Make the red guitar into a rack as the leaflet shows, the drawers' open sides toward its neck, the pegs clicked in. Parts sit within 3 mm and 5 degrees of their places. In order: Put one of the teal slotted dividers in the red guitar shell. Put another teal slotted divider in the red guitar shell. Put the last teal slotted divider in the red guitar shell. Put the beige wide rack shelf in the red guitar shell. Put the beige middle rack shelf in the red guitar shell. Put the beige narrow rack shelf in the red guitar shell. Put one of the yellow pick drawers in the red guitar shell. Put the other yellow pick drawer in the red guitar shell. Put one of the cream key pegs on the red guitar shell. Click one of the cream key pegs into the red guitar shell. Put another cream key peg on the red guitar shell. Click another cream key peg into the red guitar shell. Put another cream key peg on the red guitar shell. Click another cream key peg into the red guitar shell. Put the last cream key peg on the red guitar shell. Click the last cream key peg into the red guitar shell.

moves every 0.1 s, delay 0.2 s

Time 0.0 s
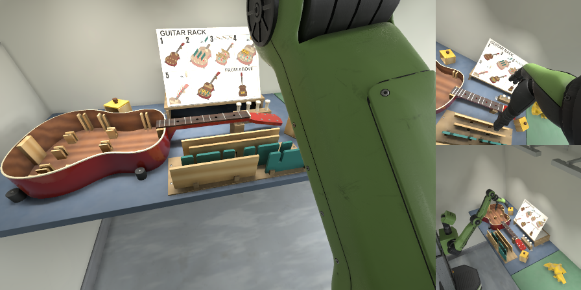C540 R495497366500600500493500600096t515488623i521606624m504606625r487607622e519502297 E496540

hold
R500499500
R500496500e500496500
R500491500e500492501
R500487500e500487501
R500484500e500484500
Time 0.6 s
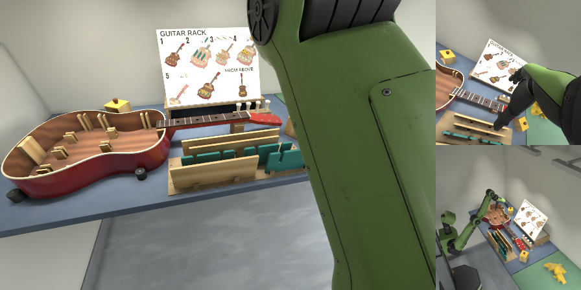C540 R495497366500600500493500600096t515488623i521606624m504606625r487607622e519502297 E496540

R500480500e500479499
R499476500e500475497
R499473500e500471494
R499471500e500471493
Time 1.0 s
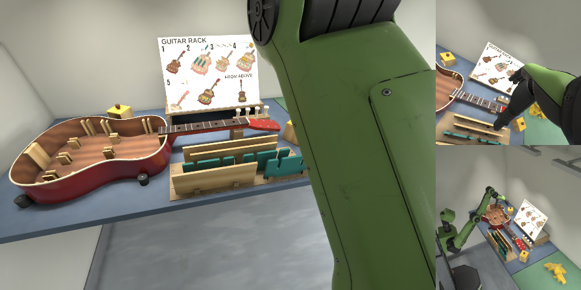C540 R495496366500600500493500600096t515488623i521606624m504606625r487607622e519501296 E496540

R500473500e500474496
R500476501e500477500
R500476502e500477500
R499476501e500477499
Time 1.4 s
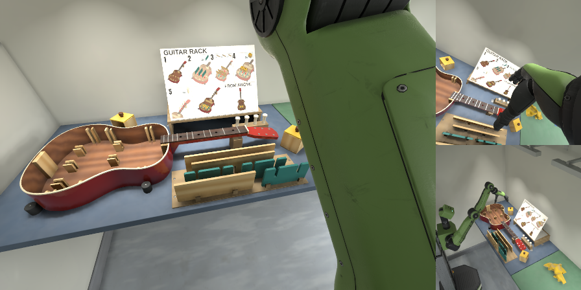C540 R495495365500600501493499600096t515488623i521606624m504606625r487607622e519500295 E496540

R499476500e500477499
R499476500e500478500
R500476501e500477500
R500476501e500477499
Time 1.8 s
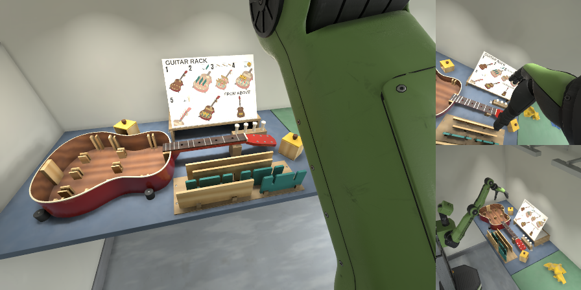C540 R495495365500600501493499600096t515488623i521606624m504606625r487607622e519500295 E496540

R500475501e500477499
R499475501e500477499
R499476501e500477499
R499476501e500477499
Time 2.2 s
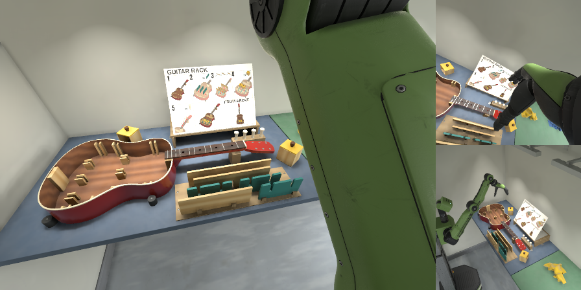C540 R495495365500600501493499600096t515488623i521606624m504606625r487607622e519500295 E496540

R500476501e500477500
R500476501e500478500
R500475501e500477499
R499476500e500478500
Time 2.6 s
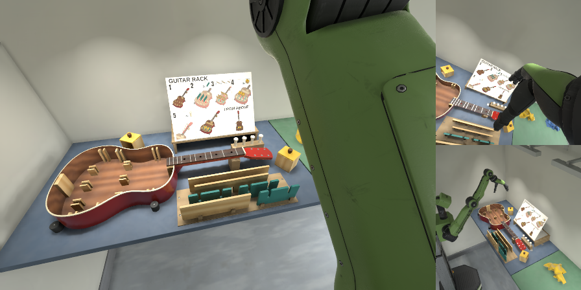C540 R495495365500600501493499600096t515488623i521606624m504606625r487607622e519500295 E496540

R499476500e500477500
R499477501e500478500
R500476501e500477499
R500475501e500476499
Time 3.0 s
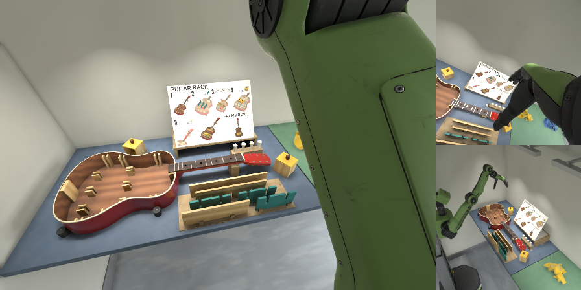C540 R495496365500600501493499600096t515488623i521606624m504606625r487607622e519500295 E496540

R500475501e500477499
R500477500e500478501
R500480501e500481503
R499483501e500486507
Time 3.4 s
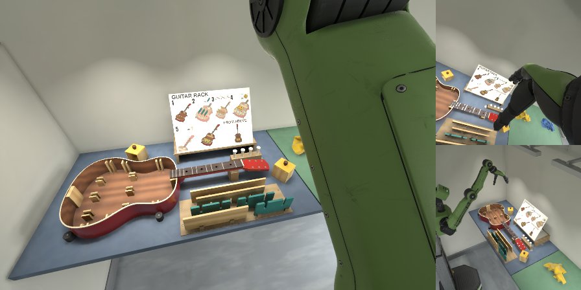C540 R495496365500600501493499600096t515488623i521606624m504606625r487607622e519500295 E496540

R499488501e500490505
R500492500e500493501
hold
hold
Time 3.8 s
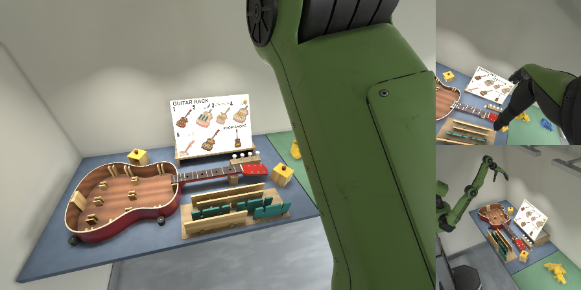C540 R495497366500600500493500600096t515488623i521606624m504606625r487607622e519502297 E496540

hold
hold
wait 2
Ri501500500m501500500r500484501
Ri502500500r500456492
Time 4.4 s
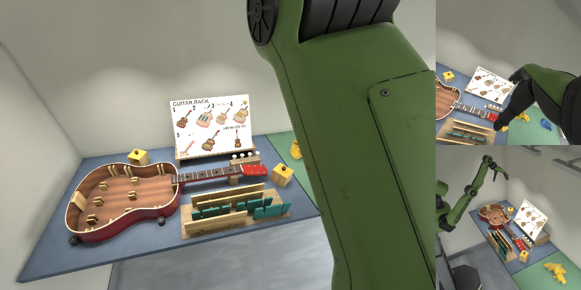C540 R495497366500600500493500600096t515488623i521606624m504606625r487607622e519502297 E496540

Ri502500500m502500500r502439465
Rr503454448
hold
hold
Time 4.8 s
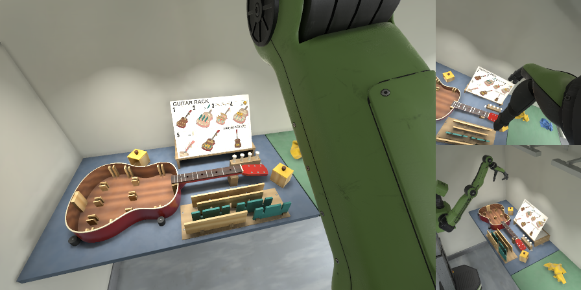C540 R495497366500600500493500600096t515488623i523605624m506606625r489542588e519502297 E496540

Rr500500494
Rr500501496
Rr500501497 B500500507
B500500520
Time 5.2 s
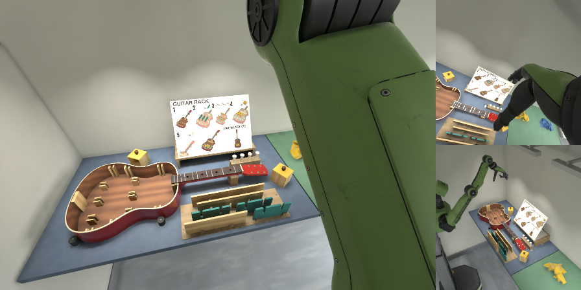C540 R495497366500600500493500600096t515488623i523606624m506606625r490540568e519502297 E496540

R498500500 B500500537
B500500552
R496500500 B500500562
R497500500 B500500569
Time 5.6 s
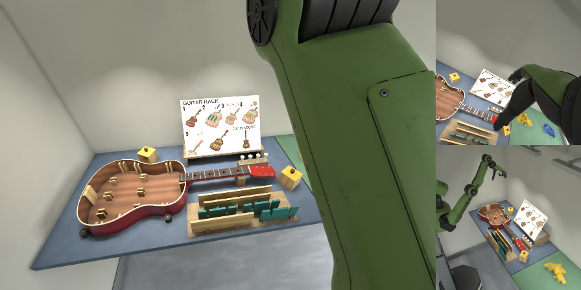C540 R495497366500600500493500600096t515488623i523606624m506606625r490540566e518502297 E496540

B500500571
B500500568
B500500560
B500500549
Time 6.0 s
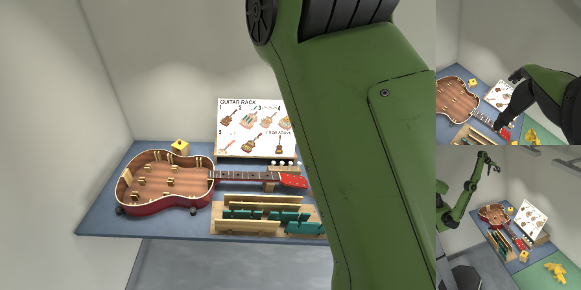C540 R494497366500600500493500600096t515488623i523606624m506606625r490540566e519502296 E496540

B500500535
R502499500 B500500519
hold
R503499500
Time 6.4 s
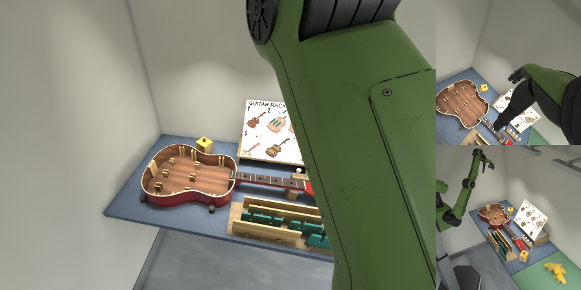C540 R494497366500600500493500600096t515488623i523606624m506606625r490540566e519501296 E496540

R502500500
hold
hold
hold
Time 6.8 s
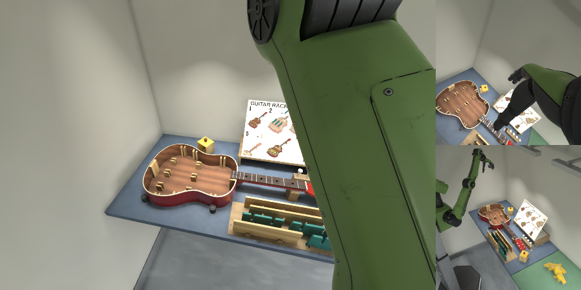C540 R495497366500600500493500600096t515488623i523606624m506606625r490540566e519501296 E496540

hold
R502501502t500501500i500498501m500499500
R507507512500503503500t500509501i500488501m500491500
R514514523500505506500t500512501i500486501m500488500
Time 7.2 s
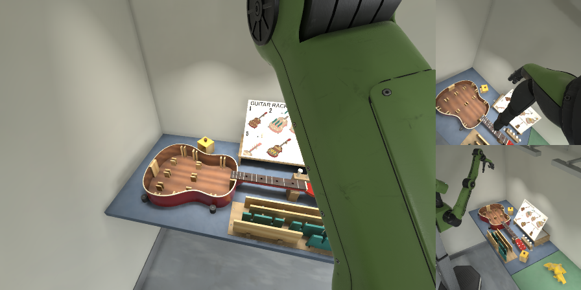C540 R495497366500600500493500600096t515488623i523605624m506606625r490540566e519501297 E496540

R522523534500508508500t500514501i501489500m500488500
R528529540500509509500t500510500i501490499m500488500
R531532539500510509500t500507500i500489500m500488500
R531532536501511509500t500507500i500488500m500488500
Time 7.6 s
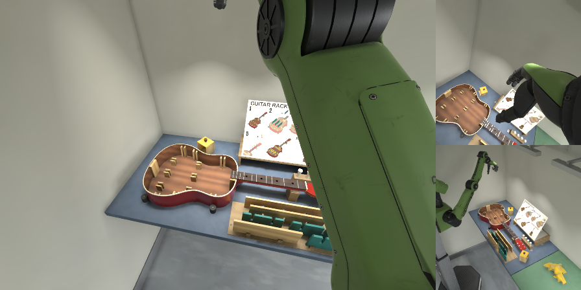C540 R503506378490599501504500600071t515504624i524589625m506591625r490540566e524509304 E496540

R531532534501511508500t500511500i500488500m500488500
R531533533501511507500t500511500i500488500m500488500
R533535530501511507500t500511500i500488500m500488500
R534536528501511507500t500510500i500489500m500488500
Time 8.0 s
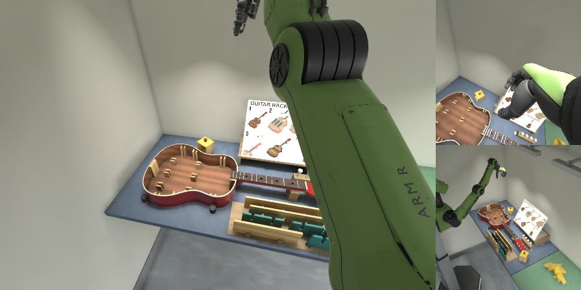C540 R516520394478597504520501598044t515515624i524573625m506575625r490540566e532520313 E496540

R536537526501511506500t500510500i500494500m500495500
R536538524501511505500t500511500i500497500m500495500
R537539521501511505500t500503499i499496499m500497499r500500499
R537539519502512504500t500502500i500499500m500497500
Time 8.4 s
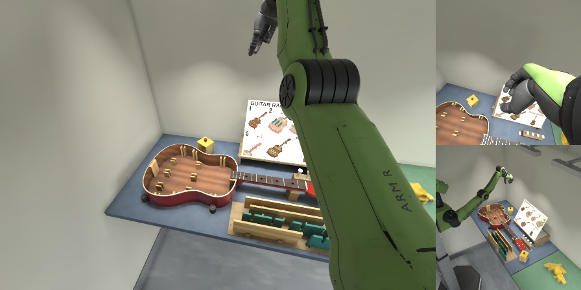C540 R530536405470595509535502594021t515527625i524563626m506565626r490540566e540533318 E496540

R538539516502512504500t500503499i500498499m500498499
R539540514502511503500t501512497i499496498m500495498r500500498
R540540511502511503500t500501500i499500500m500499500r500500501
R540540509502511502500t500505499i500498500m500497499r500500499
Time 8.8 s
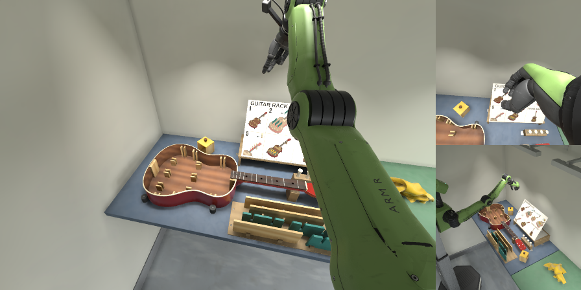C540 R546552413467593517551503586012t515533623i523559624m506560624r490540565e547547321 E496540

R540539507502511502500t499496501i501503501m500503501r500500501
R541539504502511502500t500497501
R541539502502511501500
R541539500502511500500
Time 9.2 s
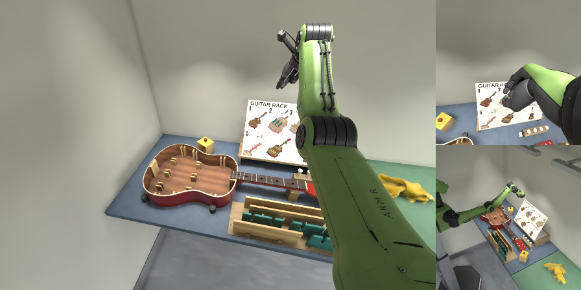C540 R563569417467591525564502577013t515533624i524561625m506561625r490540565e555560321 E496540

R542538497502511500500
R543538494502511499500
R543536492503510498500
R542535490503510498500
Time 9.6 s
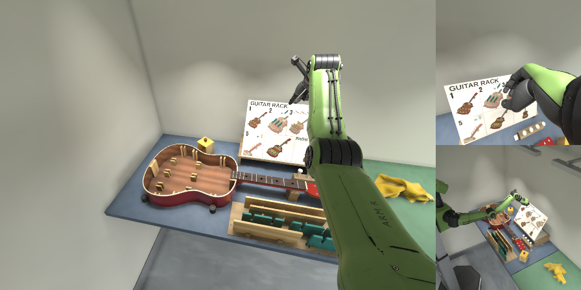C540 R581585416472590532576500565015t515531624i524561625m506562625r490540566e564572317 E496540

R543535488503510498500
R543534486503510497500
R543531483504509496500
R544530481504509495500
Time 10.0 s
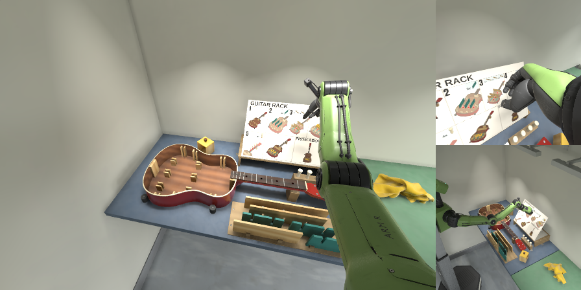C540 R599600412480590540584495554015t515531624i524561625m506562625r490540566e572584311 E496540

R544529478504508495500
R543527476504508495500
R543525473504507494500
R543522471504506493500
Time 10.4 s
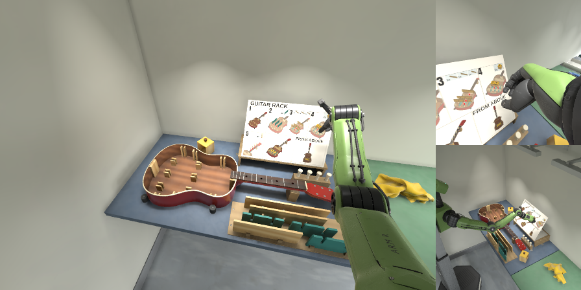C540 R619613404492588547589486542015t515531624i524561625m506562625r490540566e582595301 E496540

R543519469505505491500
R542517467505504491500
R539514464505502490500
R535510463505500489500
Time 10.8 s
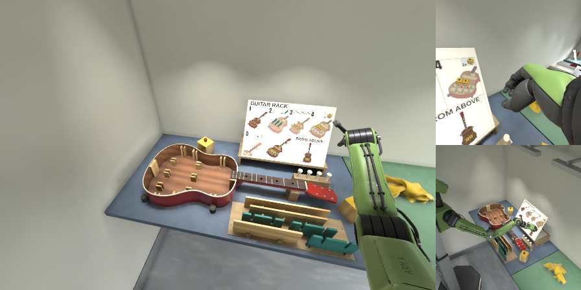C540 R638621391506585553590472534015t515531624i524561625m506562625r490540566e593604287 E496540

R528506464505497489500
R520503468504494490500
R511502471503492491500
R503501475502490492500
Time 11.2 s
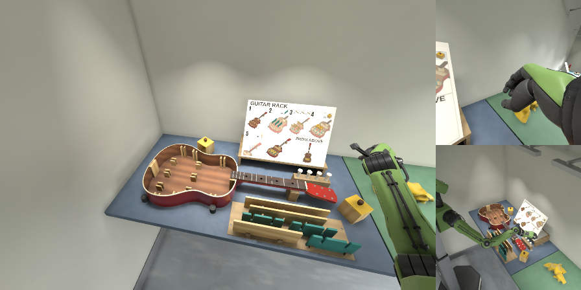C540 R650624377517578560583456534015t515531624i524561625m506562625r490540566e605605267 E496540

R494503478501487493500
R485505480499485495500
R477508481498483497500
R470511482496482499500
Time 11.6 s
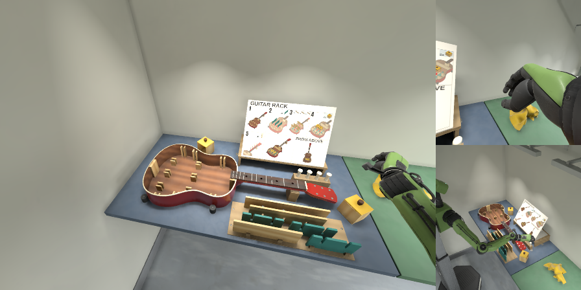C540 R649625367514576564570447547015t515531624i524561625m506562625r490540566e615598251 E496540

R465515481494482501500
R462517480493482502500
R460519480491482504500
R459521478490483506500
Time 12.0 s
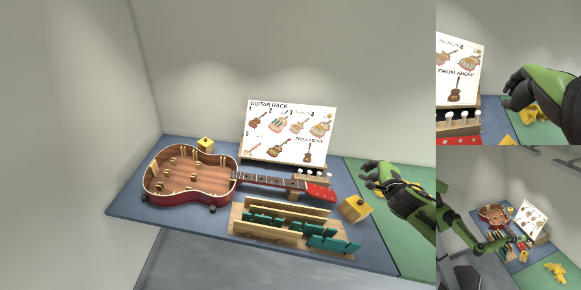C540 R634631359498580560555451568015t515531624i524561625m506562625r490540566e622586243 E496540

R459522477490485507500
R459523475489485507500
R460522474488486507500
R460522472487487508500
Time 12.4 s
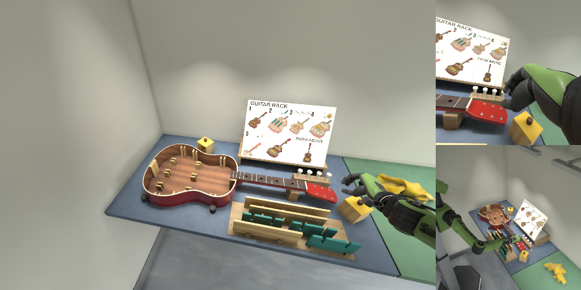C540 R616640349478587545541466585015t515531624i524561625m506562625r490540566e625575241 E496540

R461521470487488508500
R463520469487488508500
R469516472489490507500
R475513476490493506500
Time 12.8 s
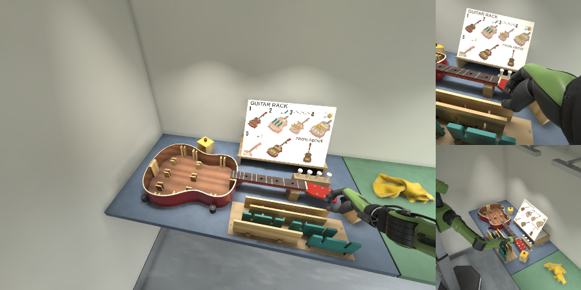C540 R599650335462589523527487595015t515531624i524561625m506562625r490540566e626566245 E496540

R483509483493495504500
R489506489495497503500
R495503495
R498500498499499501500
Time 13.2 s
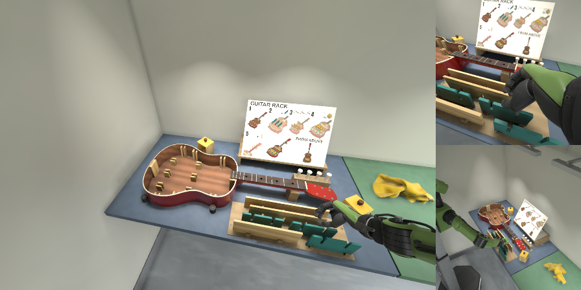C540 R590654327454588510520499598015t515531624i524561625m506562625r490540566e626563247 E496540

hold
R500500500
hold
hold
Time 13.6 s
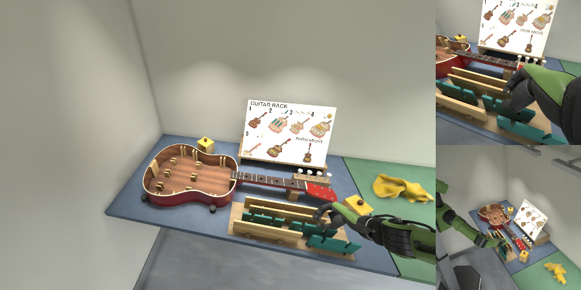C540 R590654326454588509519500598015t515531624i524561625m506562625r490540566e626562248 E496540

hold
R500502500
R500509500e500508500
R500517500e500517500
R500522500e500522500
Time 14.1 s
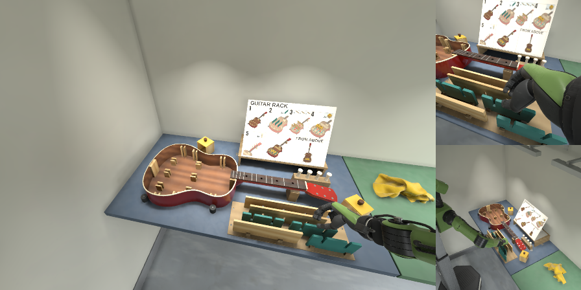C540 R590654326454588509519500598015t515531624i524561625m506562625r490540566e626562248 E496540

R500523501e500522500
R499518501e500518501
R499510501e500510501
hold
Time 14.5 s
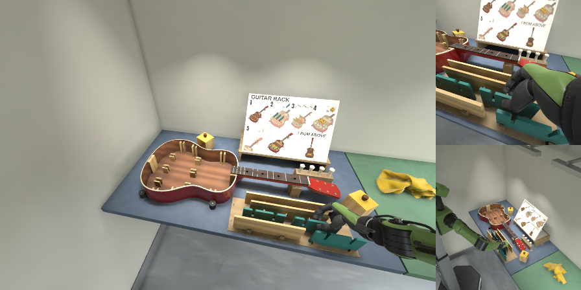C540 R590654326454588509519500598015t515531624i524561625m506562625r490540566e626562248 E496540

hold
Rt500503500i498498500m499498500
R500500499t501509499i498495499m498493498
Rt501510499i498494499m499493497
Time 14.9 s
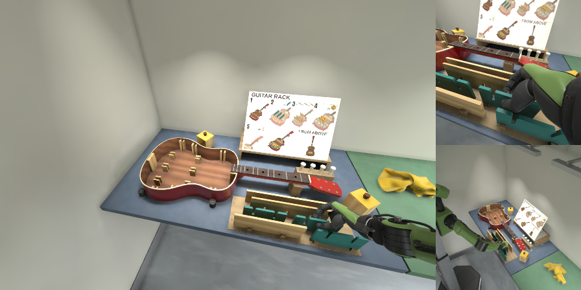C540 R590654326454588509519500598014t515532624i523561625m506562625r490540566e626562248 E496540

Rt501510498i499494498m499493497
Rt501511498i499493498m500493497
Rt501513497i499493497m500493496
Rt501514496i499493497m500492496
Rt501518494i499492497
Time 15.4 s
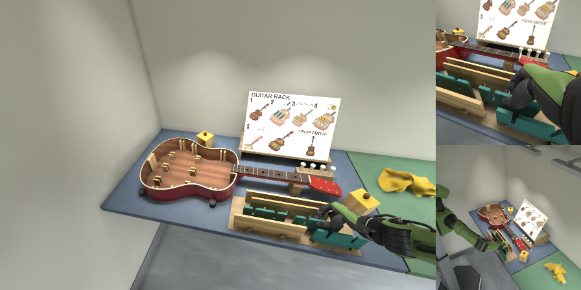C540 R590654326454588509519500598004t516538625i521557624m504557623r490540566e626562248 E496540

Rt501519493
Rt501519492i500492497m502492496
hold
hold
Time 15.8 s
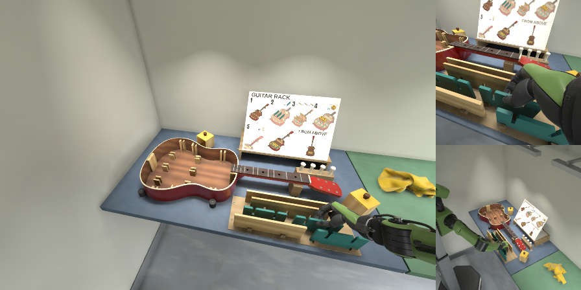C540 R590654326453588509519500598003t515539625i521557624m503557623r490540566e626562248 E496540

R500498500
R500492500e500492500
R500485500e500485500
R499478499e500479501
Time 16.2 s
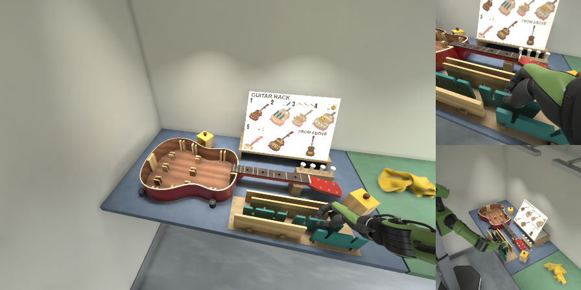C540 R590654326454588509519500598003t516539624i522557624m505557623r490540566e626562248 E496540

R499472499e500475503
R500471499e500474503
R501473498e500476502
R501474497e500477500
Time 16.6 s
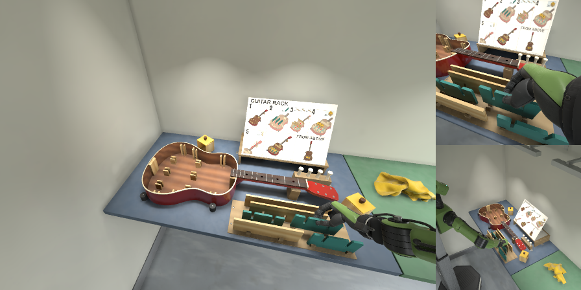C540 R590653327453588508518500598003t516539624i522557624m505557623r490540566e626562249 E496540

R501474497e500477501
R500474497e500477501
R500474497e500478500
R500477497e500479499
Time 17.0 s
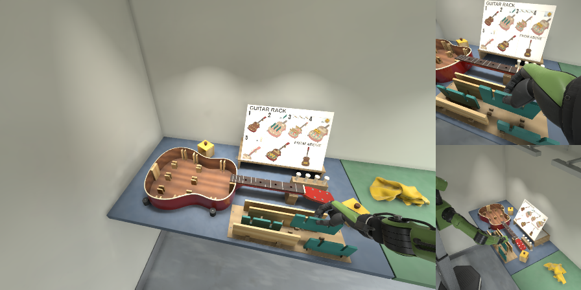C540 R590653327453588508518500598003t516539624i522557624m505557623r490540566e626562249 E496540

R501483498e500483497
R501491498e500491498
hold
hold
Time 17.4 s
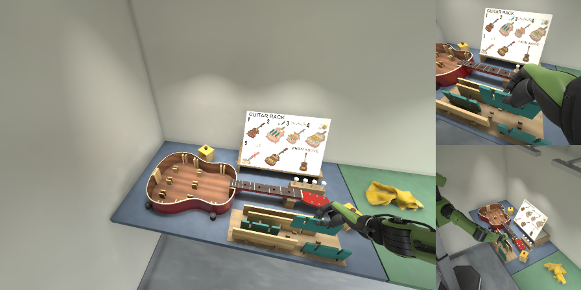C540 R590654326454588509519500598003t516539624i522557624m505557623r490540566e626562248 E496540

hold
hold
R499499500
B500500504
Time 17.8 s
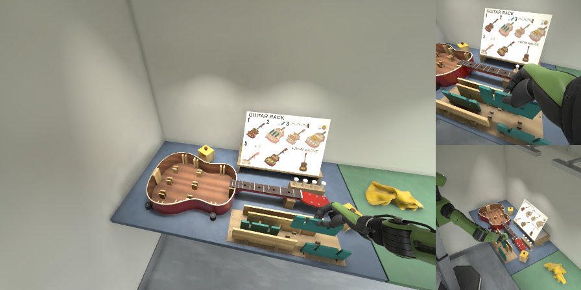C540 R590654326454588509519500598003t516539624i522557624m505557623r490540566e626562248 E496540

B500500511
B500500522
R499499501 B500500532
B500500542
B500500549
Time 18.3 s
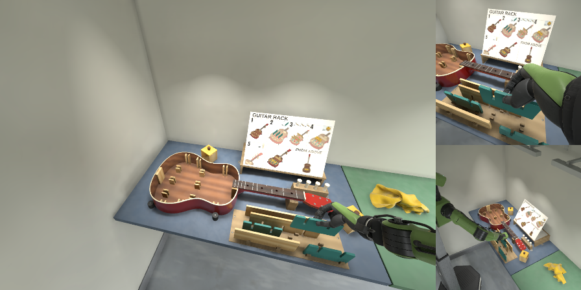C540 R590654326453588509519500598003t516539624i522557624m505557623r490540566e625563250 E496540

B500500557
R499499500 B500500564
B500500570
B500500575
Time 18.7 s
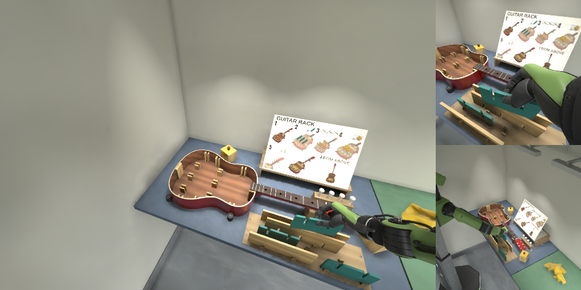C540 R590654326454588509519500598003t516539624i522557624m505557623r490540566e625562251 E496540

B500500578
R499499500 B500500581
B500500582
B500500583
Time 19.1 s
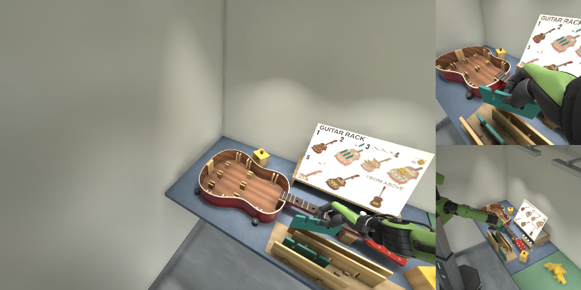C540 R590654326454588509519500598003t516539624i522557624m505557623r490540566e625562252 E496540

B500500582
B500500580
B500500577
B500500572
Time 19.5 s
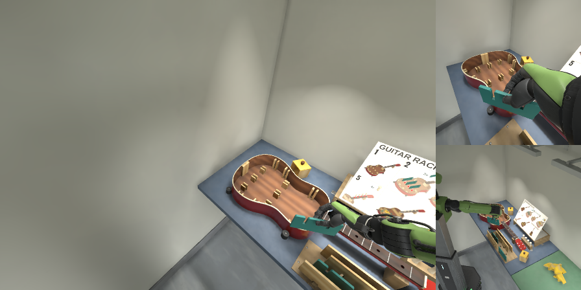C540 R590654326454588509519500598003t516539624i522557624m505557623r490540566e625562252 E496540

B500500565
B500500559
R500500499 B500500552
B500500544
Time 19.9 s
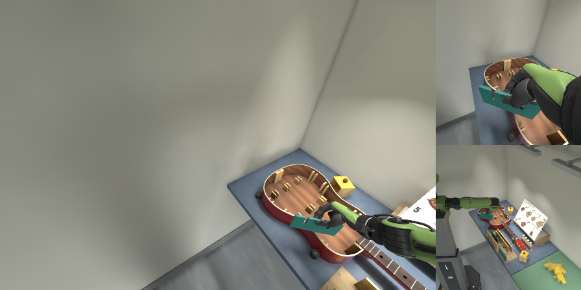C540 R590654326454588509519500598003t516539624i522557624m505557623r490540566e625562251 E496540

B500500535
B500500525
R501500499 B500500515
B501500506
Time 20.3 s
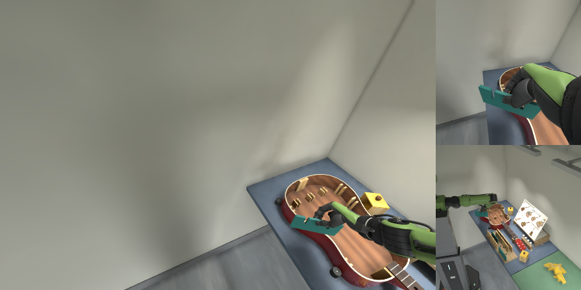C540 R590654326454588509519500598003t516539624i522557624m505557623r490540566e626562249 E496540

B508500501
B519500499
B532500499
B544500500
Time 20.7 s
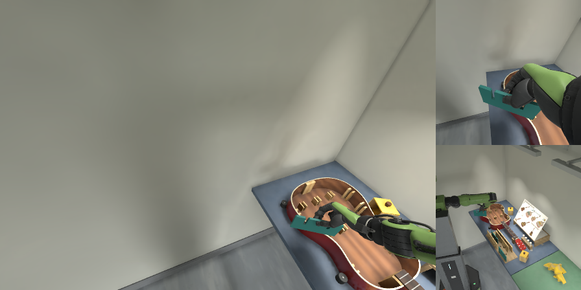C539 R590654327454588509519500598003t516539624i522557624m505557623r490540566e626563251 E496540

B553500500
B560500500
B564500500
B565500500
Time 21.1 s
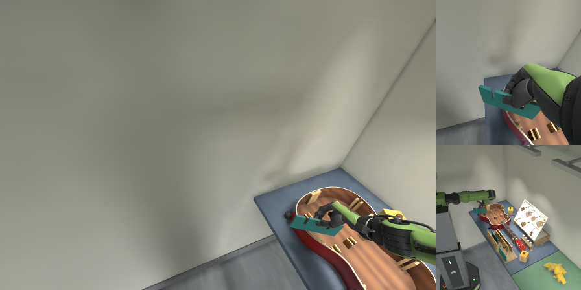C540 R590654326454588509519500598003t516539624i522557624m505557623r490540566e626562251 E496540

B562500500
B558500500
B550500500
B540500499
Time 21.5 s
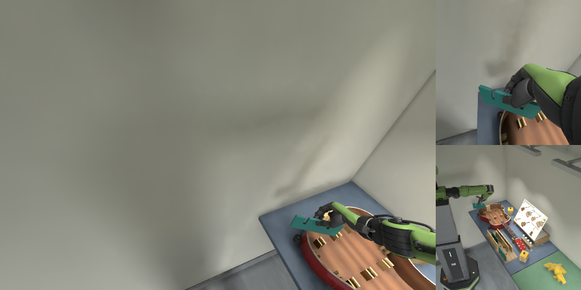C540 R590654326454588509519500598003t516539624i522557624m505557623r490540566e626562250 E496540

B528500500
B515500500
B505500495
B500500481
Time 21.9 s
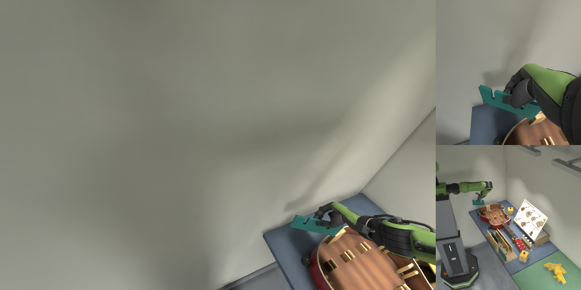C540 R590654326454588509519500598003t516539624i522557624m505557623r490540566e626562247 E496540

R501499497 B499500462
B500500447
B500500442
B500500447
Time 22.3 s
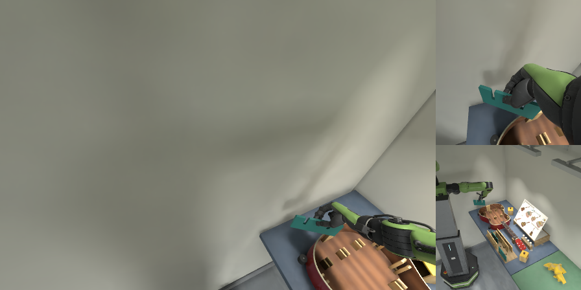C540 R590654326454588509519500598003t516539624i522557624m505557623r490540566e627562245 E496540

B500500460
B500500479
hold
R498499502
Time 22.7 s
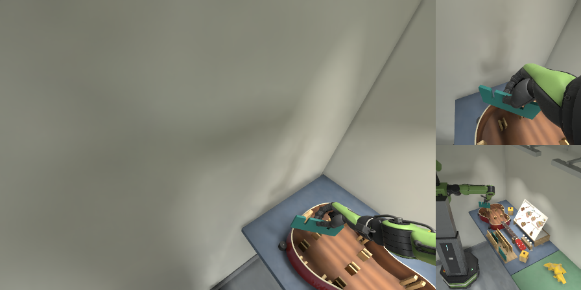C540 R590654326453588509519500598003t516539624i522557624m505557623r490540566e626563248 E496540

hold
hold
hold
R509501501499505500500
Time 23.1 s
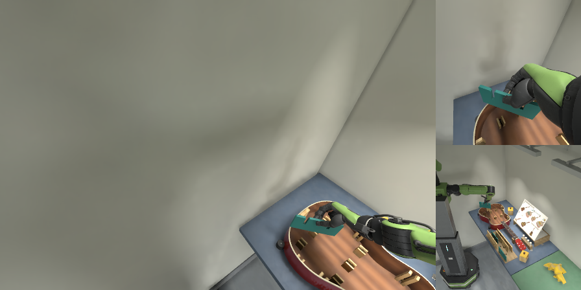C540 R590654326454588509519500598003t516539624i522557624m505557623r490540566e626562248 E496540

R518503504498510500500
R526505506498515500500
R531505507498517500500
R533505506498518500500
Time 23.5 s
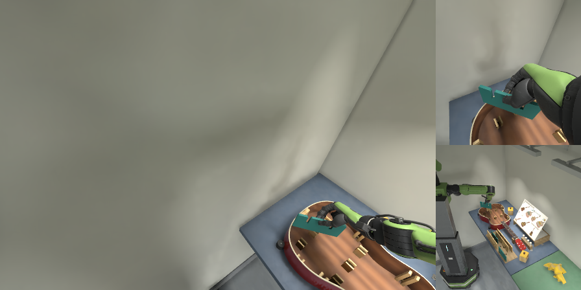C540 R595655328454588512528502596003t516539624i522557624m505557623r490540566e626563248 E496540

R534503505499519500500
R534502505499519499500
R535501504500519499500
R535500503501519499500
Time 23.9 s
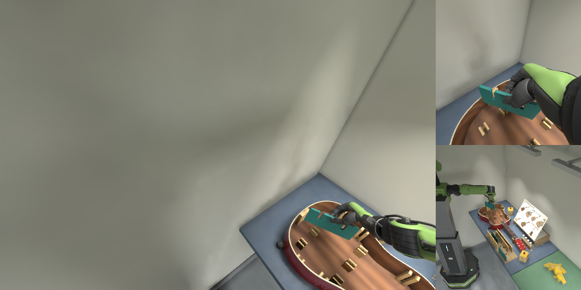C540 R609657331459588522553504585003t516539624i522557624m505557623r490540566e626562248 E496540

R535499502502519500500
R530498501502516499500
R523498501502512499500
R516498501501508499500
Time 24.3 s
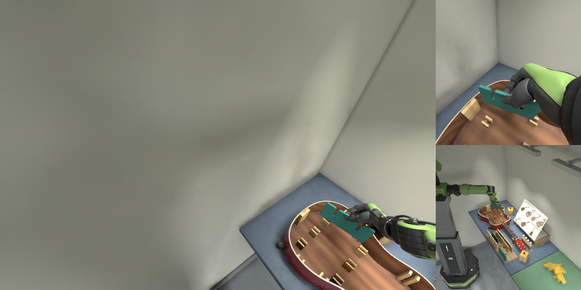C540 R625657332467588534574503567003t516539624i522557624m505557623r490540566e626562248 E496540

R510499500501506500500
R505499500
R503499500
R501499500
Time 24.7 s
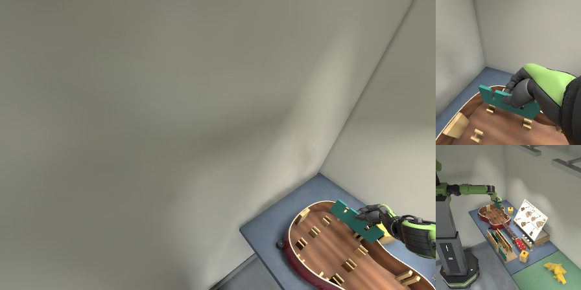C540 R631656333471588539581501558003t516539624i522557624m505557623r490540566e626562248 E496540

hold
hold
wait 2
R501501498500501500500
R503502497499501499500
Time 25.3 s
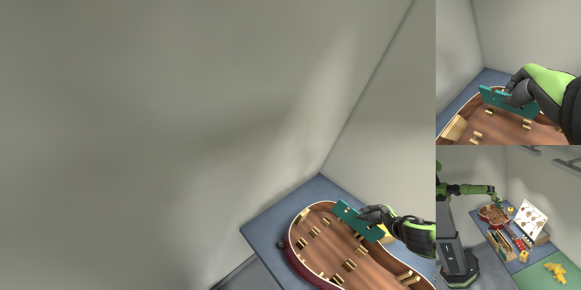C540 R632656333471588539581501558003t516539624i522557624m505557623r490540566e626562248 E496540

R503502497
R501500499500500500500
R500500500
hold
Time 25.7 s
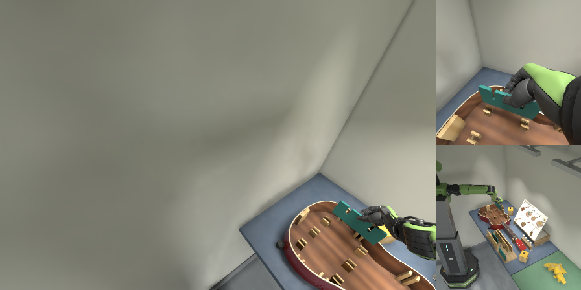C540 R633657332472588538582501557003t516539624i522557624m505557623r490540566e626562248 E496540

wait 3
R499502500
R499508500e500508501
R500516500e500516500
R500524500e500522499
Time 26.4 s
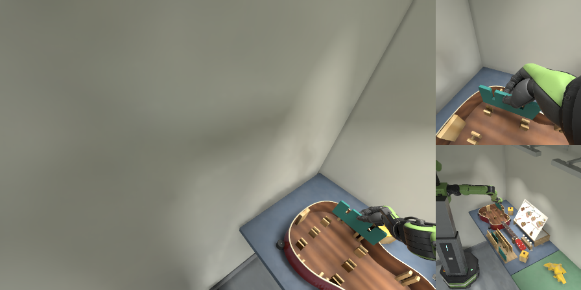C540 R633657332472588539582501557003t516539624i522557624m505557623r490540566e626563248 E496540

R500528501e500525497
R500527501e500525498
R500526502e500524498
R500524503e500522501
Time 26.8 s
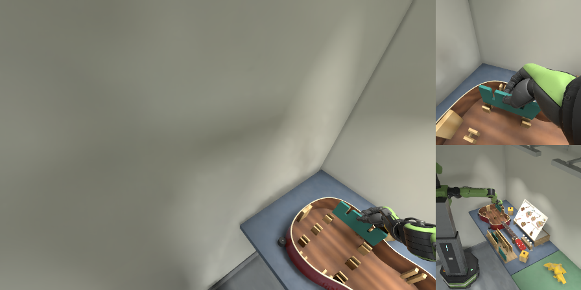C540 R633657331472588538582501557003t516539624i522557624m505557623r490540566e626564247 E496540

R500518503e500518504
hold
R499502501
hold
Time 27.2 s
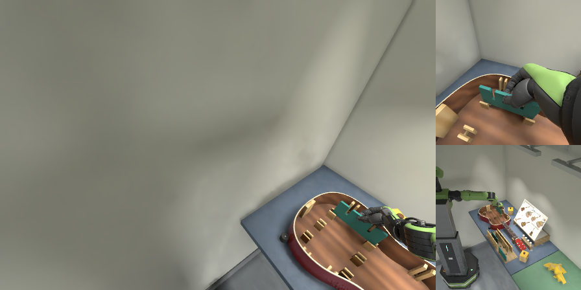C540 R633657332472588539582501557003t516539624i522557624m505557623r490540566e626562248 E496540

hold
hold
R500501500
R500505500e500505500
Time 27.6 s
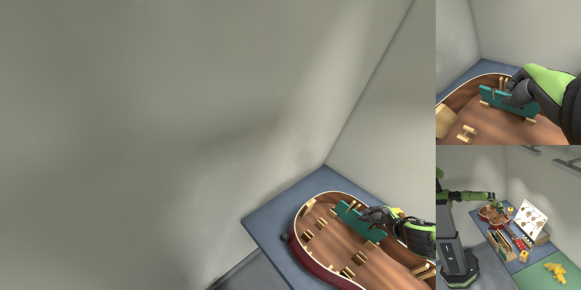C540 R633657332472588539582501557003t516539624i522557624m505557623r490540566e626562248 E496540

R500512500e500512500
R500518500e500518500
R500518500e500518501
R500511500e500511501
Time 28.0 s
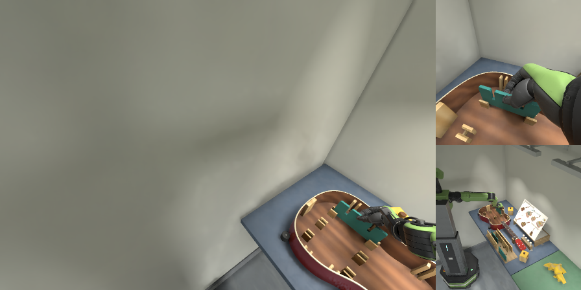C540 R633657332472588539582501557003t516539624i522557624m505557623r490540566e626564248 E496540

R499504500e500504501
hold
hold
hold
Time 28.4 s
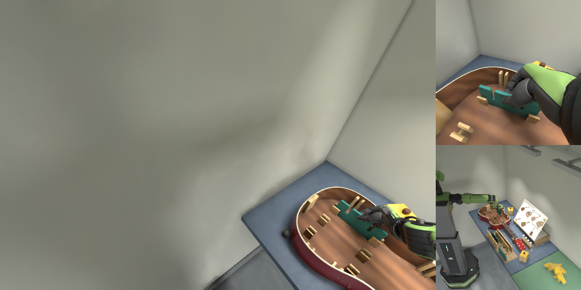C540 R633656332472588539582501557003t516539624i522557624m505557623r490540566e626562249 E496540

Rt500509497i500496499m500496498
Rt499500500i500500501m500499500
Rt500499500i500502500m500501500
Rt500497500i500502500m500503500
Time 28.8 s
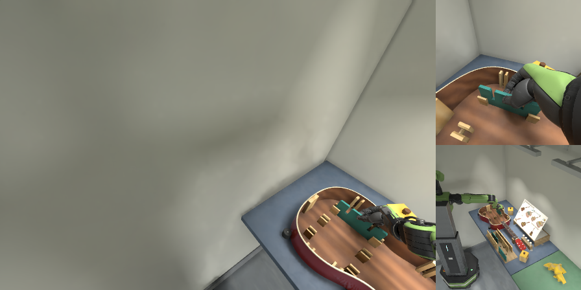C540 R633657332472588539582501557004t516539624i522558625m505558624r490540566e626562248 E496540

Ri500503500m500503500
Ri500502500
R500499500t500496500 E498501
Ri501500500m501500501 E481508
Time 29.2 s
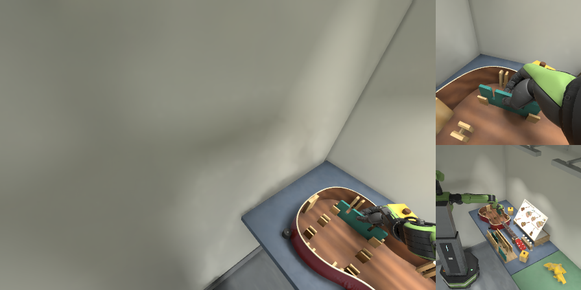C540 R633657332472588539582501557010t516536624i522561625m505561624r490540566e626562248 E496540

Rt499497500m501500501 E452521
Ri501500500 E419535
Rm500501501 E397545
E394546
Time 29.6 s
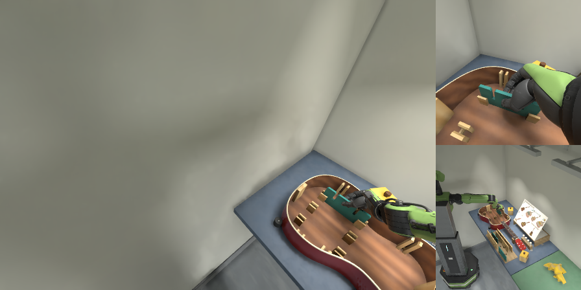C544 R615655352466588534572501569014t515532624i523561625m506561625r490540566e621561268 E487544

E412538
E444524
hold
hold
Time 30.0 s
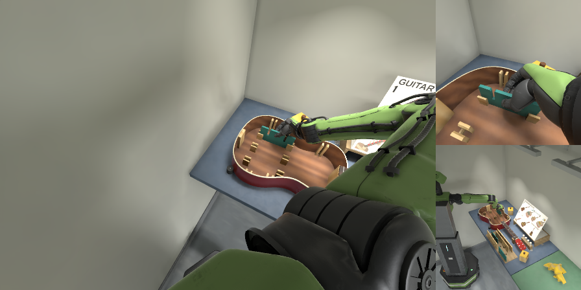C553 R559652389456588518540501592014t515532624i523561625m506562625r490540566e597557314 E465554

hold
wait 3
R500499499
R500494499e500494500
R500486500e500486500
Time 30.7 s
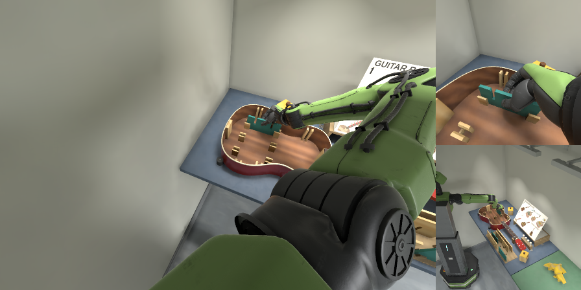C554 R553652391455588517537501593014t515532624i523561625m506562625r490540566e594557317 E463554

R500478500e499480501
R500473499e499476501
R500473499e499476501
R500476498e500478500
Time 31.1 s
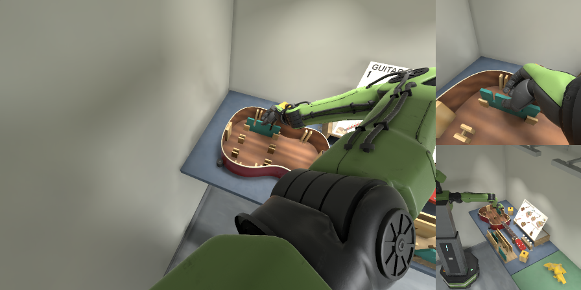C554 R553651391455588517537501593014t515532624i523561625m506562625r490540566e594555318 E463554

R501482498500500500500e501482498
hold
hold
hold
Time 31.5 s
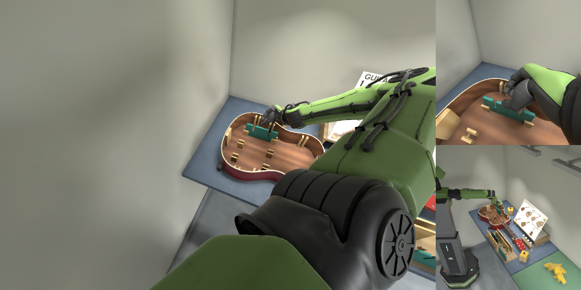C554 R553652391456588517537501593014t515532624i523561625m506562625r490540566e594557317 E463554

hold
hold
B500500499
B500500494
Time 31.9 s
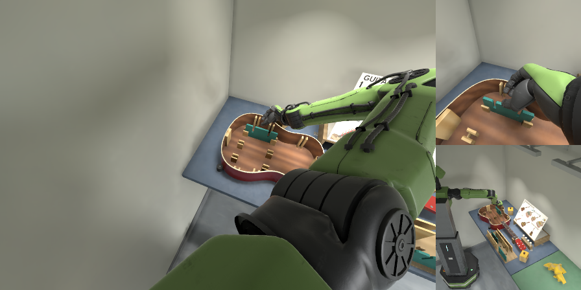C554 R553652391455588517537501593014t515532624i523561625m506562625r490540566e594557317 E463554

B500500485
B500500473
B500500462
B500500453
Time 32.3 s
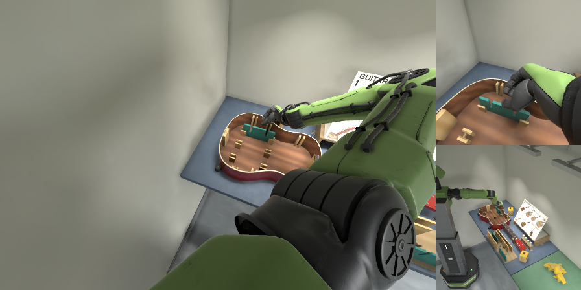C554 R553652391456588517537501593014t515532624i523561625m506562625r490540566e594557317 E463554

R501500499 B500500444
R501500500 B500500437
R501500500 B500500430
B500500425
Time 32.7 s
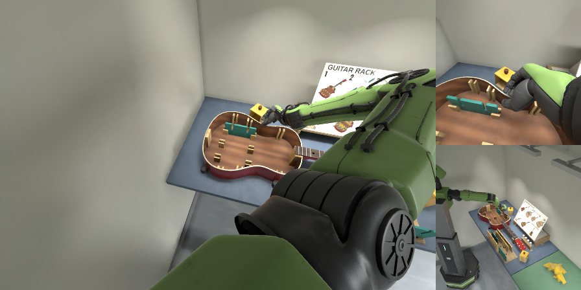C554 R554652391455588517537501593014t515532624i523561625m506562625r490540566e594557317 E463554

B500500421
B500500419
B500500418
B500500420
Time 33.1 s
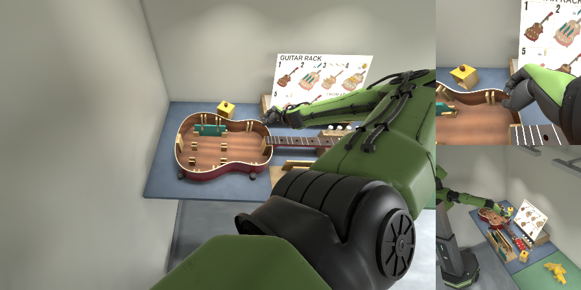C554 R554652391455588517537501593014t515532624i523561625m506562625r490540566e594558317 E463554

B500500423
B500500426
B500500432
B500500439
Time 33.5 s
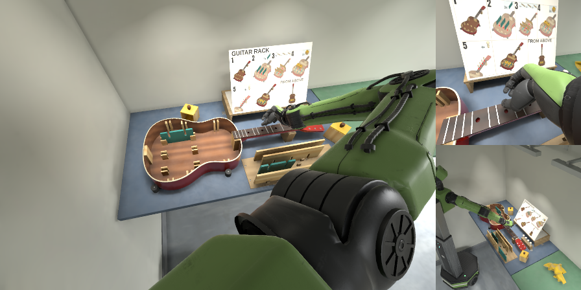C554 R554652391455588517537501593014t515532624i523561625m506562625r490540566e594558317 E463554

B500500447
B500500457
R499499500 B500500467
B500500477
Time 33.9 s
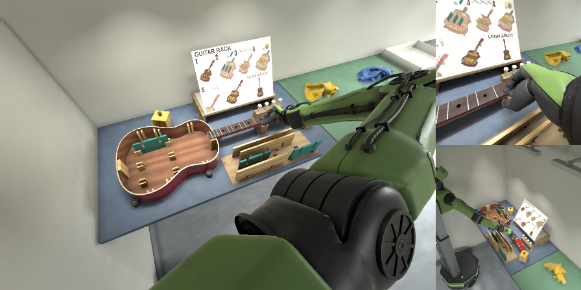C554 R554652391455588517537501593014t515532624i523561625m506562625r490540566e594558317 E463554

R498499500 B500500488
hold
hold
R500500500 B500500500
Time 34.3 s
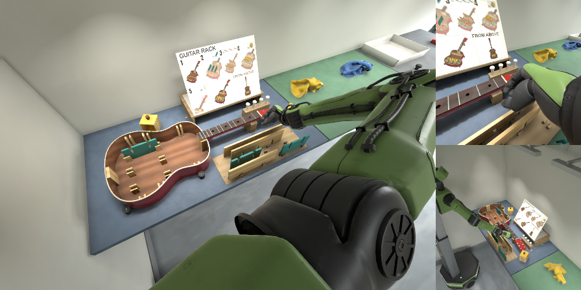C554 R553652391455588517537501593014t515532624i523561625m506562625r490540566e594557317 E463554

R504501502500496499500
R510502504500492499500
R514502504499489498500
R517502504499487498500
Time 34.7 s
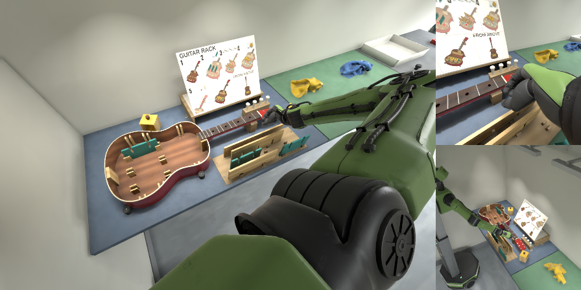C554 R555652392455588514531500595014t515532624i523561625m506562625r490540566e595558316 E463554

R518502502499486498500
R519502499500486498500
R520502497500485497500
R522502494500485497500
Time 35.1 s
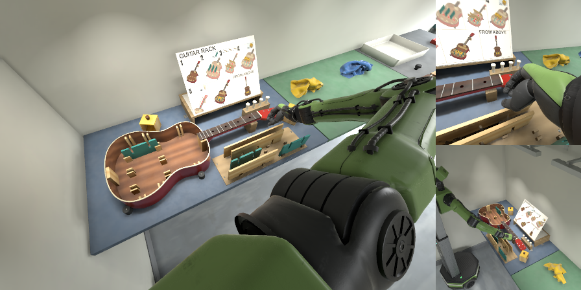C554 R563653392456590504512501599014t515532624i523561625m506562625r490540566e596561314 E463554

R523502491500485498500
R524502488500485498500
R526501486500485497500
R528501483501485497500
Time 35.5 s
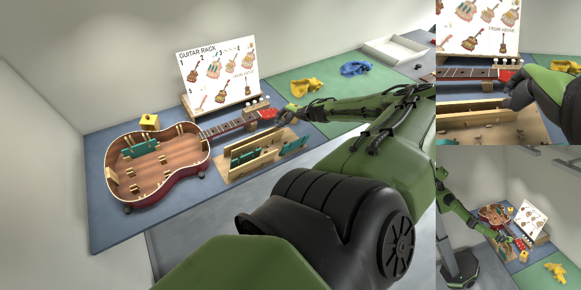C554 R573654388460591495490501599014t515532624i523561625m506562625r490540566e597563312 E463554

R529502480501485497500
R530502477501485497500
R527501478501487498500
R522501480501489498500
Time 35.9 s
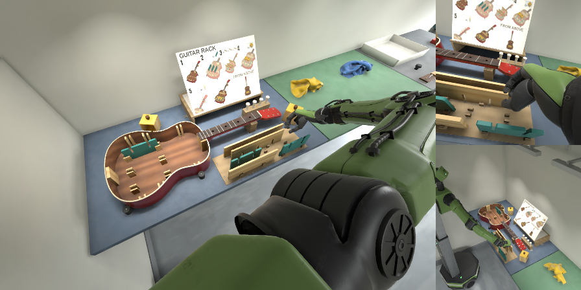C554 R586655380466593488467500595014t515532624i523561625m506562625r490540566e599565310 E463554

R515500485500492498500
R510500490500495499500
R505500495
R502500498500499500500
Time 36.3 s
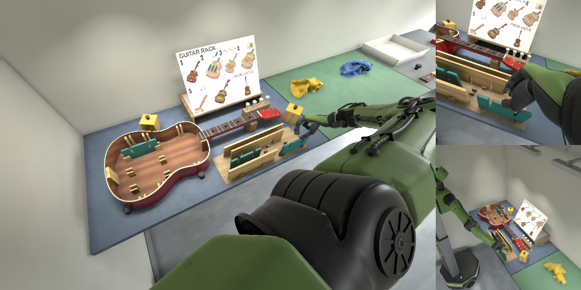C554 R593655373469594485456500590014t515532624i523561625m506562625r490540566e600566308 E463554

hold
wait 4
R498500500
R496499500
hold
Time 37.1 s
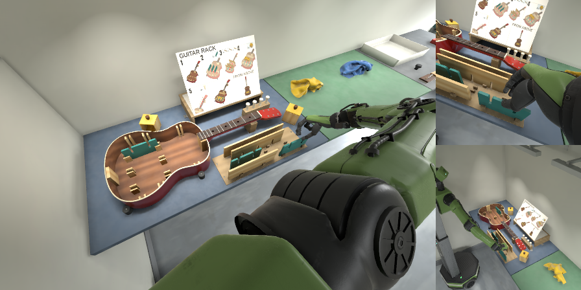C554 R594655373469594485455500589014t515532624i523561625m506562625r490540566e600566308 E463554

hold
hold
R500500500
hold
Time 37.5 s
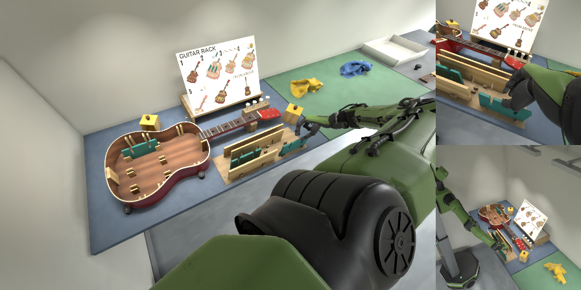C554 R593656373469594485455500589014t515532624i523561625m506562625r490540566e600566308 E463554

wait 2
R499502500e500503501
R499509500e500510501
R500517500e500517501
R501522500e500521500
R500522501e500522500
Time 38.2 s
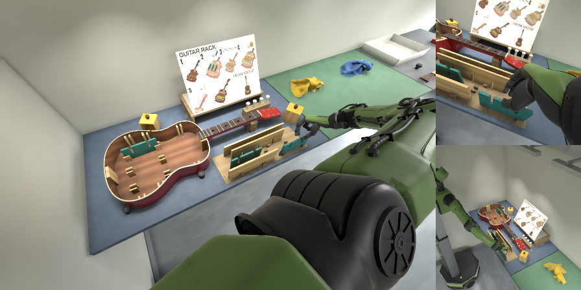C554 R593656373469594485455500589014t515532624i523561625m506562625r490540566e600566308 E463554

R500517501e499518501
R500509500e500510501
hold
hold
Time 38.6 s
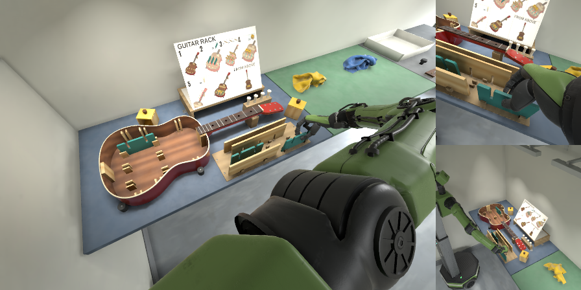C554 R593655373469594485455500589014t515532624i523561625m506562625r490540566e600566308 E463555

Rt500504500i498496500m498497500
R499500500t501511499i498494499m499492497
Rt501511498i499494498m499492496
Rt502510497i499492497m500492496
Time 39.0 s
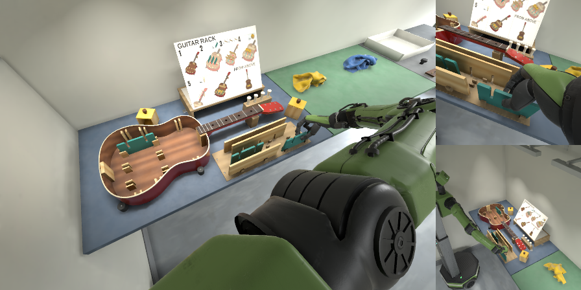C554 R593655373469594485455500589007t515536624i522558625m505558625r490540566e600566308 E463554

Rt502516495i499492497m500492496
Rt502517494m500492496
Ri500492497
Rt502518493
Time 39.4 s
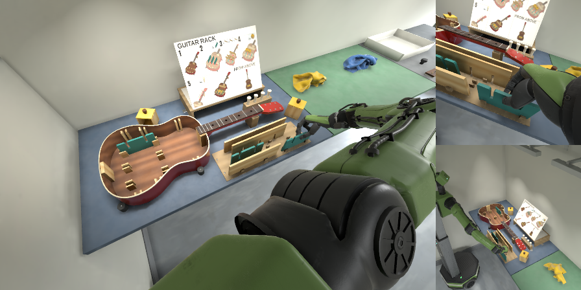C554 R593655373469594485455500589003t515538624i521556624m504556624r490540566e600566308 E463554

Rt501519493m500492496
Rt501519492
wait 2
R500498500
R500493500e500493501
R500485500e500485500
R500478499e500478500
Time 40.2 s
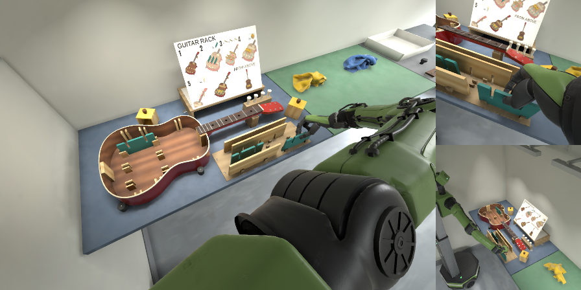C554 R593655373469594484455500589003t515539624i522557624m503556624r490540566e600566308 E463554

R499473499e499476501
R499470499e499475502
R500472499e499476502
R500475498e500477501
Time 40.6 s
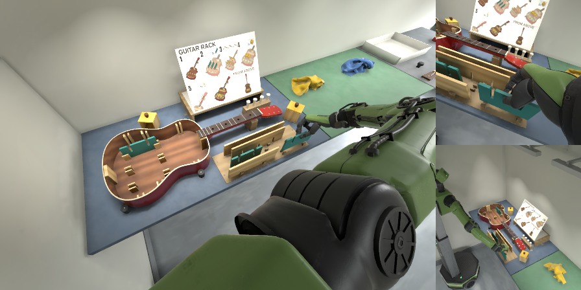C554 R593654373469594484455500589003t515539624i522557624m503556623r490540566e600565308 E463554

R499477498e500477500
R499475498e500477501
R499475498e500477501
R499478499e500478500
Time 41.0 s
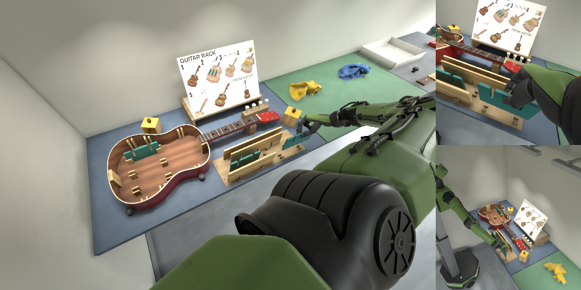C554 R593654373469594484455500589003t515539624i522557624m503556623r490540566e600564308 E463554

R499484499e501480498
R499491499
R500497499500500500500
R500500500
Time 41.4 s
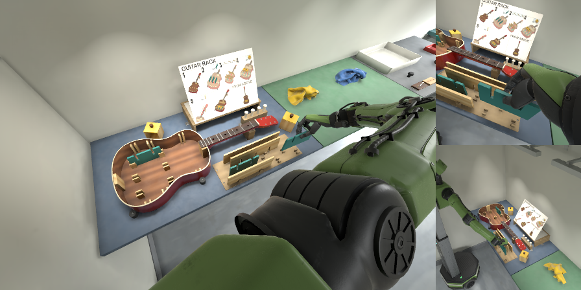C554 R593655373469594485455500589003t515539624i522557624m503556623r490540566e600566308 E463554

hold
hold
hold
B500500503
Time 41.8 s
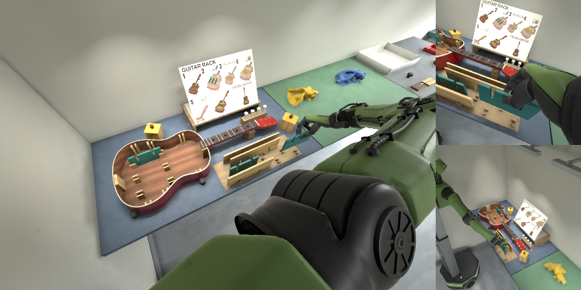C554 R593655373469594484455500589003t515539624i522557624m503556623r490540566e600566308 E463554

B500500512
B500500523
R498499501 B500500534
B500500544
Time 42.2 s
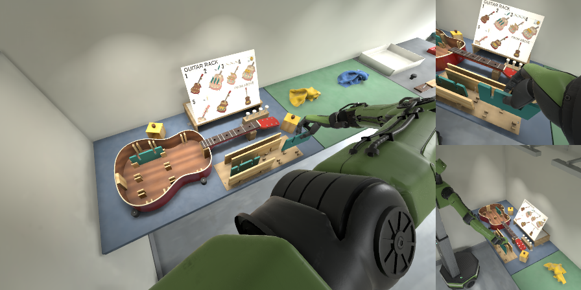C554 R593655373469594484455500589003t515539624i522557624m503556623r490540566e600566308 E463554

B500500553
R498500500 B500500561
B500500568
B500500574
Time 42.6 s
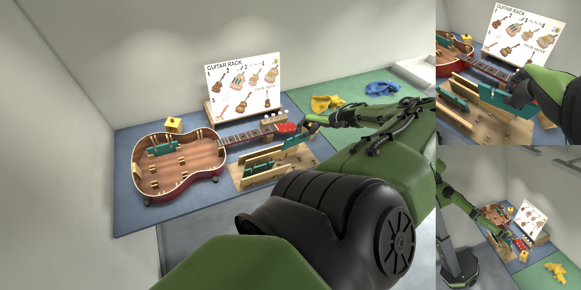C554 R592655373469594484455500589003t515539624i522557624m503556623r490540566e600566308 E463554

R499499500 B500500577
B500500580
R499499500 B500500580
B500500581
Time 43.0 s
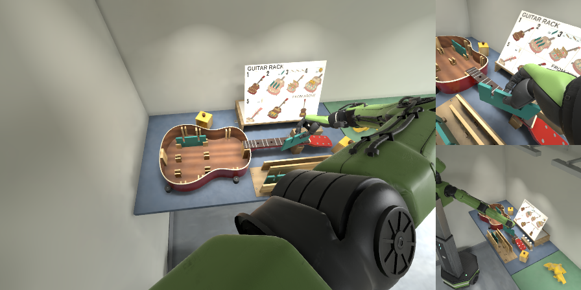C554 R592655373469594484455500589003t515539624i522557624m503556623r490540566e600566308 E463554

B500500579
B500500575
B500500570
B500500564
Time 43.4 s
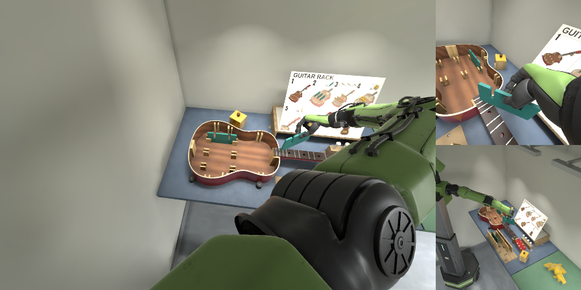C554 R592655373469594484455500589003t515539624i522557624m503556623r490540566e600566308 E463554

B500500556
B500500548
R501499499 B500500538
B500500528
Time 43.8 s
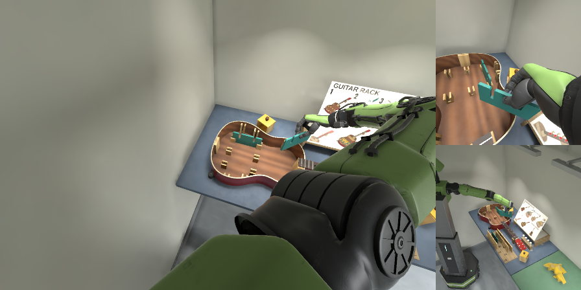C554 R592655373469594484455500589003t515539624i522557624m503556623r490540566e600566308 E463554

R501500499 B500500517
R502500498
hold
hold
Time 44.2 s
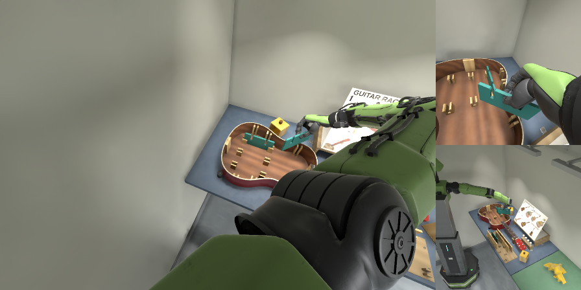C554 R593655373469594484455500589003t515539624i522557624m503556623r490540566e600566308 E463554

hold
hold
R498500501
R490500506500502500500
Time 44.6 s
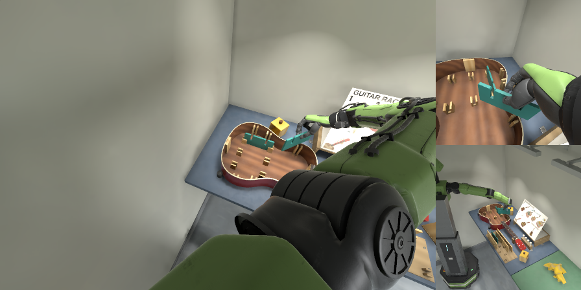C554 R593655373469594484455500589003t515539624i522557624m503556623r490540566e600566308 E463554

R481500512500505500500
R473501517500508500500
R468501518500509500500
R467501516500510500500
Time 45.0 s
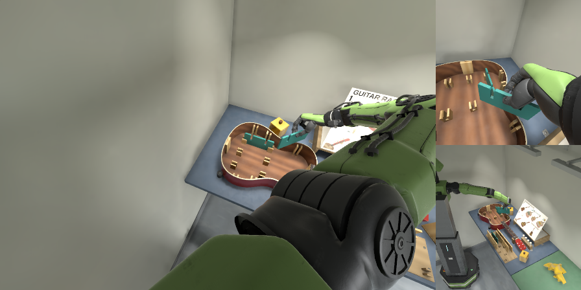C554 R586655378468594486461500592003t515539624i522557624m503556623r490540566e599565310 E463554

R468501513500510500500
R471501511500510500500
R472501508500511500500
R474501506500511500500
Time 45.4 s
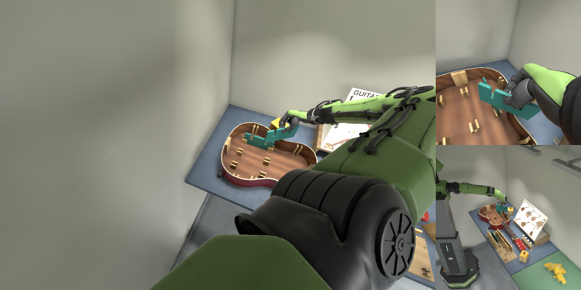C554 R572656384466594490475501597003t515539624i522557624m503556623r490540566e597562313 E463554

R476501504501511500500
R478501502501511500500
R479500499500511500500
R480501497500511500500
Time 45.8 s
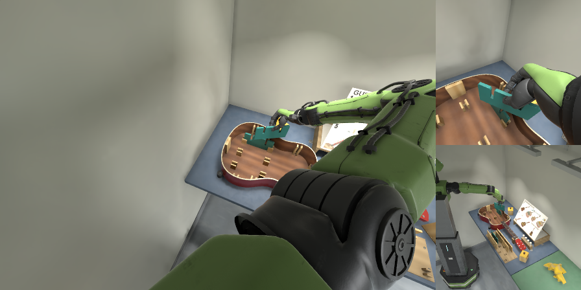C554 R562657386465594496491500600003t515539624i522557624m503556623r490540566e596560314 E463554

R482501495501512500500
R483500493501511500500
R484499490501511501500
R485500487500511501500
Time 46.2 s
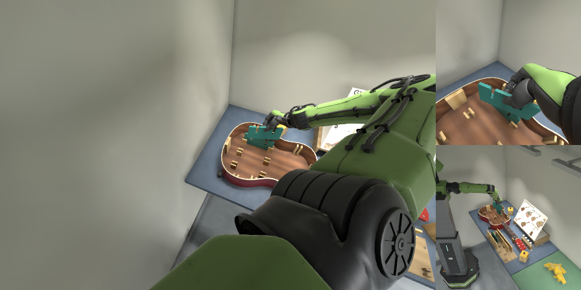C554 R554657384465594503508500600003t515539624i522557624m503556623r490540566e595559316 E463554

R486500485500511500500
R486500483500510500500
R488500481500510500500
R491499482500509500500
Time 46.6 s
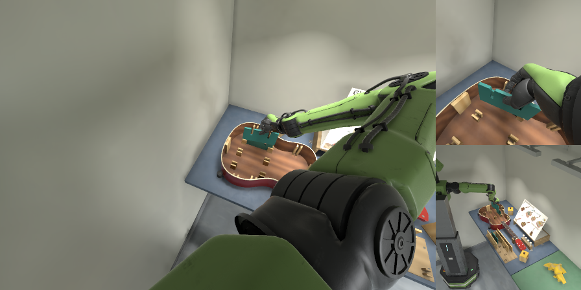C554 R548657378465593509524499597003t515539624i522557624m503556623r490540566e595558316 E463554

R493499484500507500500
R495499488500505500500
R497500492500503500500
R499500496
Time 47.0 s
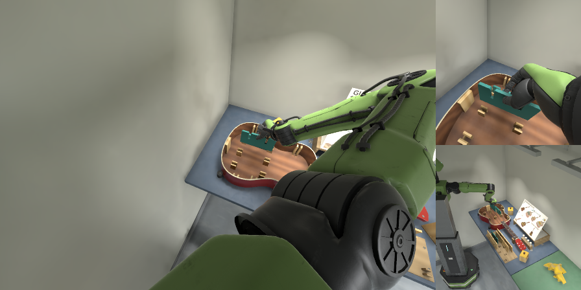C554 R545657372466593513535499594003t515539624i522557624m503556623r490540566e594558317 E463554

R499500498500501500500
hold
hold
hold
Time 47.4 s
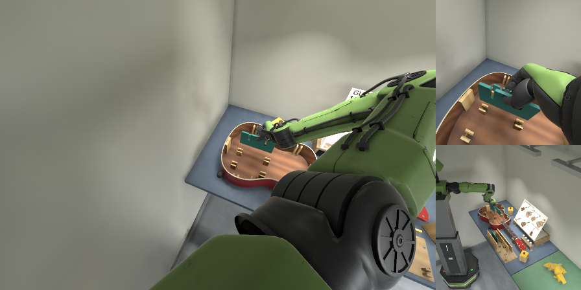C554 R545657370467593514536499593003t515539624i522557624m503556623r490540566e594558317 E463554

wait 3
R500501501
R501501501501499500500
hold
hold
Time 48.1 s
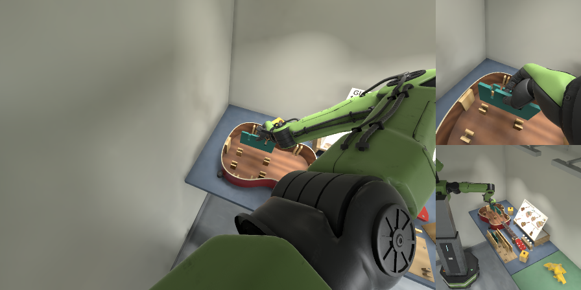C554 R545657371467593514536499593003t515539624i522557624m503556623r490540566e595559316 E463554

hold
hold
hold
hold
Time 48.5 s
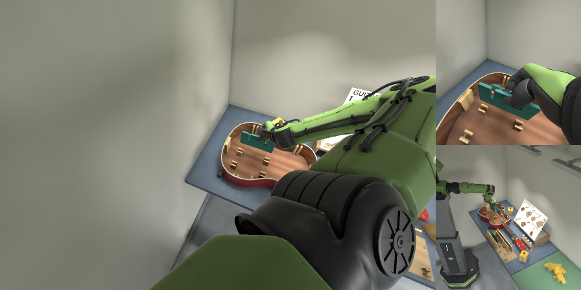C554 R545657371467593514535499594003t515539624i522557624m503556623r490540566e596560315 E463554

hold
hold
hold
hold
R500505500e499503502
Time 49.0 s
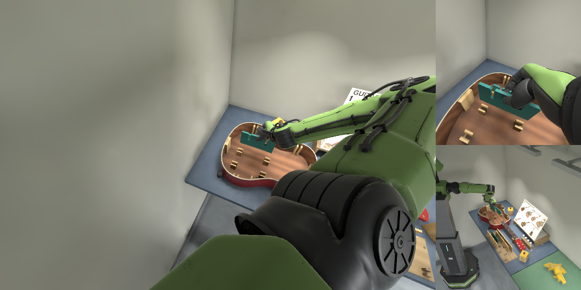C554 R545657371467593514535499594003t515539624i522557624m503556623r490540566e596560315 E463554

R500512500e499511502
R500520500e501520499
R499526500e504528494
R499528500e506533491
R499526501e504529494
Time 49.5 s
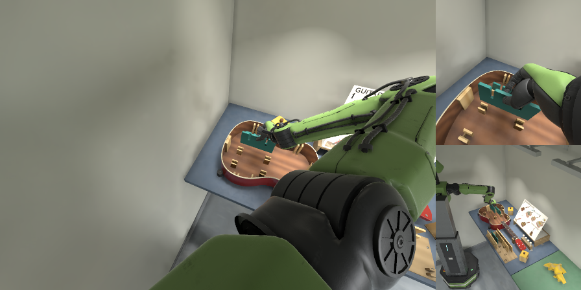C554 R545657371467593514535499594003t515539624i522557624m503556623r490540566e597562314 E463554

R498525501e502526496
R498523501e498518504
R498517501e492508513
Re493501510
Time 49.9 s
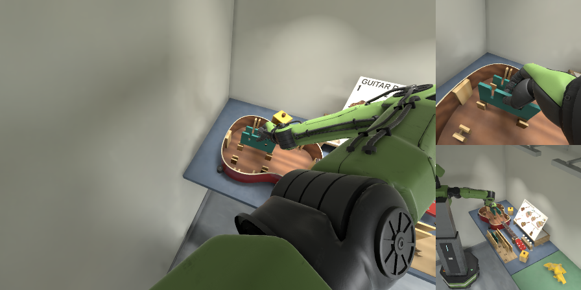C554 R546658371465593514535499594003t515539624i522557624m503556623r490540566e597563313 E463554

hold
R500499499
hold
hold
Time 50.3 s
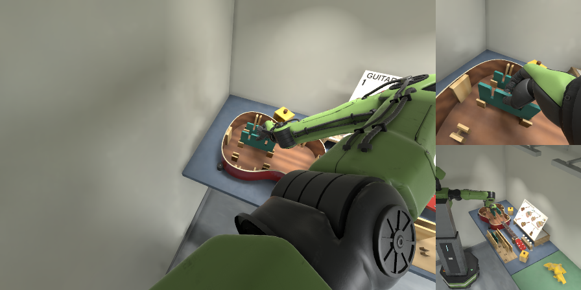C554 R545657371467593514535499594003t515539624i522557624m503556623r490540566e596559315 E463554

R500501500
R499506500e499504502
R499513500e498511503
R500518500e499517502
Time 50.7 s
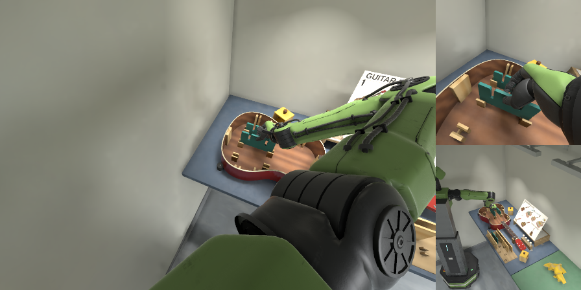C554 R545657371466593514535499594003t515539624i522557624m503556623r490540566e596560315 E463554

R500517500e499517501
R500512500e500511501
hold
hold
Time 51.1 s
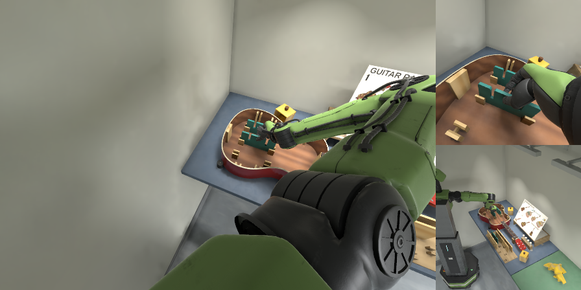C554 R545657371467593514535499593003t515539624i522557624m503556623r490540566e595560315 E463554

hold
hold
hold
Rt500510497i500496499m501497499
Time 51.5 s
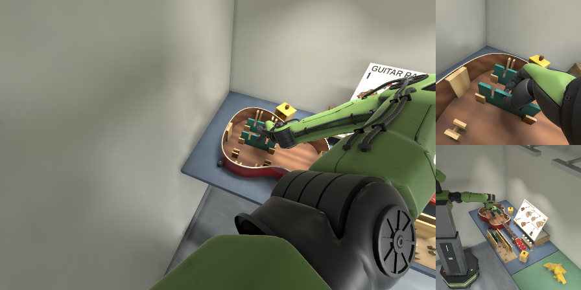C554 R545657371467593514535499593002t515539624i522557624m503556623r490540566e596559316 E463554

Rt499500500i500499500m500499500
R500500500t500498500i500501500m500501500
Rt500498500i500503500m499503500
Rt500499500
hold
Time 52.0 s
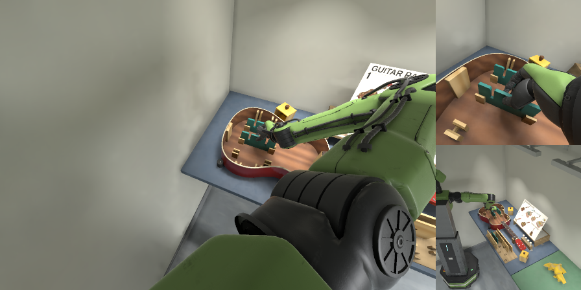C554 R545657371467593514535498593006t515536624i522558625m503557624r490540566e596559315 E463554

Rt500497500m501500500
R500497499t500496500i501500500m502501501
R500491500i501501500e499490501
R500483500m502502501e498481502
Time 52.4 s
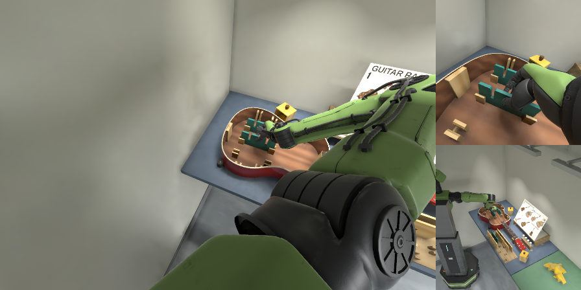C554 R545657371467593514535498593011t515534624i523560625m503560624r490540566e596559315 E463554

R500477499m502501501e498476503
R500474499i500501501e499475502
R501477499m501501500e500478500
R501483499e502484498
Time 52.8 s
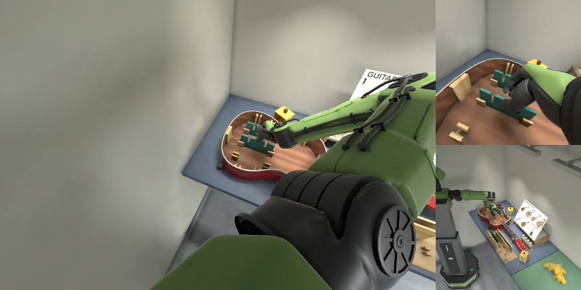C554 R545657371467593514536498593014t515532624i523562625m506561625r490540566e595558316 E463554

R501492500e501493498
hold
hold
R499500500
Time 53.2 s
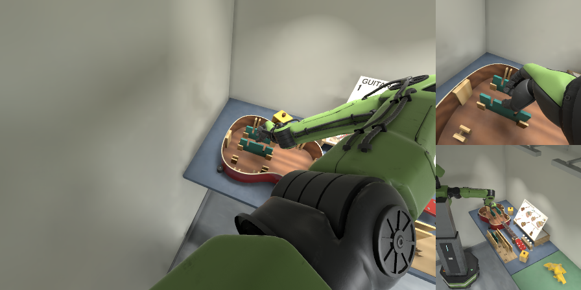C554 R545657371467593514536499593015t515532624i523562626m506562625r490540566e596559315 E463554

hold
hold
B500500495
B500500486
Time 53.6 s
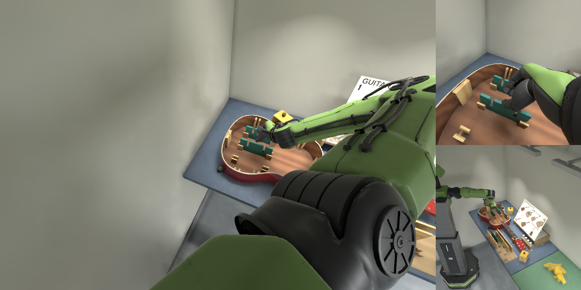C554 R545657371467593514535499594015t515532624i523562626m506562625r490540566e596559315 E463554

B500500475
R501500499 B500500465
B500500455
R501500499500501500500 B500500447
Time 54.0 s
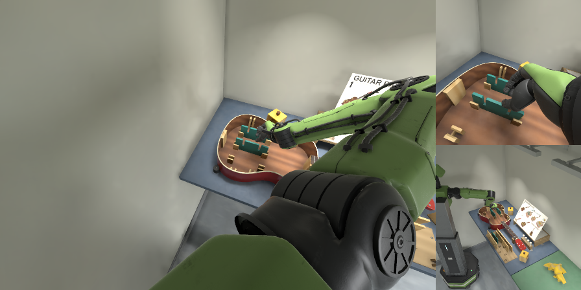C554 R545657371467593514535499594015t515532624i523562626m506562625r490540566e596559315 E463554

B500500440
R500500500 B500500433
B500500427
B500500423
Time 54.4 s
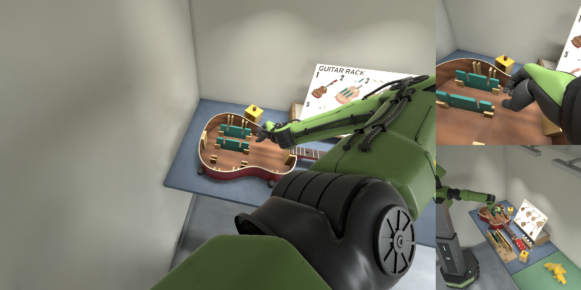C554 R545657371467593514536499593015t515532624i523562626m506562625r490540566e596559315 E463554

B500500420
R500500500 B500500418
B500500417
B500500418
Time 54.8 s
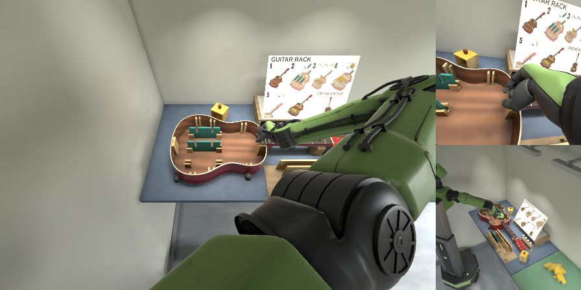C554 R546657371467593514536499593015t515532624i523562626m506562625r490540566e596559315 E463554

B500500420
B500500424
B500500430
B500500436
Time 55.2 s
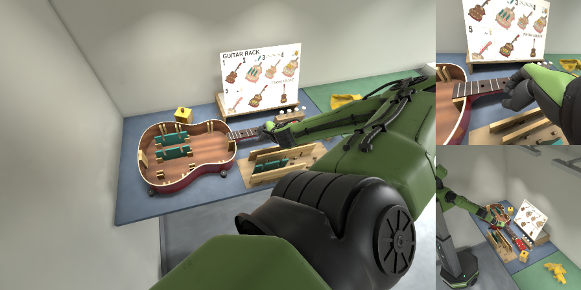C554 R546657371467593514536499593015t515532624i523562626m506562625r490540566e596559315 E463554

B500500443
B500500450
R499499500 B500500459
B500500468
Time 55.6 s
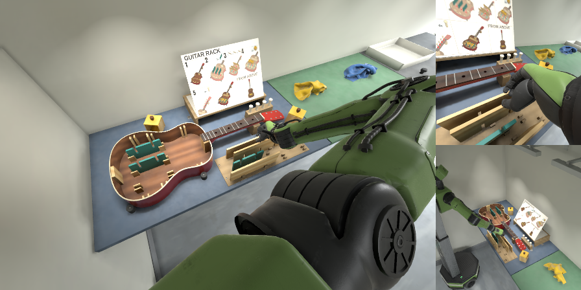C554 R546657371467593514536499593015t515532624i523562626m506562625r490540566e596559315 E463554

B500500479
R499500500 B500500489
R498500500500499500500
hold
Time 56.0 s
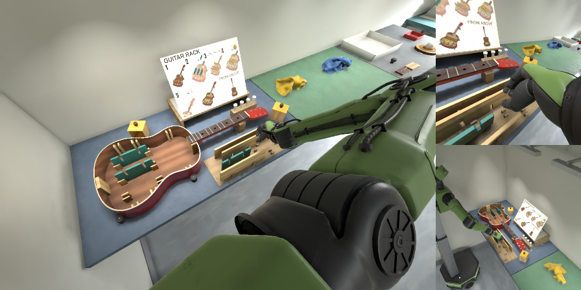C554 R545657371467593514536499593015t515532624i523562626m506562625r490540566e595559315 E463554

hold
hold
R494500498499495500500
R488500495498490499500
R483500493498485499500
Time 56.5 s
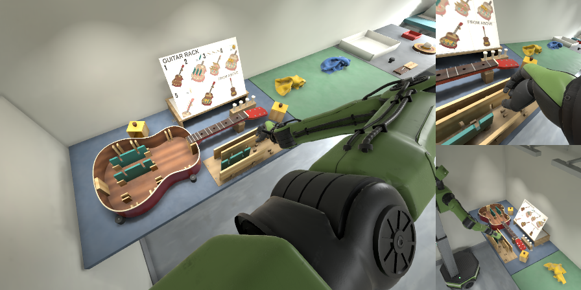C554 R545657371466593514535499594015t515532624i523562626m506562625r490540566e596559315 E463554

R481500492498482499500
R480499491498481499500
R480498491498481499500
R481498490498481500500
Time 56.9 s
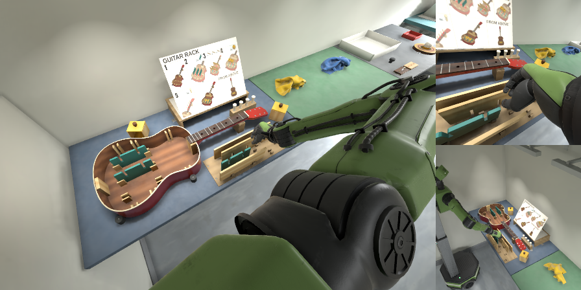C554 R538657367466594503513501599015t515532624i523562626m506562625r490540566e595558316 E463554

R482497490499482500500
R483496489500482500500
R483496488500481501500
R484495489501481501500
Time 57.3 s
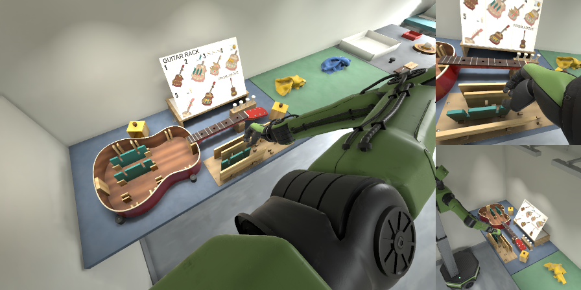C554 R530656362468594492485503599015t515532624i523562626m506562625r490540566e594557318 E463554

R485495489501482501500
R487495490501484501500
R490496491501487501500
R493497494501491501500
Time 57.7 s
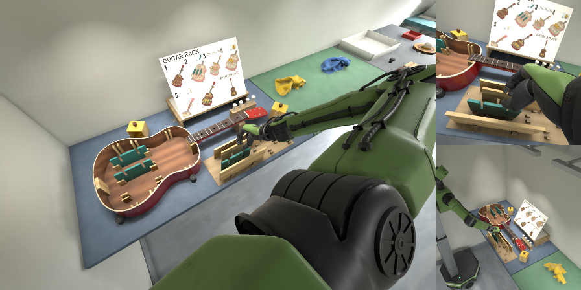C554 R524654357470594485459502591015t515532624i523562626m506562625r490540566e593556319 E463554

R496498496501494501500
R498499498
R499499499
hold
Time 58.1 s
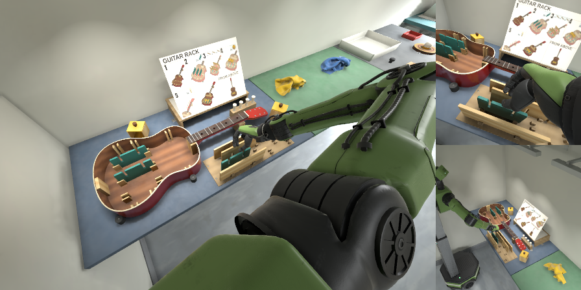C554 R521653355471594483448500585015t515532624i523562626m506562625r490540566e593556319 E463554

hold
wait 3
R500502500
R500508500e499507501
R500517500e500515501
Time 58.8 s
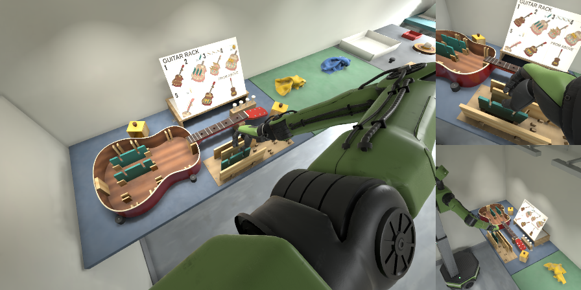C554 R521653355471594482448500585015t515532624i523562626m506562625r490540566e593555319 E463554

R499524500e500522500
R499528500e501525499
R499527501e501524499
R498524501e500522500
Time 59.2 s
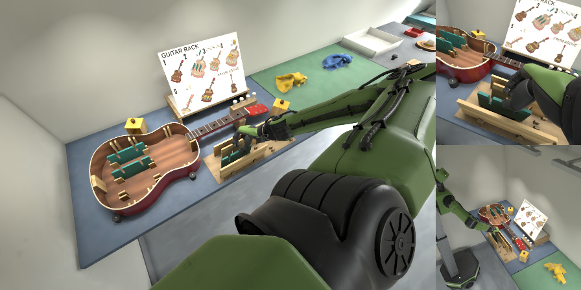C554 R521653355471594483448500585015t515532624i523562626m506562625r490540566e593556318 E463554

R498518501e498518503
R498509501e498509503
R499502500
hold
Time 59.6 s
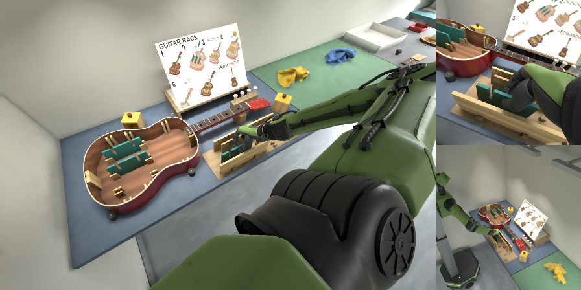C554 R521653355471594482448500585015t515532624i523562626m506562625r490540566e593555319 E463555

hold
hold
Rt501508500i498496500m498496501
Rt501510499i498493498m498493498
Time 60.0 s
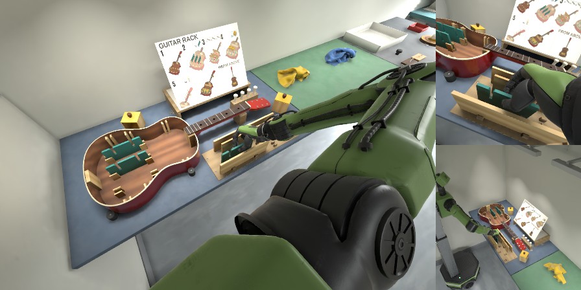C554 R521653355471594483448500585015t515532624i523562626m506562625r490540566e593555319 E463554

Rt502511498i498492497m499492497
Rt501510497i499492497m500492496
Rt502515495i499492497m500492496
Rt502517494i500492497
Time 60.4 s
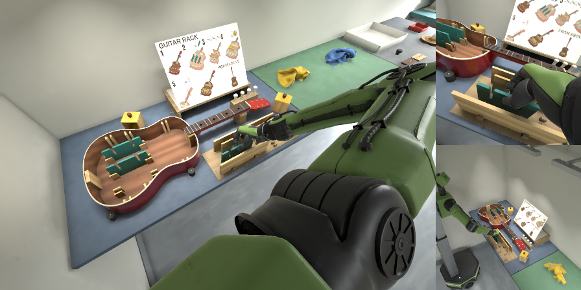C554 R521653355471594482448500585004t516538624i521557624m505557624r490540566e593555319 E463554

Rt502518494i500492497
Rt502518493
Rt501519493
Rt501520492
hold
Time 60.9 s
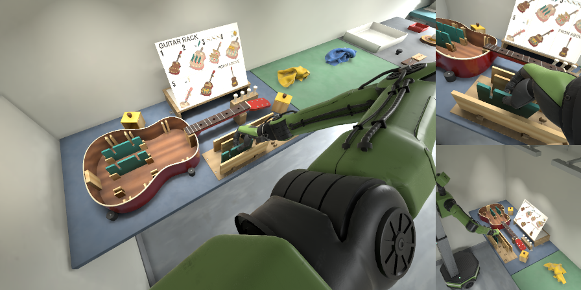C554 R521653355471594482448500585003t516539624i522557625m504557624r490540566e593555319 E463554

hold
R500498500
R500493500e499492501
R500485500e499484501
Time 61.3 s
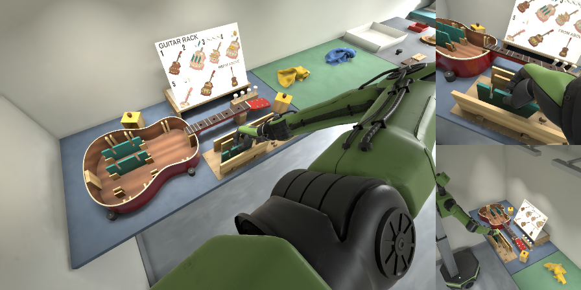C554 R521653355471594482448500585003t515539624i522557625m504557624r490540566e593555319 E463554

R500478500e499478501
R500472499e498474502
R500471499e498475502
R501471499500500500500e498475502
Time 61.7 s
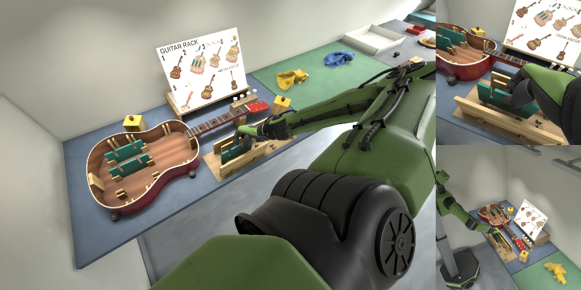C554 R521652355471594482448500585003t515540624i522557625m504557624r490540566e592555319 E463554

R502473499e499476501
R503474498e500477500
R503474498e500478500
R503474498e500478500
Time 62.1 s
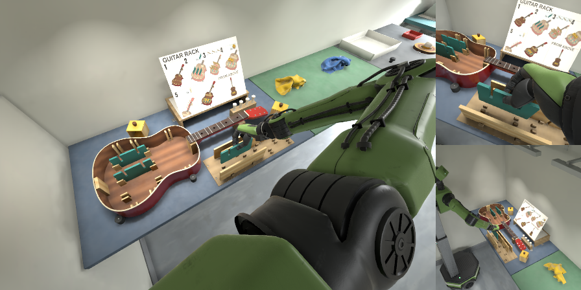C554 R520652355471594482448500585003t515540624i522557625m504557624r490540566e592554320 E463554

R502477498e501479499
R502485498e502485498
hold
R500499500
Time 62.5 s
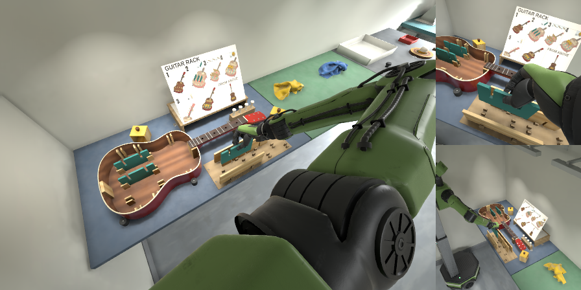C554 R521653355471594482448500585003t515540624i522557625m504557624r490540566e593555319 E463554

hold
hold
hold
hold
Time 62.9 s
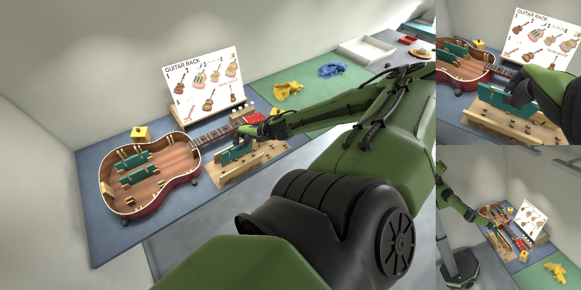C554 R521653355471594482448500585003t515540624i522557625m504557624r490540566e593555319 E463554

B500500506
B500500517
B500500529
R498499500 B500500539
B500500548
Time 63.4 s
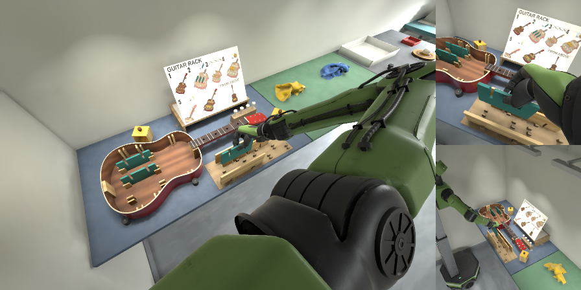C554 R521653355471594482448500585003t515540624i522557625m504557624r490540566e591555320 E463554

R499499500500499500500 B500500557
B500500564
R499499500 B500500570
B500500575
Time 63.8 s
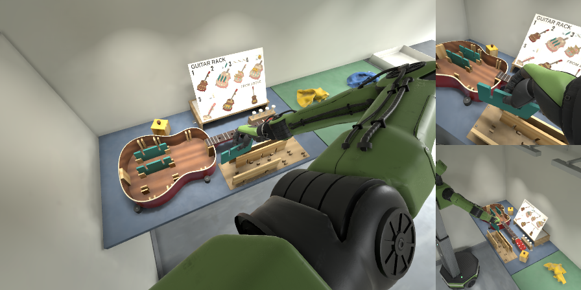C554 R521652355471594482447500585003t515540624i522557625m504557624r490540566e590555321 E463554

B500500579
B500500581
B500500581
B500500580
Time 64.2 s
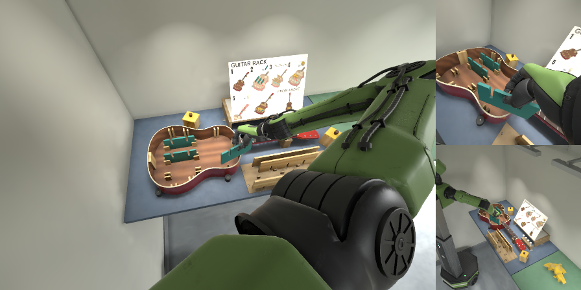C554 R520652355471594482447500585003t515540624i522557625m504557624r490540566e589555322 E463554

B500500578
B500500574
B500500568
B500500561
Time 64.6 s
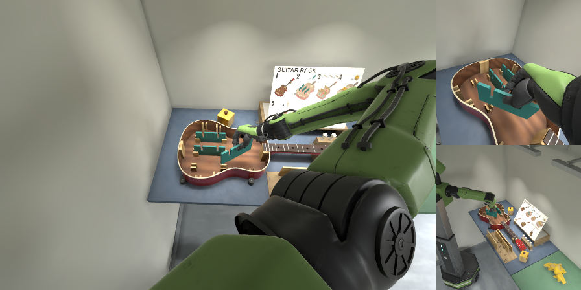C554 R520652355471594482447500585003t515540624i522557625m504557624r490540566e590555321 E463554

B500500553
R501500499 B500500545
B500500535
B500500525
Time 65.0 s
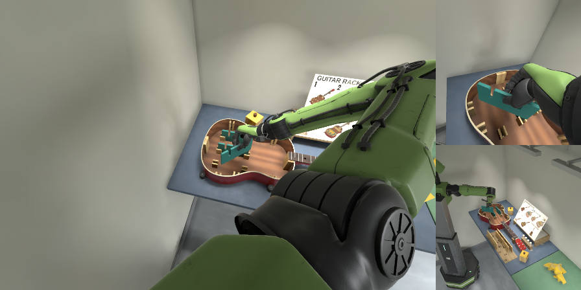C554 R520652355471594482447500585003t515540624i522557625m504557624r490540566e591555320 E463554

B500500513
R501500500
hold
hold
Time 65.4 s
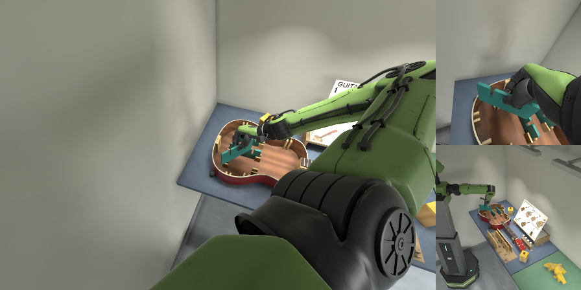C554 R521653355471594482447500585003t515540624i522557625m504557624r490540566e593555319 E463554

hold
hold
R499500499499505499500
R500501499498510499500
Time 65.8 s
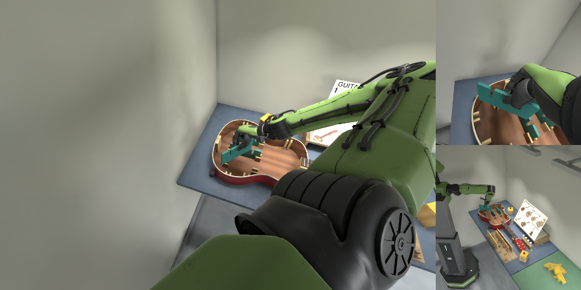C554 R521653355471594482447500585003t515540624i522557625m504557624r490540566e592555319 E463554

R501501498498514498500
R501500497498516498500
R501499497498518498500
R502498497499518499500
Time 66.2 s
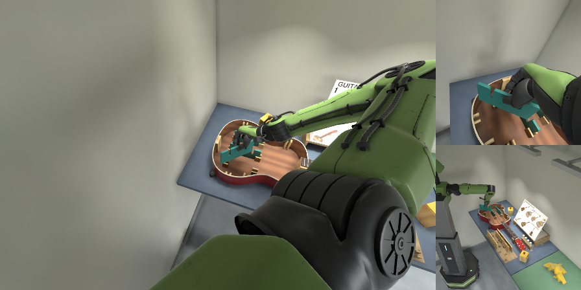C554 R521653355470594484461503592003t515540624i522557625m504557624r490540566e592554320 E463554

R503497497500518499500
R505496497500518499500
R505495497501517500500
R505493496502517500500
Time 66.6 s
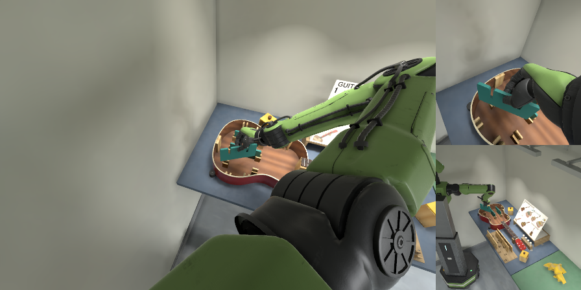C554 R522652354468594491487505599003t515540624i522557625m504557624r490540566e591553321 E463554

R506492495502518501500
R507491495503517501500
R507491496503515501500
R505492497503512501500
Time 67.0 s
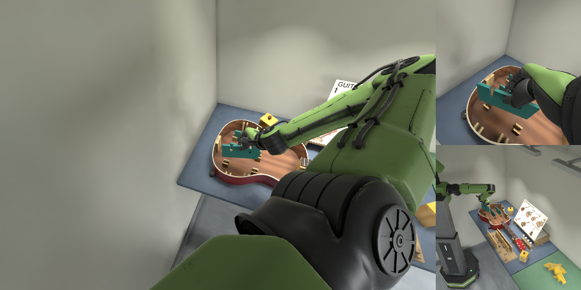C554 R525649352467594502513502599003t515540624i522557625m504557624r490540566e591554320 E463554

R503494498502508501500
R502496499501505500500
hold
R500499500500501500500
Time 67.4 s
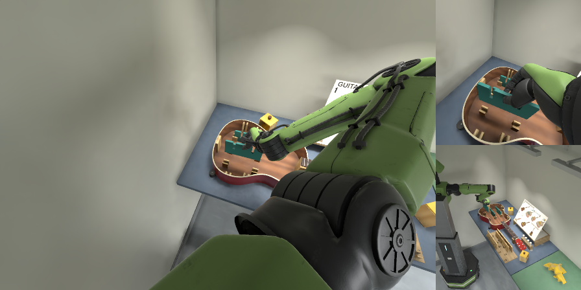C554 R527646352466593511529499596003t515540624i522557625m504557624r490540566e591554321 E463554

R501500500
hold
hold
hold
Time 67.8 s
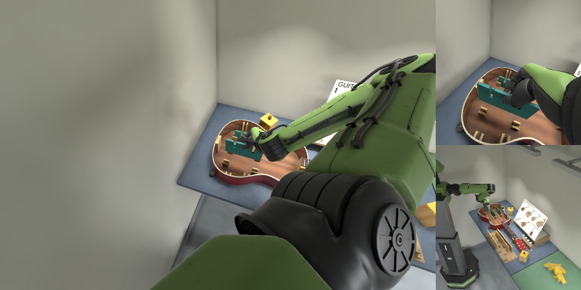C554 R527646352467593512530499595003t515540624i522557625m504557624r490540566e591554321 E463554

hold
hold
hold
R500505499e500505500
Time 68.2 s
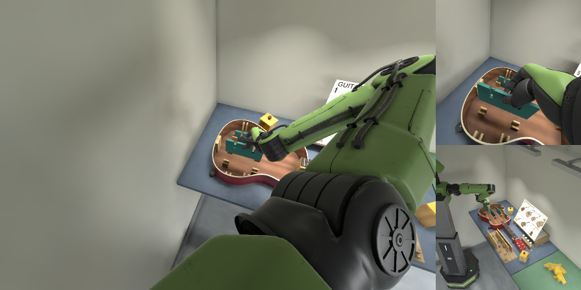C554 R527646352467593512530499595003t515540624i522557625m504557624r490540566e591554321 E463554

R500513499e500514500
R499519500e500519500
R499520500e499520501
R499515500e499515501
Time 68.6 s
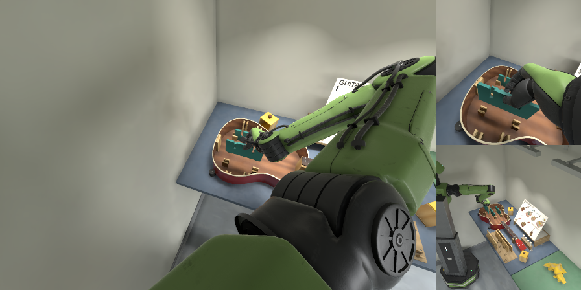C554 R527646352466593512530499595003t515540624i522557625m504557624r490540566e591554321 E463554

hold
hold
hold
hold
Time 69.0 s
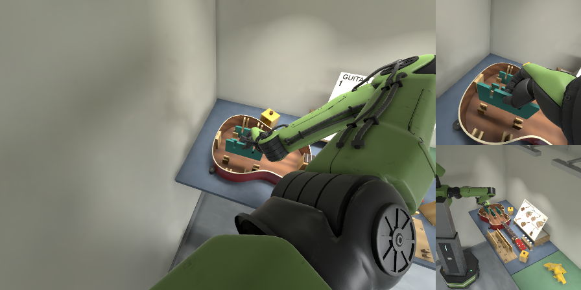C554 R527646352466593512530499595003t515540624i522557625m504557624r490540566e591554321 E463554

hold
R500503500e500503500
R500509500e500510500
R500517500e500517500
R499524500e499520501
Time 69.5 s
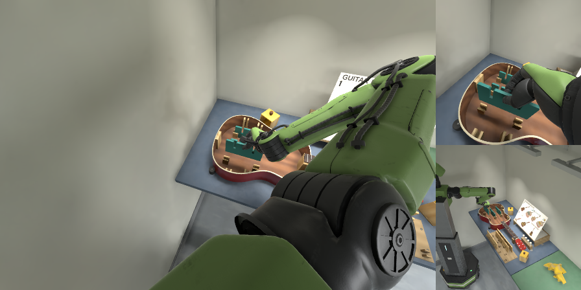C554 R527646352466593512530499595003t515540624i522557625m504557624r490540566e591555321 E463554

R499528500e499522501
R499527500e499522501
R499525499e500522500
R498522499e500522500
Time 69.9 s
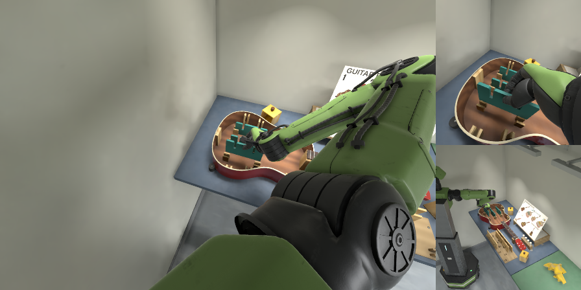C554 R527647352466593511530500595003t515540624i522557625m504557624r490540566e591555321 E463554

R498517499e501522499
hold
hold
hold
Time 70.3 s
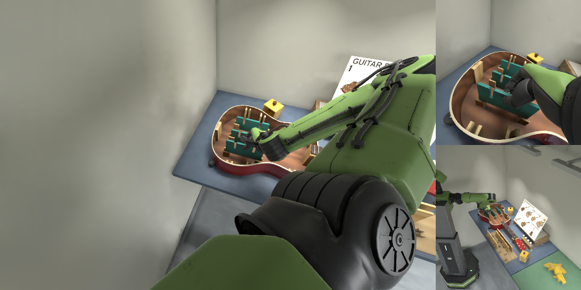C554 R527646352466593512530499595003t515540624i522557625m504557624r490540566e591554321 E463555

hold
hold
R500502500
R500508500e500508500
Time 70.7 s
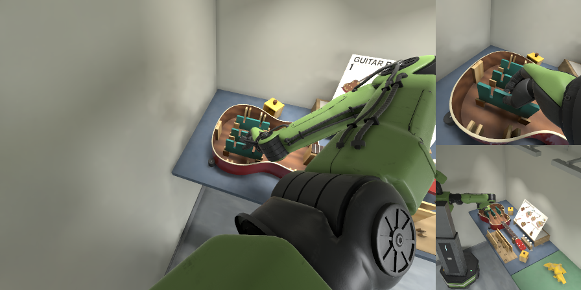C554 R527646352466593512530499595003t515540624i522557625m504557624r490540566e591554321 E463554

R500516500e500516500
R500519500e500519500
R499516500e499516501
R499508499
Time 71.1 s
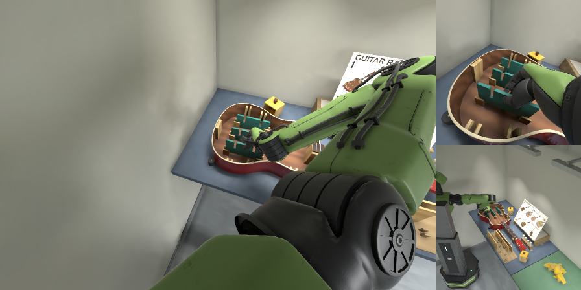C554 R527646352466593512530499595003t515540624i522557625m504557624r490540566e591555321 E463554

hold
hold
hold
R500500500t501515494i499493497m500494497
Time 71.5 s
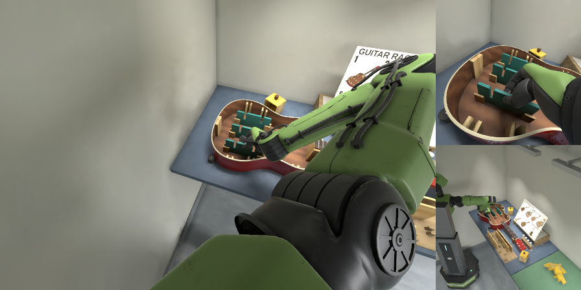C554 R527646352466593512530499595003t515540624i522558625m504558624r490540566e591553321 E463554

Rt500506498i500497499m500498499
Rt500499500i500501500m500501500
Rt500498500i500502500m500502500
Rt500497500i500503500m500503500
hold
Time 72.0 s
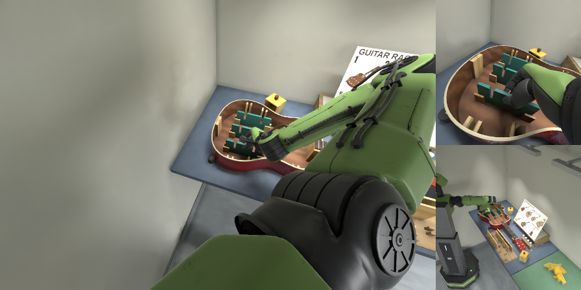C554 R527646352466593512530499595006t515538624i522559625m504559624r490540566e590553321 E463554

Rt500497500
R500495500t500496500i501500500m501500500e502497498
R500486500m502500501e502489498
R500478500e502481498
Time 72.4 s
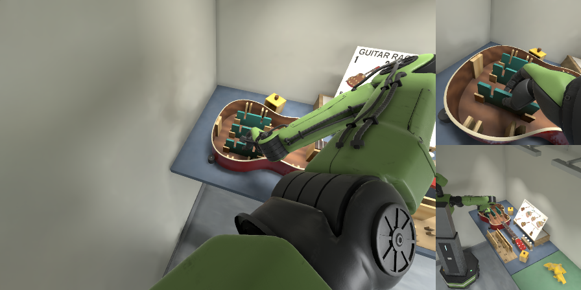C554 R527646352466593512530499595012t515534624i522561625m504561624r490540566e591553321 E463555

R500475500t500499500i501500501e501478499
R500477500t500499500e501478499
R501483500e500483500
hold
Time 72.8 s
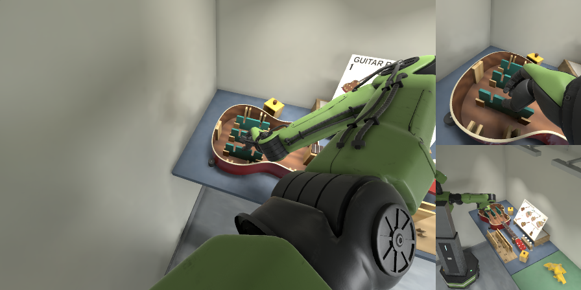C554 R527646352466593512530498595014t515532624i524562626m506561625r490540566e591554321 E463554

R500499500m500501500
hold
hold
hold
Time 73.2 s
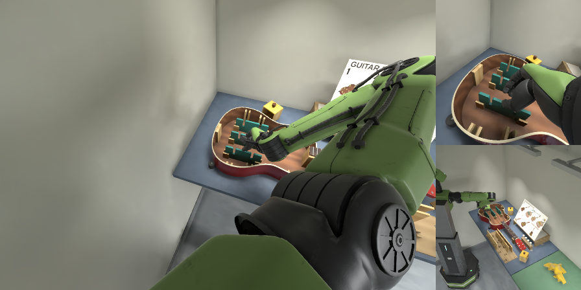C554 R527646352466593512530499595015t515532624i524561626m506562625r490540566e591554321 E463554

hold
B500500495
B500500486
B500500474
B500500464
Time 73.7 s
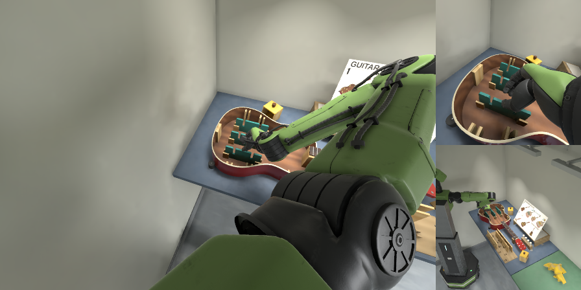C554 R527646352467593512530499595015t515532624i524561626m506562625r490540566e592553320 E463554

B500500455
R501500499 B500500446
B500500438
B500500432
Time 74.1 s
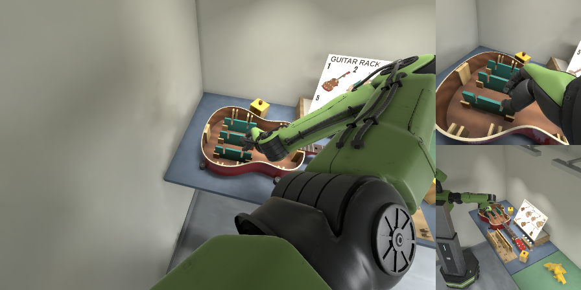C554 R527646352467593512530499595015t515532624i524561626m506562625r490540566e593554319 E463554

B500500427
B500500423
B500500420
B500500419
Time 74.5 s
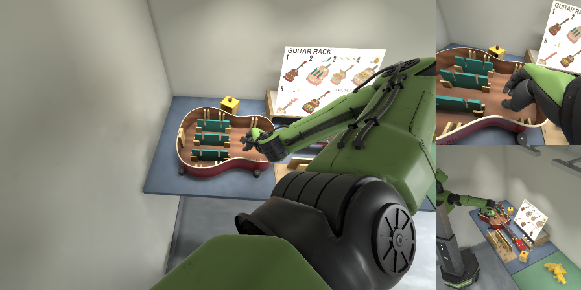C554 R527646351466593512530499595015t515532624i524561626m506562625r490540566e594554318 E463554

B500500418
B500500419
B500500422
B500500427
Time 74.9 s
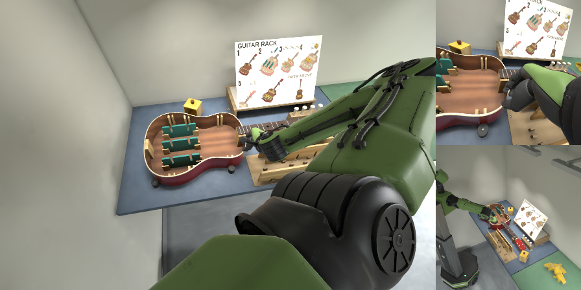C554 R527646351466593512530499595015t515532624i524561626m506562625r490540566e594554318 E463554

R500500500 B500500432
B500500440
B500500447
R499499500 B500500456
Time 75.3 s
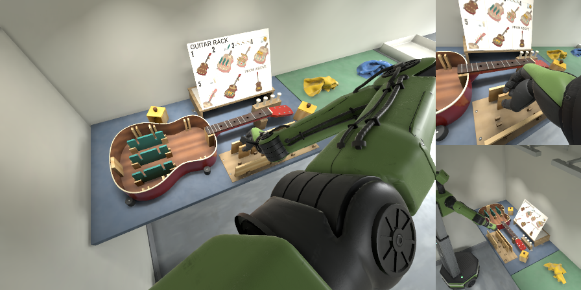C554 R527646352466593512530499595015t515532624i524561626m506562625r490540566e594555318 E463554

B500500465
B500500475
B500500486
R499500500
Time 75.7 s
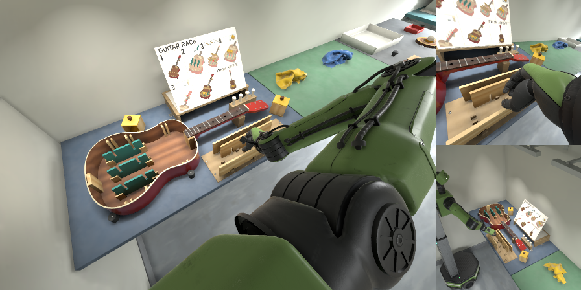C554 R527646352466593512530499595015t515532624i524561626m506562625r490540566e592554320 E463554

hold
hold
R500500500
hold
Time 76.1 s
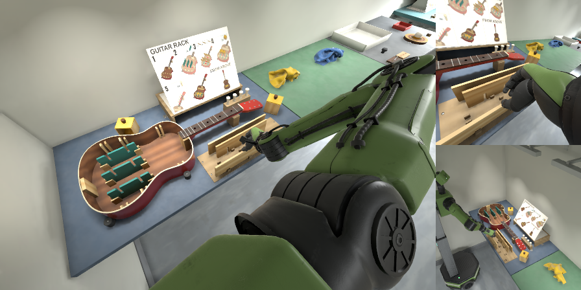C554 R527646352466593512530499595015t515532624i524561626m506562625r490540566e591554321 E463554

hold
R496500504500496499500
R493500509500491497500
R490500514500486496500
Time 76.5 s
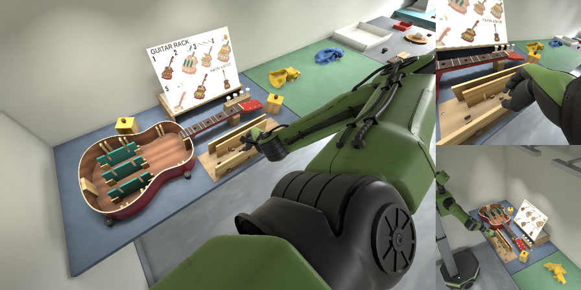C554 R527646352466593512530499595015t515532624i524561626m506562625r490540566e590553322 E463554

R490500517500484495500
R490500519501484495500
R492500520500484495500
R493499522500483495500
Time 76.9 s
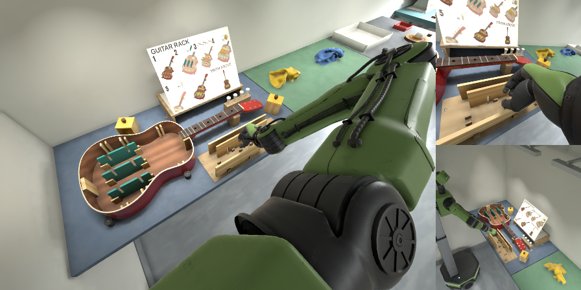C554 R523646358471595506510497599015t515532624i524561626m506562625r490540566e585548327 E463554

R495498523501483494500
R498498524501484494500
R500498524501484494500
R503498524501484494500
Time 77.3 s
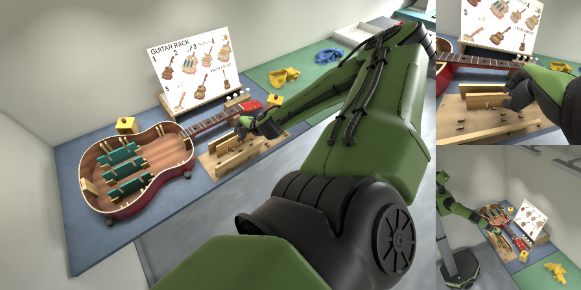C554 R521646367478598500485497599015t515532624i524561626m506562625r490540566e578542331 E463554

R506498525502484493500
R509497525502485493500
R510496524502486492500
R510497520502488493500
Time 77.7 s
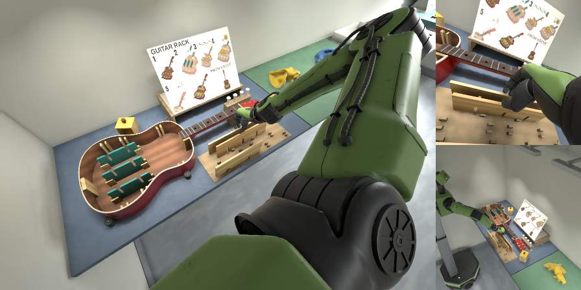C554 R523645378488599498462498592015t515532624i524561626m506562625r490540566e575539333 E463554

R509497515502490494500
R507498510502493496500
R505498507501496497500
R503500504
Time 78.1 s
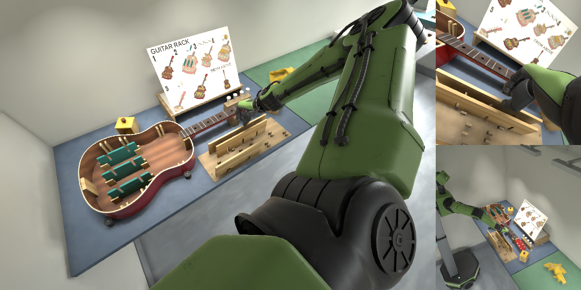C554 R528644386498600499446500584015t515532624i524561626m506562625r490540566e572538334 E463554

R501500502500499499500
hold
hold
hold
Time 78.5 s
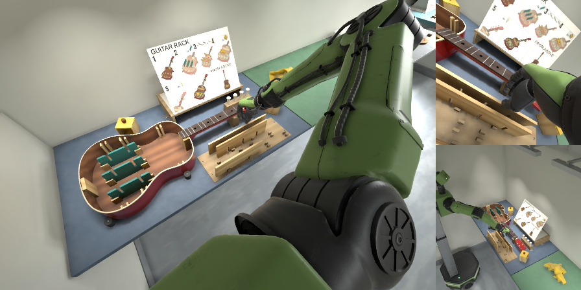C554 R529644387500600500444501583015t515532624i524561626m506562625r490540566e571538334 E463554

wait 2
R500502500
R500509500e501510499
R500517500e501518500
R499524500e498521501
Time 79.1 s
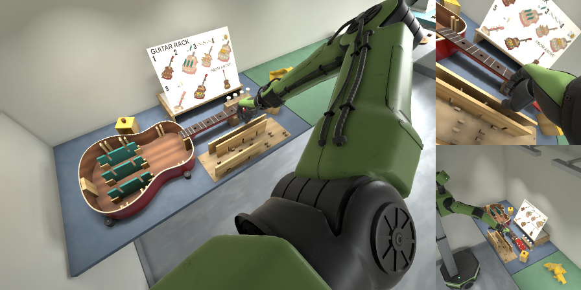C554 R529644387500600500444500583015t515532624i524561626m506562625r490540566e572538334 E463554

R499525501e497522501
R499524501e499523500
R500518500e503521498
R500509500501500501500e503512498
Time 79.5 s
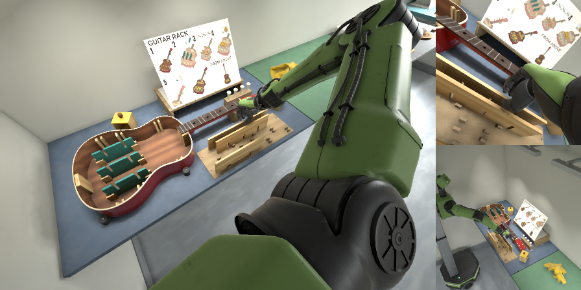C554 R529645387501600499444501583015t515532624i524561626m506562625r490540566e571538334 E463554

hold
hold
hold
hold
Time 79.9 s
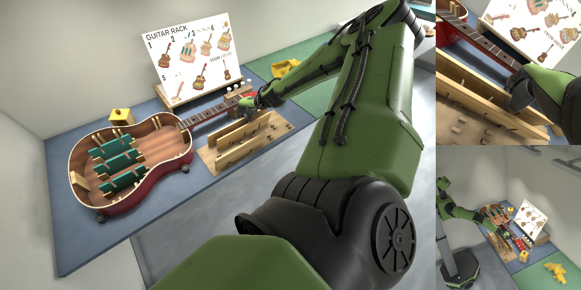C554 R529644387500600500444500583015t515532624i524561626m506562625r490540566e572538334 E463554

hold
hold
hold
hold
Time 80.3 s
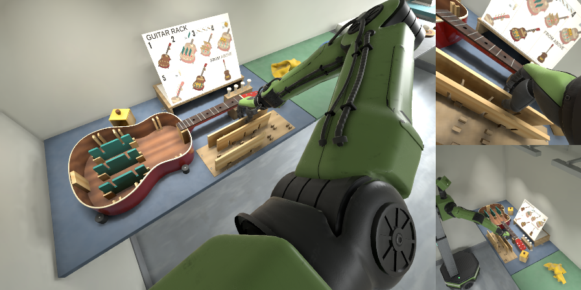C554 R529644387500600500444500583015t515532624i524561626m506562625r490540566e572538334 E463554

Rt501512498i497491497m498492497
hold
Rt501511498i498492497m499492497
Rt502512498i499492497m500493497
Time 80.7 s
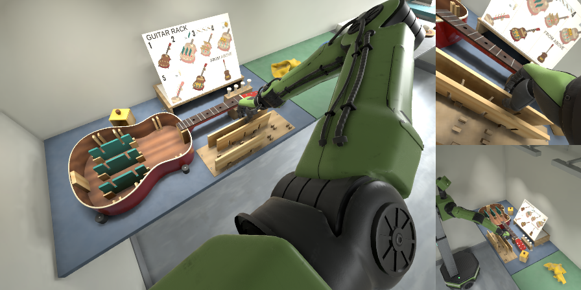C554 R529644387500600500444500583005t515537624i521557624m504557623r490540566e572538334 E463554

Rt501513497m501492496
Rt502515496i499491497m501492496
Rt502520493i500491496m501491495
Rt502521492
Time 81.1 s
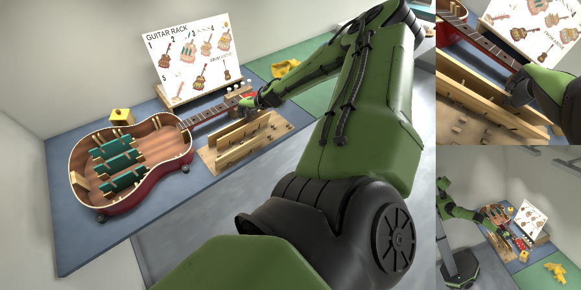C554 R529644387500600500444500583003t515538625i521556624m504556623r490540566e572538334 E463554

Rt502522491
hold
hold
R500498499
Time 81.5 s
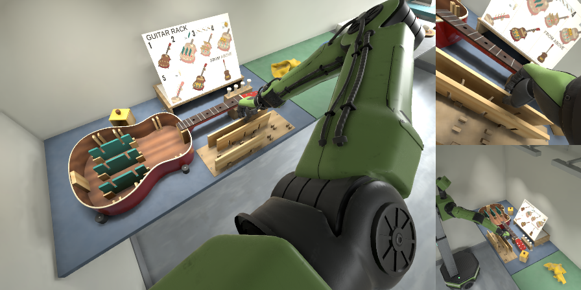C554 R529644387500600500444500583003t515539625i522557624m505557623r490540566e572538334 E463554

R500493499e500493500
R499485500e499485500
R499477500e501480499
R500471500e504478498
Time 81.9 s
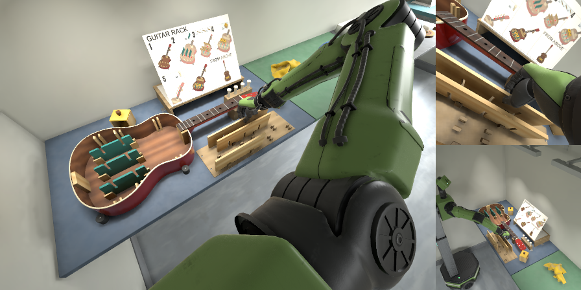C554 R529644387500600500444500583003t515539625i522557624m505557623r490540566e571538334 E463554

R501471499e505478497
R501473499e503478499
R500474498e501478500
R500475498e500478500
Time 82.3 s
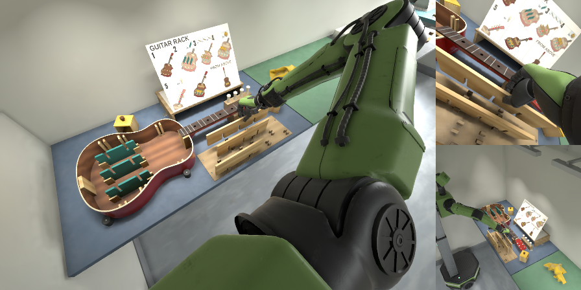C554 R528643388499600501444499583002t516539625i522557624m505556623r490540566e573538333 E463554

R500475498e500478500
R501474499e500478500
R501476499e499477501
R501482499e495478503
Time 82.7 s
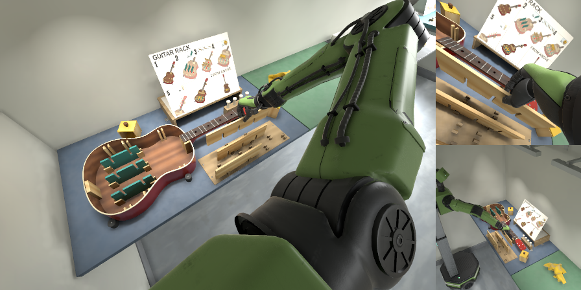C554 R528643387499600501444499583002t516539625i522557624m505556623r490540566e573538333 E463554

R500490498e495487503
Re498496501
R500501500
hold
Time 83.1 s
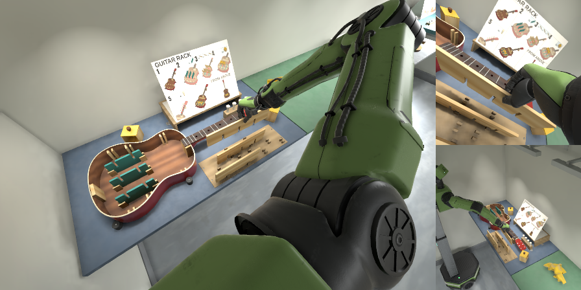C554 R529644387500600500444500583002t516539625i522557624m505556623r490540566e572538334 E463554

hold
R499499500
B500500503
B500500510
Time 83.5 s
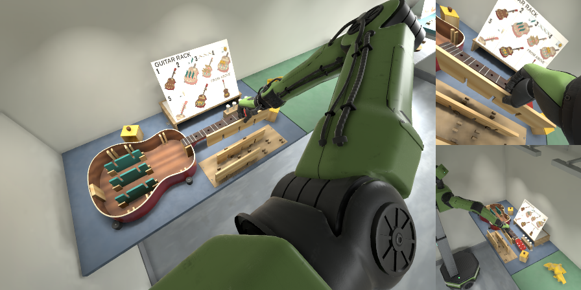C554 R529644387500600500444500583002t516539625i522557624m505556623r490540566e572538334 E463554

B500500521
B500500532
R498499500 B500500541
R497499500 B500500549
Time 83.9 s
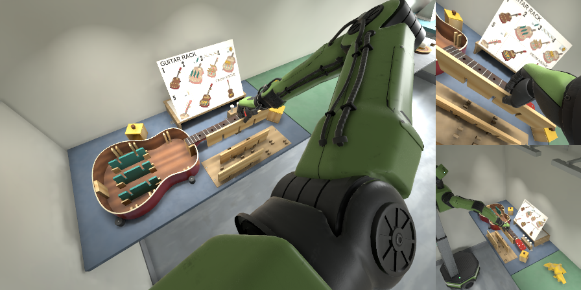C554 R529644387500600500444500583002t516539625i522557624m505556623r490540566e571538334 E463554

B500500557
B500500564
R499500500 B500500570
B500500575
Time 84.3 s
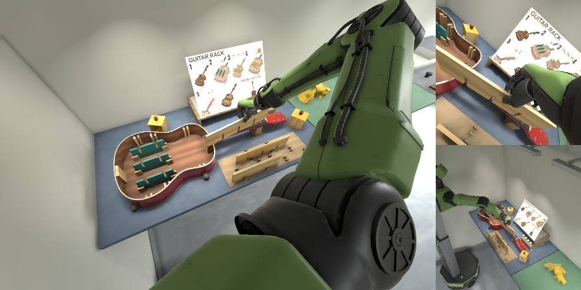C554 R528644387500600500444500583002t516539625i522557624m505556623r490540566e571538334 E463554

B500500578
R498499500 B500500581
B500500583
B500500583
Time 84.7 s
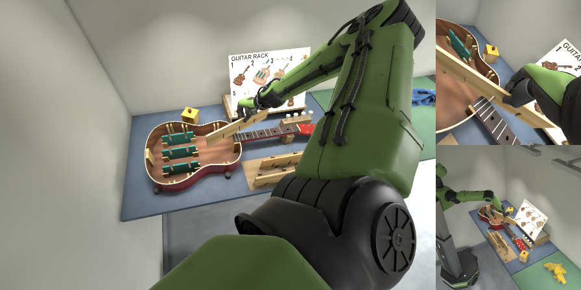C554 R528644387500600500444500583002t516539625i522557624m505556623r490540566e571537334 E463554

B500500581
B500500579
B500500576
B500500571
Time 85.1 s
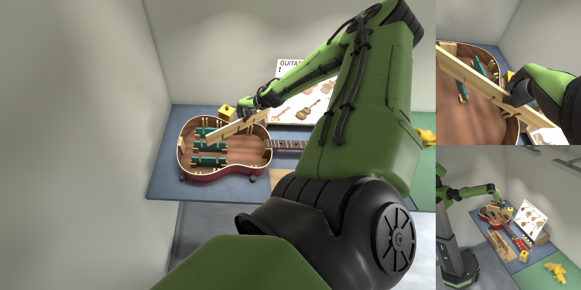C554 R528644387500600500444500583002t516539625i522557624m505556623r490540566e571537334 E463554

B500500565
R501500499 B500500558
B500500549
B500500541
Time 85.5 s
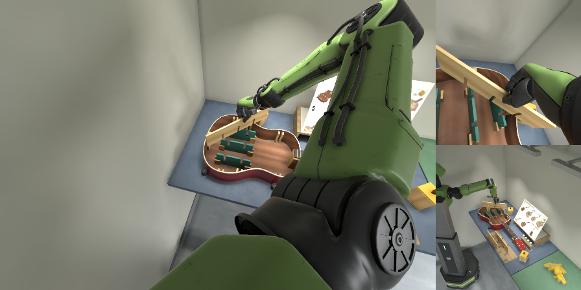C554 R528644387500600500444500583002t516539625i522557624m505556623r490540566e571537334 E463554

B500500532
B500500523
R501500500 B500500512
R502500500
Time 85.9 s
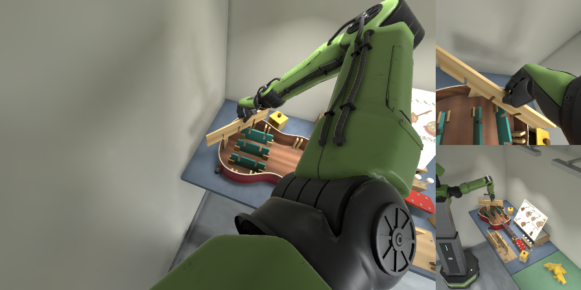C554 R528644387500600500444500583002t516539625i522557624m505556623r490540566e572538334 E463554

hold
hold
hold
hold
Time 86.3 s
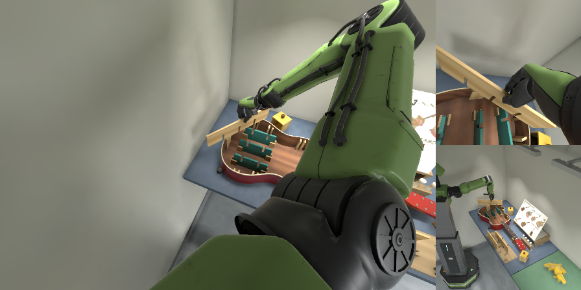C554 R529644387500600500444500583002t516539625i522557624m505556623r490540566e572538334 E463554

R501500498499495499500
R504501497498490499500
R507501495497485498500
R508501494496483498500
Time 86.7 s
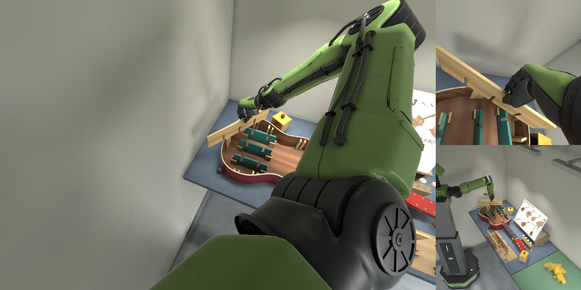C554 R530644386501600499438502579002t516539625i522557624m505556623r490540566e573538334 E463554

R509500493496482499500
R509499493497481500500
R509497493498481500500
R509496493498482501500
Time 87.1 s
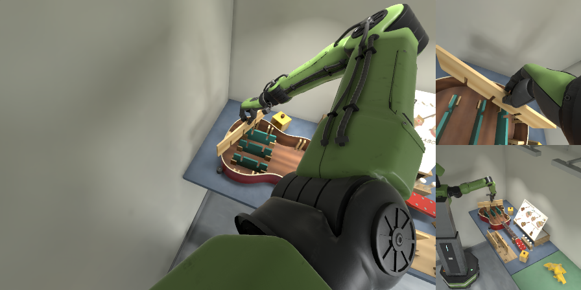C554 R533645383504600495420506559002t516539625i522557624m505556623r490540566e575540333 E463554

R509496493498484501500
R507497494499487501500
R504497496499491501500
R503498497500494501500
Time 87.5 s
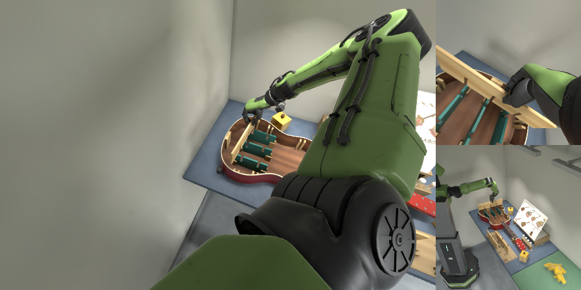C554 R537643381504600493408506538002t516539625i522557624m505556623r490540566e576541332 E463554

hold
R500499499500499500500
hold
hold
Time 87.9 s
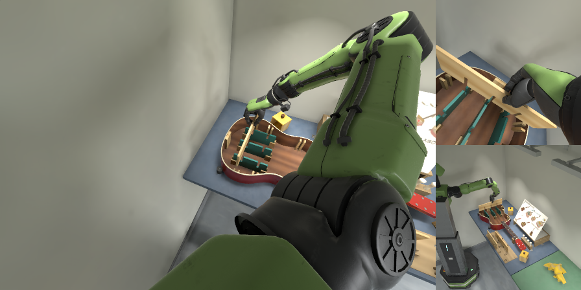C554 R538643380503600494406505533002t516539625i522557624m505556623r490540566e576541332 E463554

hold
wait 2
R501499500499500500500
R502499500
hold
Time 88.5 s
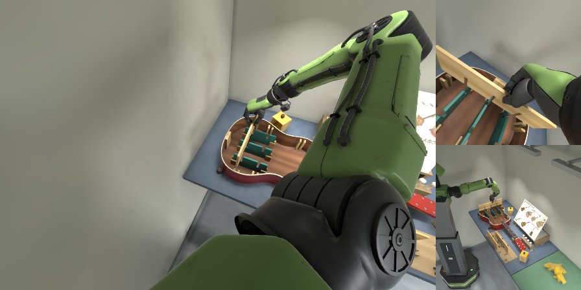C554 R538643380503600493406505533002t516539625i522557624m505556623r490540566e576541332 E463554

hold
hold
hold
hold
hold
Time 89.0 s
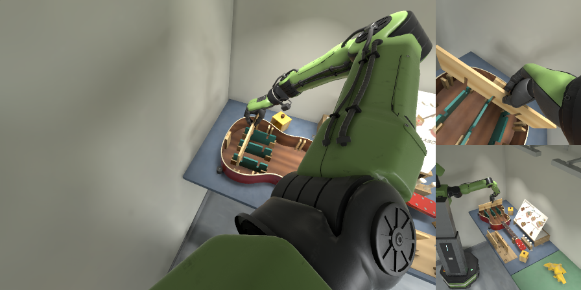C554 R538643380503600493406505533002t516539625i522557624m505556623r490540566e576541332 E463554

hold
hold
hold
R499499500
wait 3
R499502500
R499508500e499508501
R500517500e499516501
R500523500e499521501
R500526500e499523501
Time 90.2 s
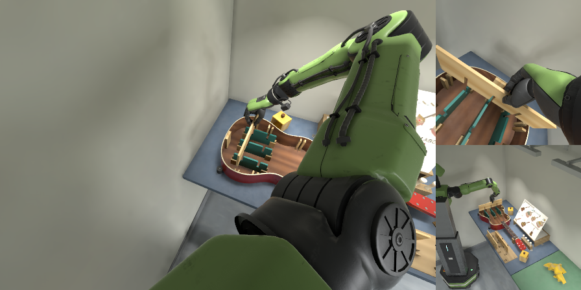C554 R538643380503600493406505533002t516539625i522557624m505556623r490540566e576542332 E463554

R500524500e499522501
R499519500500499500500e499521501
R499510501e499512501
R499503500500500500500
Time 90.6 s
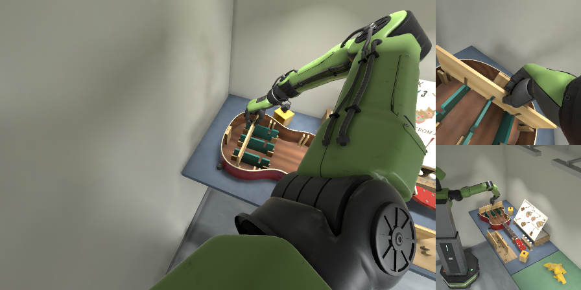C554 R538643380504600493406506533002t516539625i522557624m505556623r490540566e576542332 E463554

R500499499
hold
hold
R500500500
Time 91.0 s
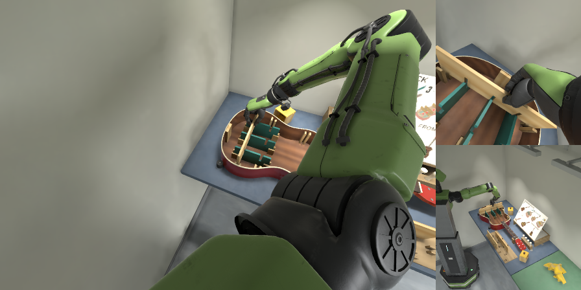C554 R538643380503600492406506533002t516539625i522557624m505556623r490540566e576541332 E463554

R500503500
R500509500e499509500
R499517500e499517500
R499524500e499522500
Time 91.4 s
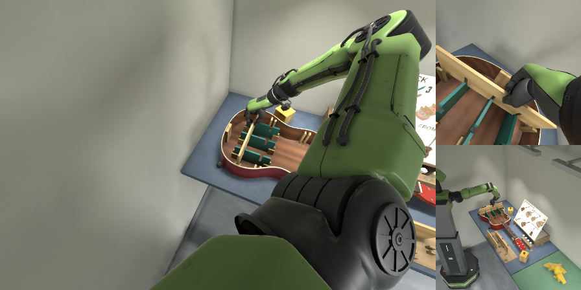C554 R538643380504600493406506533002t516539625i522557624m505556623r490540566e576542332 E463554

R500527501e500524500
R500526501e500523500
R499522500e500522500
R499514500e500517500
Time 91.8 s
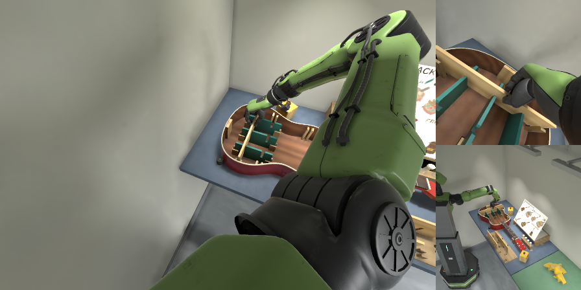C554 R538644380504600493406506533002t516539625i522557624m505556623r490540566e576542332 E463554

hold
hold
hold
hold
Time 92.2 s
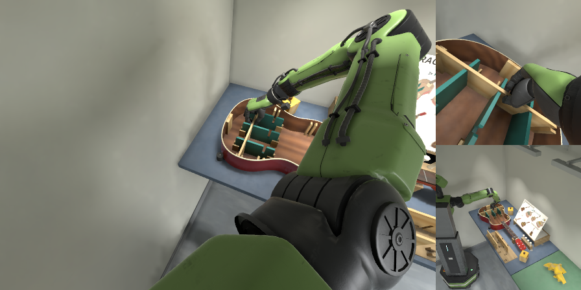C554 R538642380503600493406506533002t516539625i522557624m505556623r490540566e576541332 E463554

Rt499506498i499494499m500492497
Rt499502499i499498499m500497498
Rt500500499i500501500m500501500
Rt500499500i500502500m500502500
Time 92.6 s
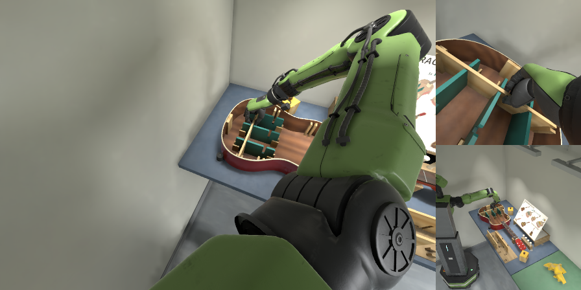C554 R538643380504600493406506533003t516538625i522557625m505556623r490540566e576541332 E463554

Rt500499500i500503500m500504500
Rt500498500i500503500m500503500
hold
R500495500t500496500i501501500m500500501e500495500
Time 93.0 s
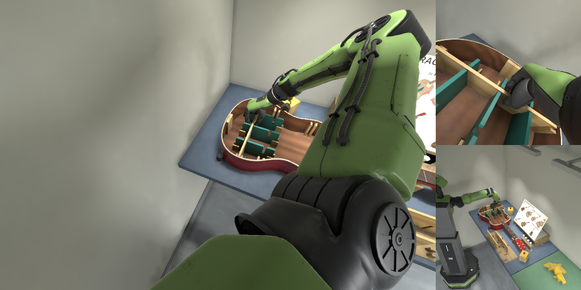C554 R538643380503600493406506533009t516536625i522560624m505559623r490540566e576541332 E463554

R500486500m501500502e500487500
R500478500t499497500i501500501m501501502e500480500
R500475499i501500501e500477500
R500476499e500477500
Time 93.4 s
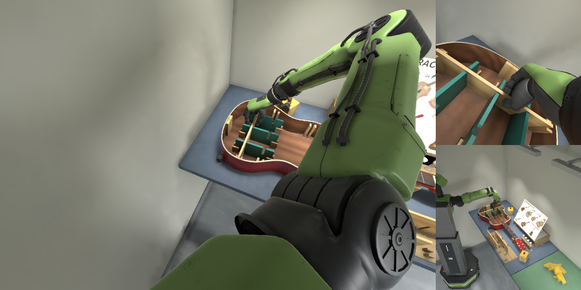C554 R538643380503600492406506533014t516532625i523561625m505560625r490540566e576541332 E463554

R500482499e500481500
R500490499m501501501e500489500
hold
Rm500501500
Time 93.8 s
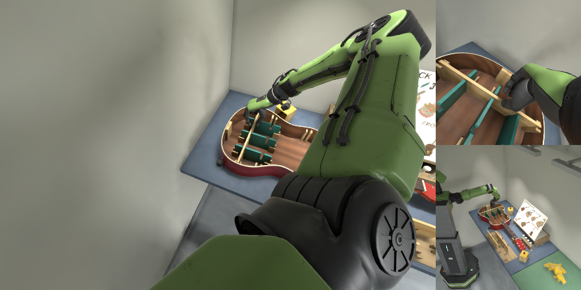C554 R538643380504600493406506533015t515531625i523561625m506561625r490540566e576541332 E463554

hold
hold
hold
B500500497
B500500491
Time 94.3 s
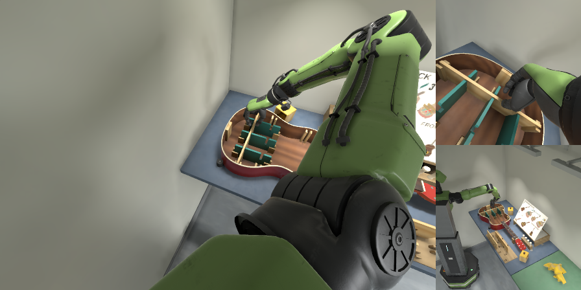C554 R538643380504600492406506533015t515531625i523561625m506562625r490540566e576541332 E463554

B500500481
B500500471
R501500500 B500500461
B500500453
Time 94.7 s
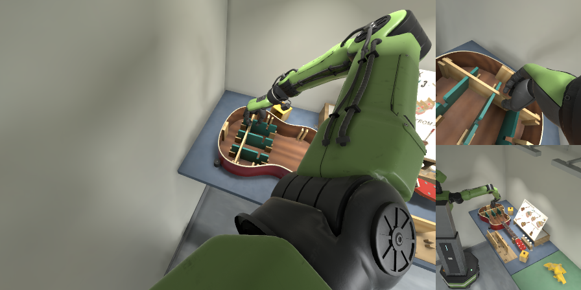C554 R538643380504600492406506533015t515531625i523561625m506562625r490540566e576541332 E463554

R501500500 B500500446
B500500439
R501500499 B500500433
B500500428
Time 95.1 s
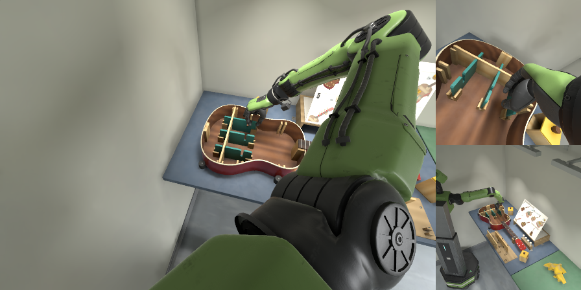C554 R539643380504600493406506533015t515531625i523561625m506562625r490540566e576541332 E463554

B500500424
R500500500 B500500420
B500500418
B500500416
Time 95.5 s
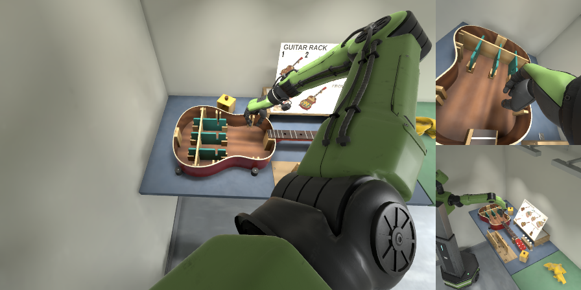C554 R539643380504600493406506533015t515531625i523561625m506562625r490540566e576541332 E463554

B500500416
B500500418
B500500420
B500500422
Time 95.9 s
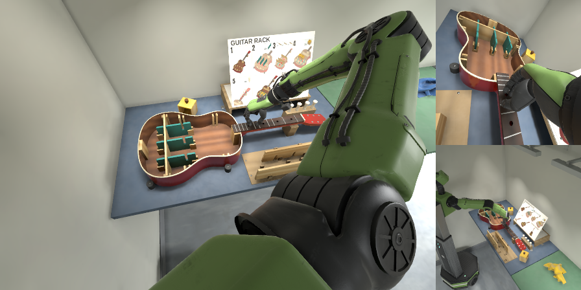C554 R539643380503600493406506533015t515531625i523561625m506562625r490540566e576541332 E463554

B500500427
B500500432
B500500437
B500500445
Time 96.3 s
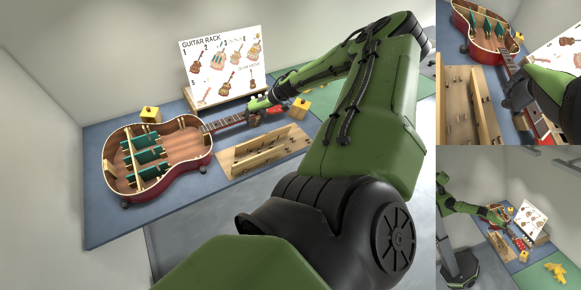C554 R539643380503600493406506533015t515531625i523561625m506562625r490540566e576541332 E463554

B500500452
B500500460
R498499500 B500500469
B500500478
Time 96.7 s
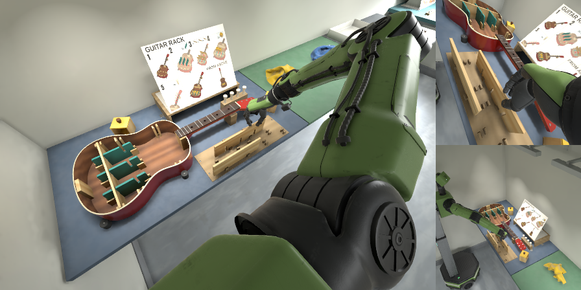C554 R539643380503600493406506533015t515531625i523561625m506562625r490540566e576541332 E463554

B500500487
R498500500
hold
hold
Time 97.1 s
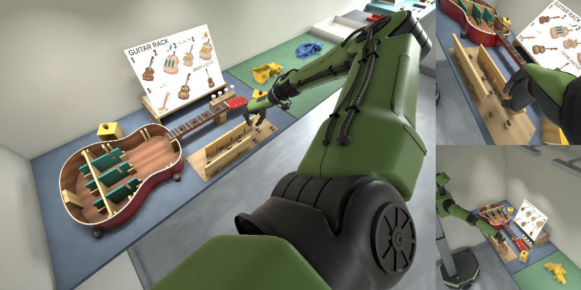C554 R538643380503600493406506533015t515531625i523561625m506562625r490540566e576541332 E463554

hold
hold
R495501501500504500500
R490501501501507499500
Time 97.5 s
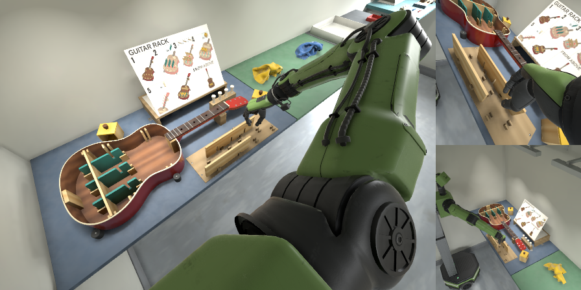C554 R538643380504600493406506533015t515531625i523561625m506562625r490540566e576541332 E463554

R485501501501510498500
R483501502501513498500
R483502501502514499500
R483500501502513500500
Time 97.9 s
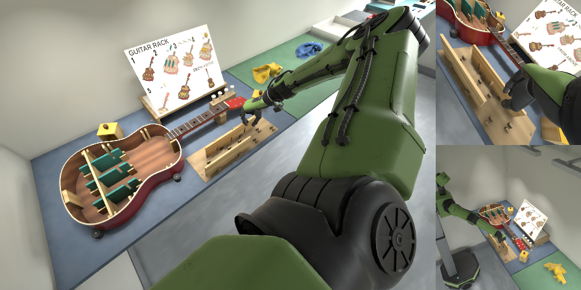C554 R533644381505600493412507546015t515531625i523561625m506562625r490540566e574539333 E463554

R484499500502513501500
R484498500503513501500
R485498499503513501500
R486497499503513502500
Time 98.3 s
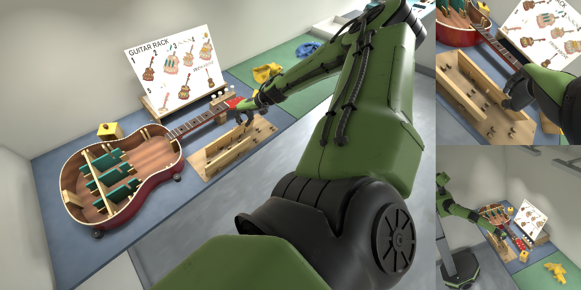C554 R526644381504600496422506563015t515531625i523561625m506562625r490540566e571537334 E463554

R487497498503511502500
R490496498502509502500
R493497499501506501500
R496498499501504500500
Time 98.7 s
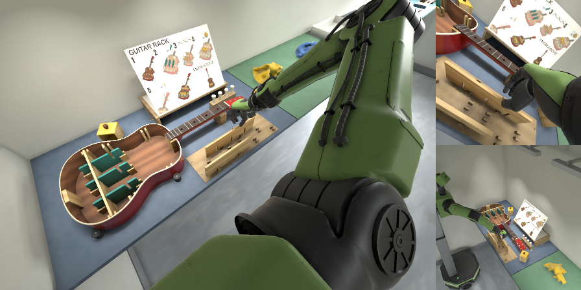C554 R520642381501600499434501575015t515531625i523561625m506562625r490540566e569535335 E463554

R498499499
hold
hold
hold
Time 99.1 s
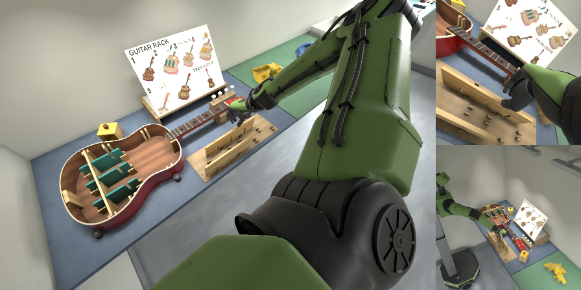C554 R519642381501600500437500577015t515531625i523561625m506562625r490540566e568534335 E463554

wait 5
R500500500500500501500
hold
hold
hold
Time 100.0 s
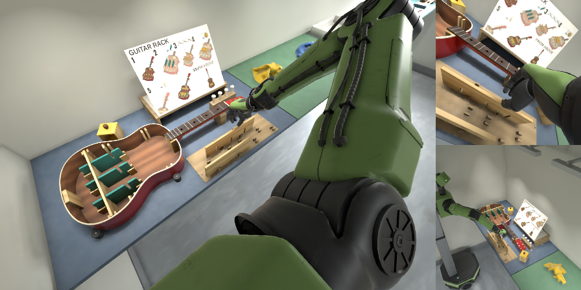C554 R519641381500600500436500577015t515531625i523561625m506562625r490540566e569535335 E463554

R500502499
R500509499e500509500
R500518500e499517501
R500524501e497522501
R500526501e497523501
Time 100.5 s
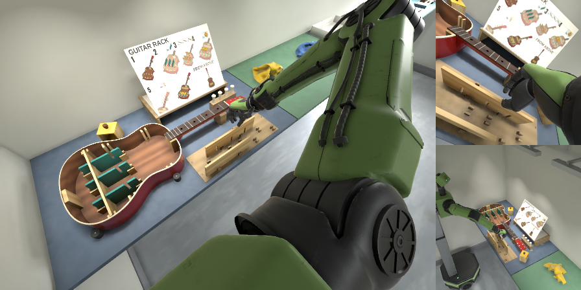C554 R519642380500600500436500577015t515531625i523561625m506562625r490540566e569536335 E463554

R499523500e500523500
R499516500e501518499
R500507500
hold
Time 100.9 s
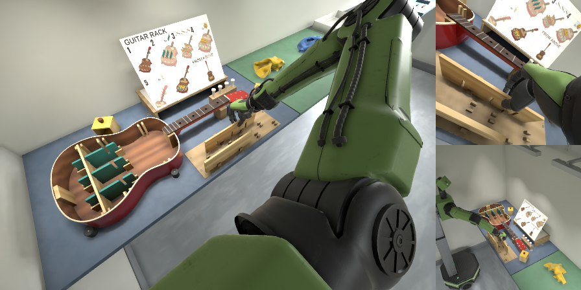C554 R519642380500600500437500577015t515531625i523561625m506562625r490540566e569535335 E463554

hold
hold
hold
Rt502513498i498492498m498492497
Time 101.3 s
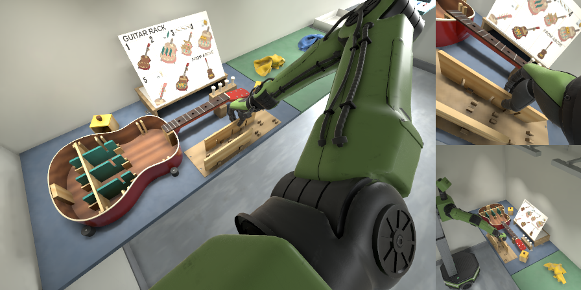C554 R520642381500600500436500577015t515531625i523561625m506562625r490540566e569535335 E463554

hold
Rt501511498i498492498m499492497
Rt501513497i498492497m500492497
Rt502517494i498491496m500492496
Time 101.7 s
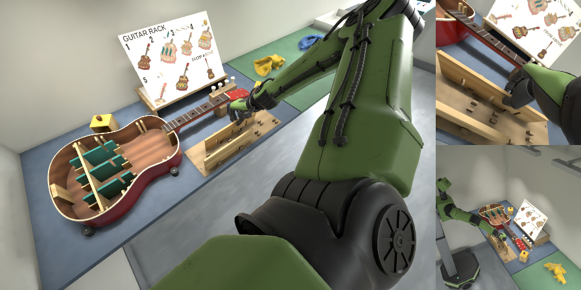C554 R520642381500600500436500577004t516538624i522557625m504557623r490540566e569535335 E463554

Rt502520493i499491496m501491495
Rt502521492
Rt502521491
Rt502522490i500491496
hold
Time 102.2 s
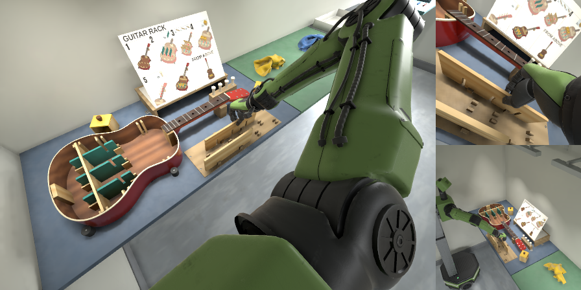C554 R519642381500600500436500577003t515539625i521556624m504556623r490540566e569535335 E463554

hold
hold
R499498500
R499493500e500493500
R500485500e499485500
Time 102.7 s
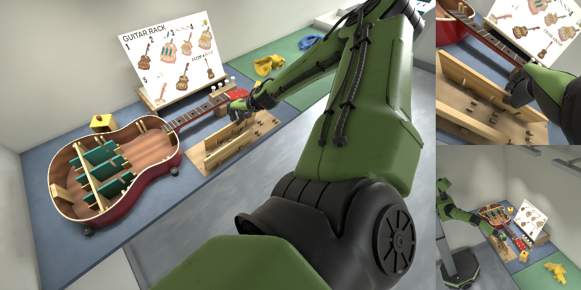C554 R520642381500600500436500577003t516539624i522557624m505557623r490540566e569535335 E463554

R500477499e501479499
R500472499e504478498
R500471499e505478498
R501473499e502478499
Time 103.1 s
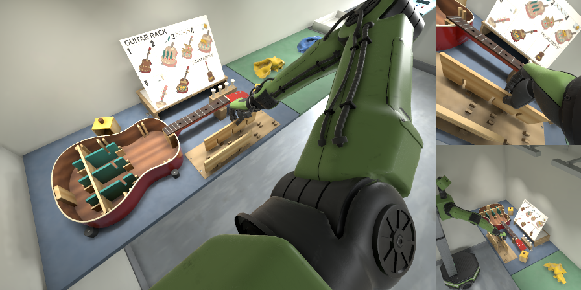C554 R519641381499600500436500577002t516540624i522558624m505557623r490540566e570533334 E463554

R501475499e501478500
R501474499e501478500
R500474499e500477500
R500475498e500477500
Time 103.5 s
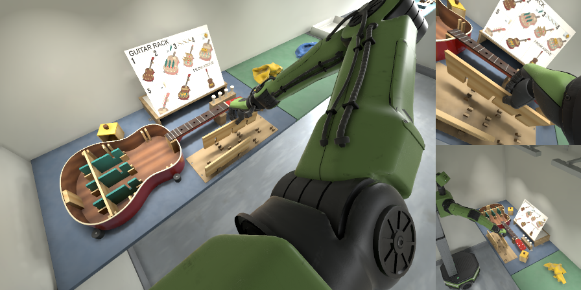C554 R519641381498600500436499577002t516540624i522558624m505556623r490540566e570534334 E463554

R501477498e498477501
R501482499e495478502
R501490500e496486502
R500497500
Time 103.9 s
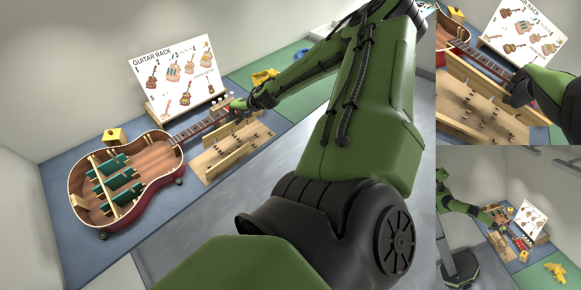C554 R519641381499600500436499577002t516540624i522558624m505556623r490540566e569534335 E463554

hold
hold
hold
hold
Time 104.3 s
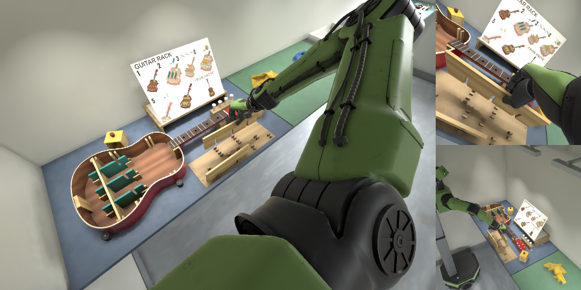C554 R519642380500600500436500577002t516540624i522558624m505556623r490540566e569535335 E463554

B500500502
B500500509
B500500520
B500500530
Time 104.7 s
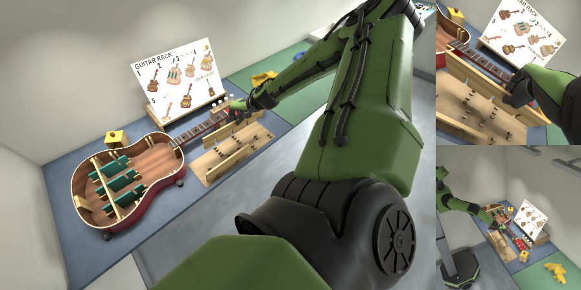C554 R519642381500600500436500577002t516540624i522558624m505556623r490540566e569535335 E463554

R498499500 B500500539
B500500548
R498499499 B500500556
B500500563
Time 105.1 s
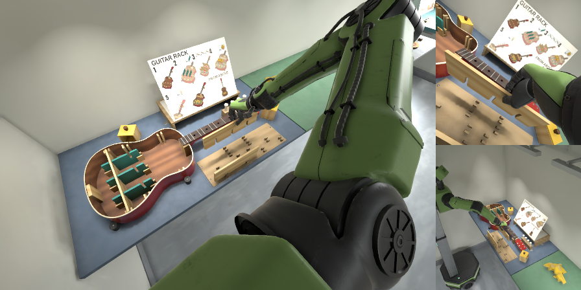C554 R519641381499600500436500577002t516540624i522558624m505556623r490540566e569535335 E463554

B500500569
B500500574
B500500578
R499499500 B500500580
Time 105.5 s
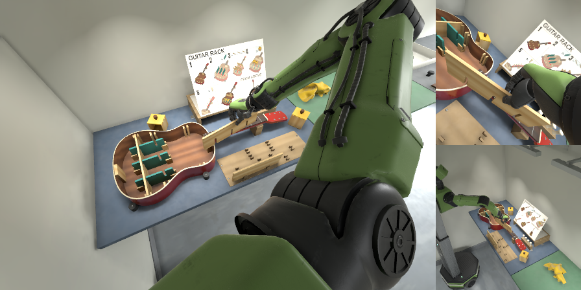C554 R519641380500600500436500577002t516540624i522558624m505556623r490540566e569535335 E463554

B500500583
R499499499 B500500582
B500500582
B500500579
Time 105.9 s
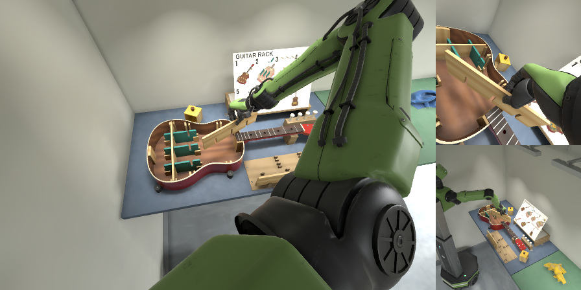C554 R519641380500600500436500577002t516540624i522558624m505556623r490540566e569534335 E463554

B500500577
B500500572
B500500566
B500500559
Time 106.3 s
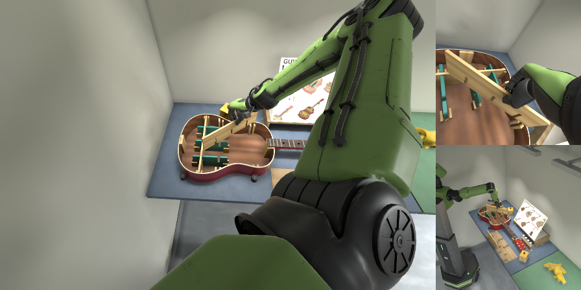C554 R519641380500600500436500577002t516540624i522558624m505556623r490540566e569534335 E463554

R501500500 B500500552
B500500544
B500500534
B500500525
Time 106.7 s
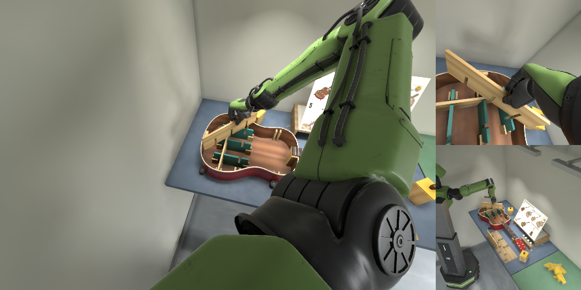C554 R519642380500600500436500577002t516540624i522558624m505556623r490540566e569534335 E463554

R501499499 B500500516
R502500499
hold
hold
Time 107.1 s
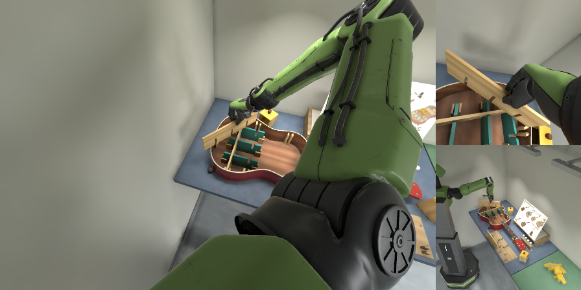C554 R519642380500600500436500577002t516540624i522558624m505556623r490540566e569535335 E463554

R500499500
hold
hold
R501500500500499500500
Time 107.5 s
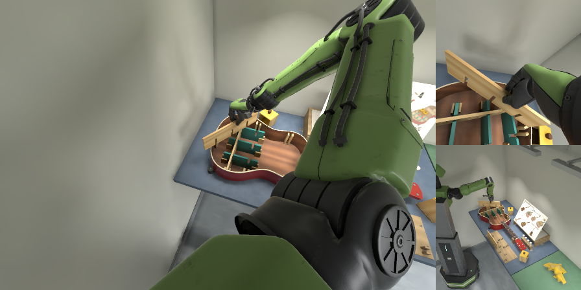C554 R519642380500600500436500577002t516540624i522558624m505556623r490540566e569535335 E463554

R505500500500496500500
R510501500499493500500
R514503500499489501500
R517504500499486501500
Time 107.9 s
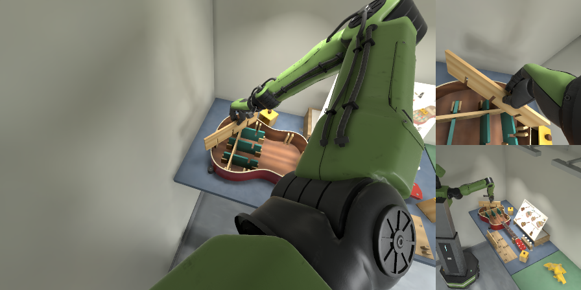C554 R522642381500600499432500574002t516540624i522558624m505556623r490540566e572536334 E463554

R518504499499484501500
R518503498499484500500
R518503496499484500500
R519503495499484500500
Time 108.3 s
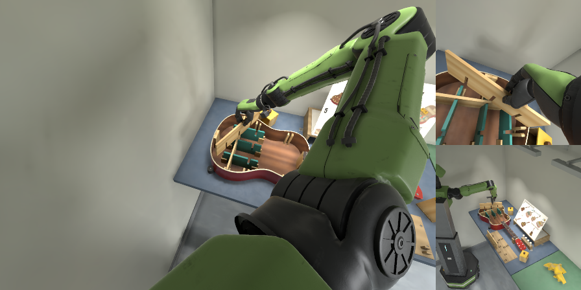C554 R529643380499600498418500557002t516540624i522558624m505556623r490540566e578541330 E463554

R520503494499484500500
R520503494499484500500
R518502494499486500500
R515502494499489500500
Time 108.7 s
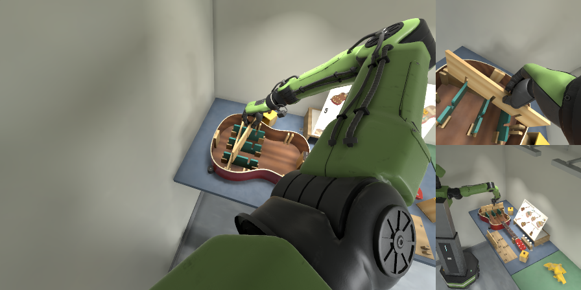C554 R537645378499600496406500535002t516540624i522558624m505556623r490540566e581544329 E463554

R511501495499492500500
R507500497500495500500
R504500498
R501500499500499499500
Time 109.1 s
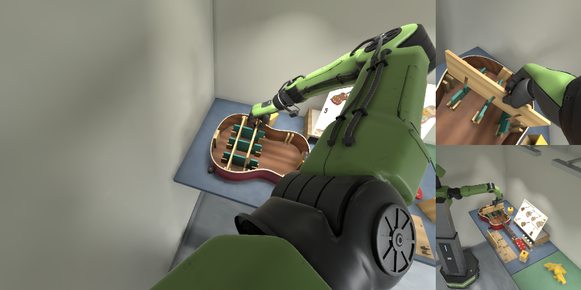C554 R543646376499600496403500523002t516540624i522558624m505556623r490540566e581545329 E463554

hold
hold
hold
hold
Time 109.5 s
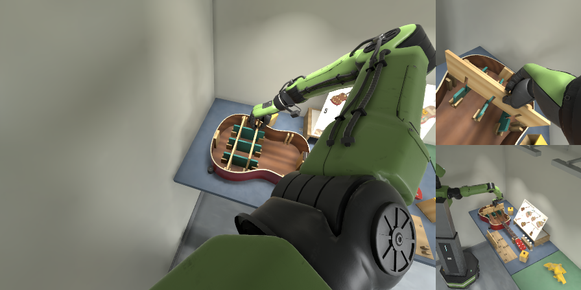C554 R543646376500600496402501522002t516540624i522558624m505556623r490540566e581545329 E463554

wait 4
R499499500
hold
hold
R499500499
hold
R501499500
R502499500499500501500
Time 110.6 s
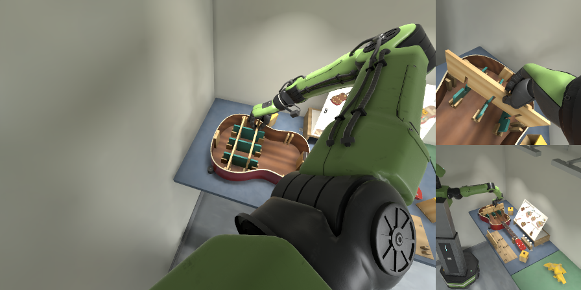C554 R543646376500600496402501522002t516540624i522558624m505556623r490540566e581545329 E463554

hold
hold
hold
hold
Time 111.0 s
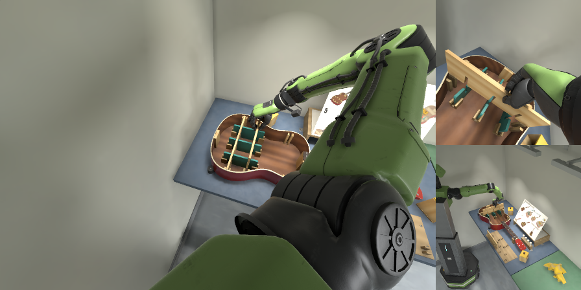C554 R543646376499600495402500522002t516540624i522558624m505556623r490540566e581545329 E463554

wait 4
R500500500
R501500500501499499500
hold
hold
hold
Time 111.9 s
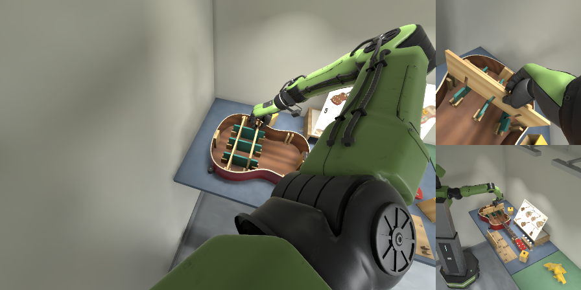C554 R544646376500600496402501521002t516540624i522558624m505556623r490540566e581545329 E463554

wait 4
R500502500
R500508499e500508500
R500516499e500515500
R500520500e500520500
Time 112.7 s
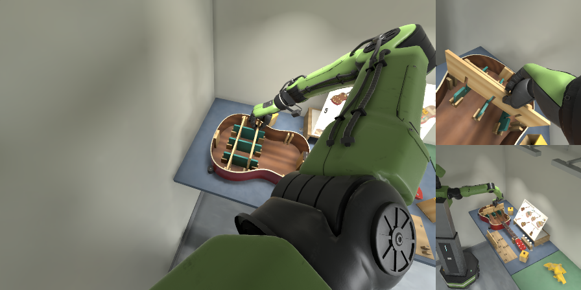C554 R544646376500600496402501521002t516540624i522558624m505556623r490540566e581546329 E463554

R499519501e499520500
R499512501e499513500
hold
hold
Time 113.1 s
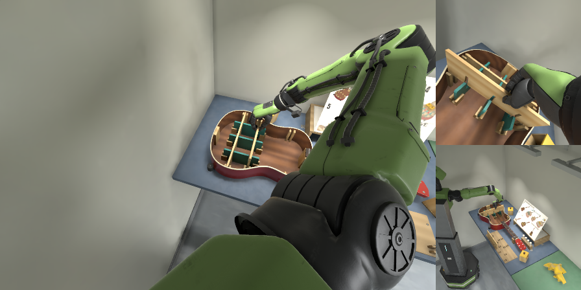C554 R544646376500600496402501521002t516540624i522558624m505556623r490540566e581545329 E463554

hold
hold
hold
R500502500
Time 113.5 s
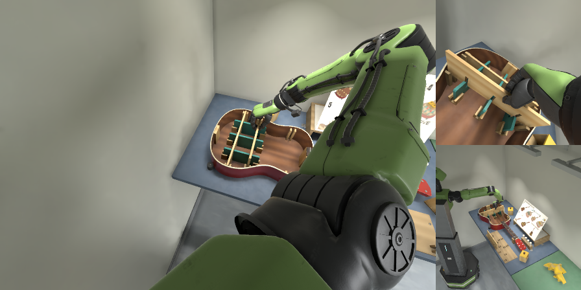C554 R544646376500600496402501521002t516540624i522558624m505556623r490540566e581545329 E463554

R500508499e500508500
R500516499e500516500
R500523500e500521500
R499526501e500523500
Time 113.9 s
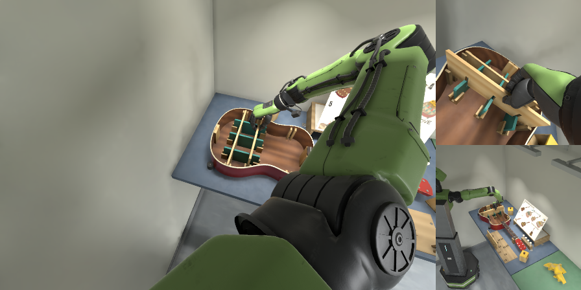C554 R544646376500600496402501521002t516540624i522558624m505556623r490540566e581545329 E463554

R499526501e500523500
R500523501e500522500
R500517501e499520500
hold
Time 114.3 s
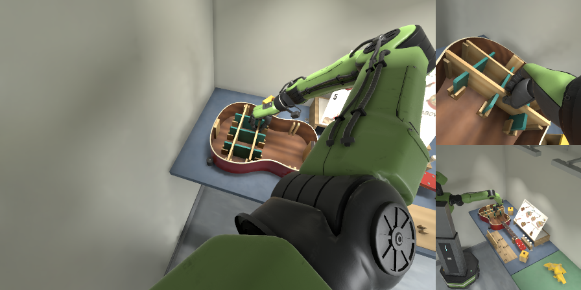C554 R544647376500600496402501521002t516540624i522558624m505556623r490540566e581545329 E463554

hold
hold
hold
hold
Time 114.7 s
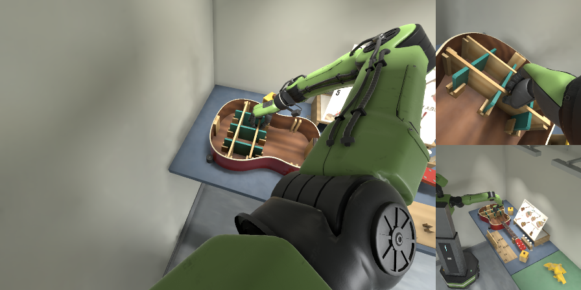C554 R544646376500600496402501521002t517540624i522558624m505556623r490540566e581545329 E463554

Rt500511496i500495498m500495498
Rt501500500i500499500m500499500
Rt500498500i500501500m500501500
Rt500498500i500503500m500503500
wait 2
Rt499496500
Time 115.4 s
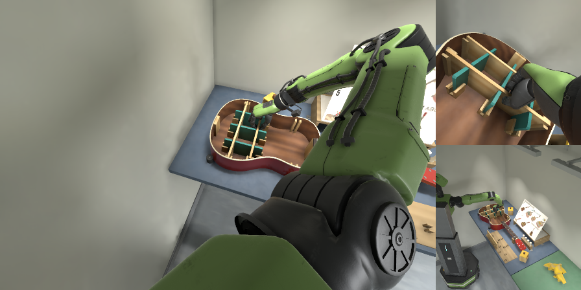C554 R544646376500600496402501521007t517537624i522560624m504559623r490540566e581545329 E463554

Ri501499500m501500501
R500497500t499496500i501500501m501501502
R500491500i501500501m501502502e500491500
R500482500e500483500
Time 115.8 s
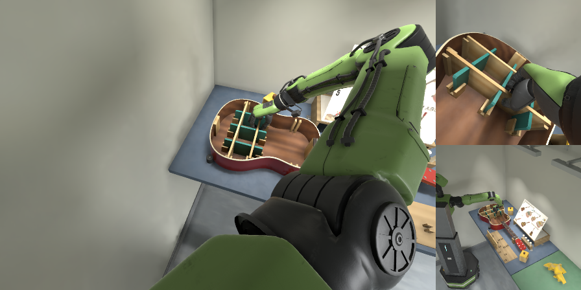C554 R544646376500600496402501521012t516533624i523561625m505560624r490540566e581545329 E463554

R499476499m501501500e500478500
R499475499e500477500
R500478499e500478500
R500485500e500485500
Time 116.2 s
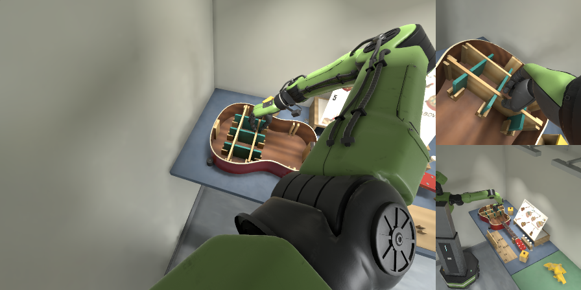C554 R543646376500600496402501521014t516532624i523561625m506562625r490540566e581545329 E463554

hold
hold
R500500500
B500500494
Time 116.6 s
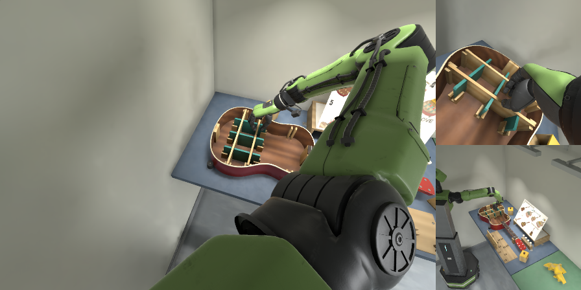C554 R544646376500600496402501521014t516532624i523561625m506562625r490540566e581545329 E463554

B500500482
B500500472
R502500499 B500500474
B498500487
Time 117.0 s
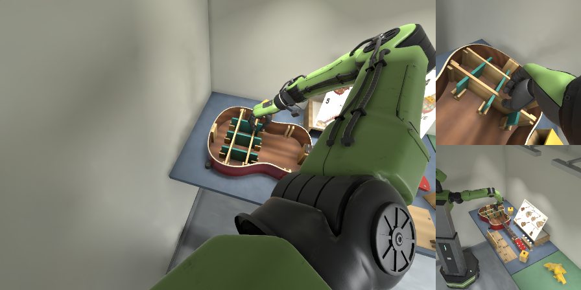C554 R544646376500600496402501521014t516532624i523561625m506562625r490540566e581545329 E463554

R499499500 B488500498
B472500502
R500498497500500500500 B458500501
B452500500
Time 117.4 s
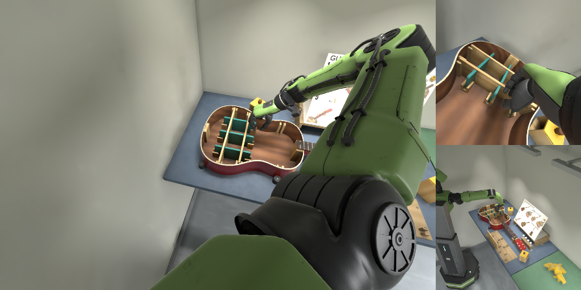C555 R544646375500600495402501521014t516532624i523561625m506562625r490540566e583545327 E463554

B455500500
B465500500
B481500501
B495500497
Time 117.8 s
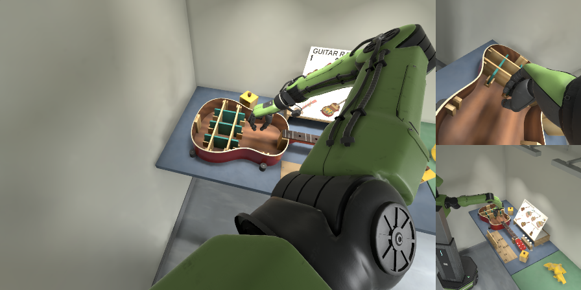C554 R543645377499600496402500521014t516532624i523561625m506562625r490540566e580545331 E463555

B501500489
B501500478
R502499499 B500500466
R503499498 B500500456
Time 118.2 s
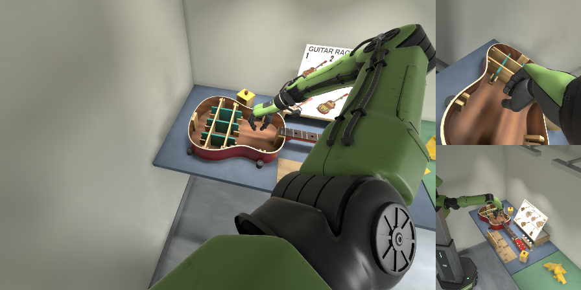C554 R544646376500600495402501521014t516532624i523561625m506562625r490540566e582545328 E463554

R502500499 B500500448
B500500440
B500500433
B500500428
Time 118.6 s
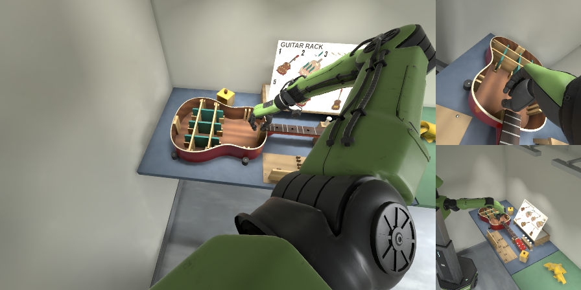C554 R544646376500600495402501521014t516532624i523561625m506562625r490540566e581545329 E463554

R501499499 B500500423
R501500499500501500500 B500500420
B500500419
B500500419
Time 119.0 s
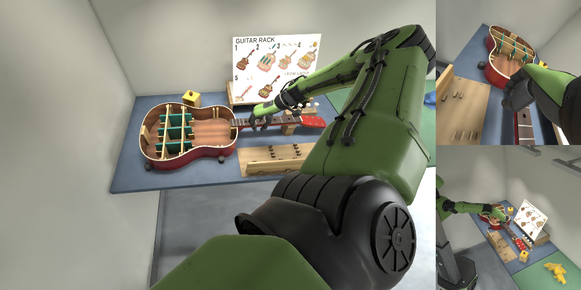C554 R544646376500600495402501522014t516532624i523561625m506562625r490540566e581545329 E463554

R500499500 B500500420
B500500422
B500500426
B500500432
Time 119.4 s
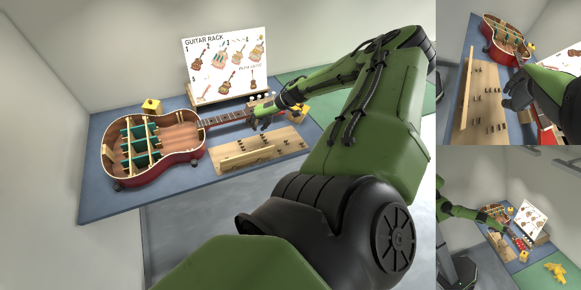C554 R544646376500600495402501522014t516532624i523561625m506562625r490540566e581545329 E463554

B500500440
R498499500 B500500448
B500500456
B500500466
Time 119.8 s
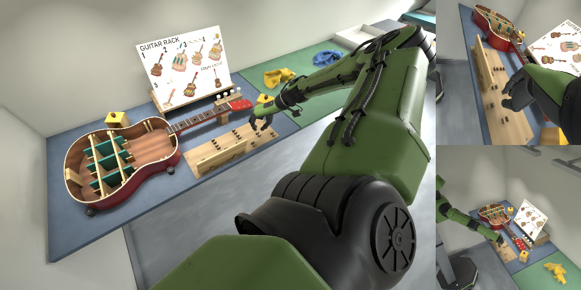C554 R544646376499600495402501522014t516532624i523561625m506562625r490540566e581545329 E463554

B500500476
R498500500 B500500486
hold
R498499500500499500500
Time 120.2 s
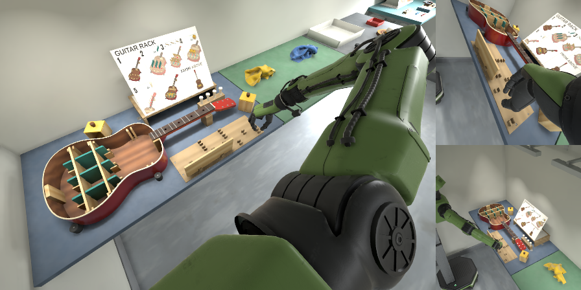C554 R544646376500600495402501522014t516532624i523561625m506562625r490540566e581545329 E463554

hold
hold
hold
R487498499499503499500
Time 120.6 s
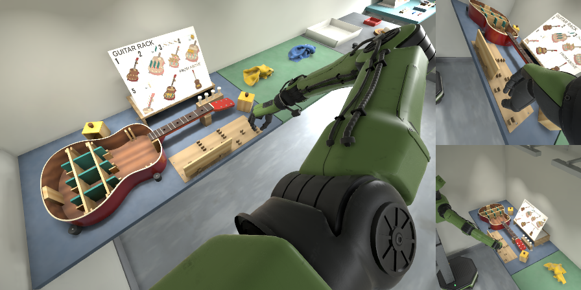C554 R544646376500600495402501521014t516532624i523561625m506562625r490540566e581545329 E463554

R474496499498507499500
R463493497498510499500
R458492494497511499500
R457491491497512499500
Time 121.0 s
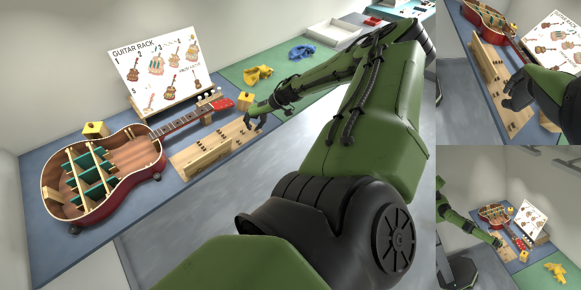C554 R534644375500600493405502530014t516532624i523561625m506562625r490540566e578542331 E463554

R459490489498512500500
R461489487499512500500
R463488485499513501500
R465487483498513501500
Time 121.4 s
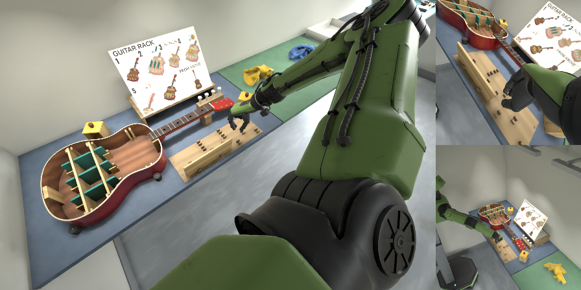C554 R517640371500599489411505546014t516532624i523561625m506562625r490540566e570534334 E463554

R467487481498513502500
R470486479499512502500
R472485478500512503500
R475485477500513503500
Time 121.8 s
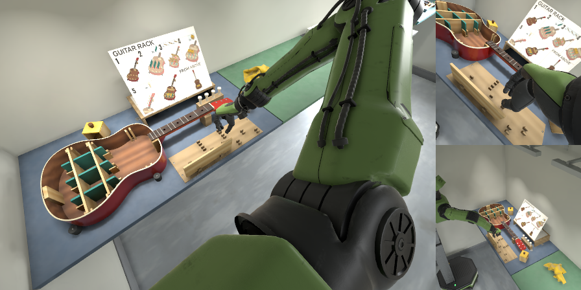C554 R502635363496599488422505562014t516532624i523561625m506562625r490540566e563527336 E463554

R478485476499512503500
R483486479500510503500
R488489483500508503500
R493492488500506503500
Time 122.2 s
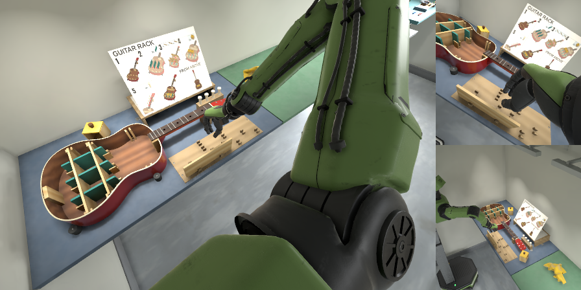C554 R493628353490599489434502575014t516532624i523561625m506562625r490540566e555520336 E463554

R495494492500504502500
hold
R499499499
hold
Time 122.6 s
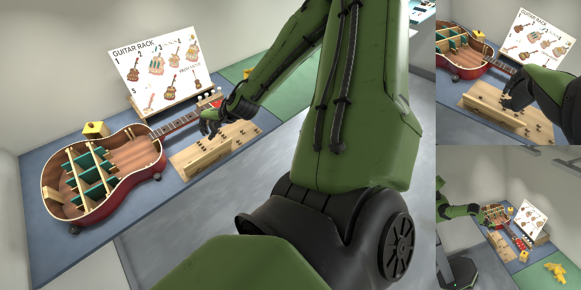C554 R490626350487599490438500579014t516532624i523561625m506562625r490540566e553518336 E463554

hold
hold
hold
hold
R499502500
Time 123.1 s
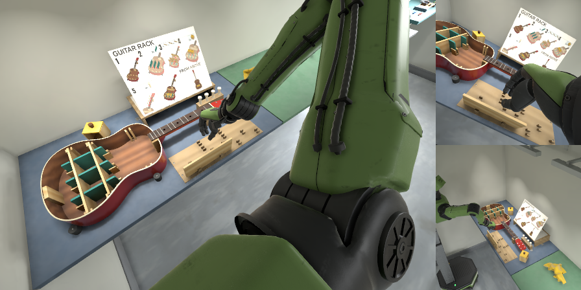C554 R490626350487599490438500579014t516532624i523561625m506562625r490540566e553518336 E463554

R500507499e499506500
R500513499e500513500
R500520500e498518501
R499526500e495522501
R499529500e494523502
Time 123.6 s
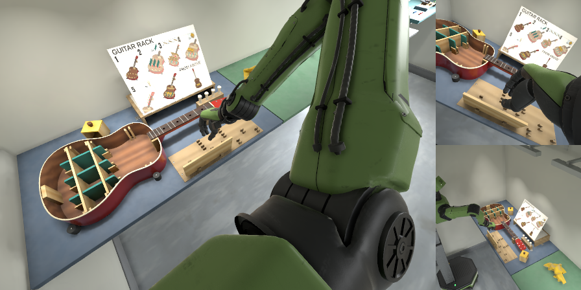C554 R490626350487599490438500579014t516532624i523561625m506562625r490540566e553519336 E463554

R499527500500500501500e496523501
R498525500e498522501
R499525500e498522500
R499524500e499522500
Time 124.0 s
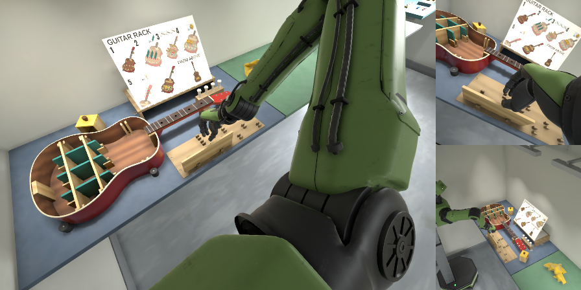C554 R490627349488599489439501579014t516532624i523561625m506562625r490540566e552519336 E463554

R499524500e500523500
R498524500e499522500
R498523500e500522500
R499519500e504522498
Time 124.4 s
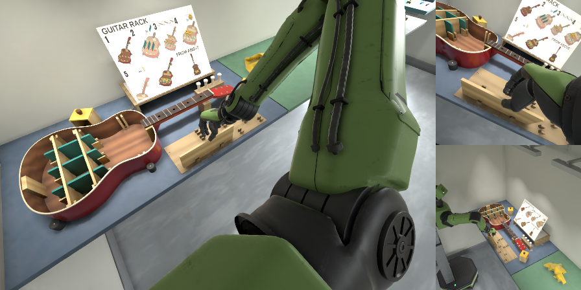C554 R490627350488599489439501579014t516532624i523561625m506562625r490540566e552519336 E463554

R499511500e505515498
hold
R500500499
R500500499
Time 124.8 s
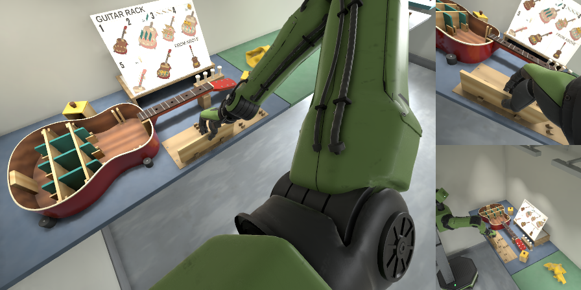C554 R490626350486598489438500579014t516532624i523561625m506562625r490540566e553518335 E463555

hold
hold
Rt500509499i498493498m498493497
hold
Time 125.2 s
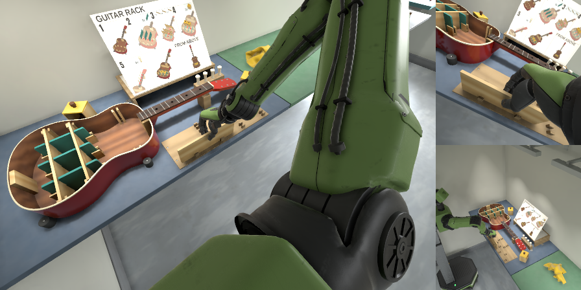C554 R490626350486598489438500579014t516532624i523561625m506562625r490540566e553518336 E463554

Rt501510499i498493498m499493498
Rt501510498i499493498m499494498
Rt501512497i499493497m499493497
Rt501515495i500492497m500492496
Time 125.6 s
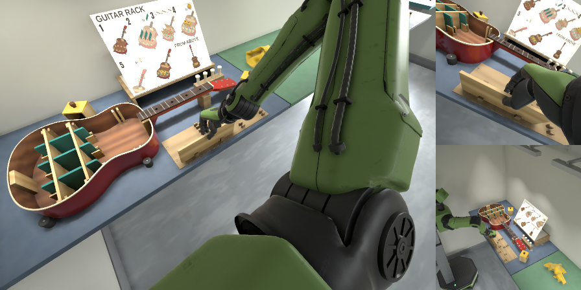C554 R490626350486598489438500579004t515537624i521557624m504557623r490540566e553518336 E463554

Rt502518494i500492497
hold
Rt502519493
hold
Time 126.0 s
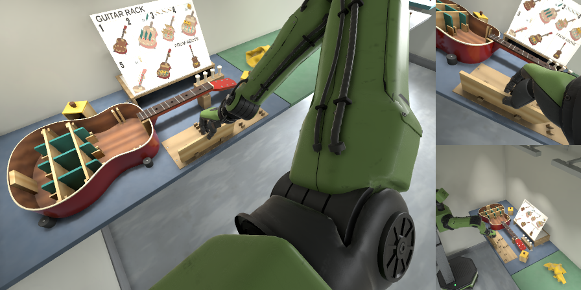C554 R490626350486598489438500579003t515538625i522556624m503556623r490540566e553518336 E463554

hold
hold
hold
R501501500
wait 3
R500500500
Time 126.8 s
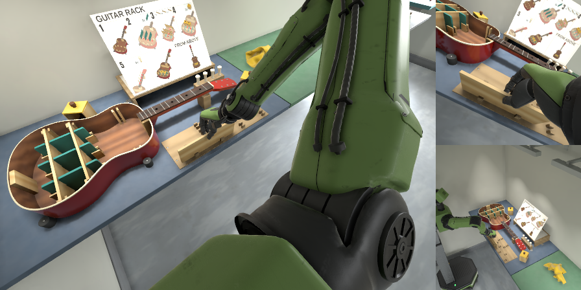C554 R490626350486598489438500579003t515538625i522556624m503556623r490540566e553518336 E463554

R500495500e500495500
R501488500e500488500
R501481500e500481500
R500476499e502478499
R500471500e505477498
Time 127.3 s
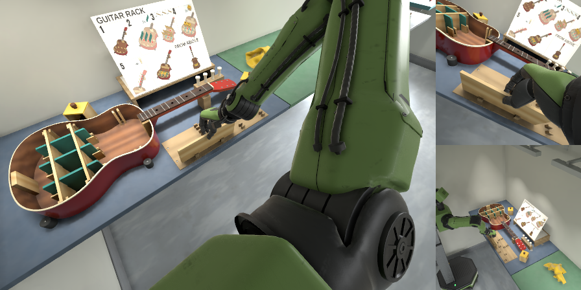C554 R490626349486598489438500579003t515538625i522556624m503556623r490540566e553517335 E463554

R500471500e505477498
R501474500e502477499
R501475499e501478500
R501476500e500478500
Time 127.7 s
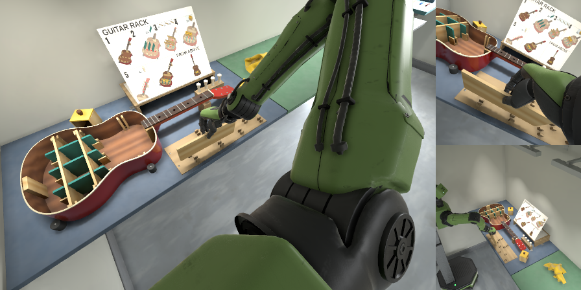C554 R490625350485598490438499579003t515538625i522557625m503556623r490540566e554517335 E463554

R501475500e500477500
R501475500e500477500
R501475499e500477500
R501475499e500478500
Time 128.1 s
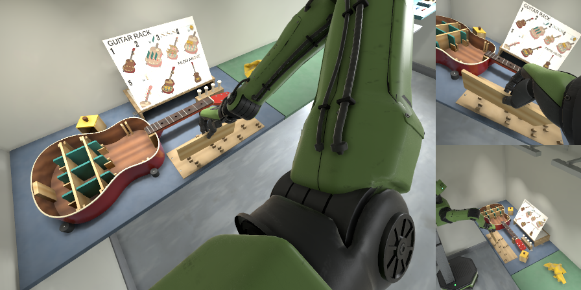C554 R490625350485598490438499579003t515538625i522557625m503556623r490540566e555517335 E463554

R501476500e500478500
R501477500e500478500
R501480500e497478501
R501486500e496483501
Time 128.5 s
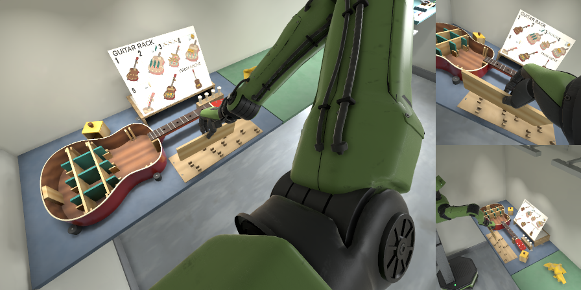C554 R490625350485598490438499579003t515538625i522557625m503556623r490540566e554517335 E463554

R500493500e498492501
hold
hold
B503500500
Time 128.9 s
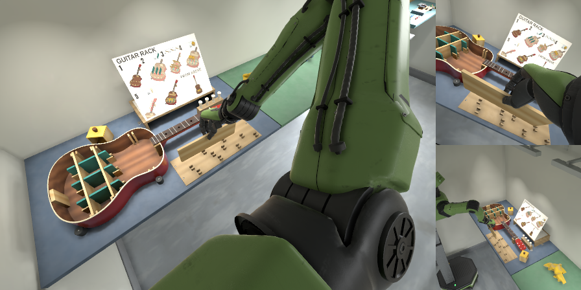C554 R490626350486598489438500579003t515538625i522557625m503556623r490540566e554518336 E463554

B513500500
R499500500 B528500500
B543500500
B552500500
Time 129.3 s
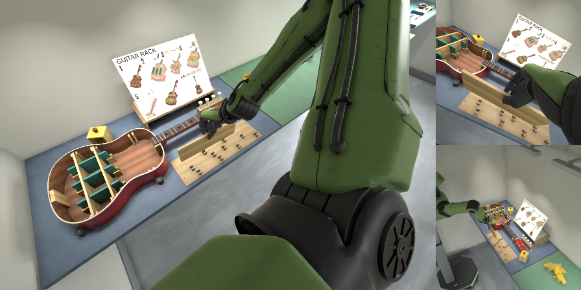C554 R490625350486598490438499579003t515538625i522557625m503556623r490540566e551518339 E463554

B554500500
B549500500
B537500500
B521500500
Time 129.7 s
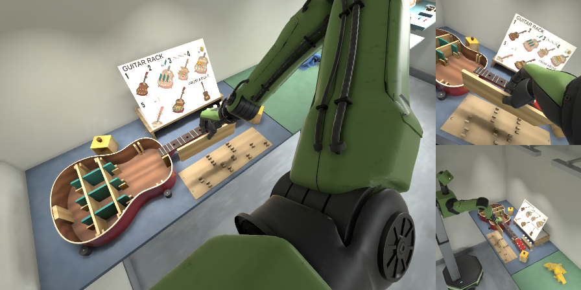C554 R490626349486598489438500579003t515538625i522557625m503556623r490540566e553518336 E463554

B506500503
B500500511
B499500524
B500500538
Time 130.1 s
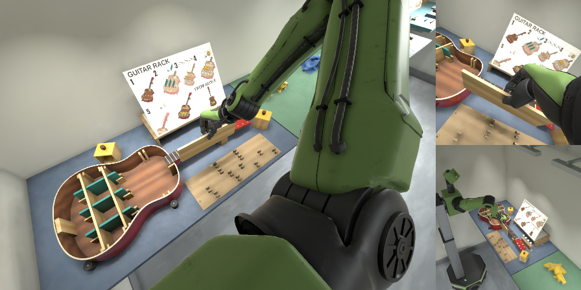C554 R490626349486598489438500579003t515538625i522557625m503556623r490540566e553518335 E463554

B500500551
R497500501 B500500560
B500500567
B500500572
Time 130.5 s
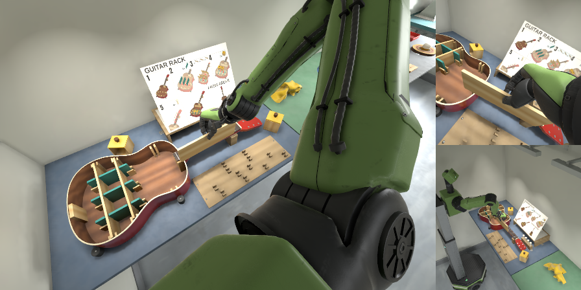C554 R490626349486598489438500579003t515538625i522557625m503556623r490540566e551518336 E463554

B500500577
B499500577
B500500577
R499499499 B500500573
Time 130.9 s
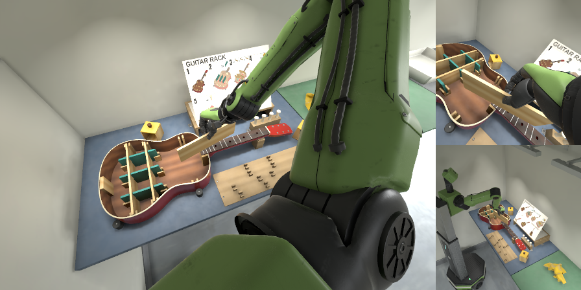C554 R490626349486598489438500579003t515538625i522557625m503556623r490540566e550518337 E463554

R499499499 B500500567
B500500559
B500500548
R501500500 B500500537
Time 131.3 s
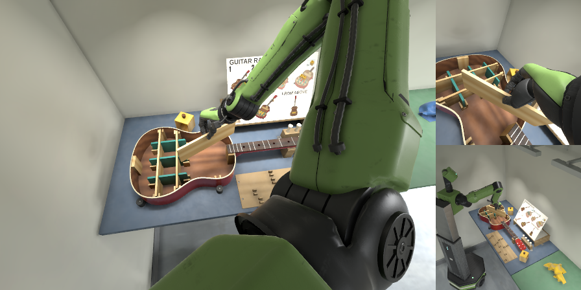C554 R490626349487598489438500579003t515538625i522557625m503556623r490540566e551518336 E463554

B500500525
B500500511
R501500500
hold
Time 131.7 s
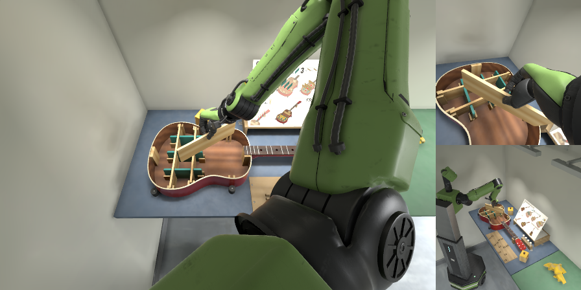C554 R490626349487598489438500579003t515538625i522557625m503556623r490540566e553518336 E463554

hold
hold
hold
R502503501499496498500
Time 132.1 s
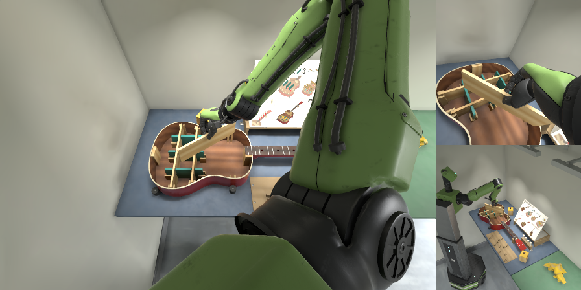C554 R490626349486598489438500579003t515538625i522557625m503556623r490540566e553518336 E463554

R505507503499491497500
R507510504498486496500
R509512505498484496500
R511511505498483496500
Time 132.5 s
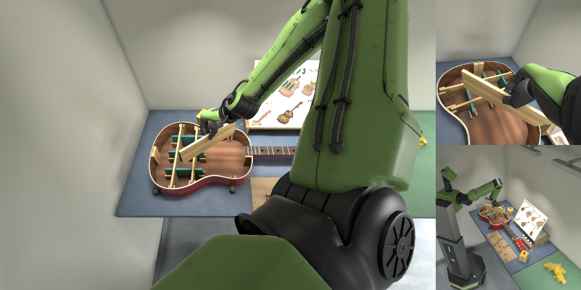C554 R492628350490599487432503573003t515538625i522557625m503556623r490540566e555520336 E463554

R511510504498483497500
R512508504498483497500
R513508504499483498500
R514507504499483499500
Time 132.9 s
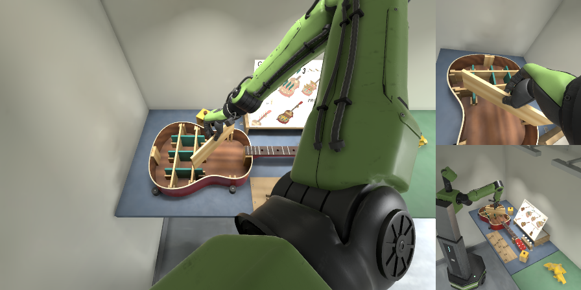C554 R497633352499598483416509554003t515538625i522557625m503556623r490540566e557523336 E463554

R514506504499483500500
R515505505499482501500
R516504504499482501500
R516503503499483502500
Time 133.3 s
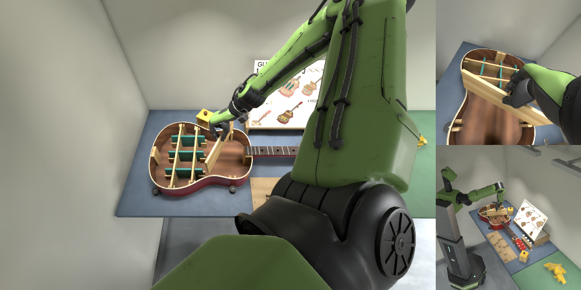C554 R503636354505598482405510530003t515538625i522557625m503556623r490540566e561527337 E463554

R516501503499484503500
R515501503499486503500
R512501502499488502500
R508500501499492502500
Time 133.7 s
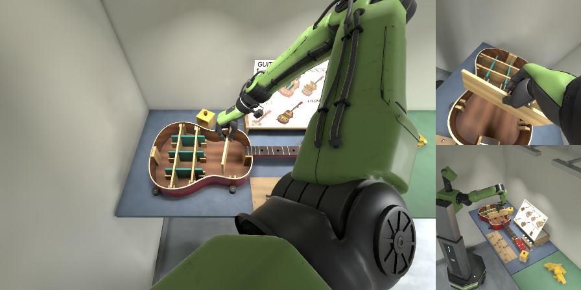C554 R510637355506598482400507506003t515538625i522557625m503556623r490540566e563531336 E463554

R505500501500495501500
hold
R501500500500499500500
R500499500
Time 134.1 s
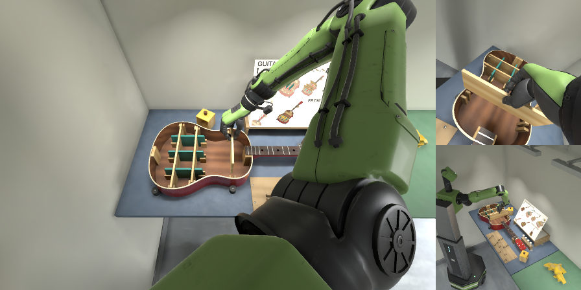C554 R514637356505598482400504495003t515538625i522557625m503556623r490540566e564531336 E463554

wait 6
R499499499
hold
hold
hold
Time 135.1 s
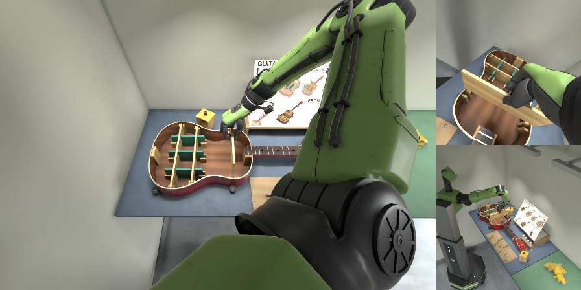C554 R514637356505598482400504494003t515538625i522557625m503556623r490540566e564531336 E463554

R501501500
R502502500501499500500
hold
hold
R500500500
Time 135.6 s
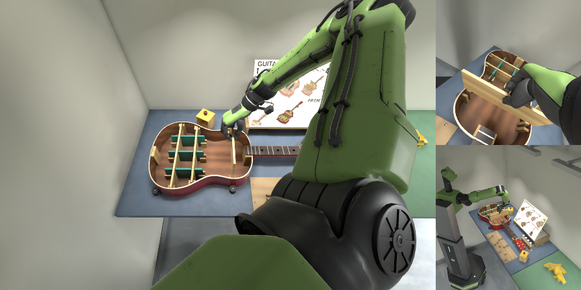C554 R514637356505598483400504493003t515538625i522557625m503556623r490540566e564532336 E463554

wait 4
R500502499
R500508499e499509500
R499517500e499517500
R499523501e499522500
R499524501e499523500
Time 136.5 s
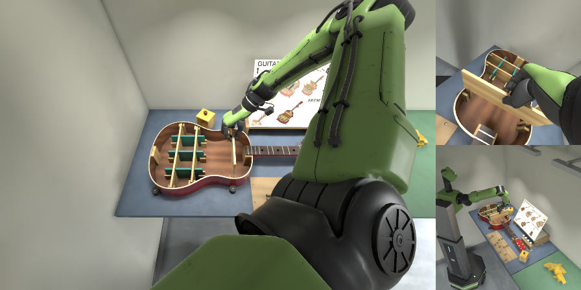C554 R514638356505598483400504493003t515538625i522557625m503556623r490540566e564533337 E463554

R499521500e499522500
R499513500e499515500
hold
hold
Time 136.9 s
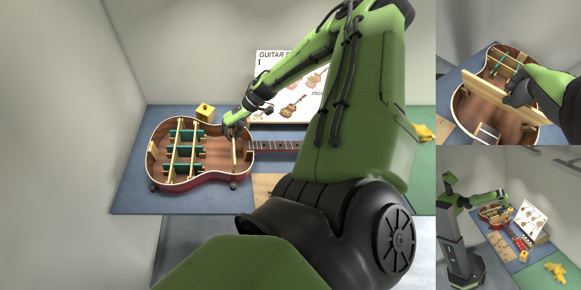C554 R514638356505598483400504493003t516538625i522557625m503556623r490540566e564532336 E463554

hold
hold
hold
R500504500e500504500
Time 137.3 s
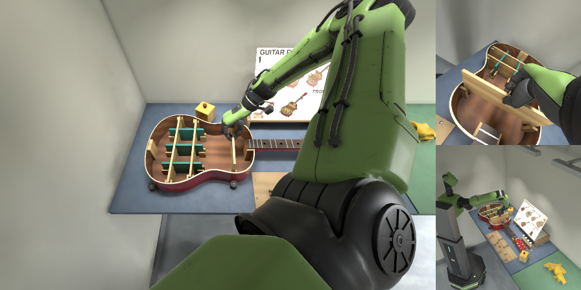C554 R514637356505598483400504493003t516538625i522557625m503556623r490540566e564532337 E463554

R500511499e500512500
R500519500e499518500
R500525500e499522501
R499527501e499524501
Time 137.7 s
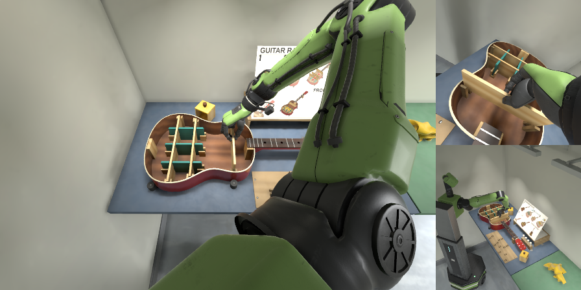C554 R514638356505598483400504493003t516538625i522557625m503556623r490540566e564532337 E463554

R499526500e499523501
R499521500e499521500
R499513500e500516500
hold
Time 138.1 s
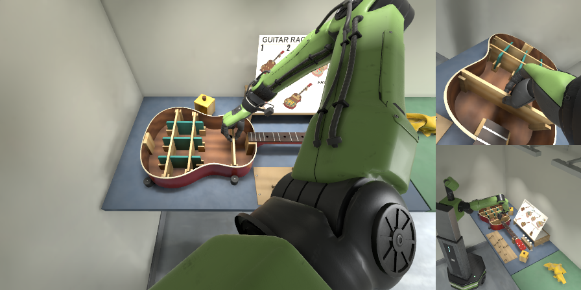C554 R514638356506598483400505493003t516538625i522557625m503556623r490540566e564532337 E463554

hold
hold
hold
hold
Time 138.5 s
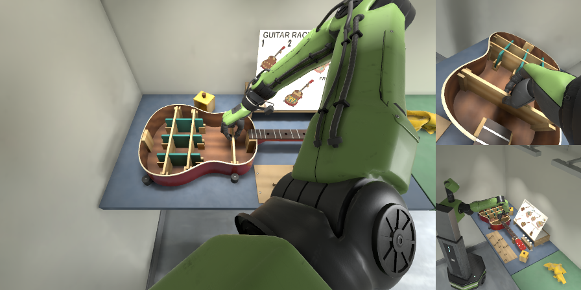C554 R514637356505598483400504493003t516538625i522556624m503556623r490540566e564532337 E463554

Rt501510497i500495499m501496499
Rt500501500i500499500m500499500
Rt500499500i500501500m500501500
Rt500498500i500503500m499503500
Rt500497500i500504500m499504500
R500500500
Rt500496499i500501500m501501500
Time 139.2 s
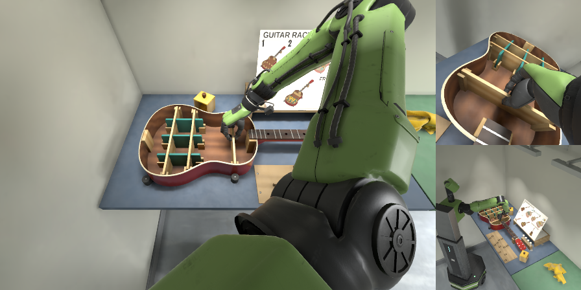C554 R514637356505598483400504493008t516536625i522559625m503558623r490540566e564532337 E463554

R500497500i501500500m502500501
R500491500i501500500m502501501e499491500
R500483500t499499500i501501500m502501501e499483500
R500476500m502502501e500478500
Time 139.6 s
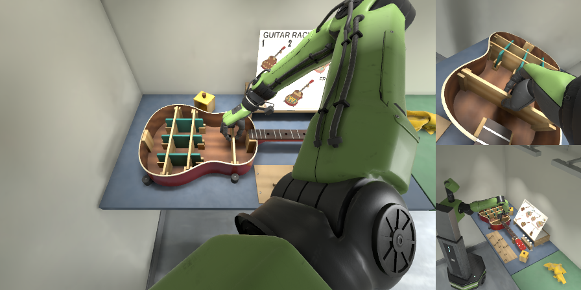C554 R514637356505598483400504493013t516532624i523561625m504560624r490540566e564531336 E463554

R500472499e500476500
R500473499e500477500
R501477499t500501500e500478500
R501485499e499482501
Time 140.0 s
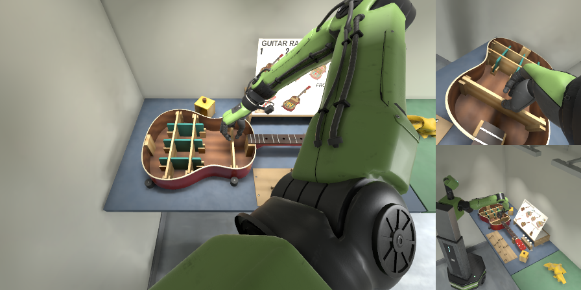C554 R514636356505598482400504493016t515531624i523562625m506562625r490540566e564530337 E463554

hold
R500499500
hold
hold
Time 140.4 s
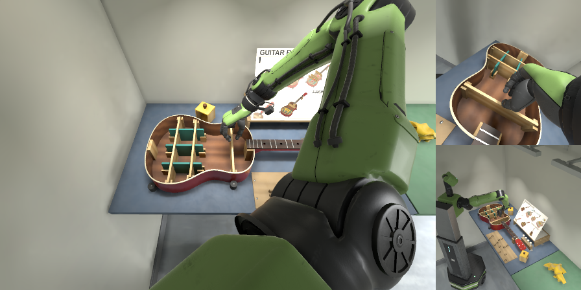C554 R514638356505598483400504493015t515532624i523562625m507562625r490540566e564532337 E463554

hold
B500500502
B500500510
B500500526
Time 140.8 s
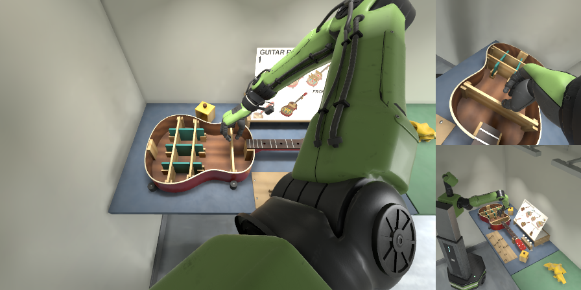C554 R514637356505598483400504493015t515532624i523562625m507562625r490540566e564532337 E463554

R499499499 B500500543
B500500556
R497500500 B500500565
R498500500 B500500569
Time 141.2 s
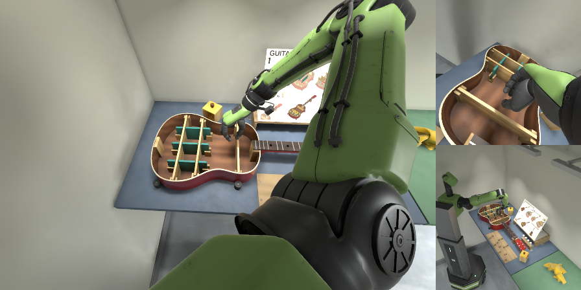C554 R514637356505598483400504493015t515532624i523562625m507562625r490540566e561532338 E463554

B500500569
B500500564
B500500554
B500500540
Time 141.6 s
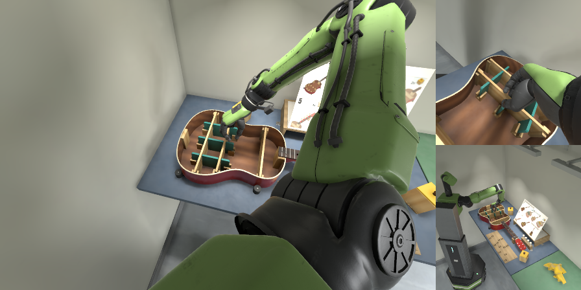C554 R514637356505598482400504493015t515532624i523562625m507562625r490540566e561532338 E463554

R501500499 B500500524
R502500499
hold
hold
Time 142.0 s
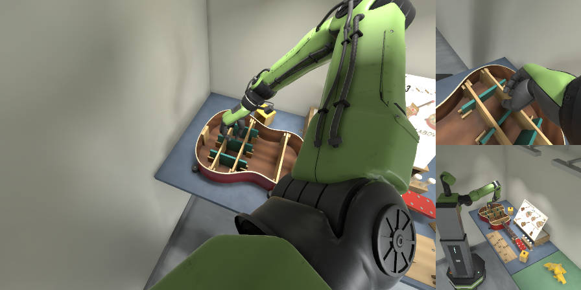C554 R514637356506598483400504493015t515532624i523562625m507562625r490540566e564532336 E463554

R500500500
hold
hold
R504502507501505499500t500493500i500507500m500507500
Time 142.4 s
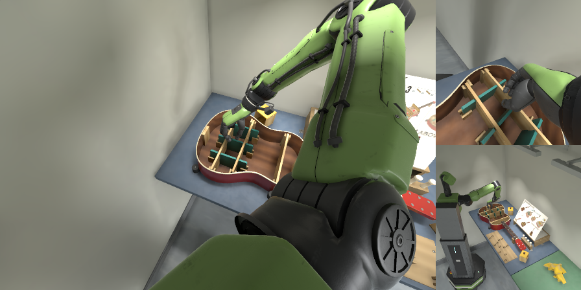C554 R514637356505598483400504493015t515532624i523562625m507562625r490540566e564532337 E463554

R508503516501510498500t500490500i500510500m500510500
R512505523501514497500
R514505526502516496500
R515505528502517496500
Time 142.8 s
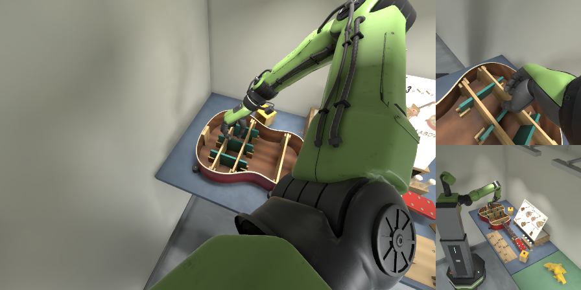C554 R516638360506598483400506503030t515525624i523569625m507570625r490540566e565533336 E463554

R516505528502518497500
R518504528503518497500
R519503527503518497500
R520502527503518498500
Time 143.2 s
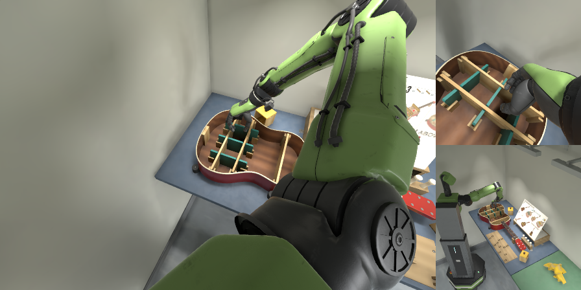C554 R523640372506599484405511529034t515522624i523572625m507572625r490540566e568535336 E463554

R520502527503518498500
R521502527503517498500
R522501526503517499500
R524500525504518499500
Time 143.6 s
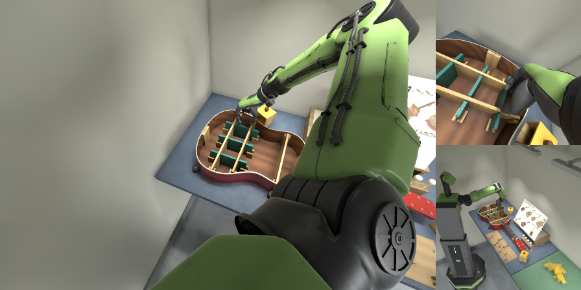C554 R532641384505599486416512553034t515522624i523572625m507572625r490540566e569538335 E463554

R525499524504518499500
R525498524504518499500
R526498524505517500500
R527497523505517500500
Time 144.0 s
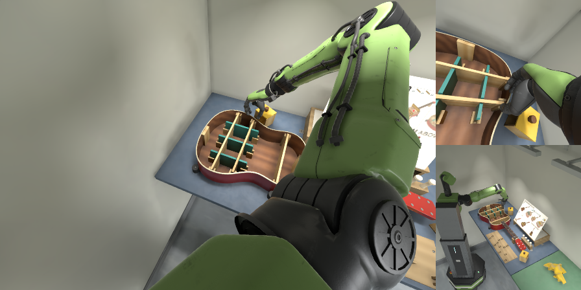C554 R542642395503599490433509574034t515522624i523572625m507572625r490540566e572540334 E463554

R527497522505517501500
R524496518504515501500
R520496514503512500500
R514497510503508500500
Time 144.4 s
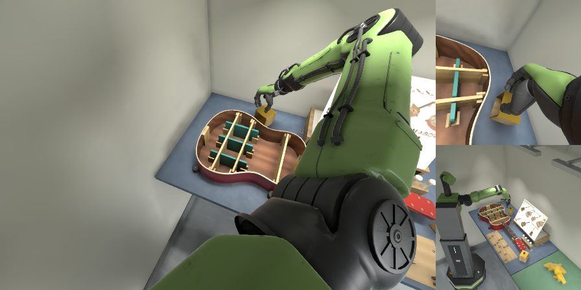C554 R553640405501600497454503589034t515522624i523572625m507572625r490540566e574541333 E463554

R508498506502505500500
R504499504501503500500
R502500501
hold
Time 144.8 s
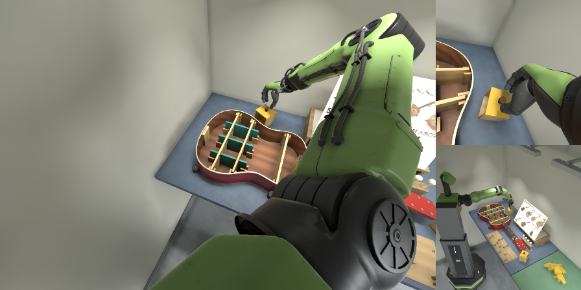C554 R559639409500600499464500593034t515522624i523572625m507572625r490540566e575542333 E463554

hold
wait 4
R499497501
R499496503501499500500
R499495503
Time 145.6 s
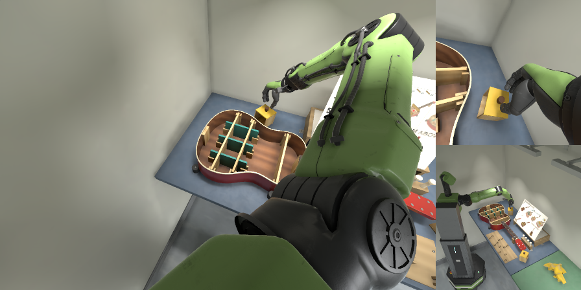C554 R559639409500600500464500593034t515522624i523572625m507572625r490540566e575542333 E463554

R500497502500499500500
R500498501
hold
hold
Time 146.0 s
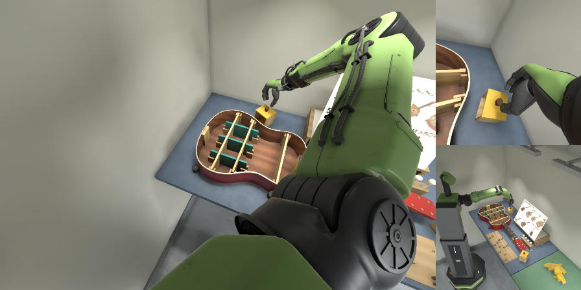C554 R559637410500600500463500593034t515522624i523572625m507572625r490540566e574542333 E463554

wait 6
R500505499e501506500
R500513500e501514500
R500521500e500520500
R500524501e499522501
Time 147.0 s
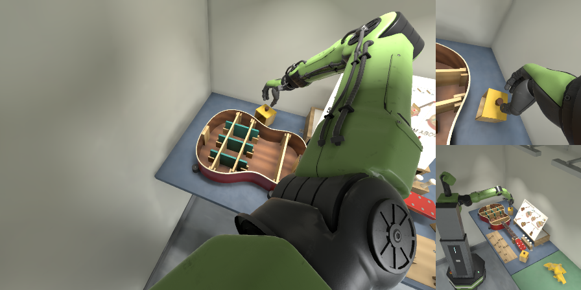C554 R559637410500600500463500593034t515522624i523572625m507572625r490540566e575542333 E463554

R500523501e500522500
R500517500e500519500
R499508500e501510500
hold
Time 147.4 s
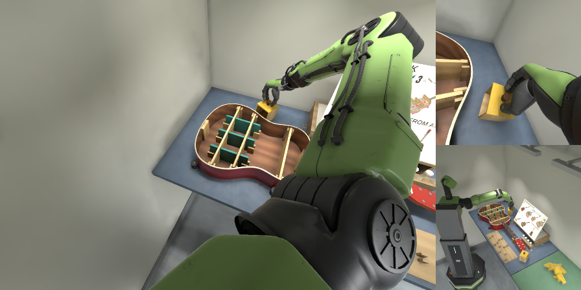C554 R559637410500600500463500593034t515522624i523572625m507572625r490540566e574542333 E463555

R500501499
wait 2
Rt500503500i500499500m500498500
Rt500506500i500497500m500495500
hold
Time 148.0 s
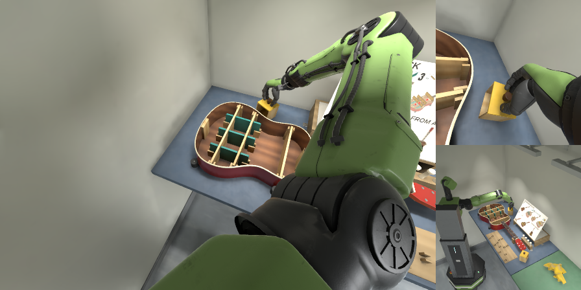C554 R559637410500600500463500593034t515522624i523571625m507571625r490540566e574542333 E463554

Ri500497500m500495500
Rt500505500i500497501m500495500
Rt500505500i500497501m500495500
Rt500505500i500496500m500495500
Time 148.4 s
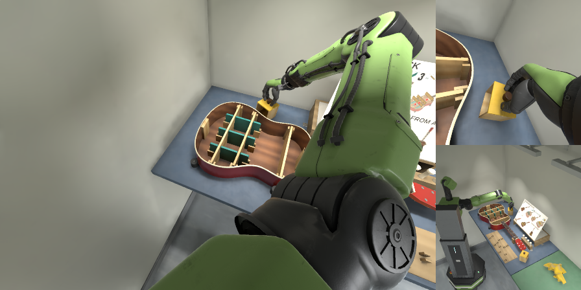C554 R559637410500600500463500593025t515526625i523568625m507565625r490540566e574542334 E463554

Rt500506500i500494500m500495500
Rt500506500i500494500m500495500
Rt500507500i500494500m500499500
Rt500508499i500493499m500500499
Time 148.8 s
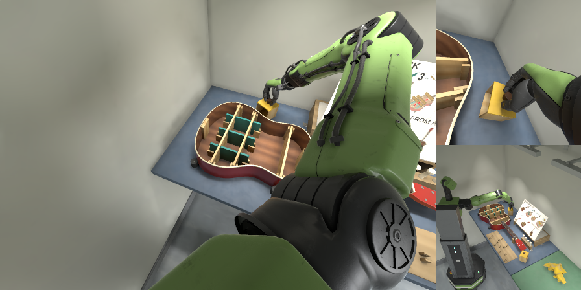C554 R559637410500600500463500593016t515529625i523562626m507560626r490540566e574542334 E463554

Rt500506498i500498499m500497499
Rt501510497i499496498m499494498r500500498
Rt501512496m499493498r500500497
Ri499495499r500500497
Rm500495498r500500497
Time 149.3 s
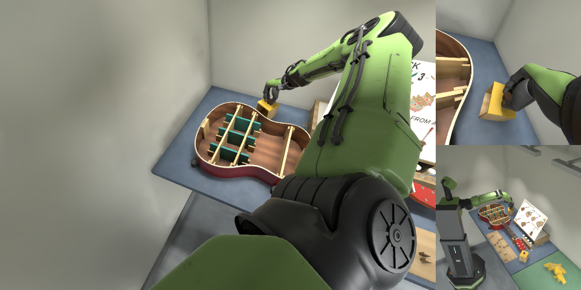C554 R559637410500600500463500593013t515531625i524560625m506559625r490540564e574542334 E463554

Ri499495498r500500497
hold
Rr500501497
hold
R500498499
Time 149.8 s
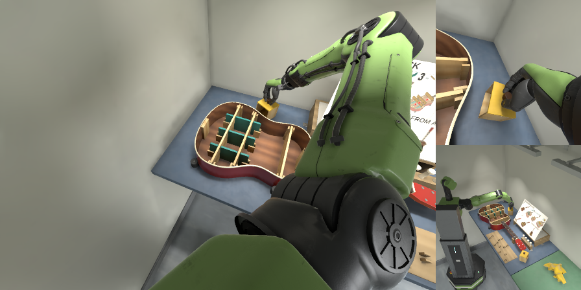C554 R559637410500600500463500593013t515531625i524560625m506558625r490540560e574542334 E463554

R500492500r500501498e501492499
R499484500t501508498i500496499m500497499e501484499
R499476499e502479499
R499470498t501509498i499496499r500500501e503477498
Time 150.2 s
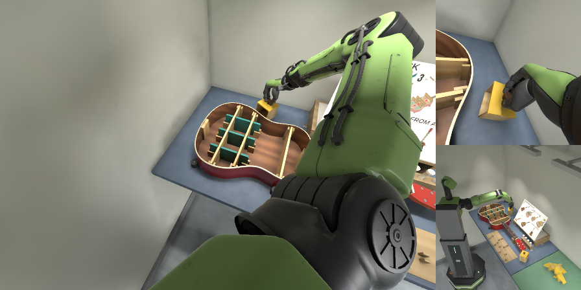C554 R559637410500600500463500593013t515531625i524560625m506558625r490542557e574541333 E463554

R500470499t500510498i499495499m500496498e502477498
R500473499500500499500m500495498e501477499
R500475499r500501499e500477500
R500476498t501511497e500478500
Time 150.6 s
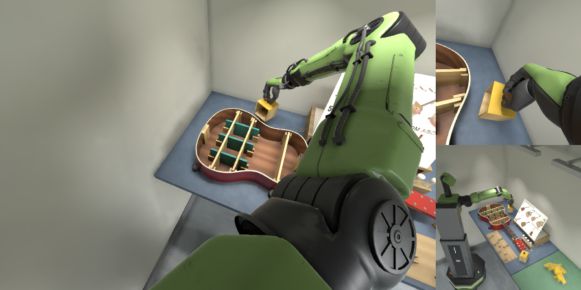C554 R559636410499600500462499592013t515532625i524560626m506559626r490542558e575540333 E463554

R499476498e500478500
R499476498r500500499e500478500
R500478498i498494498e500478500
R500483498e499479501
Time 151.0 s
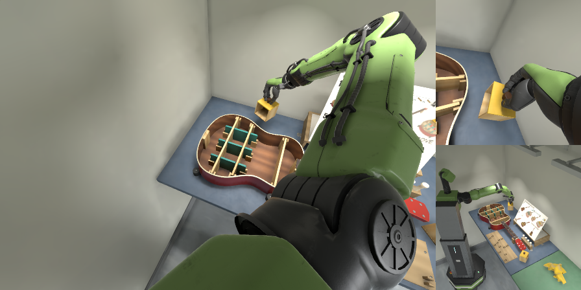C554 R559636410499600500462499592013t515532625i524560626m506559626r490543557e575540333 E463554

R500490499e499488501
hold
hold
hold
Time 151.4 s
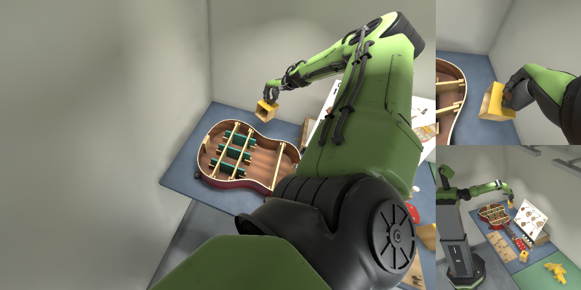C554 R559637410500600500462500593013t515532625i523560626m506559626r490543556e575542333 E463554

hold
R498499499500499500500
R492500495500495500500
R486500490500490500500
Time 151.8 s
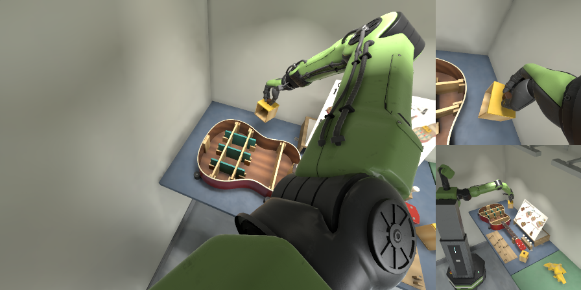C554 R559637410500600500462500593013t515532625i523560626m506559626r490543556e574542333 E463554

R480500485499485500500
R477499483499482500500
R477499482500480499500
R478498481500480500500
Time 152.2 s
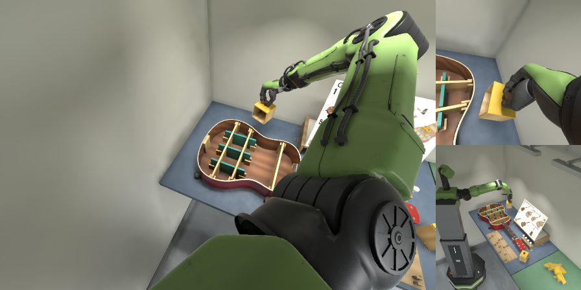C554 R552637405500600499447501585013t515532625i523560626m506559626r490543556e576541332 E463554

R479498481500481500500
R481499481500481500500
R482499480500480500500
R483499480500481500500
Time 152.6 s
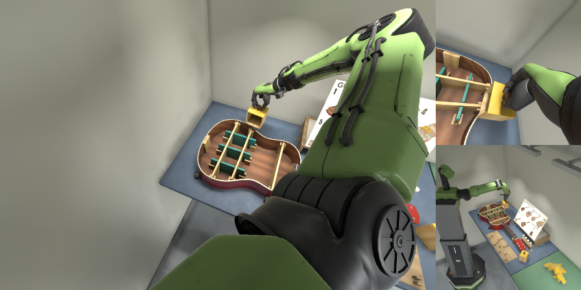C554 R543637397501600500425501566013t515532625i523560626m506559626r490543556e577540331 E463554

R483498480500481500500
R484498480500481500500
R485499480500480500500
R486499480500480500500
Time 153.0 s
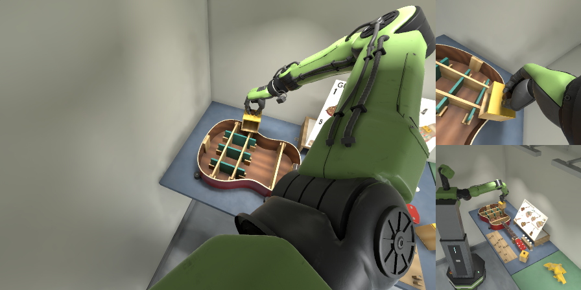C554 R536637389501600501409501542013t515532625i523560626m506559626r490543556e576539331 E463554

R486499480500481501500
R487499480500481501500
R487499480499481500500
R488499481499480500500
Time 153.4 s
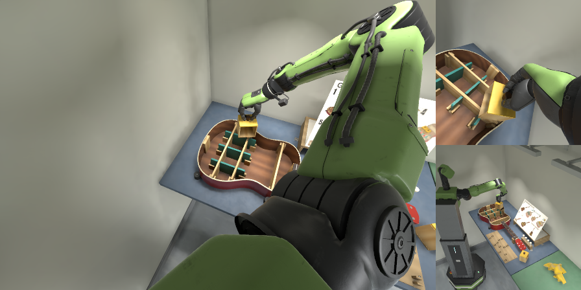C554 R530637380501600502401500515013t515532625i523560626m506559626r490543556e574537332 E463554

R488499481500480500500
R489499481500481500500
R490499481500481500500
R490499482500481500500
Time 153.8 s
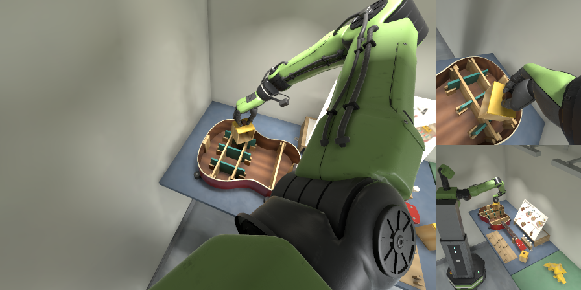C554 R525636372500600502401501485013t515532625i523560626m506559626r490543556e569535335 E463554

R489499482500481500500
R490499482500481501500
R490499483500481501500
R490499483499480500500
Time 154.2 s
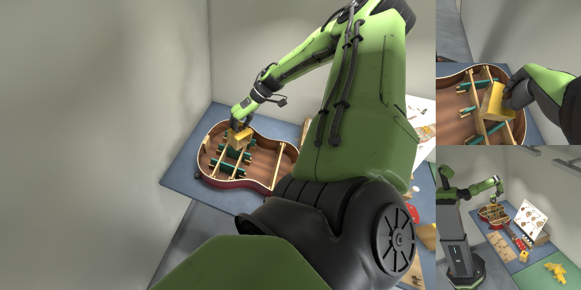C554 R521636365500600502409501458013t515532625i523560626m506559626r490543556e563533337 E463554

R490500483499480500500
R489500484499481501500
R490499487499484501500
R493499489500487500500
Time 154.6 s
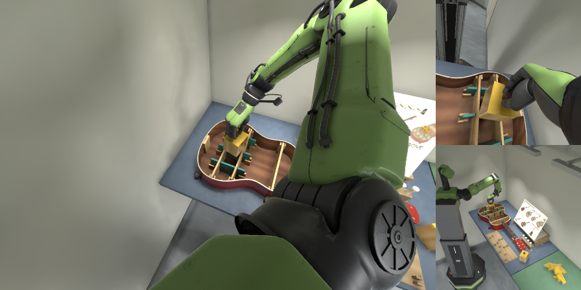C554 R517636357498600501425500434013t515532625i523560626m506559626r490543556e554531340 E463554

R496499492500491500500
R497500494500495501500
R498500497499497501500
hold
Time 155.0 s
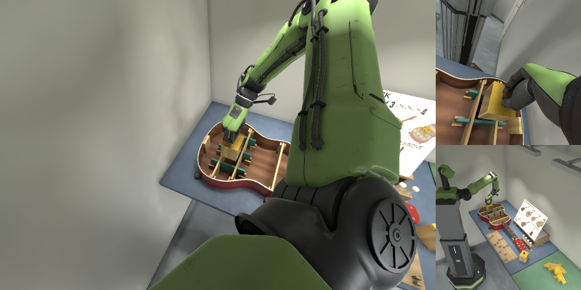C554 R514636353498600500438499422013t515532625i523560626m506559626r490543556e549530341 E463554

hold
hold
hold
hold
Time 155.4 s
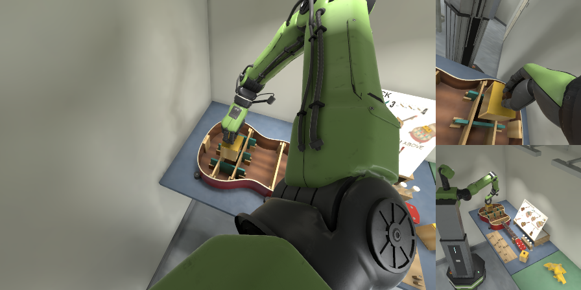C554 R514636353497600500439498421013t515532625i523560626m506559626r490543556e549529341 E463554

R500500500500500500500
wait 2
R500502500501500499500
R501504500501500498500
hold
R500501500
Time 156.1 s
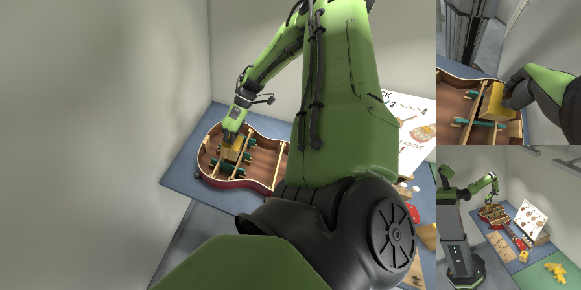C554 R514637353498600500439499421013t515532625i523560626m506559626r490543556e548529341 E463554

hold
hold
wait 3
R500502500
R500508500e500509500
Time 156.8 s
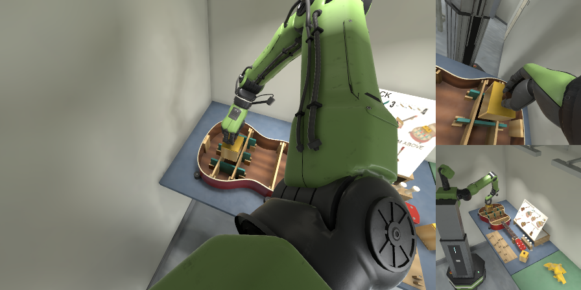C554 R514637353499600500439500421013t515532625i523560626m506559626r490543556e548530341 E463554

R500516500e500517500
R499520500e500521500
R499518501e500518500
R499510500e500511500
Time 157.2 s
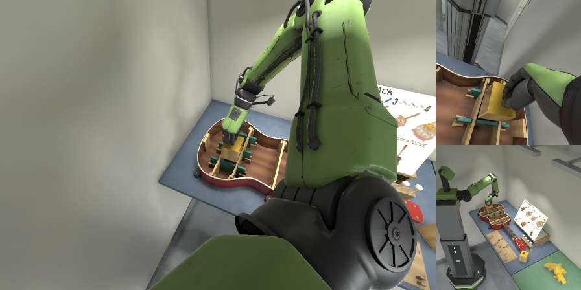C554 R514638353499600501439500421013t515532625i523560626m506559626r490543556e548530341 E463554

hold
hold
hold
hold
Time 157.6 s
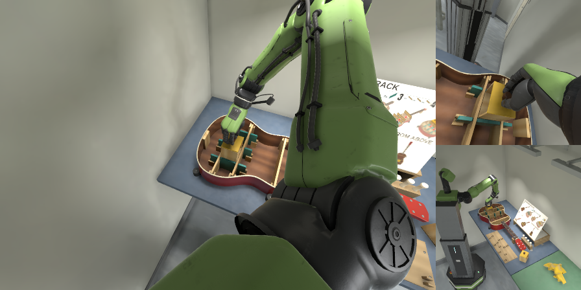C554 R514637353499600501439500421013t515532625i523560626m506559626r490543556e548530341 E463554

hold
R500503500e500503500
R500509500e500510500
R500517500e500517500
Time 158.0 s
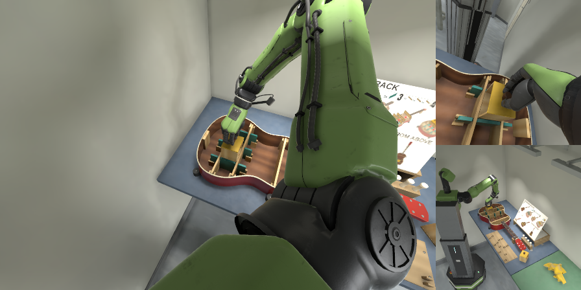C554 R514637353499600501439500421013t515532625i523560626m506559626r490543556e548530341 E463554

R500524500e499522500
R499528501e499524501
R499526501e499523500
R498524500e500522500
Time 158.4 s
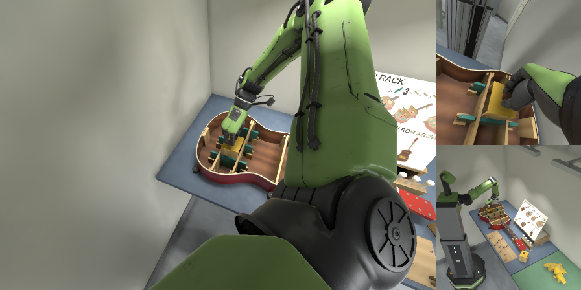C554 R514639353499600501439501421013t515532625i523560626m506559626r490543556e548530341 E463554

R499521500e500522500
R499516500e501520499
R499508501e501511499
hold
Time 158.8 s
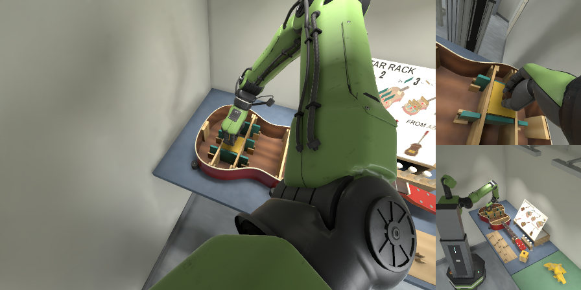C554 R514638353499600501439500421013t515532625i523560626m506559626r490543556e548530341 E463554

hold
Rt500509497i500496498m500496498
Rt500503499i500498499m500498499
Rt500499500i500501500m500501500
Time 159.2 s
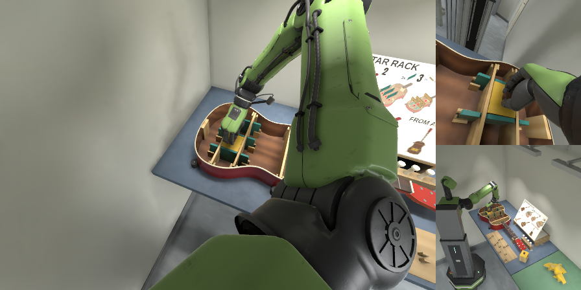C554 R514637353499600501439500421014t515531625i524561626m506559626r490543556e548529341 E463554

Rt500498500i499502500m500502500
Rt500497500i499503500m500503500
Rt500496500i500504500m500504500
Rt500489500i500510500m500511500r500499504
R500498500t500488500r500499505
R500492500t500489500i500507500r500499505e501492500
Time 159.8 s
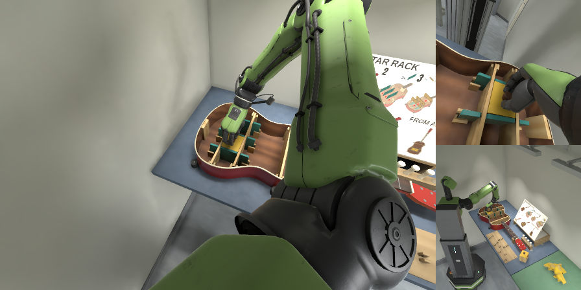C554 R514637353499600501439500421024t515527625i523566625m506565626r490542557e548530341 E463554

R501484500t500497500i500502500r500499505e501484500
R501478499t500502500r500499505e501478500
R500478498t500504500e501478500
R500483499i500499500e500483500
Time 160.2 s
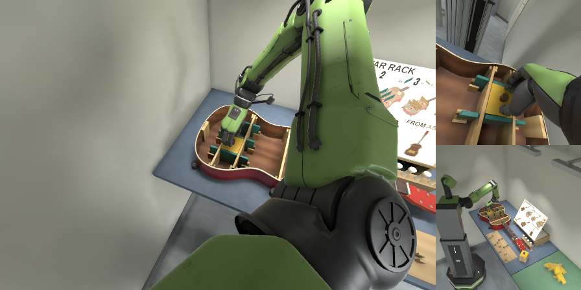C554 R514637353499600501439500421039t515519625i523573625m506572626r490541564e548530341 E463554

R500491500e500491500
hold
hold
hold
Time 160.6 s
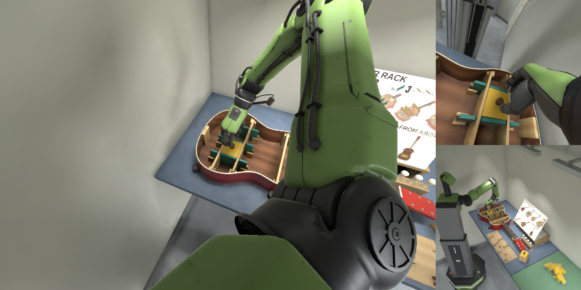C554 R514637353499600501439500421035t515521625i523572625m506572626r490541566e548530341 E463554

hold
B500500503
B500500515
B500500534
B500500551
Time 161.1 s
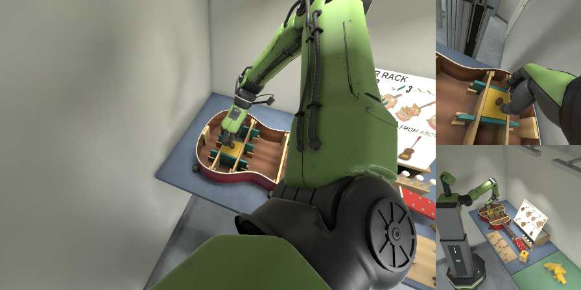C554 R514637353499600501439500421035t515521625i523572625m506572626r490541566e548530341 E463554

R497500500 B500500560
B500500561
B500500553
B500500539
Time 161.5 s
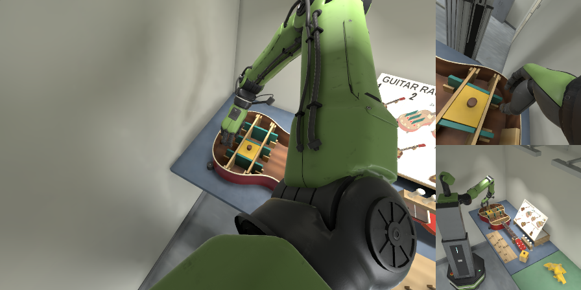C554 R514637353499600501439500421035t515521625i523572625m506572626r490541566e548529341 E463554

B500500520
B497500505
R502500500 B491500499
B482500499
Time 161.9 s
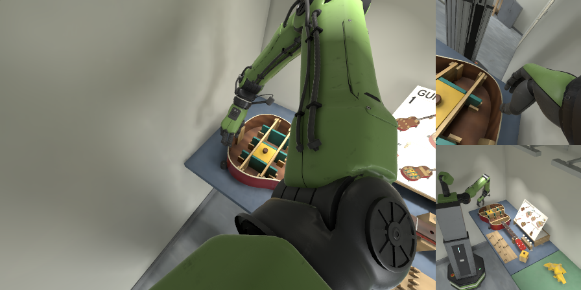C554 R514637353499600501439500421035t515521625i523572625m506572626r490541566e548529341 E463554

B472500500
B464500500
B457500500
B450500500
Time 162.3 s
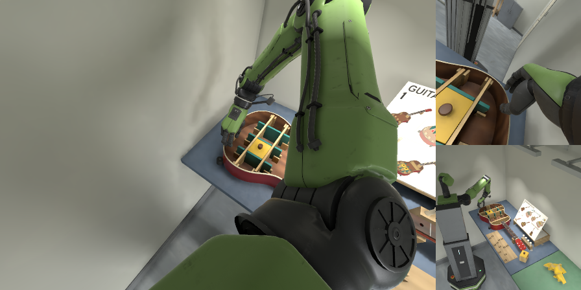C554 R514637353499600500439500421035t515521625i523572625m506572626r490541566e548530341 E463554

B443500500
B438500500
B434500501
B432500501
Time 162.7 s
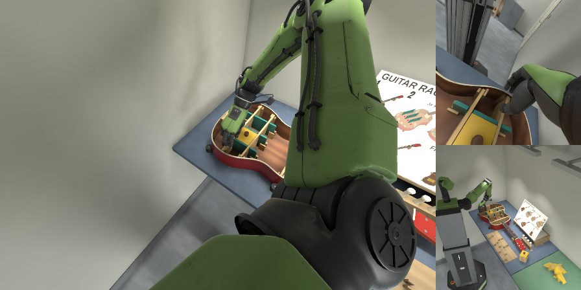C554 R514637353499600500439500421035t515521625i523572625m506572626r490541566e548530341 E463554

B429500501
B428500500
B429500500
B430500500
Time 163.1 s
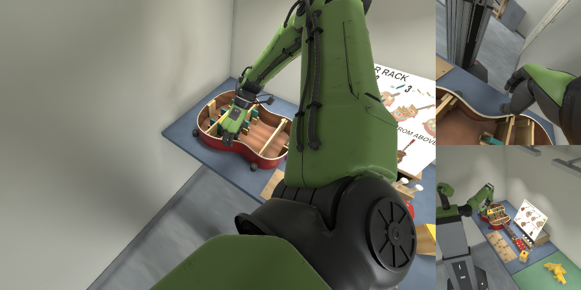C554 R514637353499600501439500421035t515521625i523572625m506572626r490541566e548530341 E463554

B433500501
B437500501
B442500501
B447500500
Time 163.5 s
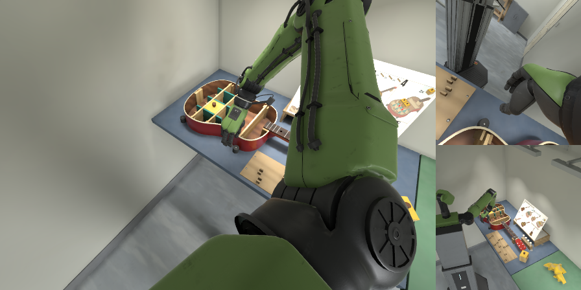C554 R514637353499600501439500421035t515521625i523572625m506572626r490541566e548530342 E463554

B454500500
B462500500
B469500500
B478500500
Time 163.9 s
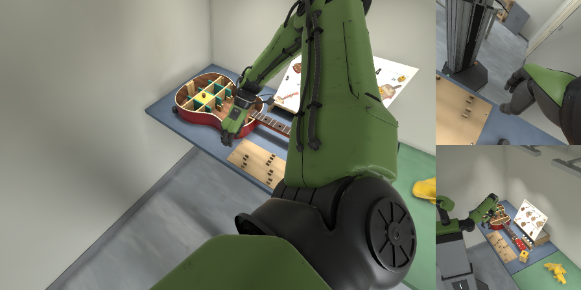C554 R514637353499600501439500421035t515521625i523572625m506572626r490541566e547530342 E463554

B487500500
B495500499
B500500492
B501500479
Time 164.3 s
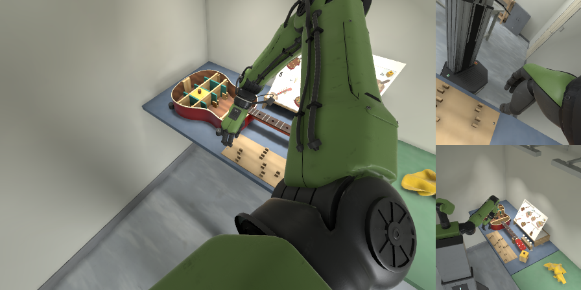C554 R514637353499600501439500421035t515521625i523572625m506572626r490541566e548530342 E463554

B500500465
B500500453
B500500442
R501500500 B500500434
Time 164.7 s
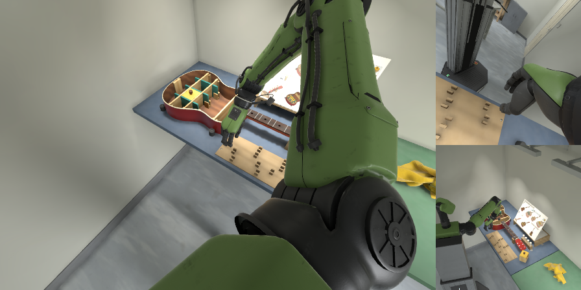C554 R514637353499600501439500421035t515521625i523572625m506572626r490541566e548530341 E463554

R501500500500501500500 B500500428
B500500424
R501500499500500500500 B500500422
B500500424
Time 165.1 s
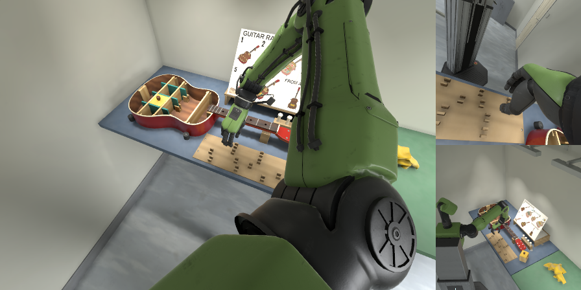C554 R514637353499600500438500421035t515521625i523572625m506572626r490541566e549530341 E463554

B500500427
B500500433
B500500441
R499499500 B500500451
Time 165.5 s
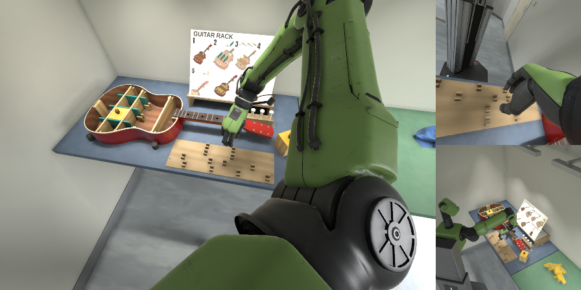C554 R514637353499600500439499421035t515521625i523572625m506572626r490541566e548530341 E463554

B500500463
R498500500 B500500476
R498500500 B500500488
R498500500
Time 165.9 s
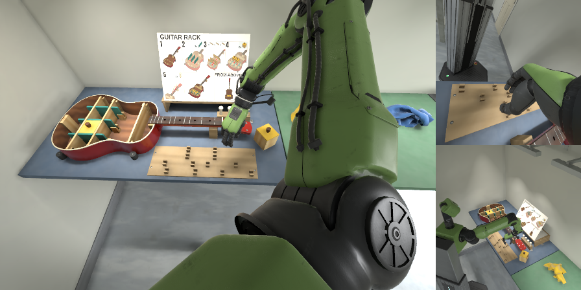C554 R514637353499600500439500421035t515521625i523572625m506572626r490541566e548530341 E463554

hold
hold
hold
R508500509500505500500
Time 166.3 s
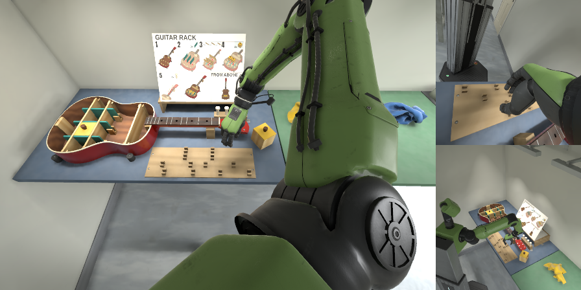C554 R514637353499600501439500421035t515521625i523572625m506572626r490541566e548530341 E463554

R516500519500510500500
R526500526500515500500
R532500530501517500500
R536500529501518500500
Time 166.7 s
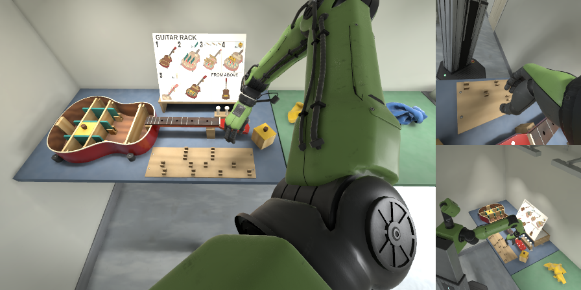C554 R520637360499600501429500430035t515522625i523572625m506572626r490541566e554532340 E463554

R538500526500519500500
R541501523500519499500
R542501520500518499500
R538501515499515499500
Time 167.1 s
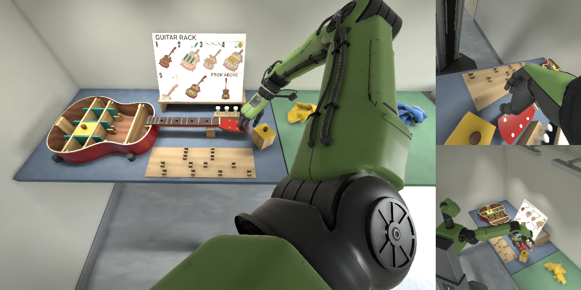C554 R537637371499600501412500452035t515522625i523572625m506572626r490541566e566538337 E463554

R531501510499512499500
R522501506500509499500
R514501504500506500500
R506500503
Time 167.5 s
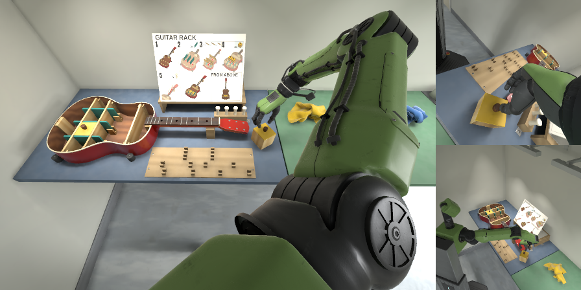C554 R550638376500600500405500469035t515522625i523572625m506572626r490541566e574543334 E463554

R502500501
R500500501500500499500
R500499500
hold
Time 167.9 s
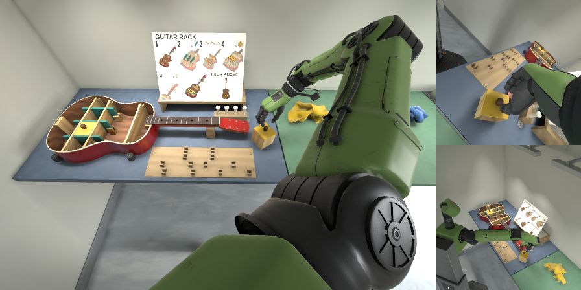C554 R552637377500600500404500471035t515522625i523572625m506572626r490541566e574543333 E463554

hold
hold
hold
hold
hold
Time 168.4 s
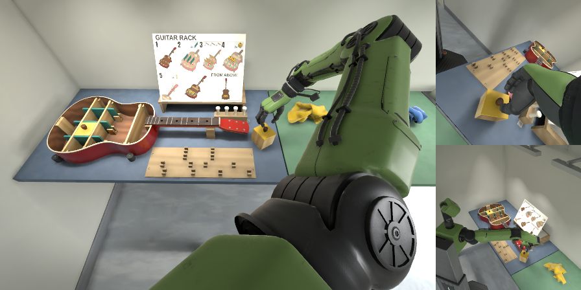C554 R552638377500600500404500471035t515522625i523572625m506572626r490541566e574543333 E463554

hold
hold
R501500500
R501500500500501501500
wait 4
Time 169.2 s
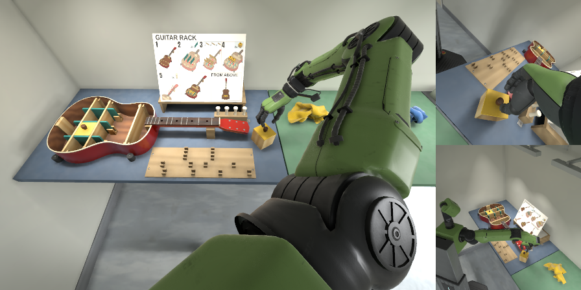C554 R553638377500600500404500472035t515522625i523572625m506572626r490541566e575543333 E463554

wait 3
R500503500
R500510500e500509500
R500517500e500517500
R500522500e500521500
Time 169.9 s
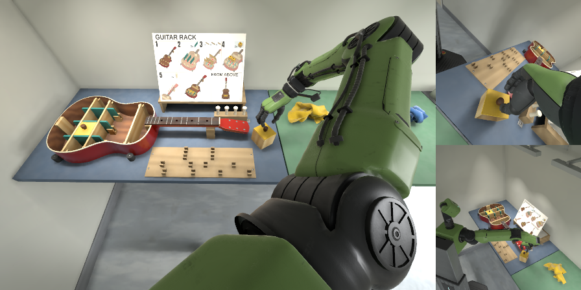C554 R553638377500600500404500472035t515522625i523572625m506572626r490541566e575543333 E463554

R500522501e500522500
R499518501e500518500
R499509500
hold
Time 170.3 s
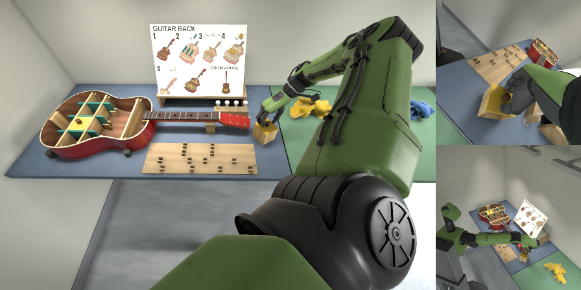C554 R553638377499600500404499472035t515522625i523572625m506572626r490541566e575543333 E463554

hold
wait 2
Rt500505500i500495500m500494500
hold
R500501500t500506500i500495500m500494500
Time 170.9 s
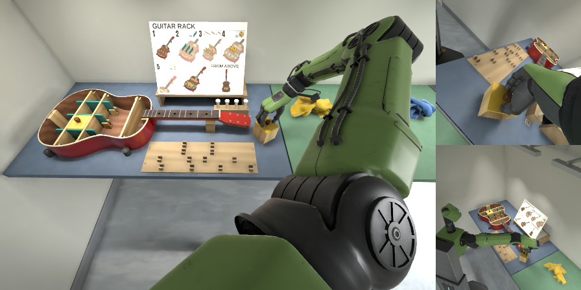C554 R553638377500600500404500472035t515522625i523571625m506572626r490541566e575543333 E463554

R500501500500500500500t500506500i500495500m500494500
Rt500506500i500495500m500494500
Rt500507500i500494500m500494500
Rt500507499i500494500m500499499
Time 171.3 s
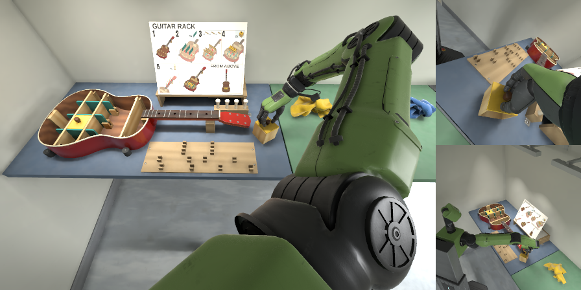C554 R553638377500600500404500472023t515526625i523564626m506563626r490541566e575543333 E463554

Rt500507499i500499500
Rt500507499
Rt500504499i500496499m500496499
Rt501507498i499492498m500493498r500500498
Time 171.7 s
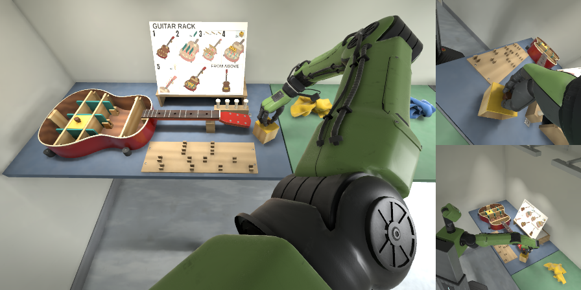C554 R553638377500600500404500472015t515531625i524561626m507562625r490541566e575543333 E463554

Rt501508498r500500497
Rt501509497r500500497
Rr500500497
Rr500500497
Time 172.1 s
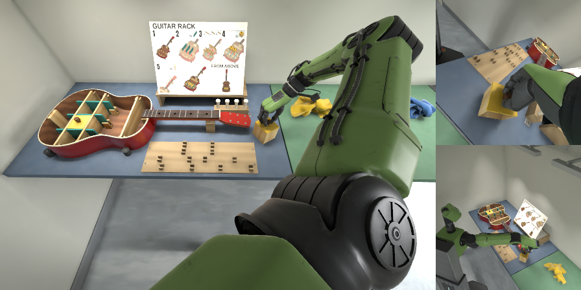C554 R553638377500600500404500472013t515532625i524559626m507560625r490541563e575543333 E463554

hold
Rr500500497
R501500500
R501496500e501496500
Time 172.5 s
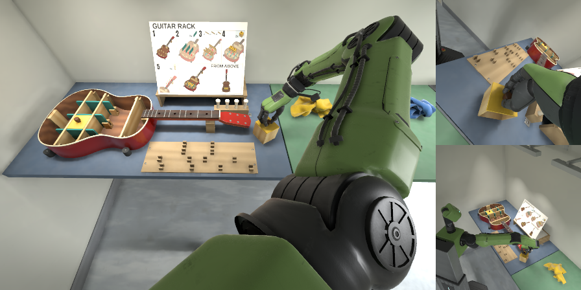C554 R553638377500600500404500472013t515532624i524559626m507560625r490541560e575543333 E463554

R500489500m499496499r500501498e500488500
R499480499e500481500
R499473499e500477500
R499471499r500501499e500476500
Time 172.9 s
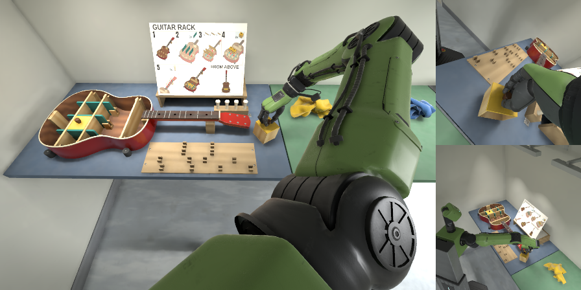C554 R553638377500600500404500472013t515532624i524559626m506560625r490541557e575542333 E463554

R500473499e500477500
R500475499e500477500
R500476499e500477500
R499477498e500478500
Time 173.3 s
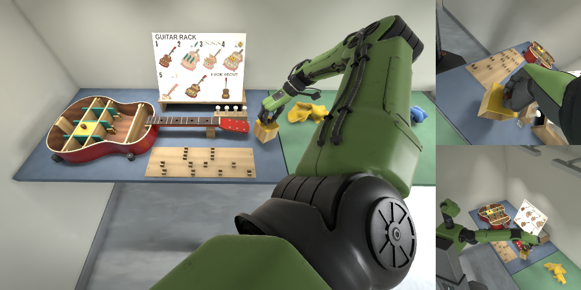C554 R553636377499600499404499472013t515532624i524559626m506560626r490542556e575542333 E463554

R499476498e500477500
R500476499e500478500
R500478499e500478500
R500483499e500480500
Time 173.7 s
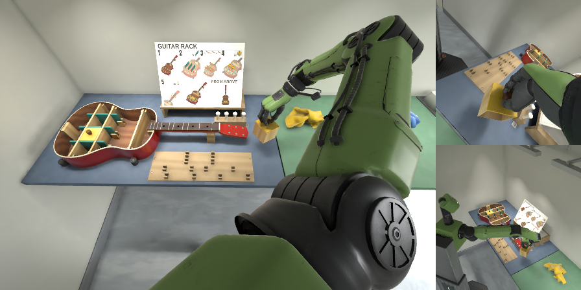C554 R552636377499600499404499472013t515532624i524559626m506560626r490543556e575542333 E463554

R500491499e500488500
R500497499
hold
hold
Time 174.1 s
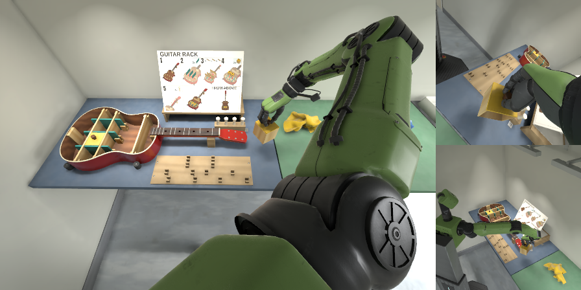C554 R553638377500600500404500472013t515532624i524559626m506560626r490543556e575543333 E463554

hold
hold
B500500503
B500500512
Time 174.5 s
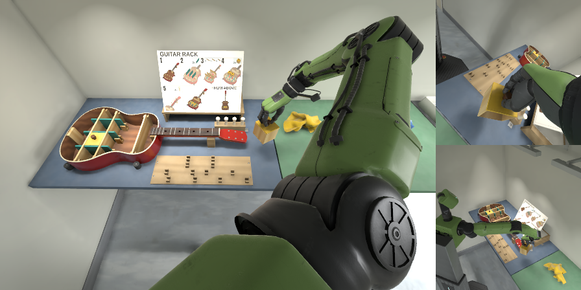C554 R553638377500600500404500472013t515532624i524559626m506560626r490543556e575543333 E463554

B500500526
R498499501 B500500540
B500500552
R497499500 B500500561
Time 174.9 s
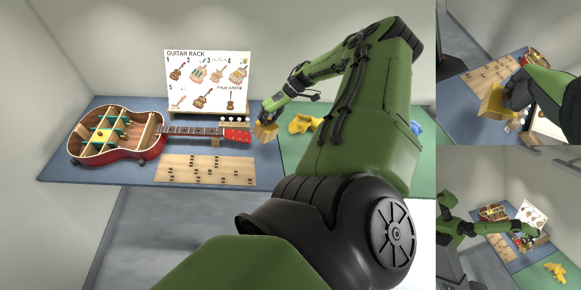C554 R552638377499600500404499472013t515532624i524559626m506560626r490543556e575543333 E463554

B500500568
B500500573
B500500576
R499500500 B500500577
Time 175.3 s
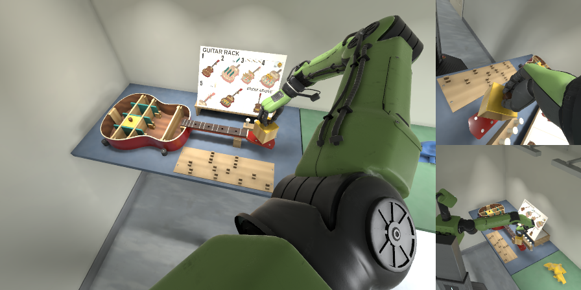C554 R552638377499600500404499472013t515532624i524559626m506560626r490543556e575543333 E463554

B500500576
B500500572
R500499499 B500500565
B500500557
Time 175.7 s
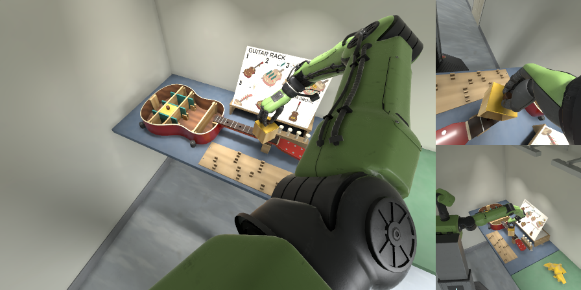C554 R552638377500600500404500472013t515532624i524559626m506560626r490543556e575543333 E463554

B500500546
B500500535
R501500499 B500500522
R502500499 B501500509
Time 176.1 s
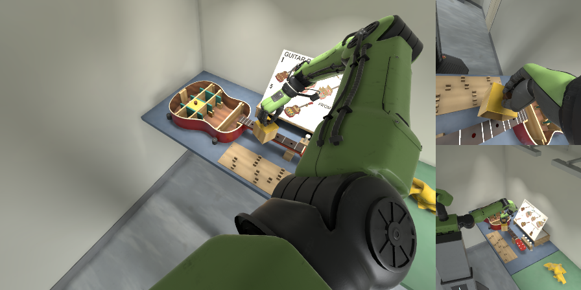C554 R552638377500600500404500472013t515532624i524559626m506560626r490543556e575543333 E463554

B507500501
B519500499
B532500499
R497501504 B544500500
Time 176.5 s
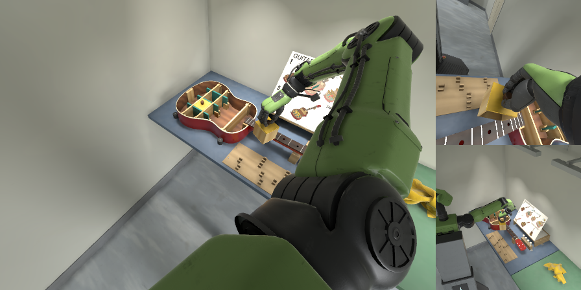C554 R552637377499600500404499472013t515532624i524559626m506560626r490543556e574543334 E463554

B553500500
B561500500
B564500499
B563500499
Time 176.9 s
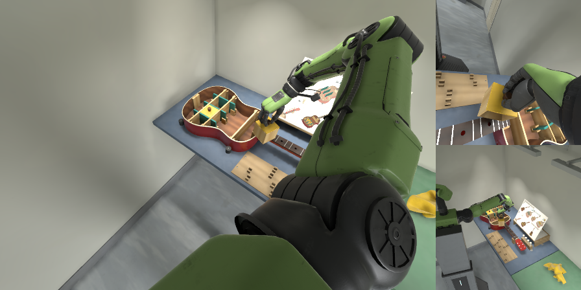C554 R553638377499600500404500472013t515532624i524559626m506560626r490543556e575543333 E463554

B559500499
B553500500
B544500500
B532500500
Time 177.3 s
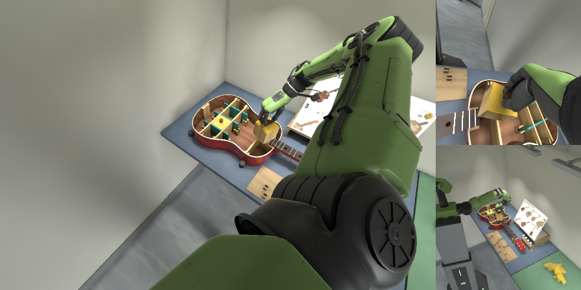C554 R553638377500600500404500472013t515532624i524559626m506560626r490543556e576543332 E463554

B519500500
B507500503
B500500516
Rt500509498m500496498r500501500 B499500533
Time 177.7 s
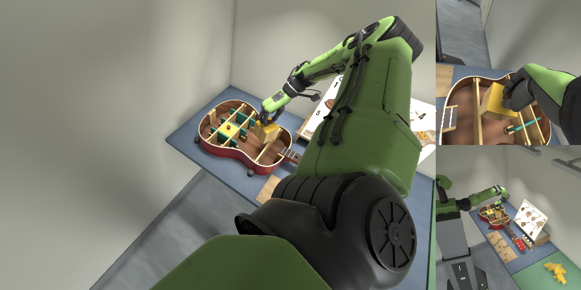C554 R553638376500600500404500472013t515532624i524559626m506560626r490543556e576543332 E463554

R497499500 B499500544
B500500542
B500500529
hold
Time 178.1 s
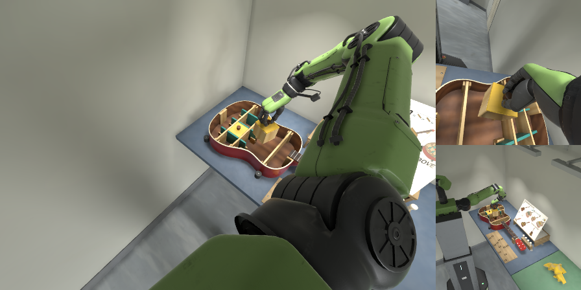C554 R552638377500600500404500472013t515531625i524559626m506560625r490543556e575543333 E463554

R504499498
hold
hold
hold
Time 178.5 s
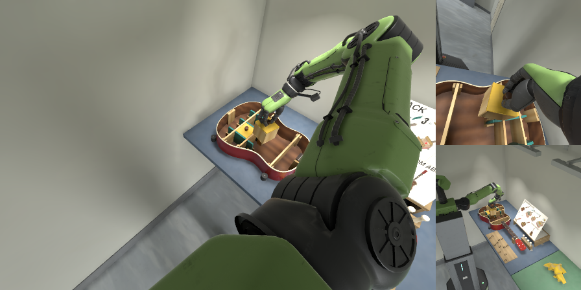C554 R552638377500600500404500472013t515531625i524559626m506560625r490543556e574543333 E463554

hold
hold
hold
R500500503500505498500
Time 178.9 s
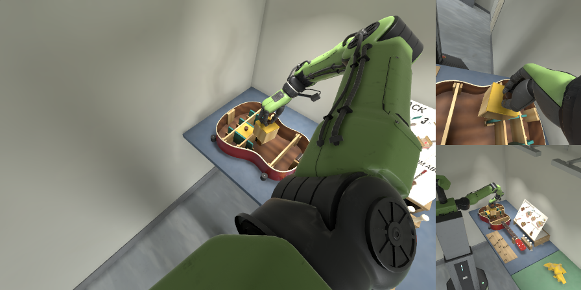C554 R553638377500600500404500472013t515531625i524559626m506560625r490543556e575543333 E463554

R499501508500510497500
R498502512500514496500
R498502513500517495500
R498501514500518495500
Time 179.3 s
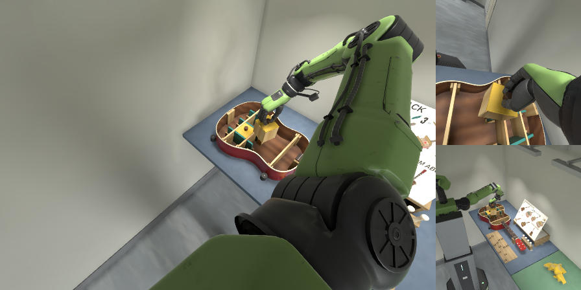C554 R553638380503600500401503485013t515531625i524559626m506560625r490543556e575543333 E463554

R498500514500519496500
R498500515500519497500
R498500515501519498500
R498500515501518498500
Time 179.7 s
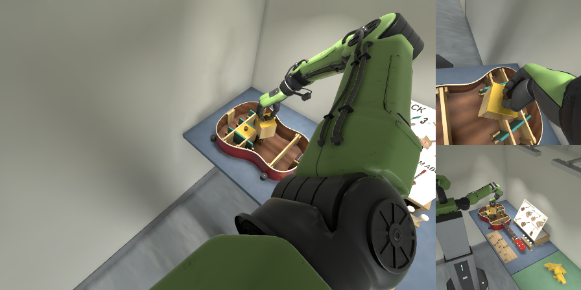C554 R552639386509600497401509512013t515531625i524559626m506560625r490543556e575542333 E463554

R498498515501519498500
R498498515501519499500
R498497515502518500500
R498497516502518501500
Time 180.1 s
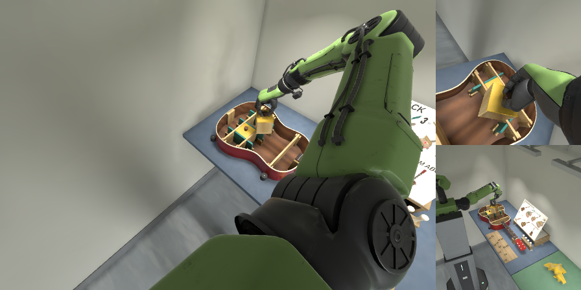C554 R551639392511599495409512539013t515531625i524559626m506560625r490543556e574541333 E463554

R498496516502519502500
R499496516502519502500
R499495516502518502500
R499494515503518503500
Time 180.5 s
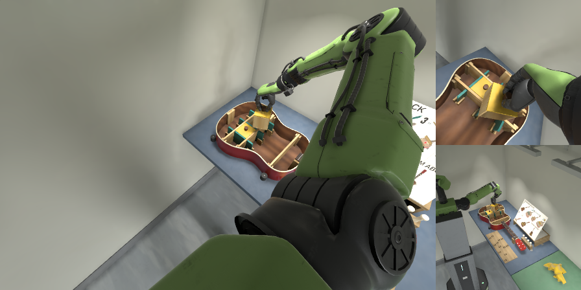C554 R551637399507600495423508563013t515531625i524559626m506560625r490543556e574540333 E463554

R498494515503518504500
R499495513503515503500
R499495511503512503500
R499496508502508502500
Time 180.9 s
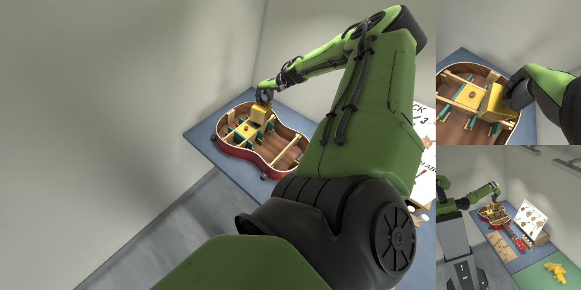C554 R550635405502600498441503580013t515531625i524559626m506560625r490543556e573540333 E463554

R500497504501505501500
R500498502501503501500
hold
hold
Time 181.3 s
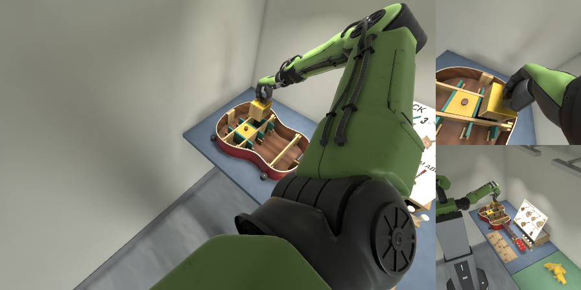C554 R550633408499600500448499586013t515531625i524559626m506560625r490543556e574539333 E463554

R500500500
hold
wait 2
R500502500
R500508500e499509500
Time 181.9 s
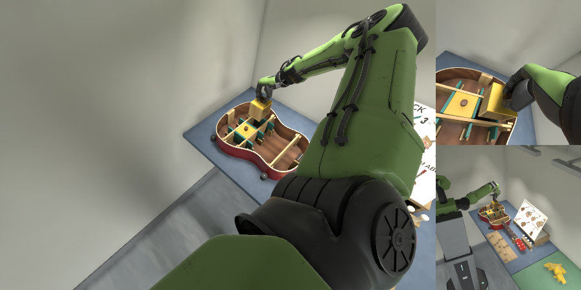C554 R550633408499600500449499586013t515531625i524559626m506560625r490543556e574539333 E463554

R500516500e499516500
R500519500e499519500
R500516500e499517500
R499508500e499509501
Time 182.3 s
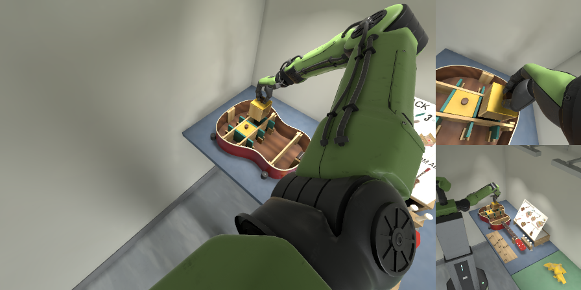C554 R550634408499600500449499586013t515531625i524559626m506560625r490543556e574539333 E463554

R499502500
hold
hold
Rt502509498i499494498m500497499
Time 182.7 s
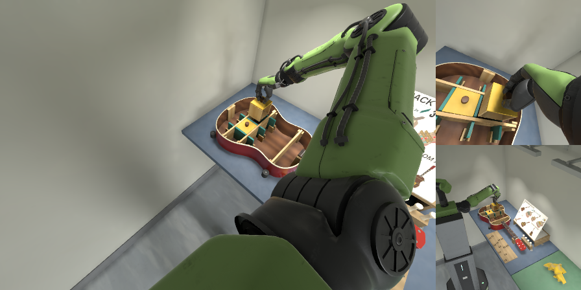C554 R550633408499600500449499586013t515531625i524559626m506560625r490543556e574539333 E463554

hold
R500501500500500500500
R499501500500500499500
R499501501
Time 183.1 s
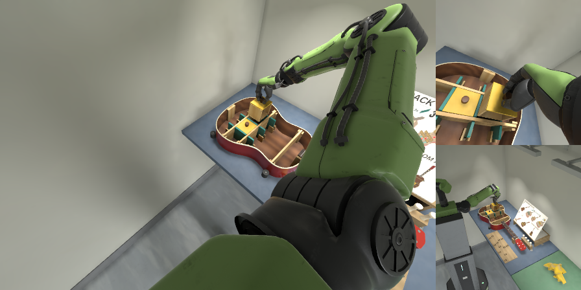C554 R550634408499600500449499586013t515532625i524559626m506560625r490543556e574539333 E463554

R499501501501500499500
hold
hold
hold
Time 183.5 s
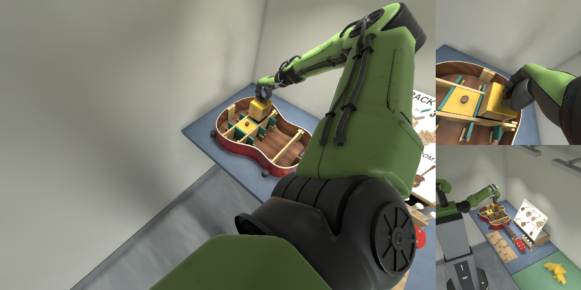C554 R550634408500600501449499586013t515532625i524559626m506560625r490543556e573539333 E463554

hold
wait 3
R500500499500500499500
R500500499500499498500
hold
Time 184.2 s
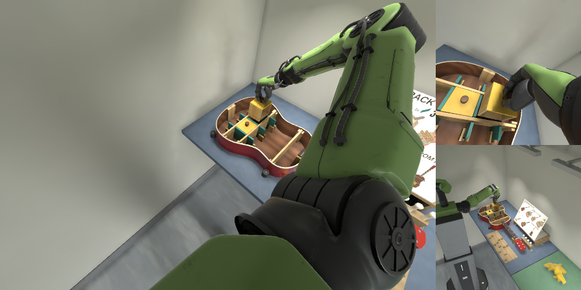C554 R550634408501600501449500586013t515532625i524559626m506560625r490543556e573539334 E463554

R500501500501499499500
Rt500510497
R500500500
hold
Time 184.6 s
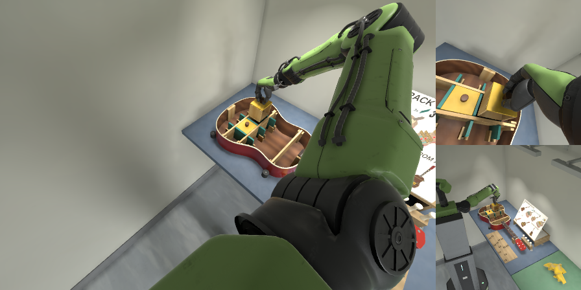C554 R550635408502600502447500585013t515532625i524559626m506560625r490543556e573539334 E463554

hold
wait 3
R500502500
R499507500e500508500
R500512500e500513500
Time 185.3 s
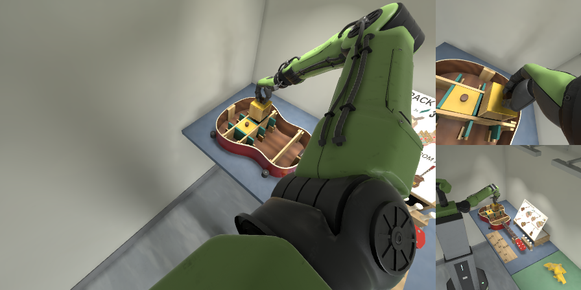C554 R550635408502600502447500585013t515532625i524559626m506560626r490543556e573539334 E463554

R500513500e500514500
R500508500e500509500
hold
hold
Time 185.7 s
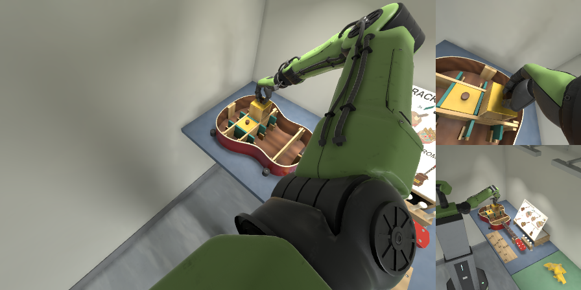C554 R550635408502600502447500585013t515532625i524559626m506560626r490543556e573539334 E463554

hold
R500503500e500504500
R500511500e500511500
R500519500e499518501
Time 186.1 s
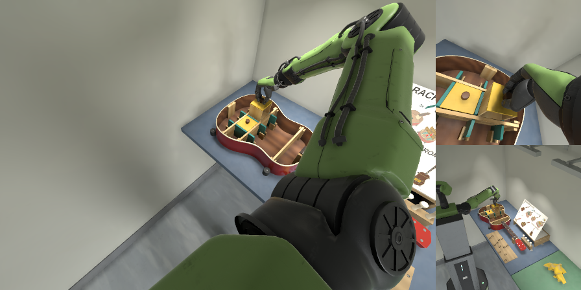C554 R550634408502600502447500585013t515532625i524559626m506560626r490543556e573539334 E463554

R500525500e498522501
R499529500t502509497e497523502
R499527500e498523501
R499524501e499522501
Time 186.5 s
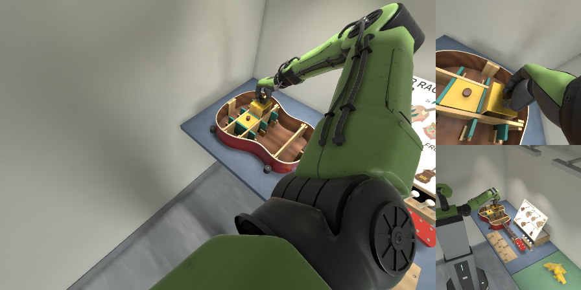C554 R550635408503600502448500585013t515532625i524559626m506560626r490543556e572540334 E463554

R500520501e500522500
R500514501e501518499
hold
hold
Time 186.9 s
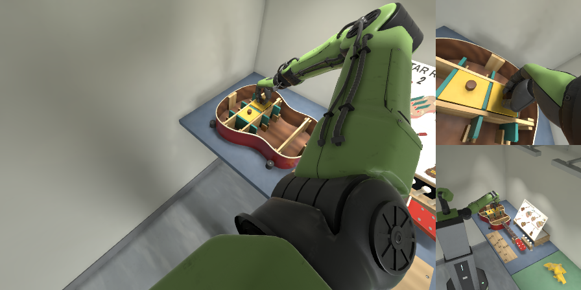C554 R550635408503600502448500585013t515532624i524559626m506560625r490543556e573540334 E463554

hold
hold
hold
Rt501506499i499497499m500498499
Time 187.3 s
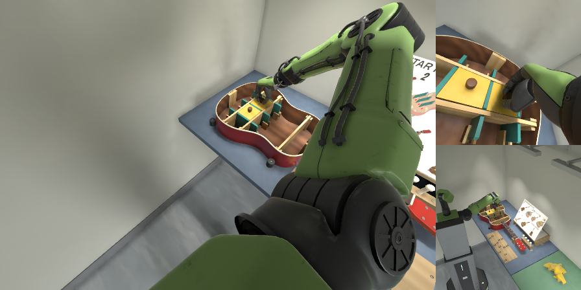C554 R550635408502600502447500585013t515531624i524558625m506560625r490543556e573539334 E463554

Rt500501500i500499500m500499500
R500499500t500499500i500501500m500501500
Rt500498500i500503500m500503500
Rt500497500i500504500m500504500
Rt500494500i500508500m500507500r500499501
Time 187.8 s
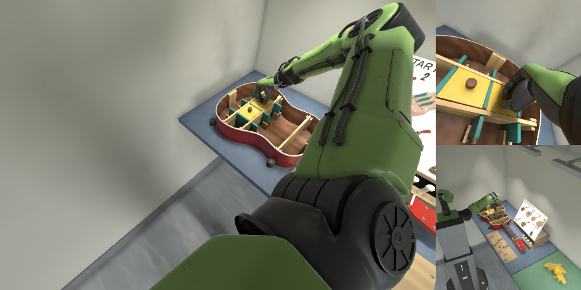C554 R550634408502600502447500585016t515529625i524560626m506561626r490543556e573539334 E463554

Rt500492500i500510500m500509500r500498505
Rt500495500r500499505
R500499500r500499505
R500494500r500499505e500494500
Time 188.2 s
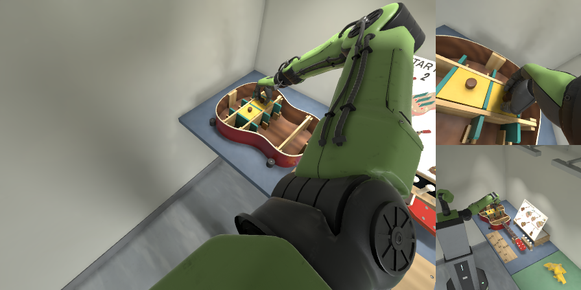C554 R550634408502600502447500585033t515522625i524570626m506570625r490542560e573539334 E463554

R500486500r500499504e500486500
R499478499r500499503e501480500
R499473498e502477499
R500472498e502477499
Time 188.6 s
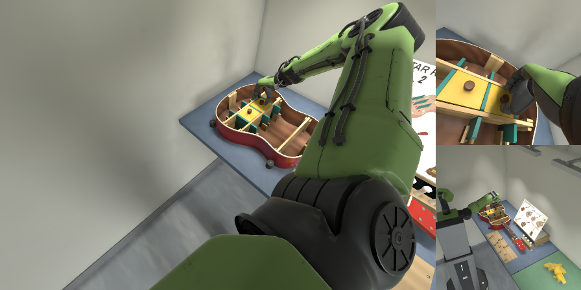C554 R550634409502600502447500585035t515522625i524572626m506571626r490540565e573539334 E463554

R500472499e501477499
R500475499e500478500
R500475498e500478500
R500476498e500478500
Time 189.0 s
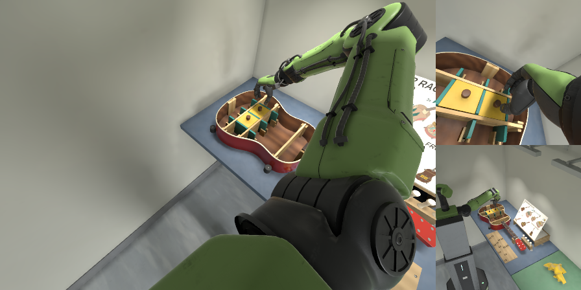C554 R549633409501600502447499585035t515522625i524572626m506571626r490540566e573539333 E463554

R500477498e500478500
R500481498e499478501
R500488498e498484501
hold
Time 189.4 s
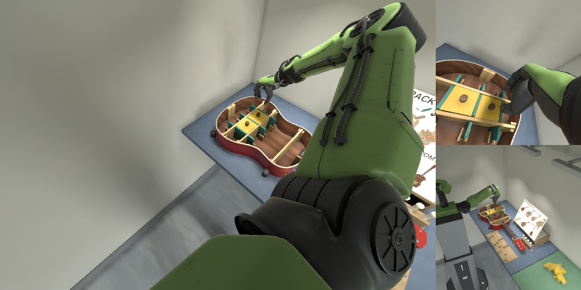C554 R550634408502600502447499585035t515522625i524572626m506571626r490540566e573539334 E463554

hold
hold
hold
R499499500
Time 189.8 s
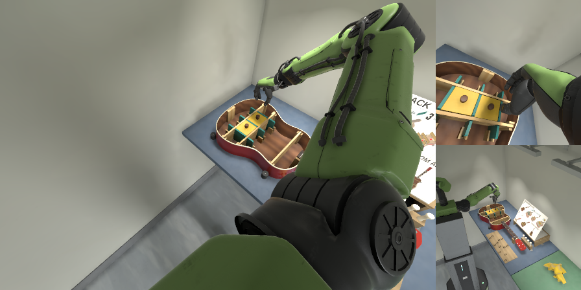C554 R550635408502600502447500585035t515522625i524572626m506571625r490540566e573539334 E463554

B500500498
B500500492
B500500481
R502500500 B500500468
B500500457
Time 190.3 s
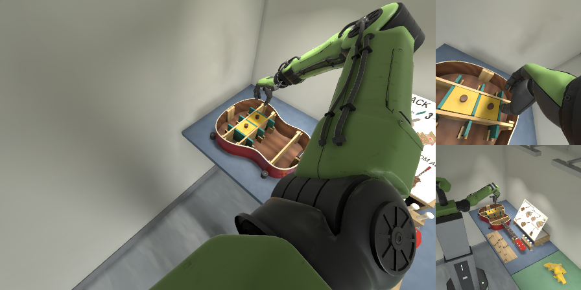C554 R550634408502600502447500585035t515522625i524572626m506572626r490540566e574539333 E463554

B500500447
R501500499 B500500439
R501500499 B500500431
B500500426
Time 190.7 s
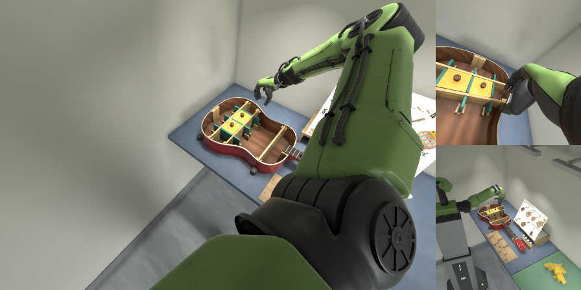C554 R550635408502600502447500585035t515522625i524572626m506572626r490540566e575539332 E463554

R501499500 B500500423
B500500421
B500500420
B500500421
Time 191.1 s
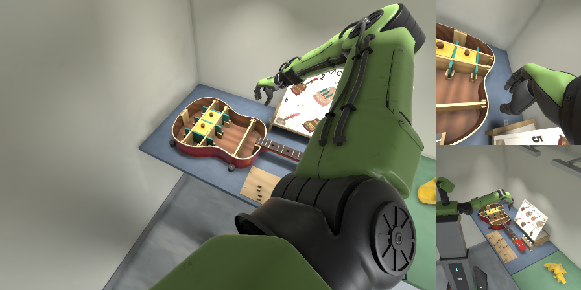C554 R550635408502600502447500585035t515522625i524572626m506572626r490540566e576539331 E463554

B500500425
B500500430
B500500437
B500500445
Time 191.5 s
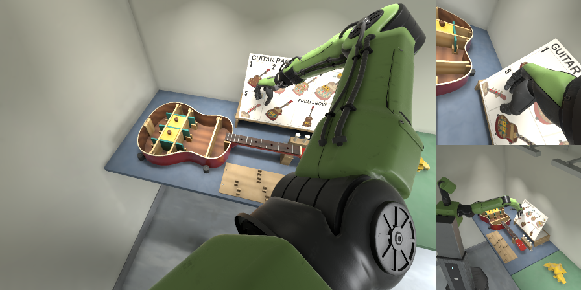C554 R550635408502600502447500585035t515522625i524572626m506572626r490540566e573539334 E463554

R498500500 B500500454
B500500465
R498500500 B500500476
B500500488
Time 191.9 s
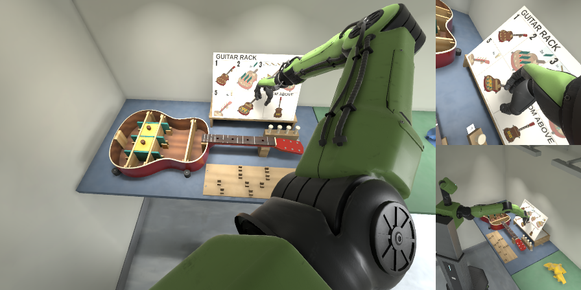C554 R550635408502600502447500585035t515522625i524572626m506572626r490540566e574539333 E463554

R497499500
hold
hold
hold
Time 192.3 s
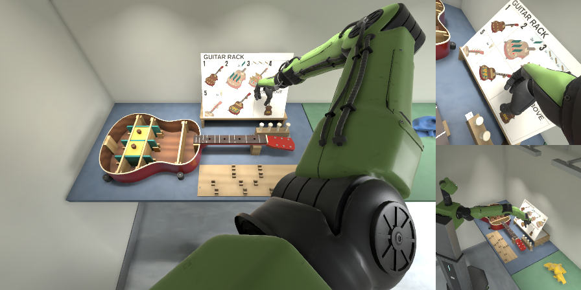C554 R550634408502600502447500585035t515522625i524572626m506572626r490540566e573539334 E463554

hold
R505510491t500502500i500499500m500499500
R509519482499501501500
R511523477499502502500
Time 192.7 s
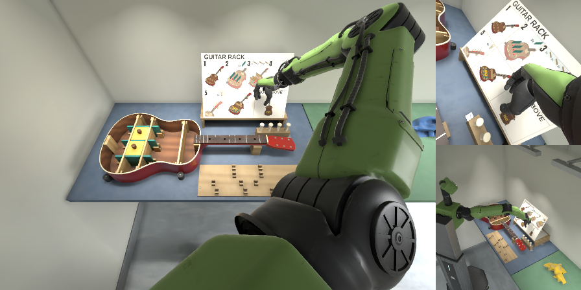C554 R550635408502600502447500585035t515522625i524572626m506571626r490540566e574540333 E463554

R510521478499502502500
R507517483
R503511489
R501506494
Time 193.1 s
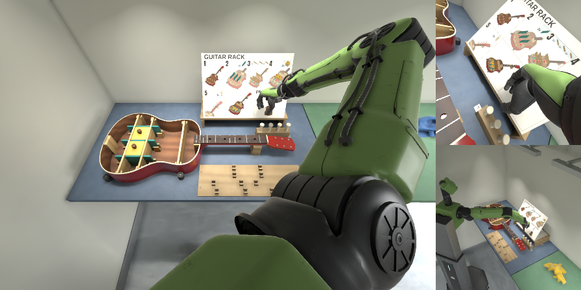C554 R554644399500600500449500586032t515523625i524571626m506571625r490540566e581545329 E463554

hold
R500500499
hold
hold
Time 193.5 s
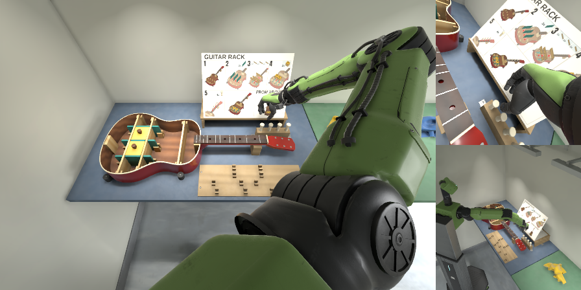C554 R555646397500600500449500586032t515523625i524571626m506571625r490540566e582546328 E463554

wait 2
R500502500
R500508500e499508501
R500516500e499516501
R500524500e499520501
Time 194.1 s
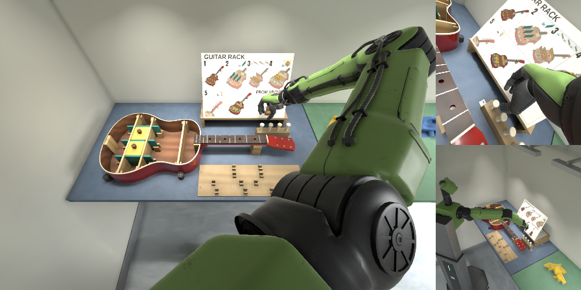C554 R555646397500600500449500586032t515523625i524571626m506571625r490540566e582546328 E463554

R500528501e498522502
R499527501e498522502
R499526501500500501500e499522501
R499525501e499522500
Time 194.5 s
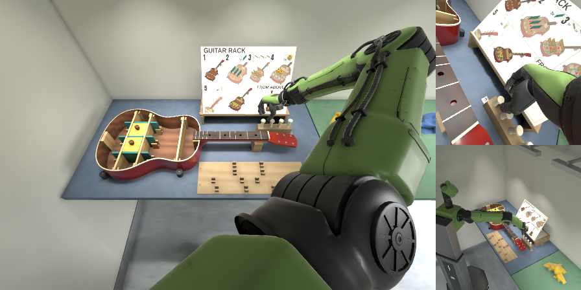C554 R555647396501600500450501586032t515523625i524571626m506571625r490540566e581547329 E463554

R499520502e501522499
R499512502e501516499
hold
hold
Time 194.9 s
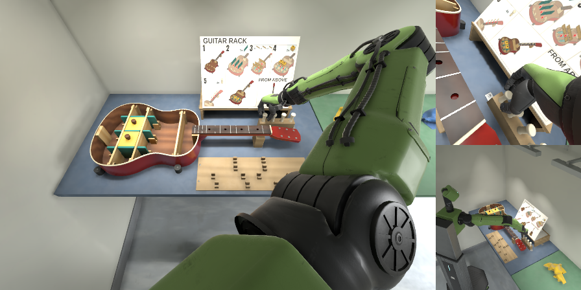C554 R555647396501600500450500587032t515523625i524571626m506571625r490540566e582545329 E463554

R500499499
hold
hold
Rt500505500i500494500m500495500
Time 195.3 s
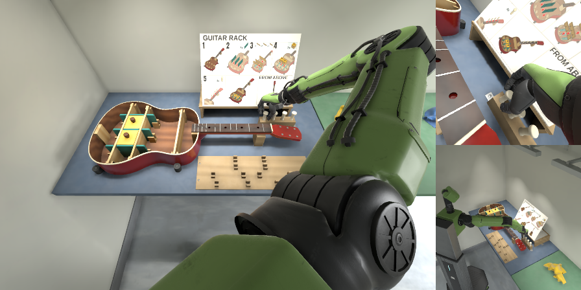C554 R555646397500600500450500586032t515523625i524571626m506571625r490540566e582545329 E463554

hold
Rt500505500i500494500m500495500
Rt500505500i500494500m500495500
Rt500505500i500494500m500495500
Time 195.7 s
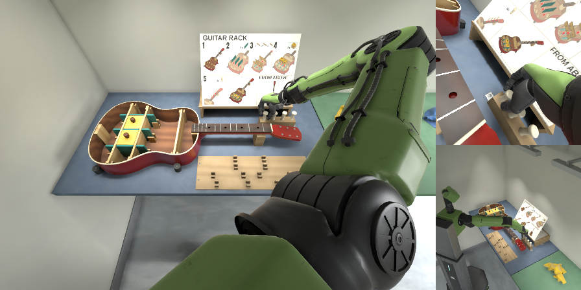C554 R555646397500600500450500586023t515528625i524565626m506566626r490540566e582545329 E463554

Rt500505500i500494500m500494500
Rt500505500i500494500m500494500
Rt500505500i500494500m500494500
Rt500501500i500498500m500494500
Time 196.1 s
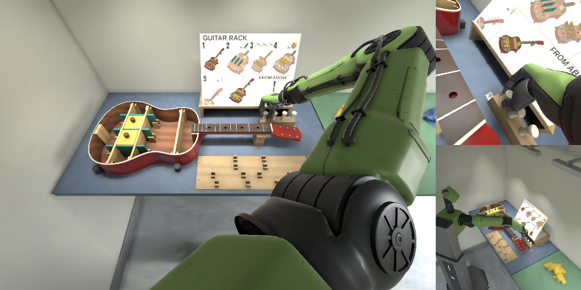C554 R555646397500600500450500586010t515533625i524558626m506560626r490540566e582545329 E463554

Rt500505498i499497498m500498498
Rt501510497i498495498m500497498r500500498
Rt501512496i499495498m500496497r500500497
Ri499494498r500500497
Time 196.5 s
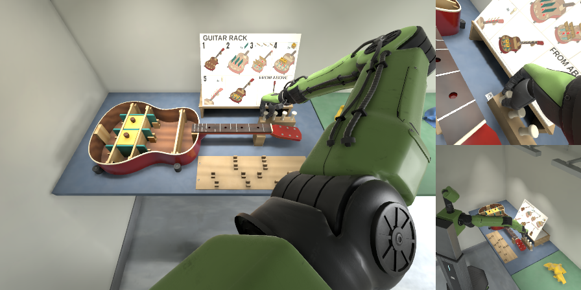C554 R555646397500600500450500586007t515534625i524556626m506557626r490540566e582545329 E463554

Rr500500497
Rr500500497
Rr500500497
hold
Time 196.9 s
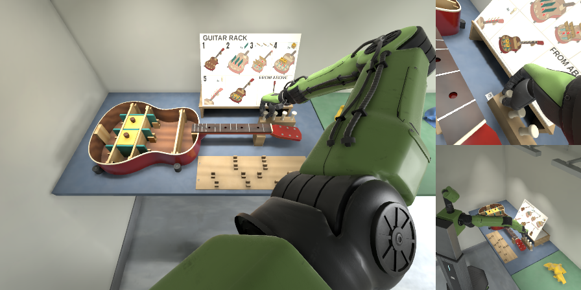C554 R555646397500600500450500586006t515536624i524556626m506557625r490540562e582545329 E463554

R500498500t501510497i498494498r500501497
R500491500t501511497m500494498e500492500
R500482500m500494497e500483500
R499476499r500501499e501478500
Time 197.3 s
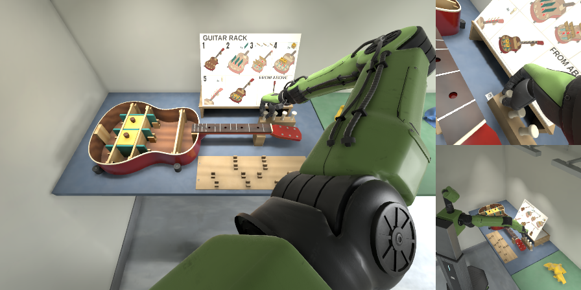C554 R555646397500600500450500586006t515536624i524556626m506557625r490541558e582545328 E463554

R499474498e501477499
R500476499e501478500
R501482499r499501499e500480500
R500491499e500489500
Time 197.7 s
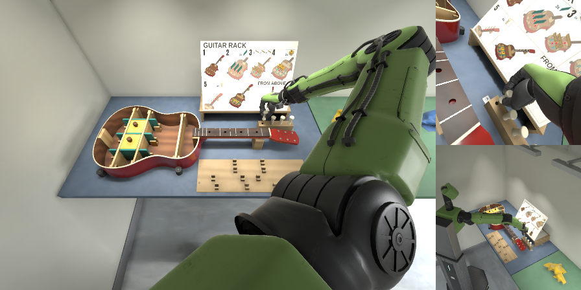C554 R555646397500600500449500586006t515536624i524556626m507557625r490542557e582544329 E463554

hold
hold
hold
hold
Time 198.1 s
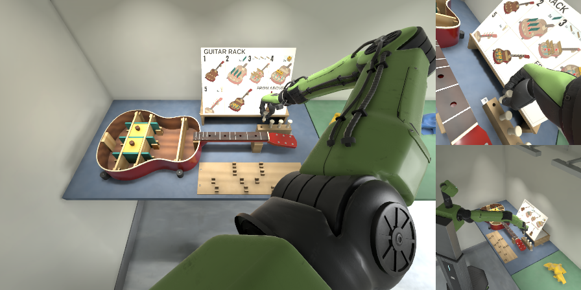C554 R555647396500600500450500586006t515536624i524556626m507557625r489543556e582546329 E463554

R486494501500499500500
R471489501501497501500
R458486500501496501500
R452484497501495501500
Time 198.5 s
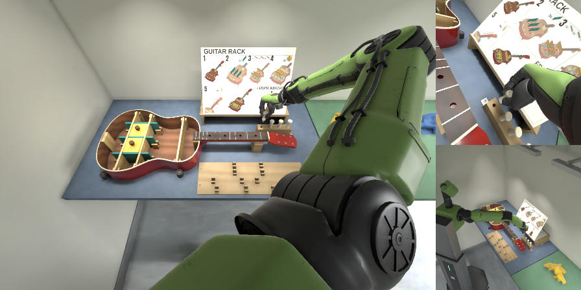C554 R551645397500600500449500586006t515536624i524556626m507557625r489543556e579543330 E463554

R450482494501495501500
R450482491501495501500
R451482488501495501500
R451482485501494500500
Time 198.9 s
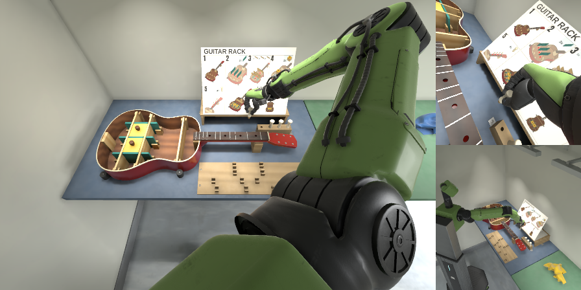C554 R531638395498600502443498582006t515536624i524556626m507557625r489543556e570535334 E463554

R452483481500494500500
R454483478500495500500
R456483474501495500500
R459484471501494500500
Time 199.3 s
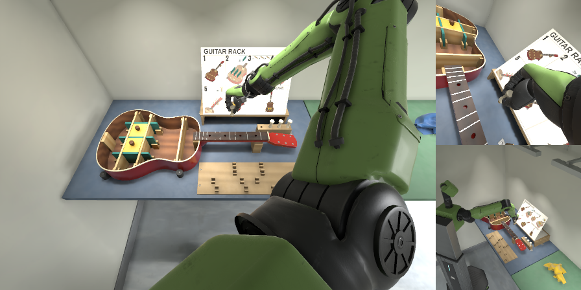C554 R510631388498600502436497577006t515536624i524556626m507557625r489543556e558526337 E463554

R466487473500495499500
R474490477500496499500
R484493482500497500500
R491495488
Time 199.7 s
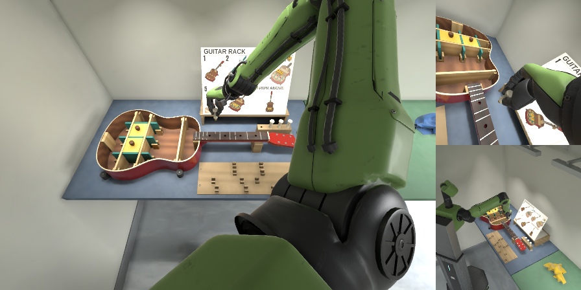C554 R494625377500600503431497572006t515536624i524556626m507557625r489543556e546517337 E463554

R496497494
R498498498500499500500
hold
R499500500
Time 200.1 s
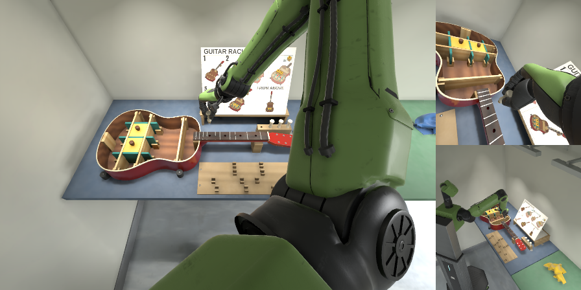C554 R490624373499600503429497571006t515536624i524556626m507557625r489543556e543515336 E463554

hold
hold
hold
hold
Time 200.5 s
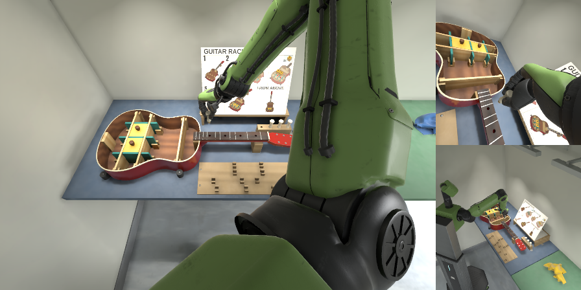C554 R490624373500600503429498570006t515536624i524556626m507557625r489543556e543515336 E463554

hold
R500505499e500505500
R500513499e500513500
R500521500e499520500
R499526501e496523501
R499528501e494524502
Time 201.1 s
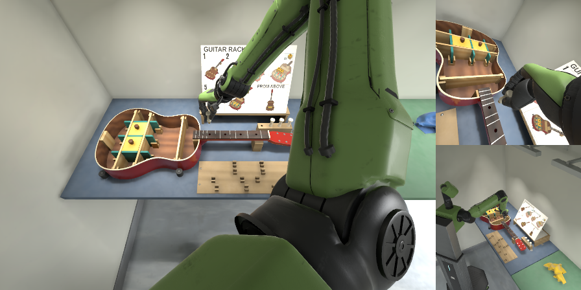C554 R490624373500600503429497570006t515536624i524556626m507557625r489543556e544515337 E463554

R499527500e496524501
R499524500e499523500
R500518500e504521499
R500509500e505513499
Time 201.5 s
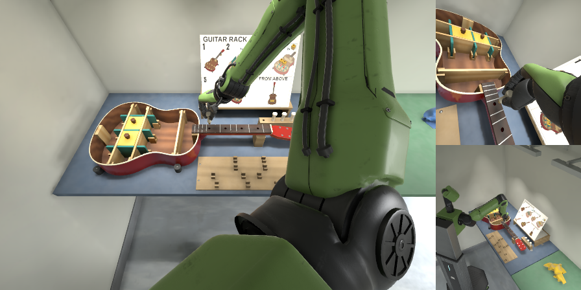C554 R490625373501600503429498571006t515536624i524556626m507557625r489543556e542515337 E463554

hold
R500499499500500500500
hold
hold
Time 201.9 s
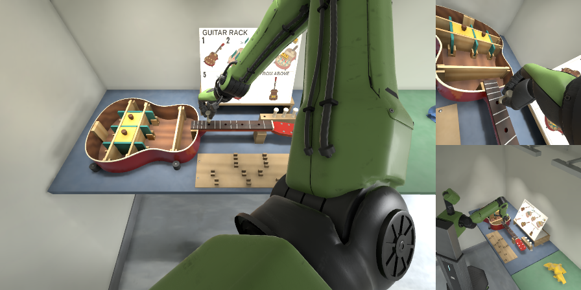C554 R490624373500600503429497570006t515536624i524556626m507557625r489543556e544515336 E463554

hold
R500503500
R500509500e499509500
R499513500e501515500
R499513500e500514500
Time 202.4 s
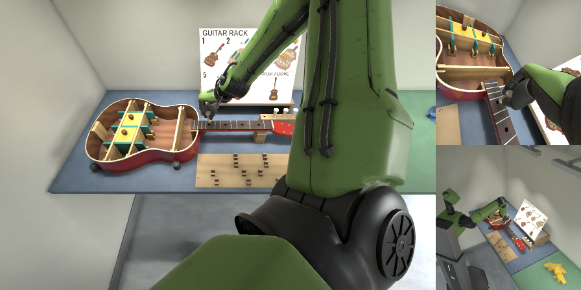C554 R490624372500600503429498570006t515536624i524556626m507557625r489543556e543516337 E463554

R500507500e499507500
hold
hold
R501502500
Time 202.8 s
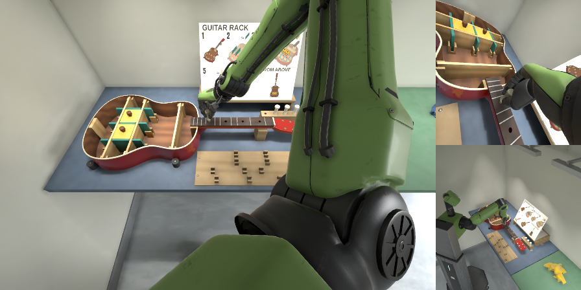C554 R490623373500600504429497570005t516536624i524556626m507556624r489543556e543515337 E463554

R501497500e501496500
R501491500e501490500
R501486500e501485500
R500487499e500487500
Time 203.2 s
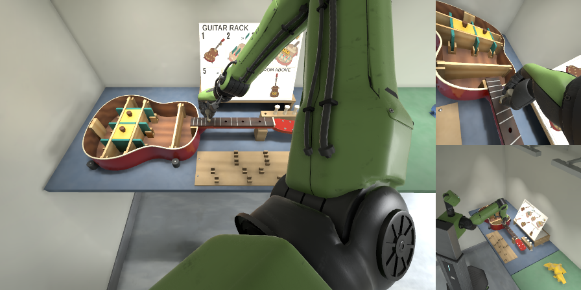C554 R490623373500600503429498570006t516535625i524556626m507556625r489543556e543514336 E463554

R500493499e500494500
hold
Ri499495498m499496498
hold
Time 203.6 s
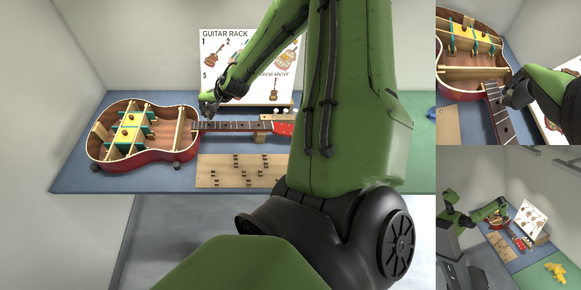C554 R490624373500600503429498570006t516535625i524556626m507556625r489543556e544515337 E463554

hold
R500495499501500501500
R500491499501500503500
R500491500501500503500
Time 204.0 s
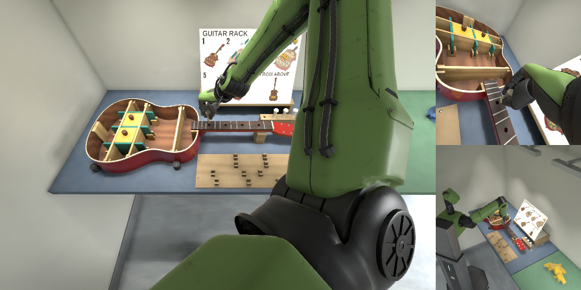C554 R490623373500600503429497570005t516536624i524556626m506557625r489543556e544515336 E463554

R500493500501500502500
R500496500
R500498499500500501500
hold
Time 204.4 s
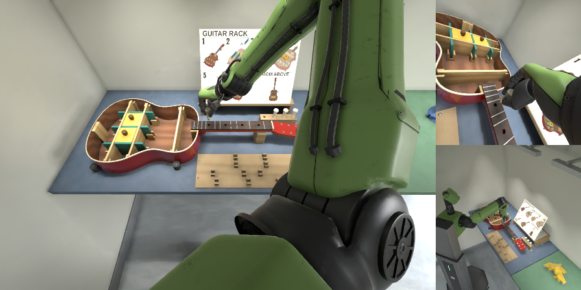C554 R490620373496600505429493570005t516536624i524556626m506557625r489543556e548514335 E463554

hold
hold
R499500500
hold
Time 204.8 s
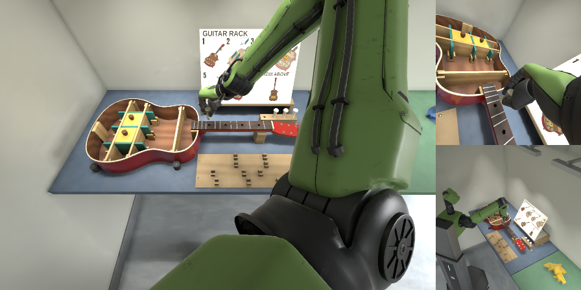C554 R490620372495600505429493570005t516536624i524556626m506557625r489543556e549514335 E463554

hold
Rt500511496m500496499
hold
R500500500
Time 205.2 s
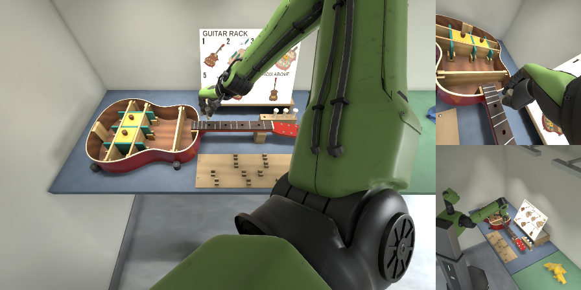C554 R490620373495600505429493570005t516536624i524556626m506557625r489543556e548514335 E463554

R500501500
R501501500
hold
R500500500500500500500
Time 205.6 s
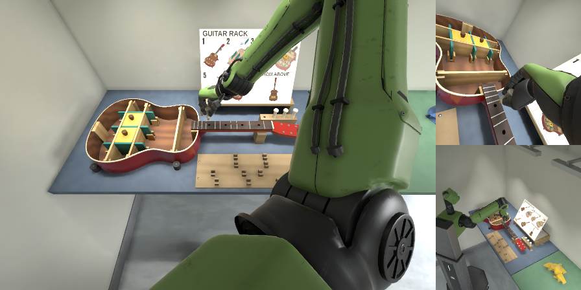C554 R490620373495600505429493570005t515536624i524556626m506557625r489543556e549514335 E463554

hold
hold
hold
hold
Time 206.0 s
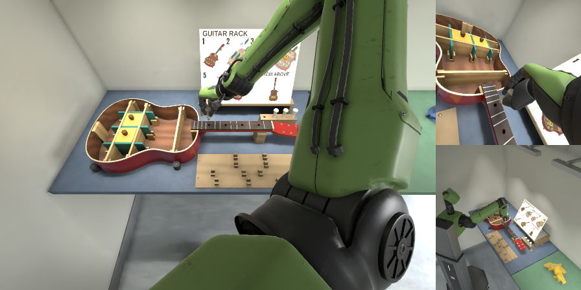C554 R490620373495600505429493570005t515536624i524556626m506557625r489543556e549514335 E463554

hold
R500503499
R500509499e499509500
R500517500e498516500
R499522500e497521501
R499522500e499522500
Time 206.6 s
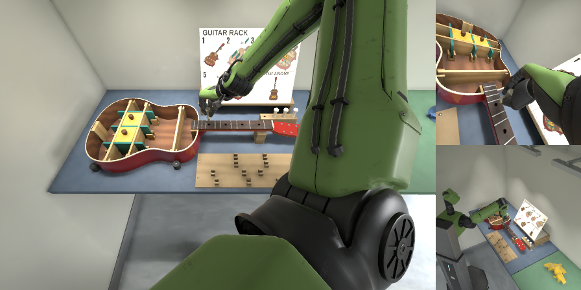C554 R490620372496600505429493570005t515536624i524556626m506557625r489543556e549516335 E463554

R499516500e500516500
hold
hold
hold
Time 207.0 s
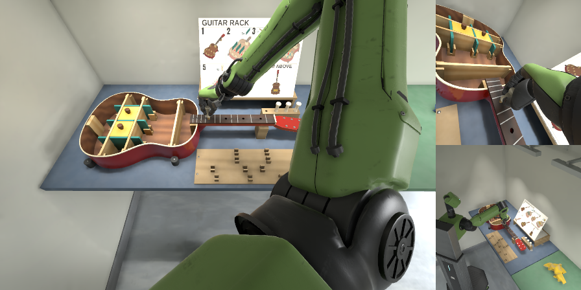C554 R490620373495600505429493570005t514537624i524556625m506558626r489543556e548514335 E463555

hold
R501502499
R501499499e501498500
R501493499t501509497i499494498m500493497e500492500
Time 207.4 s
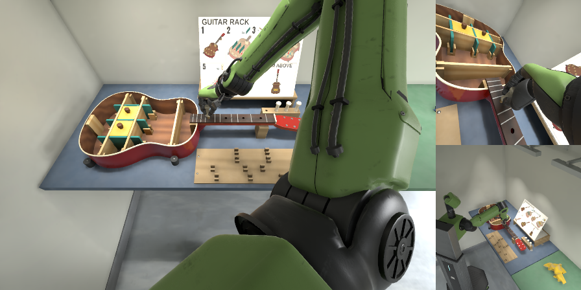C554 R490620373495600505429493570005t514537624i524556625m506558626r489543556e548514335 E463554

R500487500e500486500
R500485499e500485500
R500491499e500491500
Re500497500
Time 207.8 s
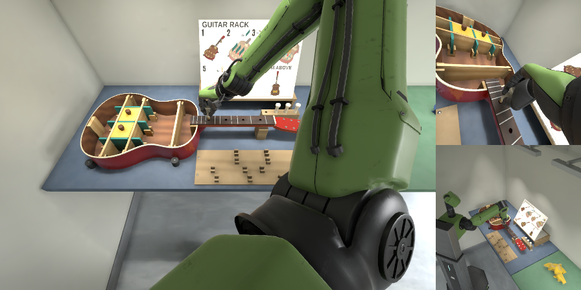C554 R490620372495600505429493570005t514537624i525555625m506558626r489543556e548513335 E463554

hold
hold
hold
R500495500503500500500t502510497i498495498
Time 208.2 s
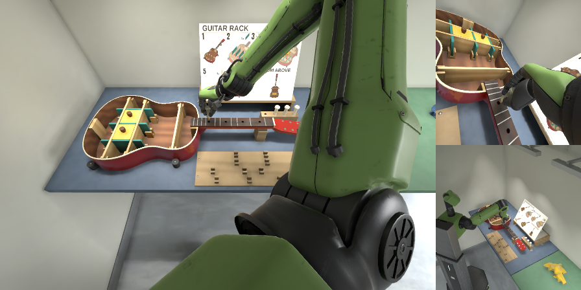C554 R490620372495600505429493570005t514537624i525555625m506558626r489543556e548514335 E463554

R500491500506500501500
R500490499507500501500
R500490498506500501500
R500492498505500501500
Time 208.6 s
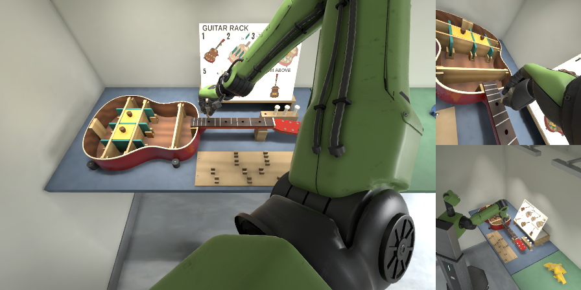C554 R490618373494599510429489570005t515537624i524556625m506558626r489543556e551514334 E463554

R500494500
R500498500501500500500
R500499500501500500500
hold
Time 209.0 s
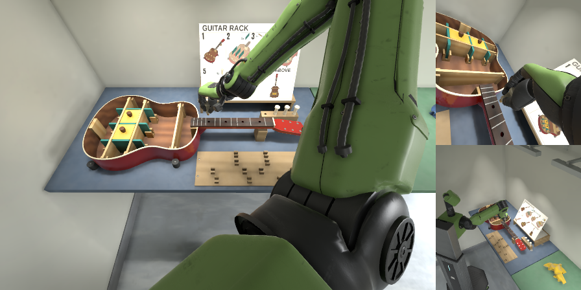C554 R490615373493598516429484569005t515537624i524556625m506557626r489543556e553514333 E463554

hold
hold
R500500500
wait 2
R500502500
R500509500e499508500
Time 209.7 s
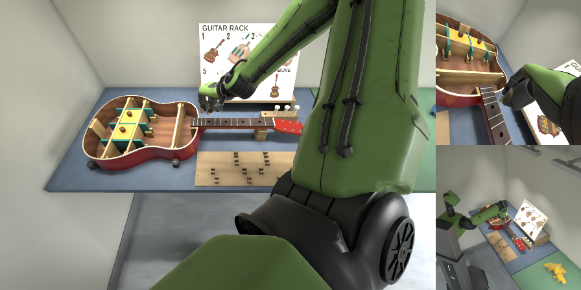C554 R490615373493598517429483569005t515537624i524556625m506557626r489543556e554514333 E463554

R500516500e500516500
R499519500e499519500
R499514500e498514500
R499507500
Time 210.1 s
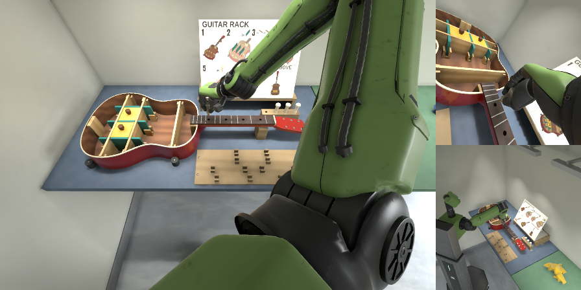C554 R490615373493598517429483569005t515537624i524556625m506557626r489543556e553514333 E463554

hold
hold
hold
hold
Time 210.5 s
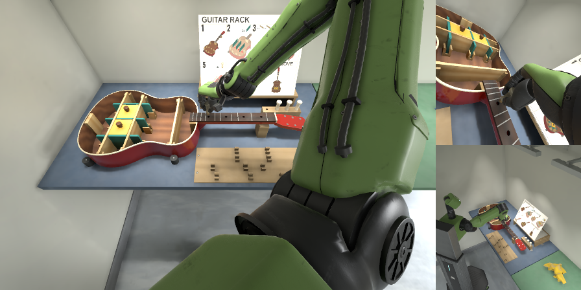C554 R490615373493598517429483569005t515537624i524556625m506557626r489543556e553514334 E463554

R500503499500500499500
R500505499499500499500
Rt502509497
R500501500
hold
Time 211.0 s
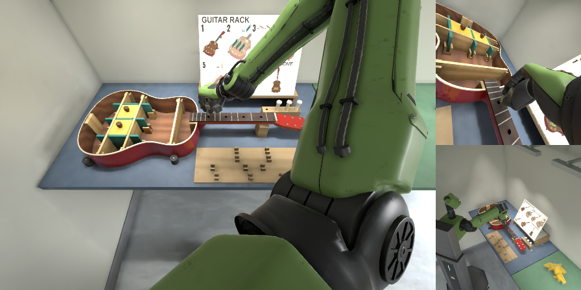C554 R490616372495599516429485569005t515537624i524556625m506557626r489543556e552514334 E463554

hold
hold
hold
hold
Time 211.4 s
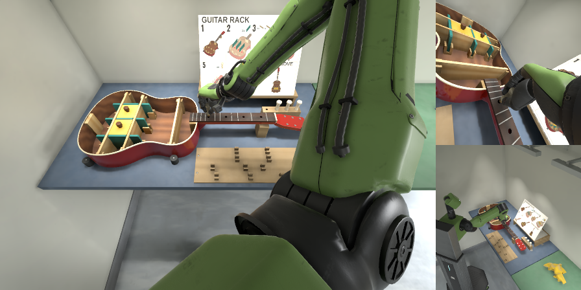C554 R490616372495599516429485569005t516536624i524556625m506557625r489543556e552514334 E463554

R500502500
R500507500e500507500
R500511500e499510500
R499509500e499509500
hold
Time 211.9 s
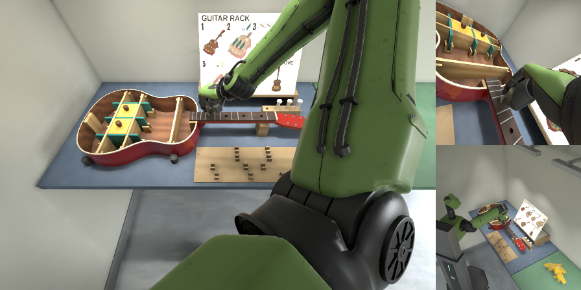C554 R490616372494599516429485569005t516536624i524555625m506557625r489543556e552514334 E463554

R500502500
hold
hold
Rt501508498i499496499
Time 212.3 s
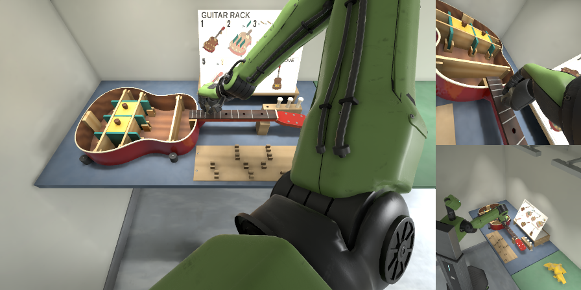C554 R490616373494599516429485569005t516536624i524555625m506557625r489543556e552514334 E463554

Rt500503499i500498499m500498499
Rt500499500i500501500m500501500
Rt500498500i500502500m500502500
Rt500497500i500503500m500503500
R500500500t500496500i500504500m500504500
Rt500490500i501511500m500511500r500499504
R500497500t500492500i499511500r501498506
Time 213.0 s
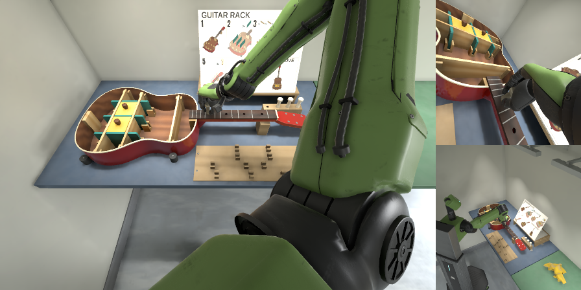C554 R490616372494599516429485569011t515533624i525558625m506560625r489543556e552514334 E463554

R500491500r501498507e501491500
R500483499r500499505e500483500
R500477499t500499500r500500504e502478500
R500477499e502478500
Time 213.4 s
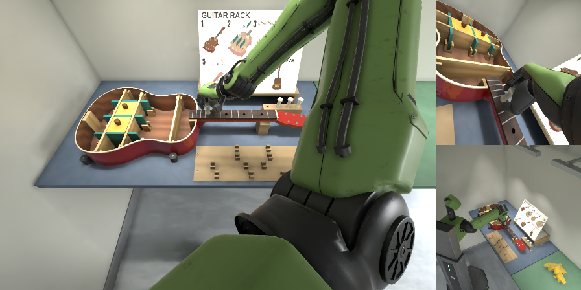C554 R490616372494599516429485569030t515525624i524570625m506570625r490541563e552512334 E463555

R501481500e499481501
R501490500e499489501
hold
hold
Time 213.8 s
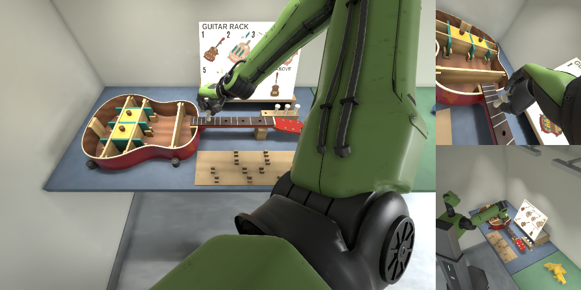C554 R490616372494599516429485569031t515524624i524570625m506570625r490541566e552514334 E463554

hold
hold
R501499501496498501500
R503499501493495503500
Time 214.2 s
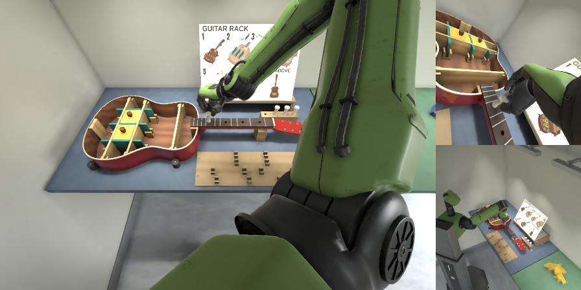C554 R490616372494599516429485569031t515524624i524570625m506570625r490541566e552514334 E463554

R505499501491494504500
R506499500493494504500
R508500498500497505500
R510503495506501505500
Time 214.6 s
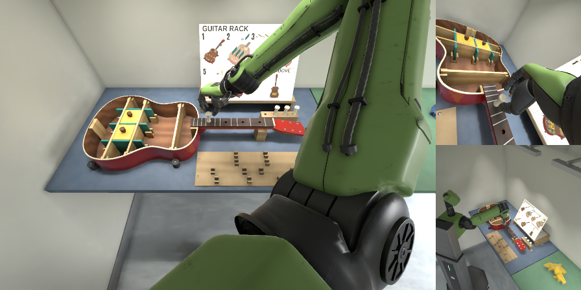C554 R492616372489599505425489565031t515524624i524570625m506570625r490541566e560517333 E463554

R509504495
R505504498
R501505500499500499500
R499506500497500498500
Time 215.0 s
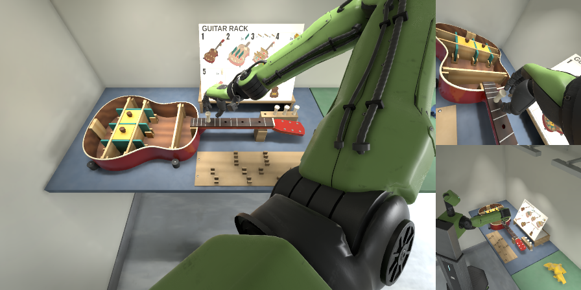C554 R495617371484598510426481565031t515524624i524570625m506570625r490541566e569524331 E463554

R500505500497499498500
R501505499498500498500
R501506499498500498500i500498500
R501507499498500498500
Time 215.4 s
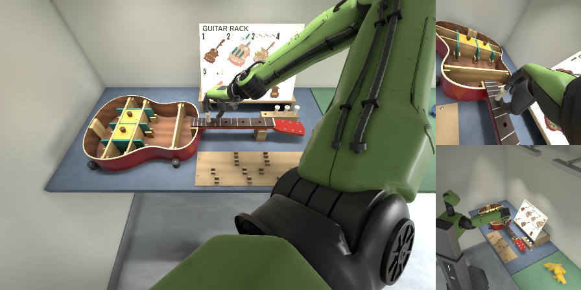C554 R495619371486599507426485565032t515524624i524572625m506570625r490541566e567523332 E463554

R501508499498500498500i500496500
R502508499498500498500
R502508499498500498500i500495500
hold
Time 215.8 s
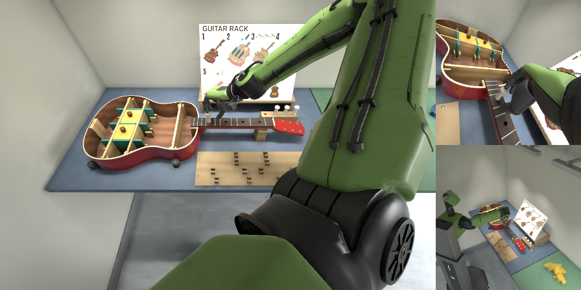C554 R496620372488599506425487565032t515524624i524572626m506570625r490541566e566522333 E463554

Ri500495499
Ri499494499
R500505498
R500502498499499500500
R499499499
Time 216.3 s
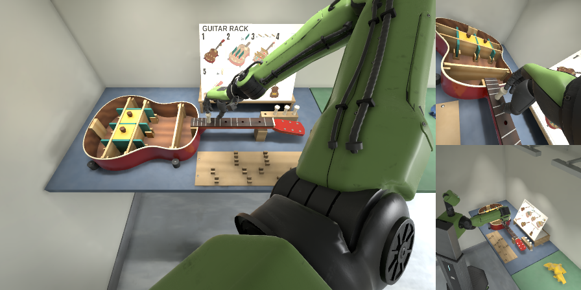C554 R496620372488599506426487566031t515524624i524571625m506570625r490541566e566522333 E463554

R495496501i500494499
R491493504497500498500i500499500
R487495505496501496500i500503500
R486498504497502494500i500504501
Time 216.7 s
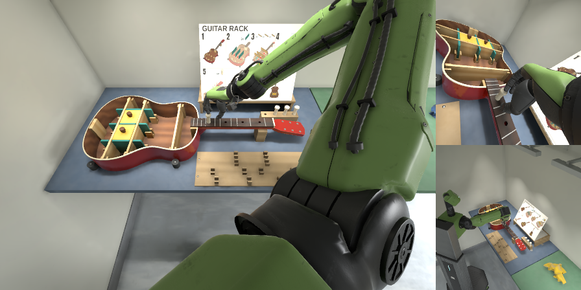C554 R494619371488599505425487565029t515524624i523566625m506570625r490541566e562519333 E463554

R491500502498502496500
hold
hold
hold
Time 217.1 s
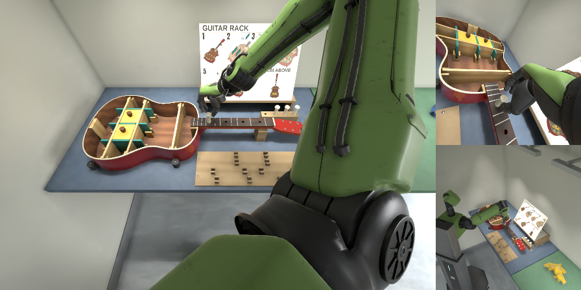C554 R490618373494600501426495567031t515524624i523570626m506570625r490541566e553514334 E463554

R500500500
R499505500e499504500
R500512500e499512500
R500518500e499518500
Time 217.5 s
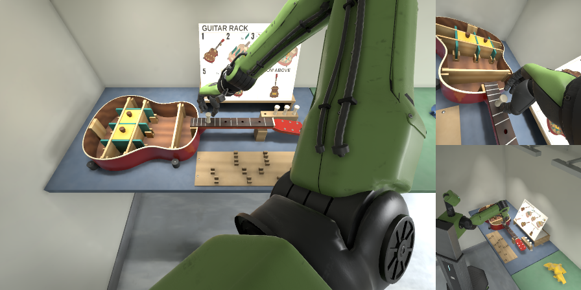C554 R490618373493600501426494567031t515524624i523570626m506570625r490541566e552515334 E463554

R500518500e499518500
R499512500e499513500
hold
hold
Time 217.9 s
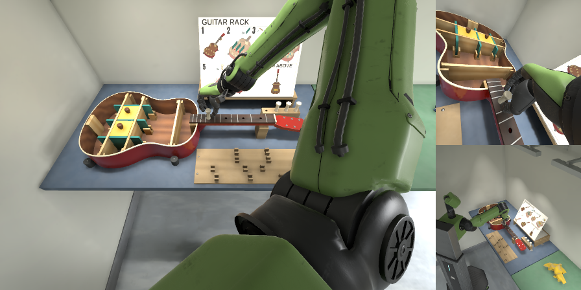C554 R490618373493600501426495567031t515524624i523570626m506570625r490541566e552515334 E463554

hold
hold
hold
Rt500504500i500494500m500495500
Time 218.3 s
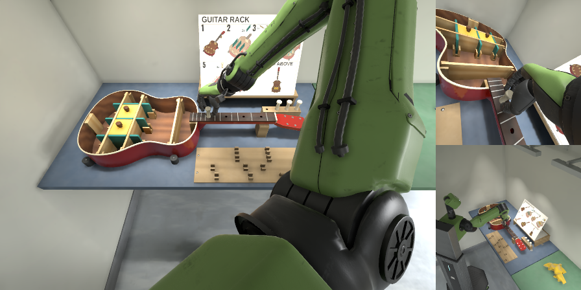C554 R490618373493600501426495567031t515524624i523570626m506570625r490541566e552514334 E463554

hold
Ri500494500m500495500
Rt500503501i500494500m500495500
Rt500503501i500494500m500495500
Rt500504500i500494500m500495500
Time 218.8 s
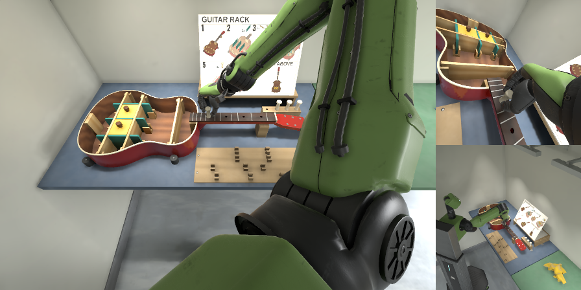C554 R490618373493600501426495567021t515528624i523563626m506564625r490541566e552514334 E463554

R500500500t500506500i500493500m500495500
Rt500506500i500498500m500495500
Rt500505500i500499499m500495500
Rt500502499i500496498m500499499
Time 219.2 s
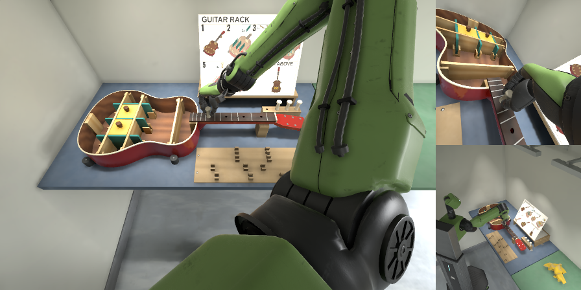C554 R490618373493600501426495567011t515532625i524558627m506559625r490541566e552514334 E463554

Rt500505498i499493498m500498498r500500499
Rr500500497
R500499500500499500500
R500498500500497499500r500500497
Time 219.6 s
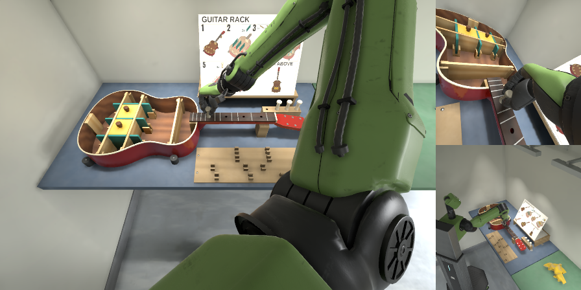C554 R490618373494600501426495567007t515535624i524556626m506557625r490541564e552514334 E463554

R499497500500496499500
R499497500
R499497500
R500497500
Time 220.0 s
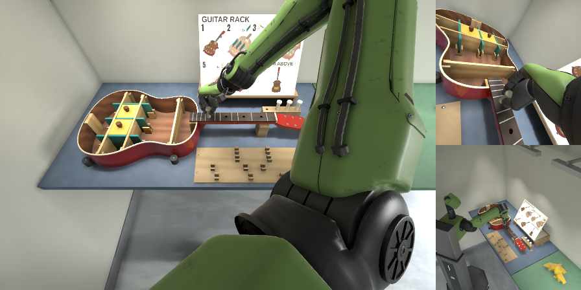C554 R490618373495600500423496564007t515534625i524556626m506557625r490541562e552514334 E463554

hold
hold
Ri499496499r500500499
Rt500502500i500498500m500499500
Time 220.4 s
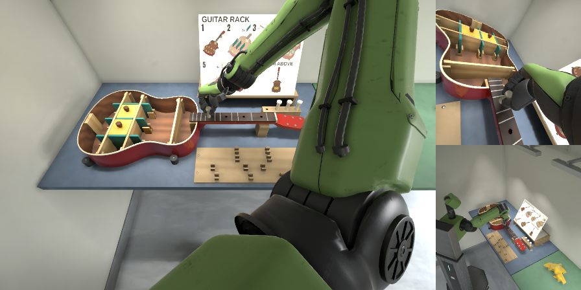C554 R490617373494600500423495564007t515534625i524556626m506557625r490541561e552514334 E463554

Rt500499500i500501500m500501500r500500501
Rt500498500i500502500m500502500r500500501
Rt500497500i500504500m500504500
R500499499500500500500t500496500i500504500m500504500
Rt500490499i499514499m500511500r500500502
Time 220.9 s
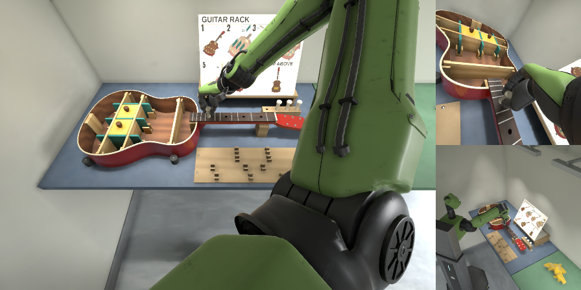C554 R490617373494600501423495564013t515531625i525559627m506559625r490541562e552514334 E463554

Rt500493499i499511499r500500503
R500499500i499507499
R500494500t500499500r500500502e499494500
R500486500e499486500
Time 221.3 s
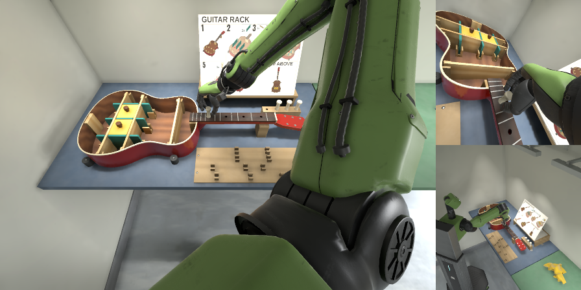C554 R490617373494600501423495564032t515523624i524571626m506570625r490541564e552514334 E463554

R500479499e501480500
R500474499e503478499
R500471499e504476498
R501473499e503477499
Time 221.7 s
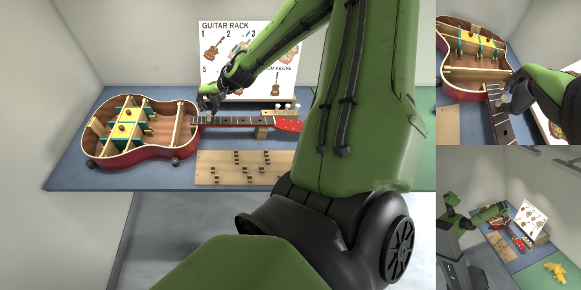C554 R490616373494600501423495564032t515523624i524571625m506570625r490541565e552514334 E463554

R501475499e502478499
R501476499e500478500
R501476500e500477500
R501475499e500477500
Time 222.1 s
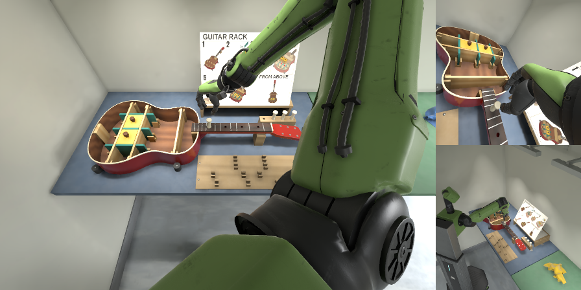C554 R490616373493600501423494564032t515523624i524571625m506570625r490541565e553514333 E463554

R501476499e500478500
R501480499e498478501
R501488499e496484502
R500495500
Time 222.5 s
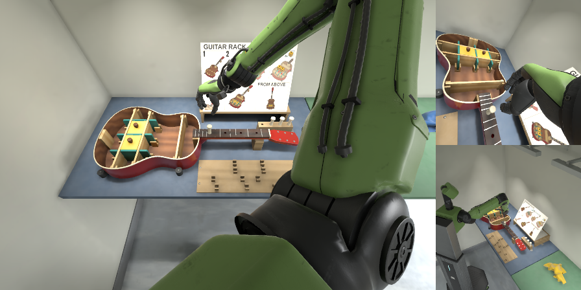C554 R490616373493600501423494564032t515523624i524571625m506570625r490541565e553514334 E463554

hold
hold
hold
hold
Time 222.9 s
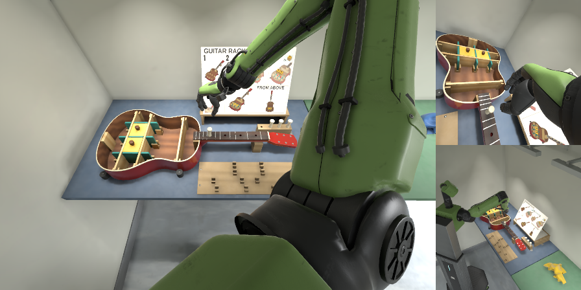C554 R490617373494600501423495564032t515523624i524571625m506570625r490541565e552514334 E463554

R509504510500502501500
R520509521500504501500
R531515529500505501500
R538518531500506501500
R542519529500506500500
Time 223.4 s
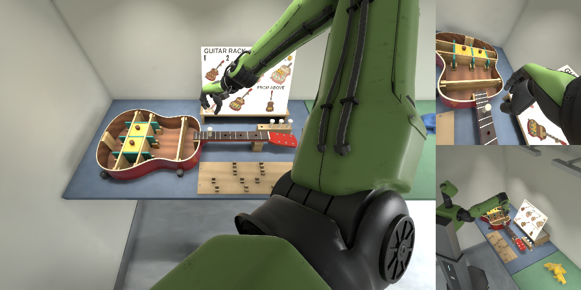C554 R496619379493600501426494567032t515523624i524571625m506570625r490541565e558520335 E463554

R544519525500506500500
R545519521500507499500
R547520519500507499500
R548520516500506498500
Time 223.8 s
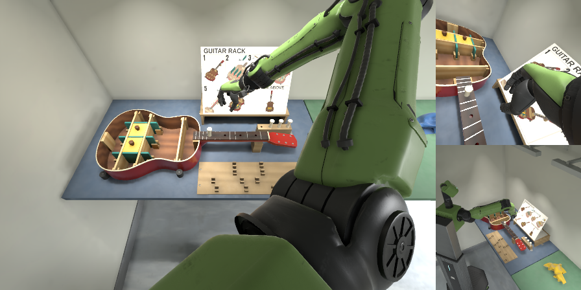C554 R514628390492600501432494573032t515523624i524571625m506570625r490541565e568530334 E463554

R549521513500506498500
R549520509500506498500
R549519506500506498500
R550519503500506497500
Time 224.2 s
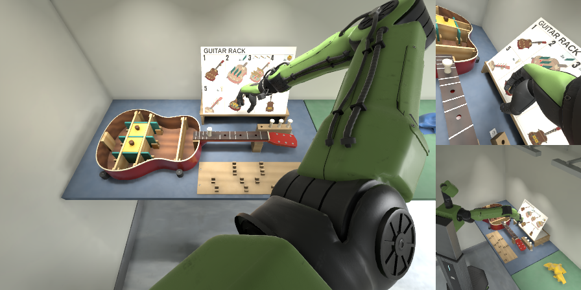C554 R535636397494600501439496579032t515523624i524571625m506570625r490541565e577540331 E463554

R549518500499506497500
R542515498499505498500
R534512497499504498500
R524508498500503498500
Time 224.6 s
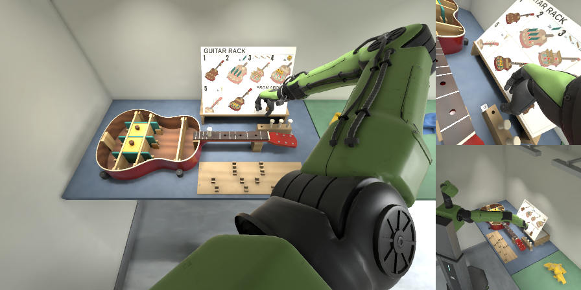C554 R556644398497600501446498584032t515523624i524571625m506570625r490541565e584547327 E463554

R515505498500502498500
R507503499
R503501499
R501500500
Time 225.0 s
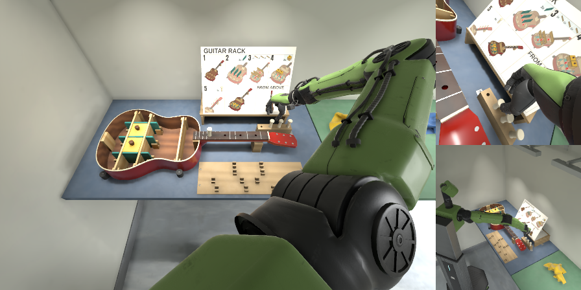C554 R565647397499600500449500586032t515523624i524571625m506570625r490541565e586549325 E463554

hold
hold
hold
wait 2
R499500499
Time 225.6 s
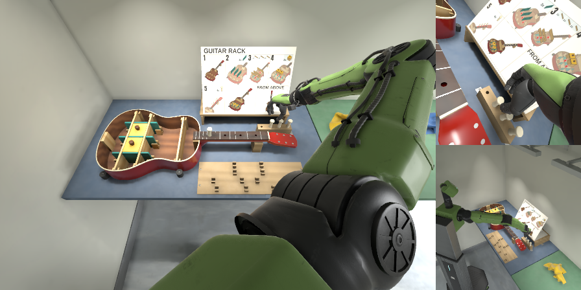C554 R566648397500600500449500586032t515523624i524571625m506570625r490541565e586549325 E463554

R499501499500501500500
hold
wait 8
R499505500e499505500
R499513500e499513500
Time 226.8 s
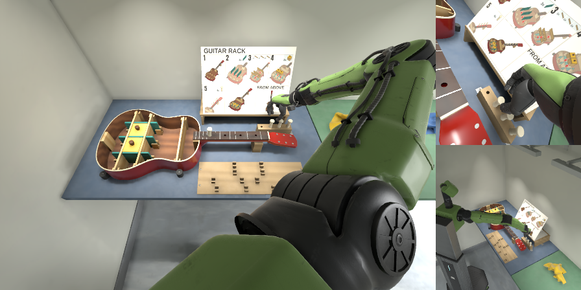C554 R566648397500600500450500587032t515523624i524571625m506570625r490541565e586549325 E463554

R500521500e499520500
R500524500e500522500
R500521500e499522500
R500515501e499516500
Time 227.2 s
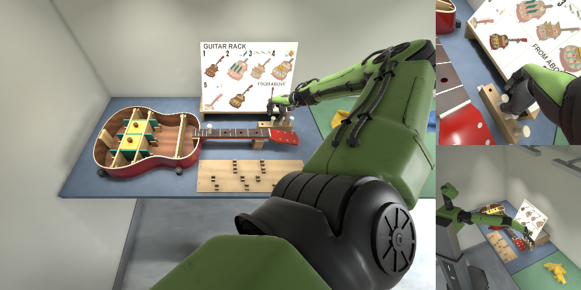C554 R565648396500600500450500587032t515523624i524571625m506570625r490541565e586549325 E463554

hold
hold
hold
hold
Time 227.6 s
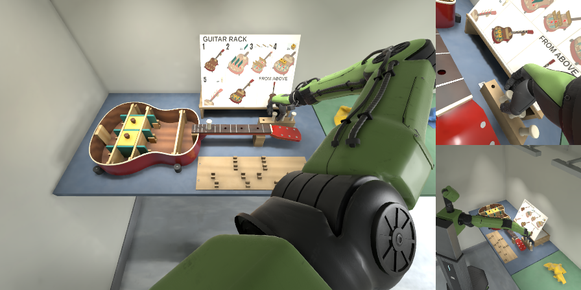C554 R566648397500600500450500587032t515523624i524571625m506570625r490541565e586549325 E463554

R500500499
Rt500505500i500495500m500495500
hold
Rt500505500i500495500m500495500
Rt500504500i500495500m500495500
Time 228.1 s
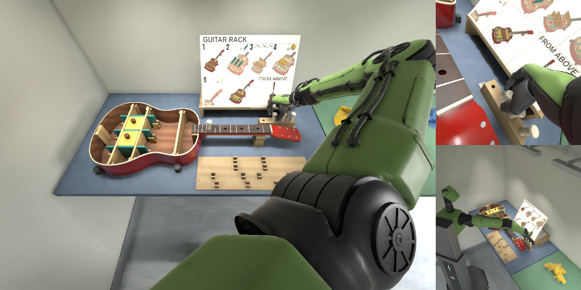C554 R565648397500600500450500587027t515525624i524568625m506567625r490541565e586549325 E463554

Rt500504500i500495500m500495500
Rt500504500i500495500m500495500
Rt500504500i500495500m500495500
Rt500504500i500495500m500495500
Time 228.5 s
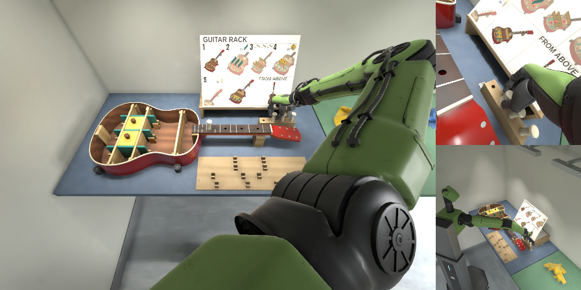C554 R566648397500600500450500587014t515531624i524561626m506560625r490541565e586549325 E463554

Rt500504500i500494500m500495500
Rt500499500i500494500m500499500
Rt500503499i499498499m500498499
Rt501509497i499498498m500496498r500500499
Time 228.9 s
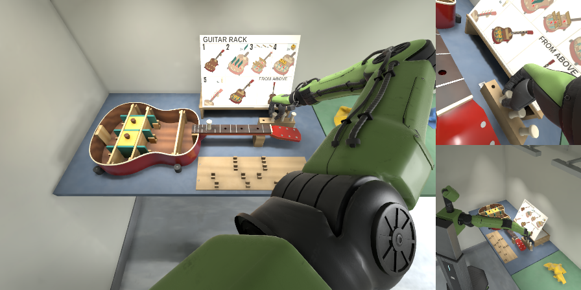C554 R566648397500600500450500587008t515533625i524556626m506557626r490541565e586549325 E463554

Rt501510497r500500497
Ri499497499
Rt500507498i499496499r500500497
Rm500496498r500500497
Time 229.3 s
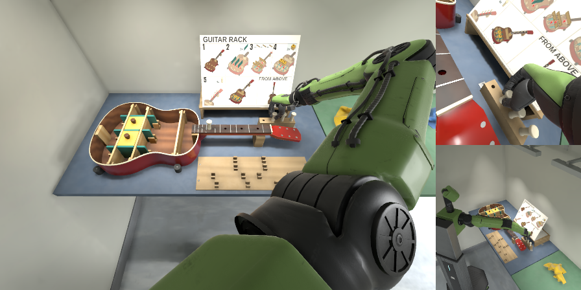C554 R566648397500600500450500587007t516535624i524557625m506557626r490541563e586549325 E463554

hold
Rr500500497
R500494499t500508498e499494501
R500485499m499495498r500501497e499485501
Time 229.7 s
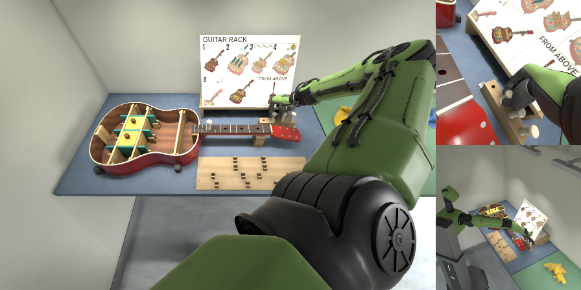C554 R566648397500600500450500587007t516535624i524557626m507557625r490541560e586549325 E463554

R499477499i499495498e499478501
R499474499e499477500
R500475499r500501499e500477500
R500479499t500507498i499497499m500496498e500479500
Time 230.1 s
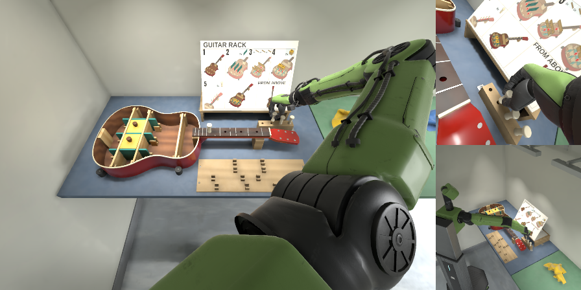C554 R565648397500600500450500587006t515535624i524556625m506556625r490542557e586549325 E463554

R500487499e500486500
hold
Rt500506498
R500500501
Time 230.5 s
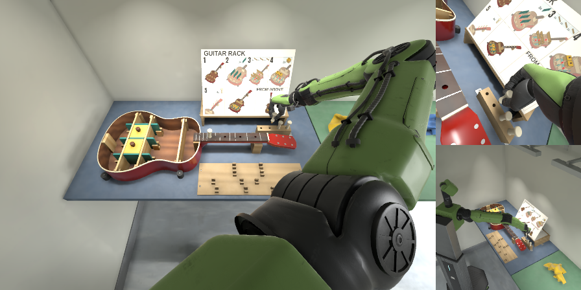C554 R565648396500600500450500587006t515535624i523556625m506556625r490543556e586549325 E463554

hold
hold
R485497499500498500500
R469495498500496500500
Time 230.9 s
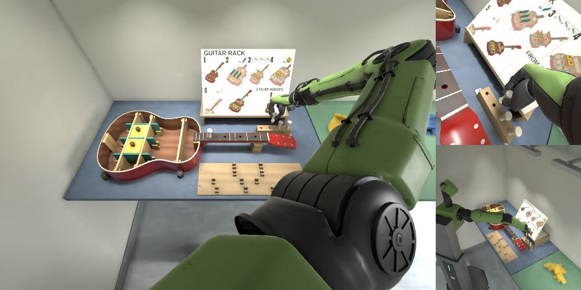C554 R565648397500600500450500587007t515535624i523556625m506556625r490543556e586549325 E463554

R455493496501495501500
R448491493501495501500
R446490489501494501500
R447489486501493500500t500508498i499496498
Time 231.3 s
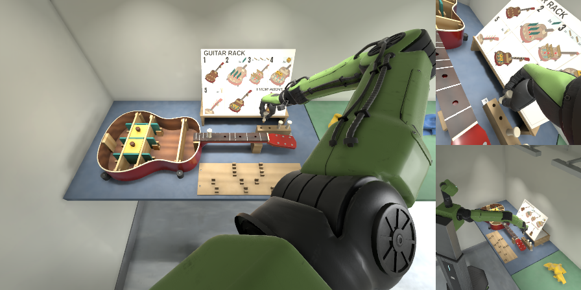C554 R549645395499600501445499583006t515535624i523556625m506556625r490543556e581544329 E463554

R448489482501493501500t500509498m500495498
R450488478501493501500t501510497i499495498
R452488474501494500500r500501500
R456487471501494500500m500494497
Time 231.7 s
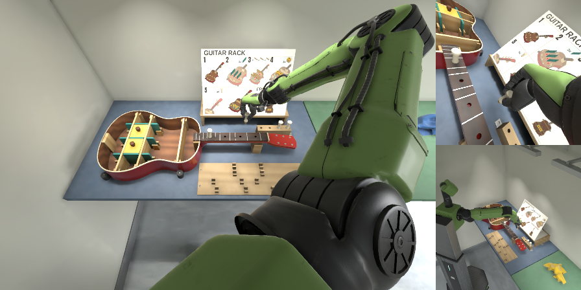C554 R527641387499600502436497577006t515535624i523556625m506556625r490543556e574537333 E463554

R463489472500494500500t500509497
R472491476500495500500
R482494483500496500500
R489496489
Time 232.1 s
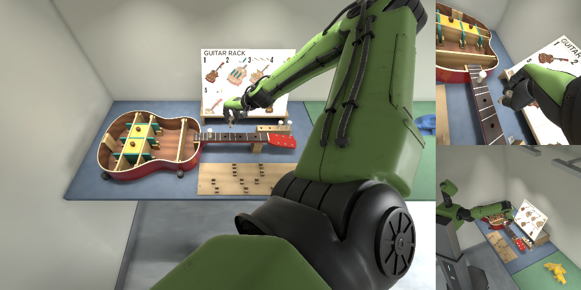C554 R511636376499600503430497572006t515535624i523556625m506556625r490543556e566531335 E463554

R494498494
R497499497
hold
R500500500500499500500
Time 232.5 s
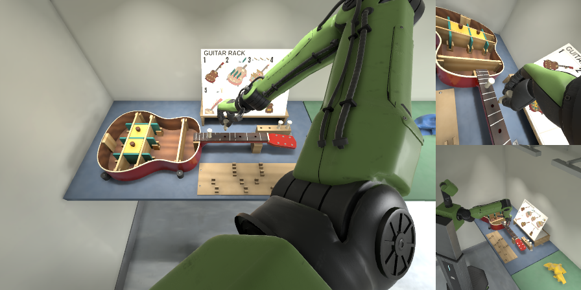C554 R507635373499600503429497571006t515535624i523556625m506556625r490543556e564529336 E463554

R500500500
hold
hold
R500502500
R500509500e500509500
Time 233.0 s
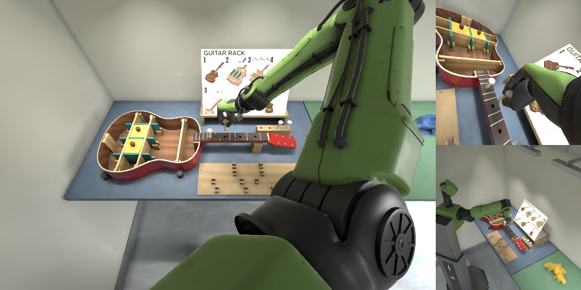C554 R507635373499600503429497570006t515535624i523556625m506556625r490543556e565529335 E463554

R500516500e500517500
R499520500e499520500
R499518500e499518500
R499511500e499511500
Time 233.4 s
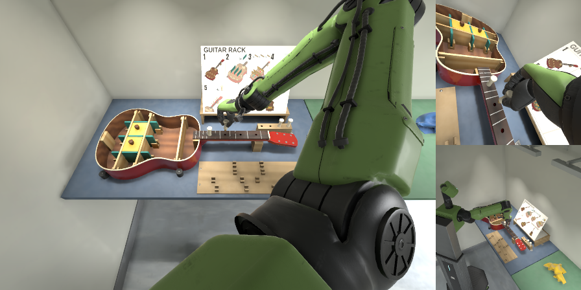C554 R507635373499600503429497570006t515535624i523556625m506556625r490543556e565529335 E463554

hold
hold
hold
hold
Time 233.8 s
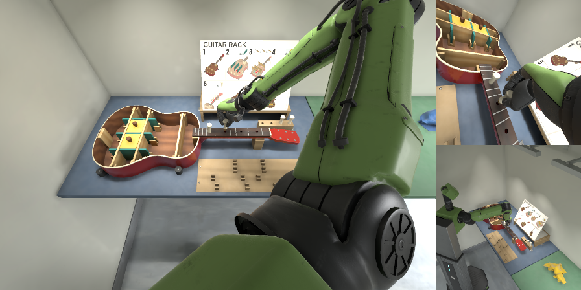C554 R507635373499600503429497570006t515535624i523556625m506556625r490543556e564529336 E463554

hold
R500500500501500500500
R501500499502500499500
R500500499502500499500
R500500499
R500500499501500500500
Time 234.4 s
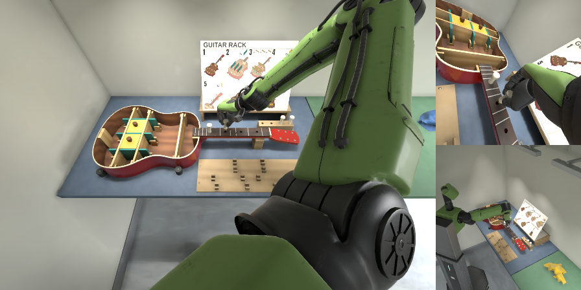C554 R508635373500600505429496570006t515535624i523556625m506556625r490543556e565529335 E463554

hold
hold
hold
hold
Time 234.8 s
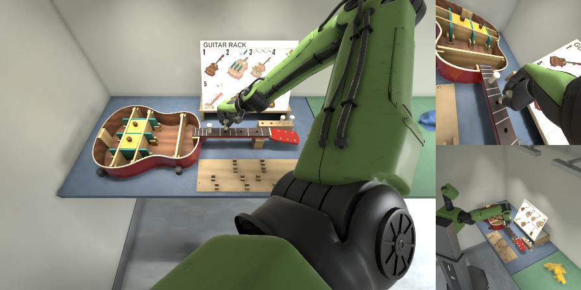C554 R508635373500600506429496570006t515535624i523556625m506556625r490543556e565529335 E463554

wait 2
R500502500
R500507500e499507500
R499513500e498512501
R499514500e498513501
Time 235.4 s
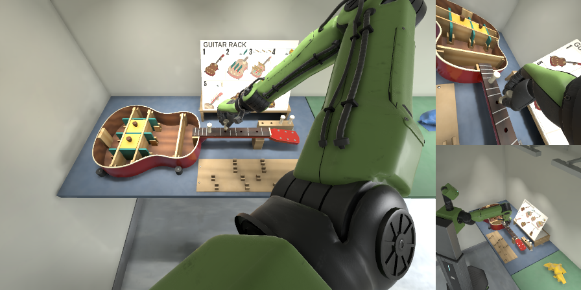C554 R508635373500600506429496570006t515535624i523556625m506556625r490543556e565529335 E463554

R500509500e499508500
R500503500i500496499
hold
hold
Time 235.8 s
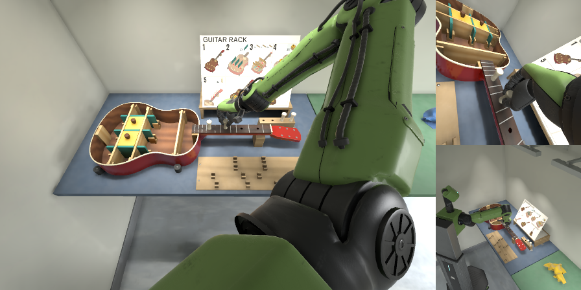C554 R507635373500600506429496570006t515535624i524556625m506556625r490543556e565529336 E463554

Rt499508498i499497499m499495498
Rt500503499i499499499m500498499
Rt500499500i500501500m500501500
Rt500498500i500502500m500502500
Rt500497500i500503500m500503500
R500500499t500496500i500504500m500504500
Rt500490500i500511500m500512500r500498504
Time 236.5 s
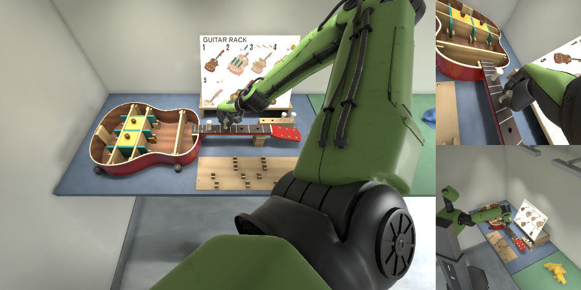C554 R508635373500600506429496570010t515533624i524558625m506558625r490543556e565529335 E463554

R500499500t500493500m500510500r500499505
R500497501t500495500r500499505
R500491500r500499505e499491500
R500483500r500499504e499483500
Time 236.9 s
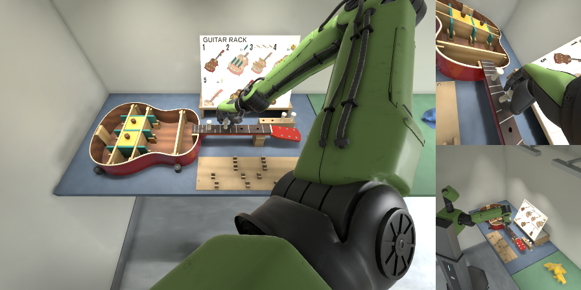C554 R508635373500600506429496570029t515525624i524569625m506569625r490542561e565529335 E463554

R500479499r500499503e500479500
R500481499r500499502e500481500
R500488499e500488500
hold
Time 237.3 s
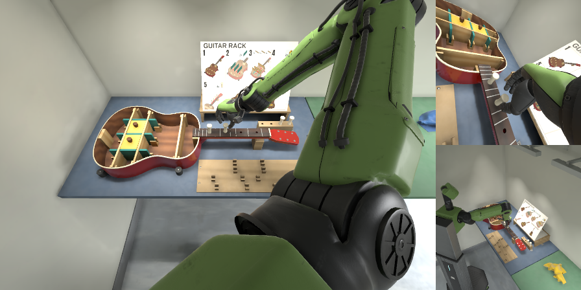C554 R507635373500600506429496570030t515524624i524569625m506570625r490540565e565529335 E463554

hold
hold
hold
hold
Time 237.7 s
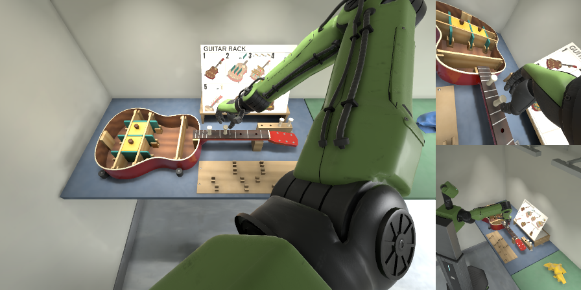C554 R508635373500600506429496570031t515524624i524569625m506570625r490540566e565529335 E463554

R505500499500499503500
R509500497500499506500
R512502494504501505500
R512502493509504501500
R508503494
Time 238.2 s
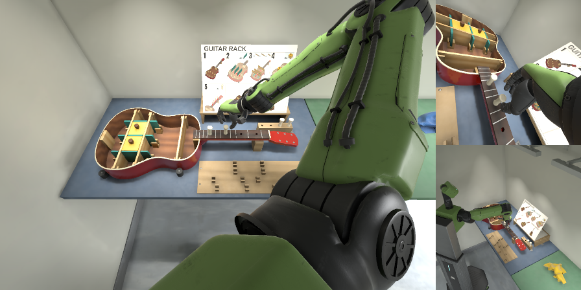C554 R510635372495600507429492570031t515524624i524569625m506570625r490540566e576535331 E463554

R503504497501501500500
R501505500497499500500
R501505502495498500500
R500505502494497499500
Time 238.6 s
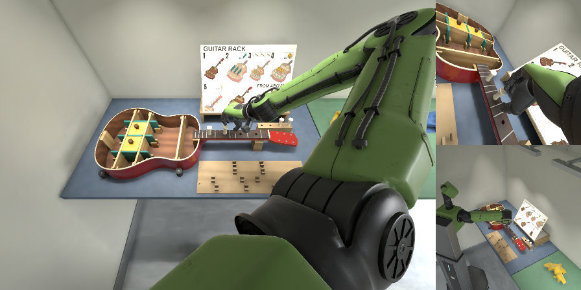C554 R513637370495599513431487571031t515524624i524569625m506570625r490540566e580539329 E463554

R500504501495498499500
R501506500496499498500
R502507500497499498500i500501501
R502507500497499498500
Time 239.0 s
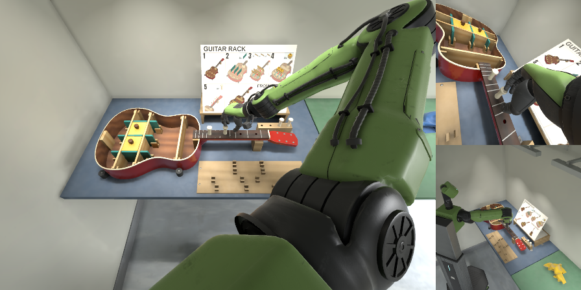C554 R513638371495600506429492570030t515524624i524569625m506570625r490540566e576537332 E463554

R503507500
R502505500i500502501
hold
hold
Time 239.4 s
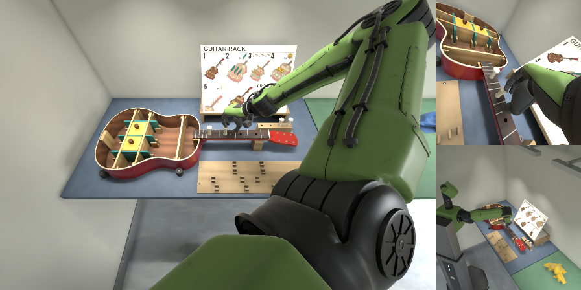C554 R513639371496600504428495569030t515524624i524569625m506570625r490540566e575536332 E463554

hold
R500502500500501500500
R499499501501501501500
R495496503500500500500
R491494504498499499500
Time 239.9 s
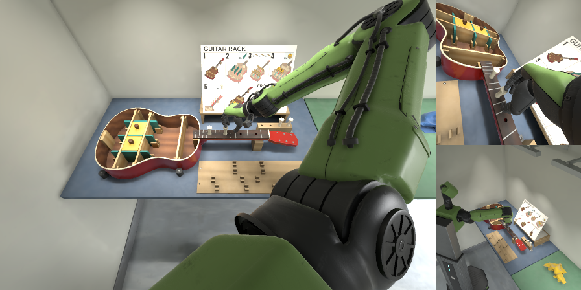C554 R513639371495600504428494570031t515524624i524570626m506570625r490540566e576537332 E463554

R488495504497500496500
R486498505496502495500i500499499
R490500503
hold
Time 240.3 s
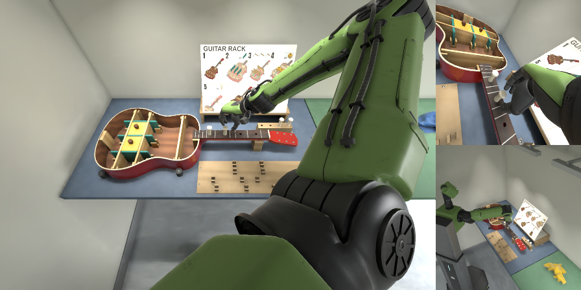C554 R509637372498600502428498570031t515524624i524571626m506570625r490540566e565530336 E463554

R501500500500500500500
hold
R500500500
R499505500e500505500
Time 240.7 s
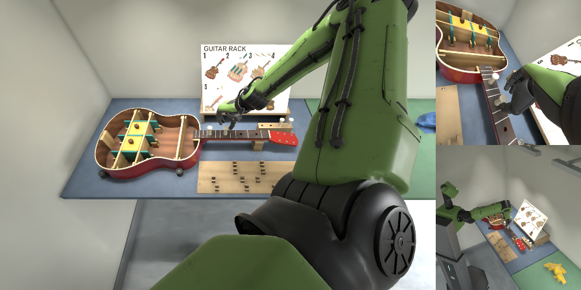C554 R508637373500600499429501571031t515524624i524569625m506570625r490540566e562529336 E463554

R499513500e500513500
R500519500e500519500
R500520500e499519500
R500514500e499514500
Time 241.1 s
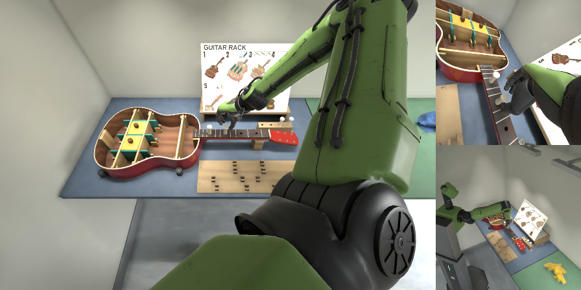C554 R508637373501600500429501570031t515524624i524569625m506570625r490540566e563530337 E463554

Re499506500
hold
R500499500
R500500500
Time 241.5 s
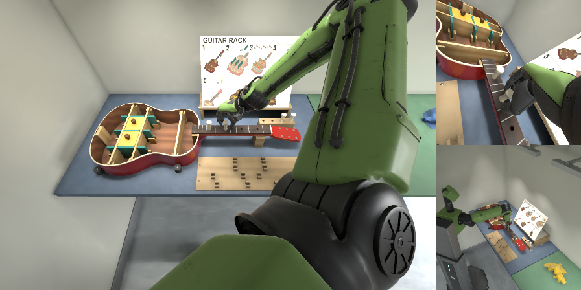C554 R508637373501600499429501570031t515524624i524569625m506570625r490540566e562529336 E463554

hold
Rt500504500i500496500m500495500
hold
Rm500495500
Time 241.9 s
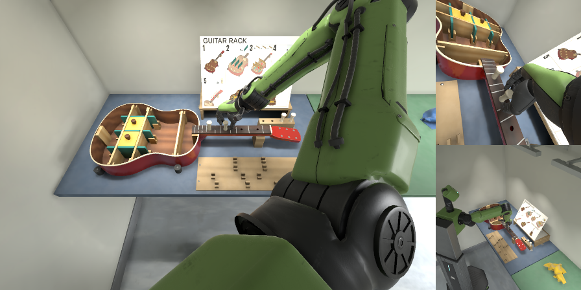C554 R508637373501600499429501571029t515525624i524569625m506569625r490540566e562529336 E463554

Rt500503500i500496500m500495500
Rt500503500m500495500
Rt500503500i500496500m500495500
Rt500503500i500496500m500495500
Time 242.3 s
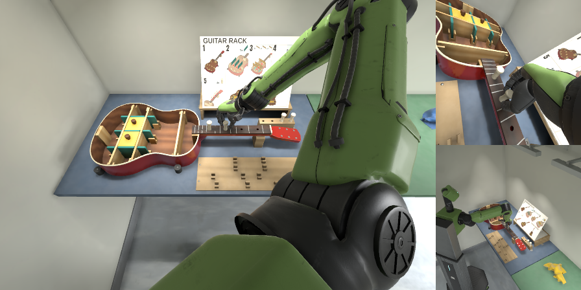C554 R508637373501600499429501571018t515529624i524563625m506561625r490540566e562529336 E463554

Rt500503500i500496500m500495500
Rt500503500i500496500m500499500
Rt500503500i500501500
Rt500504500
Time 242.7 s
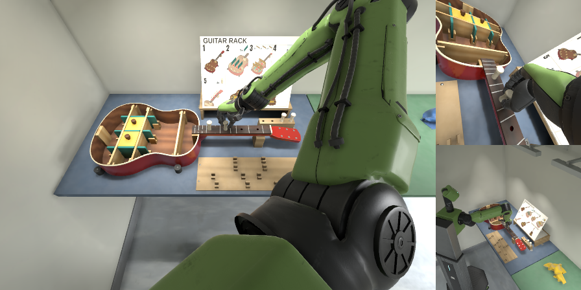C554 R508637373501600500429501571011t515533624i524560625m506558626r490540566e562529336 E463554

hold
Rt499504500
Rt500502499i499498500m500497499
Rt500502499r500500498
R498499500t500503499i500497500m500496499r500500497
R498498500r500500497
R498497500501500501500r500500497
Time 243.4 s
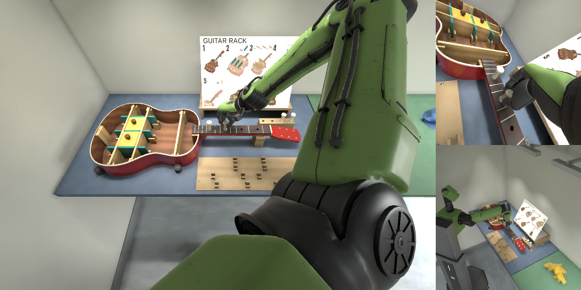C554 R508637373501600499429501571008t515536624i523560626m506558626r490540565e562529336 E463554

Rr500501498
R499498500t501505499
hold
hold
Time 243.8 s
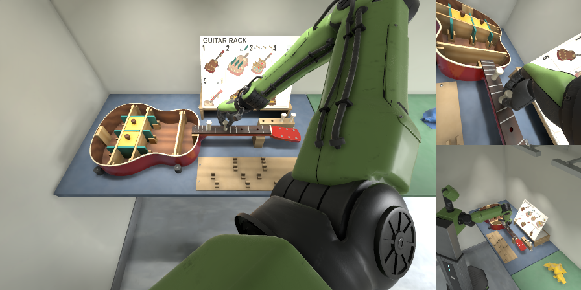C554 R507637373500600500429500571008t515535624i524559626m506557626r490541561e563529336 E463554

Rt500503499i500499499m500499499
Rt500501500i500499500m500499500
Rt500499500i500501500m500501500
Rt500498500i500503500m500503500
Rt500497500i500504500m500504500
Rt500495500i500506500m500507500
Rt500490500i500509500m500511500r500499503
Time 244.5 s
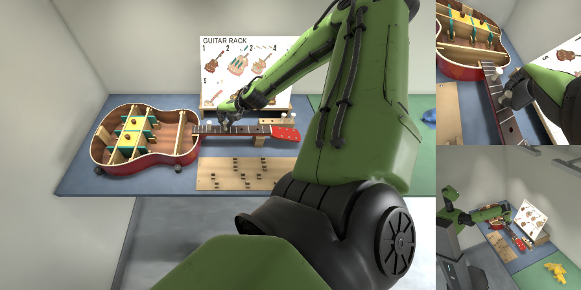C554 R507636373500600500429500571013t515533625i524561625m506559626r490541561e563529336 E463554

R500498500t500492500i500507500r500499504
R500491499e501492500
R500482499i500501500r500500502e501483499
R500476499e502478499
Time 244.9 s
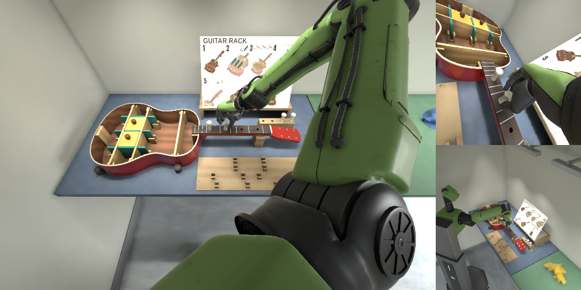C554 R507636373500600500429500571031t515524625i524570626m506570626r490540564e563528336 E463554

R500476499e502478499
R500480500e500480500
R500488500t500501500e500488500
hold
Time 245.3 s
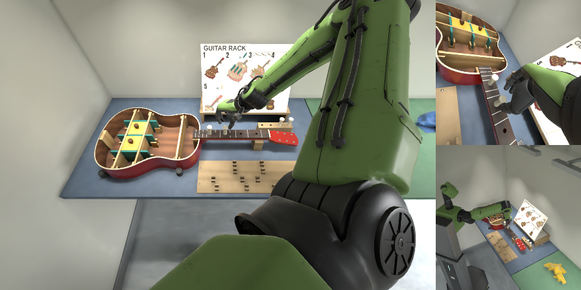C554 R507636373500600500429499570033t515523625i524571626m506571626r490540566e563528336 E463554

hold
hold
hold
R510502510500501500500
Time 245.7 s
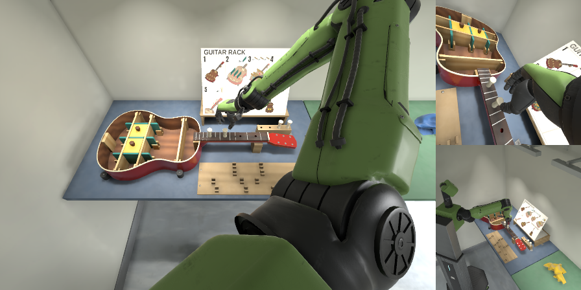C554 R507636373500600500429500571032t515524625i524571626m506571626r490540566e563529336 E463554

R522505521500503500500
R534508529500505501500
R541509531501505501500
R545509530501505501500
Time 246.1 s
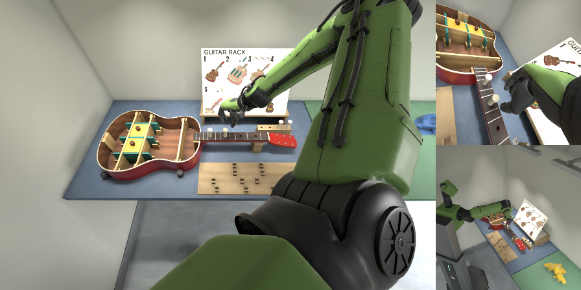C554 R513638379499600500431499572032t515524625i524571626m506571626r490540566e568533335 E463554

R547508527500506500500
R549508522500506499500
R550508518500506499500
R552509514500505500500
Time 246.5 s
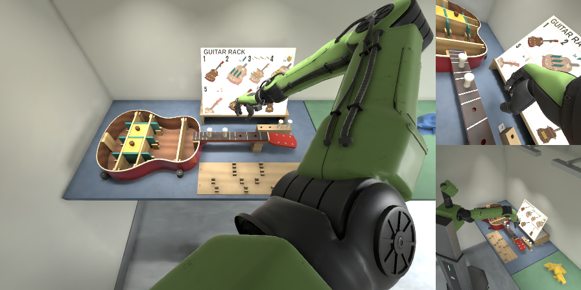C554 R533641391498600501437498578032t515524625i524571626m506571626r490540566e576540331 E463554

R553508511500505500500
R554508508500505499500
R553507504500505498500
R545506501500505498500
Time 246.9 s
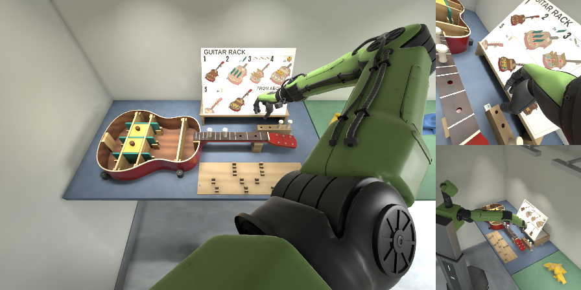C554 R555645397498600500443498582032t515524625i524571626m506571626r490540566e584547327 E463554

R536504499500504499500
R525503498
R516502498500501499500
R508501500500501499500
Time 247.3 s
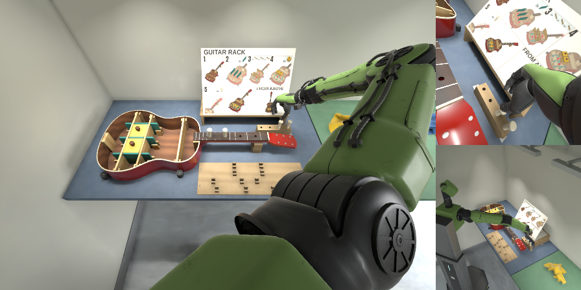C554 R573647397499600500448499586032t515524625i524571626m506571626r490540566e589552323 E463554

hold
R500500500
hold
hold
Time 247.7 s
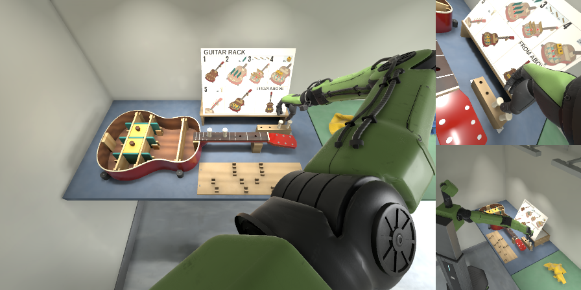C554 R577648397500600500449500586032t515524625i524571626m506571626r490540566e589552323 E463554

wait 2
R500502500
R500509500e500509500
R500517500e500517500
R500523500e500521500
R500525501e500523500
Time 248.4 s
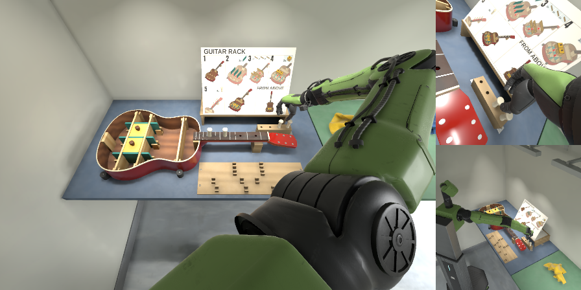C554 R577648397500600500449500586032t515524625i524571626m506571626r490540566e589553323 E463554

R500522501e500522500
R500515500e499517501
R500506500e499507501
hold
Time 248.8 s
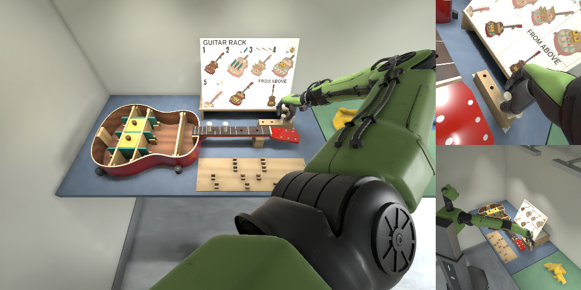C554 R577648397500600500449500586032t515524625i524571626m506571626r490540566e589553322 E463554

hold
hold
hold
Rt500506500i499494500m500494500
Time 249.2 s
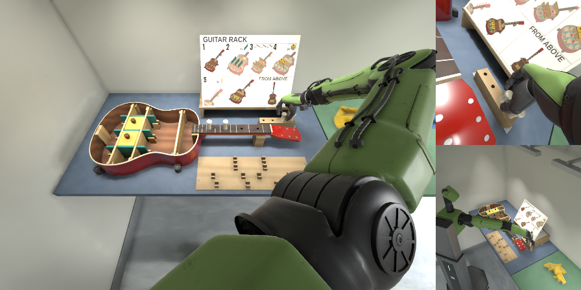C554 R577648397500600500449500586032t515524625i524571626m506571626r490540566e589552323 E463554

hold
Rt500506500i500494500m500494500
Rt500506500i500494500m500494500
Rt500506500i500494500m500494500
Rt500506499i500494499m500494499
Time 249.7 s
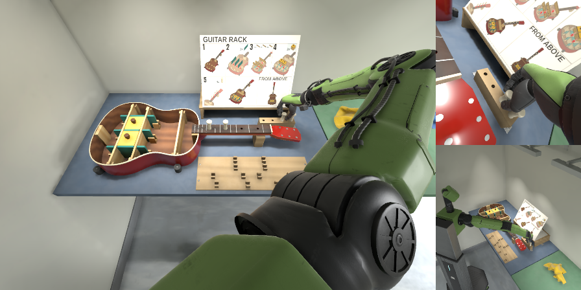C554 R577648397500600500449500586019t515530625i524564626m506564626r490540566e589552323 E463554

Rt500506499i500494499m500494499
Rt500501500i500494500m500494500
Rt500504499i499499500m500498499
Rt501509497i499498499m500498498r500500498
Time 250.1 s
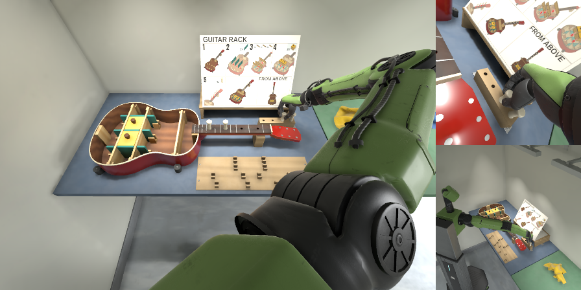C554 R577648397500600500449500586008t515535625i524558626m506558626r490540566e589552323 E463554

Rt501514495i499497498m500496497r500500497
Rt501512496i499495498r500500497
Ri499493497m499493497r500500497
Rr500500497
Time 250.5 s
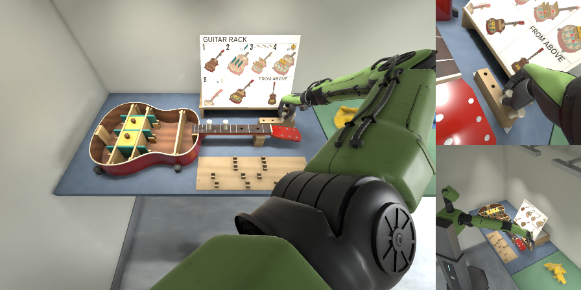C554 R577648397500600500449500586006t515537624i524558626m507558626r490540563e589552322 E463554

Rr500500497
hold
Ri498494498m500495498r500501497
hold
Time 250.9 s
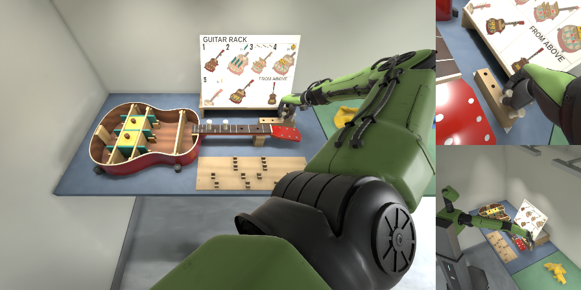C554 R577648397500600500449500586005t515537624i524558625m506557625r490540559e589552323 E463554

R499495500e500495500
R499487500r500501499e500487500
R500478500e499480501
R500472499e499477501
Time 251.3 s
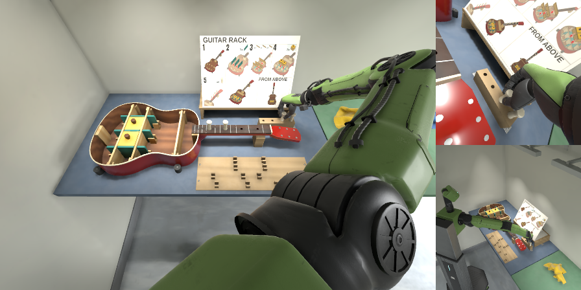C554 R577648397500600500449500586005t515537624i524558625m506557625r490541557e589552322 E463554

R500471498r500501499e499476501
R499473498e499477501
R499475498e499477501
R499476498e500478500
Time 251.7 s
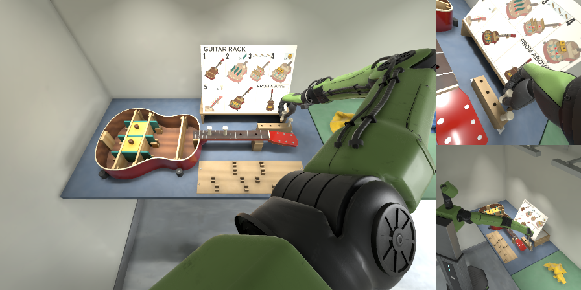C554 R577647397499600500449500586005t515537624i524558625m506557625r490543556e589552323 E463554

R500481497e501479499
R500489497e501486499
Re500496500
hold
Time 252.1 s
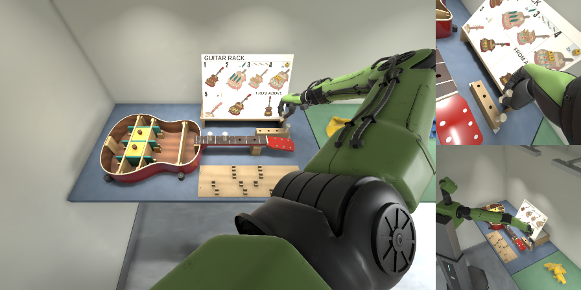C554 R577648397500600500449500586005t515537624i524558625m506557625r490543556e589552323 E463554

hold
hold
R487500497500497500500
R473502494500493500500
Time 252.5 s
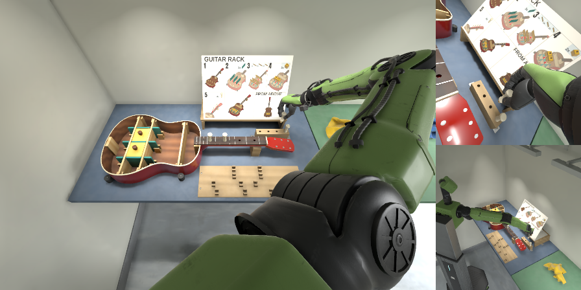C554 R577648397500600500449500586005t515537624i524558625m506557625r490543556e589552322 E463554

R462502491500490501500
R456501488500489501500
R454500485501488501500
R454499483501487501500
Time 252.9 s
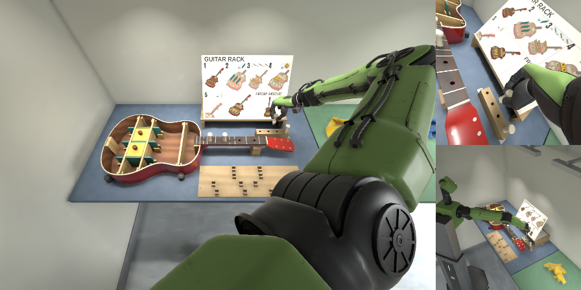C554 R562649393500600500439500579005t515537624i524558625m506557625r490543556e587550324 E463554

R455498480501487501500t500510497i499493498
R456497479501487501500
R458496477501487501500
R460495476502488501500
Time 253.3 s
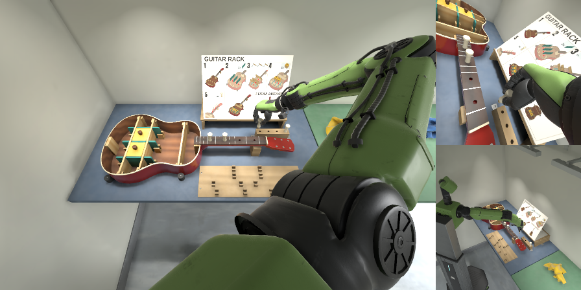C554 R543648385499600502425498566005t515537624i524558625m506557625r490543556e585547326 E463554

R466495477502490501500
R474495480501491501500
R482496486500494501500
R489497492500496501500
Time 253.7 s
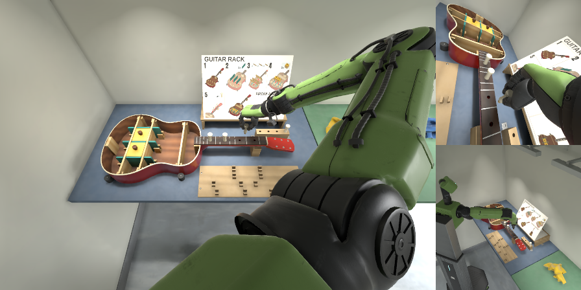C554 R529646376497600504415496553005t515537624i524557625m506557625r490543556e583545327 E463554

R494499496
R498500498500499500500
R499500499
hold
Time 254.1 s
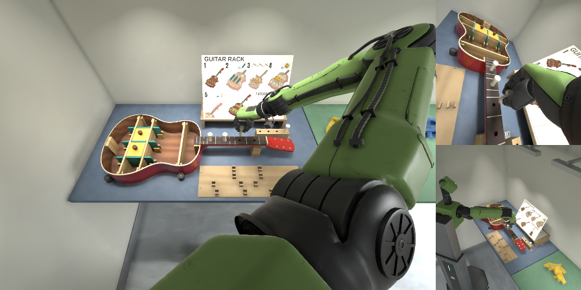C554 R525646373497600504413495550005t515537624i524557625m506557625r490543556e583544328 E463554

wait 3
R501500499
R501500498500500501500
hold
hold
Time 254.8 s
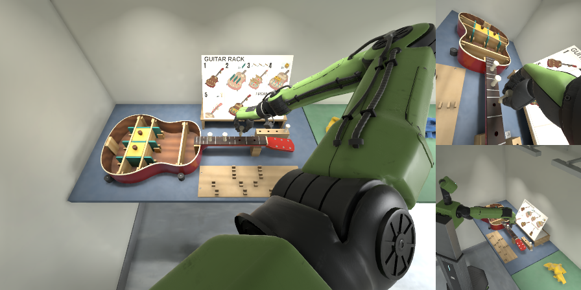C554 R526646373496600504413495550005t515537624i524557625m506557625r490543556e583544327 E463554

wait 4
R500500500
hold
hold
R500502500
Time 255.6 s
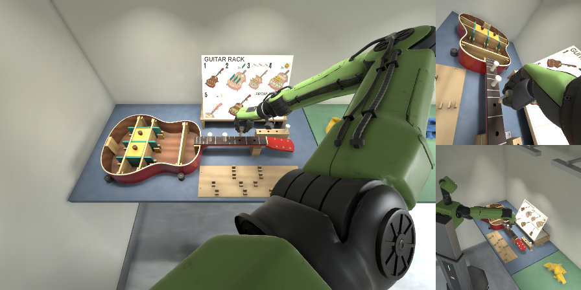C554 R525646373496600504413495550005t515537624i524557625m506557625r490543556e584545327 E463554

R500509500e500509500
R500517500e499517500
R499522500e499521501
R499521501e499521501
R499515500e499515500
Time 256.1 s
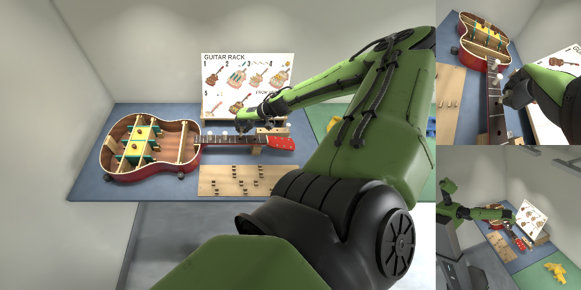C554 R526646373496600504413495550005t515537624i524557625m506557625r490543556e584546327 E463554

R500506500
hold
hold
hold
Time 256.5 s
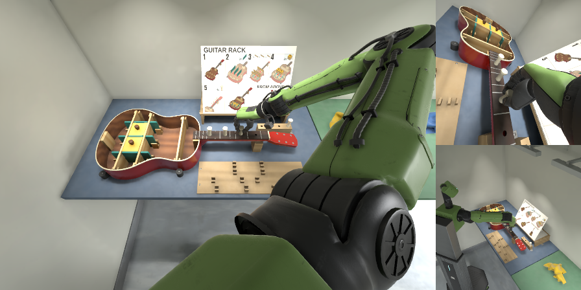C554 R525645373496600504413495550005t515537624i524557625m506557625r490543556e583544327 E463554

Rt501509497
Rt501505499i499497499m500498499
Rt500499500i500501500m500501500
Rt500498500i500502500m500502500
Rt500497500i500503500m500503500
Rt500496500i500504500m500504500
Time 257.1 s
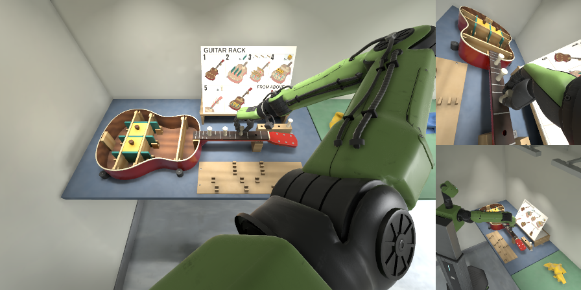C554 R525646373496600504413495550008t515535624i524559625m506558625r490543556e584545327 E463554

Rt500492500i500508500m500509500r500499503
Rt500491500i500509500m500510500r500498506
R499498500m500507500r500497506
R500492500r500499506e500492500
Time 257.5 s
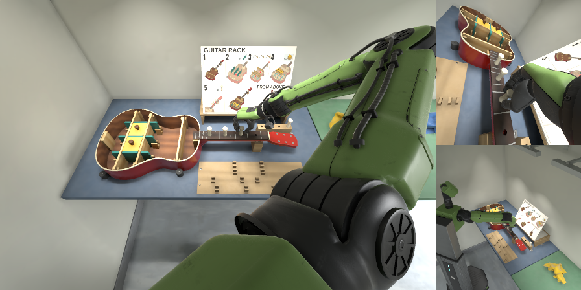C554 R526646373496600504413495550024t515528624i524567625m506567625r490542559e584545327 E463554

R500483500r500500504e500484500
R500479499r500500503e500479500
R500481499e500482500
R500488499e500488500
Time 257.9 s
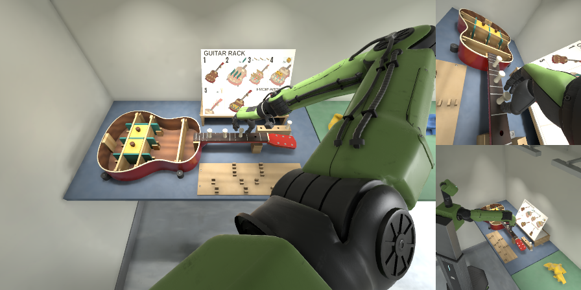C554 R525646373496600504413495550030t515524624i524570625m506570625r490540565e583544327 E463554

hold
hold
hold
hold
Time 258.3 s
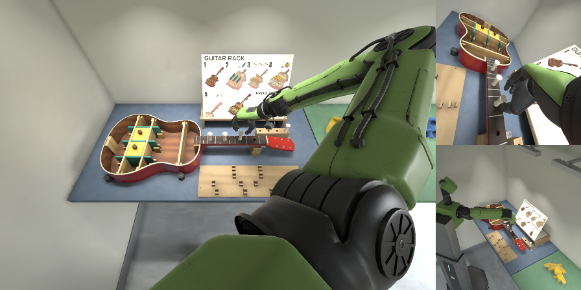C554 R526646373496600504413495550031t514524624i524570625m506570625r490540566e584545327 E463554

hold
R503499501496497501500
R507498502492495501500
R511499502492495501500
R513500501495497502500
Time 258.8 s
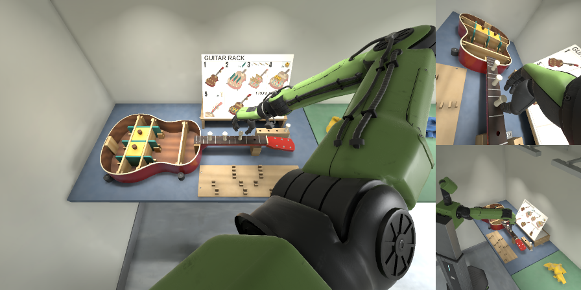C554 R526645373495600500412496548031t515524624i524570625m506570625r490540566e582544328 E463554

R510502499
R506504498501500499500
R502505498502502498500
R499505499502502498500
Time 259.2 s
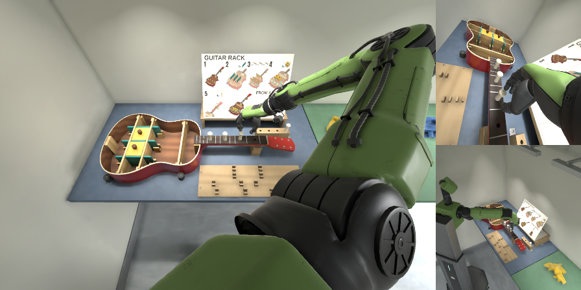C554 R531646373493600493410497544031t515524624i524570625m506570625r490540566e583545328 E463554

R499505499502502498500
R500505498502502497500
R501505497502502497500
R501506498i500501501
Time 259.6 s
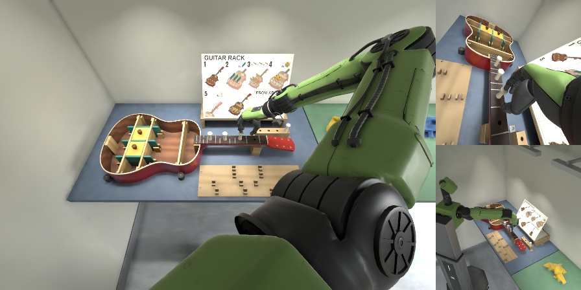C554 R531648373496600497412498547030t515524624i524569625m506570625r490540566e583545328 E463554

R501507499500501498500i500502501
R502507499
Ri500504501
hold
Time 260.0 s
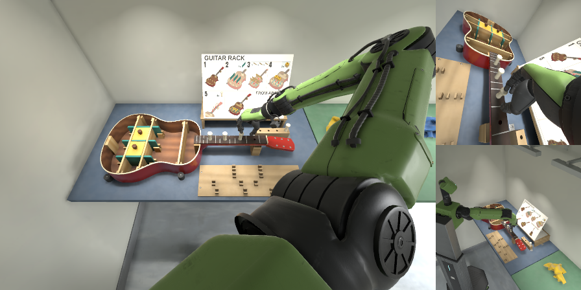C554 R531649373498600499412499548029t515524624i523567625m506570625r490540566e583545328 E463554

Ri500505501
hold
R501503500
R501501501499500500500i501503502
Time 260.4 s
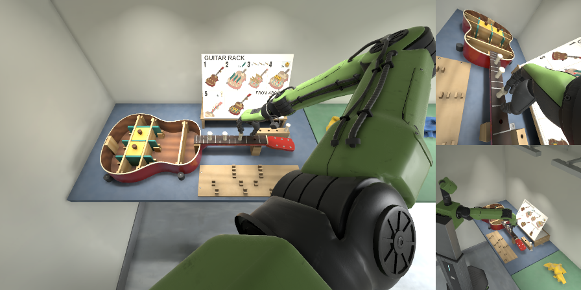C554 R531649372498600499412499548030t515524624i523569625m506570625r490540566e583545328 E463554

R499498502499499501500
R495496502
R491494502500501499500
R487495501502503496500i500498499
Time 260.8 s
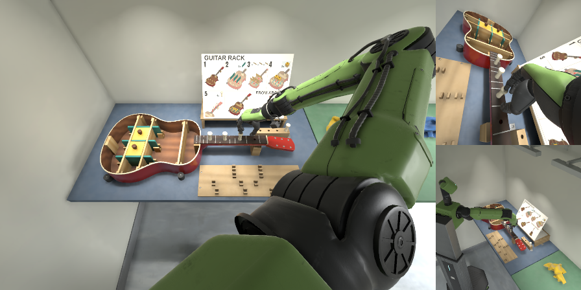C554 R530648372497600498412498548032t515524624i524572627m506570625r490540566e583545328 E463554

R485498500502504493500
R490500500502503495500
R496500500501501498500
hold
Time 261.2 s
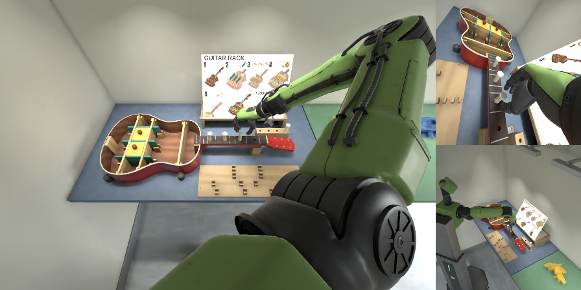C554 R526647373504600500414503551031t515524624i524570626m506570625r490540566e577540332 E463554

R501500500
hold
R499505500e500506500
R499513500e500514500
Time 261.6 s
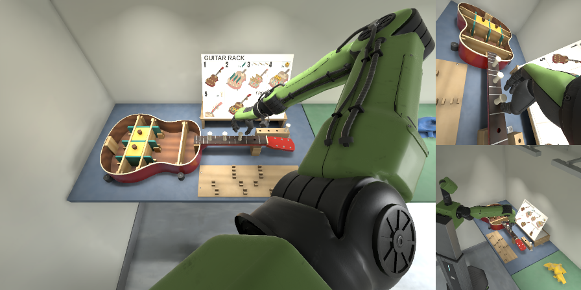C554 R525647373504600500414503552031t515524624i524570626m506570625r490540566e576540332 E463554

R500520500e500520500
R500520500e500520500
R500515500e500515500
Re500507500
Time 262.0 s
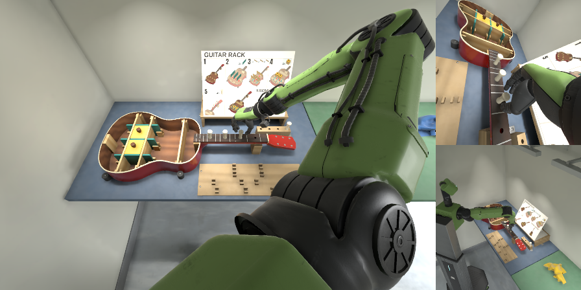C554 R525647373504600500414503552031t515524624i524570626m506570625r490540566e577541331 E463554

hold
hold
hold
R500501500i500498500m500499500
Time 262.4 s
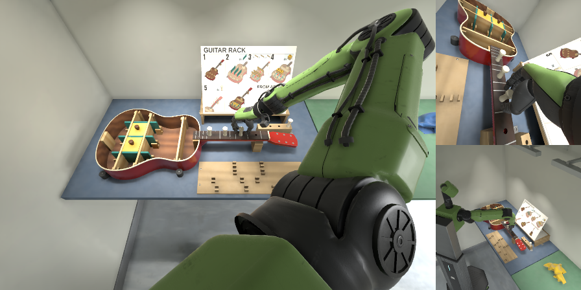C554 R525647373504600500414503552031t515524624i524570626m506570625r490540566e577540332 E463554

Rt500504500i500493500m500495500
hold
Rt500504500i500493499m500495500
Rt500504500i500493499m500495500
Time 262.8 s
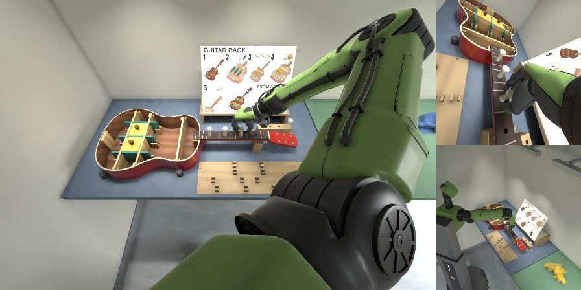C554 R525647373504600500414503552023t515527624i524565626m506566625r490540566e577540331 E463554

Rt500504500m500495500
Rt500504500i500496500m500495500
Rt500504500i499501500m500495500
Rt500504500m500495500
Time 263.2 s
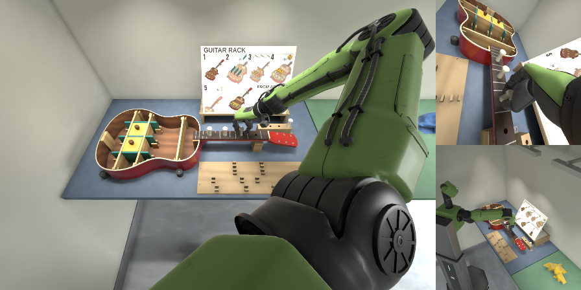C554 R525647373504600500414503552013t515532624i524559625m506560625r490540566e577540331 E463554

Rt500504500m501500500
Rt500504500
Rt500501500m500498499
Rt500503499i500498500m499495499r500500499
R499499500500501500500m499495498r500500497
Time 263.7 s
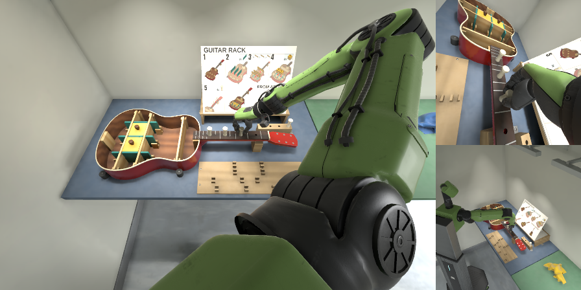C554 R525647373504600500414503552009t515536625i523561625m507559626r490540566e577540332 E463554

R498498500500502501500t500504498i500497499m500495498
R499497500500501502500m500497499r500500497
R499497499500500502500r500501498
hold
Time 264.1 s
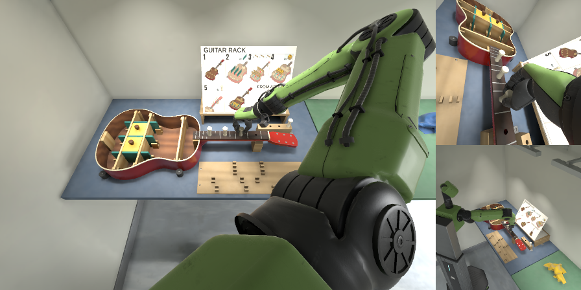C554 R525647373502600500415502553008t515535624i524559625m506556625r490540562e577541331 E463554

hold
R499498500
Rt500502500i500499500m500499500
R500498500500500500500t500499500i500501500m500501500
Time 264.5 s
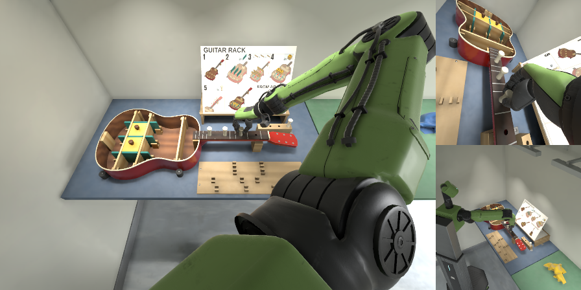C554 R525647373502600500415501553008t515535624i524559625m506557626r490541561e578541330 E463554

Rt500499500i500502500m500502500
Rt500497500i500503500m500503500
Rt500496500i500504500m500504500
Rt500491500i500509500m500511500r500500502
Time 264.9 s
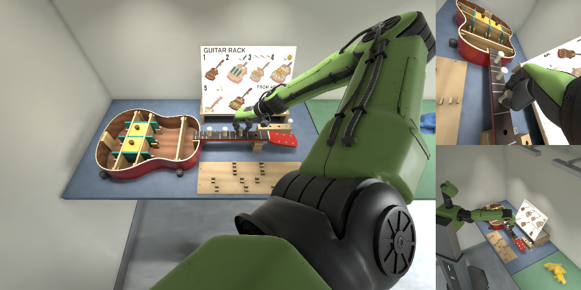C554 R525646373501600500415501553012t515533624i524561625m506559626r490541561e578541331 E463554

Ri500507500m500511499r500499503
R500498499i500505500m500507499r500499503
R500492499r500500503e501493500
R500483500t500499500e501484500
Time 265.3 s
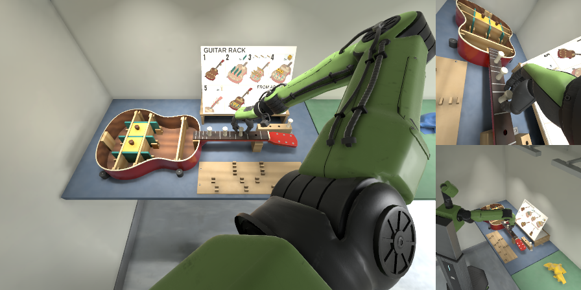C554 R525646373501600500415501553029t515525624i524569625m506569625r490540563e578541331 E463554

R500477500e501479499
R500475499e501477499
R500479499e501480500
R500487499e500487500
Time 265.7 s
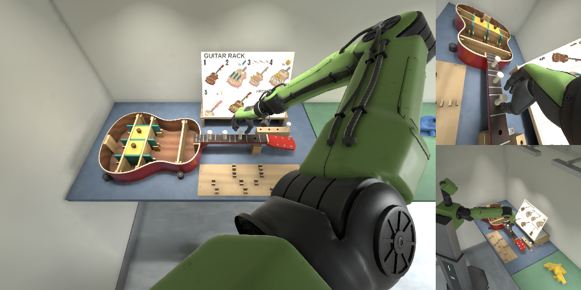C554 R525646373501600500415501553031t515524624i524570625m506570625r490541566e578541331 E463554

hold
hold
hold
hold
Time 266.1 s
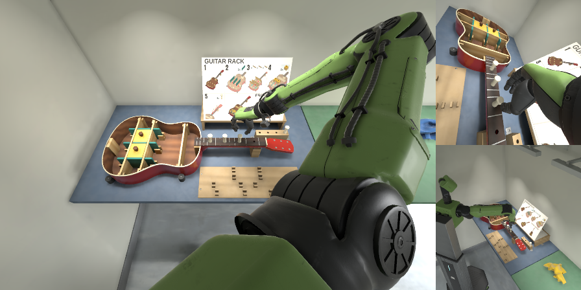C554 R525647373501600500415501553031t515524624i524570625m506570625r490541566e578541331 E463554

hold
R509500509500502501500
R521501518500505501500
R532503524500508501500
R538503525500510500500
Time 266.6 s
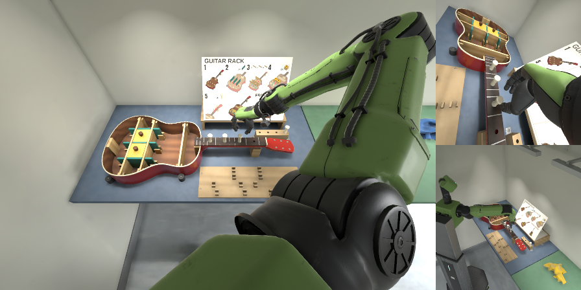C554 R528646376501600500416501554031t515524624i524570625m506570625r490541566e580542330 E463554

R542502525500511500500
R543500523500510500500
R544500520500510500500
R545500518500510500500
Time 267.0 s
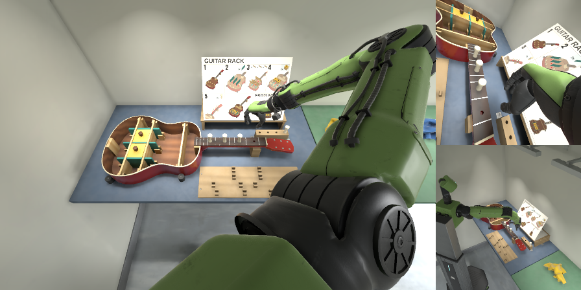C554 R544648386500600500425500566031t515524624i524570625m506570625r490541566e584546327 E463554

R546500515500510500500
R547498513500510500500
R547498511500510499500
R547497508501510499500
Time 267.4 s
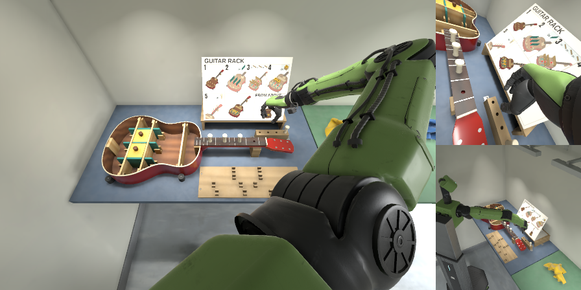C554 R563647393499600500435500576031t515524624i524570625m506570625r490541566e588550324 E463554

R541497505501508500500
R533497502500507500500
R523498501500505499500
R514499500500503499500
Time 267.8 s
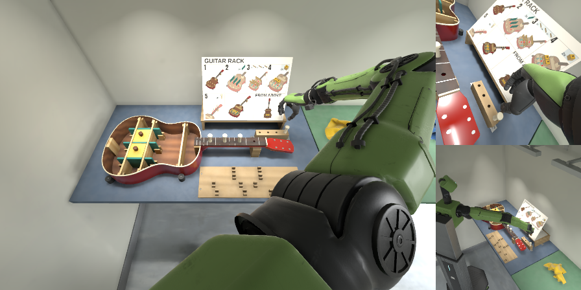C554 R582646396499600500446499584031t515524624i524570625m506570625r490541566e591554321 E463554

R507499500
hold
hold
hold
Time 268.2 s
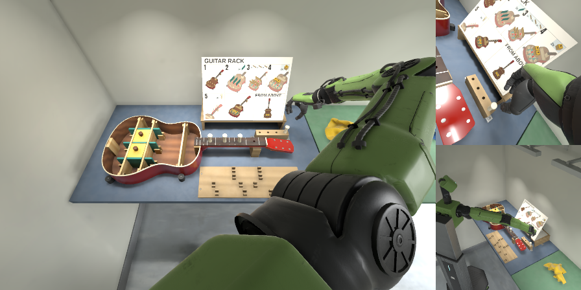C554 R588646397500600500449500586031t515524624i524570625m506570625r490541566e592554320 E463554

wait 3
R500501500
R500507500e500508500
R500515500e500516500
R500522500e500521500
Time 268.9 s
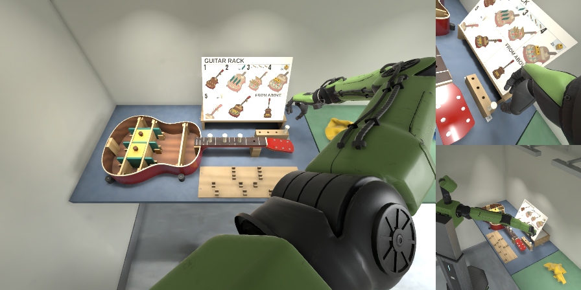C554 R588646397500600500449500586031t515524624i524570625m506570625r490541566e591554320 E463554

R500527501e501524499
R500528501e501524499
R500525501e501523499
R500524501e500523500
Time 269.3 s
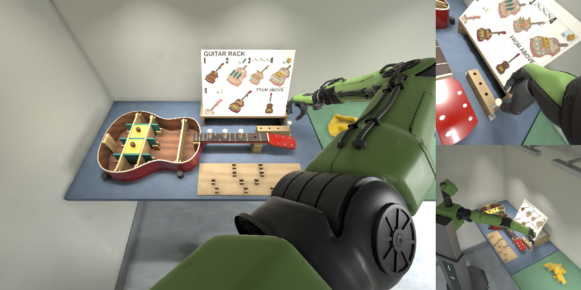C554 R587647396500600501449500586031t515524624i524570625m506570625r490541566e592554320 E463554

R500524502e500523500
R500524502e500522500
R500520502e499522501
R500513501e499517501
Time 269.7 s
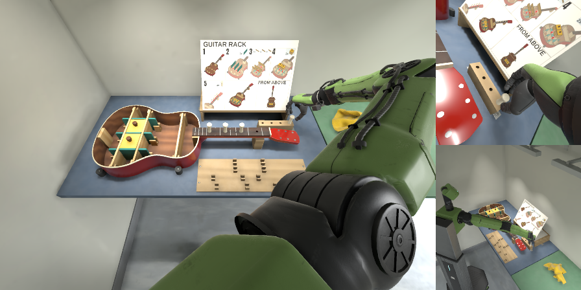C554 R587647396501600501449500586031t515524624i524570625m506570625r490541566e592555320 E463554

hold
R500500500
hold
hold
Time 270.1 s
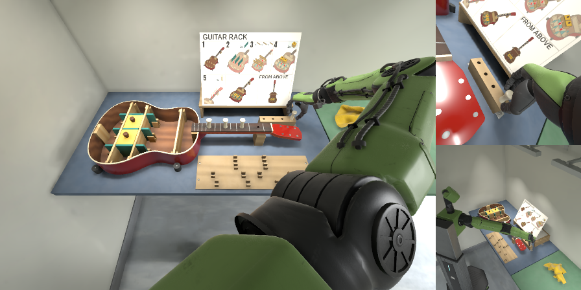C554 R588645397500600500449500586031t515524624i524570625m506570625r490541566e591554320 E463554

hold
Rt500504500i500496500m500496500
hold
Rt500504500i500496500m500496500
Rt500504500i500496500m500496500
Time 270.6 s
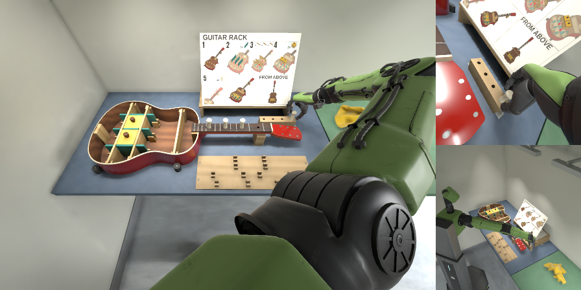C554 R588646397500600500449500586027t515526624i524568625m506568625r490541566e591554320 E463554

Ri500496500m500496500
Rt500503500i500496500m500496500
Rt500503500i500496500m500496500
Rt500504500i500496500m500496500
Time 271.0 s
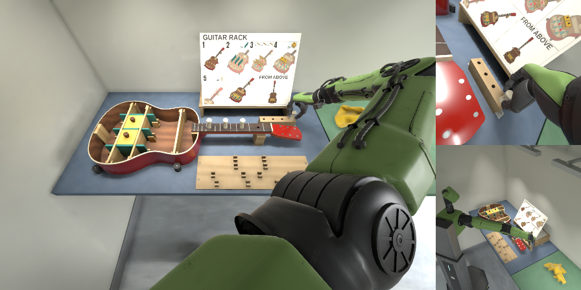C554 R588646397500600500449500586018t515530624i524563625m506563625r490541566e591554320 E463554

Rt500504500i500495500m500495500
Rt500504500i500495500m500495500
Rt500499500i500495500m500495500
Rt500503499i499499499m500499499
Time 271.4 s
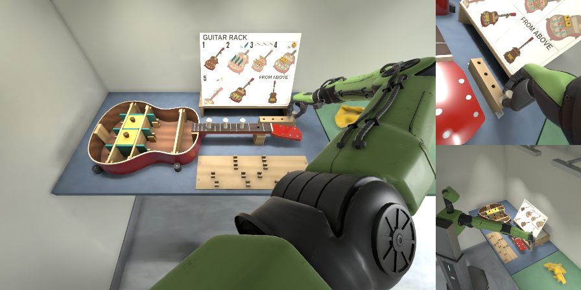C554 R588646397500600500449500586009t515534624i524558625m506558625r490541566e591554320 E463554

Rt501508497i499498498m500498498r500500498
Rt501513496i499497498m500497497r500500497
Rm500496498
Ri499495499m500495498r500500497
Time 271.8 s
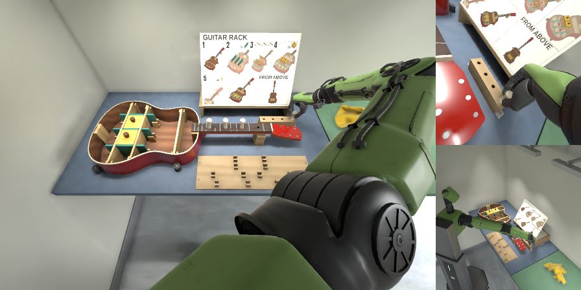C554 R588646397500600500449500586007t515535624i524557625m506557625r490541565e591554320 E463554

Rt501509498r500500497
hold
Rr500500497
R500499500
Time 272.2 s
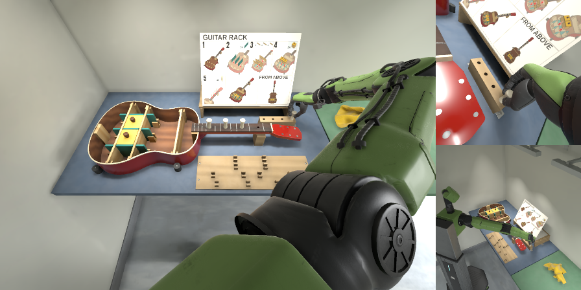C554 R588646397500600500449500586006t515536624i524557625m506557625r490541561e591554320 E463554

R500495500t501509497r500501497e500496500
R499488500e500489500
R499481499e500482500
R499475499r499501499e500477500
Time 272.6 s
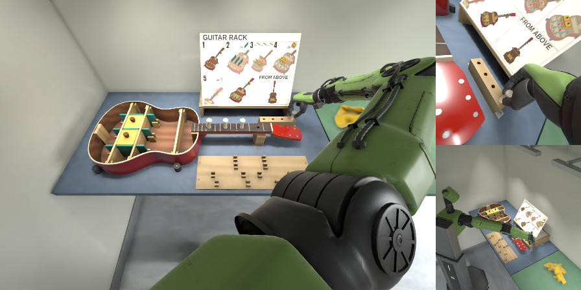C554 R588645397500600500449500586006t515536624i524557625m506558625r490541558e591553320 E463554

R500470499e499476501
R500472499e499476501
R500474499e500477500
R499477498e500478500
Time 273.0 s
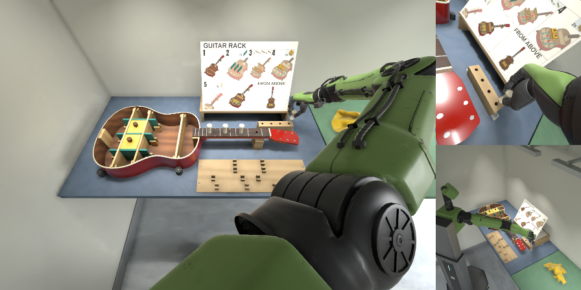C554 R588644397499600500448500586006t515536624i524557625m506558625r489542556e591553321 E463554

R499475498e500478500
R499476497e500478500
R500476498e500478500
R499477498e500478500
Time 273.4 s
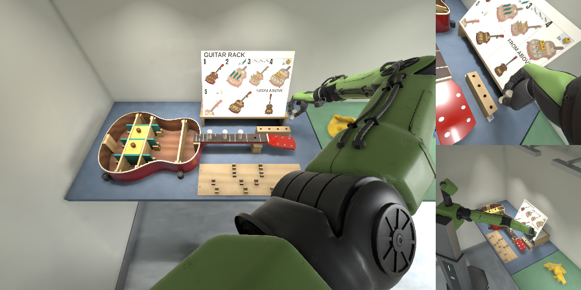C554 R588644397499600500448500586006t515536624i524557625m506558625r489542556e591553321 E463554

R499479498e501478499
R499485498e501482499
R500492499
hold
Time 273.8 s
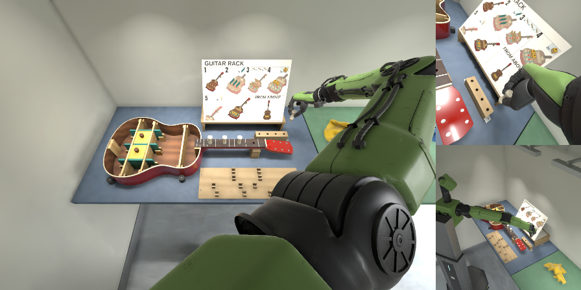C554 R588645397500600500449500586006t515536624i524557625m506558625r489542556e591553320 E463554

hold
hold
hold
R487504495500496500500
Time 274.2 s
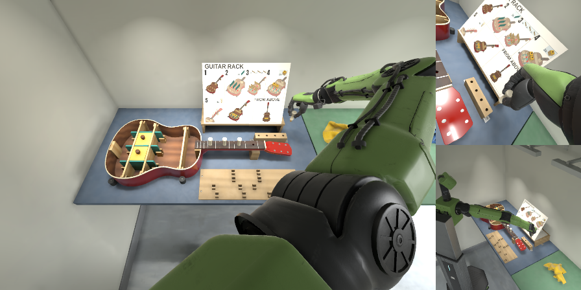C554 R588646397500600500449500586006t515536624i524557625m506558625r489542556e591554320 E463554

R473509490500492500500
R461512485500488500500
R455513481500486501500
R452512478501485501500
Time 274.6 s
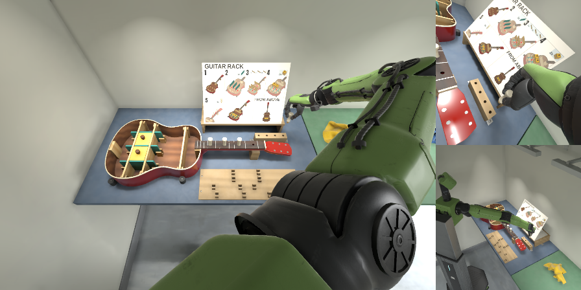C554 R580648394500600500442500582006t515536624i524557625m506558625r489542556e591554321 E463554

R453510476501484501500
R453507475501484502500
R455505474501485502500
R462503475501487502500
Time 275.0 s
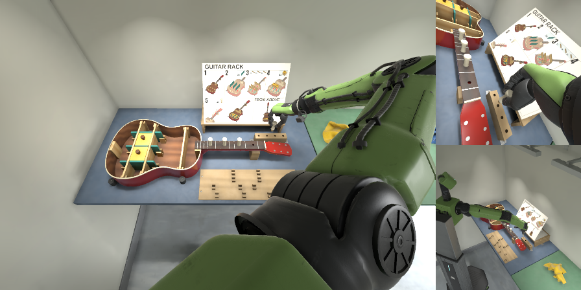C554 R560653384499600501425498567006t515536624i524557625m506557625r489542556e591553321 E463554

R470501479501490501500
R479500485501493501500
R487500490500496501500
R493500495500498501500
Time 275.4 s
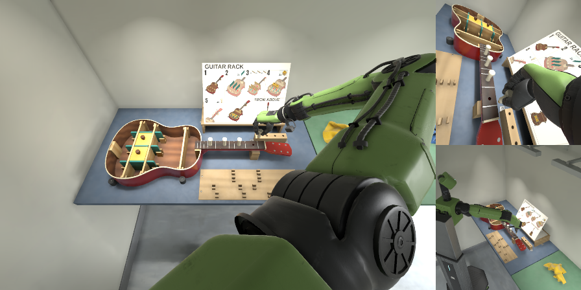C554 R545655375497600502415496553006t515536624i524557625m506557625r489542556e590553321 E463554

hold
hold
hold
hold
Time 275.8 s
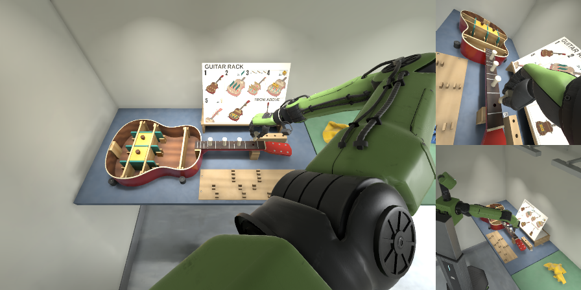C554 R543655373496600502414495550006t515536624i524557625m506557625r489542556e590553321 E463554

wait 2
R499502500e500503500
R499509500e500510500
R500517500e500517500
R500522500e500521500
R500521500e500522500
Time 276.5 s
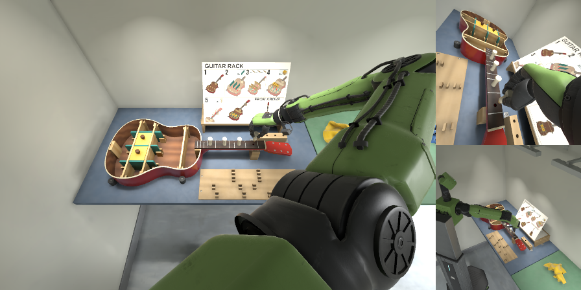C554 R543655373496600502414495550006t515536624i524557625m506557625r489542556e591554321 E463554

R499515500e500516500
R499507500e500507500
hold
Rt500508497i498495498r500501499
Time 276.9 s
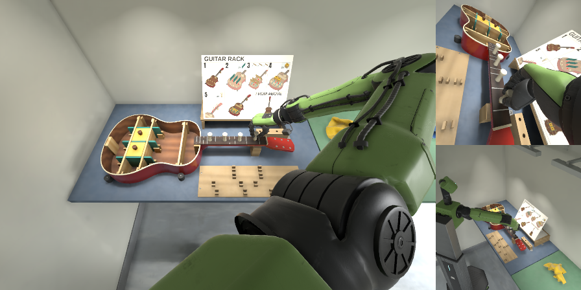C554 R542654373495600502414495550005t516537624i524557625m506557625r489542556e590553322 E463554

hold
hold
R500499500498499498500t500506499i500497499m500497499
R500499500497498497500t500502500i500499500m500499500
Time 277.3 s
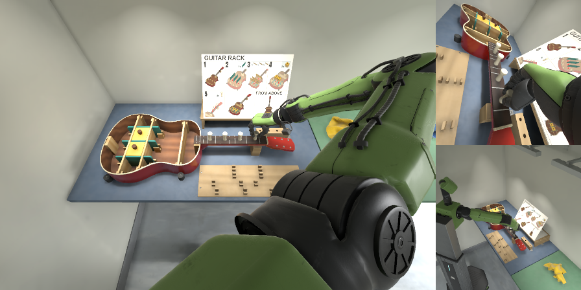C554 R542655373496600502414495550006t515536624i523556625m506557625r489543555e590553321 E463554

R499499501497499497500t500499500i500501500m500501500
R499498501498499499500t500498500i500502500m500502500
R500496500498498501500t500497500i500504500m500504500
R501494500497497503500t500496500i500505500m500505500r500499501
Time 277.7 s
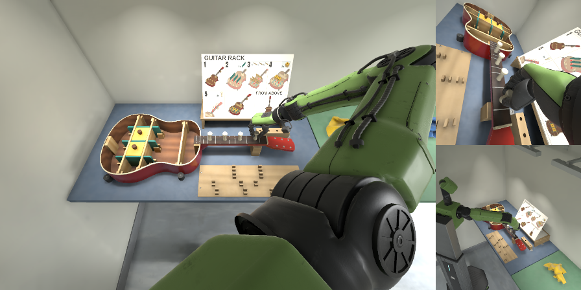C554 R543654373499600499413500549008t515534624i524558625m506558625r489543555e587550324 E463554

R501490501495496504500t500491500i500510500m500510500r500498505
R501486502494495505500i500509500r501497506
R500485501495495505500r501498507
R500487500496495504500r500499505
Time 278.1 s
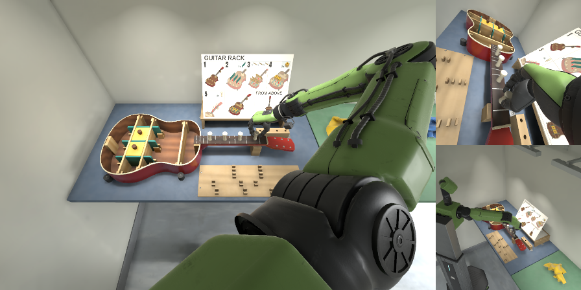C554 R543651373495600493410498544024t515528624i524566625m506566625r489542559e586549325 E463554

R500491500497497503500t500499500r500500504
R500495500
R500498500499499501500
hold
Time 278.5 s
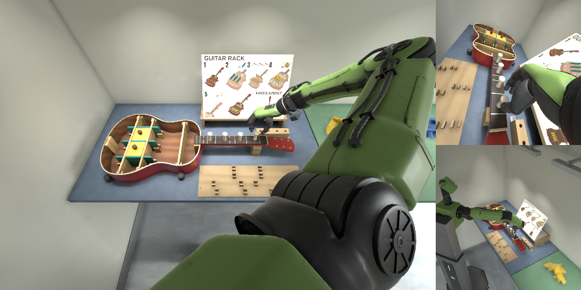C554 R543646373490599487408495540030t515524624i524570625m506569625r490540565e586548326 E463554

hold
hold
R505500500499500500500
R510500500
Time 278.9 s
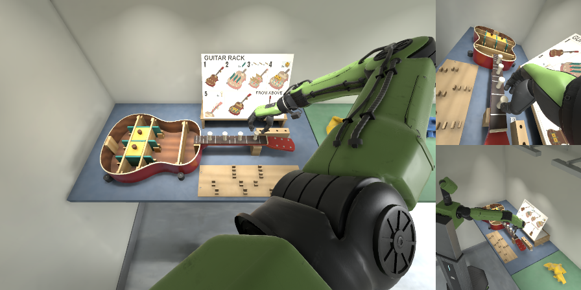C554 R543646373489598487408495539030t515524624i524570625m506569625r490540566e586548325 E463554

R513501500499500500500
R513501500499500500500
R509502499
R504504499501501499500
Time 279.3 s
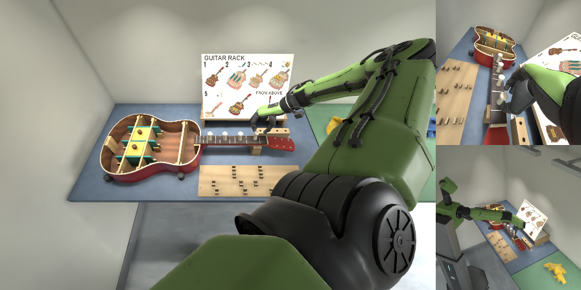C554 R547646373489598485408496539030t515524624i524570625m506569625r490540566e587549325 E463554

R501505499
R500505499502501498500
R499505499502501498500
R499506499501502498500
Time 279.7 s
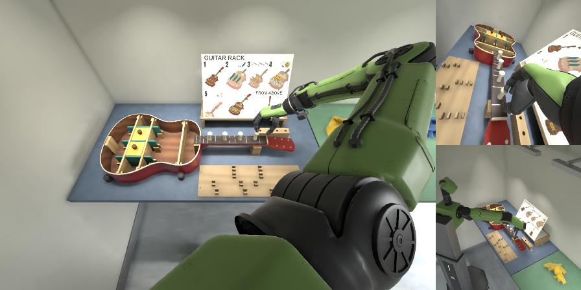C554 R549648373490598486408496540030t515524624i524570625m506569625r490540566e587550324 E463554

R500507498
R501508498501501498500
R501508498i500502501
R501507498
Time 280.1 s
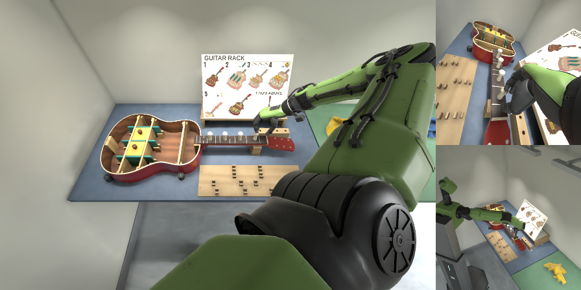C554 R548649374491599488409497541030t515524624i524568625m506569625r490540566e588550325 E463554

Ri500503501
hold
Ri500503502
hold
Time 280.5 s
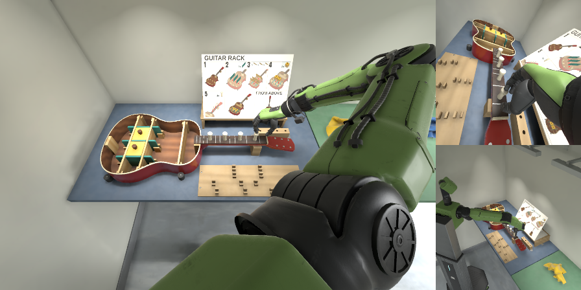C554 R548649374491599489409497542030t515524624i523568625m506569625r490540566e588550325 E463554

Ri501504502
R502507498499500498500
hold
Ri501505501
hold
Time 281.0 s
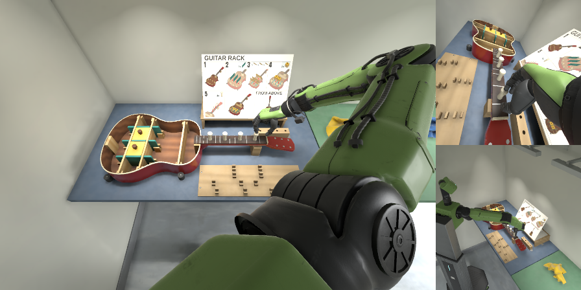C554 R548649374492599489409497541030t515524624i524569625m506569625r490540566e588550325 E463554

hold
R501504500499500499500
R500500501499500500500
R496497502498499501500i500504501
R491495501
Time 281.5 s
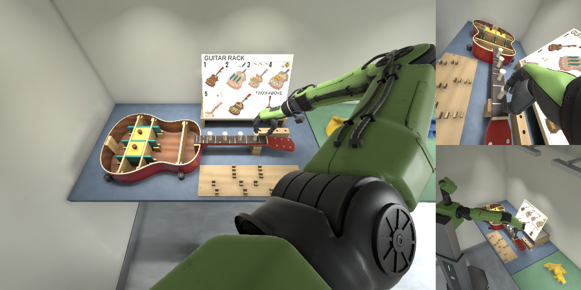C554 R548649373491599489409496541031t515524624i524570626m506569625r490540566e588550324 E463554

R487496500500500499500i499499499
R486499499502502498500i500497499
R490504499503503497500
R495508500504503497500i500498500
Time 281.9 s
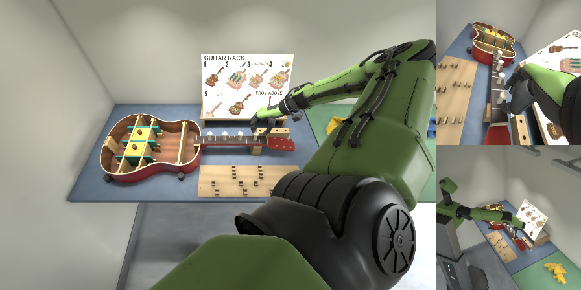C554 R544648373491599488409497542031t515524624i524572625m506569625r490540566e586549325 E463554

R498512500505504496500
R498513499506506495500
R498512498506506494500
R499510498506506494500
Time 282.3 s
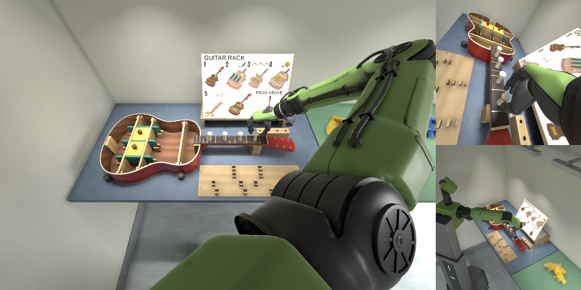C554 R542653373497600496412499547030t515524624i524570625m506569625r490540566e587549325 E463554

R499506499505504496500
R500503499
R500501500501501499500
R500500500
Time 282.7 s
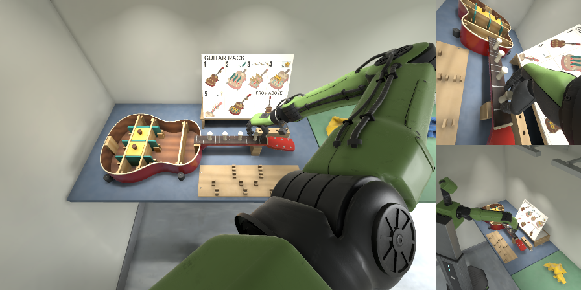C554 R542656373502600502415501552030t515524624i524570625m506569625r490540566e587550324 E463554

R500499499500500500500
R500499499
Rt500504500i500495500m500496500
hold
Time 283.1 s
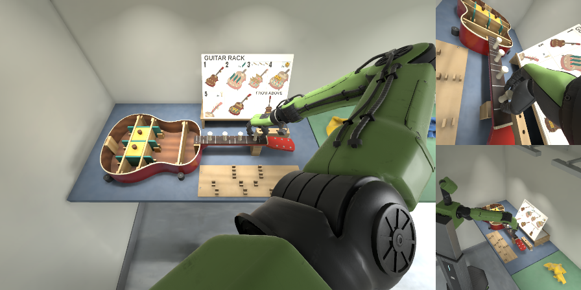C554 R543656373503600502415501553030t515524624i524570625m506569625r490540566e588550324 E463554

Rt500504500i500494500m500496500
Rt500504500i500494500m500495500
Rt500504500i500494500
Rt500504500i500494500m500495500
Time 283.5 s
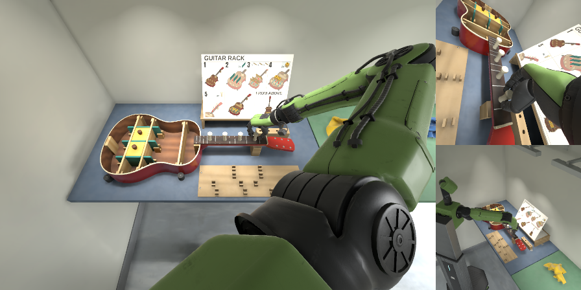C554 R543656373503600502415501553019t515529624i524563626m506564625r490540566e587550324 E463554

Rt500504500i500494500m500495500
Rt500504500m500495500
Rt500504500i500499499m500495500
Rt500499500m500495500
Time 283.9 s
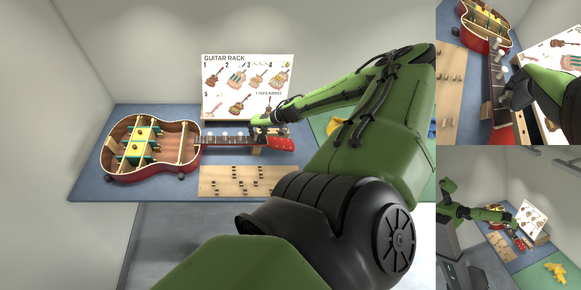C554 R542656373503600502415501553009t515533624i524557626m506558625r490540566e588550324 E463554

Rt500502499i499496499m500499499
Rt500505499i499494499r500500498
Rr500500497
R500499499499500501500t500505499r500500497
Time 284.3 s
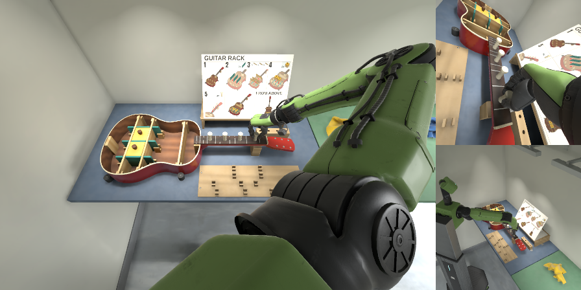C554 R542656373503600502415501553008t515533624i524557626m506556625r490540565e588550324 E463554

R500499499498500503500i499496499m500498500r500501498
R500498500498500503500r500501498
Rm500498499
R499498500499499500500
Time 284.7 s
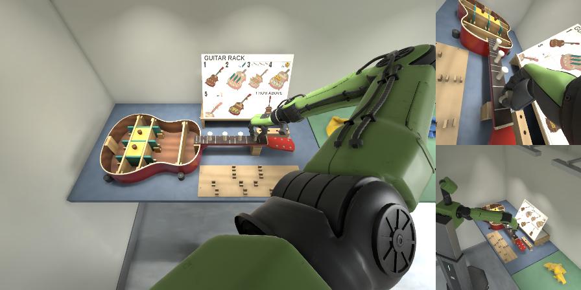C554 R542655373500600500415500553007t515534625i524556626m506557626r490541562e588551323 E463554

hold
R499498500500500500500
hold
Rt501503499i499497499
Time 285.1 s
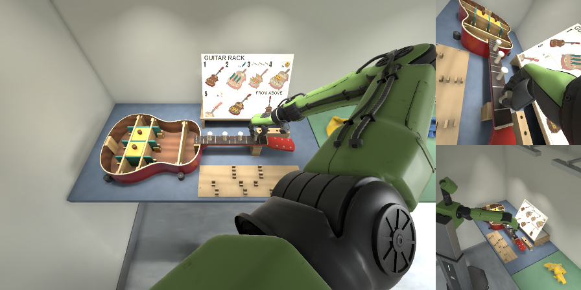C554 R542655373500600499415500552008t515534625i524556626m506557625r490541561e588550324 E463554

Rt500501500i500499500m500499500
Rt500499500i500501500m500501500
Rt500498500i500502500m500502500
Rt500497500i500504500m500504500
Rt500496500i500505500m500505500
Rt500490500i499513500m500511500r500499502
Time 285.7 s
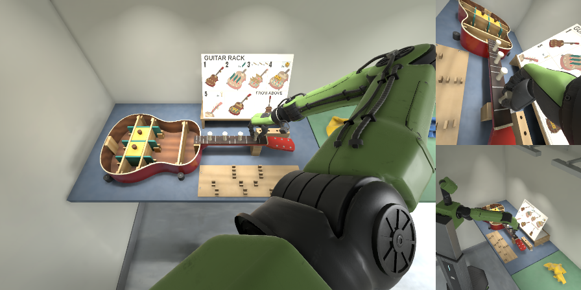C554 R542655373500600500415500552012t515532625i524558626m506559625r490541561e588550324 E463554

Rt500493500i499511499r500499504
R500498499i499507499
R500492499r500500503e500492500
R500484499e500485500
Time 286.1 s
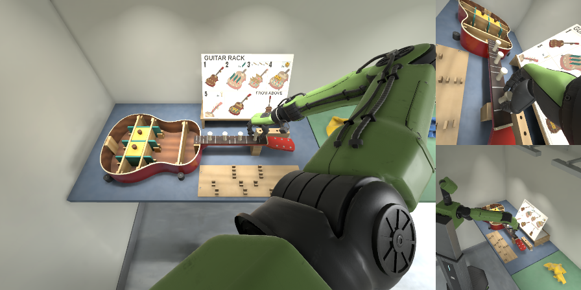C554 R542655373500600500415500552031t515523625i524570626m506569625r490540564e588550324 E463554

R500477499i500499500e500479500
R500472499e499476501
R500470499500500500500e499476501
R501472499e499477501
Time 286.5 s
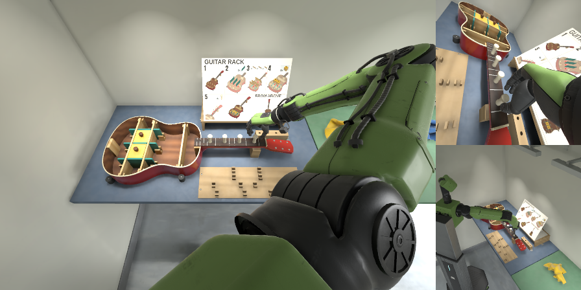C554 R542655373499600499415500552032t515523625i523570625m506570625r490540566e588549324 E463554

R501473498e500477500
R501475498e500478500
R501475497e500478500
R501479497e501479499
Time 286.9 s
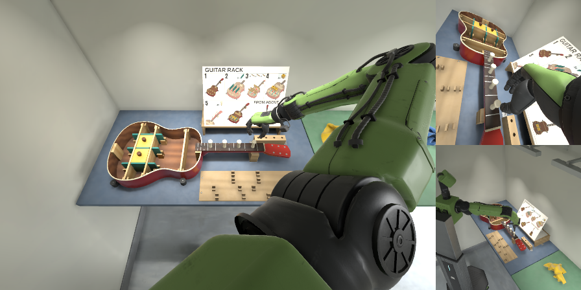C554 R542654374498600499414499552032t515523625i523570625m506570625r490540566e587549324 E463554

R501487498e501485499
hold
R500500500
hold
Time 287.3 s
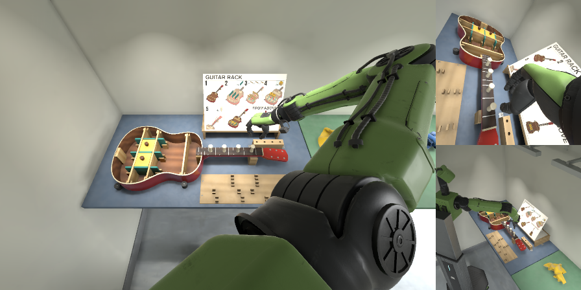C554 R542655373500600500415500552032t515523625i523570625m506570625r490540566e588550324 E463554

hold
hold
hold
hold
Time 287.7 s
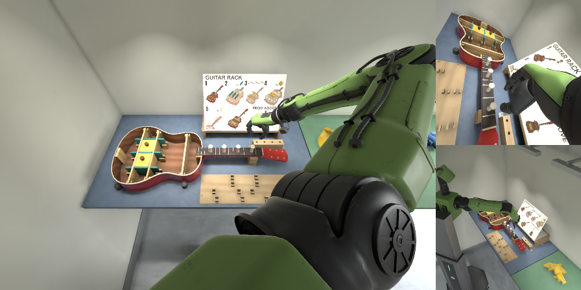C554 R542655373500600499415500552032t515523625i523570625m506570625r490540566e588550324 E463554

hold
hold
hold
hold
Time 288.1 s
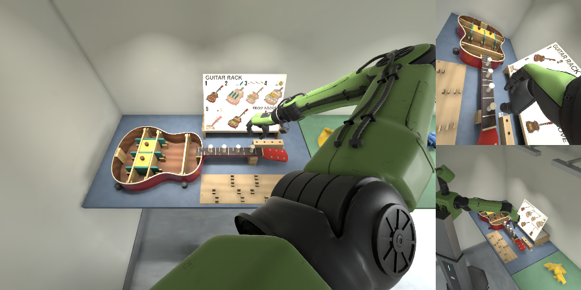C554 R542655373500600499415500552032t515523625i523570625m506570625r490540566e588550324 E463554

hold
hold
hold
hold
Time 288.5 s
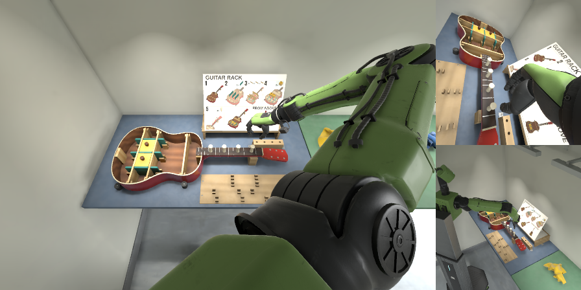C554 R542655373500600499415500552032t515523625i523570625m506570625r490540566e588550324 E463554

done
